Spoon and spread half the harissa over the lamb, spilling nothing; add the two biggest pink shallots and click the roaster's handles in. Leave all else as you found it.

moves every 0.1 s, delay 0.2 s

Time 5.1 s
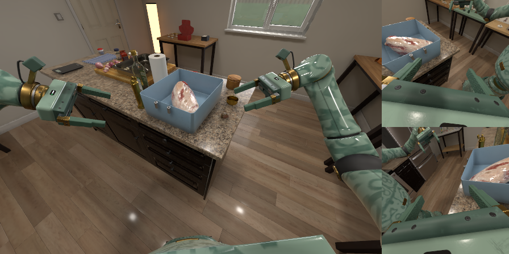C546 R540562343409541496500510600110e606577285 L434561328584548527522515404110e368563250 E495546

hold
R497496501500504499500 L503495503499495500500
R494489503500511497500 L509488508497488500500
R492485504500515496500 L512482510496483500500
R491484504500516496500 L513481511496481500500
R491484504501517496500 L512482511496481500500
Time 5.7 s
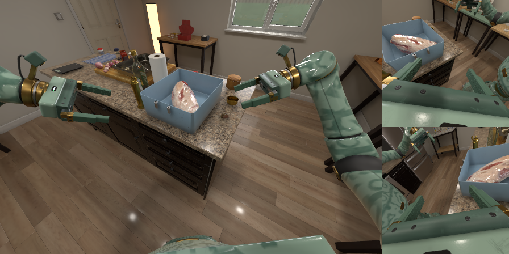C546 R538559344411544508514510599110e606577285 L437557331579549537536512408110e368562252 E495546

R491484504501517496500 L512482511496482499500
R491484504500516496500 L512482511496482499500
R492484504500516496500 L512482510496481500500
R492483504500516496500e495492510 L512481510496481500500
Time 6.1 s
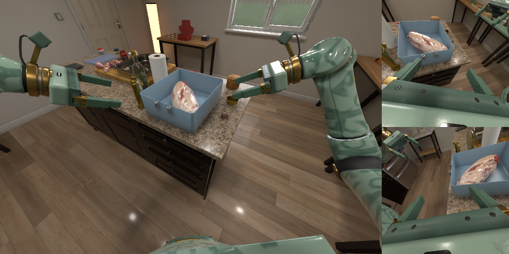C546 R534552346418550529538508592110e605575286 L442549336566552554560506420110e370559257 E495546

R493484503500516497500 L512482510496482499500
R492484503501516497500 L511482510496482499500
R492484503501516496500 L511482509496482500500
R493484503500516496500 L509486506497486500500
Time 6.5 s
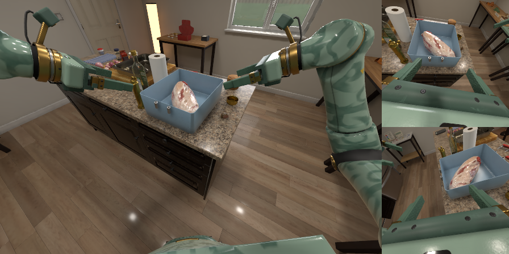C546 R530545348431554548560504580110e604571291 L447542341550555567580501440110e374553268 E495546

R493484503500516496500
R494487502500512497500 L500499500
L498500499500500500500
hold
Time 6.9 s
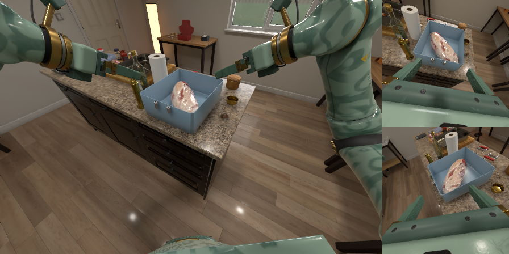C546 R527539349447557562576500565110e601561297 L450539342541557571587500450110e378549273 E495546

hold
hold
L500500500
hold
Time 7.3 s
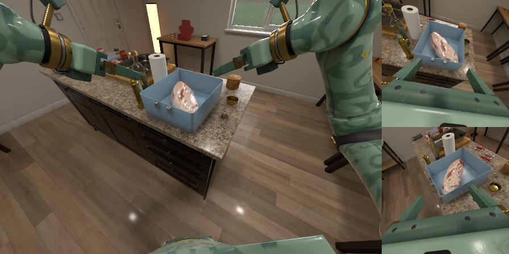C546 R527539349447557563576500564110e601561297 L450539342541557571587500450110e377549273 E495546

R500499499
R500499498
L500499499
hold
hold
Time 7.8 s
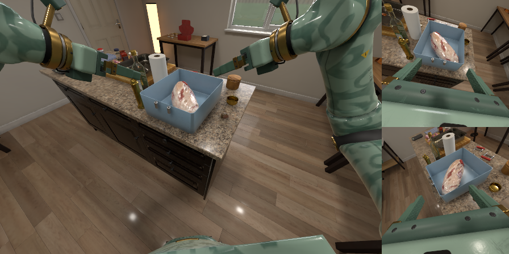C546 R527539349447557562576500565110e601561297 L450539342541557571587500450110e377549273 E495546

R500500500 E503499
E519495
E547488
E580480
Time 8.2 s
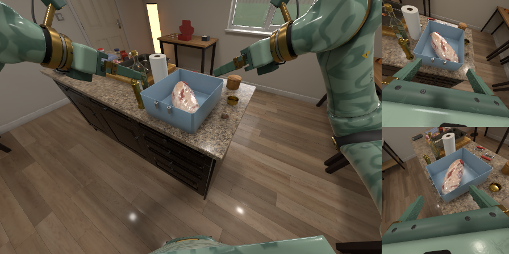C546 R530539348448557563578500563110e603561295 L452539343542557570586500448110e378549275 E496546

E610473
E632467
E640465
E633466
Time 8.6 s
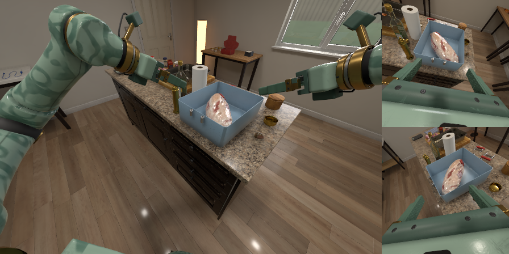C539 R582541319484557580598500519110e621563237 L511541350571557542551500414110e414552325 E524539

E614471
E584479
hold
hold
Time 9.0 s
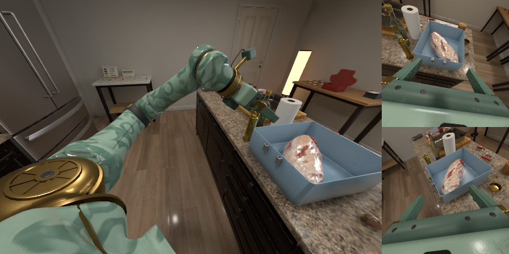C532 R614544270522557579596500472110e612566180 L565544331582557505507500400110e467554352 E551532

hold
hold
hold
hold
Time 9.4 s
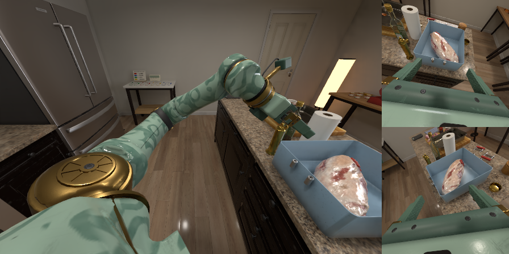C531 R615544264526557578595500468110e609566174 L570544327582557502502500400110e473554353 E554531

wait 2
B501503498
B502507495
B502512492
B503516490
B504520487
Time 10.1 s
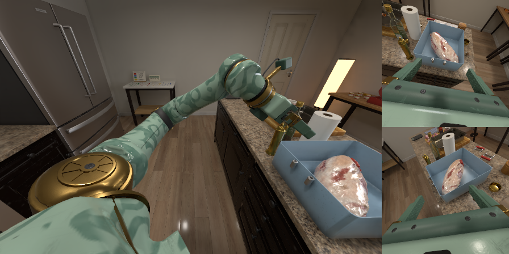C531 R615544265526557578595500468110e609566175 L570544327582557502502500400110e473554354 E554531

B506524484
B507529481
B508533478
B508537476
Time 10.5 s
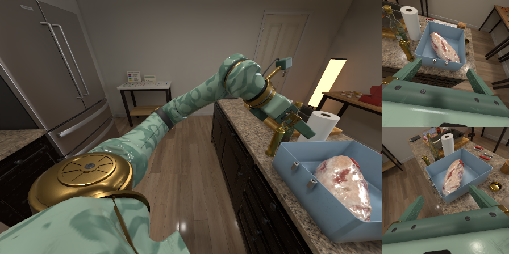C531 R615544265526557578595500468110e608566175 L570544327582557502502500400110e473554355 E554531

B509541474
B511545471
B512547469
B512550467
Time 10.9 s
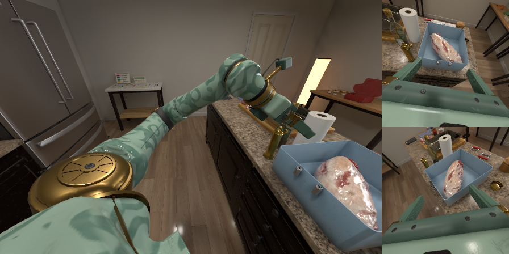C531 R615544265526557578595500468110e608566176 L570544327582557502502500400110e474554356 E554531

B513553464
B514556463
B515559461
B515562459
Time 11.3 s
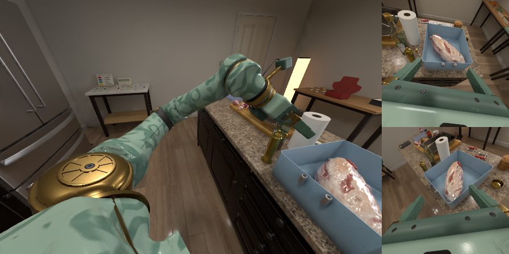C531 R615544264526557578595500468110e608566176 L570544327582557502502500400110e474554356 E554531

B516564458
B516565458
B517566457
B518569454
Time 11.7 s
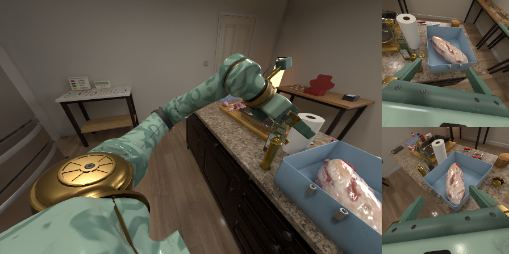C531 R615544264526557578595500468110e607566175 L570544327582557502502500400110e474554357 E554531

B518569454
B517570454
B517570454
B518572453
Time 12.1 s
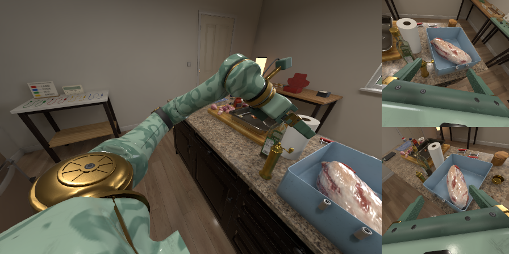C531 R615544264526557578595500468110e609566174 L570544327582557502502500400110e473554353 E554531

B518570454
B519572453
B519571453
B518568455
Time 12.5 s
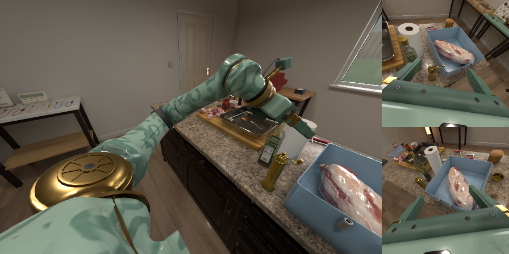C531 R615544264526557578595500468110e607566176 L570544327582557502502500400110e474554358 E554531

B517569454
B517567455
B516565457
B516563459
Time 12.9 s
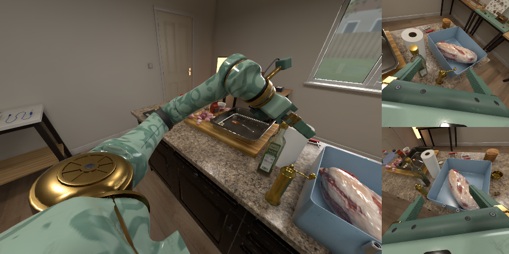C531 R615544264526557578595500468110e607566176 L570544327582557502502500400110e474554357 E554531

B515561460
B515560461
B514557463
B513554464
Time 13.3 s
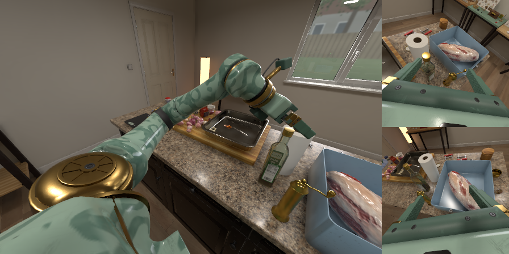C531 R615544264526557578595500468110e607566175 L570544327582557502502500400110e473554356 E554531

B512550467
B512548468
B511545470
B509540474
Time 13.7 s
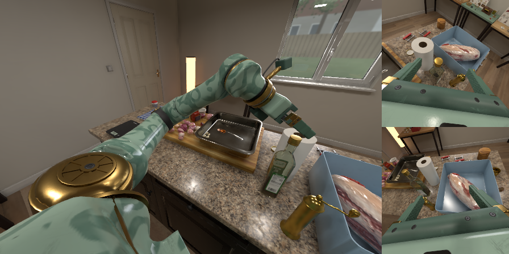C531 R615544264526557578595500468110e608566175 L570544327582557502502500400110e474554356 E554531

B508536477
B508533479
B507529481
B506525483
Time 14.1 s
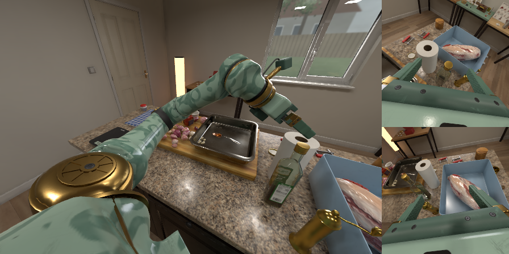C531 R615544264526557578595500468110e609566175 L570544327582557502502500400110e473554355 E554531

B504520486
B503516490
B503512493
B502507495
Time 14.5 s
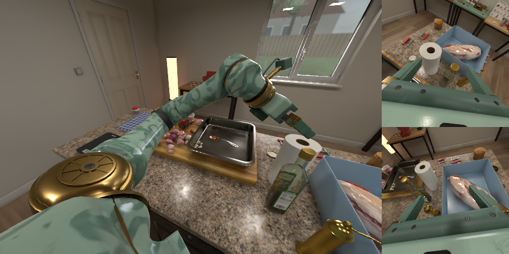C531 R615544264526557578595500468110e609566174 L570544327582557502502500400110e473554353 E554531

hold
hold
hold
hold
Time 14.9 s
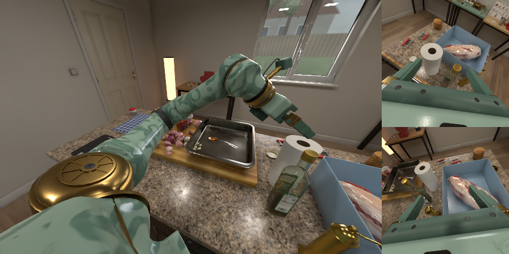C531 R615544264526557578595500468110e609566174 L570544327582557502502500400110e473554353 E554531

hold
hold
hold
L491509517501503503460
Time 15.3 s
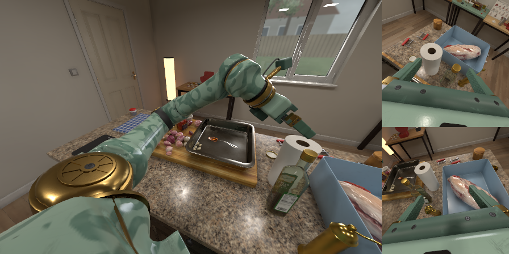C531 R615544264526557578595500468110e609566174 L570544327582557502502500400110e473554353 E554531

L483518537501507506460
L479522546501508506460
L479522544501508506468
L479521542502508507500
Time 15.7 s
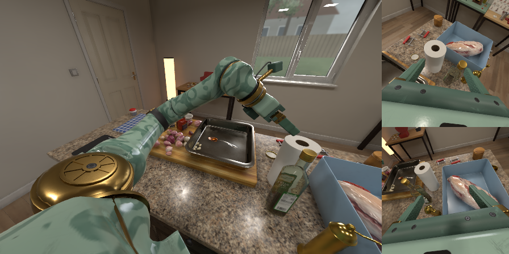C531 R615544264526557578595500468110e609566174 L564550340578562496494501400070e463556353 E554531

L480521542502508507500
L479523544502508507500
L479522544502508507500
L479521543502508507500
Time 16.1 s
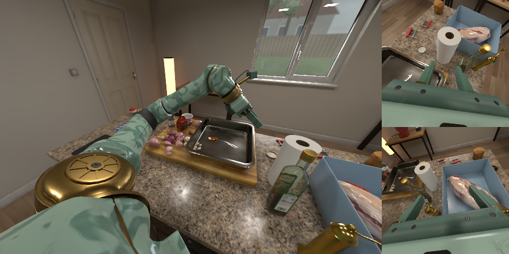C531 R615544264526557578595500468110e609566174 L556559356572569489483502401048e454556353 E554531

L480521542502508507500
L479521542502508507500
L479521542502508507500
L479521543502508507500
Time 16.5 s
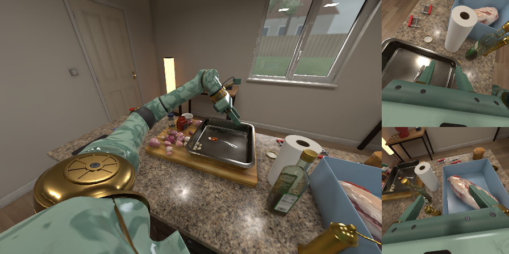C531 R615544264526557578595500468110e609566174 L548568375563576483471502404048e455553354 E554531

L480520542503507507500
L482519539503507507500
L483518538503507507500
L487512527502505505500
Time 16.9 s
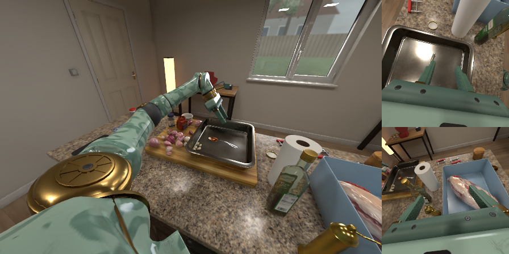C531 R615544264526557578595500468110e609566174 L539577393553582478460501408048e464549354 E554531

L494504511
hold
hold
hold
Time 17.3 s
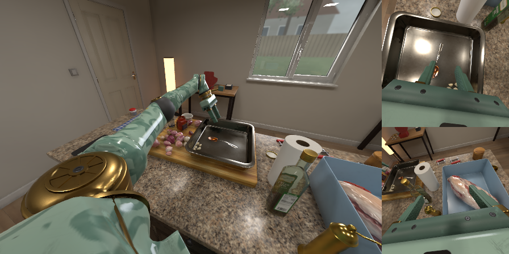C531 R615544264526557578595500468110e609566174 L534582403548584476455500411048e473545354 E554531

hold
R500501500 L500500500
R500505500e503498492 L500505500e500505501
R500513500e505499486 L500514500e498512503
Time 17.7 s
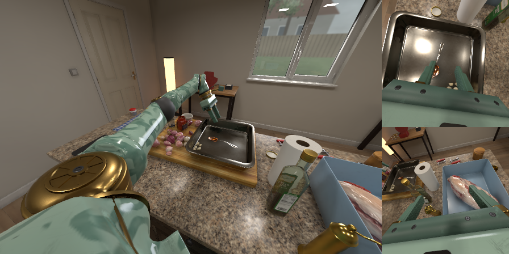C531 R615545265526557578595500468110e609566174 L534582403548585476455500411048e473545354 E554531

R501521500e505504484 L500522500e496519504
R500523500e504508487 L501523500e495519504
R499521500e504510491 L500520500500500500500e495519504
R500519499e505511494 L499518500e495519504
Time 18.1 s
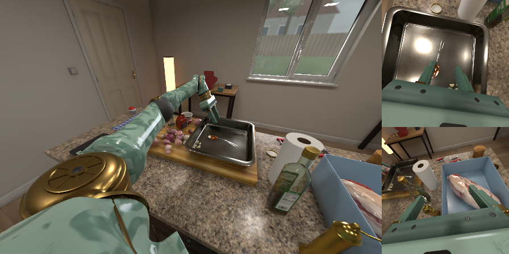C531 R614547264526558578595500468110e609562167 L533584402547585476455500411048e470546354 E554531

R500519499e505512495 L499520500e495520504
R499519499e505513496 L500519499e494521504
R499516499e505511497 L500516499e494520504
R499511499e506508498 L499510499e494517504
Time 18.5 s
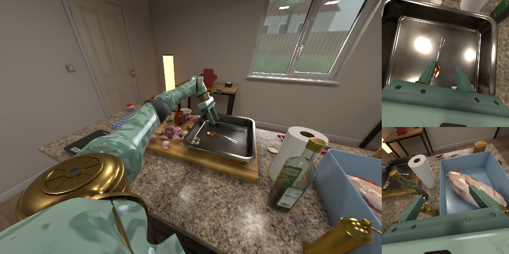C531 R612547262526557578595500468110e609559163 L531584400547585476455499411048e465547354 E554531

R498503499e504501498
hold
L499498499
hold
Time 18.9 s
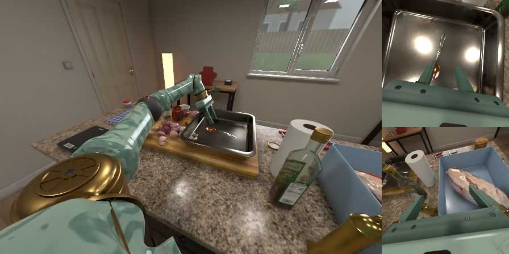C531 R609543260526557578595500468110e608554160 L529581398547585476455500411048e461544353 E554531

hold
L507512502500501500487
L514523504500502500500
L518527505500503500500
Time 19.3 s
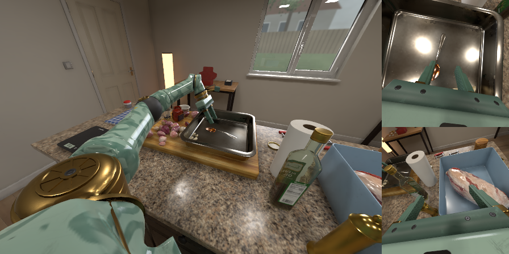C531 R610544260526557578595500468110e609554160 L529581399547585476455500411048e463545353 E554531

L518526504501503500500
L515524502
L512521500500501500500
L510518498
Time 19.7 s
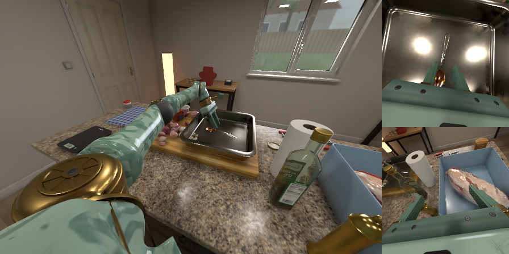C531 R610544260526557578595500468110e609554161 L537594400546585474451500413035e476549352 E554531

L509515497
L505508498
hold
hold
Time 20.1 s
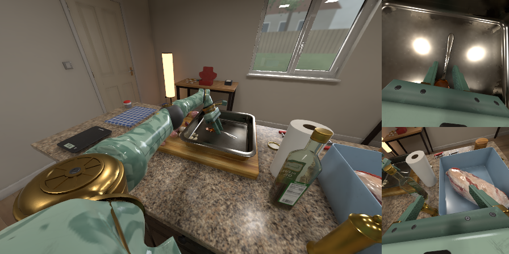C531 R610544260526557578595500468110e609554160 L541601400546585474451500413035e481551351 E554531

L499499499501500500465
hold
L499500500
hold
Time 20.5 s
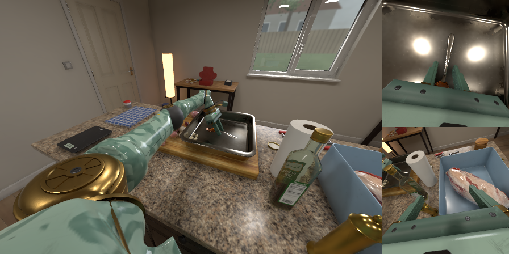C531 R610544260526557578595500468110e609554161 L541601400546585474451500413035e479552351 E554531

hold
hold
hold
hold
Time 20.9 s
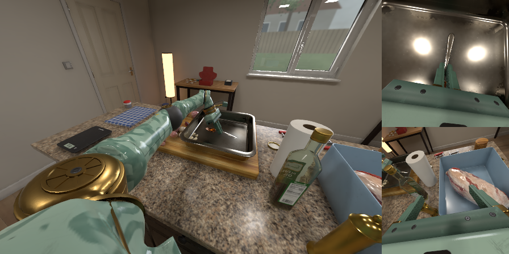C531 R610544260526557578595500468110e609554160 L541601400546585474451500413006e480552351 E554531

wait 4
L499498499
hold
hold
hold
R497498503499497507460 L498477501
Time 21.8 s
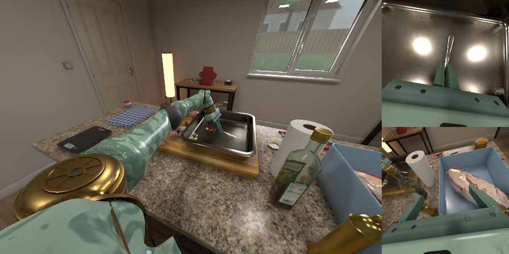C531 R610544260526557578595500468110e609554161 L541601399546585474451500413006e479552351 E554531

R494495506497494514460 L497454501
R493493507496493517460 L496444499500500500500
R493494506496493517463 L497448495499500499500
R493493507497493517500 L501451488499501499500
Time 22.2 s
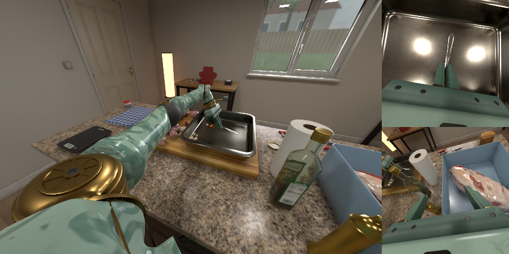C531 R608542262511563577595515474069e610553165 L540585400546585474451500413006e478544352 E554531

R493493507497494517500 L505456477498502498500
R493493507496494517500 L507461466498502497500
R492492507496493517500 L509464457497503496500
R492492506497493516500 L511466453497504496500
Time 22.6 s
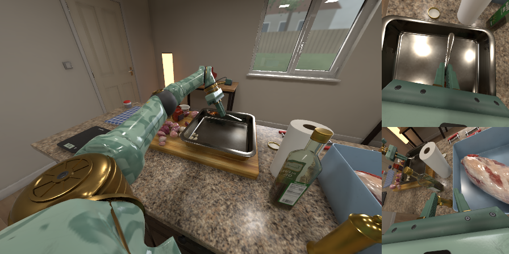C531 R605540266486567573590539482040e611551173 L541566391548583472449500414006e470538353 E554531

R493492506497493516500 L513466450496504496500
R494492506497493517500 L513466449496504496500
R493492506496494517500 L512468450496504496500
R493491506496494517500 L512470450497503496500
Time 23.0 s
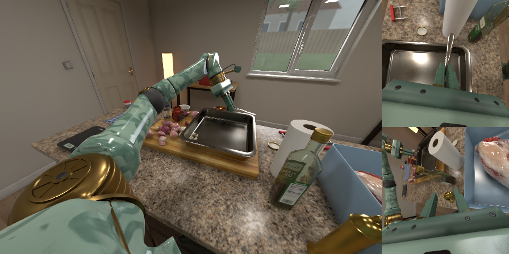C531 R602537268465565568581557488040e611550180 L546553373550580467445500416006e464537353 E554531

R493491506497493516500 L513473449497503495500
R494491506497493517500 L513476448496504495500
R494491506497493517500 L513480448496504496500
R494490506496493517500 L513483447496504496500
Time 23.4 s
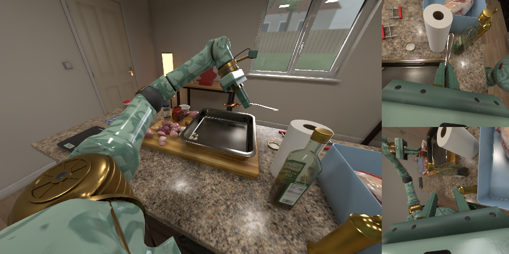C531 R600533271443556560566575492040e610548188 L551541351553575462442500419006e464537353 E554531

R493489506496494517500 L514485445496504495500
R493490506497494516500 L513489446496504495500
R494491506497494516500 L513491446497504495500
R494491506497494516500 L513492446496504496500
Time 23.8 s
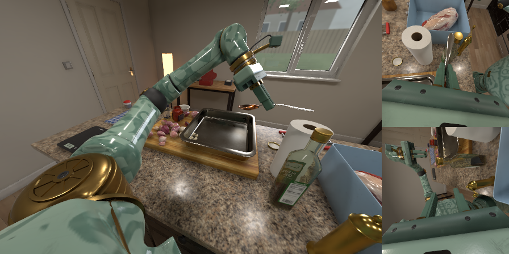C531 R597529274425542551545589493040e609547196 L557534328555570455437499422006e469538353 E554531

R492490507497494516500 L513493446496504496500
R490491507497494515500 L513493445496504495500
R488492508497494513500 L512493449497504495500
R480496510498496510500 L508496467
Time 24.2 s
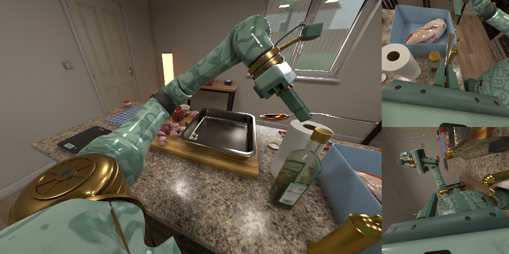C531 R594525277412524542523597492040e606548204 L562531305556565449433500426006e479539351 E554531

R474499511499498506500e493520513 L502498488499501499500
R480500507
hold
hold
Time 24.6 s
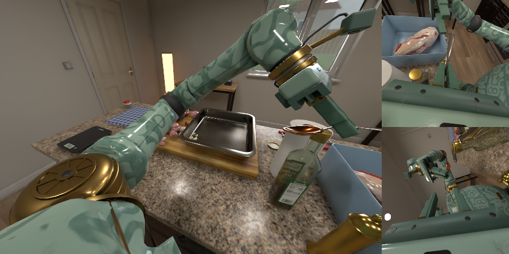C531 R585523281408514536511599490040e604553209 L565530294557562446431500428006e484540350 E554531

R501500499
hold
hold
R487501504 L500499500
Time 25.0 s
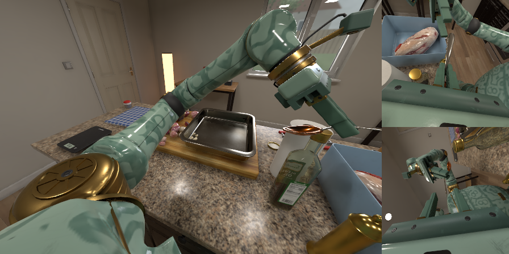C531 R585524281408514536511599490040e604554209 L565530294557562446431500428006e483540350 E554531

R475503508499501499500
R472503510
R474503509499501499500
R477503508
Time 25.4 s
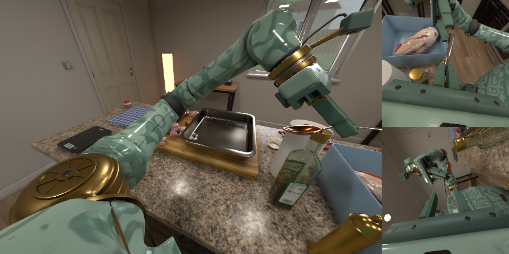C531 R577525284408515537512599489040e602558211 L565530294557562446431500428006e484540350 E554531

R480503507
R488502504
hold
hold
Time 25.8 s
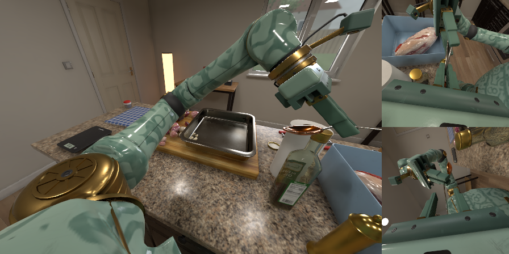C531 R569526287408516537512599488040e601561213 L565530294557562446431500428006e484540350 E554531

R500499499501500500460
hold
hold
hold
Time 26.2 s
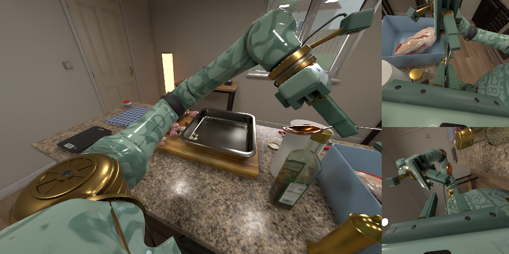C531 R569526287409515537512599489003e601561213 L565530294557562446431500428006e484540350 E554531

hold
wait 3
L489488509500500500540
L479477519500500500540
L472471525500500500540
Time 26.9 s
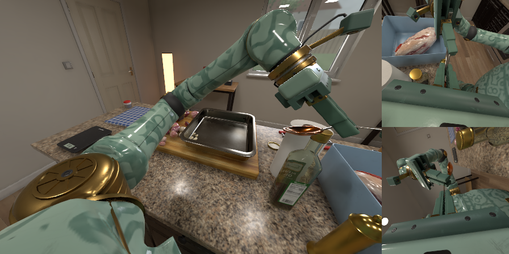C531 R569526288408515537512599489002e600561213 L565530294557562446431500428006e482539350 E554531

L475474522500500500530
L485484513
hold
hold
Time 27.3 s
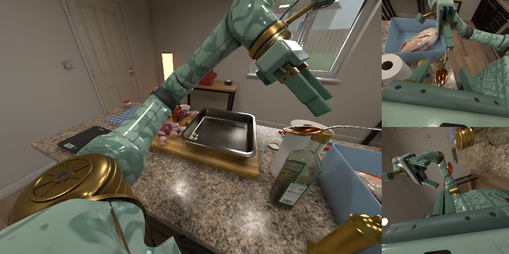C531 R569526287409516537512599489002e601561213 L555519304557561446431500428076e475534352 E554531

hold
hold
hold
L487508517500493499500
L475516534500486498500
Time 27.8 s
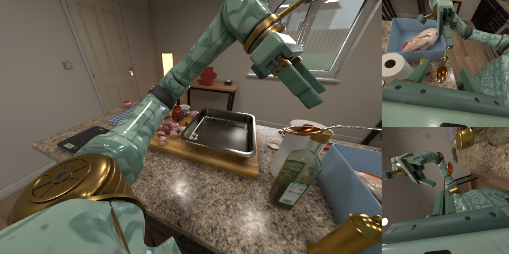C531 R569526287409516537512599489002e601561213 L554518304557562446431500428076e475534352 E554531

L467519542500484498500
L467519541500484499500
L469520540500484499500
L470520540500483499500
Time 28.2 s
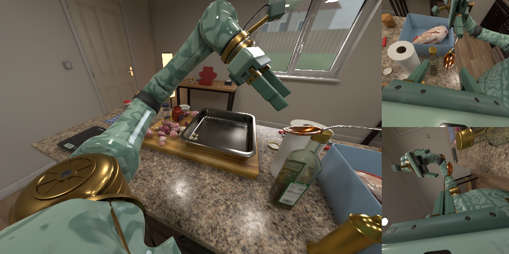C531 R569526287409516537512599489002e601561213 L544525318568560458446502416076e452541353 E554531

L469519540500483498500
L467520541500484498500
L467520541500484499500
L467520541500483499500
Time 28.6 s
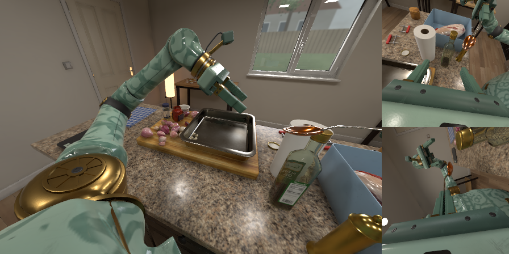C531 R569526287409516537512599489002e601561213 L531534336578558476469503405076e426542345 E554531

L467519541500483499500
L467520541501483499500e467488469
L467520540501484499500e474493473
L467520540500484499500e479495476
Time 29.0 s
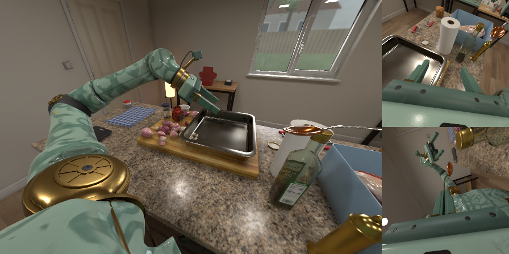C531 R569526287409516537512599489002e601561213 L517543354582557496494503400076e407536330 E554531

L467520541500483499500e483496479
L467520541500483499500
L466520541500483499500
L465520540500483499500
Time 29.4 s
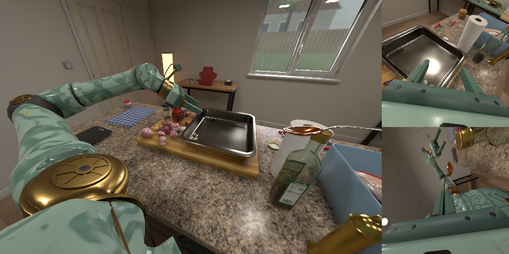C531 R569526288409516537512599489002e601561213 L503551371582555517518503402076e399534321 E554531

L466519540501483499500
L466520541501483499500
L465520540500483499500e498504498
L465520540500483499500e500505501
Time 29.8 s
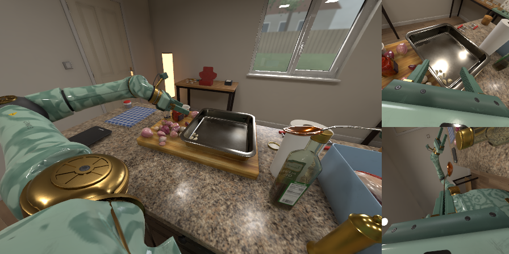C531 R569526288409516537512599489002e601561213 L487561391576552539545502411076e396533317 E554531

L466520540500483499500e502501503
L467520540500483499500
L468520539501484499500
L472520538501485499500
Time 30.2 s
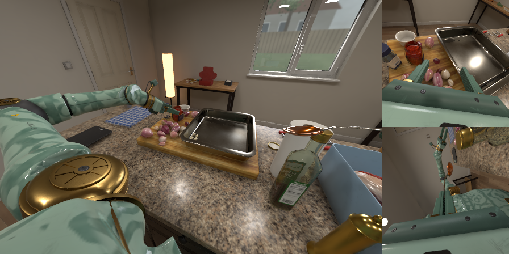C531 R569526287409516537512599489002e601561213 L473568407566551554563501422076e397534318 E554531

L485520536500488499500
L499519532500493500500
L505512520500497500500
hold
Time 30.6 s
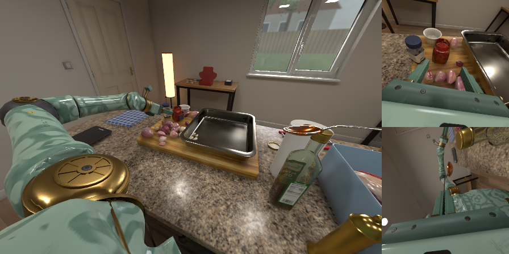C531 R569526287409516537512599489002e601561213 L464577423556550566577500436076e402537325 E554531

hold
hold
hold
hold
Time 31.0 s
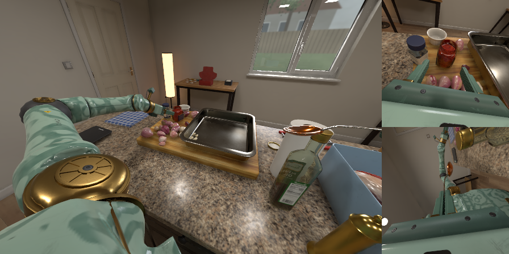C531 R569526287409516537512599489002e601561213 L465579426555550567578500437076e403537327 E554531

hold
L501500500
L501500500
hold
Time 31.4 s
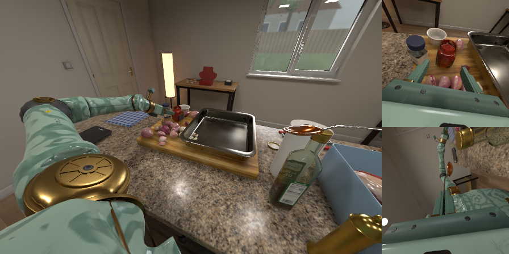C531 R569526287409516537512599489002e601561213 L465579426555550567578500437076e403537327 E554531

hold
hold
L507504508500499500500
L515510517
L518513520500499500500
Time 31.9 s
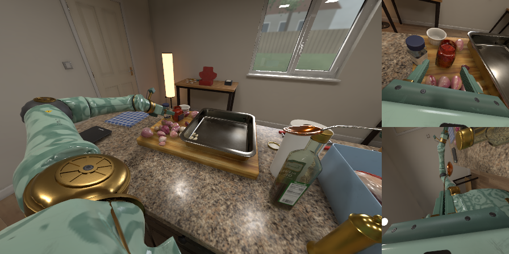C531 R569526287409516537512599489002e601561213 L465580427554550567578500437076e405538328 E554531

L516512519
L514510516501499500500
L512508514
L510509513
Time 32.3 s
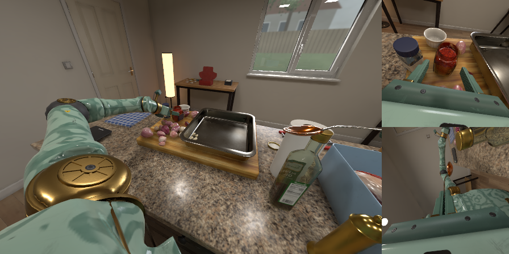C531 R569526287409516537512599489002e601561213 L473586436554550568579500438076e413542336 E554531

L509509512
L510508512
L509507511
L505504507
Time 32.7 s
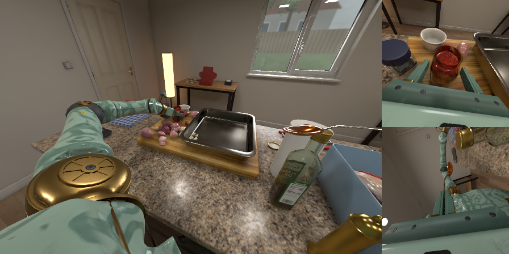C531 R569526287409516537512599489002e601561213 L478590442553550568579500438076e419545341 E554531

hold
hold
L500499499500500500460
L500500500500500500460
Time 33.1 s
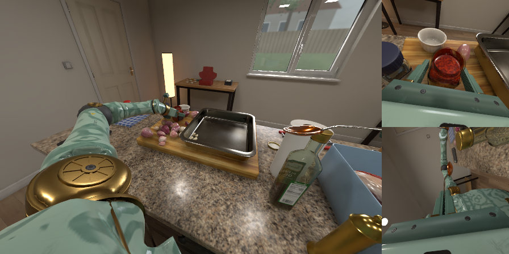C531 R569526287409516537512599489002e601561213 L479591444553550568579500439076e421547342 E554531

L500500500500500500460
L500500499500500500490
L500500499500500500490
L500500500500500500490
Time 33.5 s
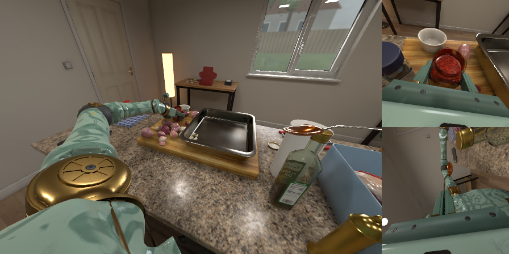C531 R569526287409516537512599489002e601561213 L479591444553550569579500439062e422547342 E554531

hold
hold
R508489490502506496500 L498484498
R516479480504512492500 L497468497
R520475473506515490500 L496456495
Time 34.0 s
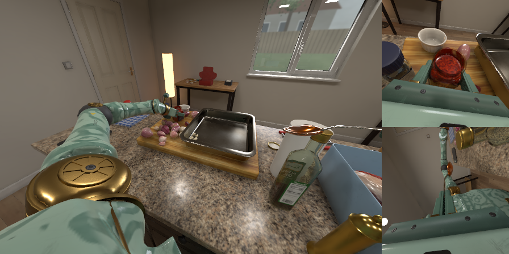C531 R569526287409516538513599489002e602561211 L479591443553550568579500439062e421546342 E554531

R521477473506515490500 L496456494
R521482475506514491500 L497459496
R521487476506514491500e508497472 L497463497
R520493475506514491500e506502472 L498475497
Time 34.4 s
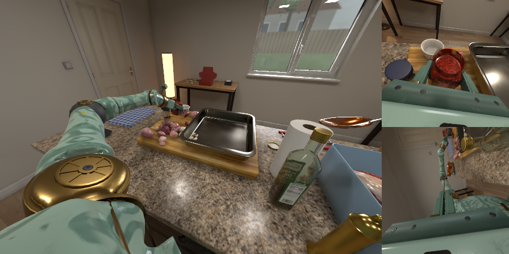C531 R580515276425525561527596493002e607556198 L478572442553550568579500439062e417543339 E554531

R521496475506514491500
R521499475505514491500
R519501477505513491500 L500499500500499500500
R512501485503508494500
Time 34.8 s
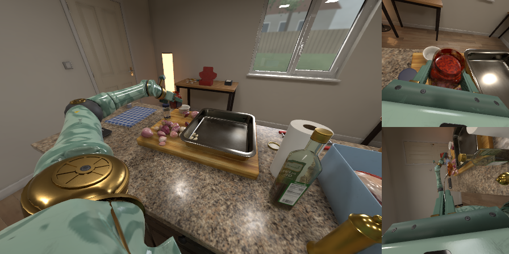C531 R588513267441528575537593494002e610558185 L477566441553550568579500438062e417542339 E554531

hold
hold
R499499501500500500500
hold
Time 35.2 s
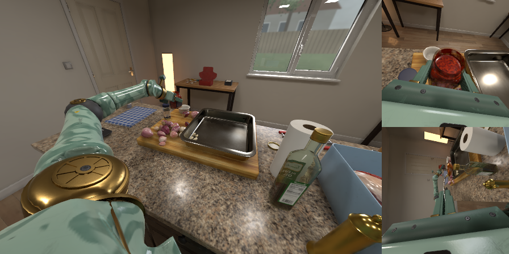C531 R592514262451530582543590493002e610558180 L477566441553550569579500439062e417542339 E554531

hold
R500500498
R500500498 L499498498
R500499498
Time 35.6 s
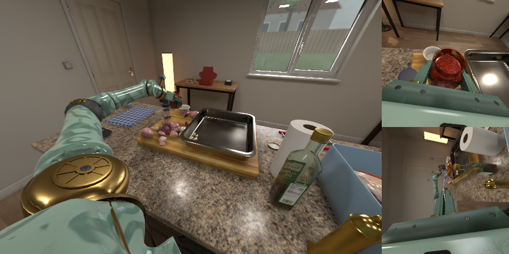C531 R592514262451530582543590493002e610558179 L477566441553550569579500439062e417542339 E554531

R500499498
hold
hold
hold
Re500500501 L499497499e500504500
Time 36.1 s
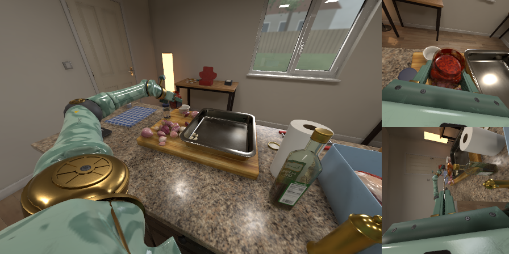C531 R592514261451530582543590493002e610558179 L477566441553550569579500439062e416542339 E554531

Le499505500
L500497500
Re500499500 L500498499e501504501
L500496499501500500500e500504500
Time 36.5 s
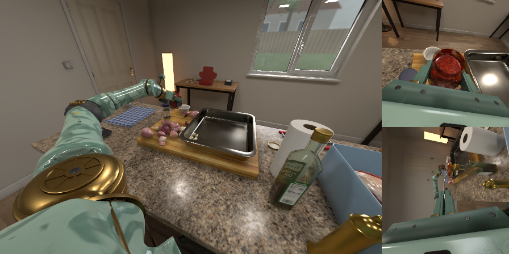C531 R592513261451530582543590493002e610558179 L477566441553550569579500439062e416543339 E554531

Re500499500 Le500505500
hold
L499496499
Re500500500 Le501505500
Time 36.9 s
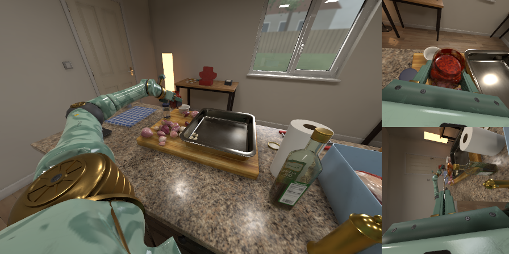C531 R592513261451530582543590493002e610558179 L477566441553550569579500439062e416545339 E554531

L499496499
L499496500
Re500499500 Le501506501
L499497499
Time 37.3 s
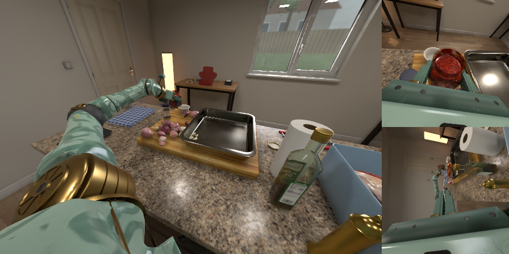C531 R592513261451530582543590493002e610558179 L477566441553550568579500439062e417546339 E554531

L499496499e502507500
Le502508500
L499497499e503509501
L499497499e503510501
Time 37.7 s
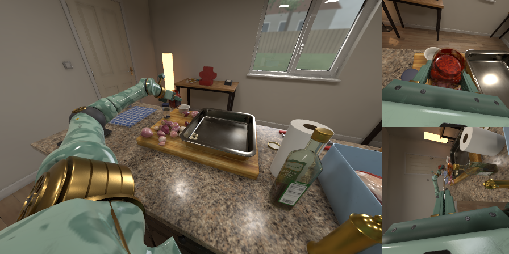C531 R592513261451530582543590493002e610558179 L477566441553550568579500439062e417549339 E554531

Le503509501
L499497499
hold
hold
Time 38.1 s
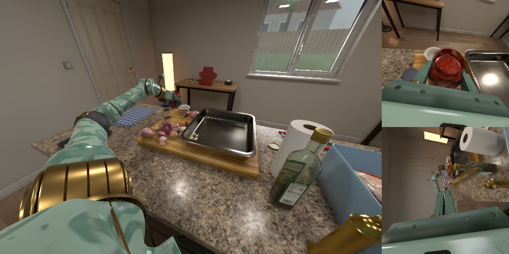C531 R592514261451530582543590493002e610558179 L477566441554550568579499438062e418553340 E554531

L515488485501501500500
L531478471501502500500e494495497
L538473464500502500500e495490498
L538474464500503500500e498487501
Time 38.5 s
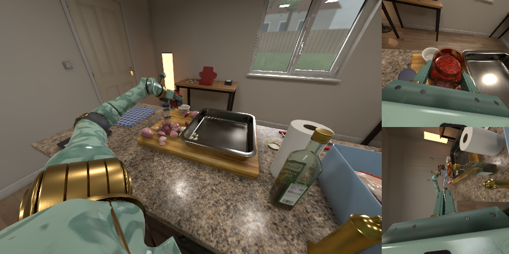C531 R592514261451530582543590493002e610558179 L483562435554550568578500438062e417553338 E554531

L538473465500504499500e501487502
L538474465500504499500
L536473465500503500500
L536473464501503500500
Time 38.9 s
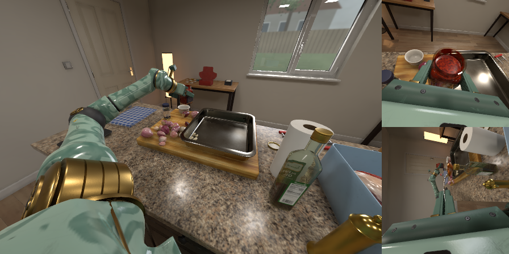C531 R592514261451530582543590493002e610558179 L501550418557550565575500434062e417548339 E554531

L536474465501503500500
L536474465500503500500
L536474465500503500500
L536473464500503499500
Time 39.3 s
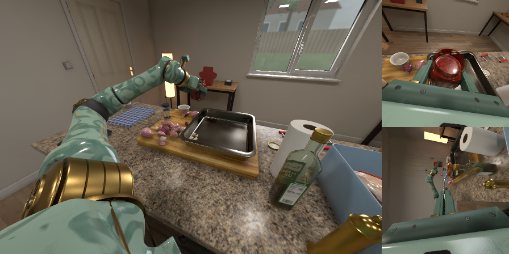C531 R592514261451530582543590493002e610558179 L516540404559550563572501431062e422540342 E554531

L535474465500503499500
L535474465500503500500
L535474465501503500500e523469503
L535474465501503500500
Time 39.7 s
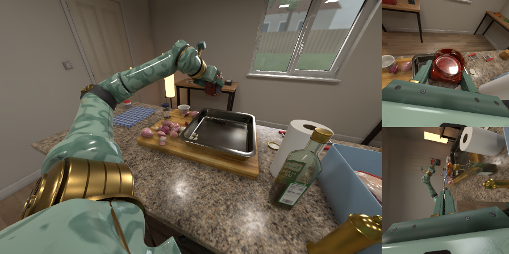C531 R592514261451530582543590493002e610558179 L530530391562550561570500428062e431530346 E554531

L535473464500503499500
L533476467500503499500
L520484480
L506494493
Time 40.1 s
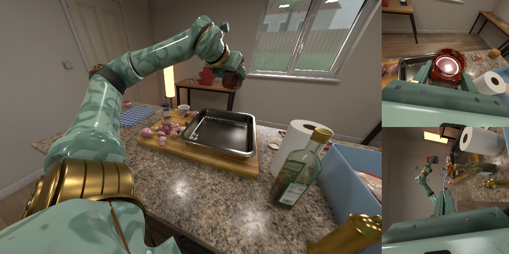C531 R592514261451530582543590493002e610558179 L545520376564550558567500426062e442517346 E554531

hold
L498499500
hold
hold
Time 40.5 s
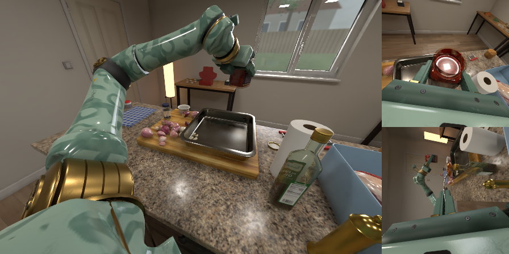C531 R592514261451530582543590493002e610558179 L547519374565550558566500425062e444516345 E554531

L499498499 E493498
E470494
E437487
E404480
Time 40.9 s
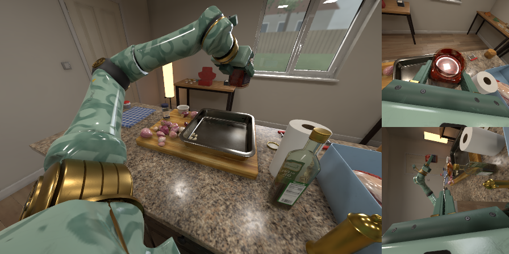C531 R591514264448530580543590494002e611558183 L542519376563550560569500427062e440516344 E552531

E379474
E367472
E372473
E393478
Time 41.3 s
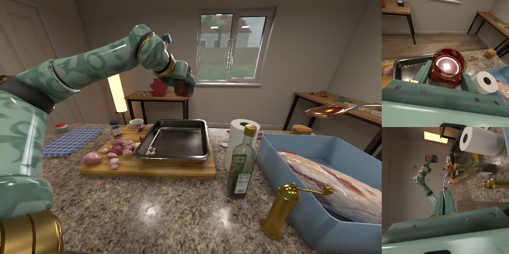C525 R564516301418530549541590514002e619561237 L471521379529550582594500466062e394518305 E525525

E426484
hold
hold
hold
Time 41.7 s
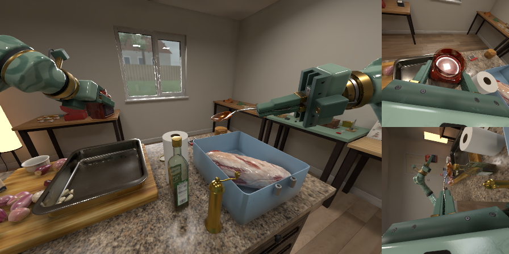C521 R532518320406530515533590528002e607563281 L416523358497550587600500503062e373520260 E503521

hold
hold
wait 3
B500497502
B499494504
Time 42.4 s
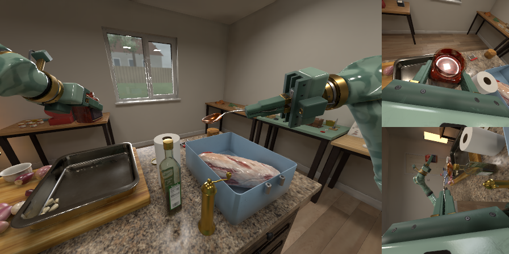C520 R530518321405530513532590529002e606563283 L414523356495550587600500505062e372520258 E502520

B499491507
B498488508
B498485511
B498482513
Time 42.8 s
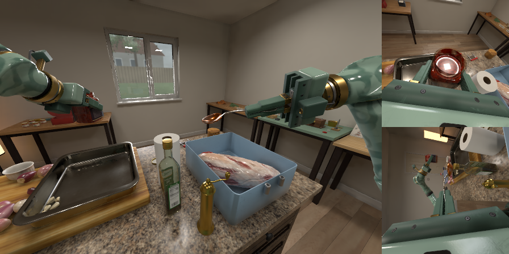C520 R530518321405530513532590529002e606563283 L414523356495550587600500505062e372520257 E502520

B498479515
B497477516
B496474518
B496471521
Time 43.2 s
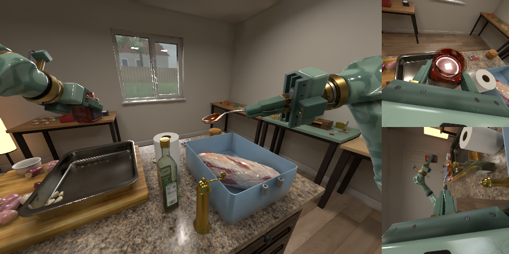C520 R530518321405530513532590529002e606563283 L414523356495550587600500505062e372520257 E502520

B496468523
B496465525
B496463526
B496461528
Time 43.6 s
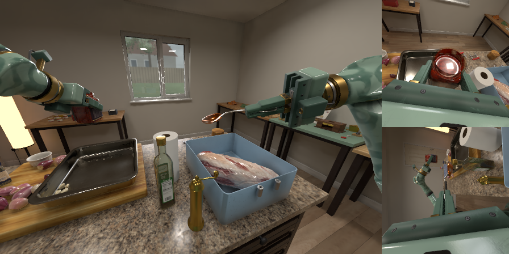C520 R530518321405530513532590529002e606563283 L414523356495550587600500505062e372520257 E502520

B495458530
B495456531
B495453533
B495451534
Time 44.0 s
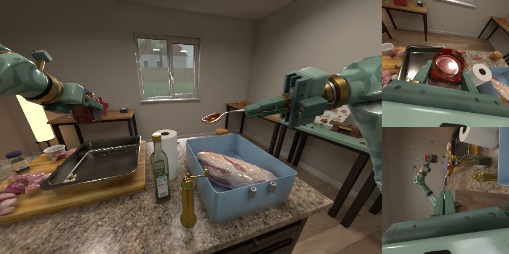C520 R530518321405530513532590529002e606563283 L414523356495550587600500505062e372520258 E502520

B495450535
B495448537
B494447539
B494445539
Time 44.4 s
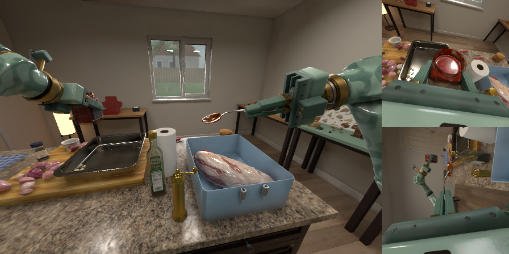C520 R530518321405530513532590529002e606563283 L414523356495550587600500505062e372520258 E502520

B494443540
B494441541
B494440542
B494440543
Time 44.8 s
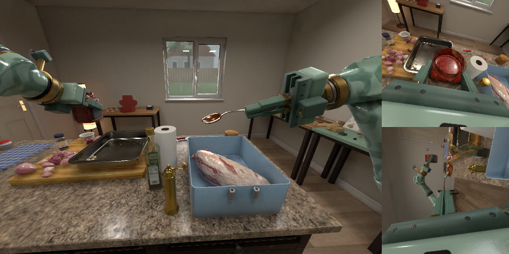C520 R530518321405530513532590529002e606563283 L414523356495550587600500505062e372520258 E502520

B494439544
B494438544
B494437545
B494437545
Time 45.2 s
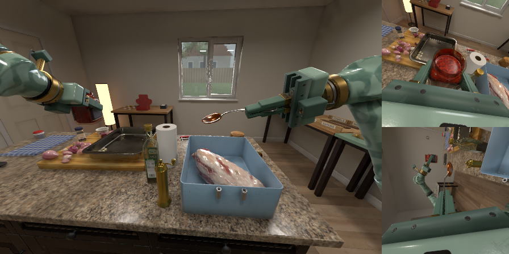C520 R530518321405530513532590529002e606563283 L414523356495550587600500505062e372520258 E502520

B494436545
B494437545
B494437545
B494436545
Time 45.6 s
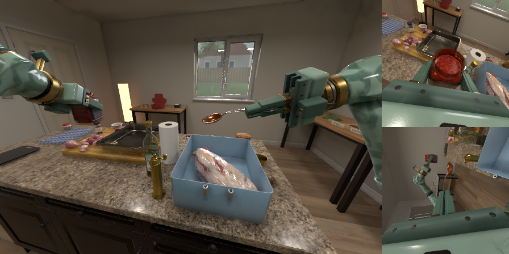C520 R530518321405530513532590529002e606563283 L414523356495550587600500505062e372520258 E502520

B494437544
B494436545
B493437545
B493438545
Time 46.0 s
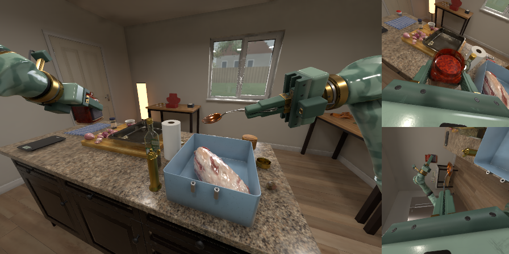C520 R530518321405530513532590529002e606563283 L414523356495550587600500505062e372520258 E502520

B494438544
B495440542
B494441541
B494443541
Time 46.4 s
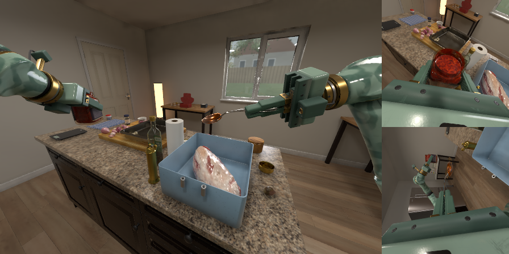C520 R530518321405530513532590529002e604563282 L414523356495550587600500505062e369520260 E502520

B494444540
B494446539
B494446538
B495449536
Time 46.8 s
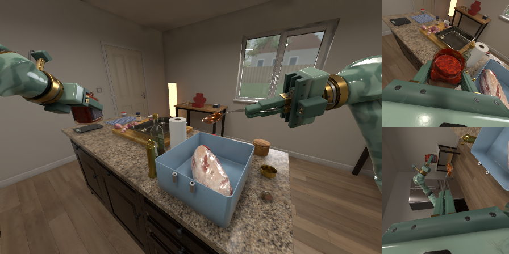C520 R530518321405530513532590529002e606563283 L414523356495550587600500505062e372520258 E502520

B495450535
B495453533
B495455532
B495457531
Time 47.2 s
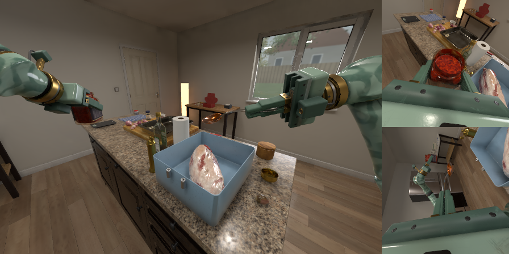C520 R530518321405530513532590529002e606563283 L414523356495550587600500505062e372520257 E502520

B495459529
B496462527
B496464526
B496466524
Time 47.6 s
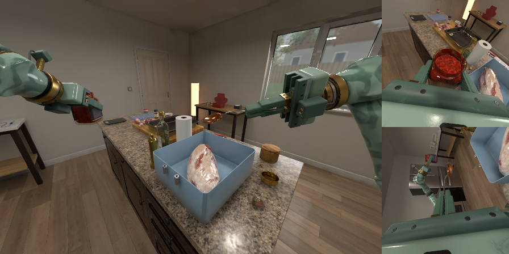C520 R530518321405530513532590529002e604563283 L414523356495550587600500505062e370520259 E502520

B496469521
B497472520
B497475518
B497477516
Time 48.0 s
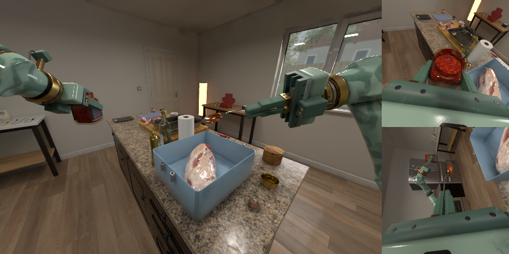C520 R530518321405530513532590529002e605563284 L414523356495550587600500505062e372520258 E502520

B498480514
B498484512
B498486510
B499489508
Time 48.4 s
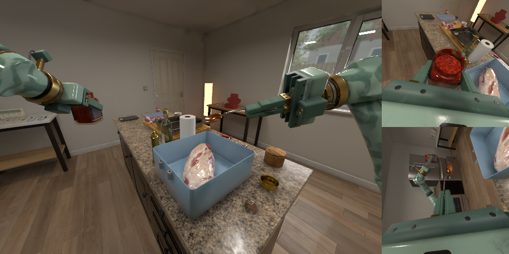C520 R530518321405530513532590529002e605563283 L414523356495550587600500505062e372520258 E502520

L500498499500500500500 B499493505
B499496503
B500497502
L499499498 B503493506
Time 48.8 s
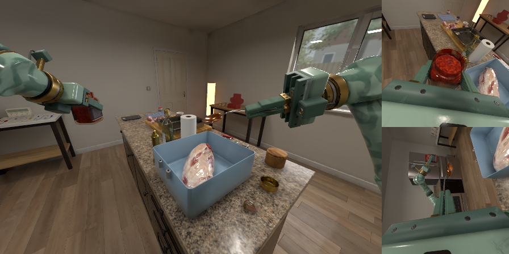C520 R530518321405530513532590529002e606563283 L414523356495550587600500505062e372520258 E502520

B507483513
B513472523
B518462531
B522454537
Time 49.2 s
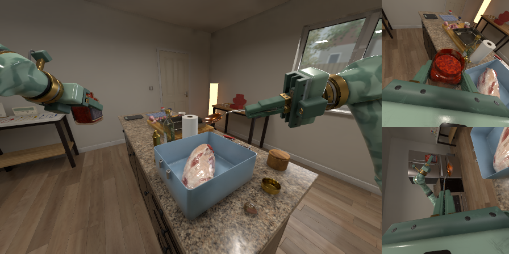C520 R530518321405530513532590529002e605563281 L414523356496550587600500505062e371520259 E502520

B524448542
B525446545
B526445546
B525448543
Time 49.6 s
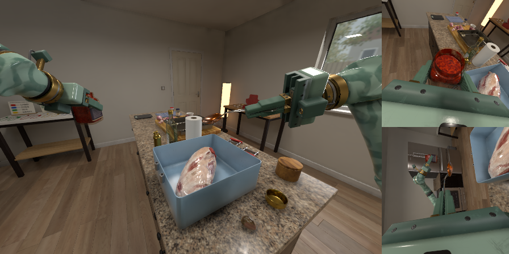C520 R530518321405530513532590529002e606563284 L414523356495550587600500505062e372520258 E502520

B523451540
B520457534
B515466527
B510477519
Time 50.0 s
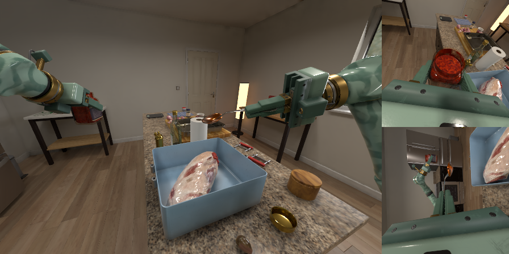C520 R530518321405530513532590529002e605563283 L414523356495550587600501505062e371520257 E502520

B505488510
hold
hold
hold
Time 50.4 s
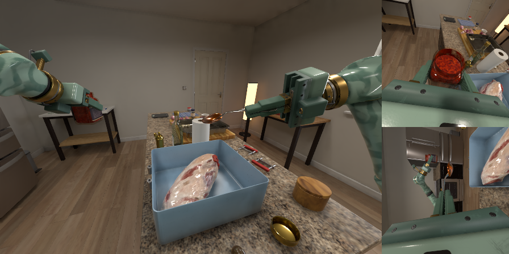C520 R530518321405530513532590529002e606563283 L414523356495550587600500505062e372520257 E502520

hold
R501500501499501501500 L503499500500501501500
R498504508494505502500 L513504502500506505500
R495509515489509504500 L525509505501511510500
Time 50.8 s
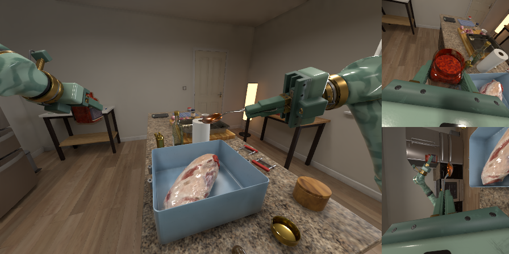C520 R530518321405529513532590528002e606563283 L414523356496550587600501505062e372520258 E502520

R495512520487511505500 L531512508501513513500
R496512521486511506500 L532512508500514513500
R495512520486511506500 L531511507500514513500
R494512520487511505500 L531511507501514513500
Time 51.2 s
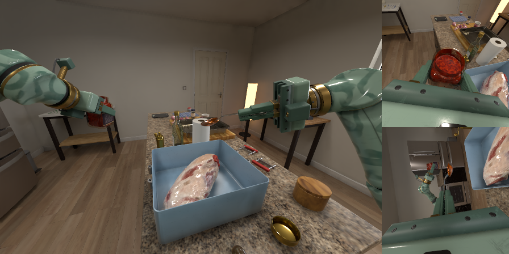C520 R528523329406526522528596506002e604567283 L426529359503549587598518487062e375519262 E502520

R493512519488510504500 L531512507501514513500e511494513
R491512519490508504500 L531512507501514513500e512494513
R487513519494505503500 L531511507500514513500e513494514
R484513517 L530512507500514513500e514496515
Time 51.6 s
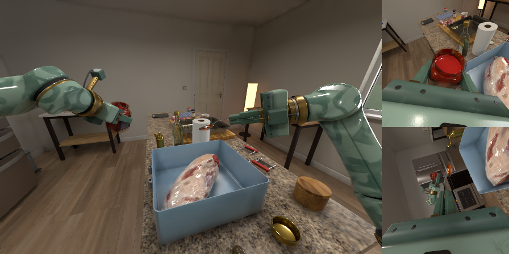C520 R525529338408525531521597485002e601571284 L439534363512550586587536467062e380517269 E502520

R489508511500501500500 L530512507501514513500e515494514
L530512506501514513500
L531510505501514513500
L531512505500514513500
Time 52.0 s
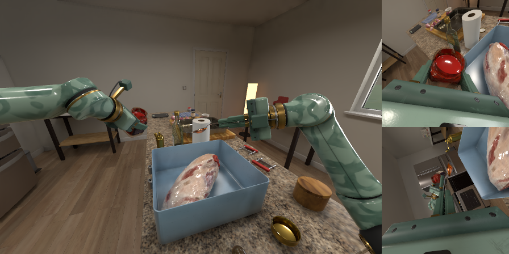C520 R520533343408525532520596482002e597573286 L452540367520552583570552451062e387514275 E502520

R500499499 L530512507500514513500
L530513507501514513500
L530512506501514512500
L530512505501514513500
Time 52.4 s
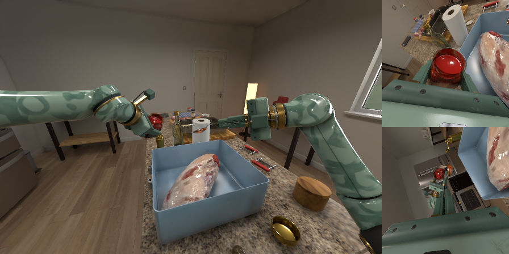C520 R520533343409525532520596483002e597573286 L466546370526556578546564439062e395513282 E502520

L530511506501514513500
L530512506501513513500
L530512506501513513500
L529512506501514513500
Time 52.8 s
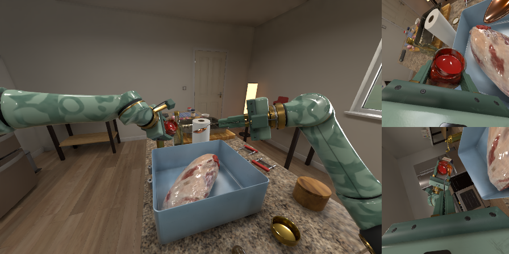C520 R520532343409525532520596483002e597573286 L479552373531561573520571432062e406513289 E502520

L529512506500514513500
L527510505500513512500
L517505502501508507500
hold
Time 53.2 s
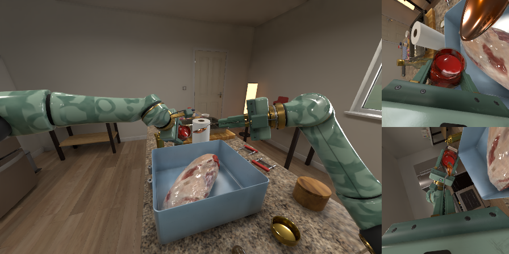C520 R520532343409525532520596483002e597573286 L491558376533567566492572431062e418514294 E502520

L499499498
hold
hold
hold
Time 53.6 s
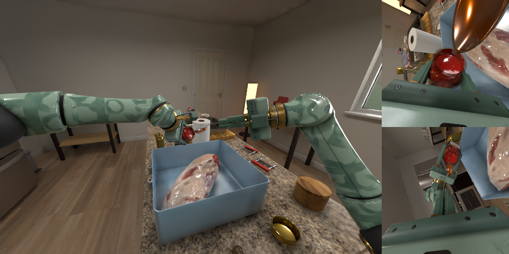C520 R521532343408525532520596483002e597573286 L493559377534567566489572432062e419515295 E502520

hold
hold
hold
hold
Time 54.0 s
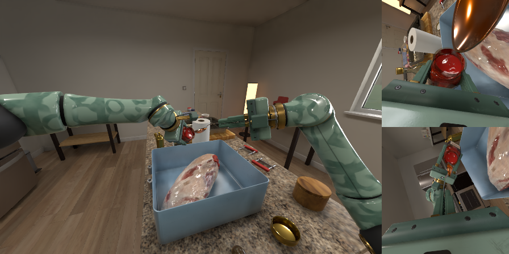C520 R520532343408525532520596483002e597573286 L493559376534567566489572432062e419515295 E502520

hold
hold
hold
R495505506 L500498499
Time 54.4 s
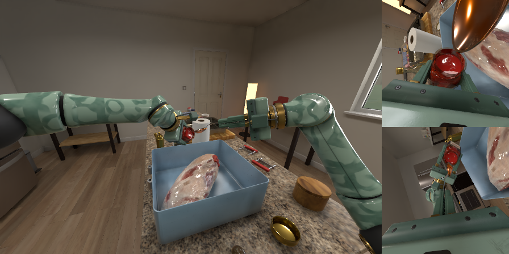C520 R520532343408525532520596483002e597573286 L493559376534567566489572432062e419515295 E502520

R490511514
R486513517
R484512515
R483511514
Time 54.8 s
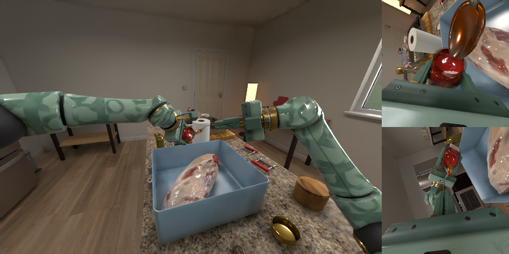C520 R517536348408525532520596483002e594574287 L493559377534567566489572432062e419515295 E502520

R483511514
R484510515
R484510515
R484511514
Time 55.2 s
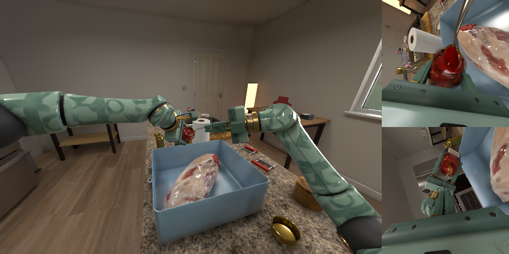C520 R510542355408525532520596483002e588575290 L493559377534567566489572432062e419515295 E502520

R486512512
R493513505499501499500
R500512499
R502507497499500499500
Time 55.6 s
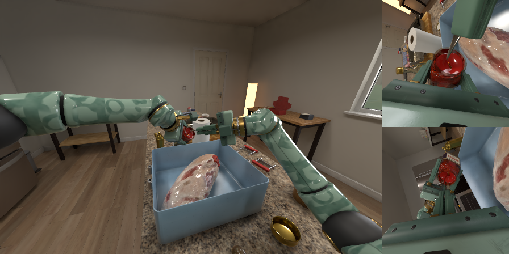C520 R504547360409525532520596482003e583576291 L493559377534567566489572432062e419515295 E502520

R501503498500499500500
R500502499504500504500
R501503498508500508500e494524491
R501503497510500510500
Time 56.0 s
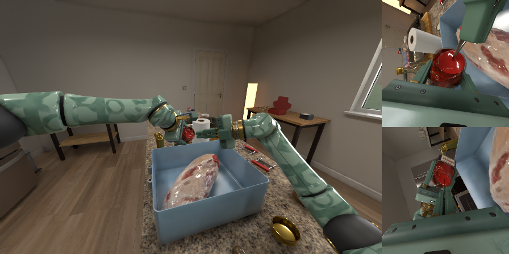C520 R505550360408523532519597483003e583579290 L493559377534567566489572432062e419515295 E502520

R501503498510500511500
R502503497510500511500
R503503496510500511500
R505503495509500510500
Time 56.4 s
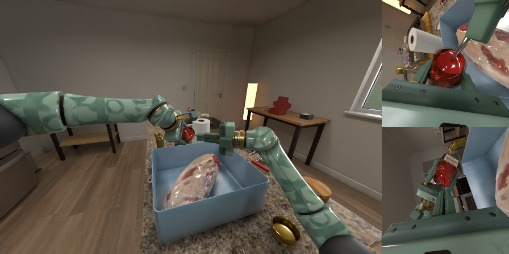C520 R505552359406504534504600498003e580590285 L493559377534567566489572432062e419515295 E502520

R506502494509500509500
R509498490507500507500
R513494486504500504500
R517491483502500502500
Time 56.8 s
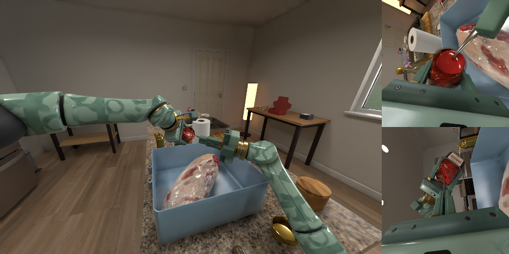C520 R508552356407488534491599510003e578598280 L493559377534567566489572432062e419515295 E502520

R517490482
R518490482
R519492482
R519493481
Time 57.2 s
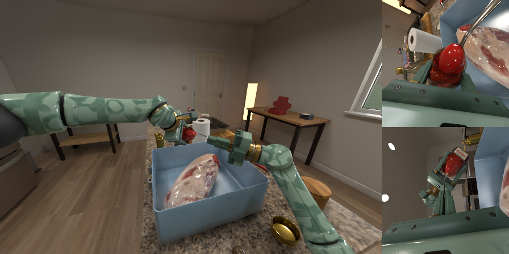C520 R515549349407486534489599512003e583600276 L493559377534567566489572432062e419515295 E502520

R517494482
R510496489
R503498496
hold
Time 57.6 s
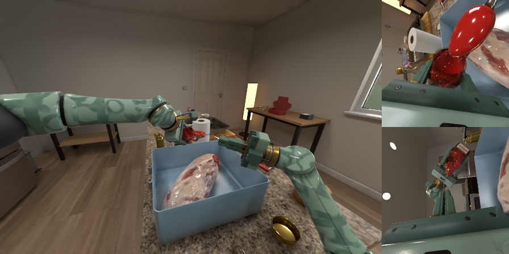C520 R522547343407486534489599512003e589601272 L493559377534567566489572432062e419515295 E502520

hold
hold
hold
hold
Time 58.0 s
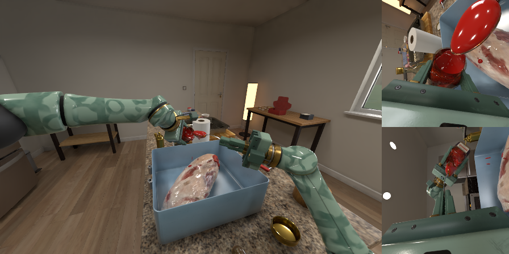C520 R522547343407486534489599512003e589601272 L493559377534567566489572432062e419515295 E502520

R499498499
R499498499501500501500
hold
hold
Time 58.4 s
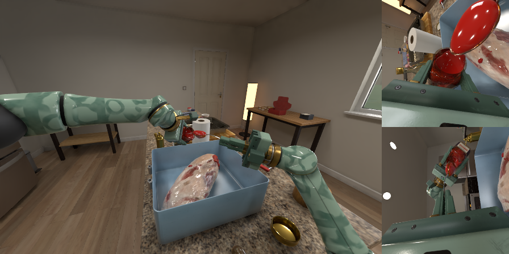C520 R522546343407485534489599512003e589601272 L493559377534567566489572432062e419515295 E502520

hold
hold
hold
R505504491503499491500
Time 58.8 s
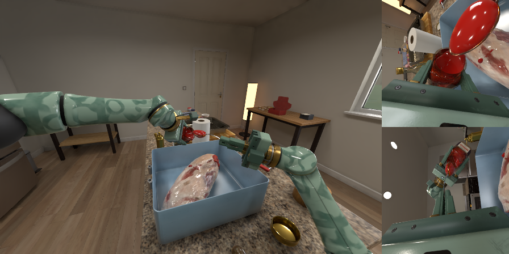C520 R522546343407485534488599512003e589602272 L493559377534567566489572432062e419515295 E502520

R507509483507498482500
R499518483512496476500
R488526486515495474500e517482504
R485527490516494473500e512482507
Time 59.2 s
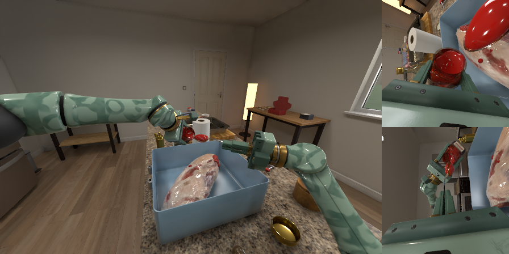C520 R522553338405507529514596525003e597596272 L493559377534567566489572432062e418515295 E502520

R486525491516493473500
R490521491517492475500
R492518492518491475500
R493515494518491475500
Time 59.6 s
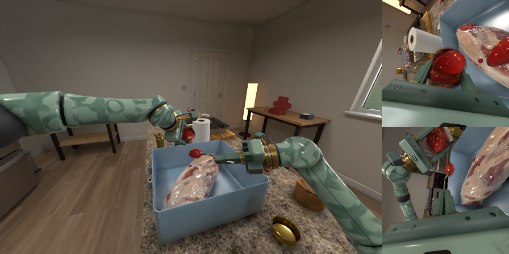C520 R517562334409533525541578546003e602587275 L493559377534567566489572432062e419515295 E502520

R494513495518491476500
R495512495519490476500
R496509495519489476500
R497507497519488476500
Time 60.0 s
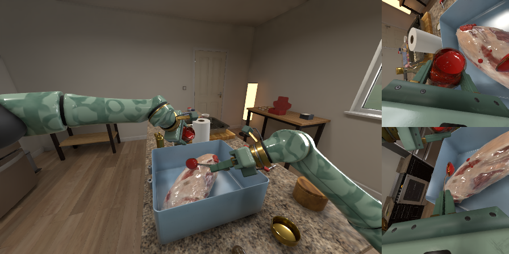C520 R515569332423558525556543571003e604576280 L493559377534567566489572432062e419515295 E502520

R498505498519487476500
R499503499519487477500
R499502499520486477500
R499501499520485476500
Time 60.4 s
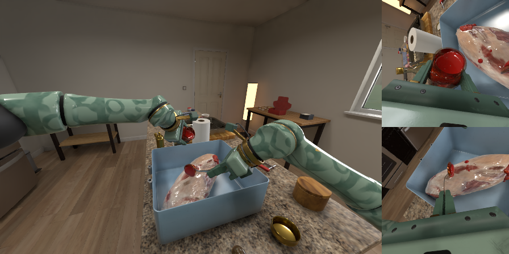C520 R514572332442575532549501587003e603563285 L493559377534567566489572432062e419515295 E502520

R499500500518487478500
R499500500511492487500
R500499499505497496500
R500499499501500500500
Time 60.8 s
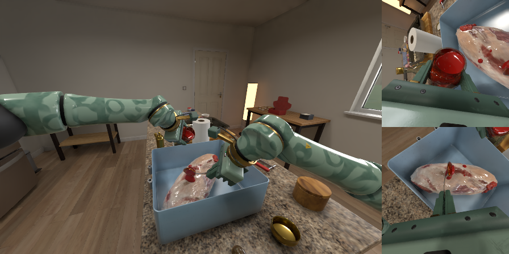C520 R514573332459581542526467590002e601553288 L493559377534567566489572432062e419515295 E502520

R500499499
hold
R500499499500500500500
R500502502499501502500
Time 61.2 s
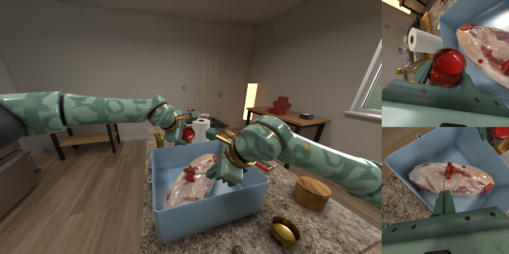C520 R513573332459581542527466590002e601553288 L493559377534567566489572432062e419515295 E502520

R500507507497504507500
R499510507495505510500
R498511501495504507500
R496509492497502502500
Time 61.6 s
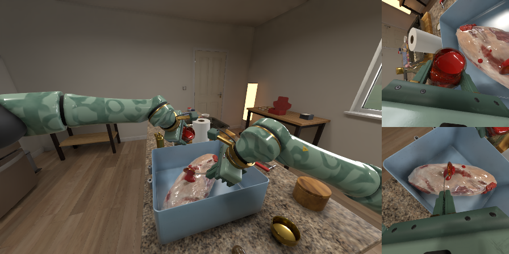C520 R513575334454579541533473590002e601557287 L493559377534567566489572432062e419515295 E502520

R493503482498501499500
R491500476497500497500
R489498475496499496500
R488498476496500497500
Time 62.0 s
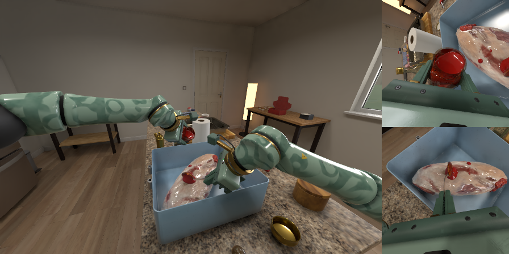C520 R511578328455581538535477591002e600558288 L493559377534567566489572432062e419515295 E502520

R488496479496501498500
R490490485493503502500
R495480495489508509500e494503503
R501475503485512516500
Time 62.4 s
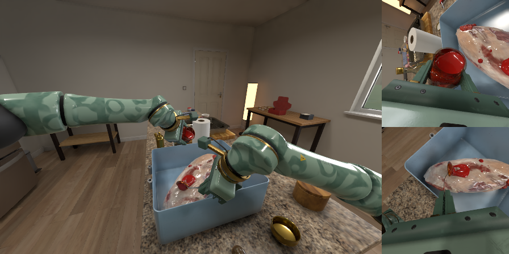C520 R506576320457584533537483592002e596555291 L493559377534567566489572432062e419515295 E502520

R506475508481515521500
R510475511479517524500
R512476511479518524500
R512476511479518524500
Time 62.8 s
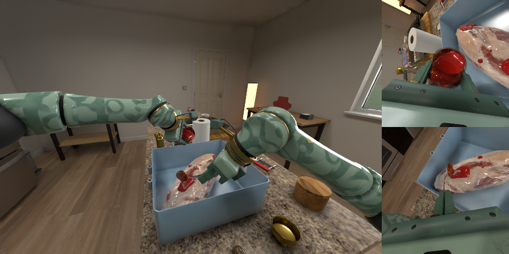C520 R508565323440577522555520581002e598561289 L493559376534567566489572432062e419515295 E502520

R512476512479518525500
R513474513479518525500
R514472514478518524500
R514469515477517523500
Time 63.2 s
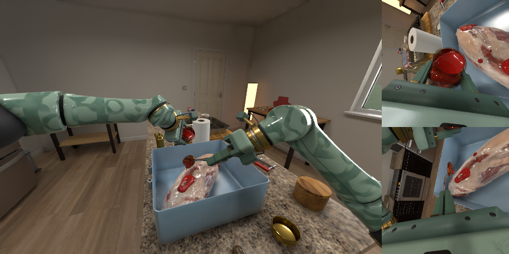C520 R513554329420557519558563551002e600571285 L493559376534567566489572432062e419515295 E502520

R514467516476517522500e491511501
R515465517475517521500
R515464518475517522500
R511471518479514519500
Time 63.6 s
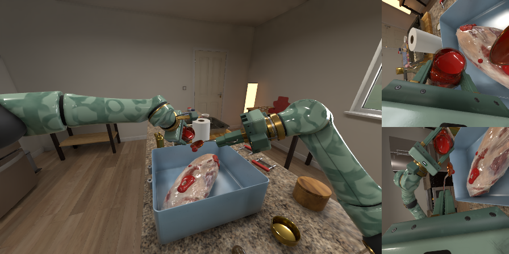C520 R521539337410534526536593504002e597575285 L493559377534567566489572432062e419515295 E502520

R503484516486510512500
R496495511493505506500
R496499505
hold
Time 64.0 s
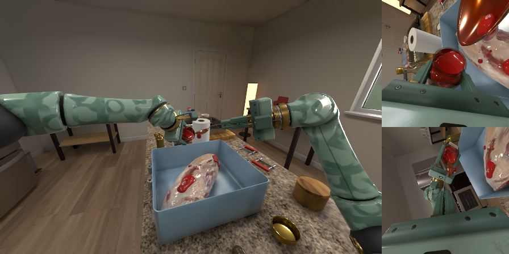C520 R522533343408525531520596482002e593576287 L493559377534567566489572432062e419515295 E502520

hold
hold
hold
R500499499
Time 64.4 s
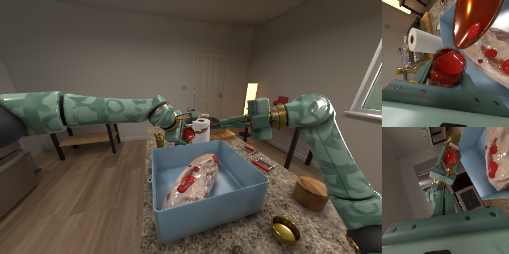C520 R522533344409525532520596482002e593576287 L493559377534567566489572432062e419515295 E502520

hold
hold
hold
hold
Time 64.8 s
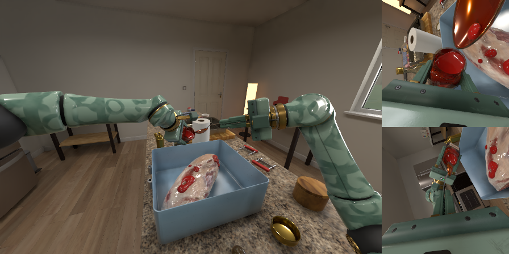C520 R522533344408525532520596482002e593576287 L493559377534567566489572432062e419515295 E502520

hold
hold
hold
hold
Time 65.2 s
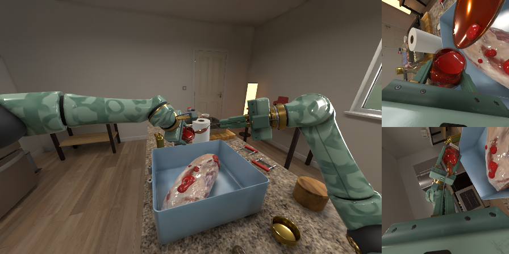C520 R522533344409525532520596482002e593576287 L493559377534567566489572432062e419515295 E502520

hold
R493504506
R486508513
R483511515
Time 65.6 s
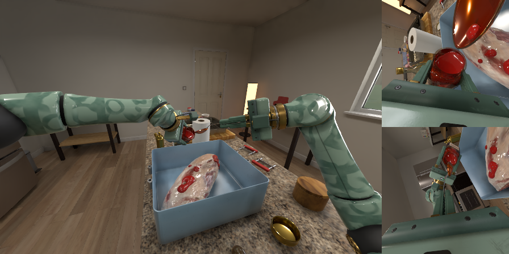C520 R520534345409525532520596482002e592576288 L493559377534567566489572432062e419515295 E502520

R482511515
R483511514
R484511514
R484511515
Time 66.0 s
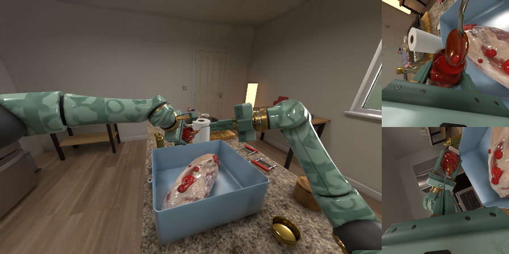C520 R512540353408525531520596482002e586577290 L493559377534567566489572432062e419515295 E502520

R483511515
R484511513
R486511511
R493512506
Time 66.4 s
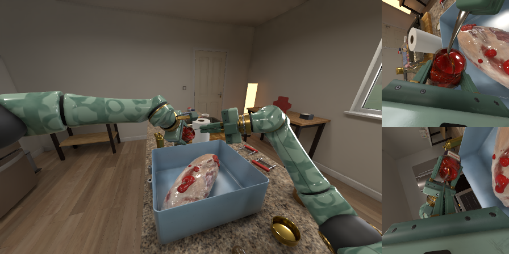C520 R506544358408525532520596482002e580577292 L493559377534567566489572432062e419515295 E502520

R499513500499501499500
R502508497
R501503498500500500500
R501501499504499504500e495512496
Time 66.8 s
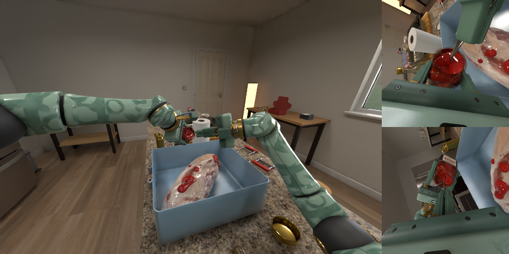C520 R504549360409526532521596482003e579579291 L493559376534567566489572432062e419515295 E502520

R501503499508500508500
R501503498510500510500
R501503497510500511500
R502503496510500511500
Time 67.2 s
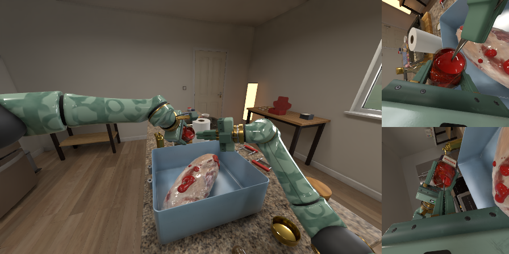C520 R505550360407514534512599491003e577587288 L493559376534567566489572432062e419515295 E502520

R503504496510500510500
R504503496509500510500
R506502494509500510500
R509498490507500507500
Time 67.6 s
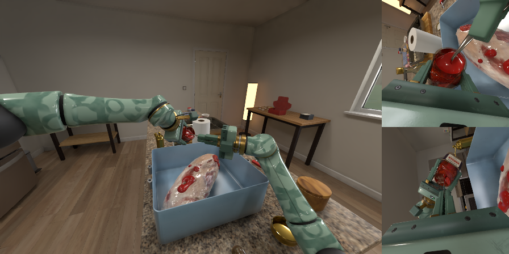C520 R506552358406495534496600505003e573596283 L493559376534567566489572432062e419515295 E502520

R514493486504500504500
R516490483
R518490482501500501500
R518491481
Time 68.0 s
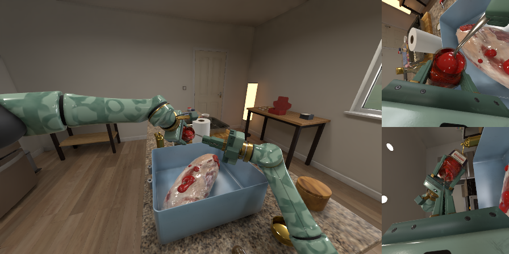C520 R511550353407486534489599512003e575601278 L493559376534567566489572432062e419515295 E502520

R519492481
R518493482
R517494483
R511496488
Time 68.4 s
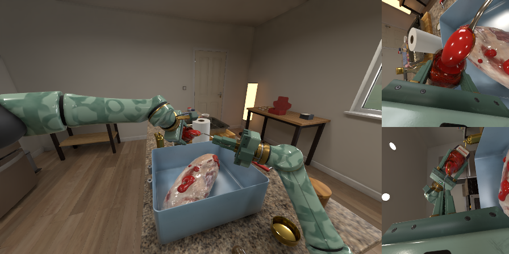C520 R519547346407485534489599512003e581603274 L493559376534567566489572432062e419515295 E502520

hold
hold
hold
hold
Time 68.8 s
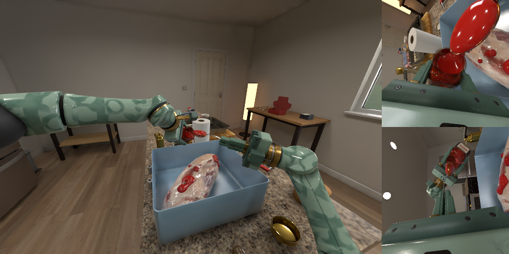C520 R522546343407485534489599512003e584603272 L493559376534567566489572432062e419515295 E502520

hold
hold
hold
R508503495504499492500e512493501
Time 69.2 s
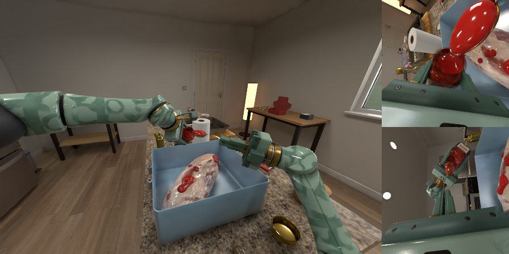C520 R522546343407485534489599512003e584603273 L493559376534567566489572432062e419515295 E502520

R516509492508498483500e526484501
R516518501513497477500e530477504
R511526512516496475500e524475509
R507528517518495475500 Le502497499
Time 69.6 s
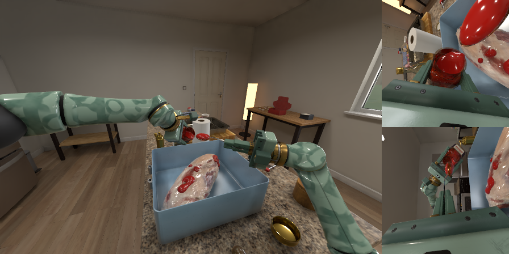C520 R527551342405502530509597523003e592598274 L493559377534567566489573432062e418515295 E502520

R506526516519494475500
R504521514519494475500
R503517513519494476500
R502516513519493476500
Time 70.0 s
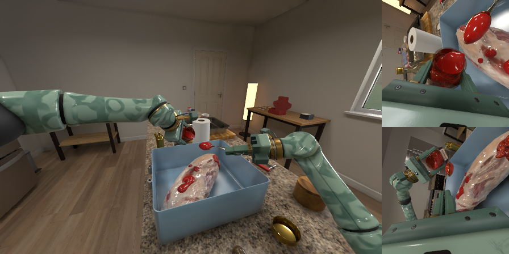C520 R530563350409533526542574553003e599586278 L493559376534567566489572432062e419514295 E502520

R502514513519492476500
R502512512520492476500
R501509510521491477500
R501507508521490477500
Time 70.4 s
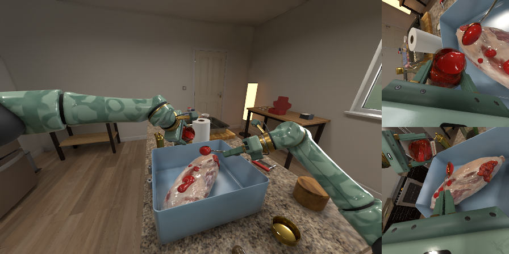C520 R531570356422556529554538575003e600575283 L493559376534567566489572432062e419514295 E502520

R502505507521490476500
R502503505521490477500
R501502505522489476500
R501501505521489477500
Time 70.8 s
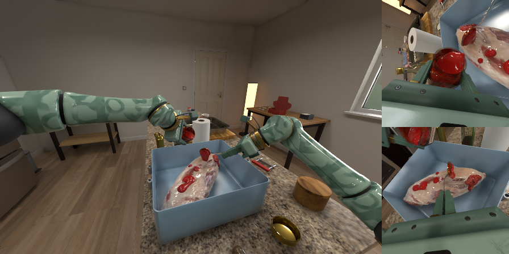C520 R531572359437569536548498587002e601567285 L493559376534567566489572432062e419514295 E502520

R501500505520490478500
R501500503513493486500
R502500501504498496500
R507503504496502504500
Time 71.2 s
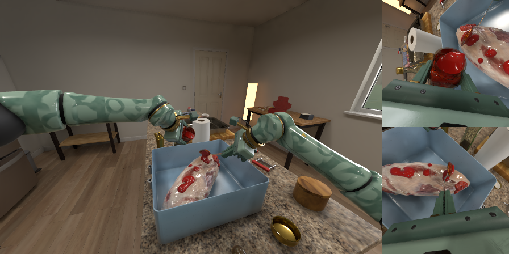C520 R532573361453574548529462588002e602561286 L493559376534567566489572432062e419514295 E502520

R511507508492504508500
R506509503493504507500
R498509494496503504500e499511498
R491504485
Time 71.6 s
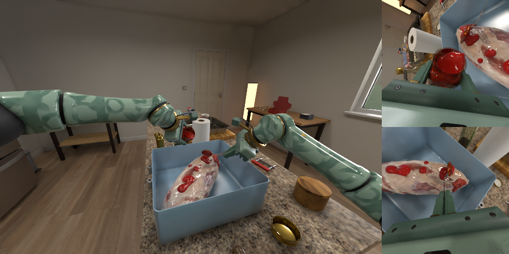C520 R535576363449574543536473589002e602563286 L493559376534567566489572432062e419514294 E502520

R487500479
R486499476
R485500475
R486500476
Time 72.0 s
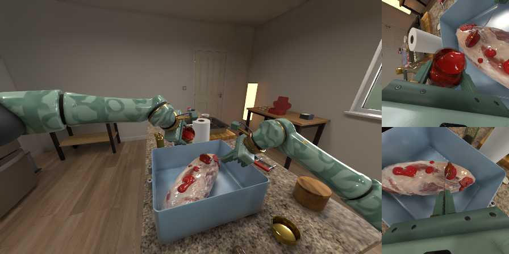C520 R530577356449574544537473589002e603567284 L493559376534567566489572432062e419514295 E502520

R487501476
R488500476
R488497478498500501500
R489488487493503505500
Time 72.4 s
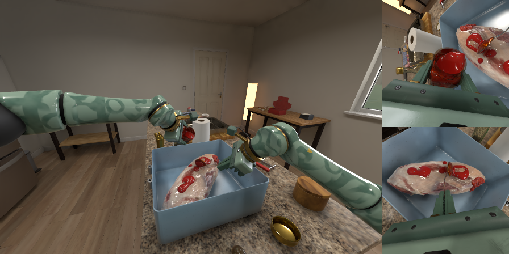C520 R524577346449574544537473589002e604568283 L493559376534567566489572432062e419514295 E502520

R491479497488506510500
R497475499482510516500
R501473497478513520500
R505472494475515522500
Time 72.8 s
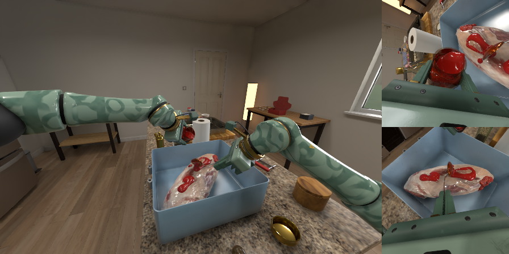C520 R521570343442573536548495588002e602566285 L493559376534567566489572432062e419514295 E502520

R506473492474515522500e496509500
R506473492474515522500
R506472493473515523500
R505470495473516523500
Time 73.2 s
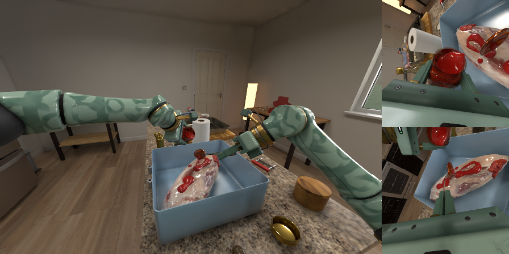C520 R523558340426563524559544567002e600570285 L493559376534567566489572432062e419514295 E502520

R503469497473516523500
R500469500474516522500
R499467502474517523500
R498466504474517522500e483511505
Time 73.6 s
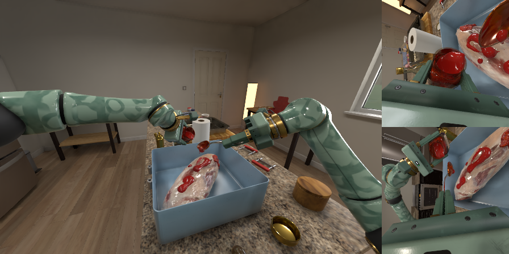C520 R525545339413544522549583527002e598574285 L493559376534567566489572432062e419514295 E502520

R497468505476516521500e481510506
R494479507482512516500
R491492508489507509500
R494498505495503504500
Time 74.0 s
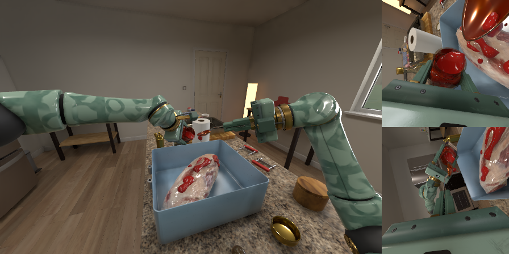C520 R523533343408526531522596485002e591578288 L493559376534567566489572432062e419514295 E502520

R498499501
hold
hold
hold
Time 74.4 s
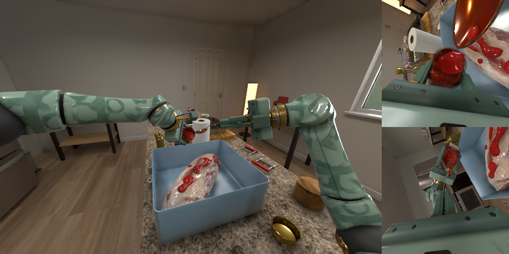C520 R522533344408525532520596482002e589578288 L493559376534567566489572432062e419514295 E502520

hold
hold
R500499499
hold
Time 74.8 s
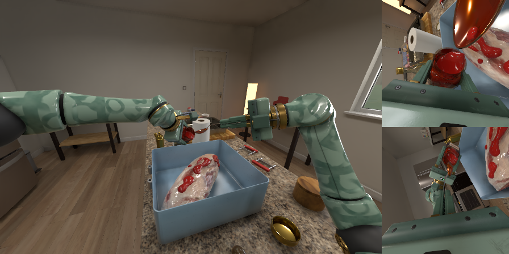C520 R522533344408525532520596483002e589578288 L493559376534567566489572432062e419514295 E502520

hold
hold
hold
R493504506
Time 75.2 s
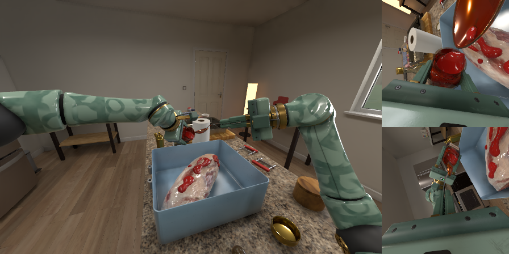C520 R522533344408525532520596483002e589578288 L493559376534567566489572432062e419514295 E502520

R485509512
R482511515
R483511515500501500500
R484511514
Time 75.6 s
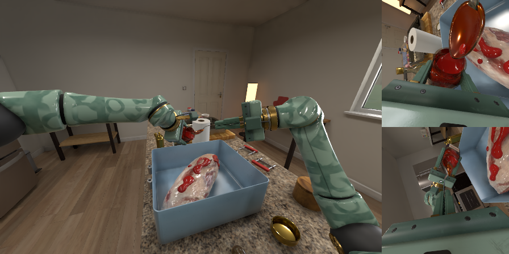C520 R516537349408525531520596482002e585579289 L493559376534567566489572432062e419514295 E502520

R484511514
R483511515
R483511515
R484511514
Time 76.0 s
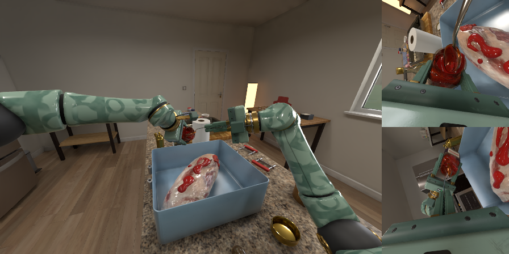C520 R509542356409525532520596482002e579579291 L493559376534567566489572432062e419514295 E502520

R486511512
R493512506
R499513499499500499500
R502508497
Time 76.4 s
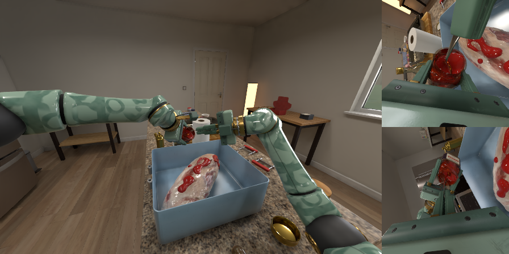C520 R504547360409525532520596482003e575580292 L493559376534567566489572432062e419514295 E502520

R502503498500500500500
R501502499504500504500
R500503499508500508500e491522491
R501503498509500510500
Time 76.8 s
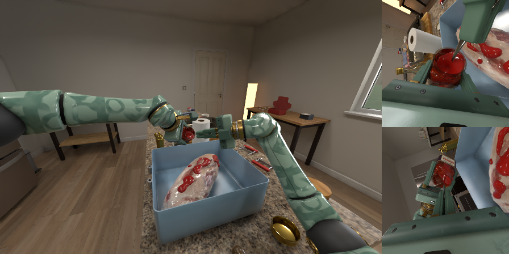C520 R505550360408521532517597485003e575583291 L493559377534567566489572432062e419514295 E502520

R502503497510500511500
R503503497510500511500
R503503496510500511500
R503503495509500510500
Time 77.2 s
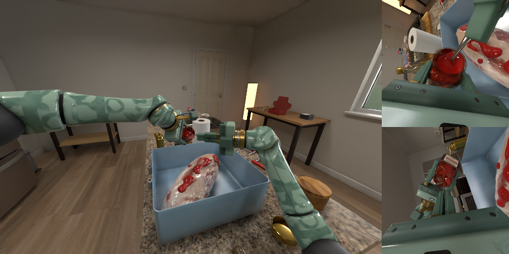C520 R505551359406504534503600498003e571594285 L493559376534567566489572432062e419514295 E502520

R505502494509501509500
R509498490507500507500
R514493486504500505500
R517490483502500502500
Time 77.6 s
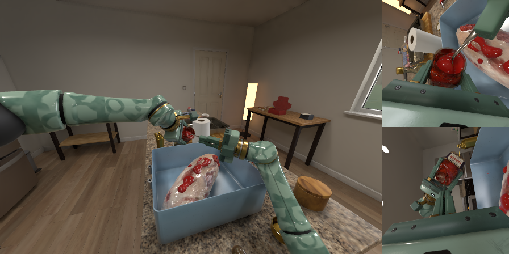C520 R508552356407488534491599510003e568601280 L493559376534567566489572432062e419514295 E502520

R518490482
R518491482
R519492482
R518493482501499501500
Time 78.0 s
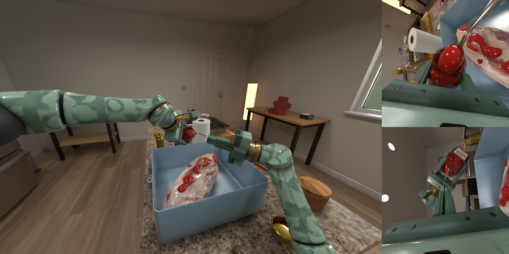C520 R516548349407486534489599512003e574603276 L493559376534567566489572432062e419514295 E502520

R517494482
R510496489e504503495
R503498496500500500500e499501499
hold
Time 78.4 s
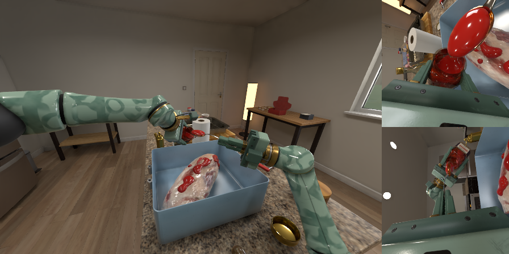C520 R522546343407485534488599512003e578605273 L493559376534567566489572432062e419514295 E502520

hold
hold
hold
hold
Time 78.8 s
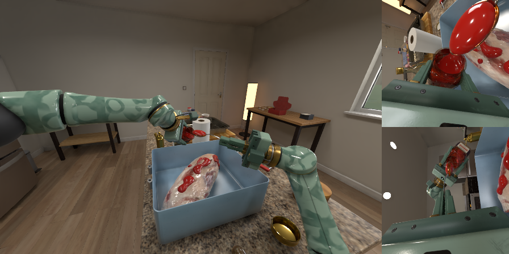C520 R522547343407485534489599512003e578605273 L493559376534567566489572432062e419514295 E502520

R506503490504499492500
R510509483508498482500
R505520482512497476500
R497528485515495475500
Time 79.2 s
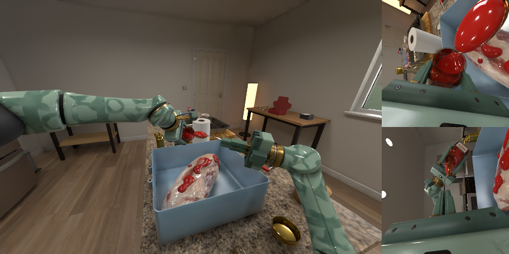C520 R524548340405495532501598518003e585603273 L493559376534567566489572432062e419514295 E502520

R493529488516494474500
R494526490517493474500
R496523491518492475500e517480505
R497519492518492475500e514479507
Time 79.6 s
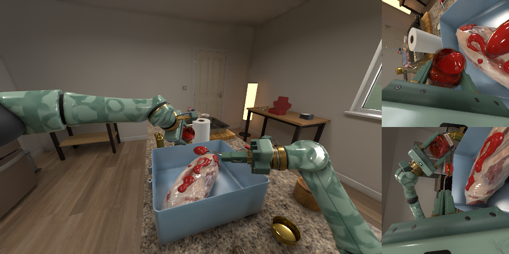C520 R522562334408529526538581544003e596596273 L493559376534567566489572432062e419514295 E502520

R497517493518492475500
R498515494518491476500
R499512495519490477500
R500510495519489476500
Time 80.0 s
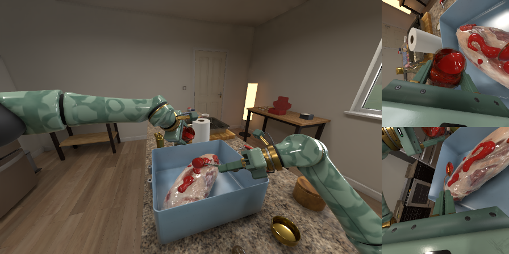C520 R521569332418551525554553566003e602586275 L493559376534567566489572432062e419514295 E502520

R500507496520489476500
R500505498520488477500
R500504499520487477500
R500503499520487476500
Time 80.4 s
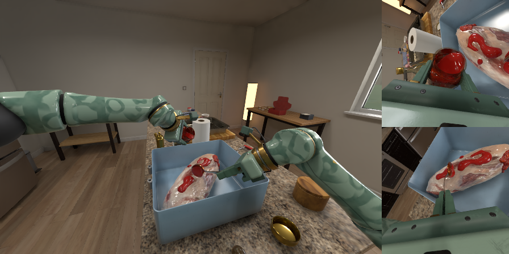C520 R521573331435570531552511585002e605575279 L493559376534567566489572432062e419514295 E502520

R500501499521487476500
R501500500519488478500
R501500500512492486500
R502500499504498496500
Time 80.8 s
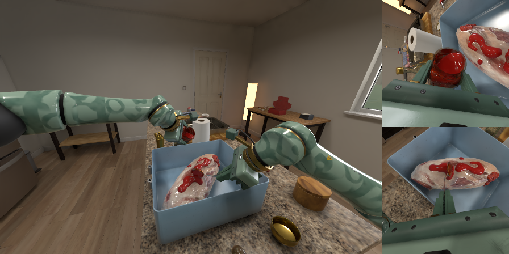C520 R522574331456579543529467590002e606563283 L493559377534567566489572432062e419514295 E502520

R509502503498502505500
R515504506495504510500
R511508503495504509500
R502509495496503504500
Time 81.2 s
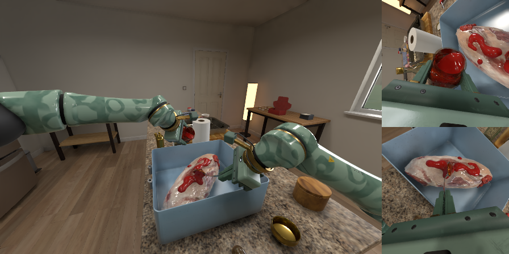C520 R525575333453577542532470590002e608565280 L493559376534567566489572432062e419514295 E502520

R494503486495502498500e495501504
R490497479495501495500
R488494476494500494500
R488493476493499493500
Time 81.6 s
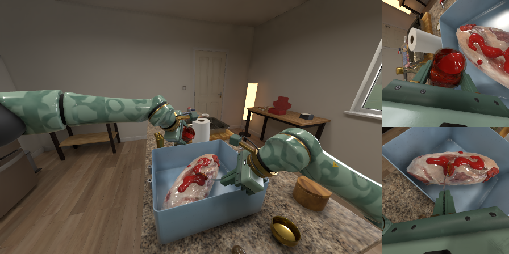C520 R524577328454580539536477591002e607566281 L493559377534567566489572432062e419514295 E502520

R487492477493499493500
R486492479494500493500
R485491481493501495500
R486488486492503498500
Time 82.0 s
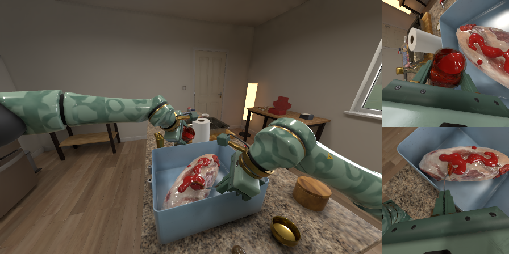C520 R518574318463588530533482593002e601558287 L493559377534567566489572432062e419514295 E502520

R487483496489508505500
R488480506487513512500
R495480511485516519500
R503480512484518524500
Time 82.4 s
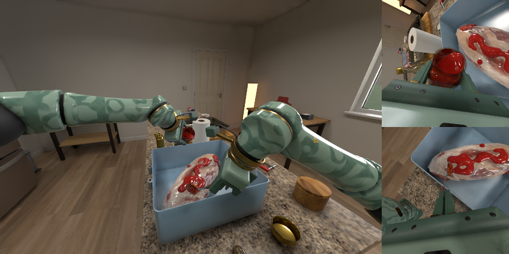C520 R512567317458589519546503588002e595555291 L493559376534567566489572432062e419514295 E502520

R508481512484519527500
R509481513484520527500e503537490
R509480514483520527500e498536490
R509479514483520526500e495531491
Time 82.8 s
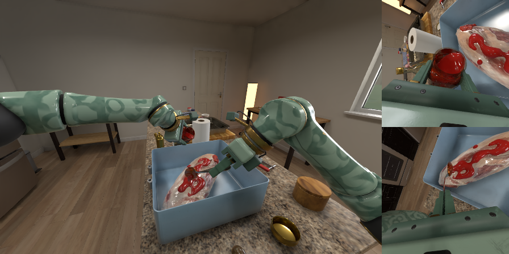C520 R515559322434573515560540570002e596568288 L493559376534567566489572432062e419514295 E502520

R509476515482519525500
R509473517480519524500
R509470519478518523500
R509467521476517522500
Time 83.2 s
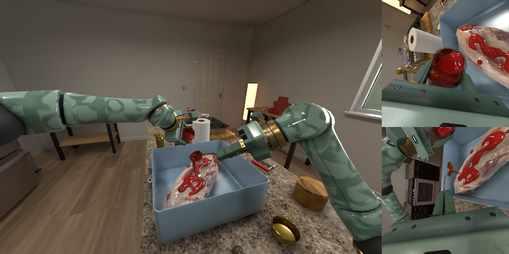C520 R519549330415549520553577536002e593580285 L493559377534567566489572432062e419514295 E502520

R509464522475517522500
R508466521476516521500e480500509
R502478519483512515500
R496492515491507508500
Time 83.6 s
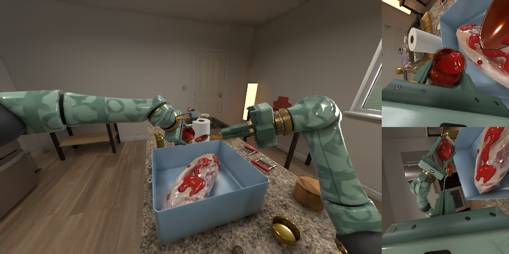C520 R523535339409529528528596492002e586580288 L493559377534567566489572432062e419514295 E502520

R496498508496503504500
hold
hold
hold
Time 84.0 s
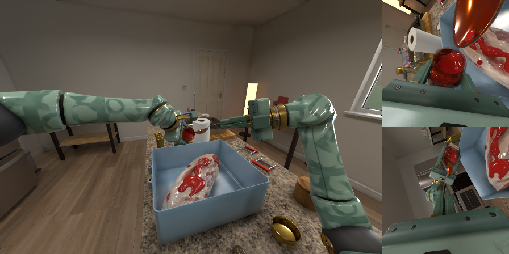C520 R522533344408524532519596482002e583581290 L493559376534567566489572432062e419514295 E502520

R499500499
hold
hold
R499499499
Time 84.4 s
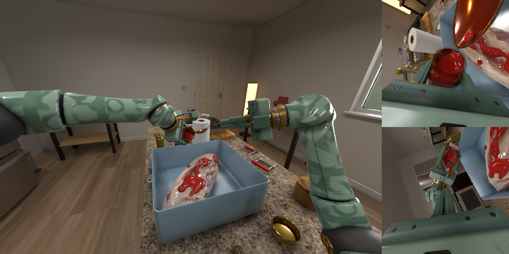C520 R522533344408524532520596482002e583581289 L493559376534567566489572432062e419514295 E502520

hold
hold
hold
hold
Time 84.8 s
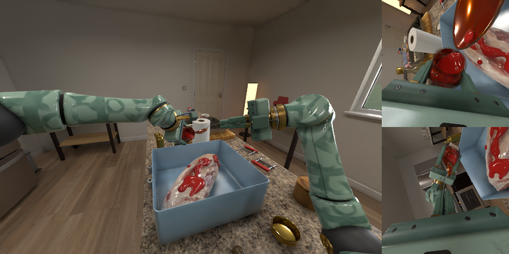C520 R522533344408525532520596482002e583581290 L493559377534567566489572432062e419514295 E502520

hold
Re512496497
Re525491494
Re530487493
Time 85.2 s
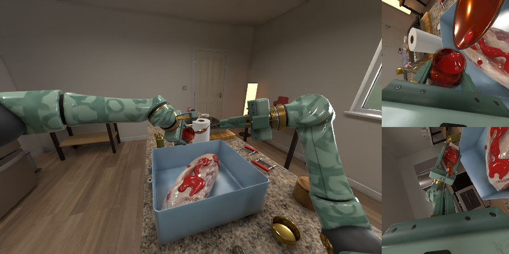C520 R521533344408525532520596482002e585580289 L493559377534567566489572432062e419514295 E502520

Re531485492
Re529482491
Re521486493
hold
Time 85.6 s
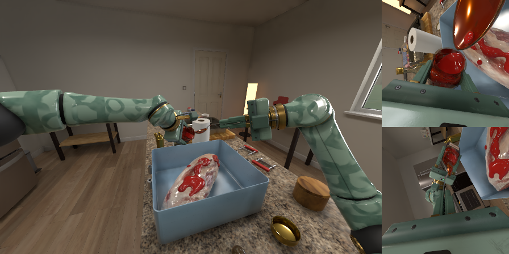C520 R521533344408525532520596482002e597573286 L493559376534567566489572432062e419514295 E502520

hold
hold
hold
hold
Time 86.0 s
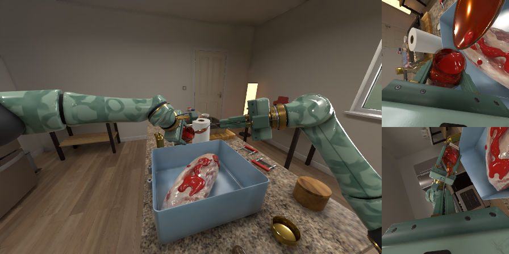C520 R522533344408524532520596482002e600572285 L493559376534567566489572432062e419514295 E502520

hold
R492504506501501499500
R485508512
R482510515
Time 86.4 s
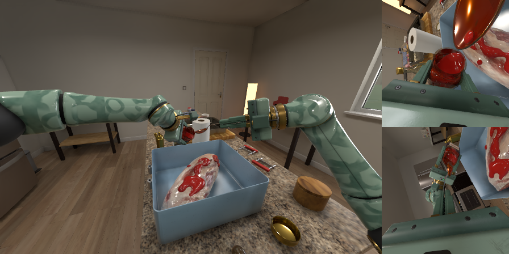C520 R519534346409525532520596483002e598572286 L493559376534567566489572432062e419514295 E502520

R483511515
R484511514
R484511514
R483511515
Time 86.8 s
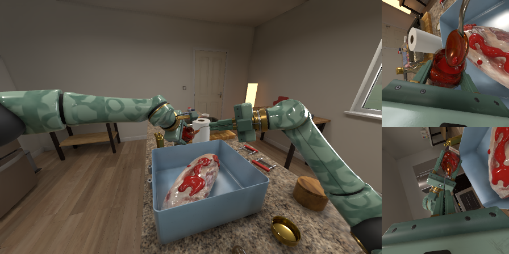C520 R512539352409525532520596483002e593573289 L493559376534567566489572432062e419514295 E502520

R483511515
R485510514
R487511512
R493512506500500499500
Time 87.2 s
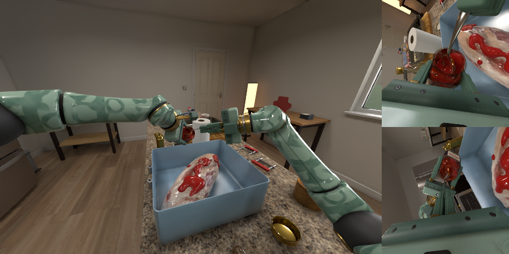C520 R506544358409525532520596483002e586573291 L493559376534567566489572432062e419514295 E502520

R499512499499500499500
R502508497
hold
R500501499504500504500
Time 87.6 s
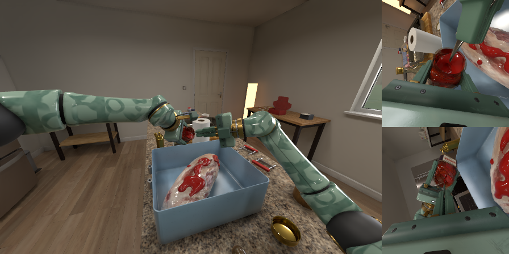C520 R504549360409526532521596482003e585575291 L493559376534567566489572432062e419514295 E502520

R500503498508500508500
R501503497509500510500
R502503498510500511500
R502503497510500511500
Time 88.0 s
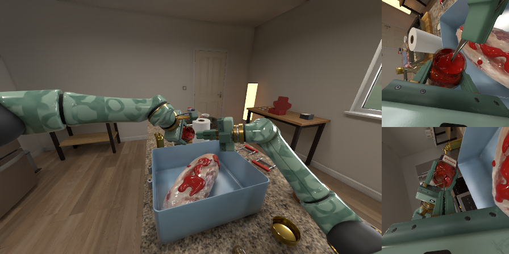C520 R505550359407515534512599491003e584582288 L493559376534567566489572432062e419514295 E502520

R503504496510500510500
R505503496510500510500
R506502494509500510500
R509498490506500507500
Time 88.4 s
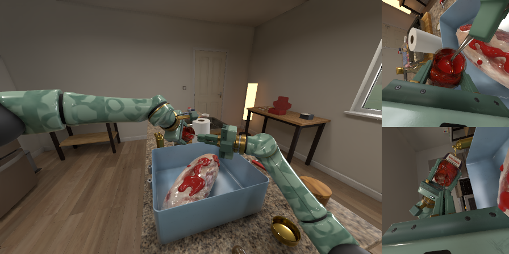C520 R506552358406495535497600506003e581593283 L493559376534567566489572432062e419514295 E502520

R513494486504500504500
R516491483
R518490482501499501500
R518490481
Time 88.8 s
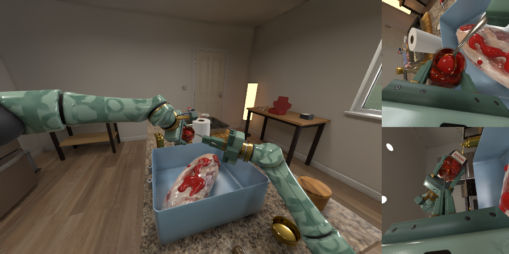C520 R511550353407486534490599512003e583598278 L493559376534567566489572432062e419514295 E502520

R518492481e512505489
R519493481
R517494483
R511496489
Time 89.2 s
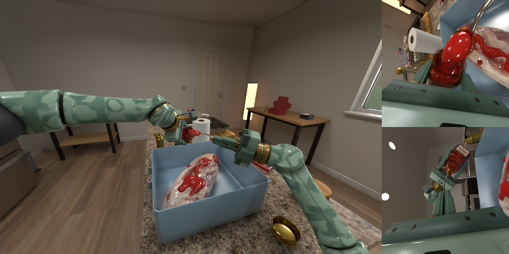C520 R520547344407486534489599512003e590599273 L493559376534567566489572432062e419514295 E502520

hold
hold
hold
hold
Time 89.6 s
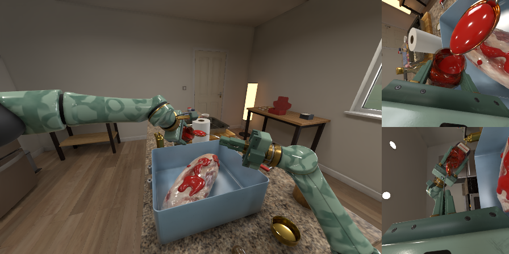C520 R522546343407486534489599512003e592600272 L493559376534567566489572432062e419514295 E502520

hold
R500498499
R501498499
hold
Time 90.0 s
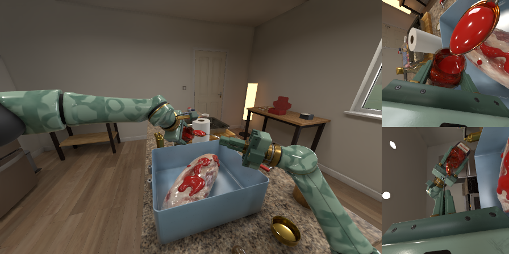C520 R522546343407486534489599512002e592600272 L493559376534567566489572432062e419514295 E502520

hold
hold
hold
hold
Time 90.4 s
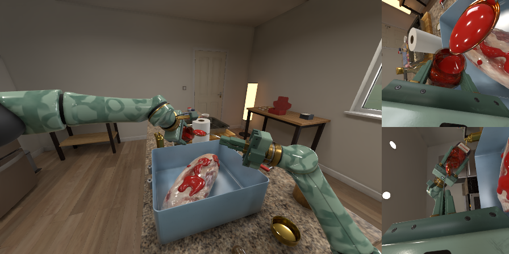C520 R522546343407486534489599512002e592600272 L493559376534567566489572432062e419514295 E502520

hold
hold
R508503493504500492500
R515509488509499483500
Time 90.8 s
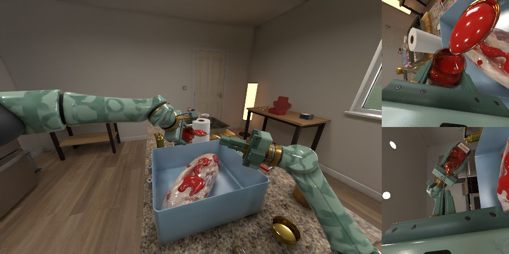C520 R523546343407487533490599513002e592600272 L493559376534567566489572432062e419514295 E502520

R514519492513497477500
R509528499516495475500
R505530504517495474500
R503526506518495475500
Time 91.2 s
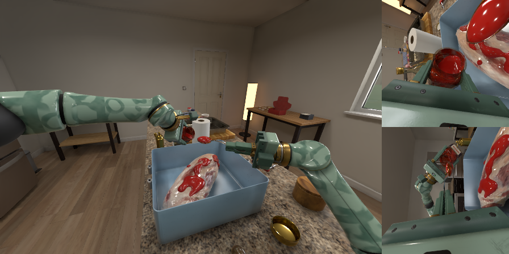C520 R528556341405513529522592533002e602592271 L493559376534567566489572432062e419514295 E502520

R503521505519494476500
R502519506519493475500
R501517506519492475500
R501515506520492476500
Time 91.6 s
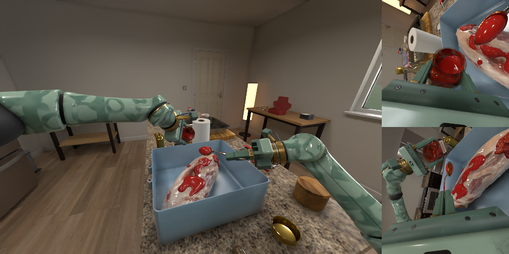C520 R529564343411536527545570556002e607582274 L493559376534567566489572432062e419514295 E502520

R500512505520492477500
R500509505520491477500
R501507505521491476500
R501505504521490476500
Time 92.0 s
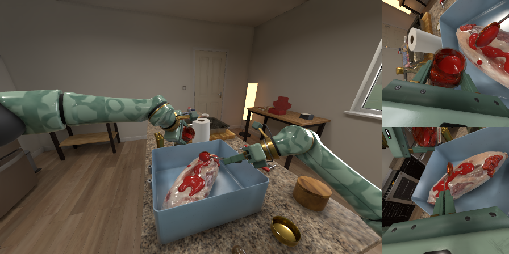C520 R529571346424558530554531578002e608573278 L493559376534567566489572432062e419514295 E502520

R501503503521489476500
R501503503520489477500
R501502503521489477500
R501501503520490478500
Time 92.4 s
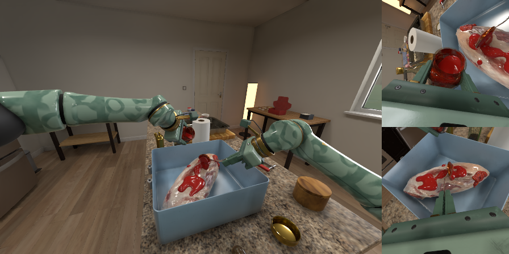C520 R530573348442571540544486589002e608564281 L493559376534567566489572432062e419514295 E502520

R501500502513494486500
R502499500
R512501502496502503500
R520503504493504507500
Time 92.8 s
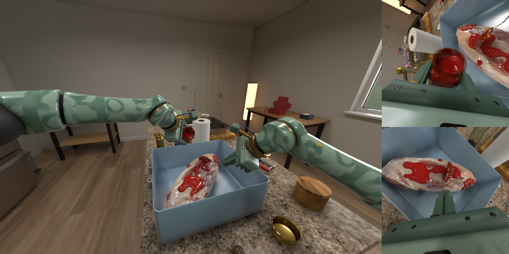C520 R530573349454574549530461587002e609560281 L493559376534567566489572432062e419514295 E502520

R515507501494503507500
R504510496496502504500
R493508488497502502500
R487503481e500507498
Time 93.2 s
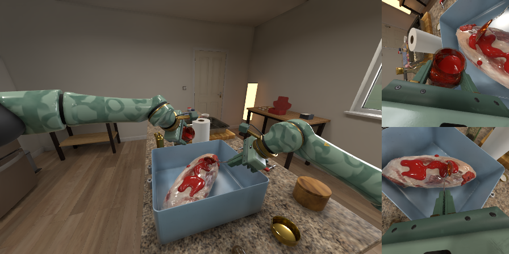C520 R536577350450574544536472589002e611562279 L493559376534567566489572432062e419514295 E502520

R486500476500500500500
R487500476
R487500476499499499500
R487500476498499498500
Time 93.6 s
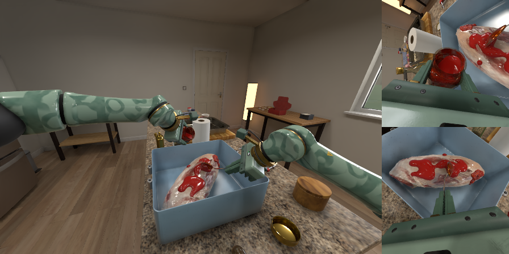C520 R530578341450574544537473589002e612565278 L493559376534567566489572432062e419514295 E502520

R487497476497500498500
R487494479495501499500
R487487490492504504500
R487480502488507510500
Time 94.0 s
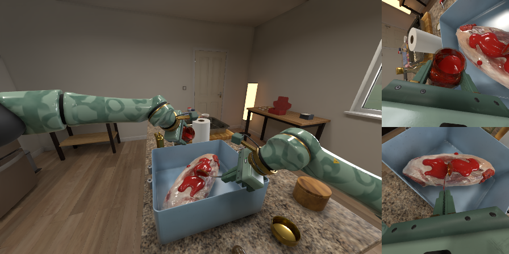C520 R524576331452578540538478590002e611563279 L493559376534567566489572432062e419514295 E502520

R490475507483511516500
R495475506479514520500
R499474504477515523500
R502473503476516524500
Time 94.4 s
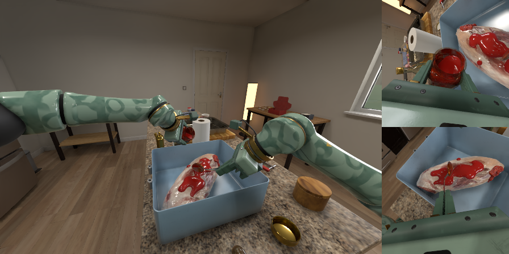C520 R521567333441575530553507585002e606562283 L493559376534567566489572432062e419514295 E502520

R502473504475516523500
R502472504475516523500
R502471505475517523500e492515501
R503470505475517523500
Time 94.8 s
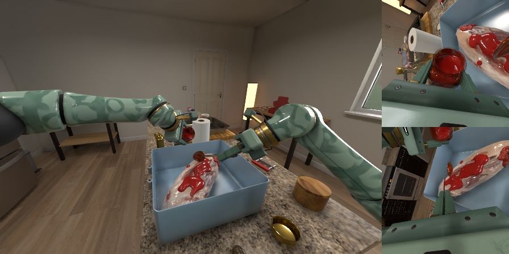C520 R522556335423560521559556558002e604567283 L493559376534567566489572432062e419514295 E502520

R503467506474517524500
R503466507475517523500
R503465508474518523500
R502467508476517521500
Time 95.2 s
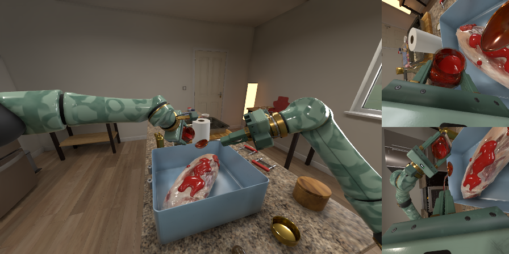C520 R523542338411539524544589516002e600572284 L493559376534567566489572432062e419514295 E502520

R498477509482512516500
R494490509489507510500
R495498506
R498499502499501501500
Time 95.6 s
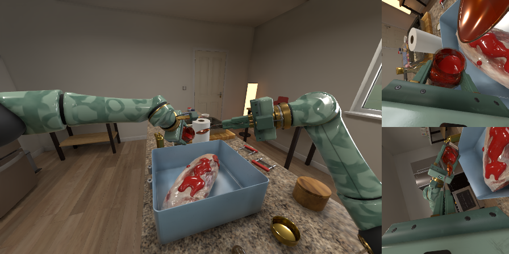C520 R522533343409525532521596483002e596574286 L493559376534567566489572432062e419514295 E502520

hold
hold
hold
hold
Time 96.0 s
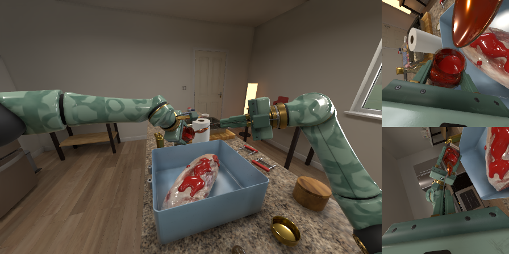C520 R522533343409525532520596483002e595574287 L493559376534567566489572432062e419514295 E502520

hold
hold
hold
hold
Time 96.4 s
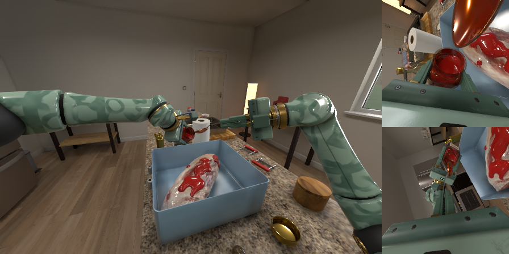C520 R522533343409525532521596483002e595574287 L493559376534567566489572432062e419514295 E502520

hold
hold
hold
hold
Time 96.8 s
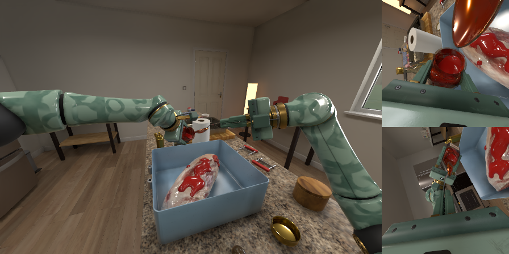C520 R522533343409525532521596483002e595574287 L493559376534567566489572432062e419514295 E502520

R493504505
R485509512
R482511516
R483511516500501500500
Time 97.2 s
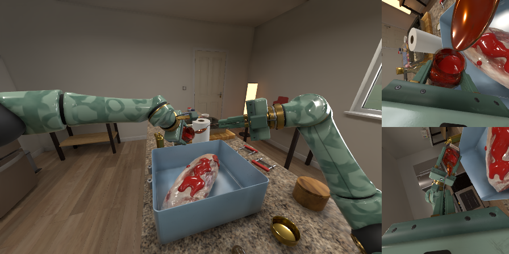C520 R519535346409525532520596483002e593575288 L493559377534567566489572432062e419514295 E502520

R484511514
R484511514e483505505
R483511515
R483511515
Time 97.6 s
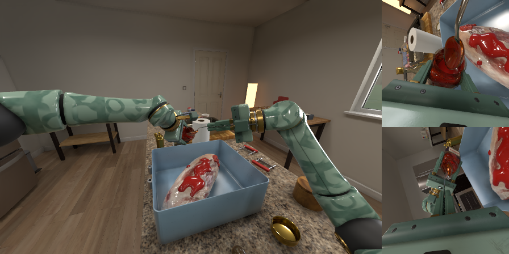C520 R511541354409525532520596483002e586576290 L493559377534567566489572432062e419514295 E502520

R484511514
R487511511
R493512505
R499513500499500499500
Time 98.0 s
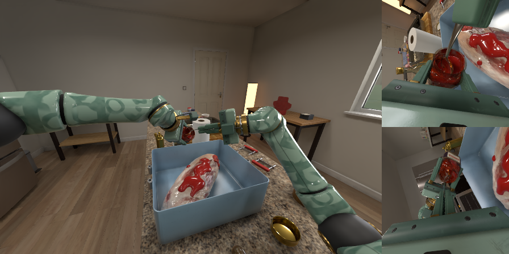C520 R505545360409525532520596483002e580577292 L493559377534567566489572432062e419514295 E502520

R502508498
R501502498500500500500
R500501498504500504500
R501502498508500508500
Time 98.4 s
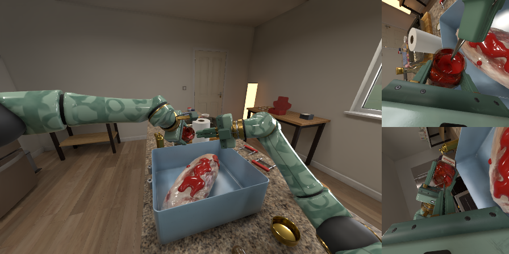C520 R505549360409526532521596482003e580579291 L493559376534567566489572432062e419514295 E502520

R502503498510500510500
R502503498510500510500
R502504497510500511500
R503504496510500511500
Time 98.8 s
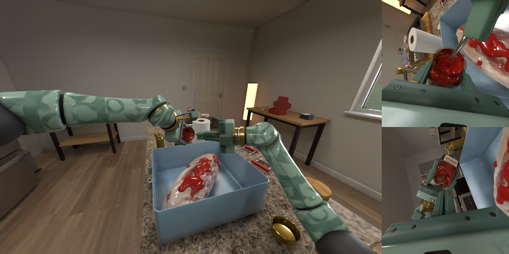C520 R505551359407510535508600495003e578588287 L493559377534567566489572432062e419514295 E502520

R504503495509500510500
R506502494509500509500
R509498490507500507500
R513493486504500504500
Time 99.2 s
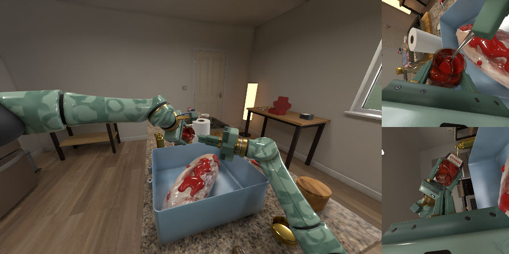C520 R508552357407489535492599510003e575598281 L493559376534567566489572432062e419514295 E502520

R516490483502500502500
R518490482
R518491482
R518492482e511505491
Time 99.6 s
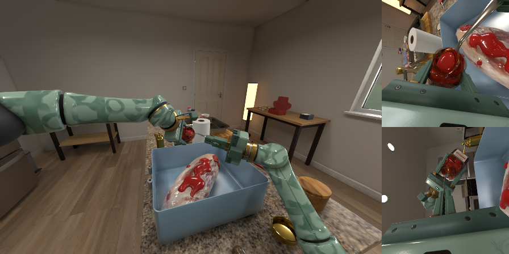C520 R514549351407486535490599512002e579601277 L493559377534567566489572432062e419514295 E502520

R519493481
R517494482
R511496489
R503498496
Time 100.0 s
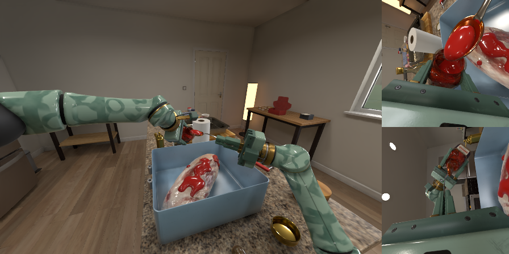C520 R522546344407486535490599512002e585603273 L493559376534567566489572432062e419514295 E502520

hold
hold
hold
hold
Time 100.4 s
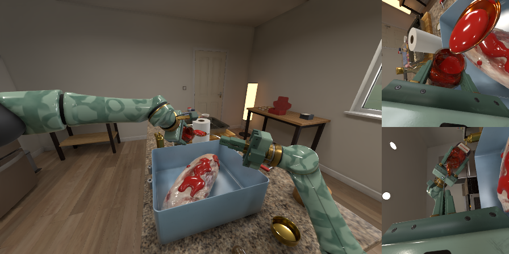C520 R522546343407486534490599512002e586603272 L493559376534567566489572432062e419514295 E502520

hold
R506504492504499492500
R511510484509498483500
R508519485513496477500
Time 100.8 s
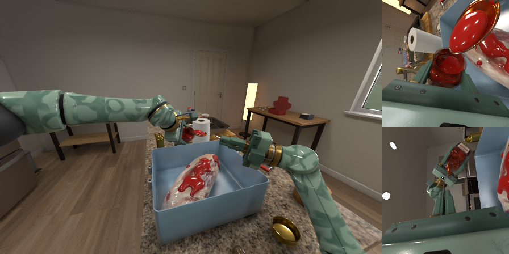C520 R524547341406492533498599516002e588602272 L493559376534567566489572432062e419514295 E502520

R500527490515495475500
R495529495517495474500
R493526497518494474500
R493522498518493475500
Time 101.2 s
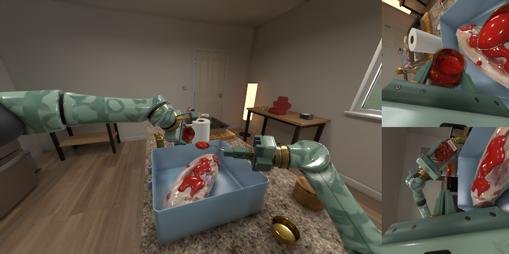C520 R524557337406517528527590536002e599594271 L493559376534567566489572432062e419514295 E502520

R494519500518493476500
R493516502518492476500
R493514503518492476500e501478514
R494512502519491476500
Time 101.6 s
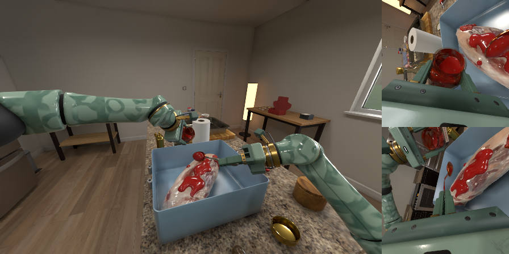C520 R521567338416547526552557564002e603584276 L493559376534567566489572432062e419514295 E502520

R495510502520490476500
R497507502520490477500
R498505502520489477500
R498504502521488476500
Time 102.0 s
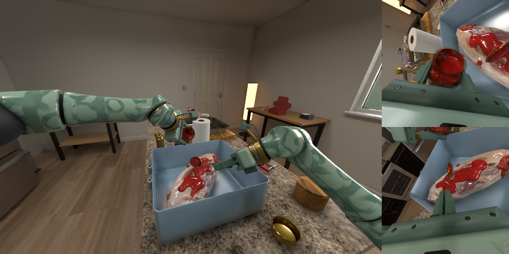C520 R519571339430564531554521581002e604574281 L493559376534567566489572432062e419514295 E502520

R499502502521488476500
R499501502521488476500
R499501503520489478500
R499500501512493486500
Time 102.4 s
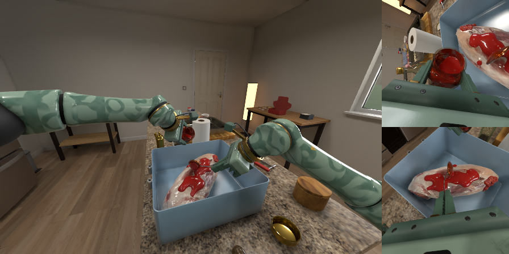C520 R519573341451576543535472589002e603563285 L493559376534567566489572432062e419514295 E502520

R500500501504498496500
R502501507497502505500
R504504512494504510500
R501507506495504508500
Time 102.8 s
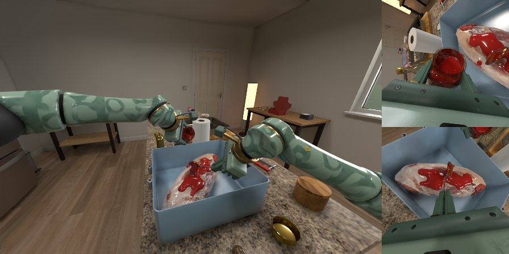C520 R519574343453576545532467589002e603561286 L493559376534567566489572432062e419514295 E502520

R498509496496503504500
R494505484497501500500
R492501476497500498500
R491499474497500497500
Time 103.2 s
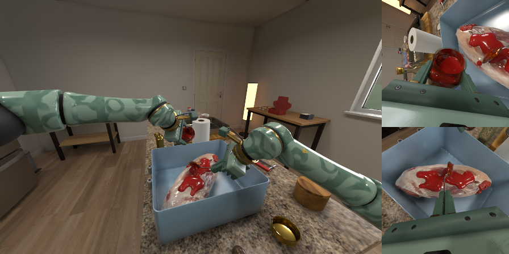C520 R518577342450576543537474589002e603564285 L493559376534567566489572432062e419514295 E502520

R491498474497500497500
R490499473497500497500
R489499474497500497500
R489497475497500497500
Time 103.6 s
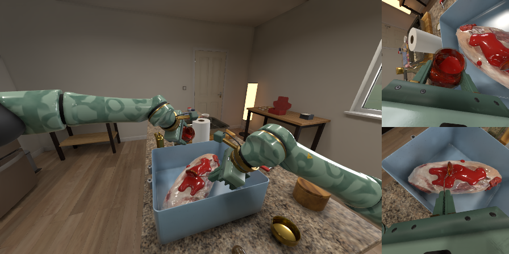C520 R514577331454580540536476590002e602561286 L493559376534567566489572432062e419514295 E502520

R489494477496500497500e489493508
R491486484495501500500
R495478492495503503500
R498483496
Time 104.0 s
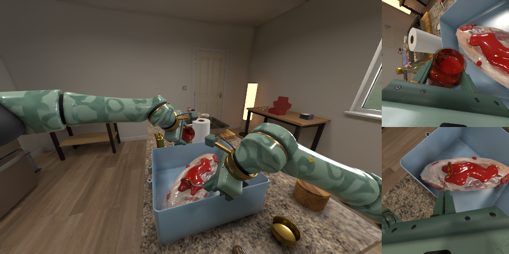C520 R510573321457583535537481591002e598558289 L493559376534567566489572432062e419514295 E502520

R500494498499501501500
hold
hold
hold
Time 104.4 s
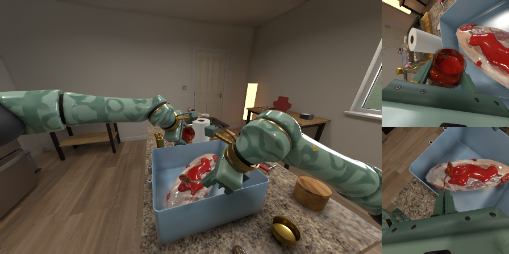C520 R509570321456583534539484591002e597556290 L493559376534567566489572432062e419514295 E502520

hold
hold
hold
hold
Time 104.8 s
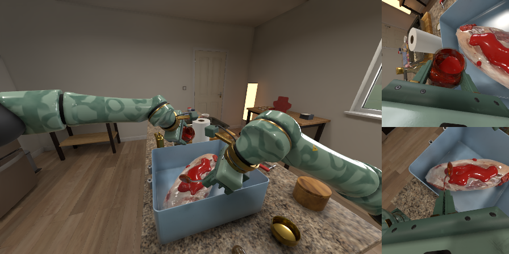C520 R509570321456583534539484591002e597556290 L493559376534567566489572432062e419514295 E502520

hold
hold
hold
R503509513500501503500 L500494498495500495500
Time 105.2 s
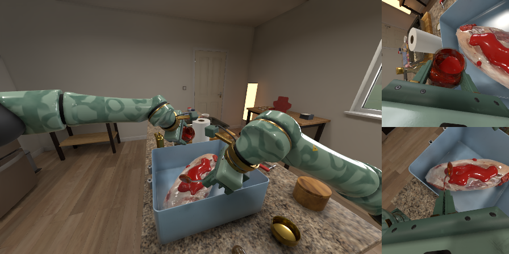C520 R509570321456583534539484591002e597556290 L493559376534567566489572432062e419514295 E502520

R506518527500502507500 L501490498490500489500
R510517534501502507500 L501488499487500487500
R512511536503501506500 L501488499487500487500
R514505538505501505500 L500487497488500487500
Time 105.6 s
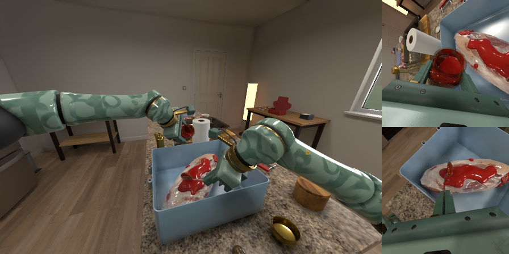C520 R512576330451580535541486590002e599563288 L493556376542570557498564423062e417517295 E502520

R515501541506500505500 L499488497489499487500
R515498543 L497488497490498487500
R516498542 L494488497491497487500
R519497541501501501500 L488487496493494488500
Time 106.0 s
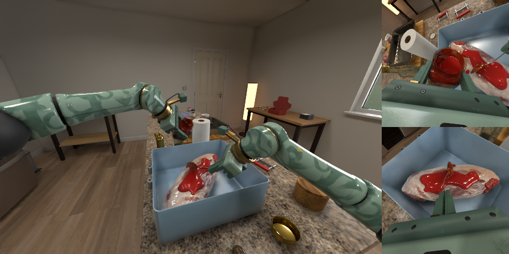C520 R518577348446574539542484589002e600566287 L493550376555570546510549413062e415520297 E502520

R522498537 L484487495494492490500
R528496520 L478487493496489491500
R530496498e515501490 L473487493498486492500
R517497477e519506486 L469487491500484493500
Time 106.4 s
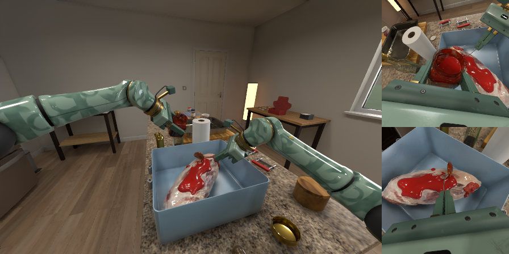C520 R528577363445574540543484589002e599563288 L486546374561565547528538412062e407521293 E502520

R499498464e517507486 L466487491500483493500
R486501459 L465488491500483493500
R480502458 L465488492500483493500
R478502457498499498500 L465488491500483494500
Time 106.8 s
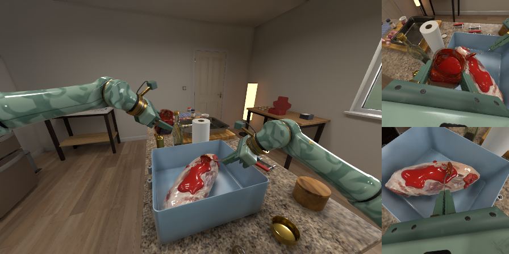C520 R530577351446573541543483589002e606567282 L472541371554559561553533422062e394519285 E502520

R479500457496499497500 L466487491500483494500
R480498456495500495500 L465488491500483493500
R480496456493500493500 L465489491500483493500e483496478
R480494457491500490500 L465488491500483493500
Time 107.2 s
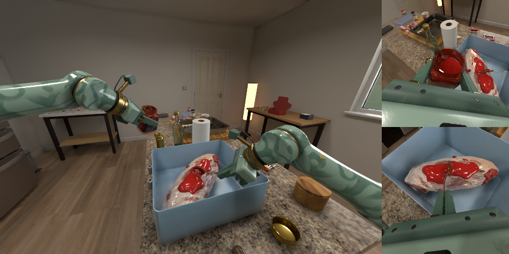C520 R520577330450579537542485589002e607566282 L455536367540554574576525440062e385517275 E502520

R483491461490500489500 L465488491500483494500
R501493475492499492500 L465489491499483494500
R520498492 L466489490499483493500
R528504514502500504500 L467488490500483493500
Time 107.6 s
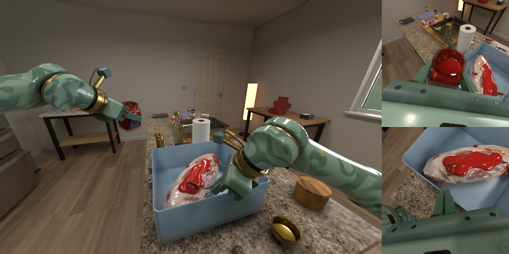C520 R516574317460588527541490591002e602556287 L442532364527551581589518459062e379517267 E502520

R526508530508500509500 L466488490500483494500
R523510538511500511500 L465489490500483494500
R522509540511500511500e514528479 L464489490500482493500
R522506540508501508500 L465488489500483493500
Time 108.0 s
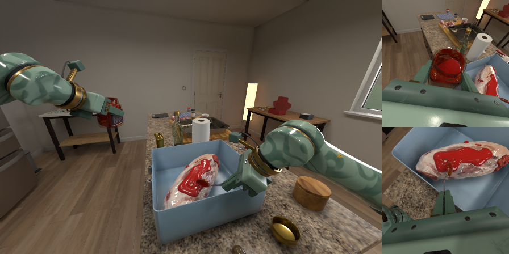C520 R527577328451581534541487590002e611564278 L426527360511549586598509483062e374518260 E502520

R521500537505501504500 L468489489500484494500
R514488524 L479494493499490497500
R506476510499501502500 L493498498499496499500
R501472502492505507500
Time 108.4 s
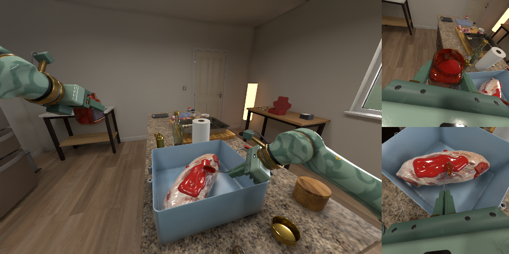C520 R535577342446574540543484589002e613567276 L414524356496550587600500504062e372519256 E502520

R499473498485508513500
R498474497481511518500
R498473497478513520500 L500499499
R497474496477512520500
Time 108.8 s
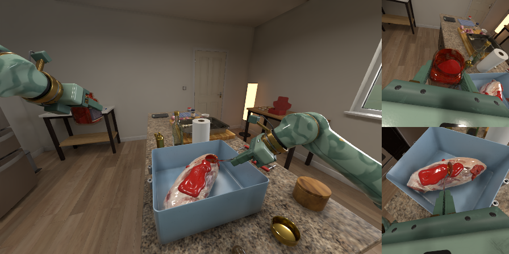C520 R535564343435570531555515582002e611564279 L414524356496550586600500505062e372519256 E502520

R497472495478512520500
R496469492479511520500
R496467487481509519500
R495462481483506517500
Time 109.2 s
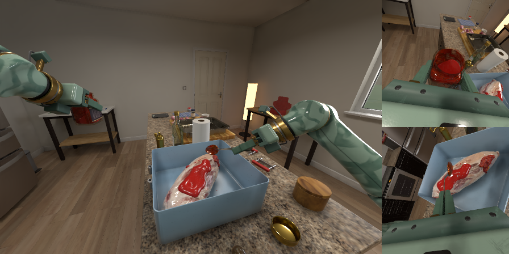C520 R534554341422559523558551563002e608565280 L413524356496550586600500505062e372519256 E502520

R494457475485504515500e495500504
R494454472487503514500
R494453471487502514500
R494453470487501515500
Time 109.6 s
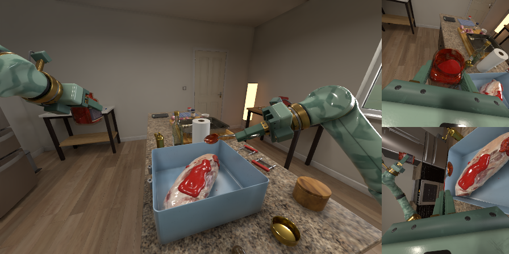C520 R532536331412544518547577544002e607565282 L413524356496550586600500505062e372519256 E502520

R494456472488501514500
R496472482493501509500
R499490493
hold
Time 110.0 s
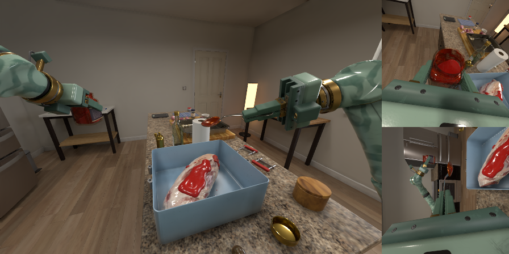C520 R529519321406530514533590530002e605564284 L413524356496550586600500505062e372519256 E502520

R501500500500500500500
hold
hold
E508501
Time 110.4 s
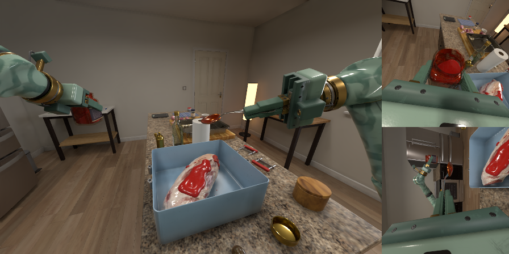C520 R529519321405530514532590529002e605564284 L413524356496550586600500505062e372519256 E502520

E530502
E563504
E596506
E619508
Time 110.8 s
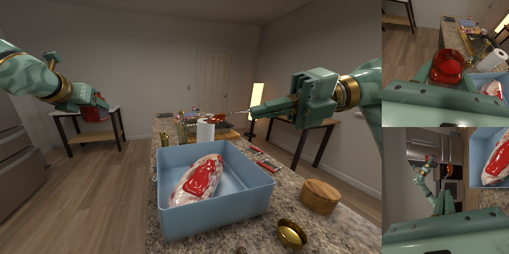C521 R539519317407530523535590526002e610563272 L427524364505550586600500494062e376519269 E508521

E625508
E613507
E586505
hold
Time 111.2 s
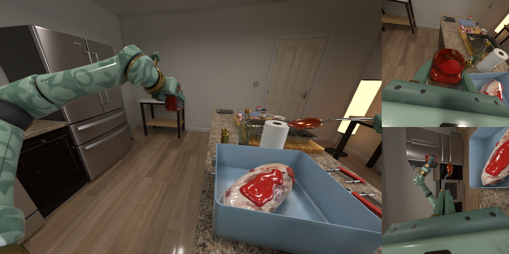C523 R578518286431530566543590505002e619563212 L503523382546550573585500447062e412518324 E537523

hold
hold
hold
hold
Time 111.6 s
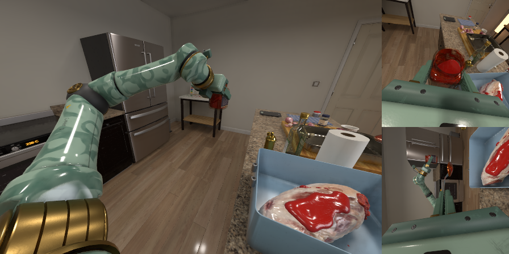C523 R587518271443530576544590498002e614562192 L530523378558550564574500433062e430518337 E547523

hold
hold
B500501500
B498504497
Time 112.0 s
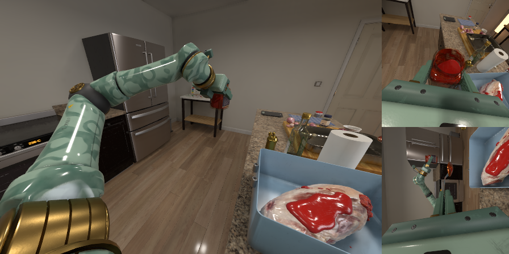C523 R587518271443530577544590498002e614562192 L530523378558550564574500433062e430518337 E547523

B494511492
B490518486
B487524481
R497499500 B485529478
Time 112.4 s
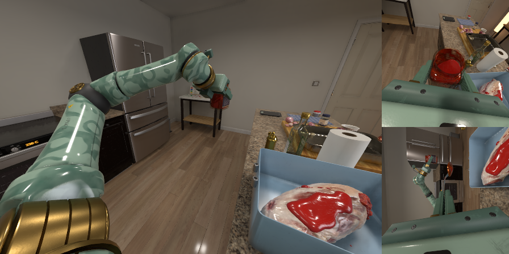C523 R587518271443530577543590498002e614562192 L530523378558550564574500433062e430517337 E547523

B483534474
B481538471
B479541468
B478544467
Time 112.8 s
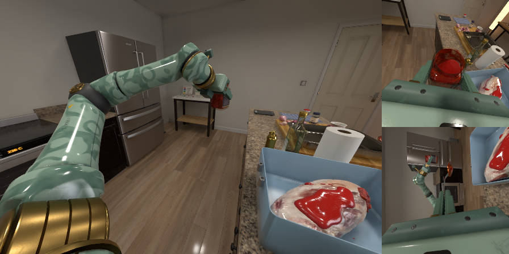C523 R587518271443530577544590498002e614563192 L530523378558550564574500433062e430517337 E547523

B478545466
B478544466
B478543467
B479541469
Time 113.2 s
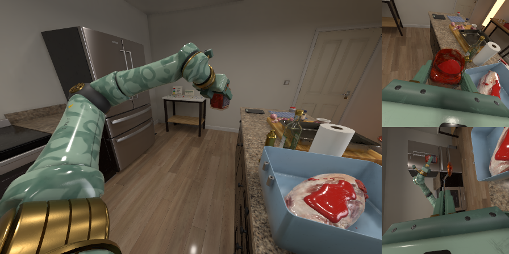C523 R587518271443530577544590498002e614563192 L530523378558550564574500433062e430518337 E547523

L499498499 B482536473
B484532475
B486527479
B489521484
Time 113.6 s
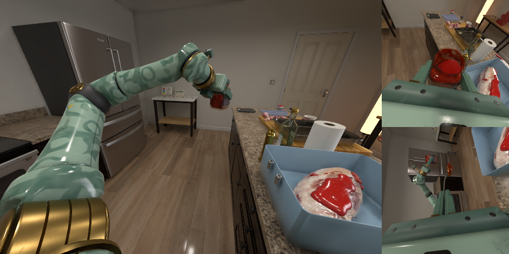C523 R587517271443530577544590498002e615563192 L530523378558550564574500433062e431518337 E547523

B492514489
B496508494
hold
B501503499
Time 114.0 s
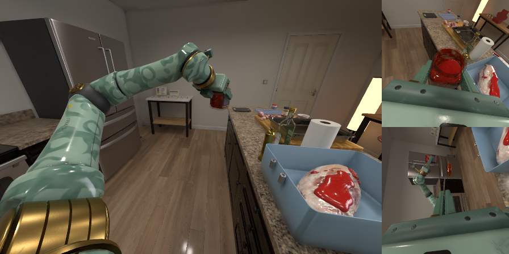C523 R587517271443530577544590498002e615563192 L530523378558550564574500433062e431518337 E547523

B501506496
B502510493
B502514491
B503517489
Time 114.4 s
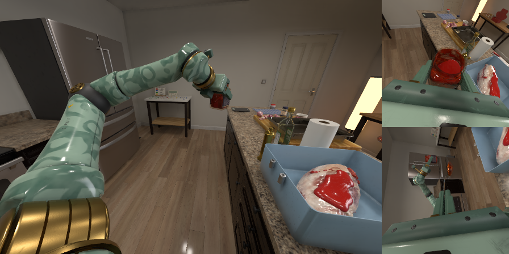C523 R587518271443530577544590498002e615563192 L530523378558550564574500433062e430518337 E547523

B504520487
B504524485
B505528482
B506530480
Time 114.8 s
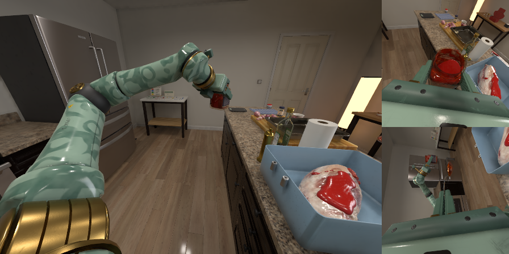C523 R587518271443530577544590498002e614563192 L530523378558550564574500433062e430518338 E547523

B506533478
B506536477
B507540475
B508543472
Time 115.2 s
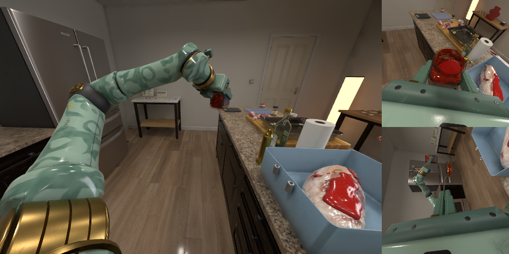C523 R587518271443530577544590498002e615563191 L530523378558550564574500433062e430518335 E547523

B509546470
B510548468
B510551467
B510552466
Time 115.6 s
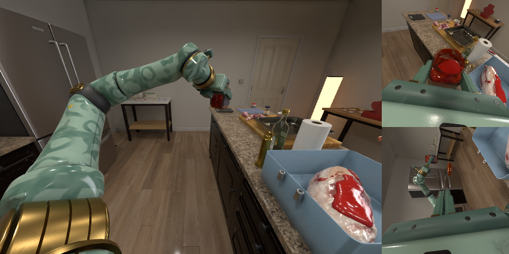C523 R587518271443530577544590498002e614563192 L530523378558550564574500433062e430518337 E547523

B511555465
B511557463
B512560461
B512561460
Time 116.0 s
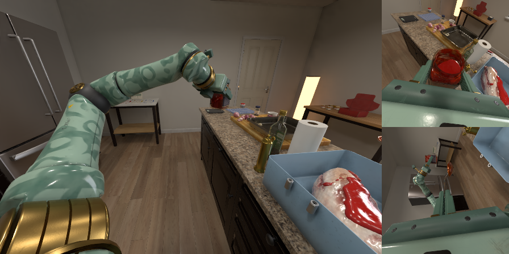C523 R587518271443530577544590498002e614563192 L530523378558550564574500433062e430518338 E547523

B513563459
B513564458
B514565458
B514566457
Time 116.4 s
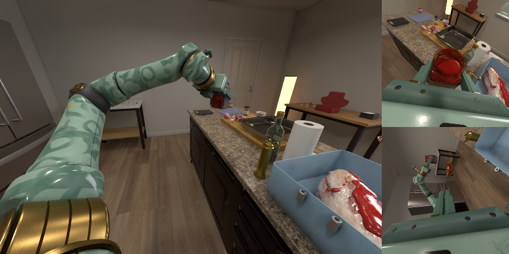C523 R587518271443530577544590498002e614563192 L530523378558550564574500433062e430518337 E547523

B514569455
B514570454
B514569455
B515571454
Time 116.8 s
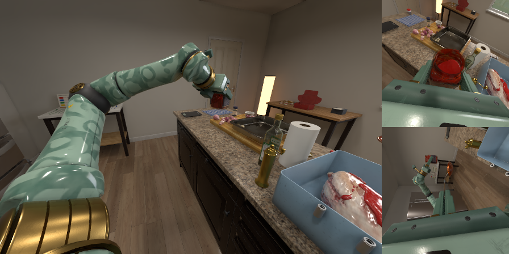C523 R587518271443530577544590498002e614563192 L530523378558550564574500433062e431517337 E547523

B515571454
B515571454
B515571454
B515572453
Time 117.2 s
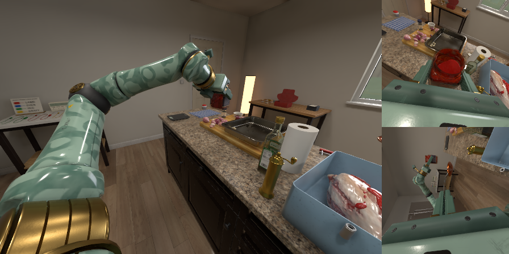C523 R587518271443530577544590498002e614563192 L530523378558550564574500433062e430518337 E547523

B514570454
B514570454
B514569455
B515570455
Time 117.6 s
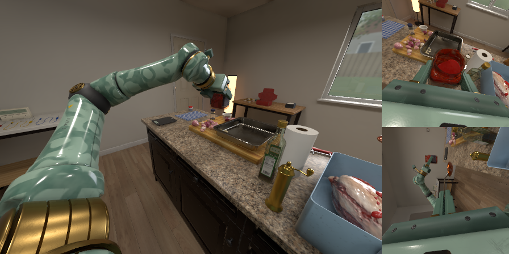C523 R587518271443530577544590498002e614563192 L530523378558550564574500433062e431517337 E547523

B514568456
B513566457
B513565457
B513563458
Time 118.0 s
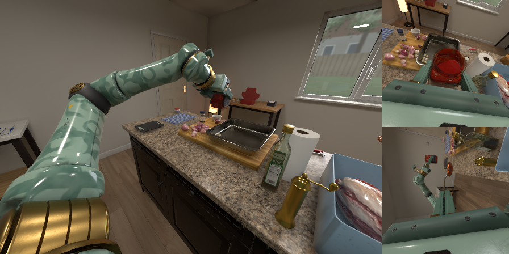C523 R587518271443530577544590497002e614563191 L530523378558550564574500433062e430517337 E547523

B513563459
B512560461
B512559462
B511556463
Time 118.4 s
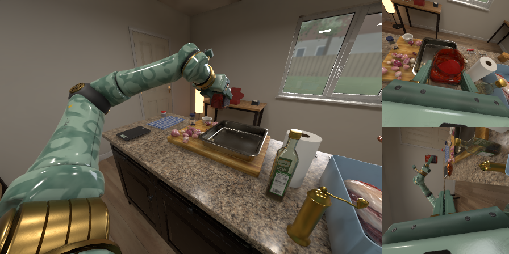C523 R587518271443530577544590498002e614563191 L530523378558550564574500433062e430517337 E547523

B511555465
B510552467
B510549468
B509547469
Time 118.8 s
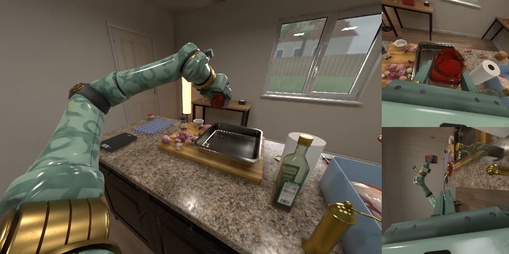C523 R587518271443530577544590498002e614563191 L530523378558550564574500433062e430517337 E547523

B509545471
B508542473
B507539474
B506535477
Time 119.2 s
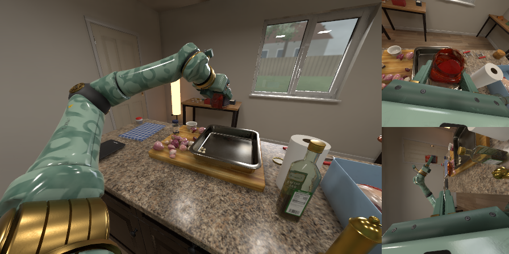C523 R587518271443530577544590498002e614563192 L530523378558550564574500433062e430517337 E547523

B506533479
B506529481
B505526483
B504523485
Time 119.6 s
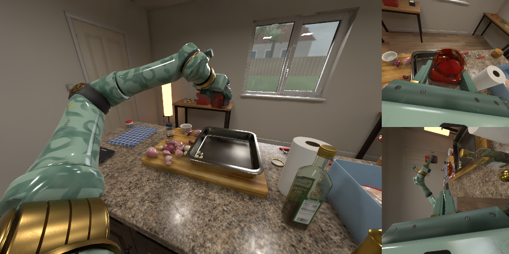C523 R587518271443530577544590498002e614563192 L530523378558550564574500433062e430517337 E547523

B503520487
B503516490
B502513492
B501509494
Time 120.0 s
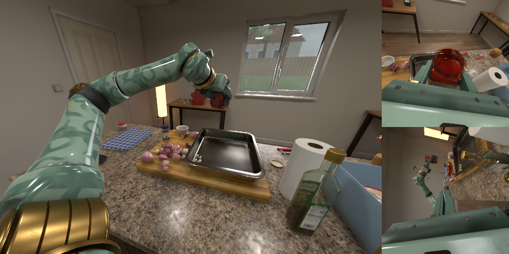C523 R587518271443530577544590498002e614563192 L530523378558550564574500433062e431518337 E547523

B501505496
hold
hold
hold
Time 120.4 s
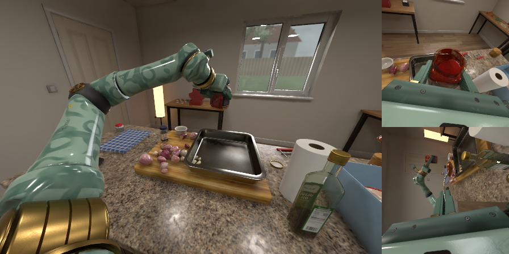C523 R587518271443530577544590498002e614563192 L530523378558550564574500433062e430518337 E547523

hold
hold
R491504507498495503500 L486512513500499500500
R483508514496489507500 L472525526500497500500
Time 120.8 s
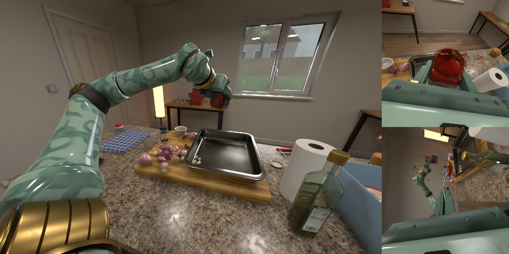C523 R587518271443530577544590498002e614563192 L530523378558550564574500433062e430518337 E547523

R479510519495487508500 L465532534500497500500
R479509519495487508500 L466532533500497500500
R480509516496487508500 L467530531500497500500
R481509515496487508500 L468529530500497500500
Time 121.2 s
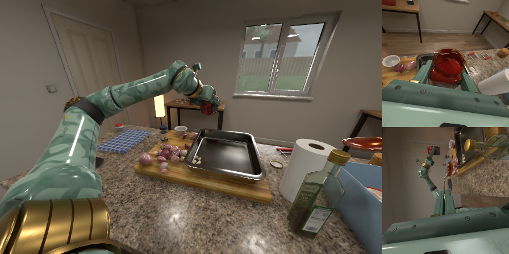C523 R579522278427527563534594498002e612564201 L517535391556550566577500436062e421530337 E547523

R481509516495487508500 L467530531500497500500
R481509518495487507500 L467532532500496500500
R481509517495487507500 L467531531500497500500
R481508516495487508500 L467530530500497500500
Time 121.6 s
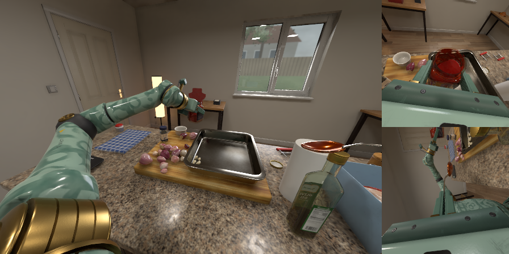C523 R570526287412521543522598497002e608565212 L502551407552550569580500440062e414540335 E547523

R482508516496488508500 L467530530500497500500
R483508515496489507500 L467530530500497500500
R489505509497493504500 L468530530501497500500
L468530530501496500500
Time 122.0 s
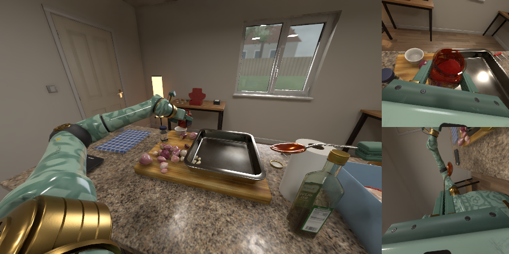C523 R564530293405514527512599494002e602565222 L490562419550550571582500443062e410546332 E547523

L473529526500497500500
L479530522500498500500
L488532515
L496534509
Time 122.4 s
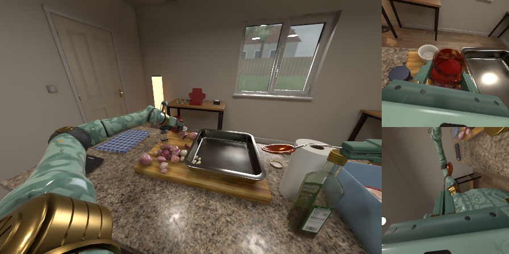C523 R563530294404513525511599493002e601565224 L478576431546550573585500447062e410548333 E547523

L501532504
L503528502
L502521500
R500499499500500501500 L501514499
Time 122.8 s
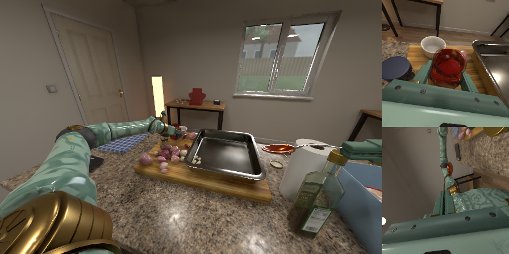C523 R563530294404513525511599493002e601565224 L477591434546550574585500447062e413548335 E547523

hold
L501500499
hold
L500499499
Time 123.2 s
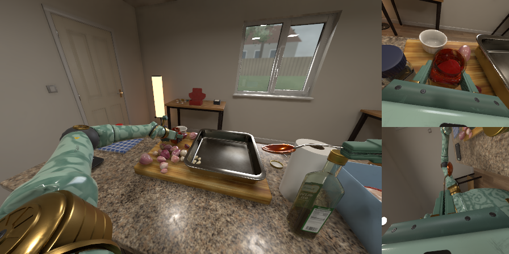C523 R563530294404512525511599493002e601565224 L477595434546550574585500447062e414548336 E547523

hold
hold
L500499499500500500516
hold
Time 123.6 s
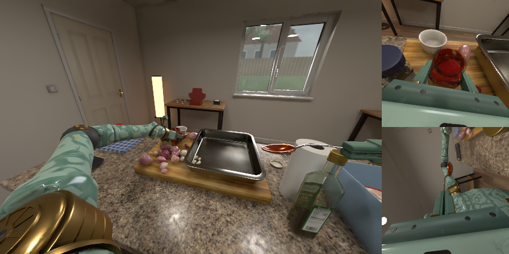C523 R563530294404512525511599493002e601565224 L477595434546550574585500447062e414548336 E547523

hold
hold
hold
hold
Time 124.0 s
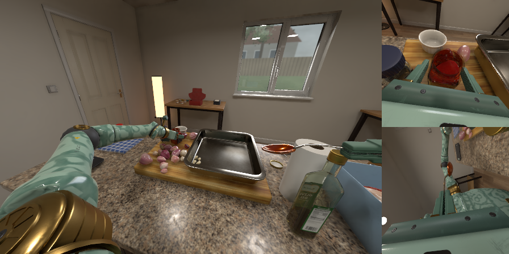C523 R563530294404512525511599493002e601565224 L477595434546550574585500447078e414548336 E547523

L496496494
L490490485
L485483477
L483480474
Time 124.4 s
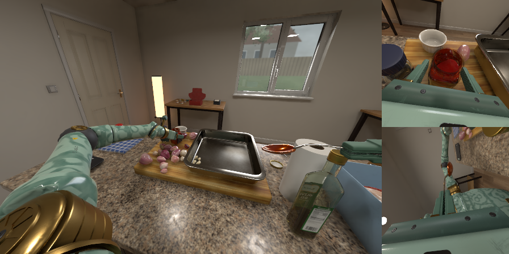C523 R563530294404512525510599493002e601565223 L475593431546550574585500447078e410549333 E547523

L483477473
L482473471499500499500
L486476476
L493488487500500500500
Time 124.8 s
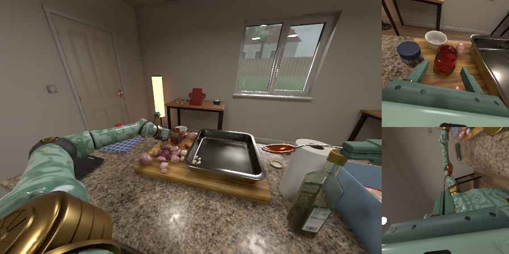C523 R563530294404512525511599493002e601565224 L468583420546550574585499447078e399554323 E547523

hold
hold
hold
hold
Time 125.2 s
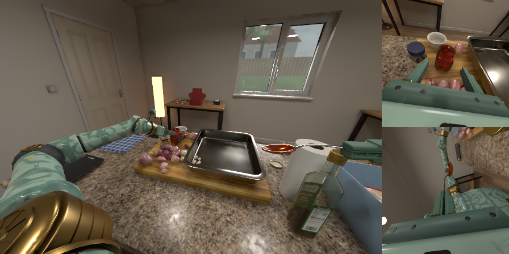C523 R563530294404512525511599493002e601565223 L466580417546550574585500447078e397555320 E547523

L514489483500508501467
L528479466499516501500
L534474458499519501500
L535474457500519502500
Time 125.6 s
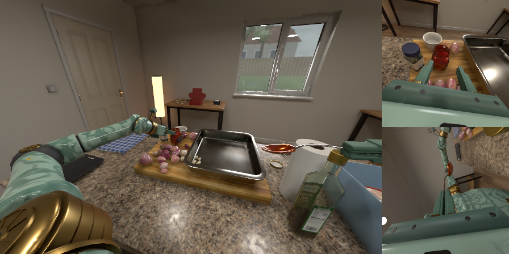C523 R563530294404512525511599493002e601565224 L474574408556551566576500436045e396555319 E547523

L534475458500519502500
L534475458499519502500
L534474457499519502500e506498507
L534474456499520501500e508498510
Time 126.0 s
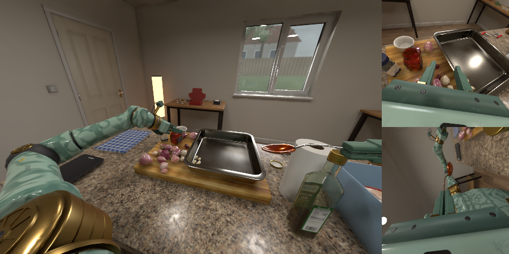C523 R563530294404512525511599493002e601565224 L486565392568552551559502419045e396553319 E547523

L533474457499519501500
L533474457499519502500
L533475457499519502500
L533474457499520501500
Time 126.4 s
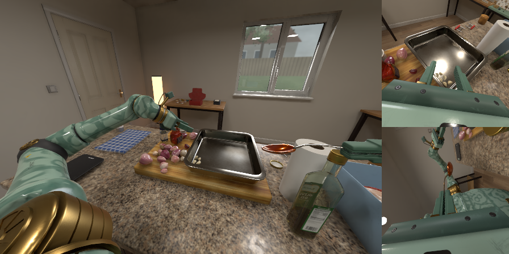C523 R563530294404512525511599493002e601565224 L500554374578555530535503406045e400551324 E547523

L532474457500519501500
L531475457500519502500
L531475456499519502500
L531474457499519501500
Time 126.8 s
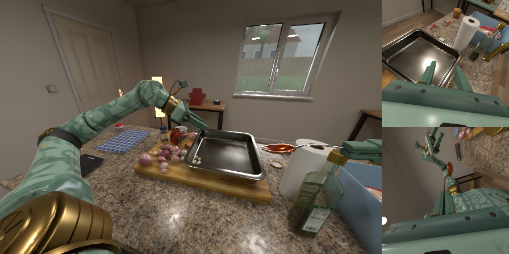C523 R563530294404512525511599493002e601565224 L516542353582557504503503400045e409544332 E547523

L531474457500519501500e530476515
L530475457500519501500
L529475458499518502500
L530475457499519502500
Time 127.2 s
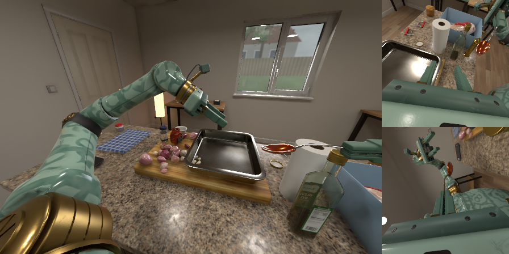C523 R563530294404512525511599493002e601565224 L527533338579559484479502402045e421535339 E547523

L530475458500519501500
L529475458500518501500
L528475458499518501500
L526477460499517501500e544476498
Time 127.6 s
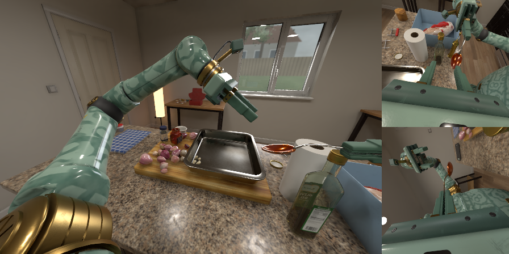C523 R563530294404512525511599493002e601565224 L540522320570561463452501412045e440524343 E547523

L516486475500511501500
L505494491
hold
hold
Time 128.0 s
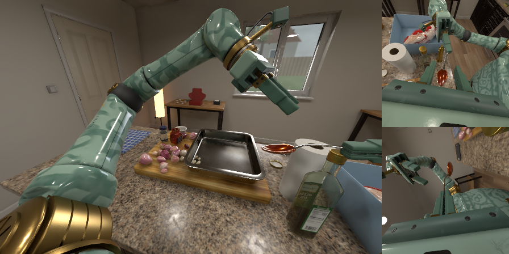C523 R563530294404512525510599493002e601565224 L547516309561562451438499421045e452517342 E547523

hold
hold
L499500500
L499501501
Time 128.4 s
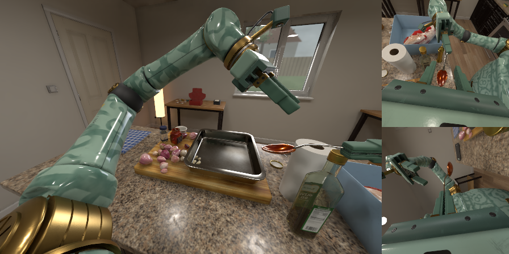C523 R563530294404512525511599493002e601565224 L547516309562562451438500421045e452517342 E547523

hold
hold
hold
L504511495499500500489
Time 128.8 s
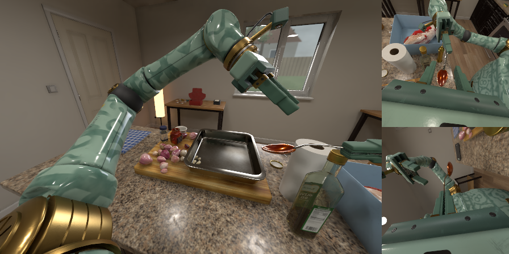C523 R563530294404512525511599493002e601565224 L547516309562562451438500421045e452518342 E547523

L508522490499499500500
L510526489
L510525489
L510522489
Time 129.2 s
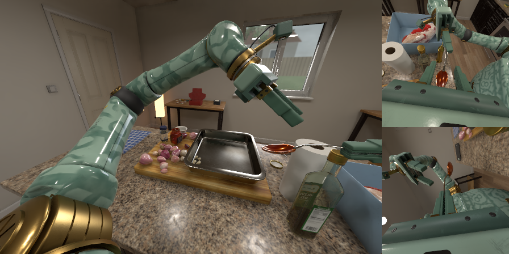C523 R563530294404512525511599493002e601565224 L550524306562561451439499421045e453521343 E547523

L511518489500499500500
L512514490
L511511491
L507507494
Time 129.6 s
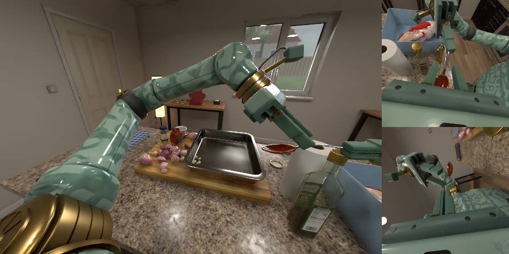C523 R563530294404512525511599493002e601565224 L556533301562561452440498420034e456523344 E547523

hold
hold
L499499500500500500466
hold
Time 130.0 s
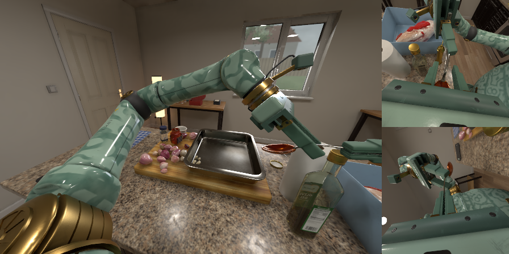C523 R563530294404512525511599493002e601565224 L557534300562561452440498420034e458523344 E547523

hold
L499499499
hold
hold
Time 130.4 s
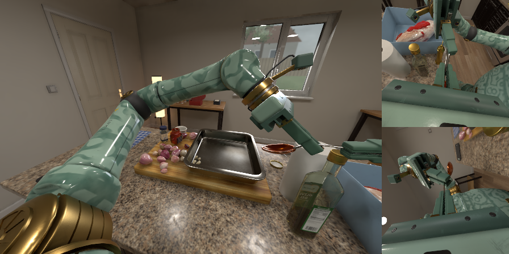C523 R563530294404512525510599493002e601565224 L557534300562561452440498420006e458523344 E547523

hold
hold
hold
hold
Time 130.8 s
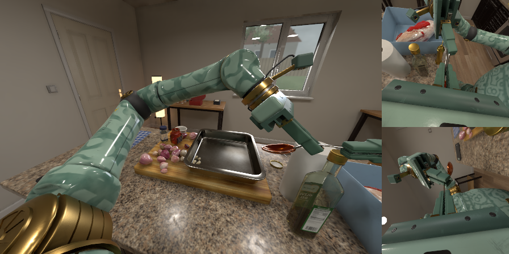C523 R563530294404512525510599493002e601565224 L557534300562562452440498420006e458523344 E547523

hold
L499499499
hold
hold
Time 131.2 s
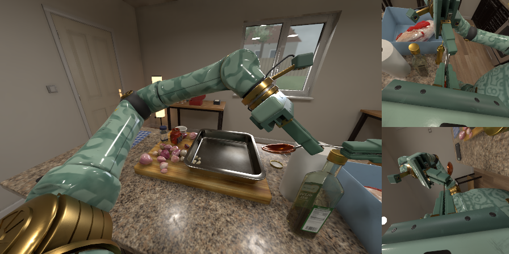C523 R563530294404512525510599493002e601565224 L557534300562562452440498420006e458523344 E547523

R500500500500500500534
hold
hold
R499499499
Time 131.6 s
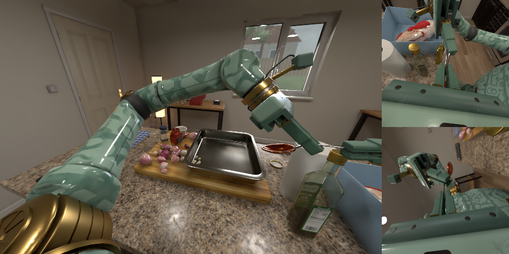C523 R563530294404512525510599493035e601565224 L557534300562562452440498420006e458523344 E547523

hold
hold
R509499497
R526497493
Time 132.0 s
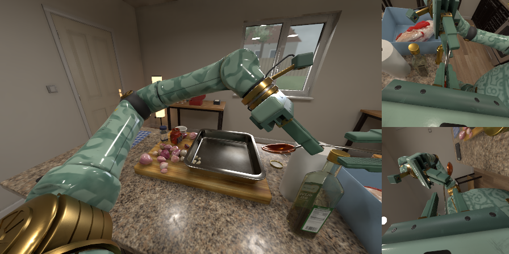C523 R563530294404512525510599493036e601565224 L557534300562561452440498420006e458523344 E547523

R538495490
R541493489
R531494491
R514497495 L499499500
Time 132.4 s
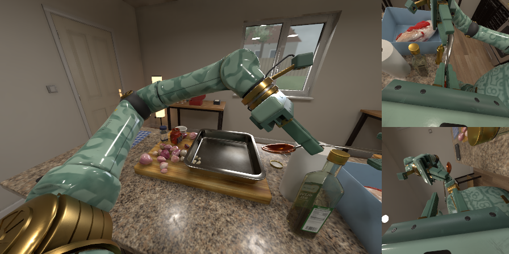C523 R577528291404512525510599493036e605558220 L557534300562562452440498420006e457523344 E547523

hold
hold
hold
hold
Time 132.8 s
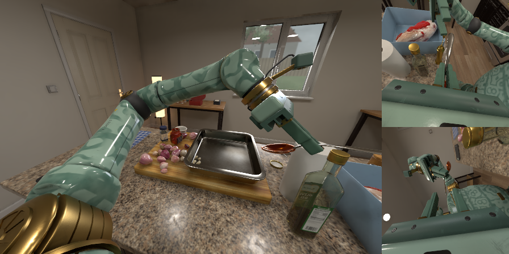C523 R581528289404512525510599493036e606556219 L557534300562561452440498420006e458523344 E547523

hold
B497503494
B492509483
B486516470
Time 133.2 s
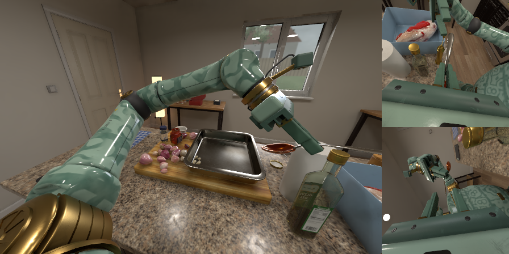C523 R581528289404512525510599493036e605556219 L557534300562562452440498420006e457523344 E547523

B481523459
B477529450
B474533441
B472536435
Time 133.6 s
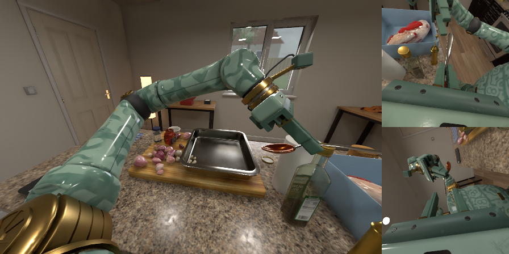C523 R581528289404512525510599493036e608556222 L557534300562562452440498420006e457523344 E547523

B470539431
B469540429
B468540430
B469539431
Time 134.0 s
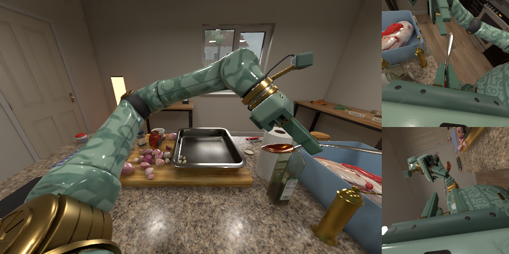C523 R581528289404512525510599493036e606556219 L557534300562562452440498420006e458523345 E547523

B471536435
B475532442
B478527451
B482522461
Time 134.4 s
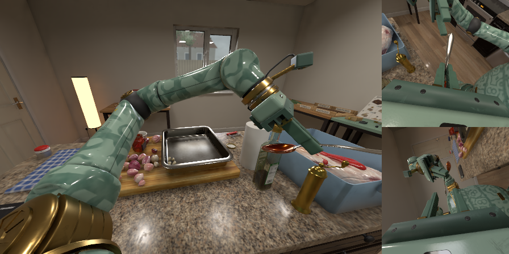C523 R581528289404512525510599493036e606556219 L557534300562562452440499420006e458523345 E547523

B486516471
B492509483
R501500500
hold
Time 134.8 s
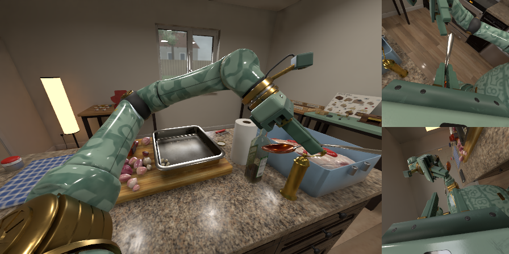C523 R581528289404512525510599493036e607556219 L557533300563561452440499420006e458523345 E547523

hold
hold
hold
hold
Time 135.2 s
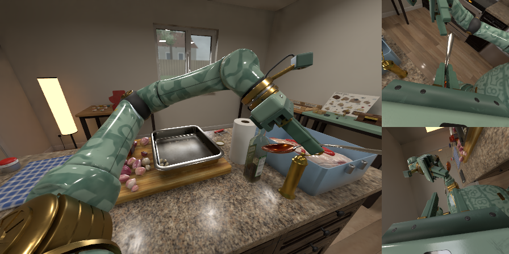C523 R581528289404512525510599493036e606556219 L557534300562561452440498420006e458523344 E547523

hold
L488508518500496502500
L476516536501492503500
L470519544501491504500
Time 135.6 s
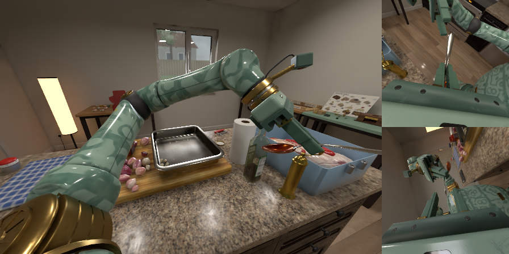C523 R581528289404512525510599493036e605556219 L555535303563562453442498419006e455524345 E547523

R499499500500500499500 L471519544501490504500
R503501496502503493500 L472520543501490505500
R506502494505506487500 L471521543502490505500
R507501492506507484500 L471520543502490504500
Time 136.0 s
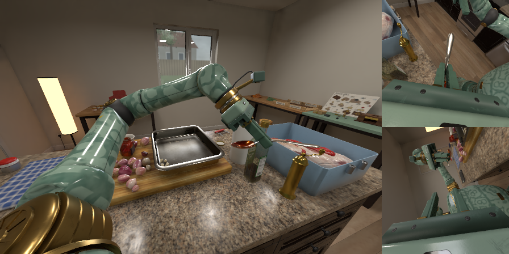C523 R581528289405516526514599494036e606555218 L543544322565566463454496411006e440531344 E547523

R508501493505507483500 L471519543502491504500
R508502493505507483500 L471519544501491505500
R508502493505507483500 L472520544501490505500e479507492
R508501493505507484500 L472520543502490504500
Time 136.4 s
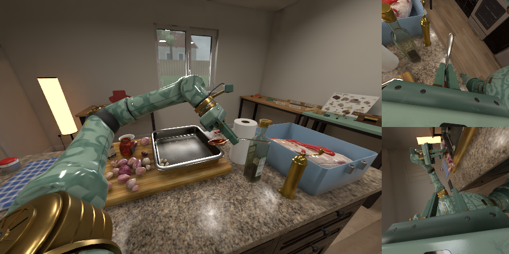C523 R585529286416538540541591499036e610552211 L529554343565571475469495405006e428537342 E547523

R509501493506507484500 L471519543502490504500
R509501493506507483500 L471519543501490505500
R509500493505507483500 L471520543501490505500
R509500493505507483500 L471520544502490504500
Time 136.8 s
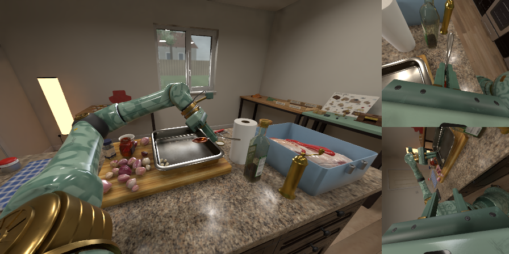C523 R588530283430551550559580501036e613549203 L519561359564575485482495402006e421540339 E547523

R509500493505507484500 L471519543502490504500
R509500492505507484500 L471519544501490504500
R509500492505507484500 L471519543501490505500
R510500493505507484500 L471519542502490505500
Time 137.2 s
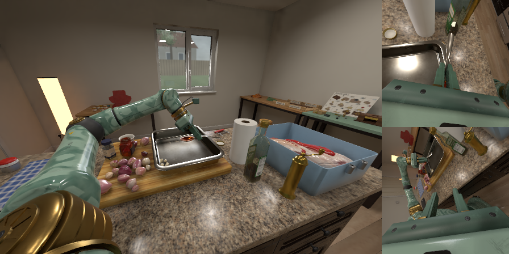C523 R593530281450562561578563499036e615546196 L506570379561579495497496400006e418543338 E547523

R510499493506507483500 L471519543502490504500
R510498492505507483500 L471519543502491504500
R510498492505507483500 L472520541502491504500e507497505
R510498493505507484500e501499487 L478521534502492503500
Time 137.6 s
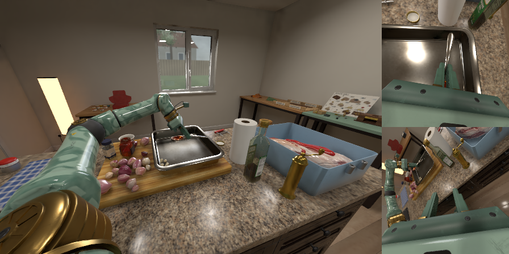C523 R597530278474567570591542494036e616544189 L493579397556583504511498401006e419544339 E547523

R509498492505507484500 L484524526501494503500
R510498492505507484500 L492530516501496502500
R510497492506507483500 L499532508
R509498491505507484500 L501531503
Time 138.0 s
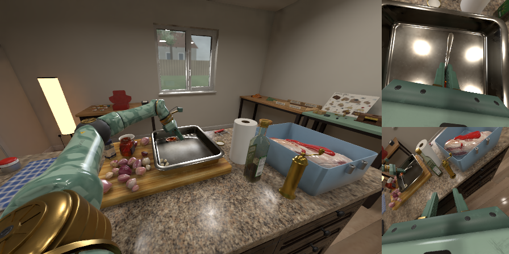C523 R601529274498564577597519486036e616543182 L486590409552585510520500402006e423544340 E547523

R509497492505506485500 L502527501
R506498495503504490500 L502521500
L501514499
L500506499
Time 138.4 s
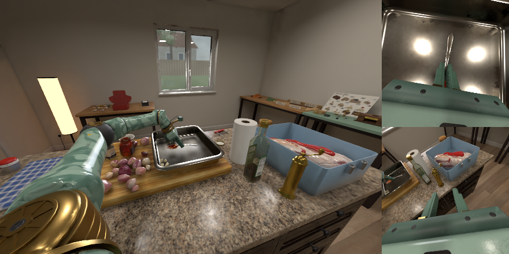C523 R605528272517557580598500479036e616543177 L487602410552585511521500402006e424547341 E547523

hold
hold
hold
hold
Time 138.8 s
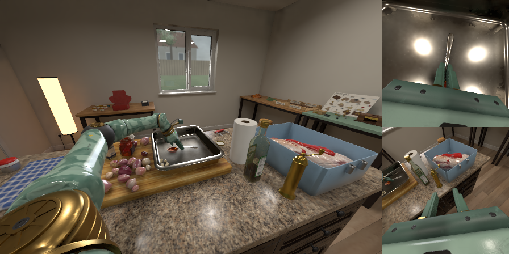C523 R605528272518557580598500478036e616543177 L487604410552585511521500402006e424548341 E547523

R500500500
hold
hold
hold
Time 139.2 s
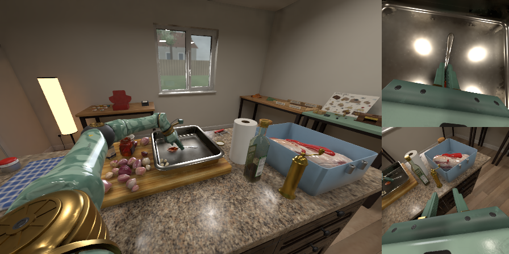C523 R605528272518557580598500478036e616543177 L487604410552585511521500402006e424548341 E547523

L500500500
L500502500
hold
hold
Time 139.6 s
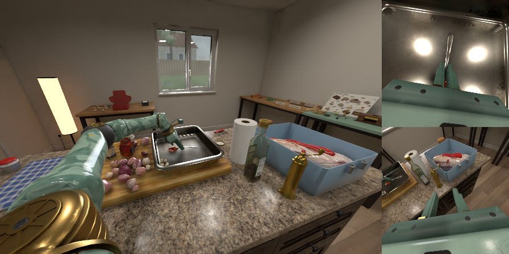C523 R605528272518557580598500478036e616543177 L487604410552584511521500402006e424548341 E547523

L499500499
hold
L499500499500500501524
hold
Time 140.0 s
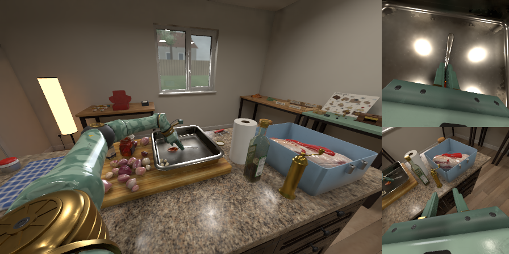C523 R605528272518558580598500478036e616543177 L487604410552584512521500402006e424548341 E547523

hold
hold
hold
hold
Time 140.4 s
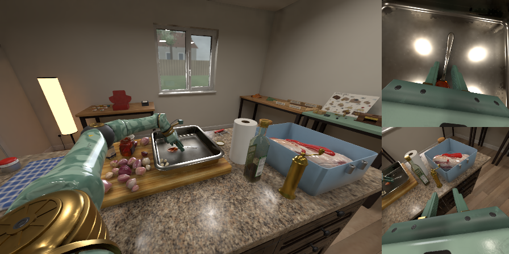C523 R605528272518558580598500478036e616543177 L486604410552585512521501402030e424548341 E547523

L499497500
L495486499
L490473498
L489464497
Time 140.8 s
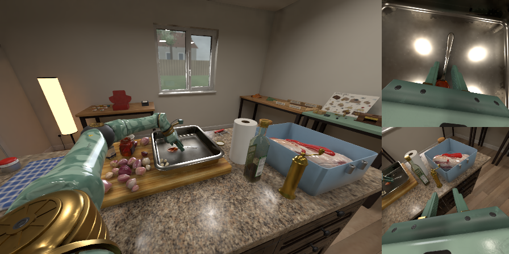C523 R605528272518558580598500478036e616543176 L486602410552585512521501402030e423547341 E547523

L489460497
L490457498499499500500
L487459500499497501539
L480468502499494501500
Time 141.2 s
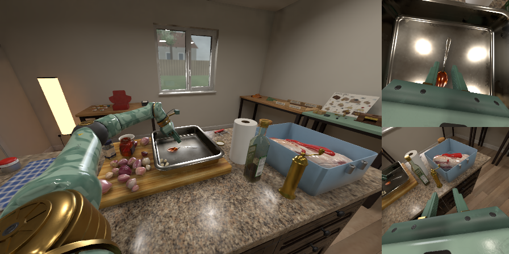C523 R605528272518557580598500478036e616543177 L481585409552585512521500402030e420544339 E547523

L471481505498490502500
L463493508498487503500
L458501509498484503500
L455505509498483503500
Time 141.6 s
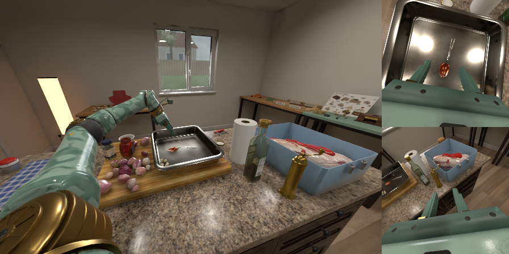C523 R605528272518557580598500478036e616543177 L469576411547587517535499406069e416543337 E547523

L454505509498483504500
L453505510498483504500
L454504510498483504500
L454505509498483504500
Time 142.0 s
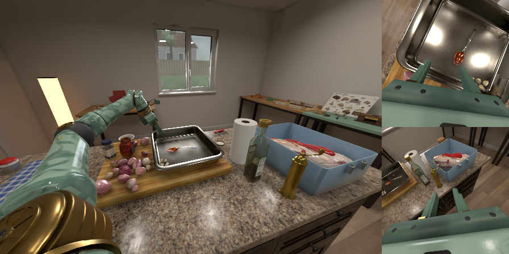C523 R605528272518557580598500478036e616543177 L450578415538589525557499418069e412545334 E547523

L455505508498483503500
L454505509498483503500
L457504508498484504500
L473502505499490503500
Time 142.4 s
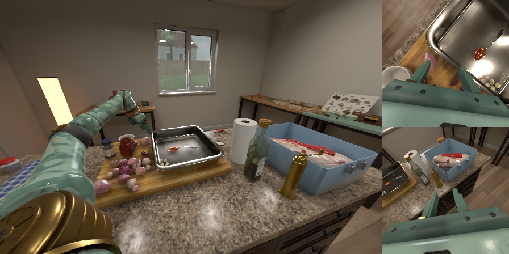C523 R605528272518557580598500478036e616543177 L430580419527592530576499435069e410545333 E547523

L491500502
L500499500500499501500
hold
hold
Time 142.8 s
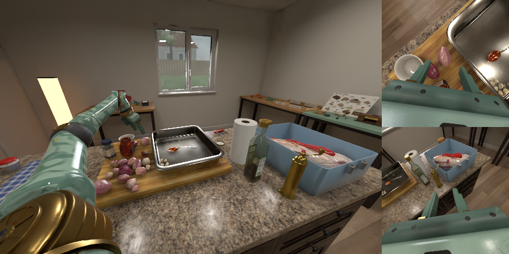C523 R605528272518558580598500478036e616543177 L423581421521593531582500443069e411545334 E547523

L500500500
hold
L500507501499499501497
L501521505496496503500
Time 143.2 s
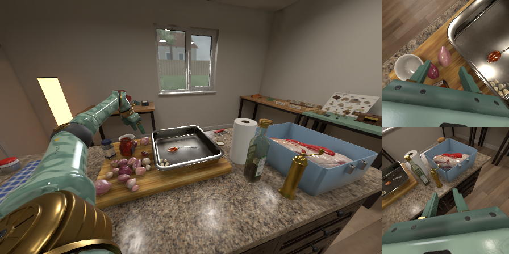C523 R605528272518558580598500478036e616543177 L423581421521593531582500443069e411545334 E547523

L502529507495495503497
L502529507496496502497
L502525506
L503523506500499501500
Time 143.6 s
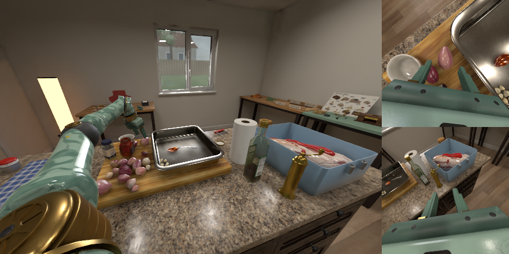C523 R605528272518558580598500478036e616543176 L424592423516595526585500447063e416545337 E547523

L504523506
L504523506500500500500
L503517505
L501508502
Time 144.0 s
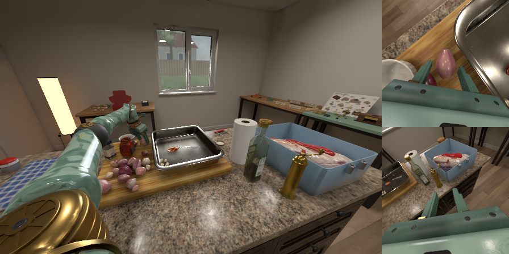C523 R605528272518558580598500478036e616543177 L425602426515595526586500448063e422548340 E547523

hold
hold
L499499500500500500497
L500499500
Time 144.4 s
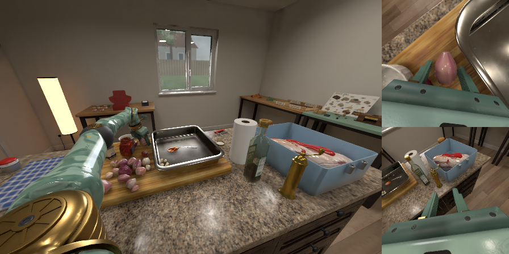C523 R605528272518557580598500478036e616543177 L425604427515595526586500448063e423549341 E547523

L500499499500500500497
L500499499
L500499500500500500497
hold
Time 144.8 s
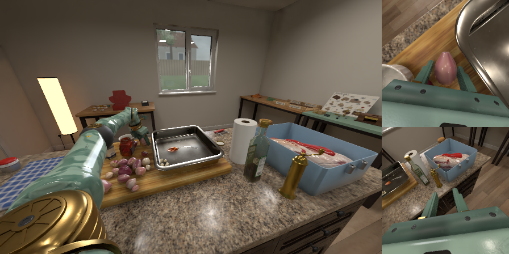C523 R605528272518557580598500478036e616543177 L425604427515595526586500448057e423549341 E547523

L500500500500500500497
hold
L499499499501500500497
hold
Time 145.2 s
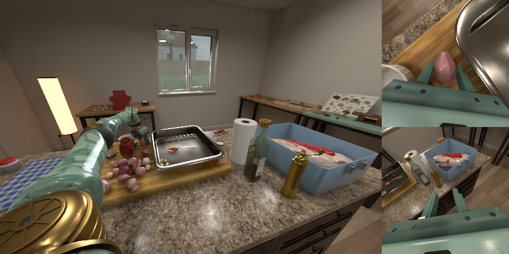C523 R605528272518558580598500478036e616543177 L426604427515595526586500448051e423549341 E547523

L500500499500500500500
L500500500
hold
hold
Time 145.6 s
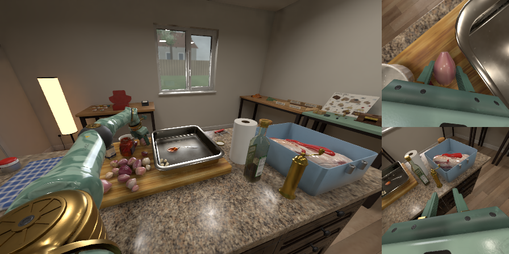C523 R605528272518557580598500478036e616543177 L425604427515595526586501448051e423549341 E547523

hold
hold
hold
L500500500
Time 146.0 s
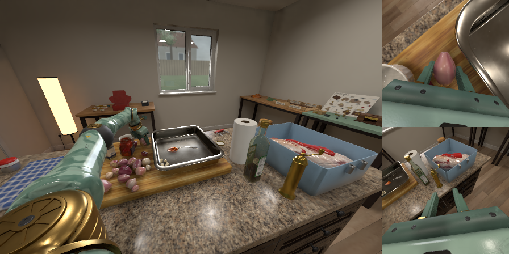C523 R605528272518557580598500478036e616543177 L425604427515595526586500448051e423549341 E547523

hold
L501500500
hold
hold
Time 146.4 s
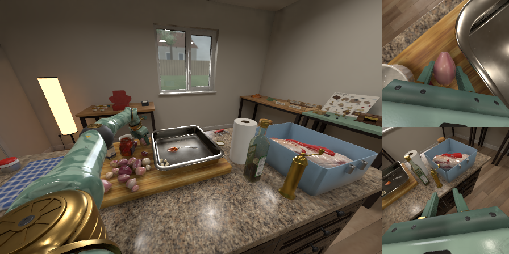C523 R605528272518557580598500478036e616543177 L426604427515595526586501448051e423549341 E547523

L498488498
L497475496
R500499499 L496468494
L497465494
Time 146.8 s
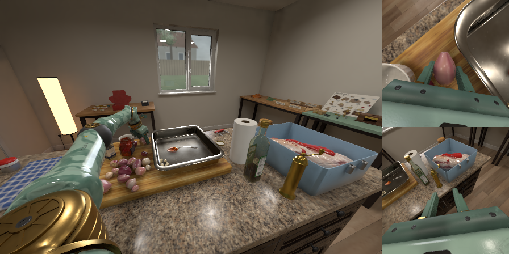C523 R605528272518558580598500478036e616543176 L425599426515595526586501448051e421547340 E547523

L497461494
L498458495
L502456494500500499500
L507457492501500499500
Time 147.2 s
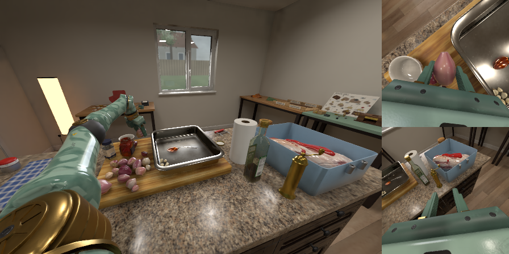C523 R605528272518558580598500478036e616543177 L424583424515595526585501448051e419542338 E547523

L518463488502501498500
L528470484504502497500
L536476481505502497500
L542479479506502496500
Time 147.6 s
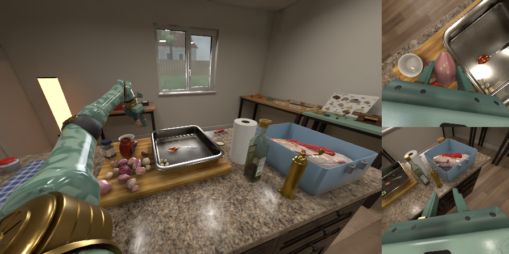C523 R605528272518558580598500478036e616543177 L431567419518594529585500447051e415541336 E547523

L545480477506503495500
L546480477505503495500
L546480477505503495500
L545480477506503495500
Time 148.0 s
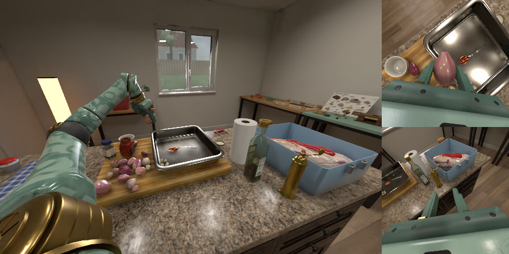C523 R605528272518558580598500478036e616543177 L452557409525589538583500444051e409544332 E547523

L545480477506504494500
L546479477506504494500
L545480477506503495500
L545480477506503495500
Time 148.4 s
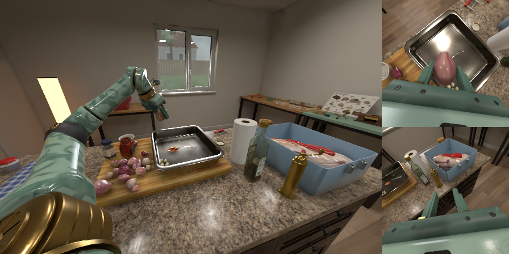C523 R605528272518558580598500478036e616543177 L468550400533584544581500441051e410543333 E547523

L545480477506503495500
Re500499500 L545479476506503495500e512488507
L545479477506503495500e514486507
L544479477506503495500e517485508
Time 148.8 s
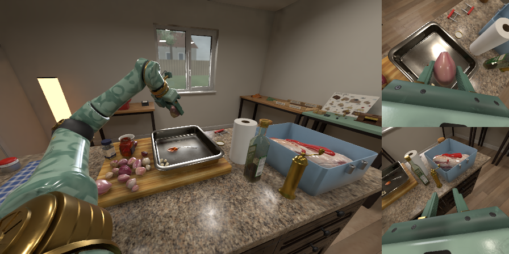C523 R605528272518558580598500478036e616543177 L488542390540577550578500438051e414540335 E547523

L544479476506503495500e519484508
L544479477506503495500
L543479476506503495500
L540480478505503496500
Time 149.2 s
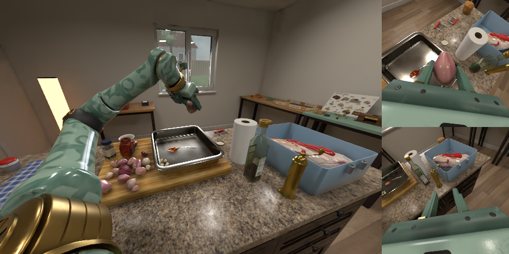C523 R605528272518558580598500478036e616543177 L507533381547569555576500435051e422533339 E547523

L525488486503502497500
L509495495
hold
hold
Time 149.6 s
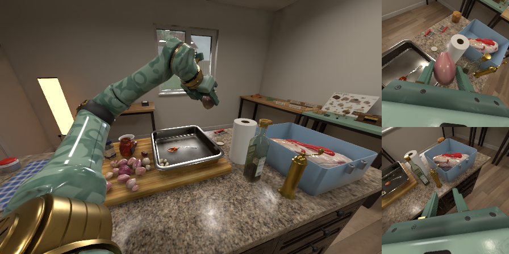C523 R605528272518558580598500478036e616543177 L518528374551565557574500433051e429529341 E547523

hold
hold
E492504
E468513
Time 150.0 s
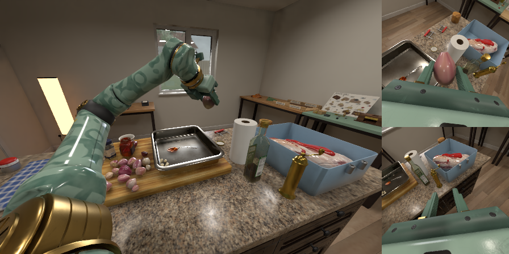C523 R605528272518558580598500478036e616543177 L518527375551565556574500433051e429529341 E547523

E435527
E405539
E388546
E388546
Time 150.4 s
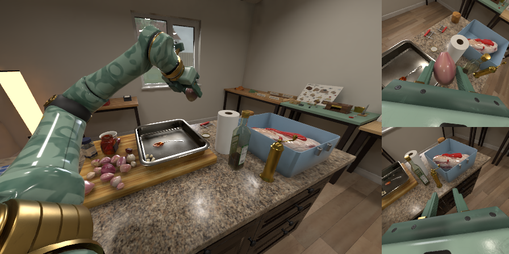C530 R589526300495558582600500506036e625540211 L477525375534565568590500456051e400526318 E531530

E408538
E442524
hold
hold
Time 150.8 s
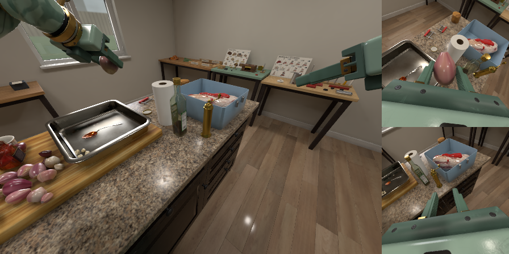C538 R556522329466558574591500542036e622537260 L424521358507565576600500491051e374523277 E510539

hold
hold
hold
hold
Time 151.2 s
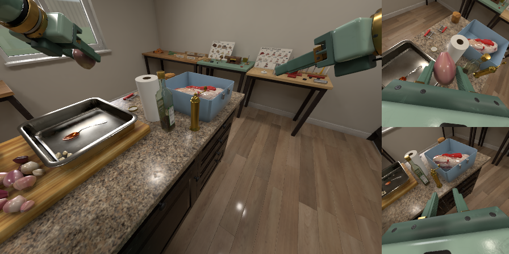C539 R554522330464558574590500544036e622537262 L422521357505565576600500493051e373523274 E509539

hold
B500500505
B500500513
B499500521
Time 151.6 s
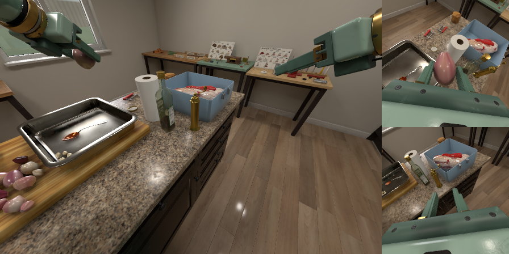C539 R554522330464557574590500544036e622537263 L422521357505565576600500493051e373523274 E509539

B499500530
B499500539
B499500547
B499500554
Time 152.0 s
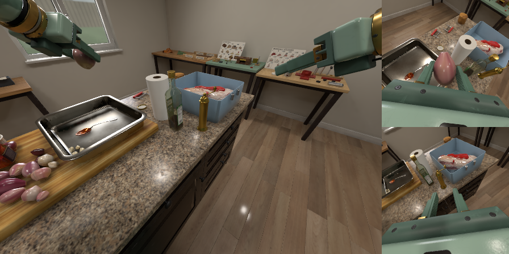C539 R554522330464557574590500544036e622537263 L422521357505565576600500493051e373523274 E509539

B498500561
B498500566
B498500572
B498500575
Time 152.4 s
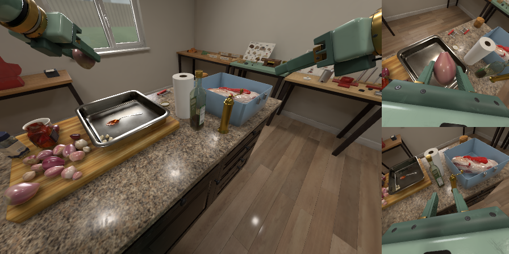C539 R554522330464558573590500544036e622537262 L422521357505565576600500493051e373523274 E509539

B498500579
B498500581
B498500582
B498500582
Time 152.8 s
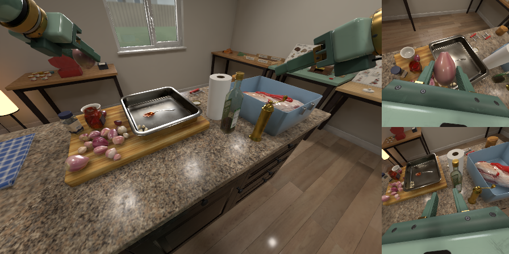C539 R554522330464558573590500544036e622537262 L422521357505565576600500493051e373523274 E509539

B498500582
B498500579
B498500577
B498500572
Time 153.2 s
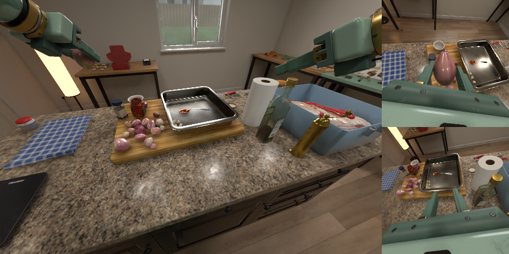C539 R554522330464558573590500544036e622537262 L422521357505565576600500493051e373523274 E509539

B498500569
B498500562
B499500556
B499500548
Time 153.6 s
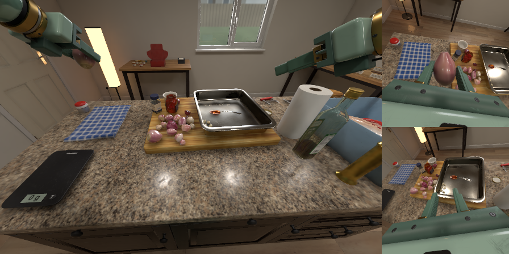C539 R554522330464558573590500544036e622537262 L422521357505565576600500493051e373523274 E509539

B499500541
B499500534
B499500525
B500500516
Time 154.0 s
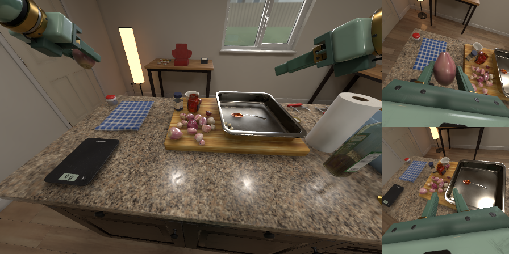C539 R554522330464558574590500544036e622537261 L422521357505564576600500493051e374523276 E509539

B500500506
hold
hold
hold
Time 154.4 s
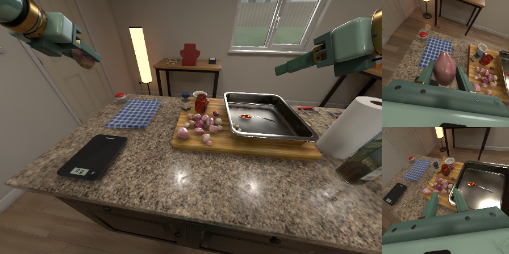C539 R554522330464558573590500544036e622537262 L422521357505565576600500493051e373523274 E509539

hold
hold
R489513506499492499540
R477527512499484498540
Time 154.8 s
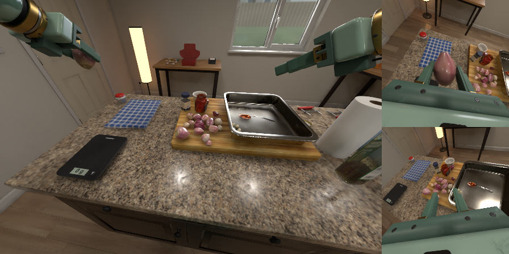C539 R553523331463558573589500545036e622537263 L422521357505565576600500493051e373523274 E509539

R473533515499481498540
R473533515499481498540
R473532514499482498540
R474532513499482498540
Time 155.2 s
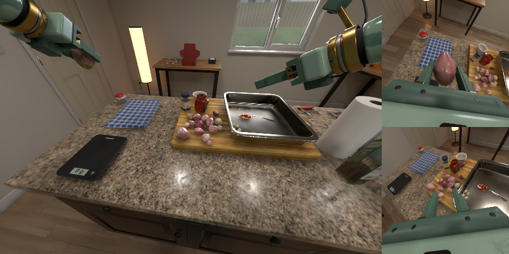C539 R543535336448560561575499566036e618545268 L422521357505565576600500493051e373522274 E509539

R474532513499481498537
R474532514499481498500
R475532514498482498500
R475532513498482498500
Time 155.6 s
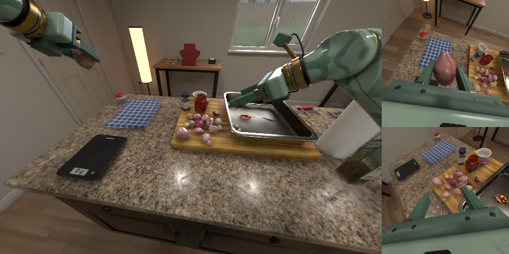C539 R532550342435563543554498584078e610552275 L422521357505565576600500493051e373522274 E509539

R474532513499481498500
R475532513499482499500
R474532512499484499500
R473532510500487498500
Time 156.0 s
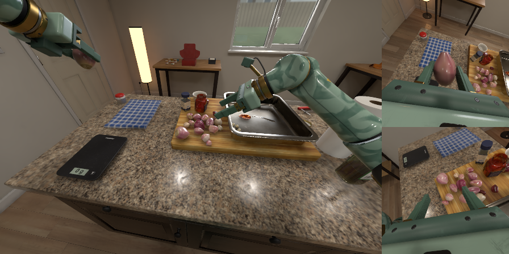C539 R521564348428566522529500596078e599555282 L422521357505565576600500493051e373522274 E509539

R471531508500492499500
R471527505500497500500
R482516503
R494505501
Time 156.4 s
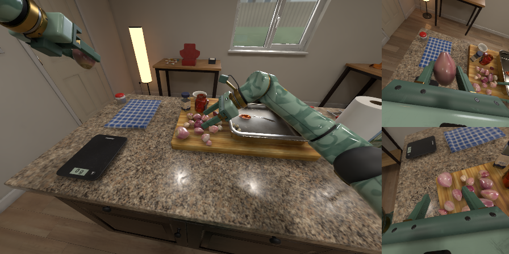C539 R508577352426567511515501599078e587559288 L422521357505565576600500493051e373522274 E509539

hold
hold
hold
hold
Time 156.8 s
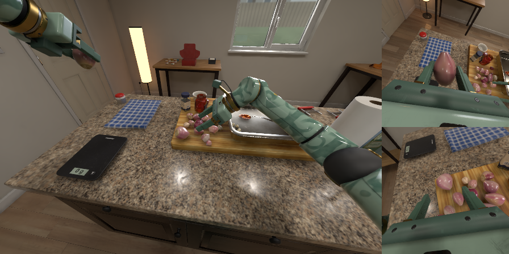C539 R507579353426567511515500599078e586560288 L422521357505565576600500493051e373522274 E509539

R490507500500500500503
R480516501
R476519501
R477518501
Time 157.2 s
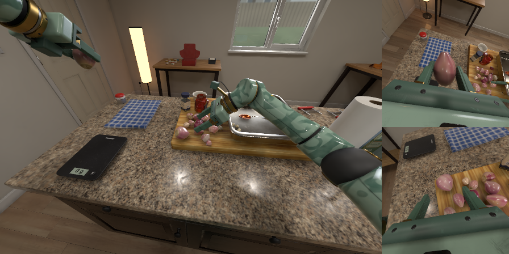C539 R501583353426567511515500599081e583561289 L422521357505565576600500493051e373523274 E509539

R480516501
R481516502
R482516502
R483515502
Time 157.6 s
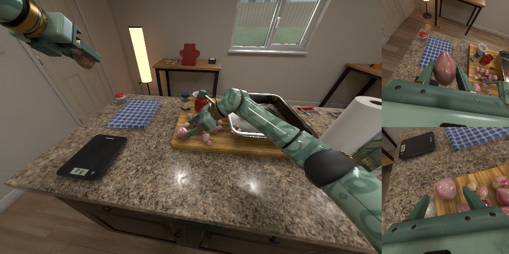C539 R493590354426567511515500599081e576564290 L422521357505565576600500493051e373522274 E509539

R483514502
R484513501e483508500
R491508501
hold
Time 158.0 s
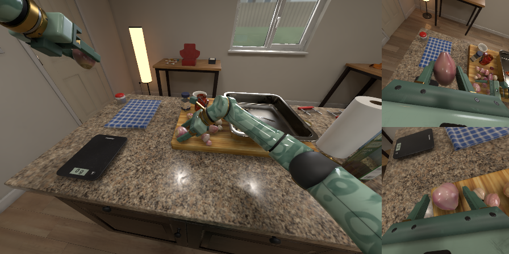C539 R485597355426567511515501599081e568567290 L422521357505565576600500493051e373522274 E509539

R500499500
R500499499501500500497
hold
hold
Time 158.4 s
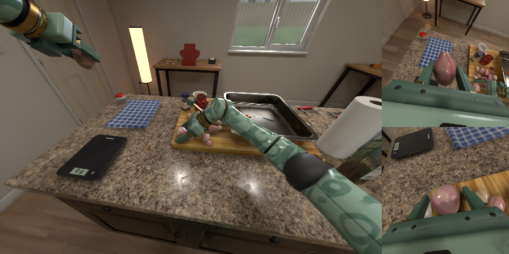C539 R485597355426567512515500599078e568568290 L422521357505565576600500493051e373523274 E509539

R500499499500500500497
hold
R500499500500500500497
hold
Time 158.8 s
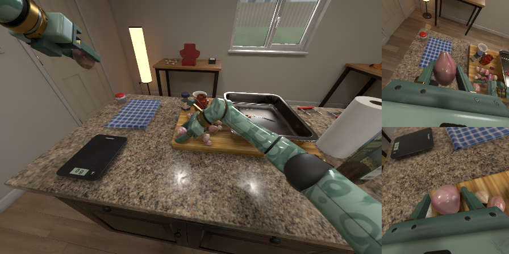C539 R485597355426567512515500599072e568568290 L422521357505565576600500493051e373523274 E509539

R500500499500499500497
hold
R500499499500500500497
hold
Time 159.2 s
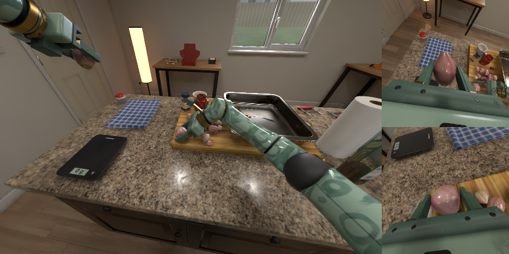C539 R485597355426567511515500599069e567568290 L422521357505565576600500493051e373523274 E509539

R501499500500500500497
hold
R500500499500500500497
hold
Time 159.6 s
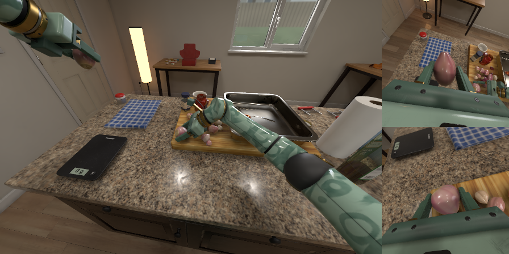C539 R485597355426567511515500599061e567568290 L422521357505565576600500493051e373523274 E509539

R500500499500500500497
hold
hold
hold
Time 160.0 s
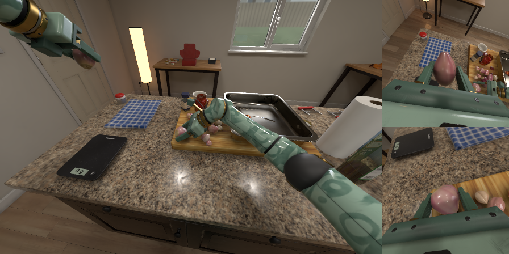C539 R485597355426567511515500599060e568568290 L422521357505565576600500493051e373523274 E509539

hold
hold
hold
R503482499
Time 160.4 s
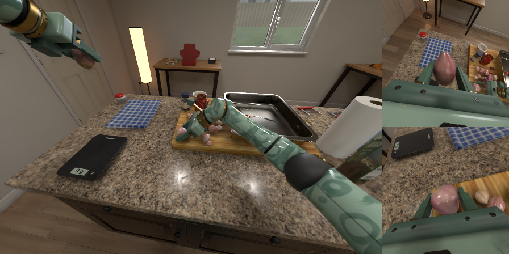C539 R485597355426567511515500599060e568568290 L422521357505565576600500493051e373523274 E509539

R505464499
R508456497500501500500
R512458496500502500500
R519460494500503501500
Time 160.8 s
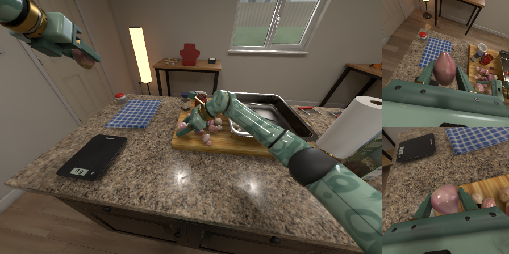C539 R487586355426567512515500599060e571562292 L422521357505565576600500493051e373523274 E509539

R526464491500505501500
R534467488500507500500
R538469486500509500500
R539470485500509501500e536496486
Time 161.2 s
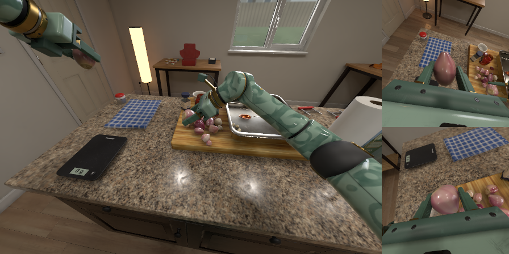C539 R498570351427566517523500597060e583556290 L422521357505565576600500493051e373523274 E509539

R540471485500509501500
R541471485500509501500
R540470485500509500500
R540470485500508500500
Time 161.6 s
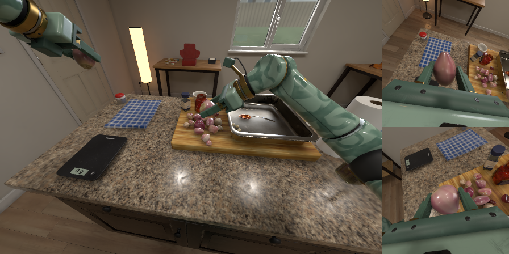C539 R515557345430565528537500593060e598554283 L422521357505565576600500493051e373523274 E509539

R540470485500508501500
R541470486500509501500
R541470486500509500500
R541470485500509500500
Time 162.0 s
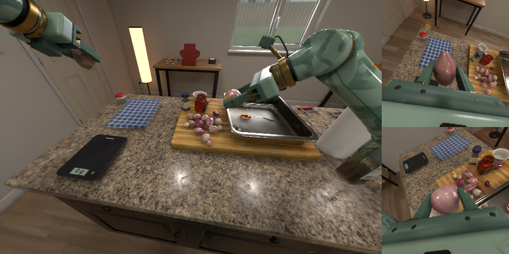C539 R532545339434565537549500587060e611548275 L422521357505565576600500493051e373523274 E509539

R541470485500509501500
R540470485500509501500
R540470486500509500500
R540470486500509500500
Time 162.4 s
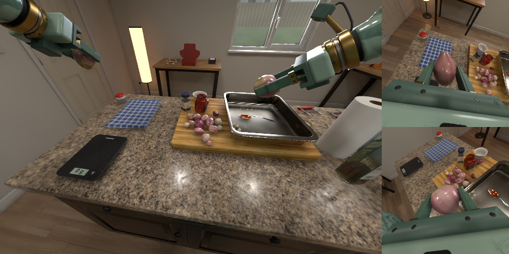C539 R550532333439564546560500580060e620542265 L422521357505565576600500493051e373523274 E509539

R538472486500508500500
R524483491500505500500
hold
hold
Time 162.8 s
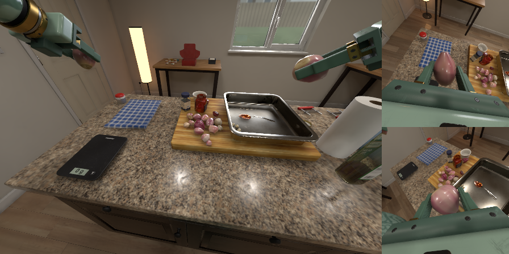C539 R565521327445564553569500572060e625536257 L422521357505564576600500493051e373523275 E509539

R499500500
hold
B499498501
B498495502
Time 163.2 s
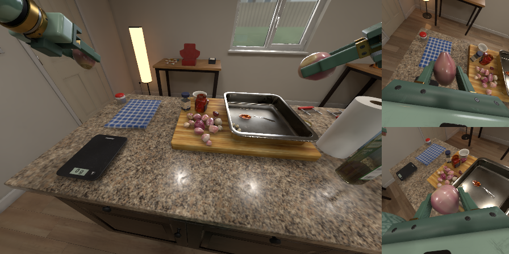C539 R565521327445564553569500572060e625536256 L422521357505565576600500493051e373523274 E509539

B496492503
B494489505
B493485507
B491482508
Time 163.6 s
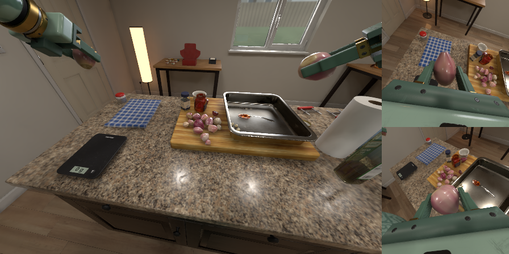C539 R565521327445564553569500572060e625536257 L422521357505565576600500493051e372523275 E509539

B489479509
B488476510
B487473511
B485470513
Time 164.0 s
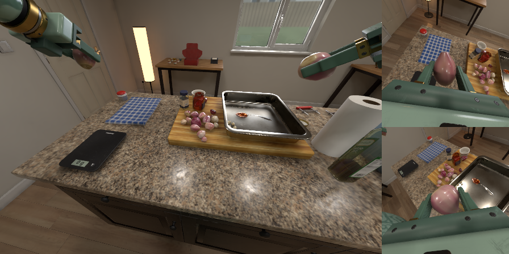C539 R565521327445564553569500572060e626536257 L422521357505565576600500493051e373523274 E509539

B484467514
B483464515
B482462516
B481460517
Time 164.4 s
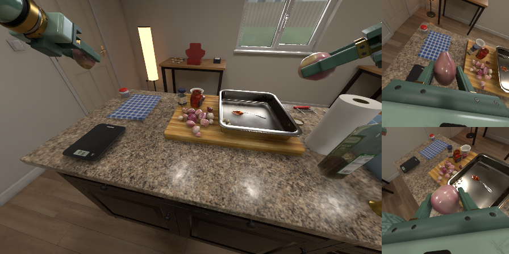C539 R565521327445564553569500572060e624536257 L422521357505565576600500493051e371523276 E509539

B480458518
B479457519
B477454520
B477453520
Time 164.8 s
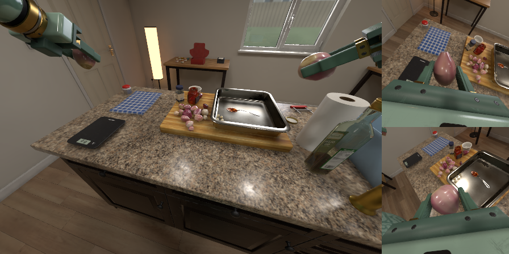C539 R565521327445564553569500572060e626536256 L422521357505565576600500493051e373523274 E509539

B477451520
B477451521
B476449522
B475449522
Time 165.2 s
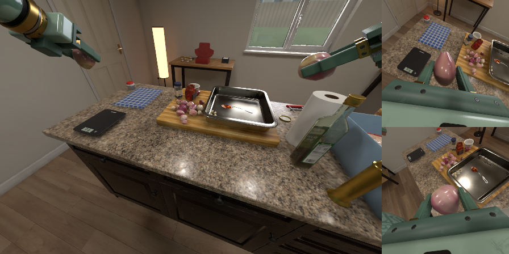C539 R565521327445564553569500572060e626536256 L422521357505565576600500493051e373523274 E509539

B475449522
B475448522
B476449521
B475448522
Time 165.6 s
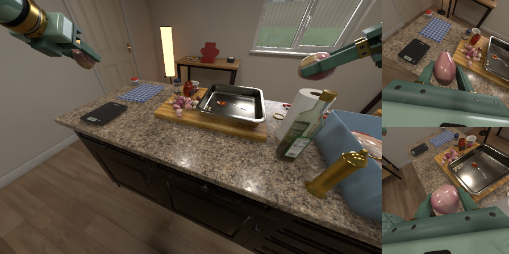C539 R565521327445564553569500572060e625536257 L422521357505564576600500493051e373523275 E509539

B476449522
B476450521
B476451521
B477453520
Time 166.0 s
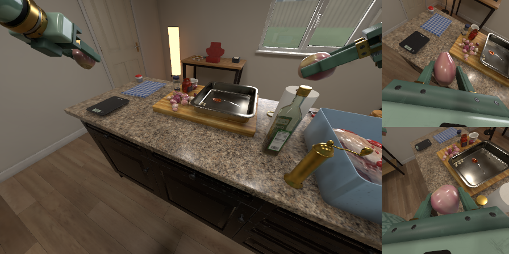C539 R565521327445564553569500572060e626536257 L422521357505564576600500493051e373523274 E509539

B478454520
B479456519
B480457518
B480459517
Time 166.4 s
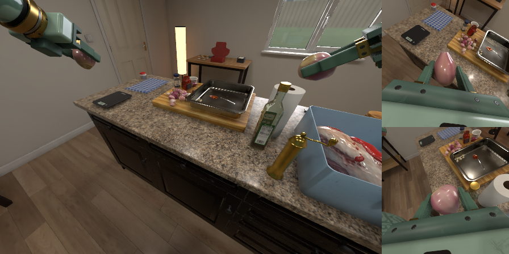C539 R565521327445564553569500572060e624536257 L422521357505564576600500493051e371523277 E509539

B481461517
B482464516
B483465515
B485469513
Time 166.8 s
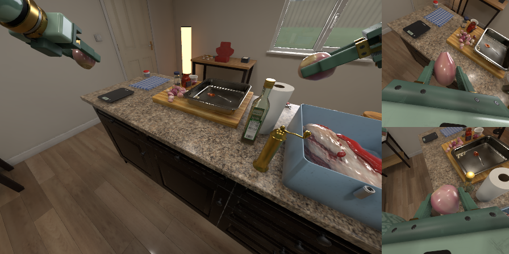C539 R565521327445564553569500572060e625536257 L422521357505564576600500493051e373523274 E509539

B486471512
B488474511
B489478509
B490481508
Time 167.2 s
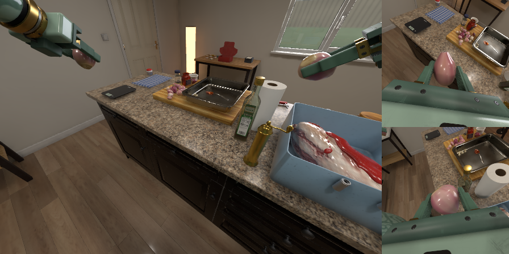C539 R565521327445564553569500572060e625536257 L422521357505564576600500493051e373523274 E509539

B492484507
B494487506
B495490504
B497494503
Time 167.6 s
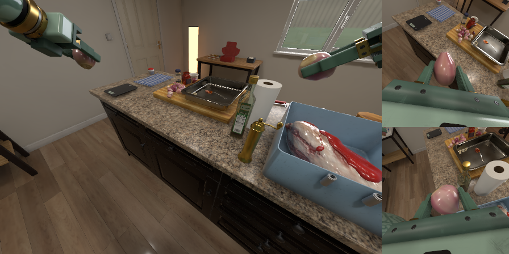C539 R565521327445564553569500572060e625536257 L422521357505564576600500493051e372523275 E509539

B499497501
B499498501
B498496501
B496493503
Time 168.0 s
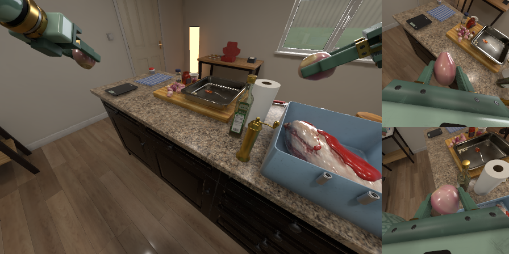C539 R565521327445564553569500572060e626536256 L422521357505565576600500493051e373522274 E509539

B495490504
B493486506
B492482507
B490479508
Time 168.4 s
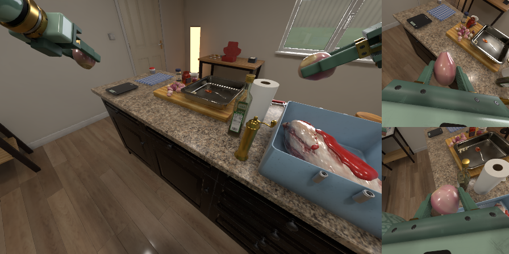C539 R565521327445564553569500572060e626536256 L422521357505565576600500493051e373523274 E509539

B488477509
B487474511
B486471512
B485468513
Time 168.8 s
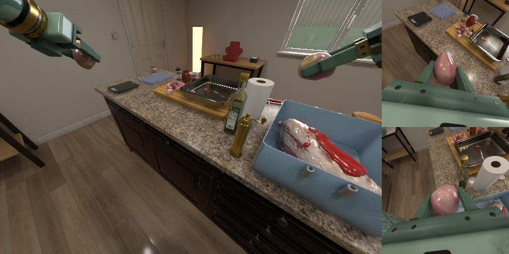C539 R565521327445564553569500572060e626536257 L422521357505565576600500493051e373523274 E509539

B483465514
B482462515
B481460516
B480458517
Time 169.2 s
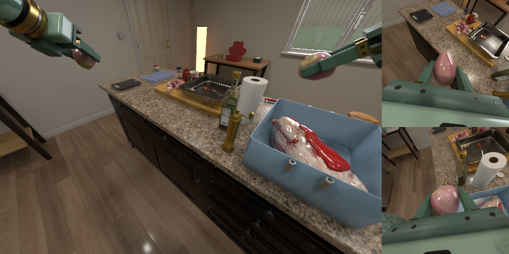C539 R565521327445564553569500572060e626536256 L422521357505565576600500493051e373523274 E509539

B479456518
B478455518
B477453519
B478452519
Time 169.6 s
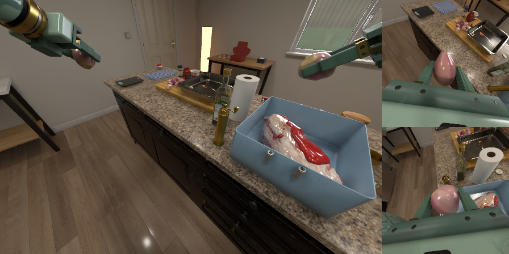C539 R565521327445564553569500572060e626536256 L422521357505565576600500493051e373523274 E509539

B477450520
B476449521
B476449521
B475448521
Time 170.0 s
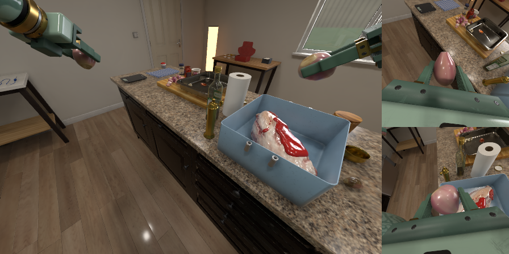C539 R565521327445564553569500572060e625536256 L422521357505565576600500493051e373523274 E509539

B476449520
B475448521
B476449521
B475448521
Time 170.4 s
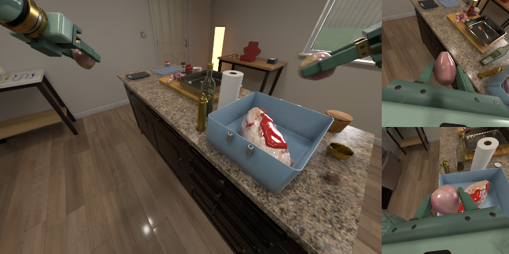C539 R565521327445564553569500572060e625536257 L422521357505565576600500493051e373523274 E509539

B476449520
B476450520
B477452519
B478454519
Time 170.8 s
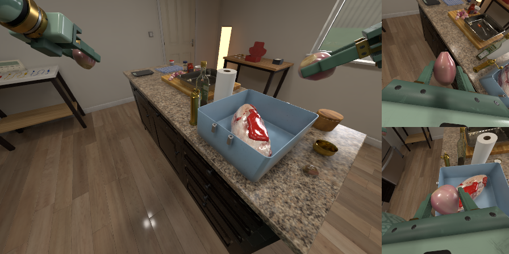C539 R565521327445564553569500572060e625536257 L422521357505564576600500493051e373523274 E509539

B479455518
B479456518
B480458517
B481460516
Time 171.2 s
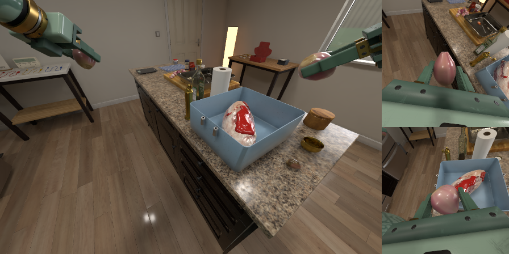C539 R565521327445564553569500572060e626536256 L422521357505565576600500493051e373523274 E509539

B482462515
B483465514
B484468513
B486471512
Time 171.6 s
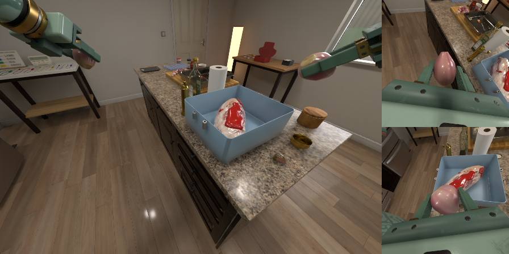C539 R565521327445564553569500572060e625536257 L422521357505565576600500493051e373523274 E509539

B487473511
B489476509
B490480508
B492483507
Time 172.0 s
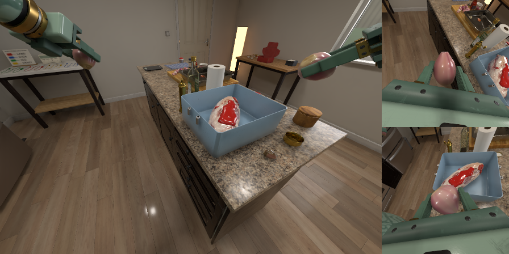C539 R565521327445564553569500572060e625536257 L422521357505564576600500493051e373523274 E509539

B493486506
B495489504
B496493503
B498496502
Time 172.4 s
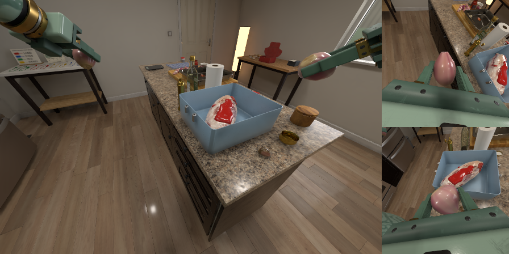C539 R565521327445564553569500572060e625536257 L422521357505564576600500493051e373523274 E509539

B500497501
B502493503
B505486506
B508478510
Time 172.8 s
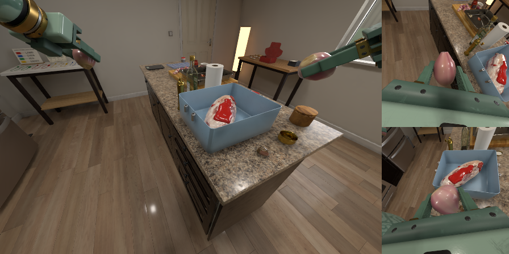C539 R565521327445564553569500572060e626536256 L422521357505565576600500493051e373523274 E509539

B510470514
B512462517
B515456520
B518451522
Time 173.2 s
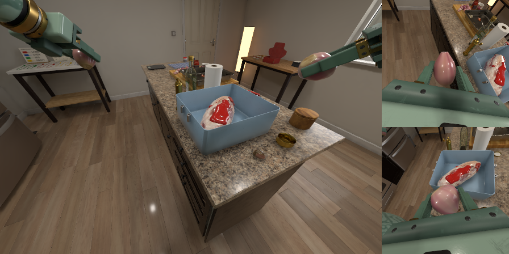C539 R565521327445564553569500572060e626536257 L422521357505565576600500493051e373523274 E509539

B519446524
B521441526
B522438528
B523435529
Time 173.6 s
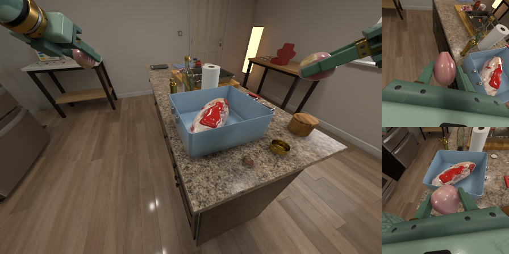C539 R565521327445564553569500572060e623536255 L422521357505564576600500493051e370523275 E509539

B524433530
B524432530
B524433530
B523436529
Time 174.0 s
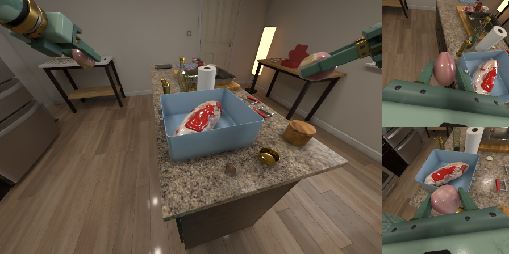C539 R565521327445564553569500572060e625536257 L422521357505564576600500493051e373523274 E509539

B522439528
B521441527
B519446524
B517451522
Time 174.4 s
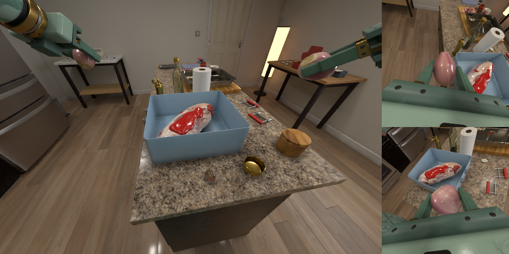C539 R565521327445564553569500572060e625536257 L422521357505565576600500493051e373523274 E509539

B515457519
B512464516
B510471513
B507479510
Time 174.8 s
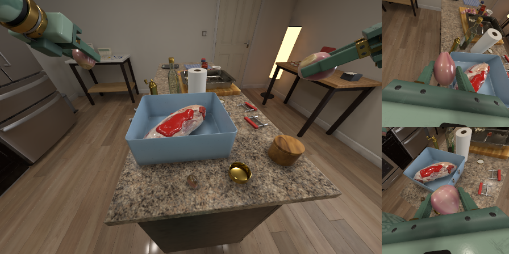C539 R565521327445564553569500572060e625536256 L422521357505565576600500493051e373523274 E509539

B505487506
B502495502
hold
hold
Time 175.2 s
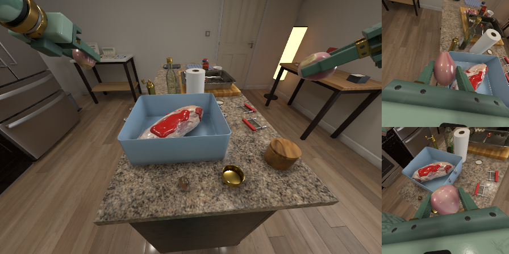C539 R565521327444564553569500572060e625536256 L422521357505565576600500493051e372523274 E509539

hold
hold
hold
hold
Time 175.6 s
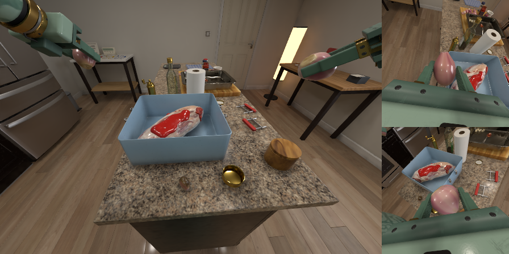C539 R565521327445564553569500572060e625536256 L422521357505565576600500493051e373523274 E509539

L507511511497493499500
L515523522494486498500
L520529528492484497500
L519529527492483497500
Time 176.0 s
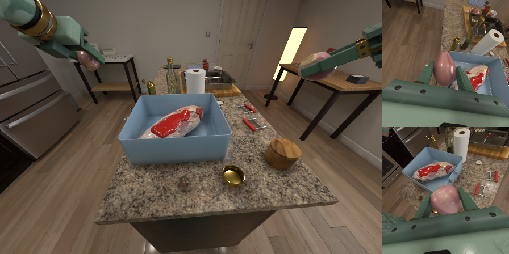C539 R565521327445564553569500572060e626536257 L425526361499568573600498503051e377521280 E509539

L518528526493483497500
L518528526493483497500
L518528526493484497500
L519528526492484497500
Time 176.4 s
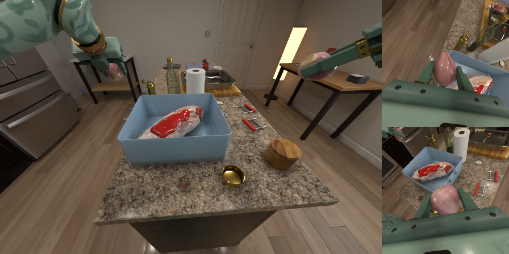C539 R565521327445564553569500572060e626536257 L433539373485577562596496528051e390518293 E509539

L519527525492484497500
L519527524493484497500
L518527524494484497500
L517528523494485497500
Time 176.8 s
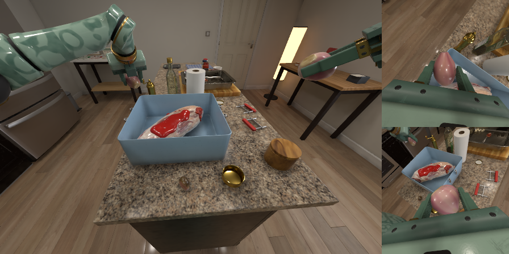C539 R565521327445564553569500572060e625536256 L441551385475585547586497551051e409519305 E509539

L515531519494487498500
L512533514496490498500
L508534509498494499500
L504535506499497499500
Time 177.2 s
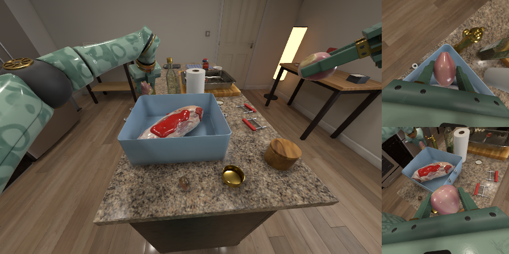C539 R565521327445564553569500572060e625536256 L447567394470589533573499568051e428525312 E509539

L502538503
L501539501
L500539500500500500500
L500538499
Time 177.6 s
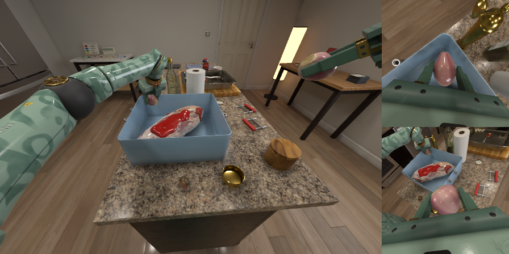C539 R565521327445564553569500572060e625536256 L448582395470590532572500569051e431534314 E509539

L500538499
L500537499
L500529500
L500520500e503507500
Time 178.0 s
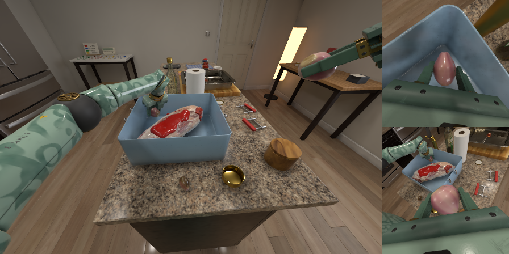C539 R565521327445564553569500572060e625536256 L448599395470590531572500570051e431544314 E509539

L500513499
L500511499
L500507499
hold
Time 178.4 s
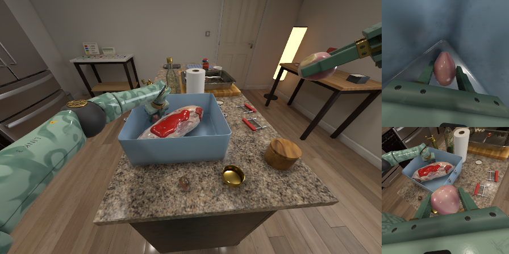C539 R565521327445564553569500572060e625536257 L448606395470590532572500570051e432547314 E509539

hold
hold
hold
hold
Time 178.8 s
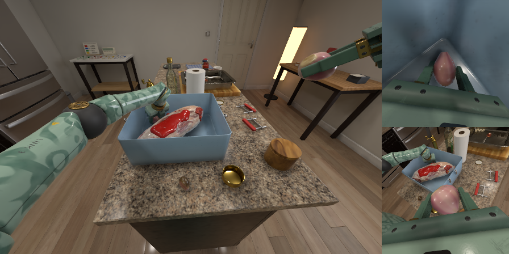C539 R565521327445564553569500572060e625536257 L449607395470590532572500570050e432547314 E509539

L499498500
hold
L500498499
hold
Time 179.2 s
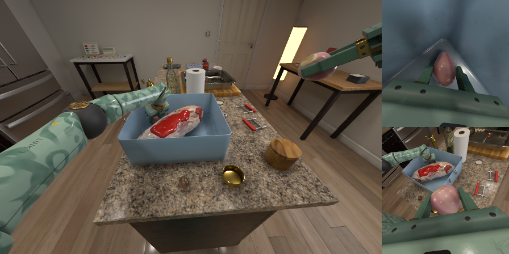C539 R565521327445564553569500572060e625536256 L448607395470590532572500570050e432547314 E509539

hold
L500499499500500500511
hold
L499499499
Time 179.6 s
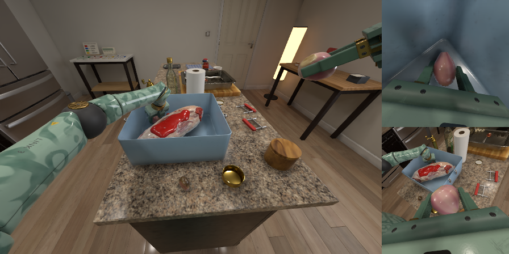C539 R565521327445564553569500572060e625536257 L448607395470590532572500570061e432547314 E509539

R497501500500500499500 L499496499
R483511507497500496500 L500484499
R467523514493499493500 L500471499
R459528518492498491500 L499462500
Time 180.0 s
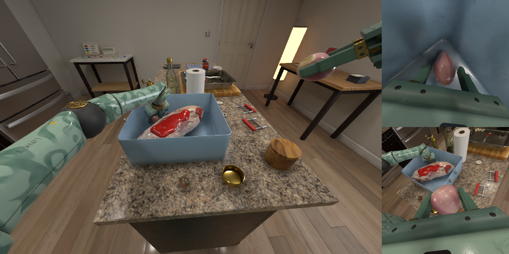C539 R562523329446567552569500572060e624536259 L448604395470590532572500569061e431545314 E509539

R458528519492499490500 L499457500
R460528517492499491500 L500451499
R461527517492499491500 L500449498
R460528517492499491500 L498448496501501500500
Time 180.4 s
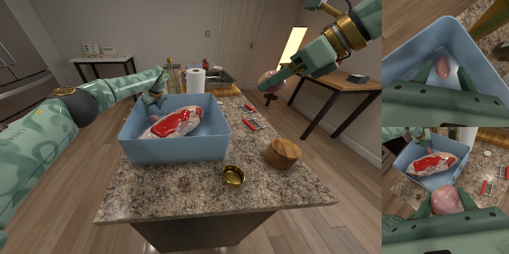C539 R543538338456581540567500574060e612533273 L448583395470590532572500569061e431535314 E509539

R459528518492499490500 L496450494502503501497
R459527517492499491500 L492455490502506502500
R460526517493499491500 L489460486503508502497
R460527517493499491500 L486464482505511502500
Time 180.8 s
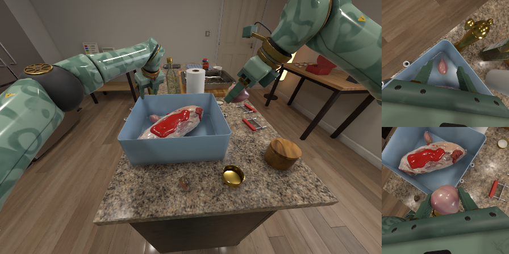C539 R527549345466589529566500575060e595529285 L447565393470589535576499566058e427523311 E509539

R462528517493499491500 L483467479507514502497
R468529514494499493500 L482470476507515502500
R476531510496499495500 L482471475507516503497
R485535506497500497500 L483471474508516503500
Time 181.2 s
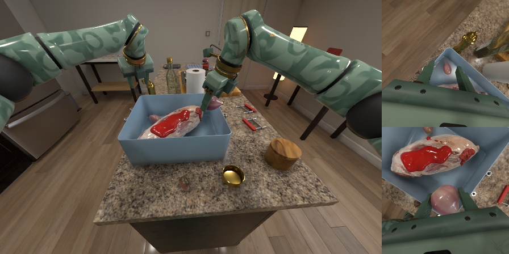C539 R511563352479596518564500577060e574528293 L439548383477583551588496547049e408516303 E509539

R491536504498500498500 L482471474508516503497
R496538502e496526503 L482471474507517503500
R499539500 L482471474507517503497
R501539500 L483470473507516503500
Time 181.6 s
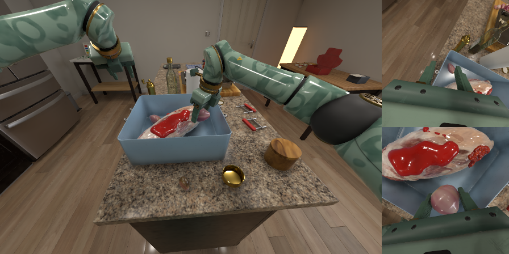C539 R507580354481597515564500577060e567536295 L432536372488575565597496523043e390515291 E509539

R501539500 L483470473507516503497
R500539499 L482470473508517503500
R499538499 L483473475507516503500
R500529500 L490483484504509502500
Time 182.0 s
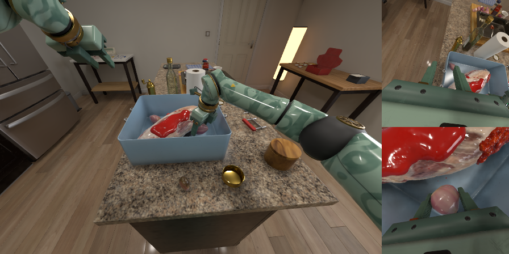C539 R507597354481597515564500577060e568547295 L424523360502566575600499498040e376519278 E509539

R501520500
R501515500
R500512499
R499506499
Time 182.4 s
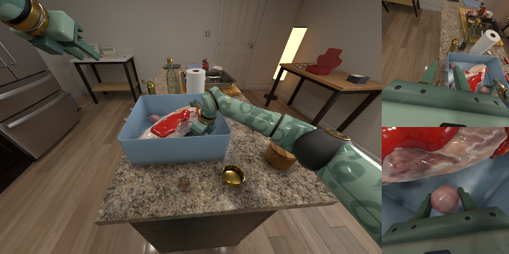C539 R507606354481597515564500577060e568553294 L422521358505564576600500493040e373520274 E509539

hold
hold
hold
hold
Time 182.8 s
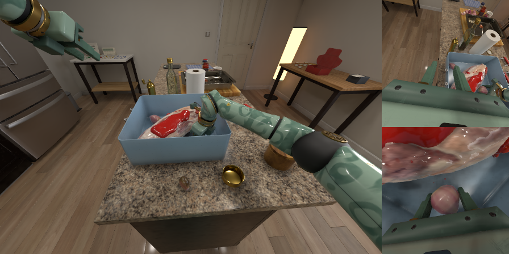C539 R507606355481597516564500577060e568554294 L422521358505564576600500493040e373520274 E509539

hold
R500502499499500500511
R500500499
R499498499500500500500
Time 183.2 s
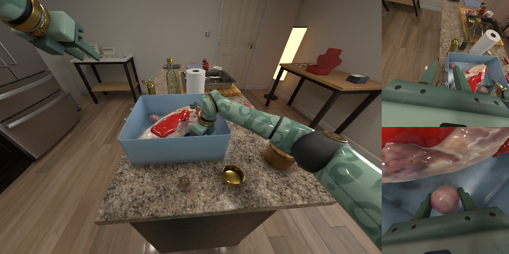C539 R507606354481597515564500577071e568554294 L422521358505564576600500493040e373520274 E509539

R499494499
R500483499
R500469499
R500459499
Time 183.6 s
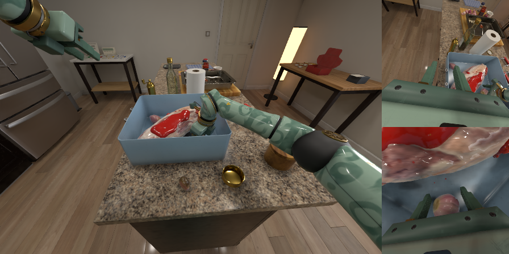C539 R507603354481597515564500577071e568552294 L422521358505564576600500493040e373520274 E509539

R501455499
R501450499
R502448500500501500469
R507451501501502501500e502475498
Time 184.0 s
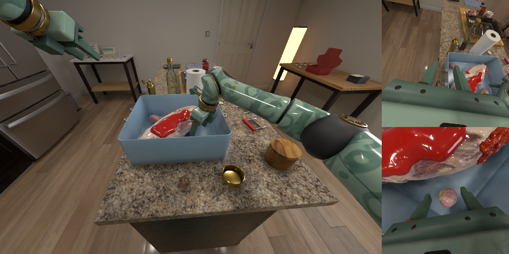C539 R507584354481597516564500577071e568540295 L422521358505564576600500493040e373520274 E509539

R516458501503503502500
R531469504506506504500
R544478506508509505500
R552488507509511506500
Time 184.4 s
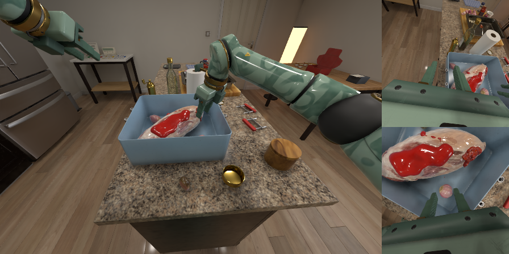C539 R514566355479595522568498573040e575532293 L422521358505564576600500493040e374520274 E509539

R556493508510512507500
R556499508511513507500
R554505507510512507500
R552512507509511506500e538527476
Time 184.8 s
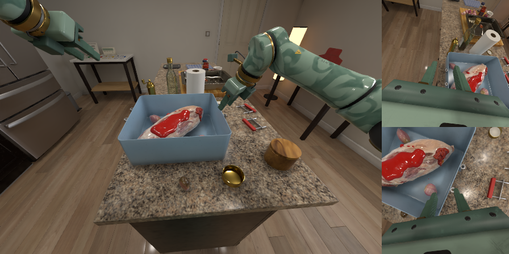C539 R537563359476589540580496559040e596537285 L422521358505564576600500493040e373520274 E509539

R550516507509511506500e533530475
R549521507509511506500
R548524506509510506500
R547527506509510505500
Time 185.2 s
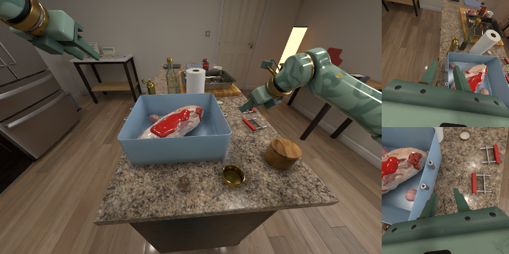C539 R559569362476580555590497544040e611548274 L422520358505564576600500493040e373520274 E509539

R546528507509510505500
R539529510508508505500
R531530514506507504500
R515530521504505502500
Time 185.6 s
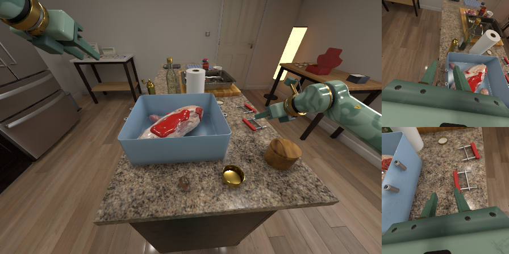C539 R579582365478570568595499531040e619559263 L422520358505564576600500493040e373520274 E509539

R501528525
R496517517
R498506506
hold
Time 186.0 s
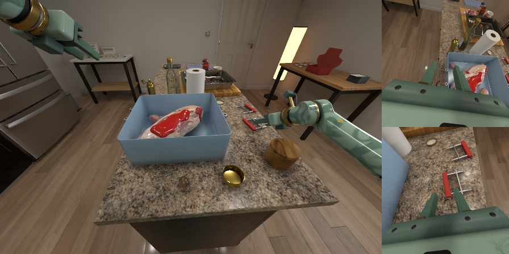C539 R582593373480567571596500527040e615565266 L422520358505564576600500493040e374520274 E509539

R499499499
hold
hold
hold
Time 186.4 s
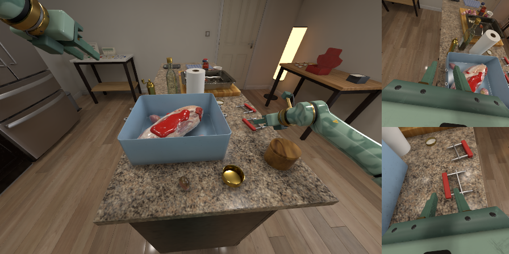C539 R582593374480567571596500527040e614565266 L422520358505564576600500493040e373520274 E509539

R499498500
hold
hold
hold
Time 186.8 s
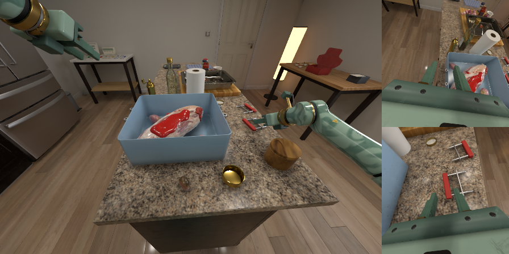C539 R582592374480567571596500527040e614565266 L422520358505564576600500493040e373520274 E509539

R498509507
R496519515
R495523518
R495521517
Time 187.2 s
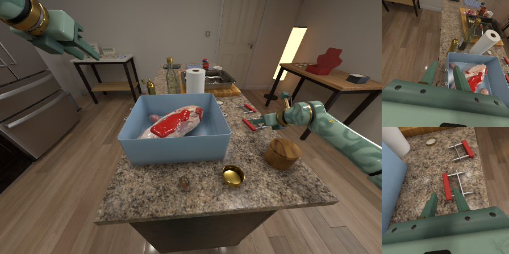C539 R581596377480567571596500527040e611567269 L422520358505564576600500493040e373520274 E509539

R496517515
R496514513
R496513512
R497512511
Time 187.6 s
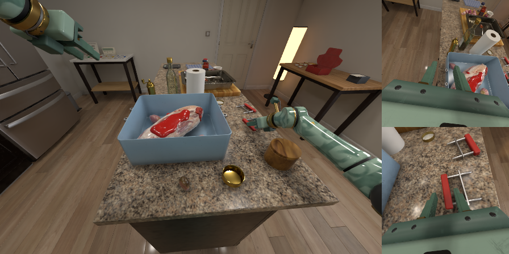C539 R579605384480567571596500528040e604569274 L422520358505564576600500493040e373520274 E509539

R498507507
R499502502
hold
R500499499500500500460
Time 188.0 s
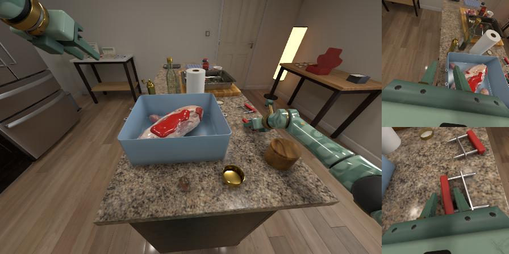C539 R578608387480567571596500527040e600570277 L422520358505564576600500493040e373520274 E509539

hold
hold
hold
hold
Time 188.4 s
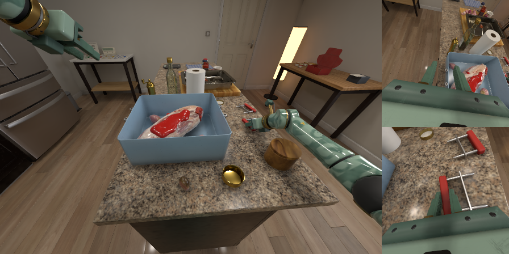C539 R578608387480567571596500527019e600570277 L422520358505564576600500493040e373520274 E509539

hold
hold
hold
hold
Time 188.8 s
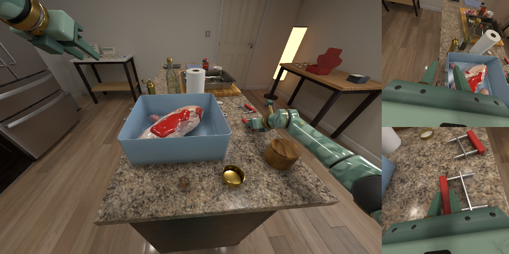C539 R578608387480567571596500527019e600570277 L422520358505564576600500493040e373520274 E509539

hold
R501500499
hold
hold
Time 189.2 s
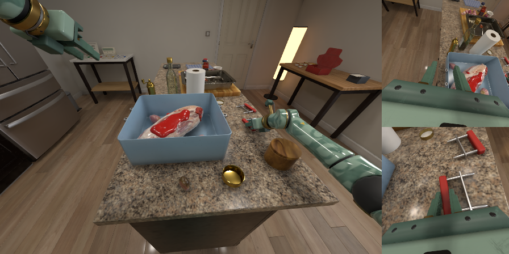C539 R578608387480567571596500527019e600570277 L422520358505564576600500493040e373520274 E509539

R501500500
hold
R501497500500500501500
R500482499
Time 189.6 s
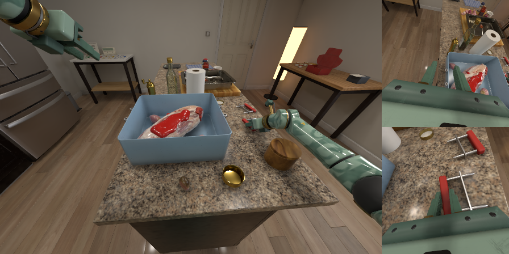C539 R578608387480567571596500528019e600570277 L422520358505564576600500493040e373520274 E509539

R498465499500500502500
R494461497499501506500
R489467495498501510500
R486472494498501514500
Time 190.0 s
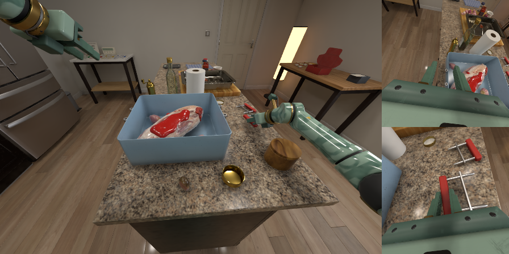C539 R577597387477567571596504527019e603566277 L422520358505564576600500493040e373520274 E509539

R485476494498501516500
R484477493497501518500
R483478493497502518500
R483478493497502518500
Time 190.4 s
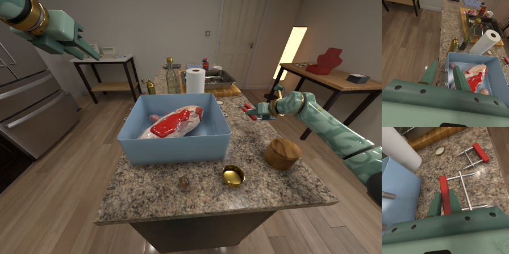C539 R571587384464563569593527524019e604564276 L422520358505564576600500493040e373520274 E509539

R482478493497501518500
R483477493497501518500
R483477493497502518500
R483477493497502518500
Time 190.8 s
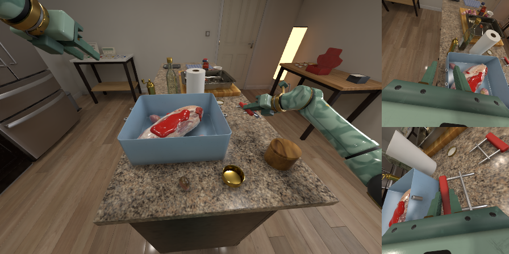C539 R563577382450554567583552520019e604565276 L422520358505564576600500493040e373520274 E509539

R483477492497502519500
R484477493497502518500
R484477493497501518500
R483478493497501518500
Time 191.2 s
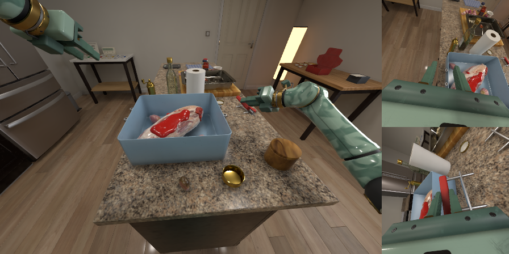C539 R556568379439542567566574514019e603568275 L422520358505564576600500493040e373520274 E509539

R483477493497502519500
R484476493497502519500
R485477493497501518500
R485477493497501518500
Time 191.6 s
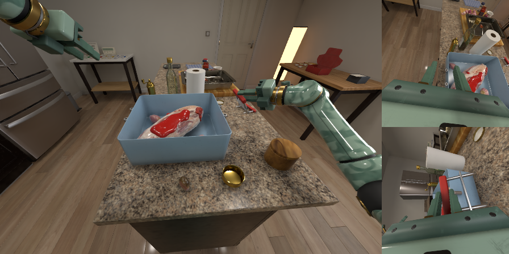C539 R549558376431527567544590508019e602572275 L422520358505564576600500493040e373520274 E509539

R485476493497502518500e488513500
R485477494498502518500e487514500
R485479494498502517500e488513500
R486486494498501515500
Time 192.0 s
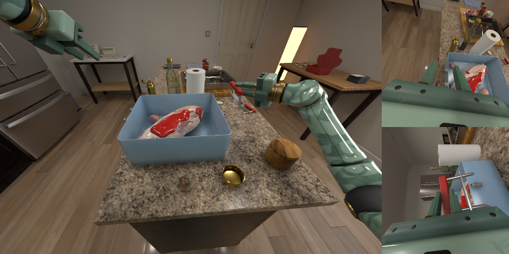C539 R543548374427511568518598503019e597577275 L422520358505564576600500493040e373520274 E509539

R487495495498501512500
R488509497499501507500
R489518498
R493515498500500501500
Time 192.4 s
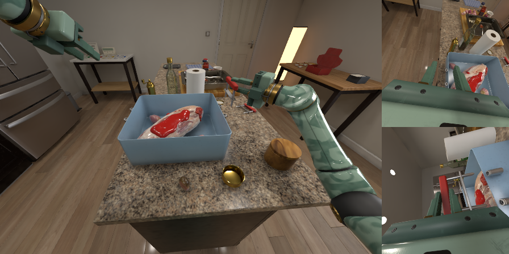C539 R537547372428501569501600500019e593583274 L422520358505564576600500493040e373520274 E509539

R498505499
hold
hold
hold
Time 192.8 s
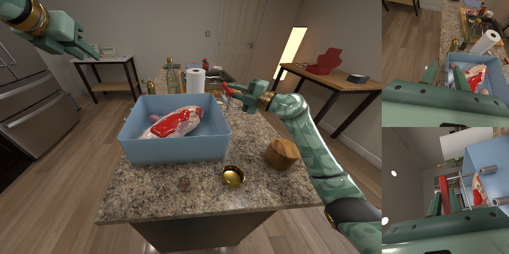C539 R535550372428500569500600500019e591585273 L422520358505564576600500493040e373520274 E509539

Re511492499
Re521484498
Re524479498 L500499499
R500499499e523478499
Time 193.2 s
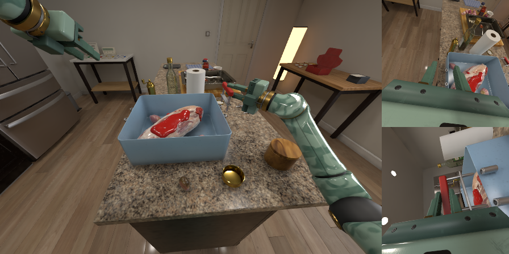C539 R535551372428500569500600500019e596582273 L422521358505564576600500493040e373520274 E509539

Re520478499
Re518477499
Re513482499
hold
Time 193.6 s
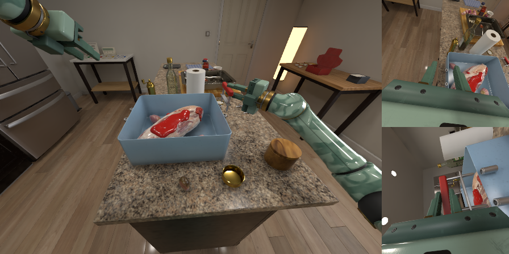C539 R535551372428500569500600500019e605572272 L422520358505564576600500493040e373520274 E509539

hold
hold
Re502496500
Re506489500
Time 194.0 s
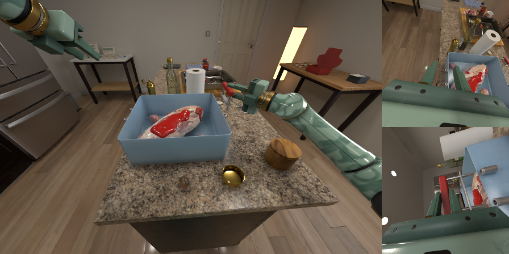C539 R535551372428500569500600500019e606570272 L422520358505564576600500493040e373520274 E509539

Re509483500
Re509481500
Re508482500
Re506484500
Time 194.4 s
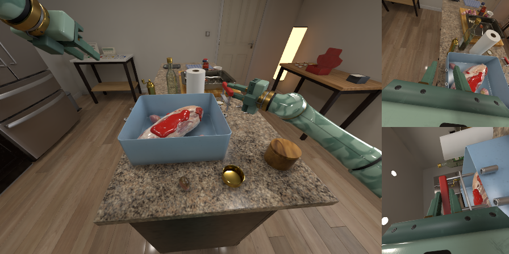C539 R535551372428500569500600500019e609564272 L422520358505564576600500493040e373520274 E509539

hold
hold
hold
hold
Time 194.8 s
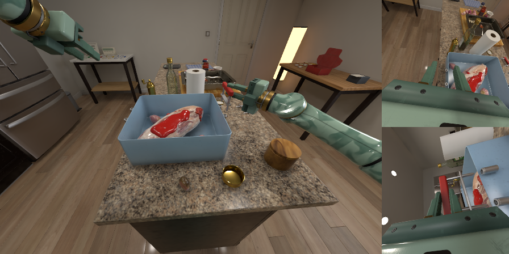C539 R535551372428500569500600500019e611560272 L422521358505564576600500493040e373520274 E509539

R498505501
R497510502500501500500
R498511502
R499509500
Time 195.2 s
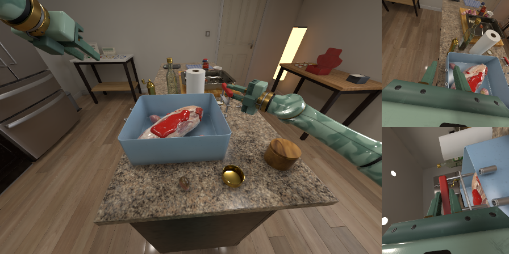C539 R535553373428500570500600500019e610562272 L422521358505564576600500493040e373520274 E509539

R499509499500500501500
R500507499
R500505500
hold
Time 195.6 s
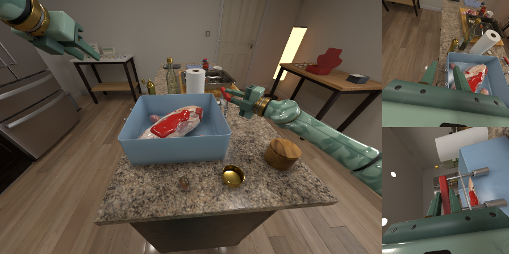C539 R534557373428500570499600500019e609565272 L422521358505564576600500493040e373520274 E509539

R500499499
hold
R500500499
R500505499
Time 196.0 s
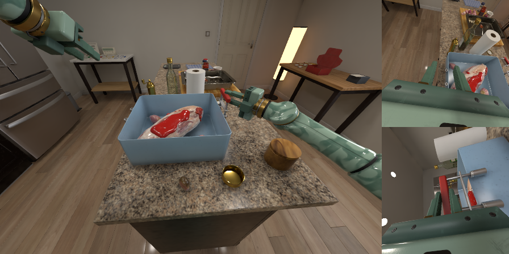C539 R534558373428500570499600500019e609566272 L422521358505564576600500493040e373520274 E509539

R500511500
R500513500
R500511499
R500509499
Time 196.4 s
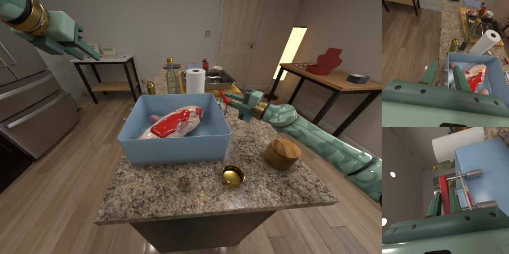C539 R534562373428500570499600500019e608569271 L422521358505564576600500493040e373520274 E509539

R500508500
R500508500
hold
hold
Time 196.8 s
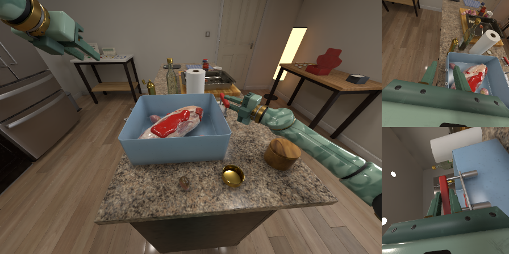C539 R534564373428499570499600501019e607572271 L422521358505564576600500493040e374520275 E509539

hold
R500504500
R500502500
R501499500
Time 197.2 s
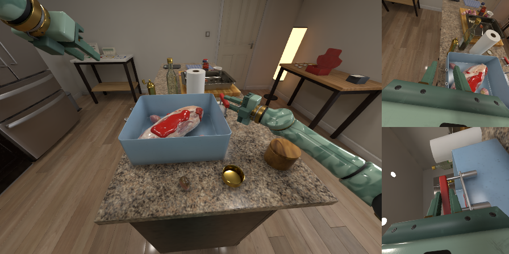C539 R534564373429499570499600500019e607571271 L422521358505564576600500493040e373521275 E509539

R501497500
R501496500
hold
R501497500
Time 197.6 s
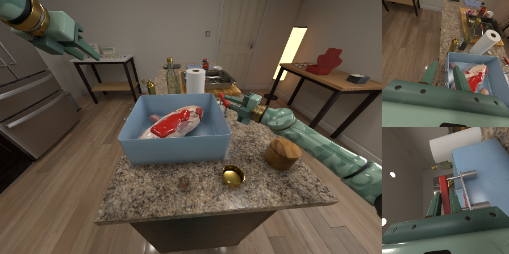C539 R534563373428500570499600500019e607570271 L422521358505564576600500493040e373520274 E509539

R501498500
hold
hold
R501499500500500500519
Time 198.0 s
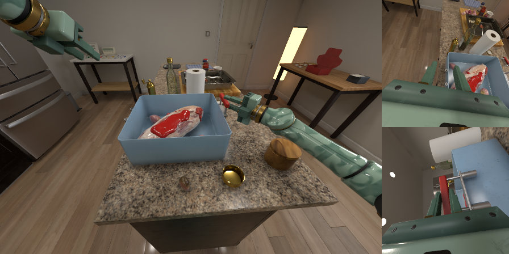C539 R534564373428500570499600500019e607571271 L422520358505564576600500493040e373520274 E509539

hold
R500499499
hold
hold
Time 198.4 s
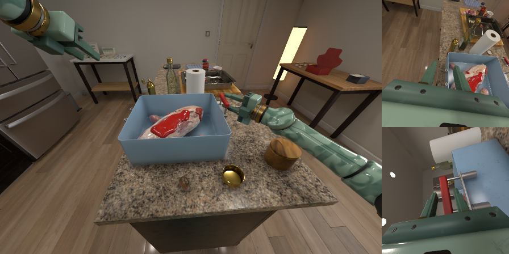C539 R534563373428500570499600500038e607570271 L422521358505564576600500493040e373520274 E509539

hold
R506500494
R516499484
R523493477
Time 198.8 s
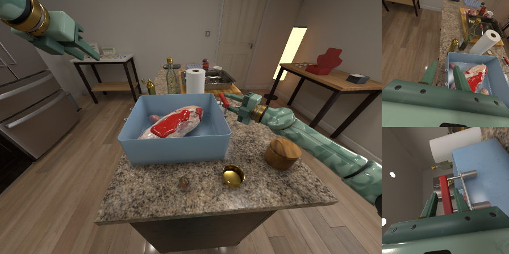C539 R535563372428500570500600500038e608570270 L422521358505564576600500493040e373520274 E509539

R526484475500499499500
R523479476501499496500
R518478479503498492500
R514480481504497488500
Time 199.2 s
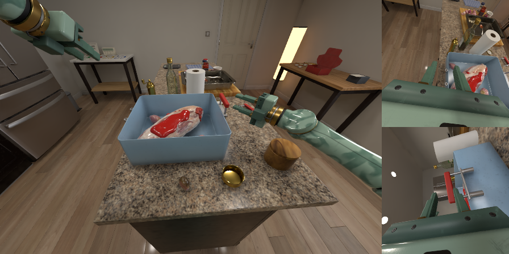C539 R545558362428501570502600500038e619565260 L422521358505564576600500493040e373520274 E509539

R512483483504497485500
R512485483505497483500
R512486483505497482500
R512486484505497483500
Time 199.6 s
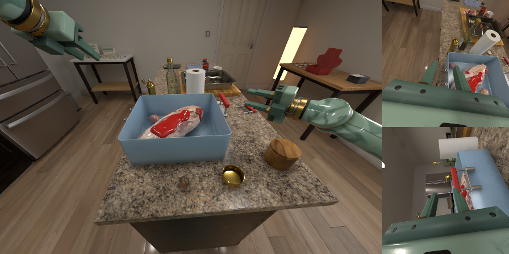C539 R551551354427512567523597507038e626554255 L422521358505564576600500493040e373520274 E509539

R511486484505496483500
R511487485505496483500
R512487484505497483500
R512486484505497483500
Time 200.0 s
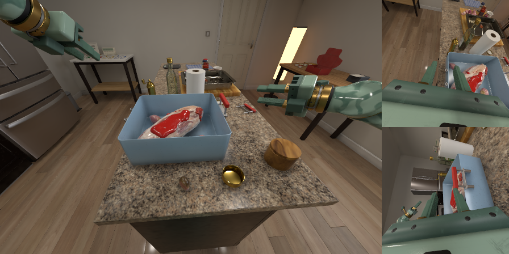C539 R556545348429526565546587516038e629546250 L422521358505564576600500493040e373520274 E509539

R512486484504497483500
R512487485504497483500
R512486485505497482500
R512486485505497483500
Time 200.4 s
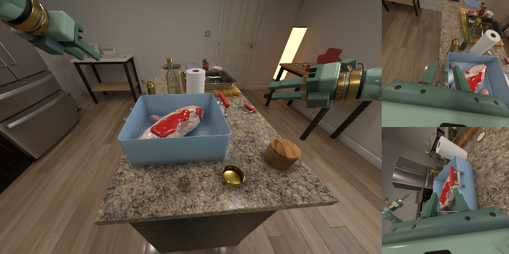C539 R562539341434539564566571524038e631540245 L422521358505564576600500493040e373520274 E509539

R513486485505497483500
R513486485505496483500
R512486485505496483500
R512486485505497483500
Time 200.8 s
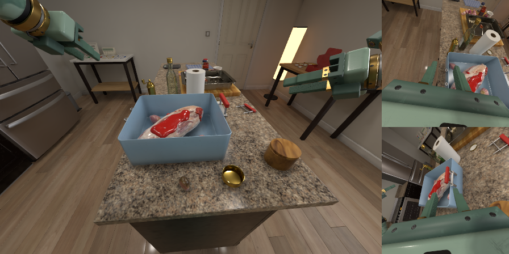C539 R568533334444551565582547533038e632534242 L422521358505564576600500493040e373520274 E509539

R513485484505497483500
R513485484504497483500e500486491
R513486485504497483500
R513485485505497482500
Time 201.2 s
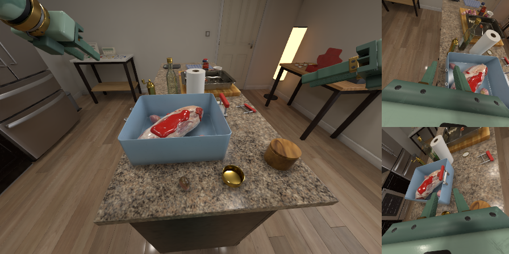C539 R574527327455560566589523540038e632530238 L422521358505564576600500493040e373520274 E509539

R514485485505497482500
R511488489504498487500
R505494495502499494500
hold
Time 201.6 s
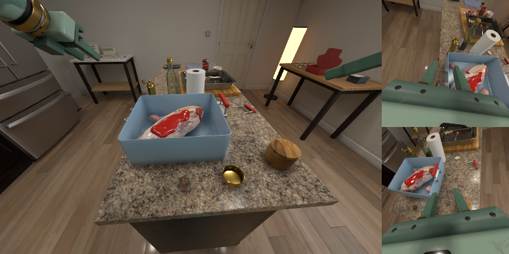C539 R578522322465564569590501544038e633526235 L422521358505564576600500493040e373520274 E509539

hold
hold
hold
R500500499
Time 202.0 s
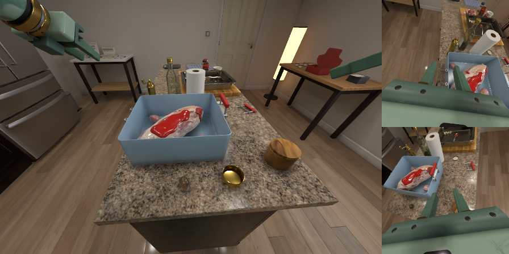C539 R579521322466564569590500544038e632526235 L422521358505564576600500493040e373520274 E509539

B502496498
B505489495
B509481491
B512473487
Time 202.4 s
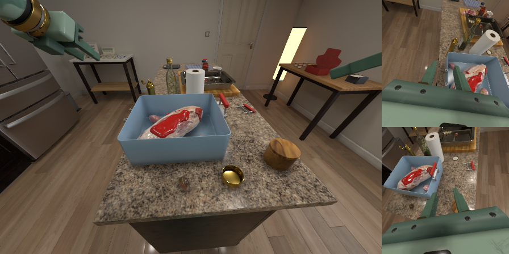C539 R579521322466564569590500544038e632526235 L422521358505564576600500493040e373521274 E509539

B516466483
B518460480
B521455478
B523449475
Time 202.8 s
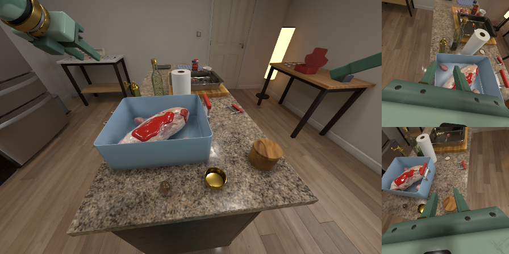C539 R579521322466564569590500544038e633526235 L422521358505564576600500493040e374520274 E509539

B524446473
B525442472
B527441471
B527440471
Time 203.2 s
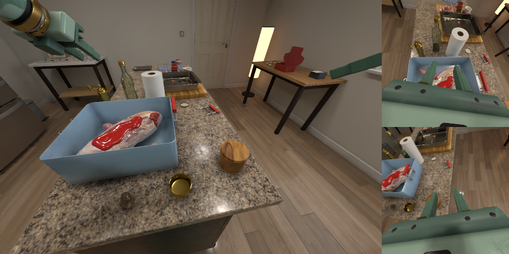C539 R579521322466564569590500544038e629526235 L422521358505564576600500493040e369520272 E509539

B527440471
B526442472
B525443472
B523447474
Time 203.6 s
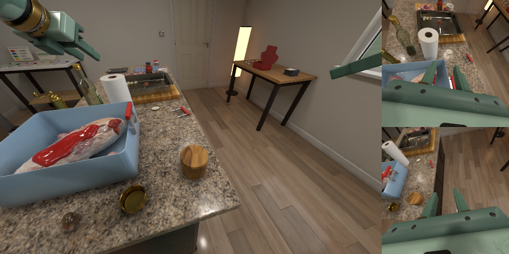C539 R579522322466564569590500544038e632526235 L422521358505564576600500493040e373520274 E509539

B522451476
B520456478
B517463481
B514470485
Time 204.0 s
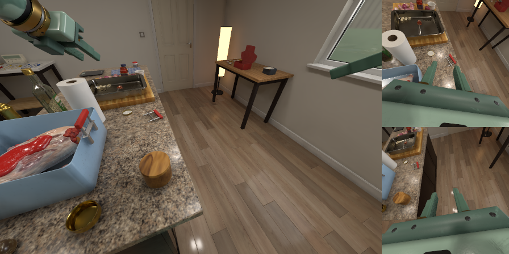C539 R579522322466564569590500544038e632526235 L422521358505564576600500493040e373520274 E509539

B511478489
B507485493
B503492496
hold
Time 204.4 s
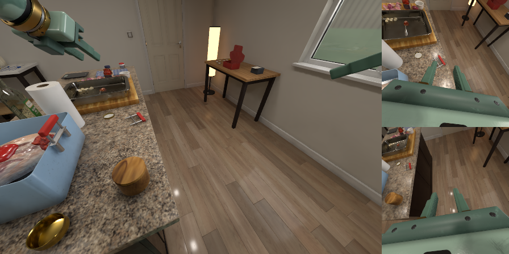C539 R579522322466564569590500544038e632526235 L422521358505564576600501493040e373520274 E509539

hold
hold
hold
hold
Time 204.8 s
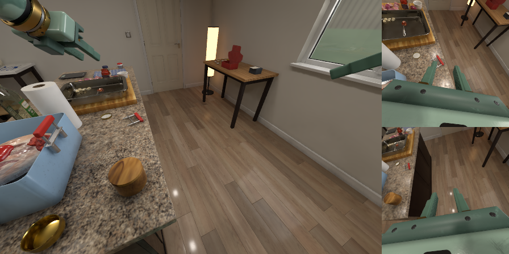C539 R579521322466564569590500544038e633526235 L422521358505564576600500493040e374520274 E509539

hold
hold
hold
hold
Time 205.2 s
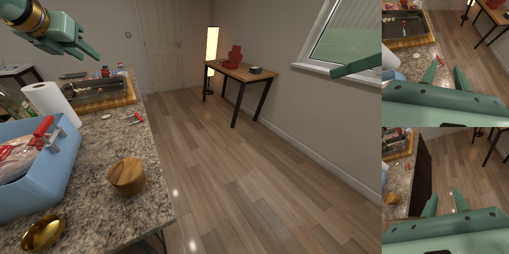C539 R579521322466564569590500544038e633526235 L422521358505564576600500493040e373520274 E509539

L504517510499494500500
L507535520497487499500
L509544524497485499500
L509543524497485499500
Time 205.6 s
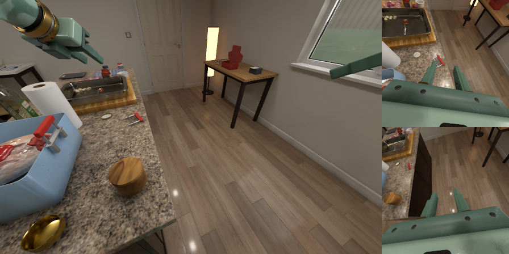C539 R579521322466564569590500544038e633526235 L424530364496567574600499506040e376521278 E509539

L508542522497485499500
L508542522497485499500
L509541522498485499500
L509542522497485499500
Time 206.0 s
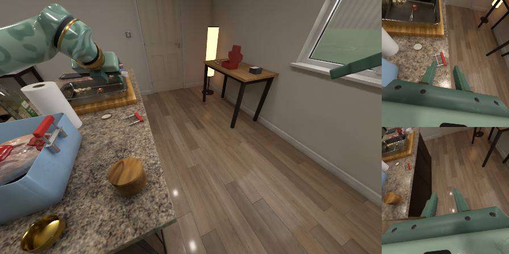C539 R579521322466564569590500544038e633526235 L427547372483570569597499525040e383522289 E509539

L509542522497485499500e528506526
L509542522497485499500e531508525
L508541522498485499500e533506523
L507540521498486499500e536505522
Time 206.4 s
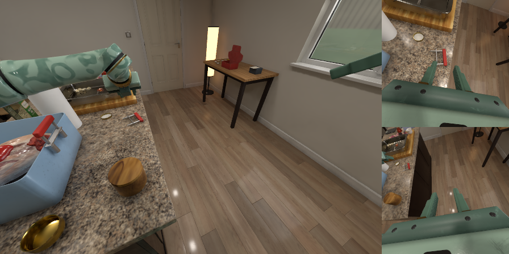C539 R579521322466564569590500544038e632526235 L431565382469574560588499547040e396526300 E509539

L504538521498488499500e534509519
L500537521498491499500e528517515
L493534521499495499500e519522511
L488530519e511522507
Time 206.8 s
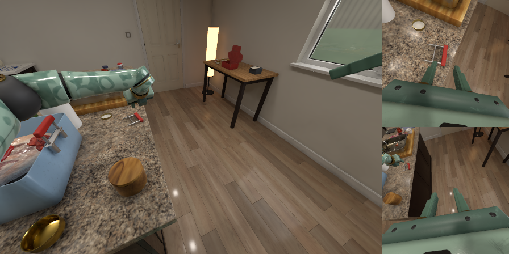C539 R579522322466564569590500544038e632526235 L433585393459576550578501563040e410530308 E509539

L491517511e504511502
L496505503e500503500
hold
hold
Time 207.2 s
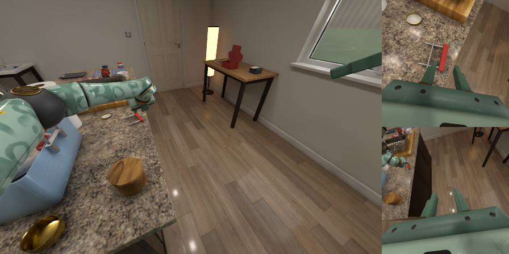C539 R579522322466564569590500544038e632526235 L430592397459576550577500563040e414536310 E509539

L494510505
L489520510
L487524511
L488522510
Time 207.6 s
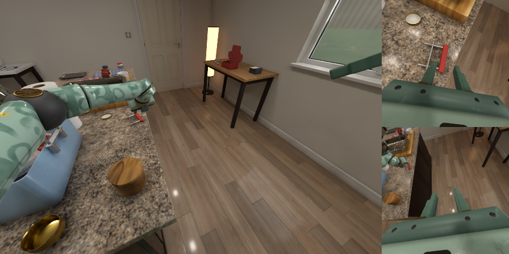C539 R579522322466564569590500544038e633526235 L427596399459577550577500563040e414539311 E509539

L490519509
L492517509
L493516509
L493513508
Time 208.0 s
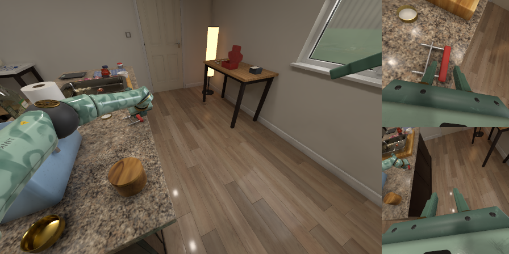C539 R579522322466564569590500544038e633526235 L423605403459577550577500563040e418546312 E509539

L496508504
L498502501
hold
L500499499500500500460
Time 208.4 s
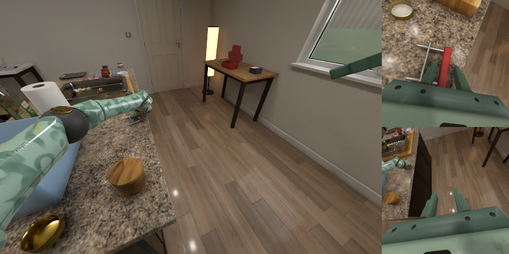C539 R579522322466564569590500544038e633526235 L421609406459576550577500563040e421549312 E509539

hold
hold
hold
L500499500
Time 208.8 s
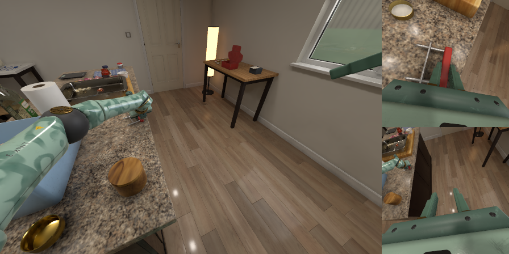C539 R579522322466564569590500544038e633526235 L421609406459576550577500563019e420549312 E509539

hold
hold
hold
L500481499
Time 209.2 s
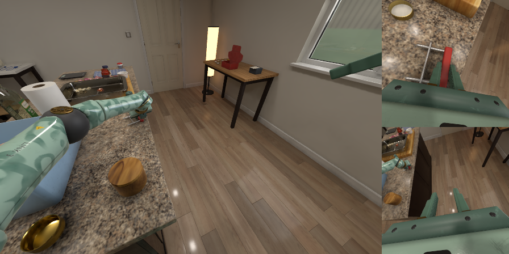C539 R579522322466564569590500544038e633526235 L421609406459576550577500563019e421549312 E509539

L498463498501501498500
L494458493502502494500
L489464488503503490500
L485469485505505487500
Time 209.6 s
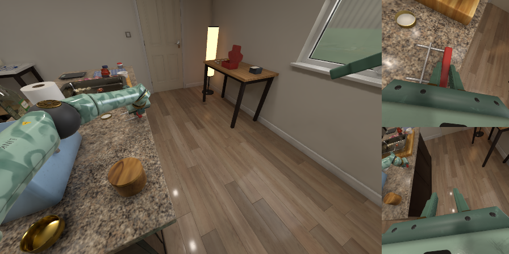C539 R579522322466564569590500544038e632526235 L420597405463577552578496562019e413542310 E509539

L484472484506506484500
L483473482506506483500
L483471481506506483500
L483471481506506483500
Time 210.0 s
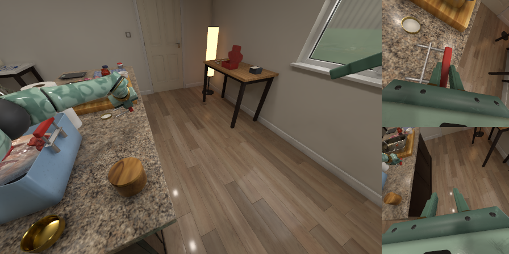C539 R579522322466564569590500544038e633526235 L414585398484578560579474555019e393538300 E509539

L483471481506505483500
L483471481507506483500
L483470481507506482500
L482470481506506482500
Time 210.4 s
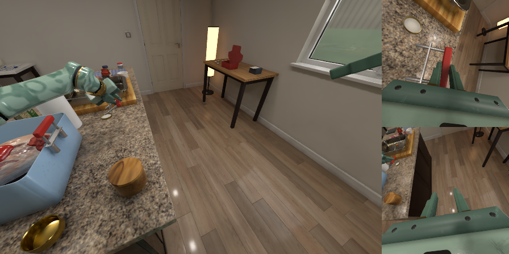C539 R579522322466564569590500544038e633526235 L407572390508573568574450545019e378539285 E509539

L482470480506506483500
L483470480507506483500
L482469480507506482500
L482468481507506483500
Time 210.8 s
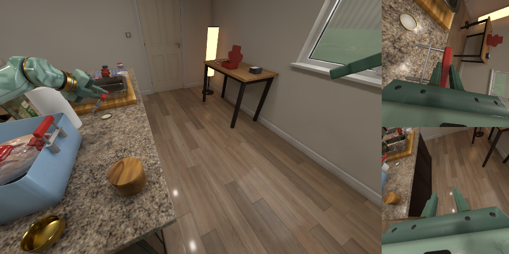C539 R579522322466564569590500544038e633526235 L398558380535559573560426532019e369540273 E509539

L482469481507505483500
L482468480507505483500
L481468480507506483500
L481467480507506483500
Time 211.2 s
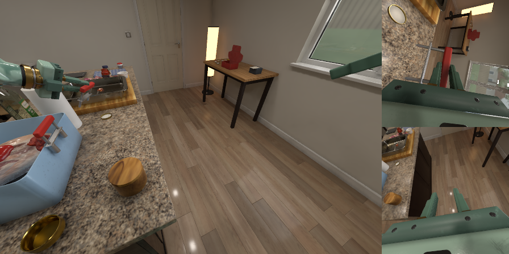C539 R579522322466564569590500544038e633526235 L391546373551543575544412521019e365540263 E509539

L482468480506506483500
L482468479506506483500
L481467479507506483500
L481467479507505483500
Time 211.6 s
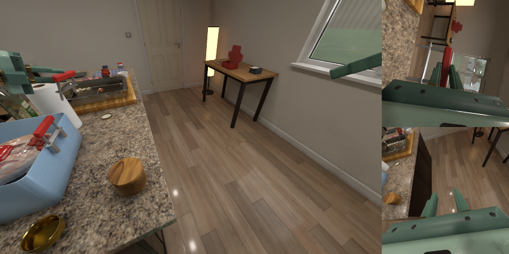C539 R579522322466564569590500544038e633526235 L382530363567518572518402508019e363540257 E509539

L483470481506505484500
L489481488504503490500
hold
L500499500500501499500
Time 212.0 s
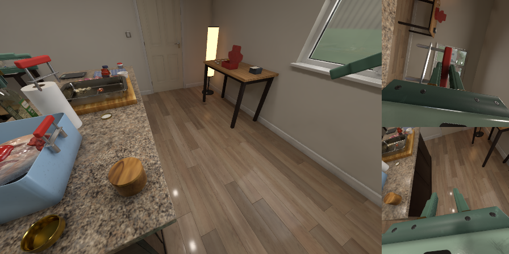C539 R579521322466564569590500544038e633526235 L376520357573501569501400500019e363539255 E509539

hold
L500499499500500500500
L500499499
E502499
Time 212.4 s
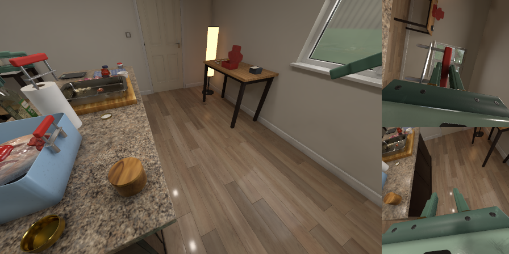C539 R579522322466564569590500544038e633526235 L376520357573500568500400500019e363539256 E509539

E517492
E546480
E580465
E609452
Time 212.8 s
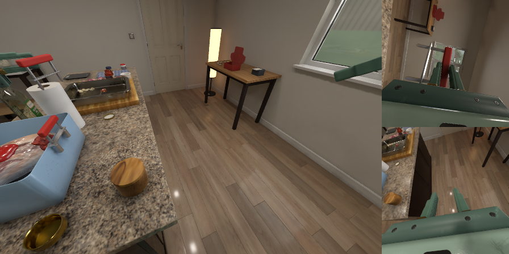C537 R585522317471564571592500538038e633526226 L385521364577500563500400500019e365540264 E513537

E625445
E625445
E609452
L500499499 E578466
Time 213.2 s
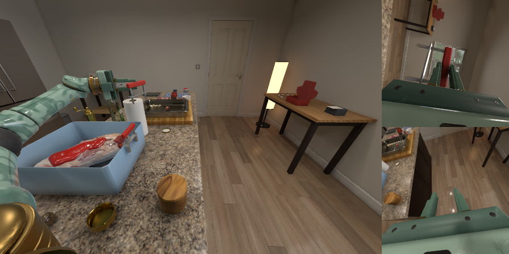C525 R616527264508564576599500490038e616531161 L463526401598500519500400500019e398545322 E541525

hold
hold
hold
hold
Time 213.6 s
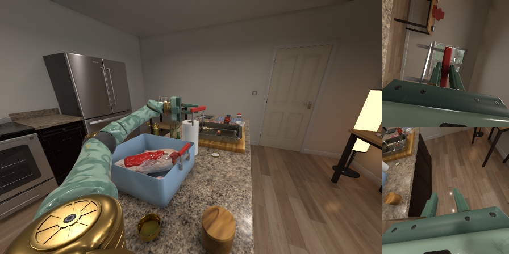C518 R622530231528564572593500464038e594534132 L510529403600500493500400500019e426548344 E556518

hold
hold
hold
B499502502
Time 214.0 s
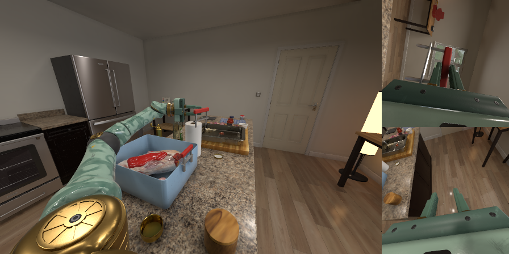C518 R622530230528564571593500463038e594534132 L511529403600500492500400500019e427548345 E557518

B497507508
B494514516
B491522525
B488529534
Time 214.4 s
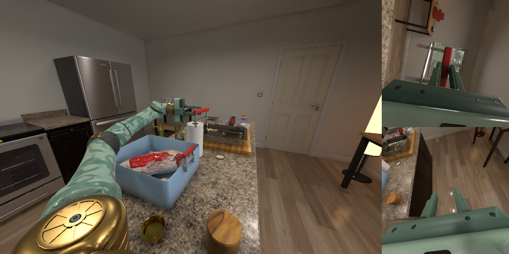C518 R622530230528564572593500464038e593534130 L511528403600500492500400500019e429548345 E557518

B485533540
B483537545
B482540547
B482541548
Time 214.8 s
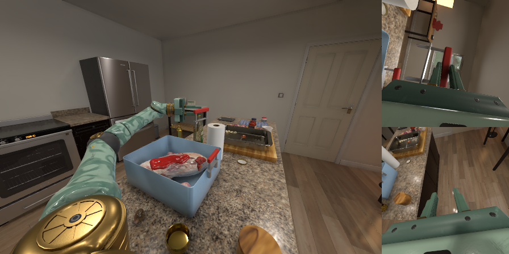C518 R622530230528564571593500464038e594534132 L511529403600500492500400500019e427548345 E557518

B483539547
B484537544
B485533538
B488527531
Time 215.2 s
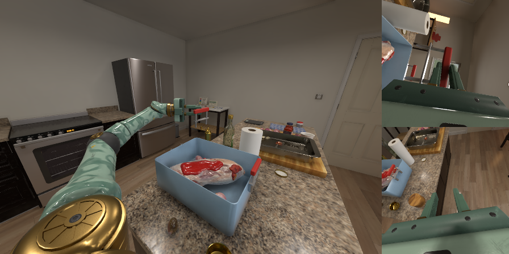C518 R622530230528564571593500463038e594534132 L511529403600500492500400500019e427548345 E557518

B491520524
B495513516
hold
hold
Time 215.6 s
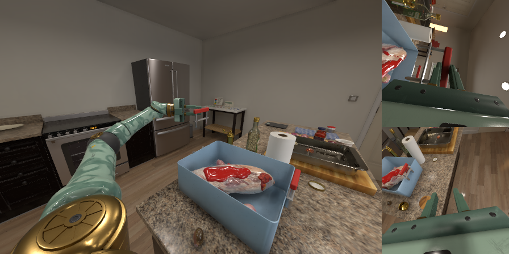C518 R622530230528564571593500463038e594534131 L511529403600500492500400500019e428548345 E557518

hold
hold
hold
hold
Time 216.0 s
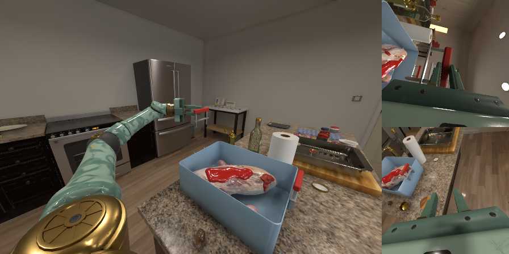C518 R622530230528564571593500463038e594534132 L511529403600500492500400500019e427548345 E557518

hold
L500502499
L499517501
L498533503
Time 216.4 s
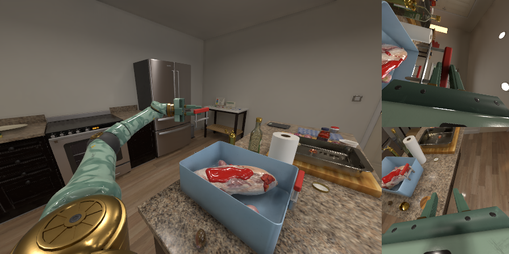C518 R622530230528564571593500463038e594534132 L511529403600500492500400500019e427548345 E557518

L497541503
L498541502
L500536500
L502532498
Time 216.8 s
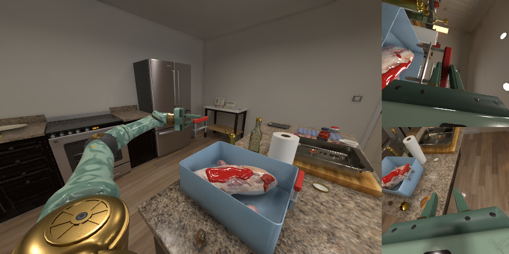C518 R622530230528564571593500464038e594534132 L510545405600500492500400500019e425549344 E557518

L504527496
L504523494
L503513495
hold
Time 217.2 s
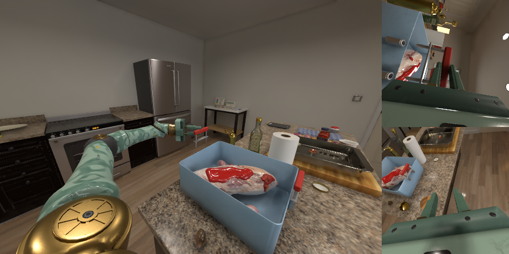C518 R622530230528564571593500463038e594534132 L512557403600500492500400500019e425550344 E557518

hold
hold
L499504500500499500500
L499509499500498500500
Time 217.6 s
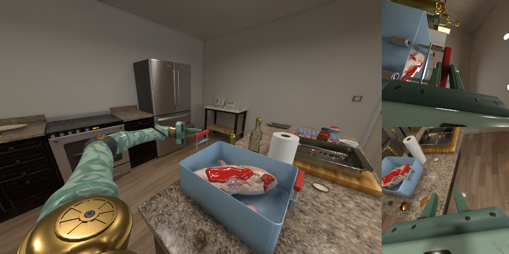C518 R622530230528564571593500463038e594534132 L512559403600500492500400500019e425550344 E557518

L499509499
L499508500
L500507500
L500507499
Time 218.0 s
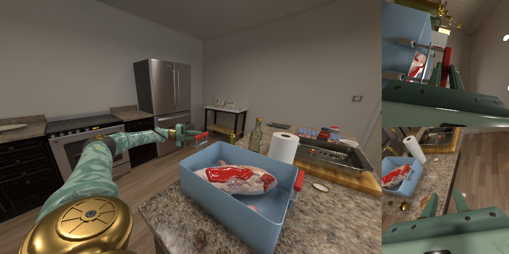C518 R622530230528564571593500463038e594534132 L512563403600500494500400500019e424550343 E557518

L500504499
hold
hold
L501507499
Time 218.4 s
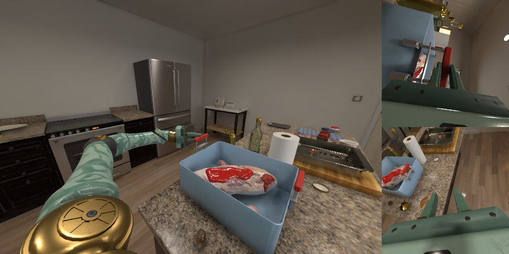C518 R622530230528564571593500463038e594534132 L512564403600501494501400500019e425550344 E557518

L501513499
L501513498
L501510498
L501509498
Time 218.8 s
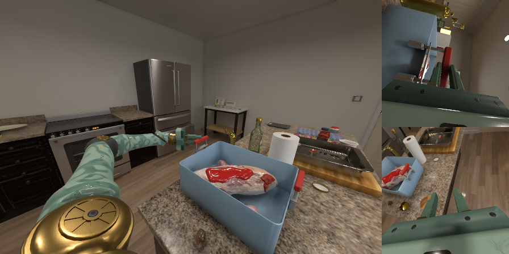C518 R622530230528564571593500463038e594534132 L512569403600501495500400500019e425551344 E557518

L501510498
L502511498
hold
hold
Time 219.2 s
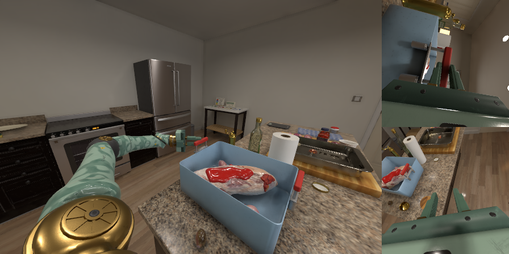C518 R622530230528564572593500463038e594534132 L512569404600499495499400501019e426552345 E557518

L502513497
L502515497
L502517497
L502518497
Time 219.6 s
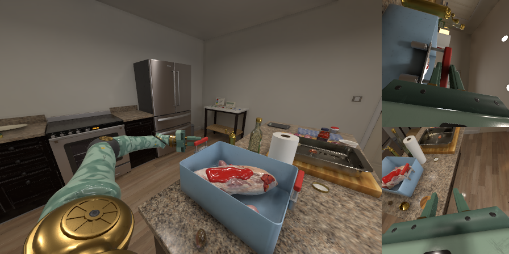C518 R622530230528564572593500463038e594534132 L512569404600498495498400501019e426552345 E557518

hold
L502519497
hold
hold
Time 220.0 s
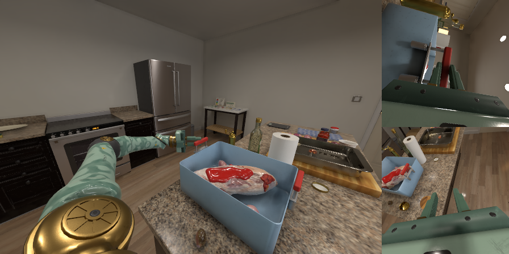C518 R622530230528564572593500463038e594534133 L512569404600497495497400501019e427552345 E557518

L502522497
L502524497
hold
hold
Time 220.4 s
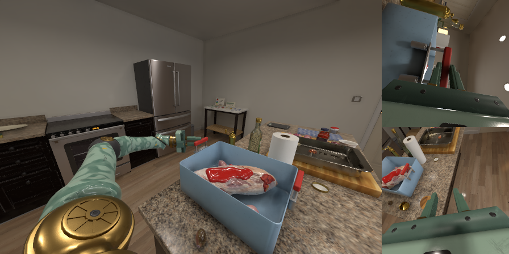C518 R622530230528564572593500463038e594534133 L512569404600496495496400501020e427552346 E557518

L500502503500500500500
hold
hold
hold
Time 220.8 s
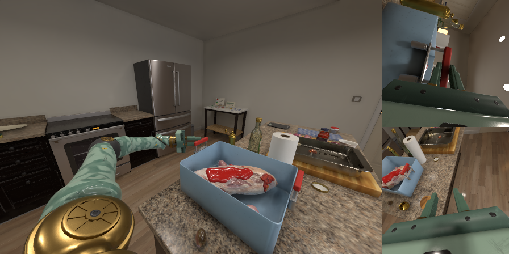C518 R622530230528564571593500463038e594534132 L511570404600496495496400503019e427552345 E557518

L501499501
hold
L502500499502500502500
L503503498503500504500
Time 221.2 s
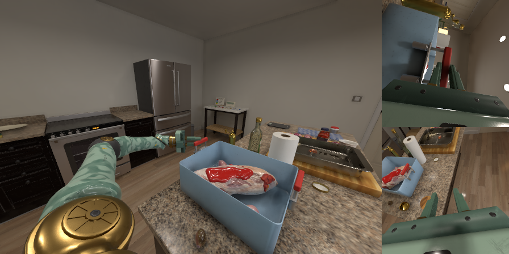C518 R622530230528564572593500463038e594534132 L511570404600496495496400502019e427552345 E557518

R500501500 L502506499502500503500
L502510499501500503500
L502511500
hold
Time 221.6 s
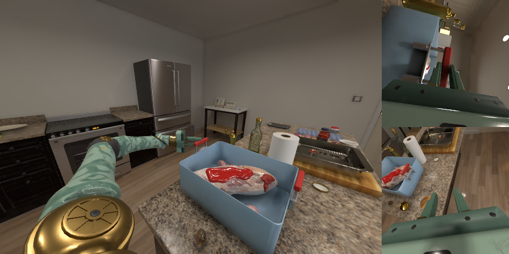C518 R622530230528564572593500463038e594534132 L512570404600499495499400500019e427552345 E557518

hold
L502510500
L502507500500500503500
L502503500500500502500
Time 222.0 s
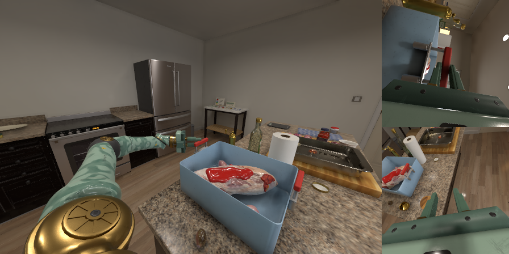C518 R622530230528564572593500463038e594534132 L512570404600499495499400499019e427552345 E557518

L502499500
L502497500500500501500
L501497500
L501497500
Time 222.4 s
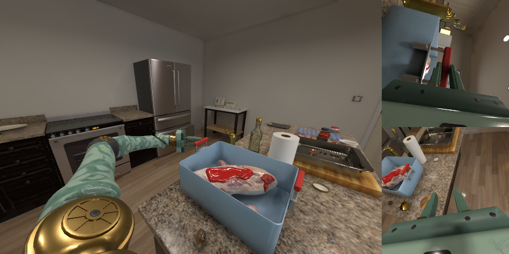C518 R622530230528564571593500463038e594534132 L512570403600501495501400500019e426551344 E557518

hold
hold
L501496499
L501495499
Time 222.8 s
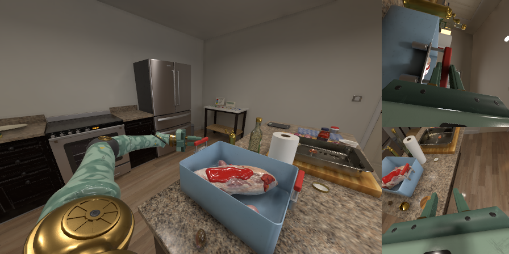C518 R622530230528564571593500463038e594534132 L512570404600501495501400500019e426551344 E557518

L501496500
hold
hold
L501492500
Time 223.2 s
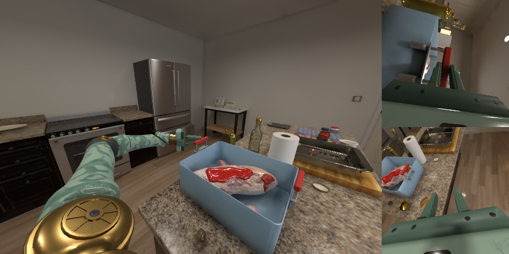C518 R622530230528564571593500463038e594534132 L512568403600501495501400500019e426551344 E557518

L501485500
L500482500
L500485500
L500496500
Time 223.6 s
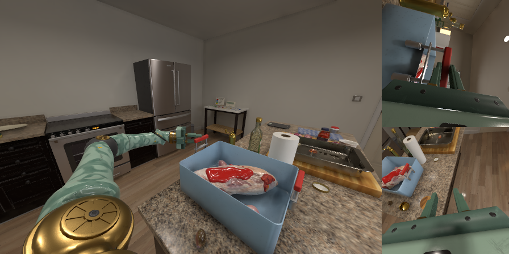C518 R622530230528564571593500463038e594534132 L512564404600501495501400500019e425550344 E557518

L500507499500500499500
L500512499
L500513500
L501512500
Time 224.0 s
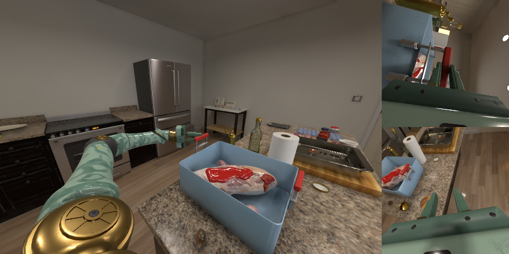C518 R622530230528564571593500463038e594534132 L512565403600500495500400500019e425551344 E557518

L501512500
L501510500501500501500
L501508500
L501508500500500502500
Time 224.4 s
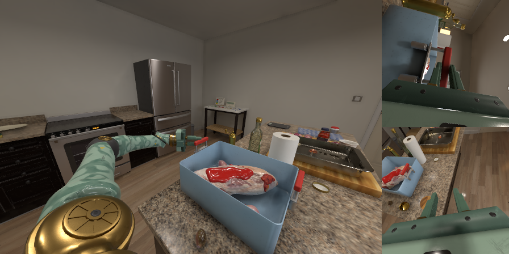C518 R622530230528564571593500463038e594534132 L512570404600500495500400500019e426552344 E557518

L501511500500500503500
hold
L502511500
hold
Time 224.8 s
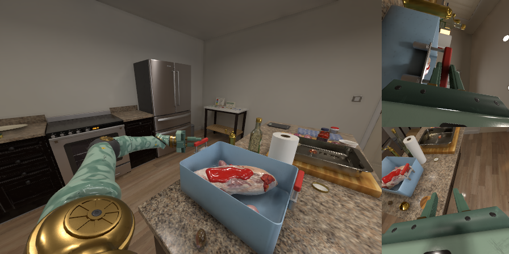C518 R622530230528564572593500463038e594534132 L512570404600499495499400500019e427552345 E557518

hold
L502508500500500503500
L502505500500500502500
L502502500500500501500
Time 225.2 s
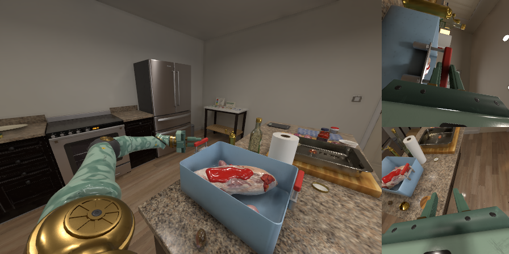C518 R622530230528564572593500463038e594534132 L512570404600499495499400500019e427552345 E557518

L501500500501500500500
L501498500
L501497500
hold
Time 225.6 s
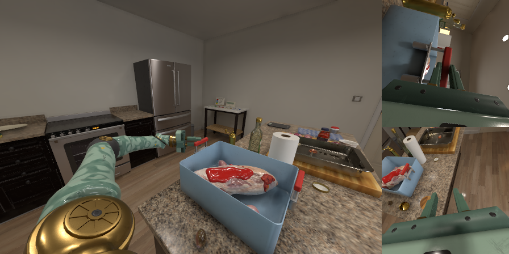C518 R622530230528564571593500463038e594534132 L512570404600499495499400500019e426552344 E557518

hold
hold
L501497500
L501495500
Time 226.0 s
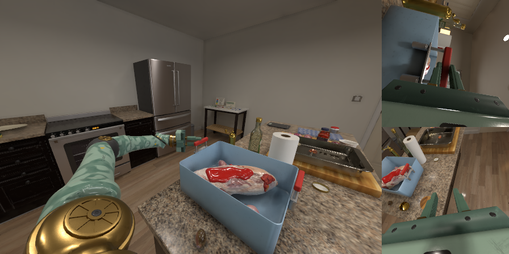C518 R622530230528564571593500463038e594534132 L512570403600499495499400499019e426551344 E557518

hold
L501497500
hold
hold
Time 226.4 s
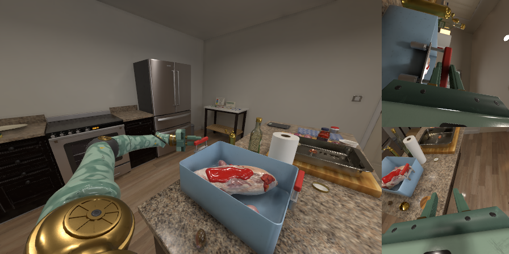C518 R622530230528564571593500463038e594534132 L512569403600500495500400499019e426551344 E557518

L501489500
L501481500
L501476500
L501477500500500499500
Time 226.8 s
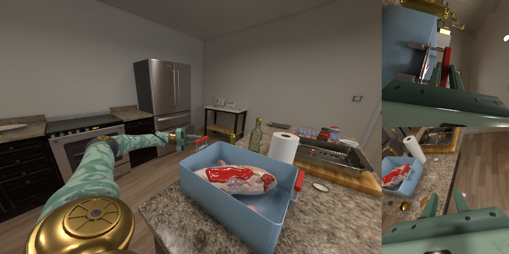C518 R622530230528564571593500463038e594534132 L512565403600500495500400500019e425551344 E557518

L500478500
L499479500
L499486500
hold
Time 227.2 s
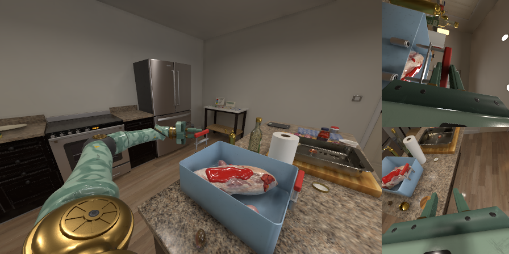C518 R622530230528564571593500463038e594534132 L512556403600499495499400500019e424549343 E557518

hold
hold
hold
hold
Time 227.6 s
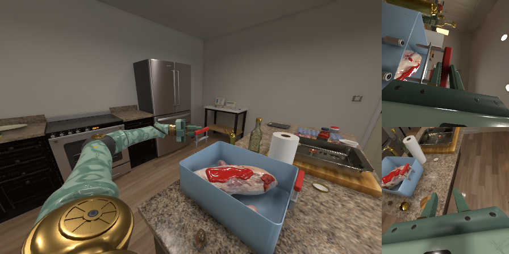C518 R622530230528564571593500463038e594534132 L512555404600499495499400500019e424549343 E557518

L500500499
hold
hold
L499499499
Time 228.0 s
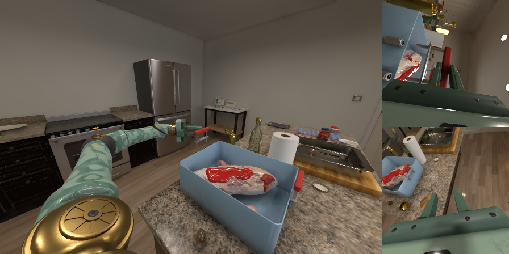C518 R622530230528564571593500463038e594534132 L512555403600499495499400500019e424549343 E557518

hold
L500501499
L500509499
L500517500
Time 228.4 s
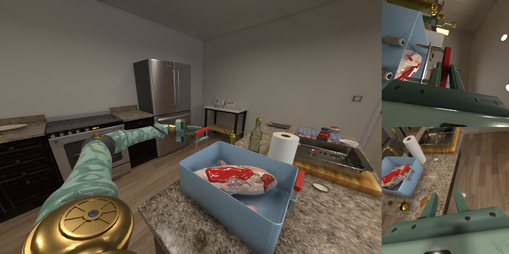C518 R622530230528564571593500463038e594534132 L512555403600499495499400500019e424549343 E557518

L500519500
L500517500
L500514499
L500513499
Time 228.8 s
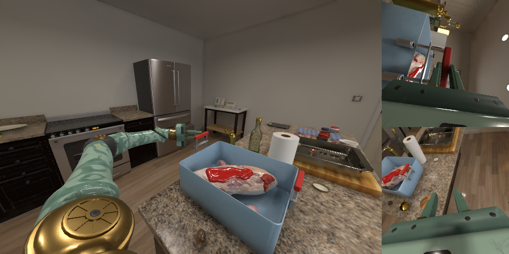C518 R622530230528564571593500463038e594534132 L512564403600499495499400500019e425550344 E557518

L501514500
L501514500500500501500
L501511499
L501509499500500501500
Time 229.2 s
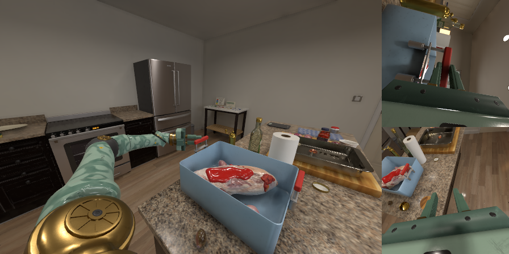C518 R622530230528564571593500463038e594534132 L512569403600500495500400500019e426551344 E557518

hold
hold
hold
L501510499501500503500
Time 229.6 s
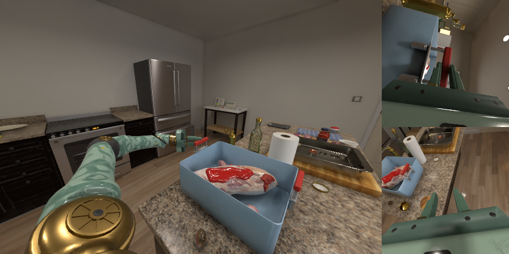C518 R622530230528564572593500463038e594534132 L512569404600499495499400500019e426552345 E557518

L501512499
L501514499
L501516499501500504500
hold
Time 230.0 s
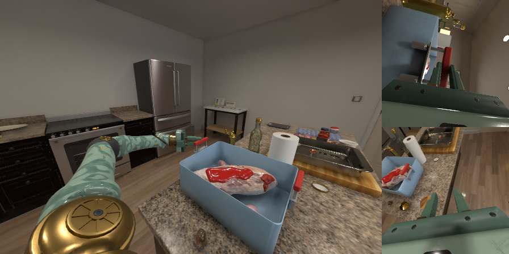C518 R622530230528564572593500463038e594534132 L512569404600499495499400500019e426552345 E557518

hold
L502518499
L502520499501500505500
L502521499
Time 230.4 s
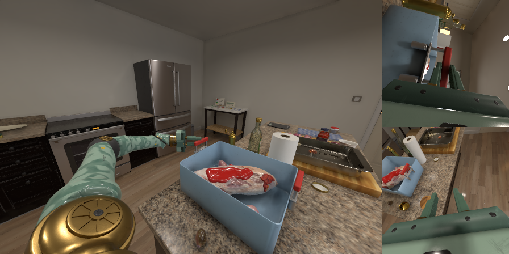C518 R622530230528564572593500463038e594534133 L512569404600499495499400500019e427552345 E557518

hold
hold
L502523499501500506500
L502524499501500507500
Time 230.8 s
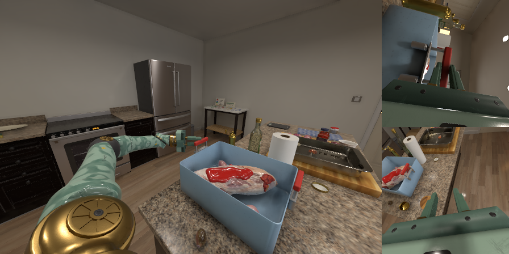C518 R622530230528564572593500463038e594534133 L512569404600499495499400500019e427552346 E557518

hold
hold
L502525500
L502526501
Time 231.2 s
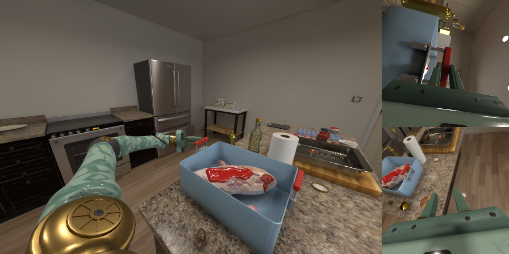C518 R622530231528564572593500463038e594534133 L512569405600499495499400500019e427552346 E557518

hold
hold
hold
L502516500501500505500
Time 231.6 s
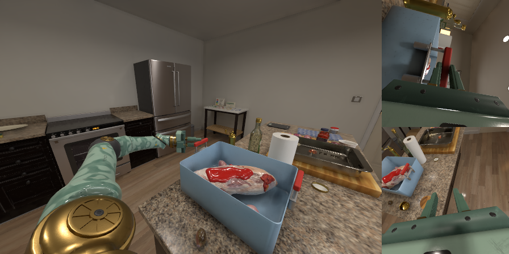C518 R622530230528564572593500463038e594534133 L512571405600500495500400500019e427552346 E557518

L502511500501500503500
L502506500501500502500
L501501499501500500500
L501498499
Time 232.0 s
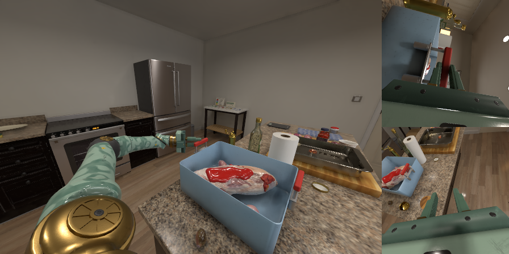C518 R622530230528564572593500463038e594534132 L512570404600500495500400500019e426552345 E557518

L502497499
hold
hold
hold
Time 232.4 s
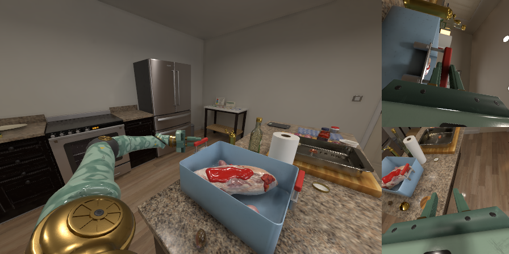C518 R622530230528564571593500463038e594534132 L512570403600500495500400500019e426551344 E557518

R489506517500503500503 L502498499501500500519
R478511536500505500500 L502499499
R473513544499506501500
R472513545499506501500 L497501500
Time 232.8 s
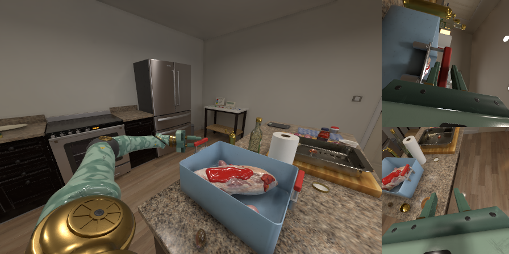C518 R617532238531564570592500460041e596532137 L512570403600499495499400500038e426552345 E557518

R472512544500506500500 L484500501
R472512543500506500500 L471498501
R471512543500506500500e506480546 L465490501
R471512543500506500500e503481549 L465481501
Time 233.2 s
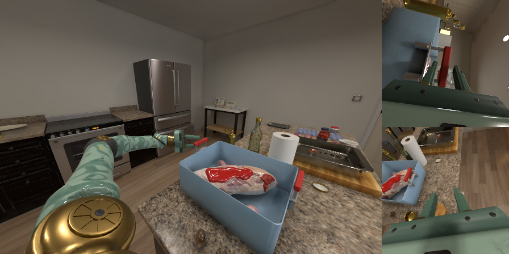C518 R606537257537565566587500452041e602526155 L506570404600500495500400499038e423550343 E557518

R472512542500506501500 L469469501499500500500e485492490
R473513543500506501500 L472460501e486494490
R473512544500506500500 L476455501
R472512543500505500500 L480457501
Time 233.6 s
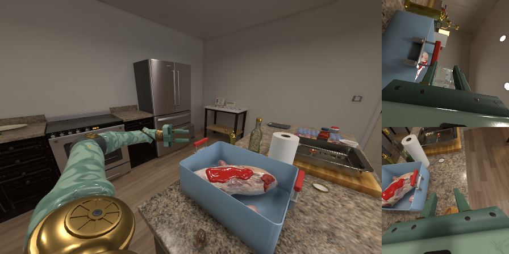C518 R594543276542566562583500444041e602518178 L492558404600500496500400500038e417547339 E557518

R472512543500505501500 L488472500
R472512543500506501500 L496490500
R472512543499506500500
R473512543500506500500 L500500500
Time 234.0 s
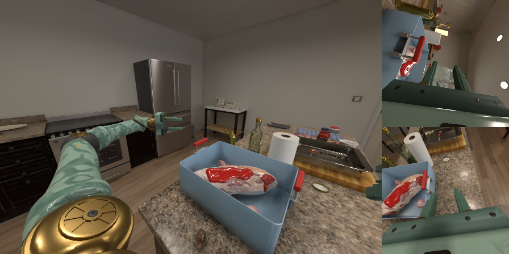C518 R582548295547567558577501437041e595515203 L487546405600500496500400500038e415545337 E557518

R476513541500505500500
R482514538500504500500
R497519533500503500500
R509523527
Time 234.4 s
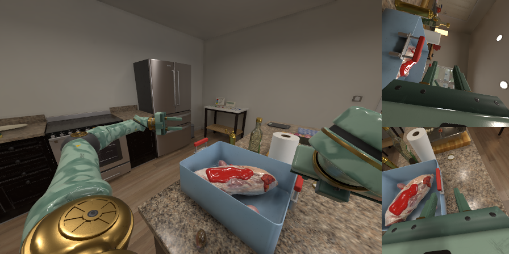C518 R572554313552567553572500431041e582516223 L487546405600500495500400500038e416545337 E557518

R510515515
R505505504
hold
hold
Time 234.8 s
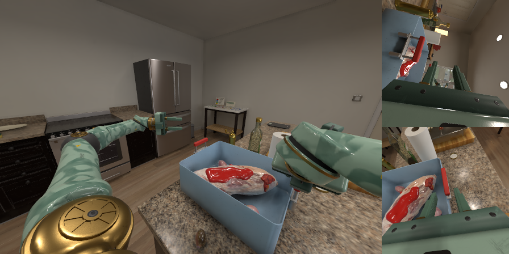C518 R574561321552567553571500430041e580521229 L487546405600500495500400500038e415545337 E557518

hold
hold
hold
R501500499 L501499500
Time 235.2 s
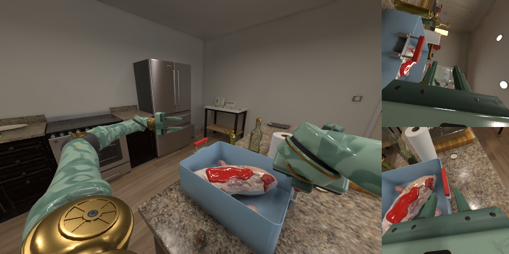C518 R574561321552567553571500430041e580521228 L487546405600500495500400500038e415545337 E557518

hold
hold
L499500499
hold
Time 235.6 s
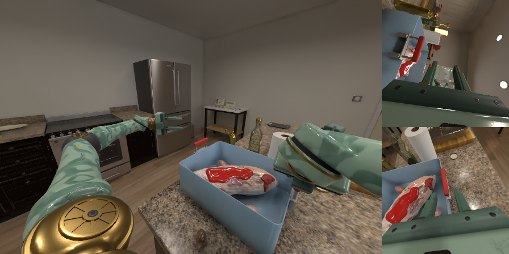C518 R574561321552567553571500430041e580522228 L487546405600500495500400500038e416545337 E557518

R503504503
R510512510
R515518514
R516520515
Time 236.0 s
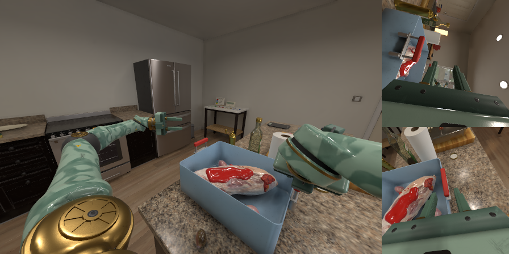C518 R577564324552567553571500430041e580524229 L487546405600500495500400500038e416545337 E557518

R514517513
R511515512 L500499499
R510513510
R510512510
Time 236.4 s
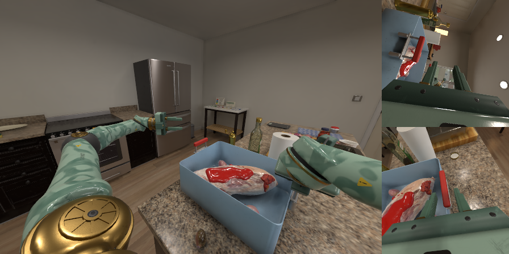C518 R582571329552567553571500430041e580531233 L487546405600500495500400500038e416545337 E557518

R508509507
R504504503
hold
hold
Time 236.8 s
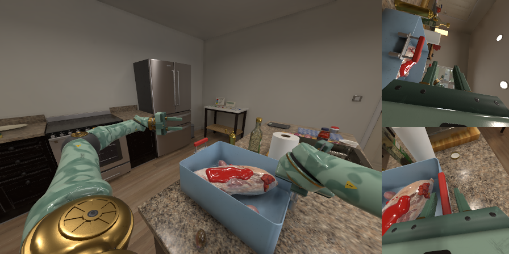C518 R586575332552567553571500430041e579534234 L487546405600500495500400500038e416545337 E557518

R500500499500501500497
hold
R499499500500500500497
hold
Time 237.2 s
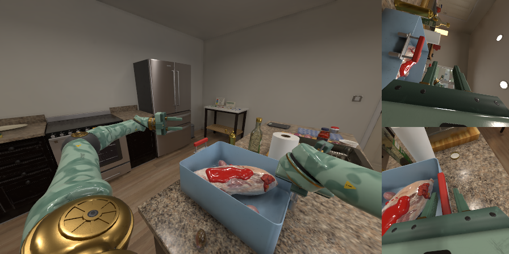C518 R586576332553567552571500429038e579534234 L487546405600500495500400500038e416545337 E557518

R500499499500500500497
hold
R500500499500500500497
hold
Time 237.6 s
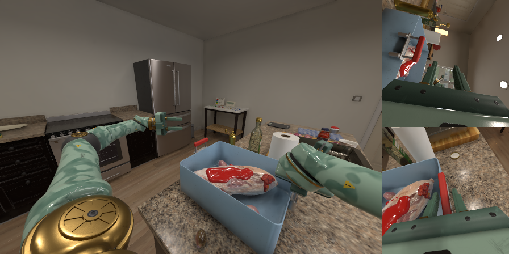C518 R586575332553567552571500429032e579534234 L487546405600500495500400500038e416545337 E557518

R500499500501500500497
hold
R500499499500500500497
hold
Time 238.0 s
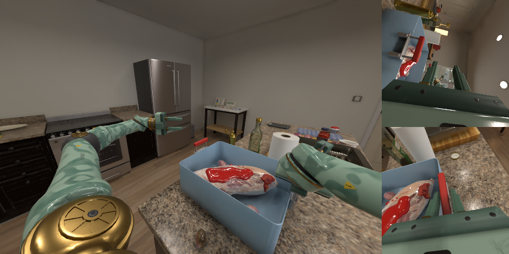C518 R586575332553567553571500429026e579534234 L487546405600500495500400500038e416545337 E557518

R500500499500500500497
hold
R500500500500500500497
hold
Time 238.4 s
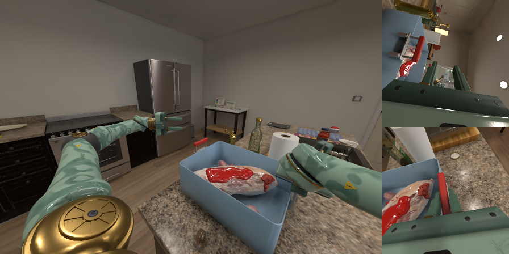C518 R586575332552567553571500429018e579534234 L487546405600500495500400500038e416545337 E557518

R500499499500500500497
hold
R500499498500500500497
hold
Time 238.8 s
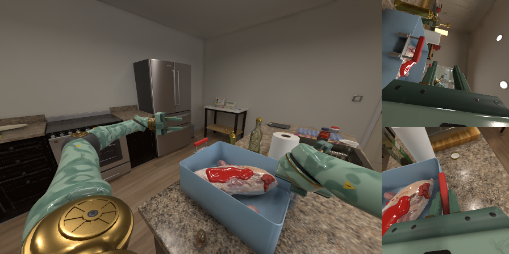C518 R586575332553567552571500429016e579534234 L487546405600500495500400500038e416545337 E557518

hold
R500499498500500500497
hold
hold
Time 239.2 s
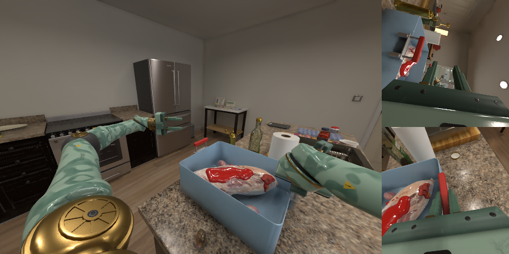C518 R586575332553567552571500429016e579534234 L487546405600500495500400500038e416545337 E557518

R500498498
R500496499
hold
hold
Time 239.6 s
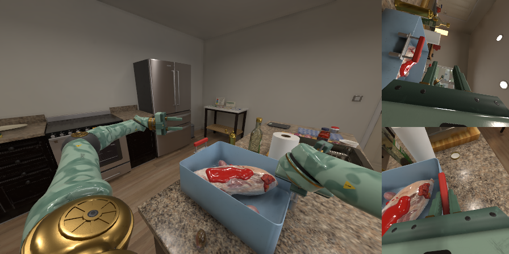C518 R586575332552567552571500429016e579534234 L487546405600500495500400500038e416545337 E557518

hold
R500498498500500500524
R500500498
hold
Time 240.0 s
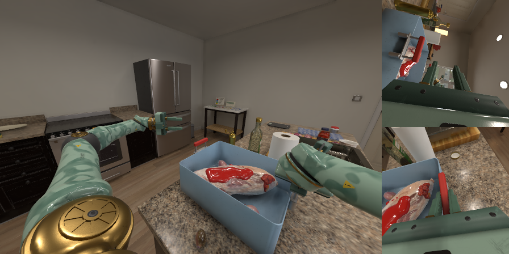C518 R586575332553567552571500429038e579534234 L487546405600500495500400500038e416545337 E557518

R499500498
R493490493
R485478485
R481471481
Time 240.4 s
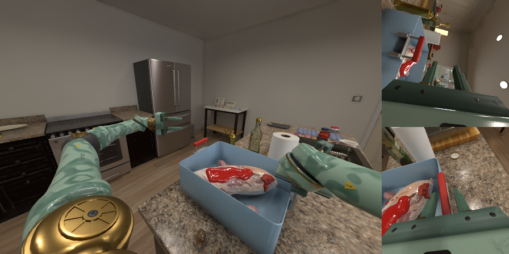C518 R585574331552567552571500429040e579533233 L487546405600500495500400500038e415545337 E557518

R482468481
R485463480
R489461477500499500500
R500467469500497500500
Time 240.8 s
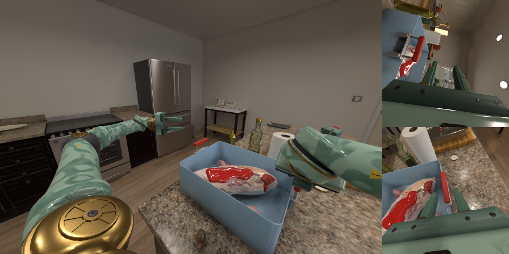C518 R577560323553567553571500429040e580522229 L487546405600500495500400500038e416545337 E557518

R511476461500496500500
R520483456500495500500
R524488454500495500500
R525489453500494500500
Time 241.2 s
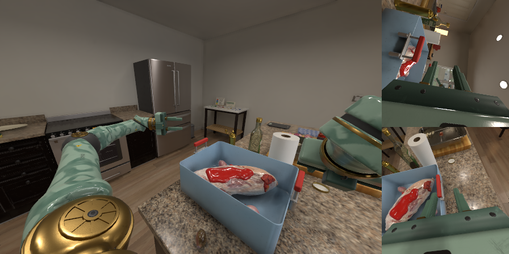C518 R581548308550566556575500434040e589515214 L487546405600500495500400500038e416545337 E557518

R525489452500494500500
R526489452500494500500
R526490453499494500500
R525490453499494500500
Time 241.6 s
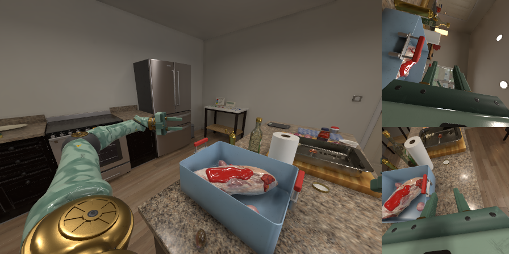C518 R591544287545565561580500441040e600516190 L487546405600500495500400500038e416545337 E557518

R526489452500494500500
R526489452500494500500
R526490452500494500500
R525490453500495500500
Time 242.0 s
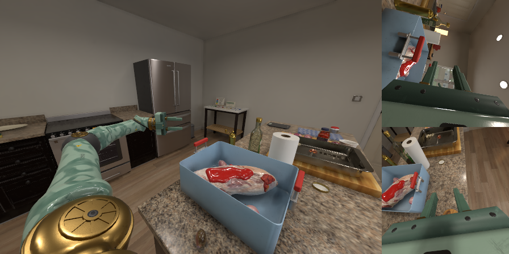C518 R604538265538565565586500449040e603522166 L487546405600500495500400500038e416545337 E557518

R525489453500494500500
R525489453500494500500
R525489453500494500500
R525489453500494500500
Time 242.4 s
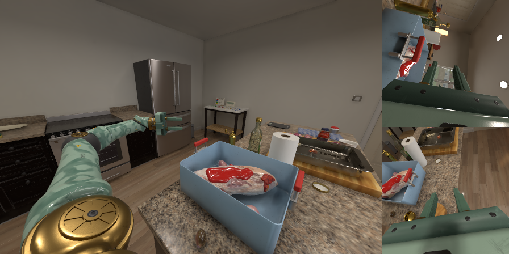C518 R613534247533565569590500456040e600530144 L487546405600500495500400500038e416545337 E557518

R523490456500495500500
R514493473
R505497491
hold
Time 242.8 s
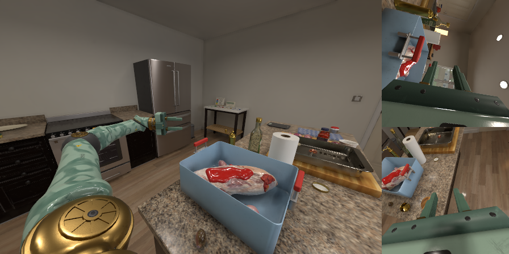C518 R622530230528564571593501463040e594535132 L487546405600500495500400500038e416545338 E557518

R499500501
hold
hold
hold
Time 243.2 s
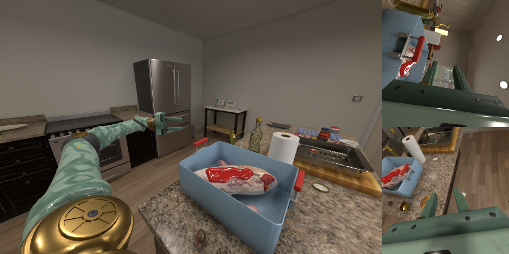C518 R622530230528565571593500462040e594535132 L487546405600500495500400500038e416545337 E557518

hold
hold
hold
hold
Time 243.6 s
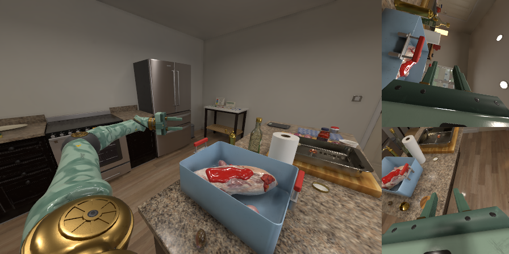C518 R622530230528565571593500462040e594535132 L487546405600500495500400500038e416545337 E557518

hold
hold
hold
hold
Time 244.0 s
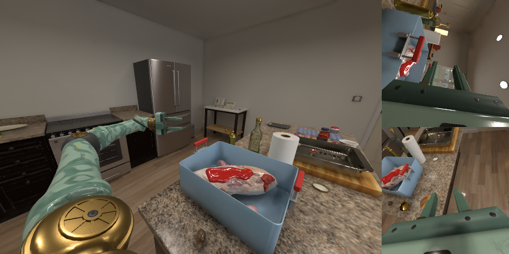C518 R622530230528565571593500462040e594535132 L487546405600500495500400500038e416545337 E557518

hold
hold
hold
hold
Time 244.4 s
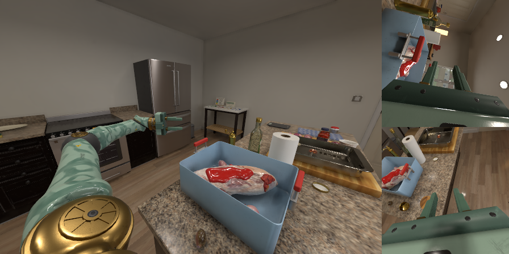C518 R622530230528565571593500462040e594535132 L487546405600500495500400500038e416545337 E557518

done
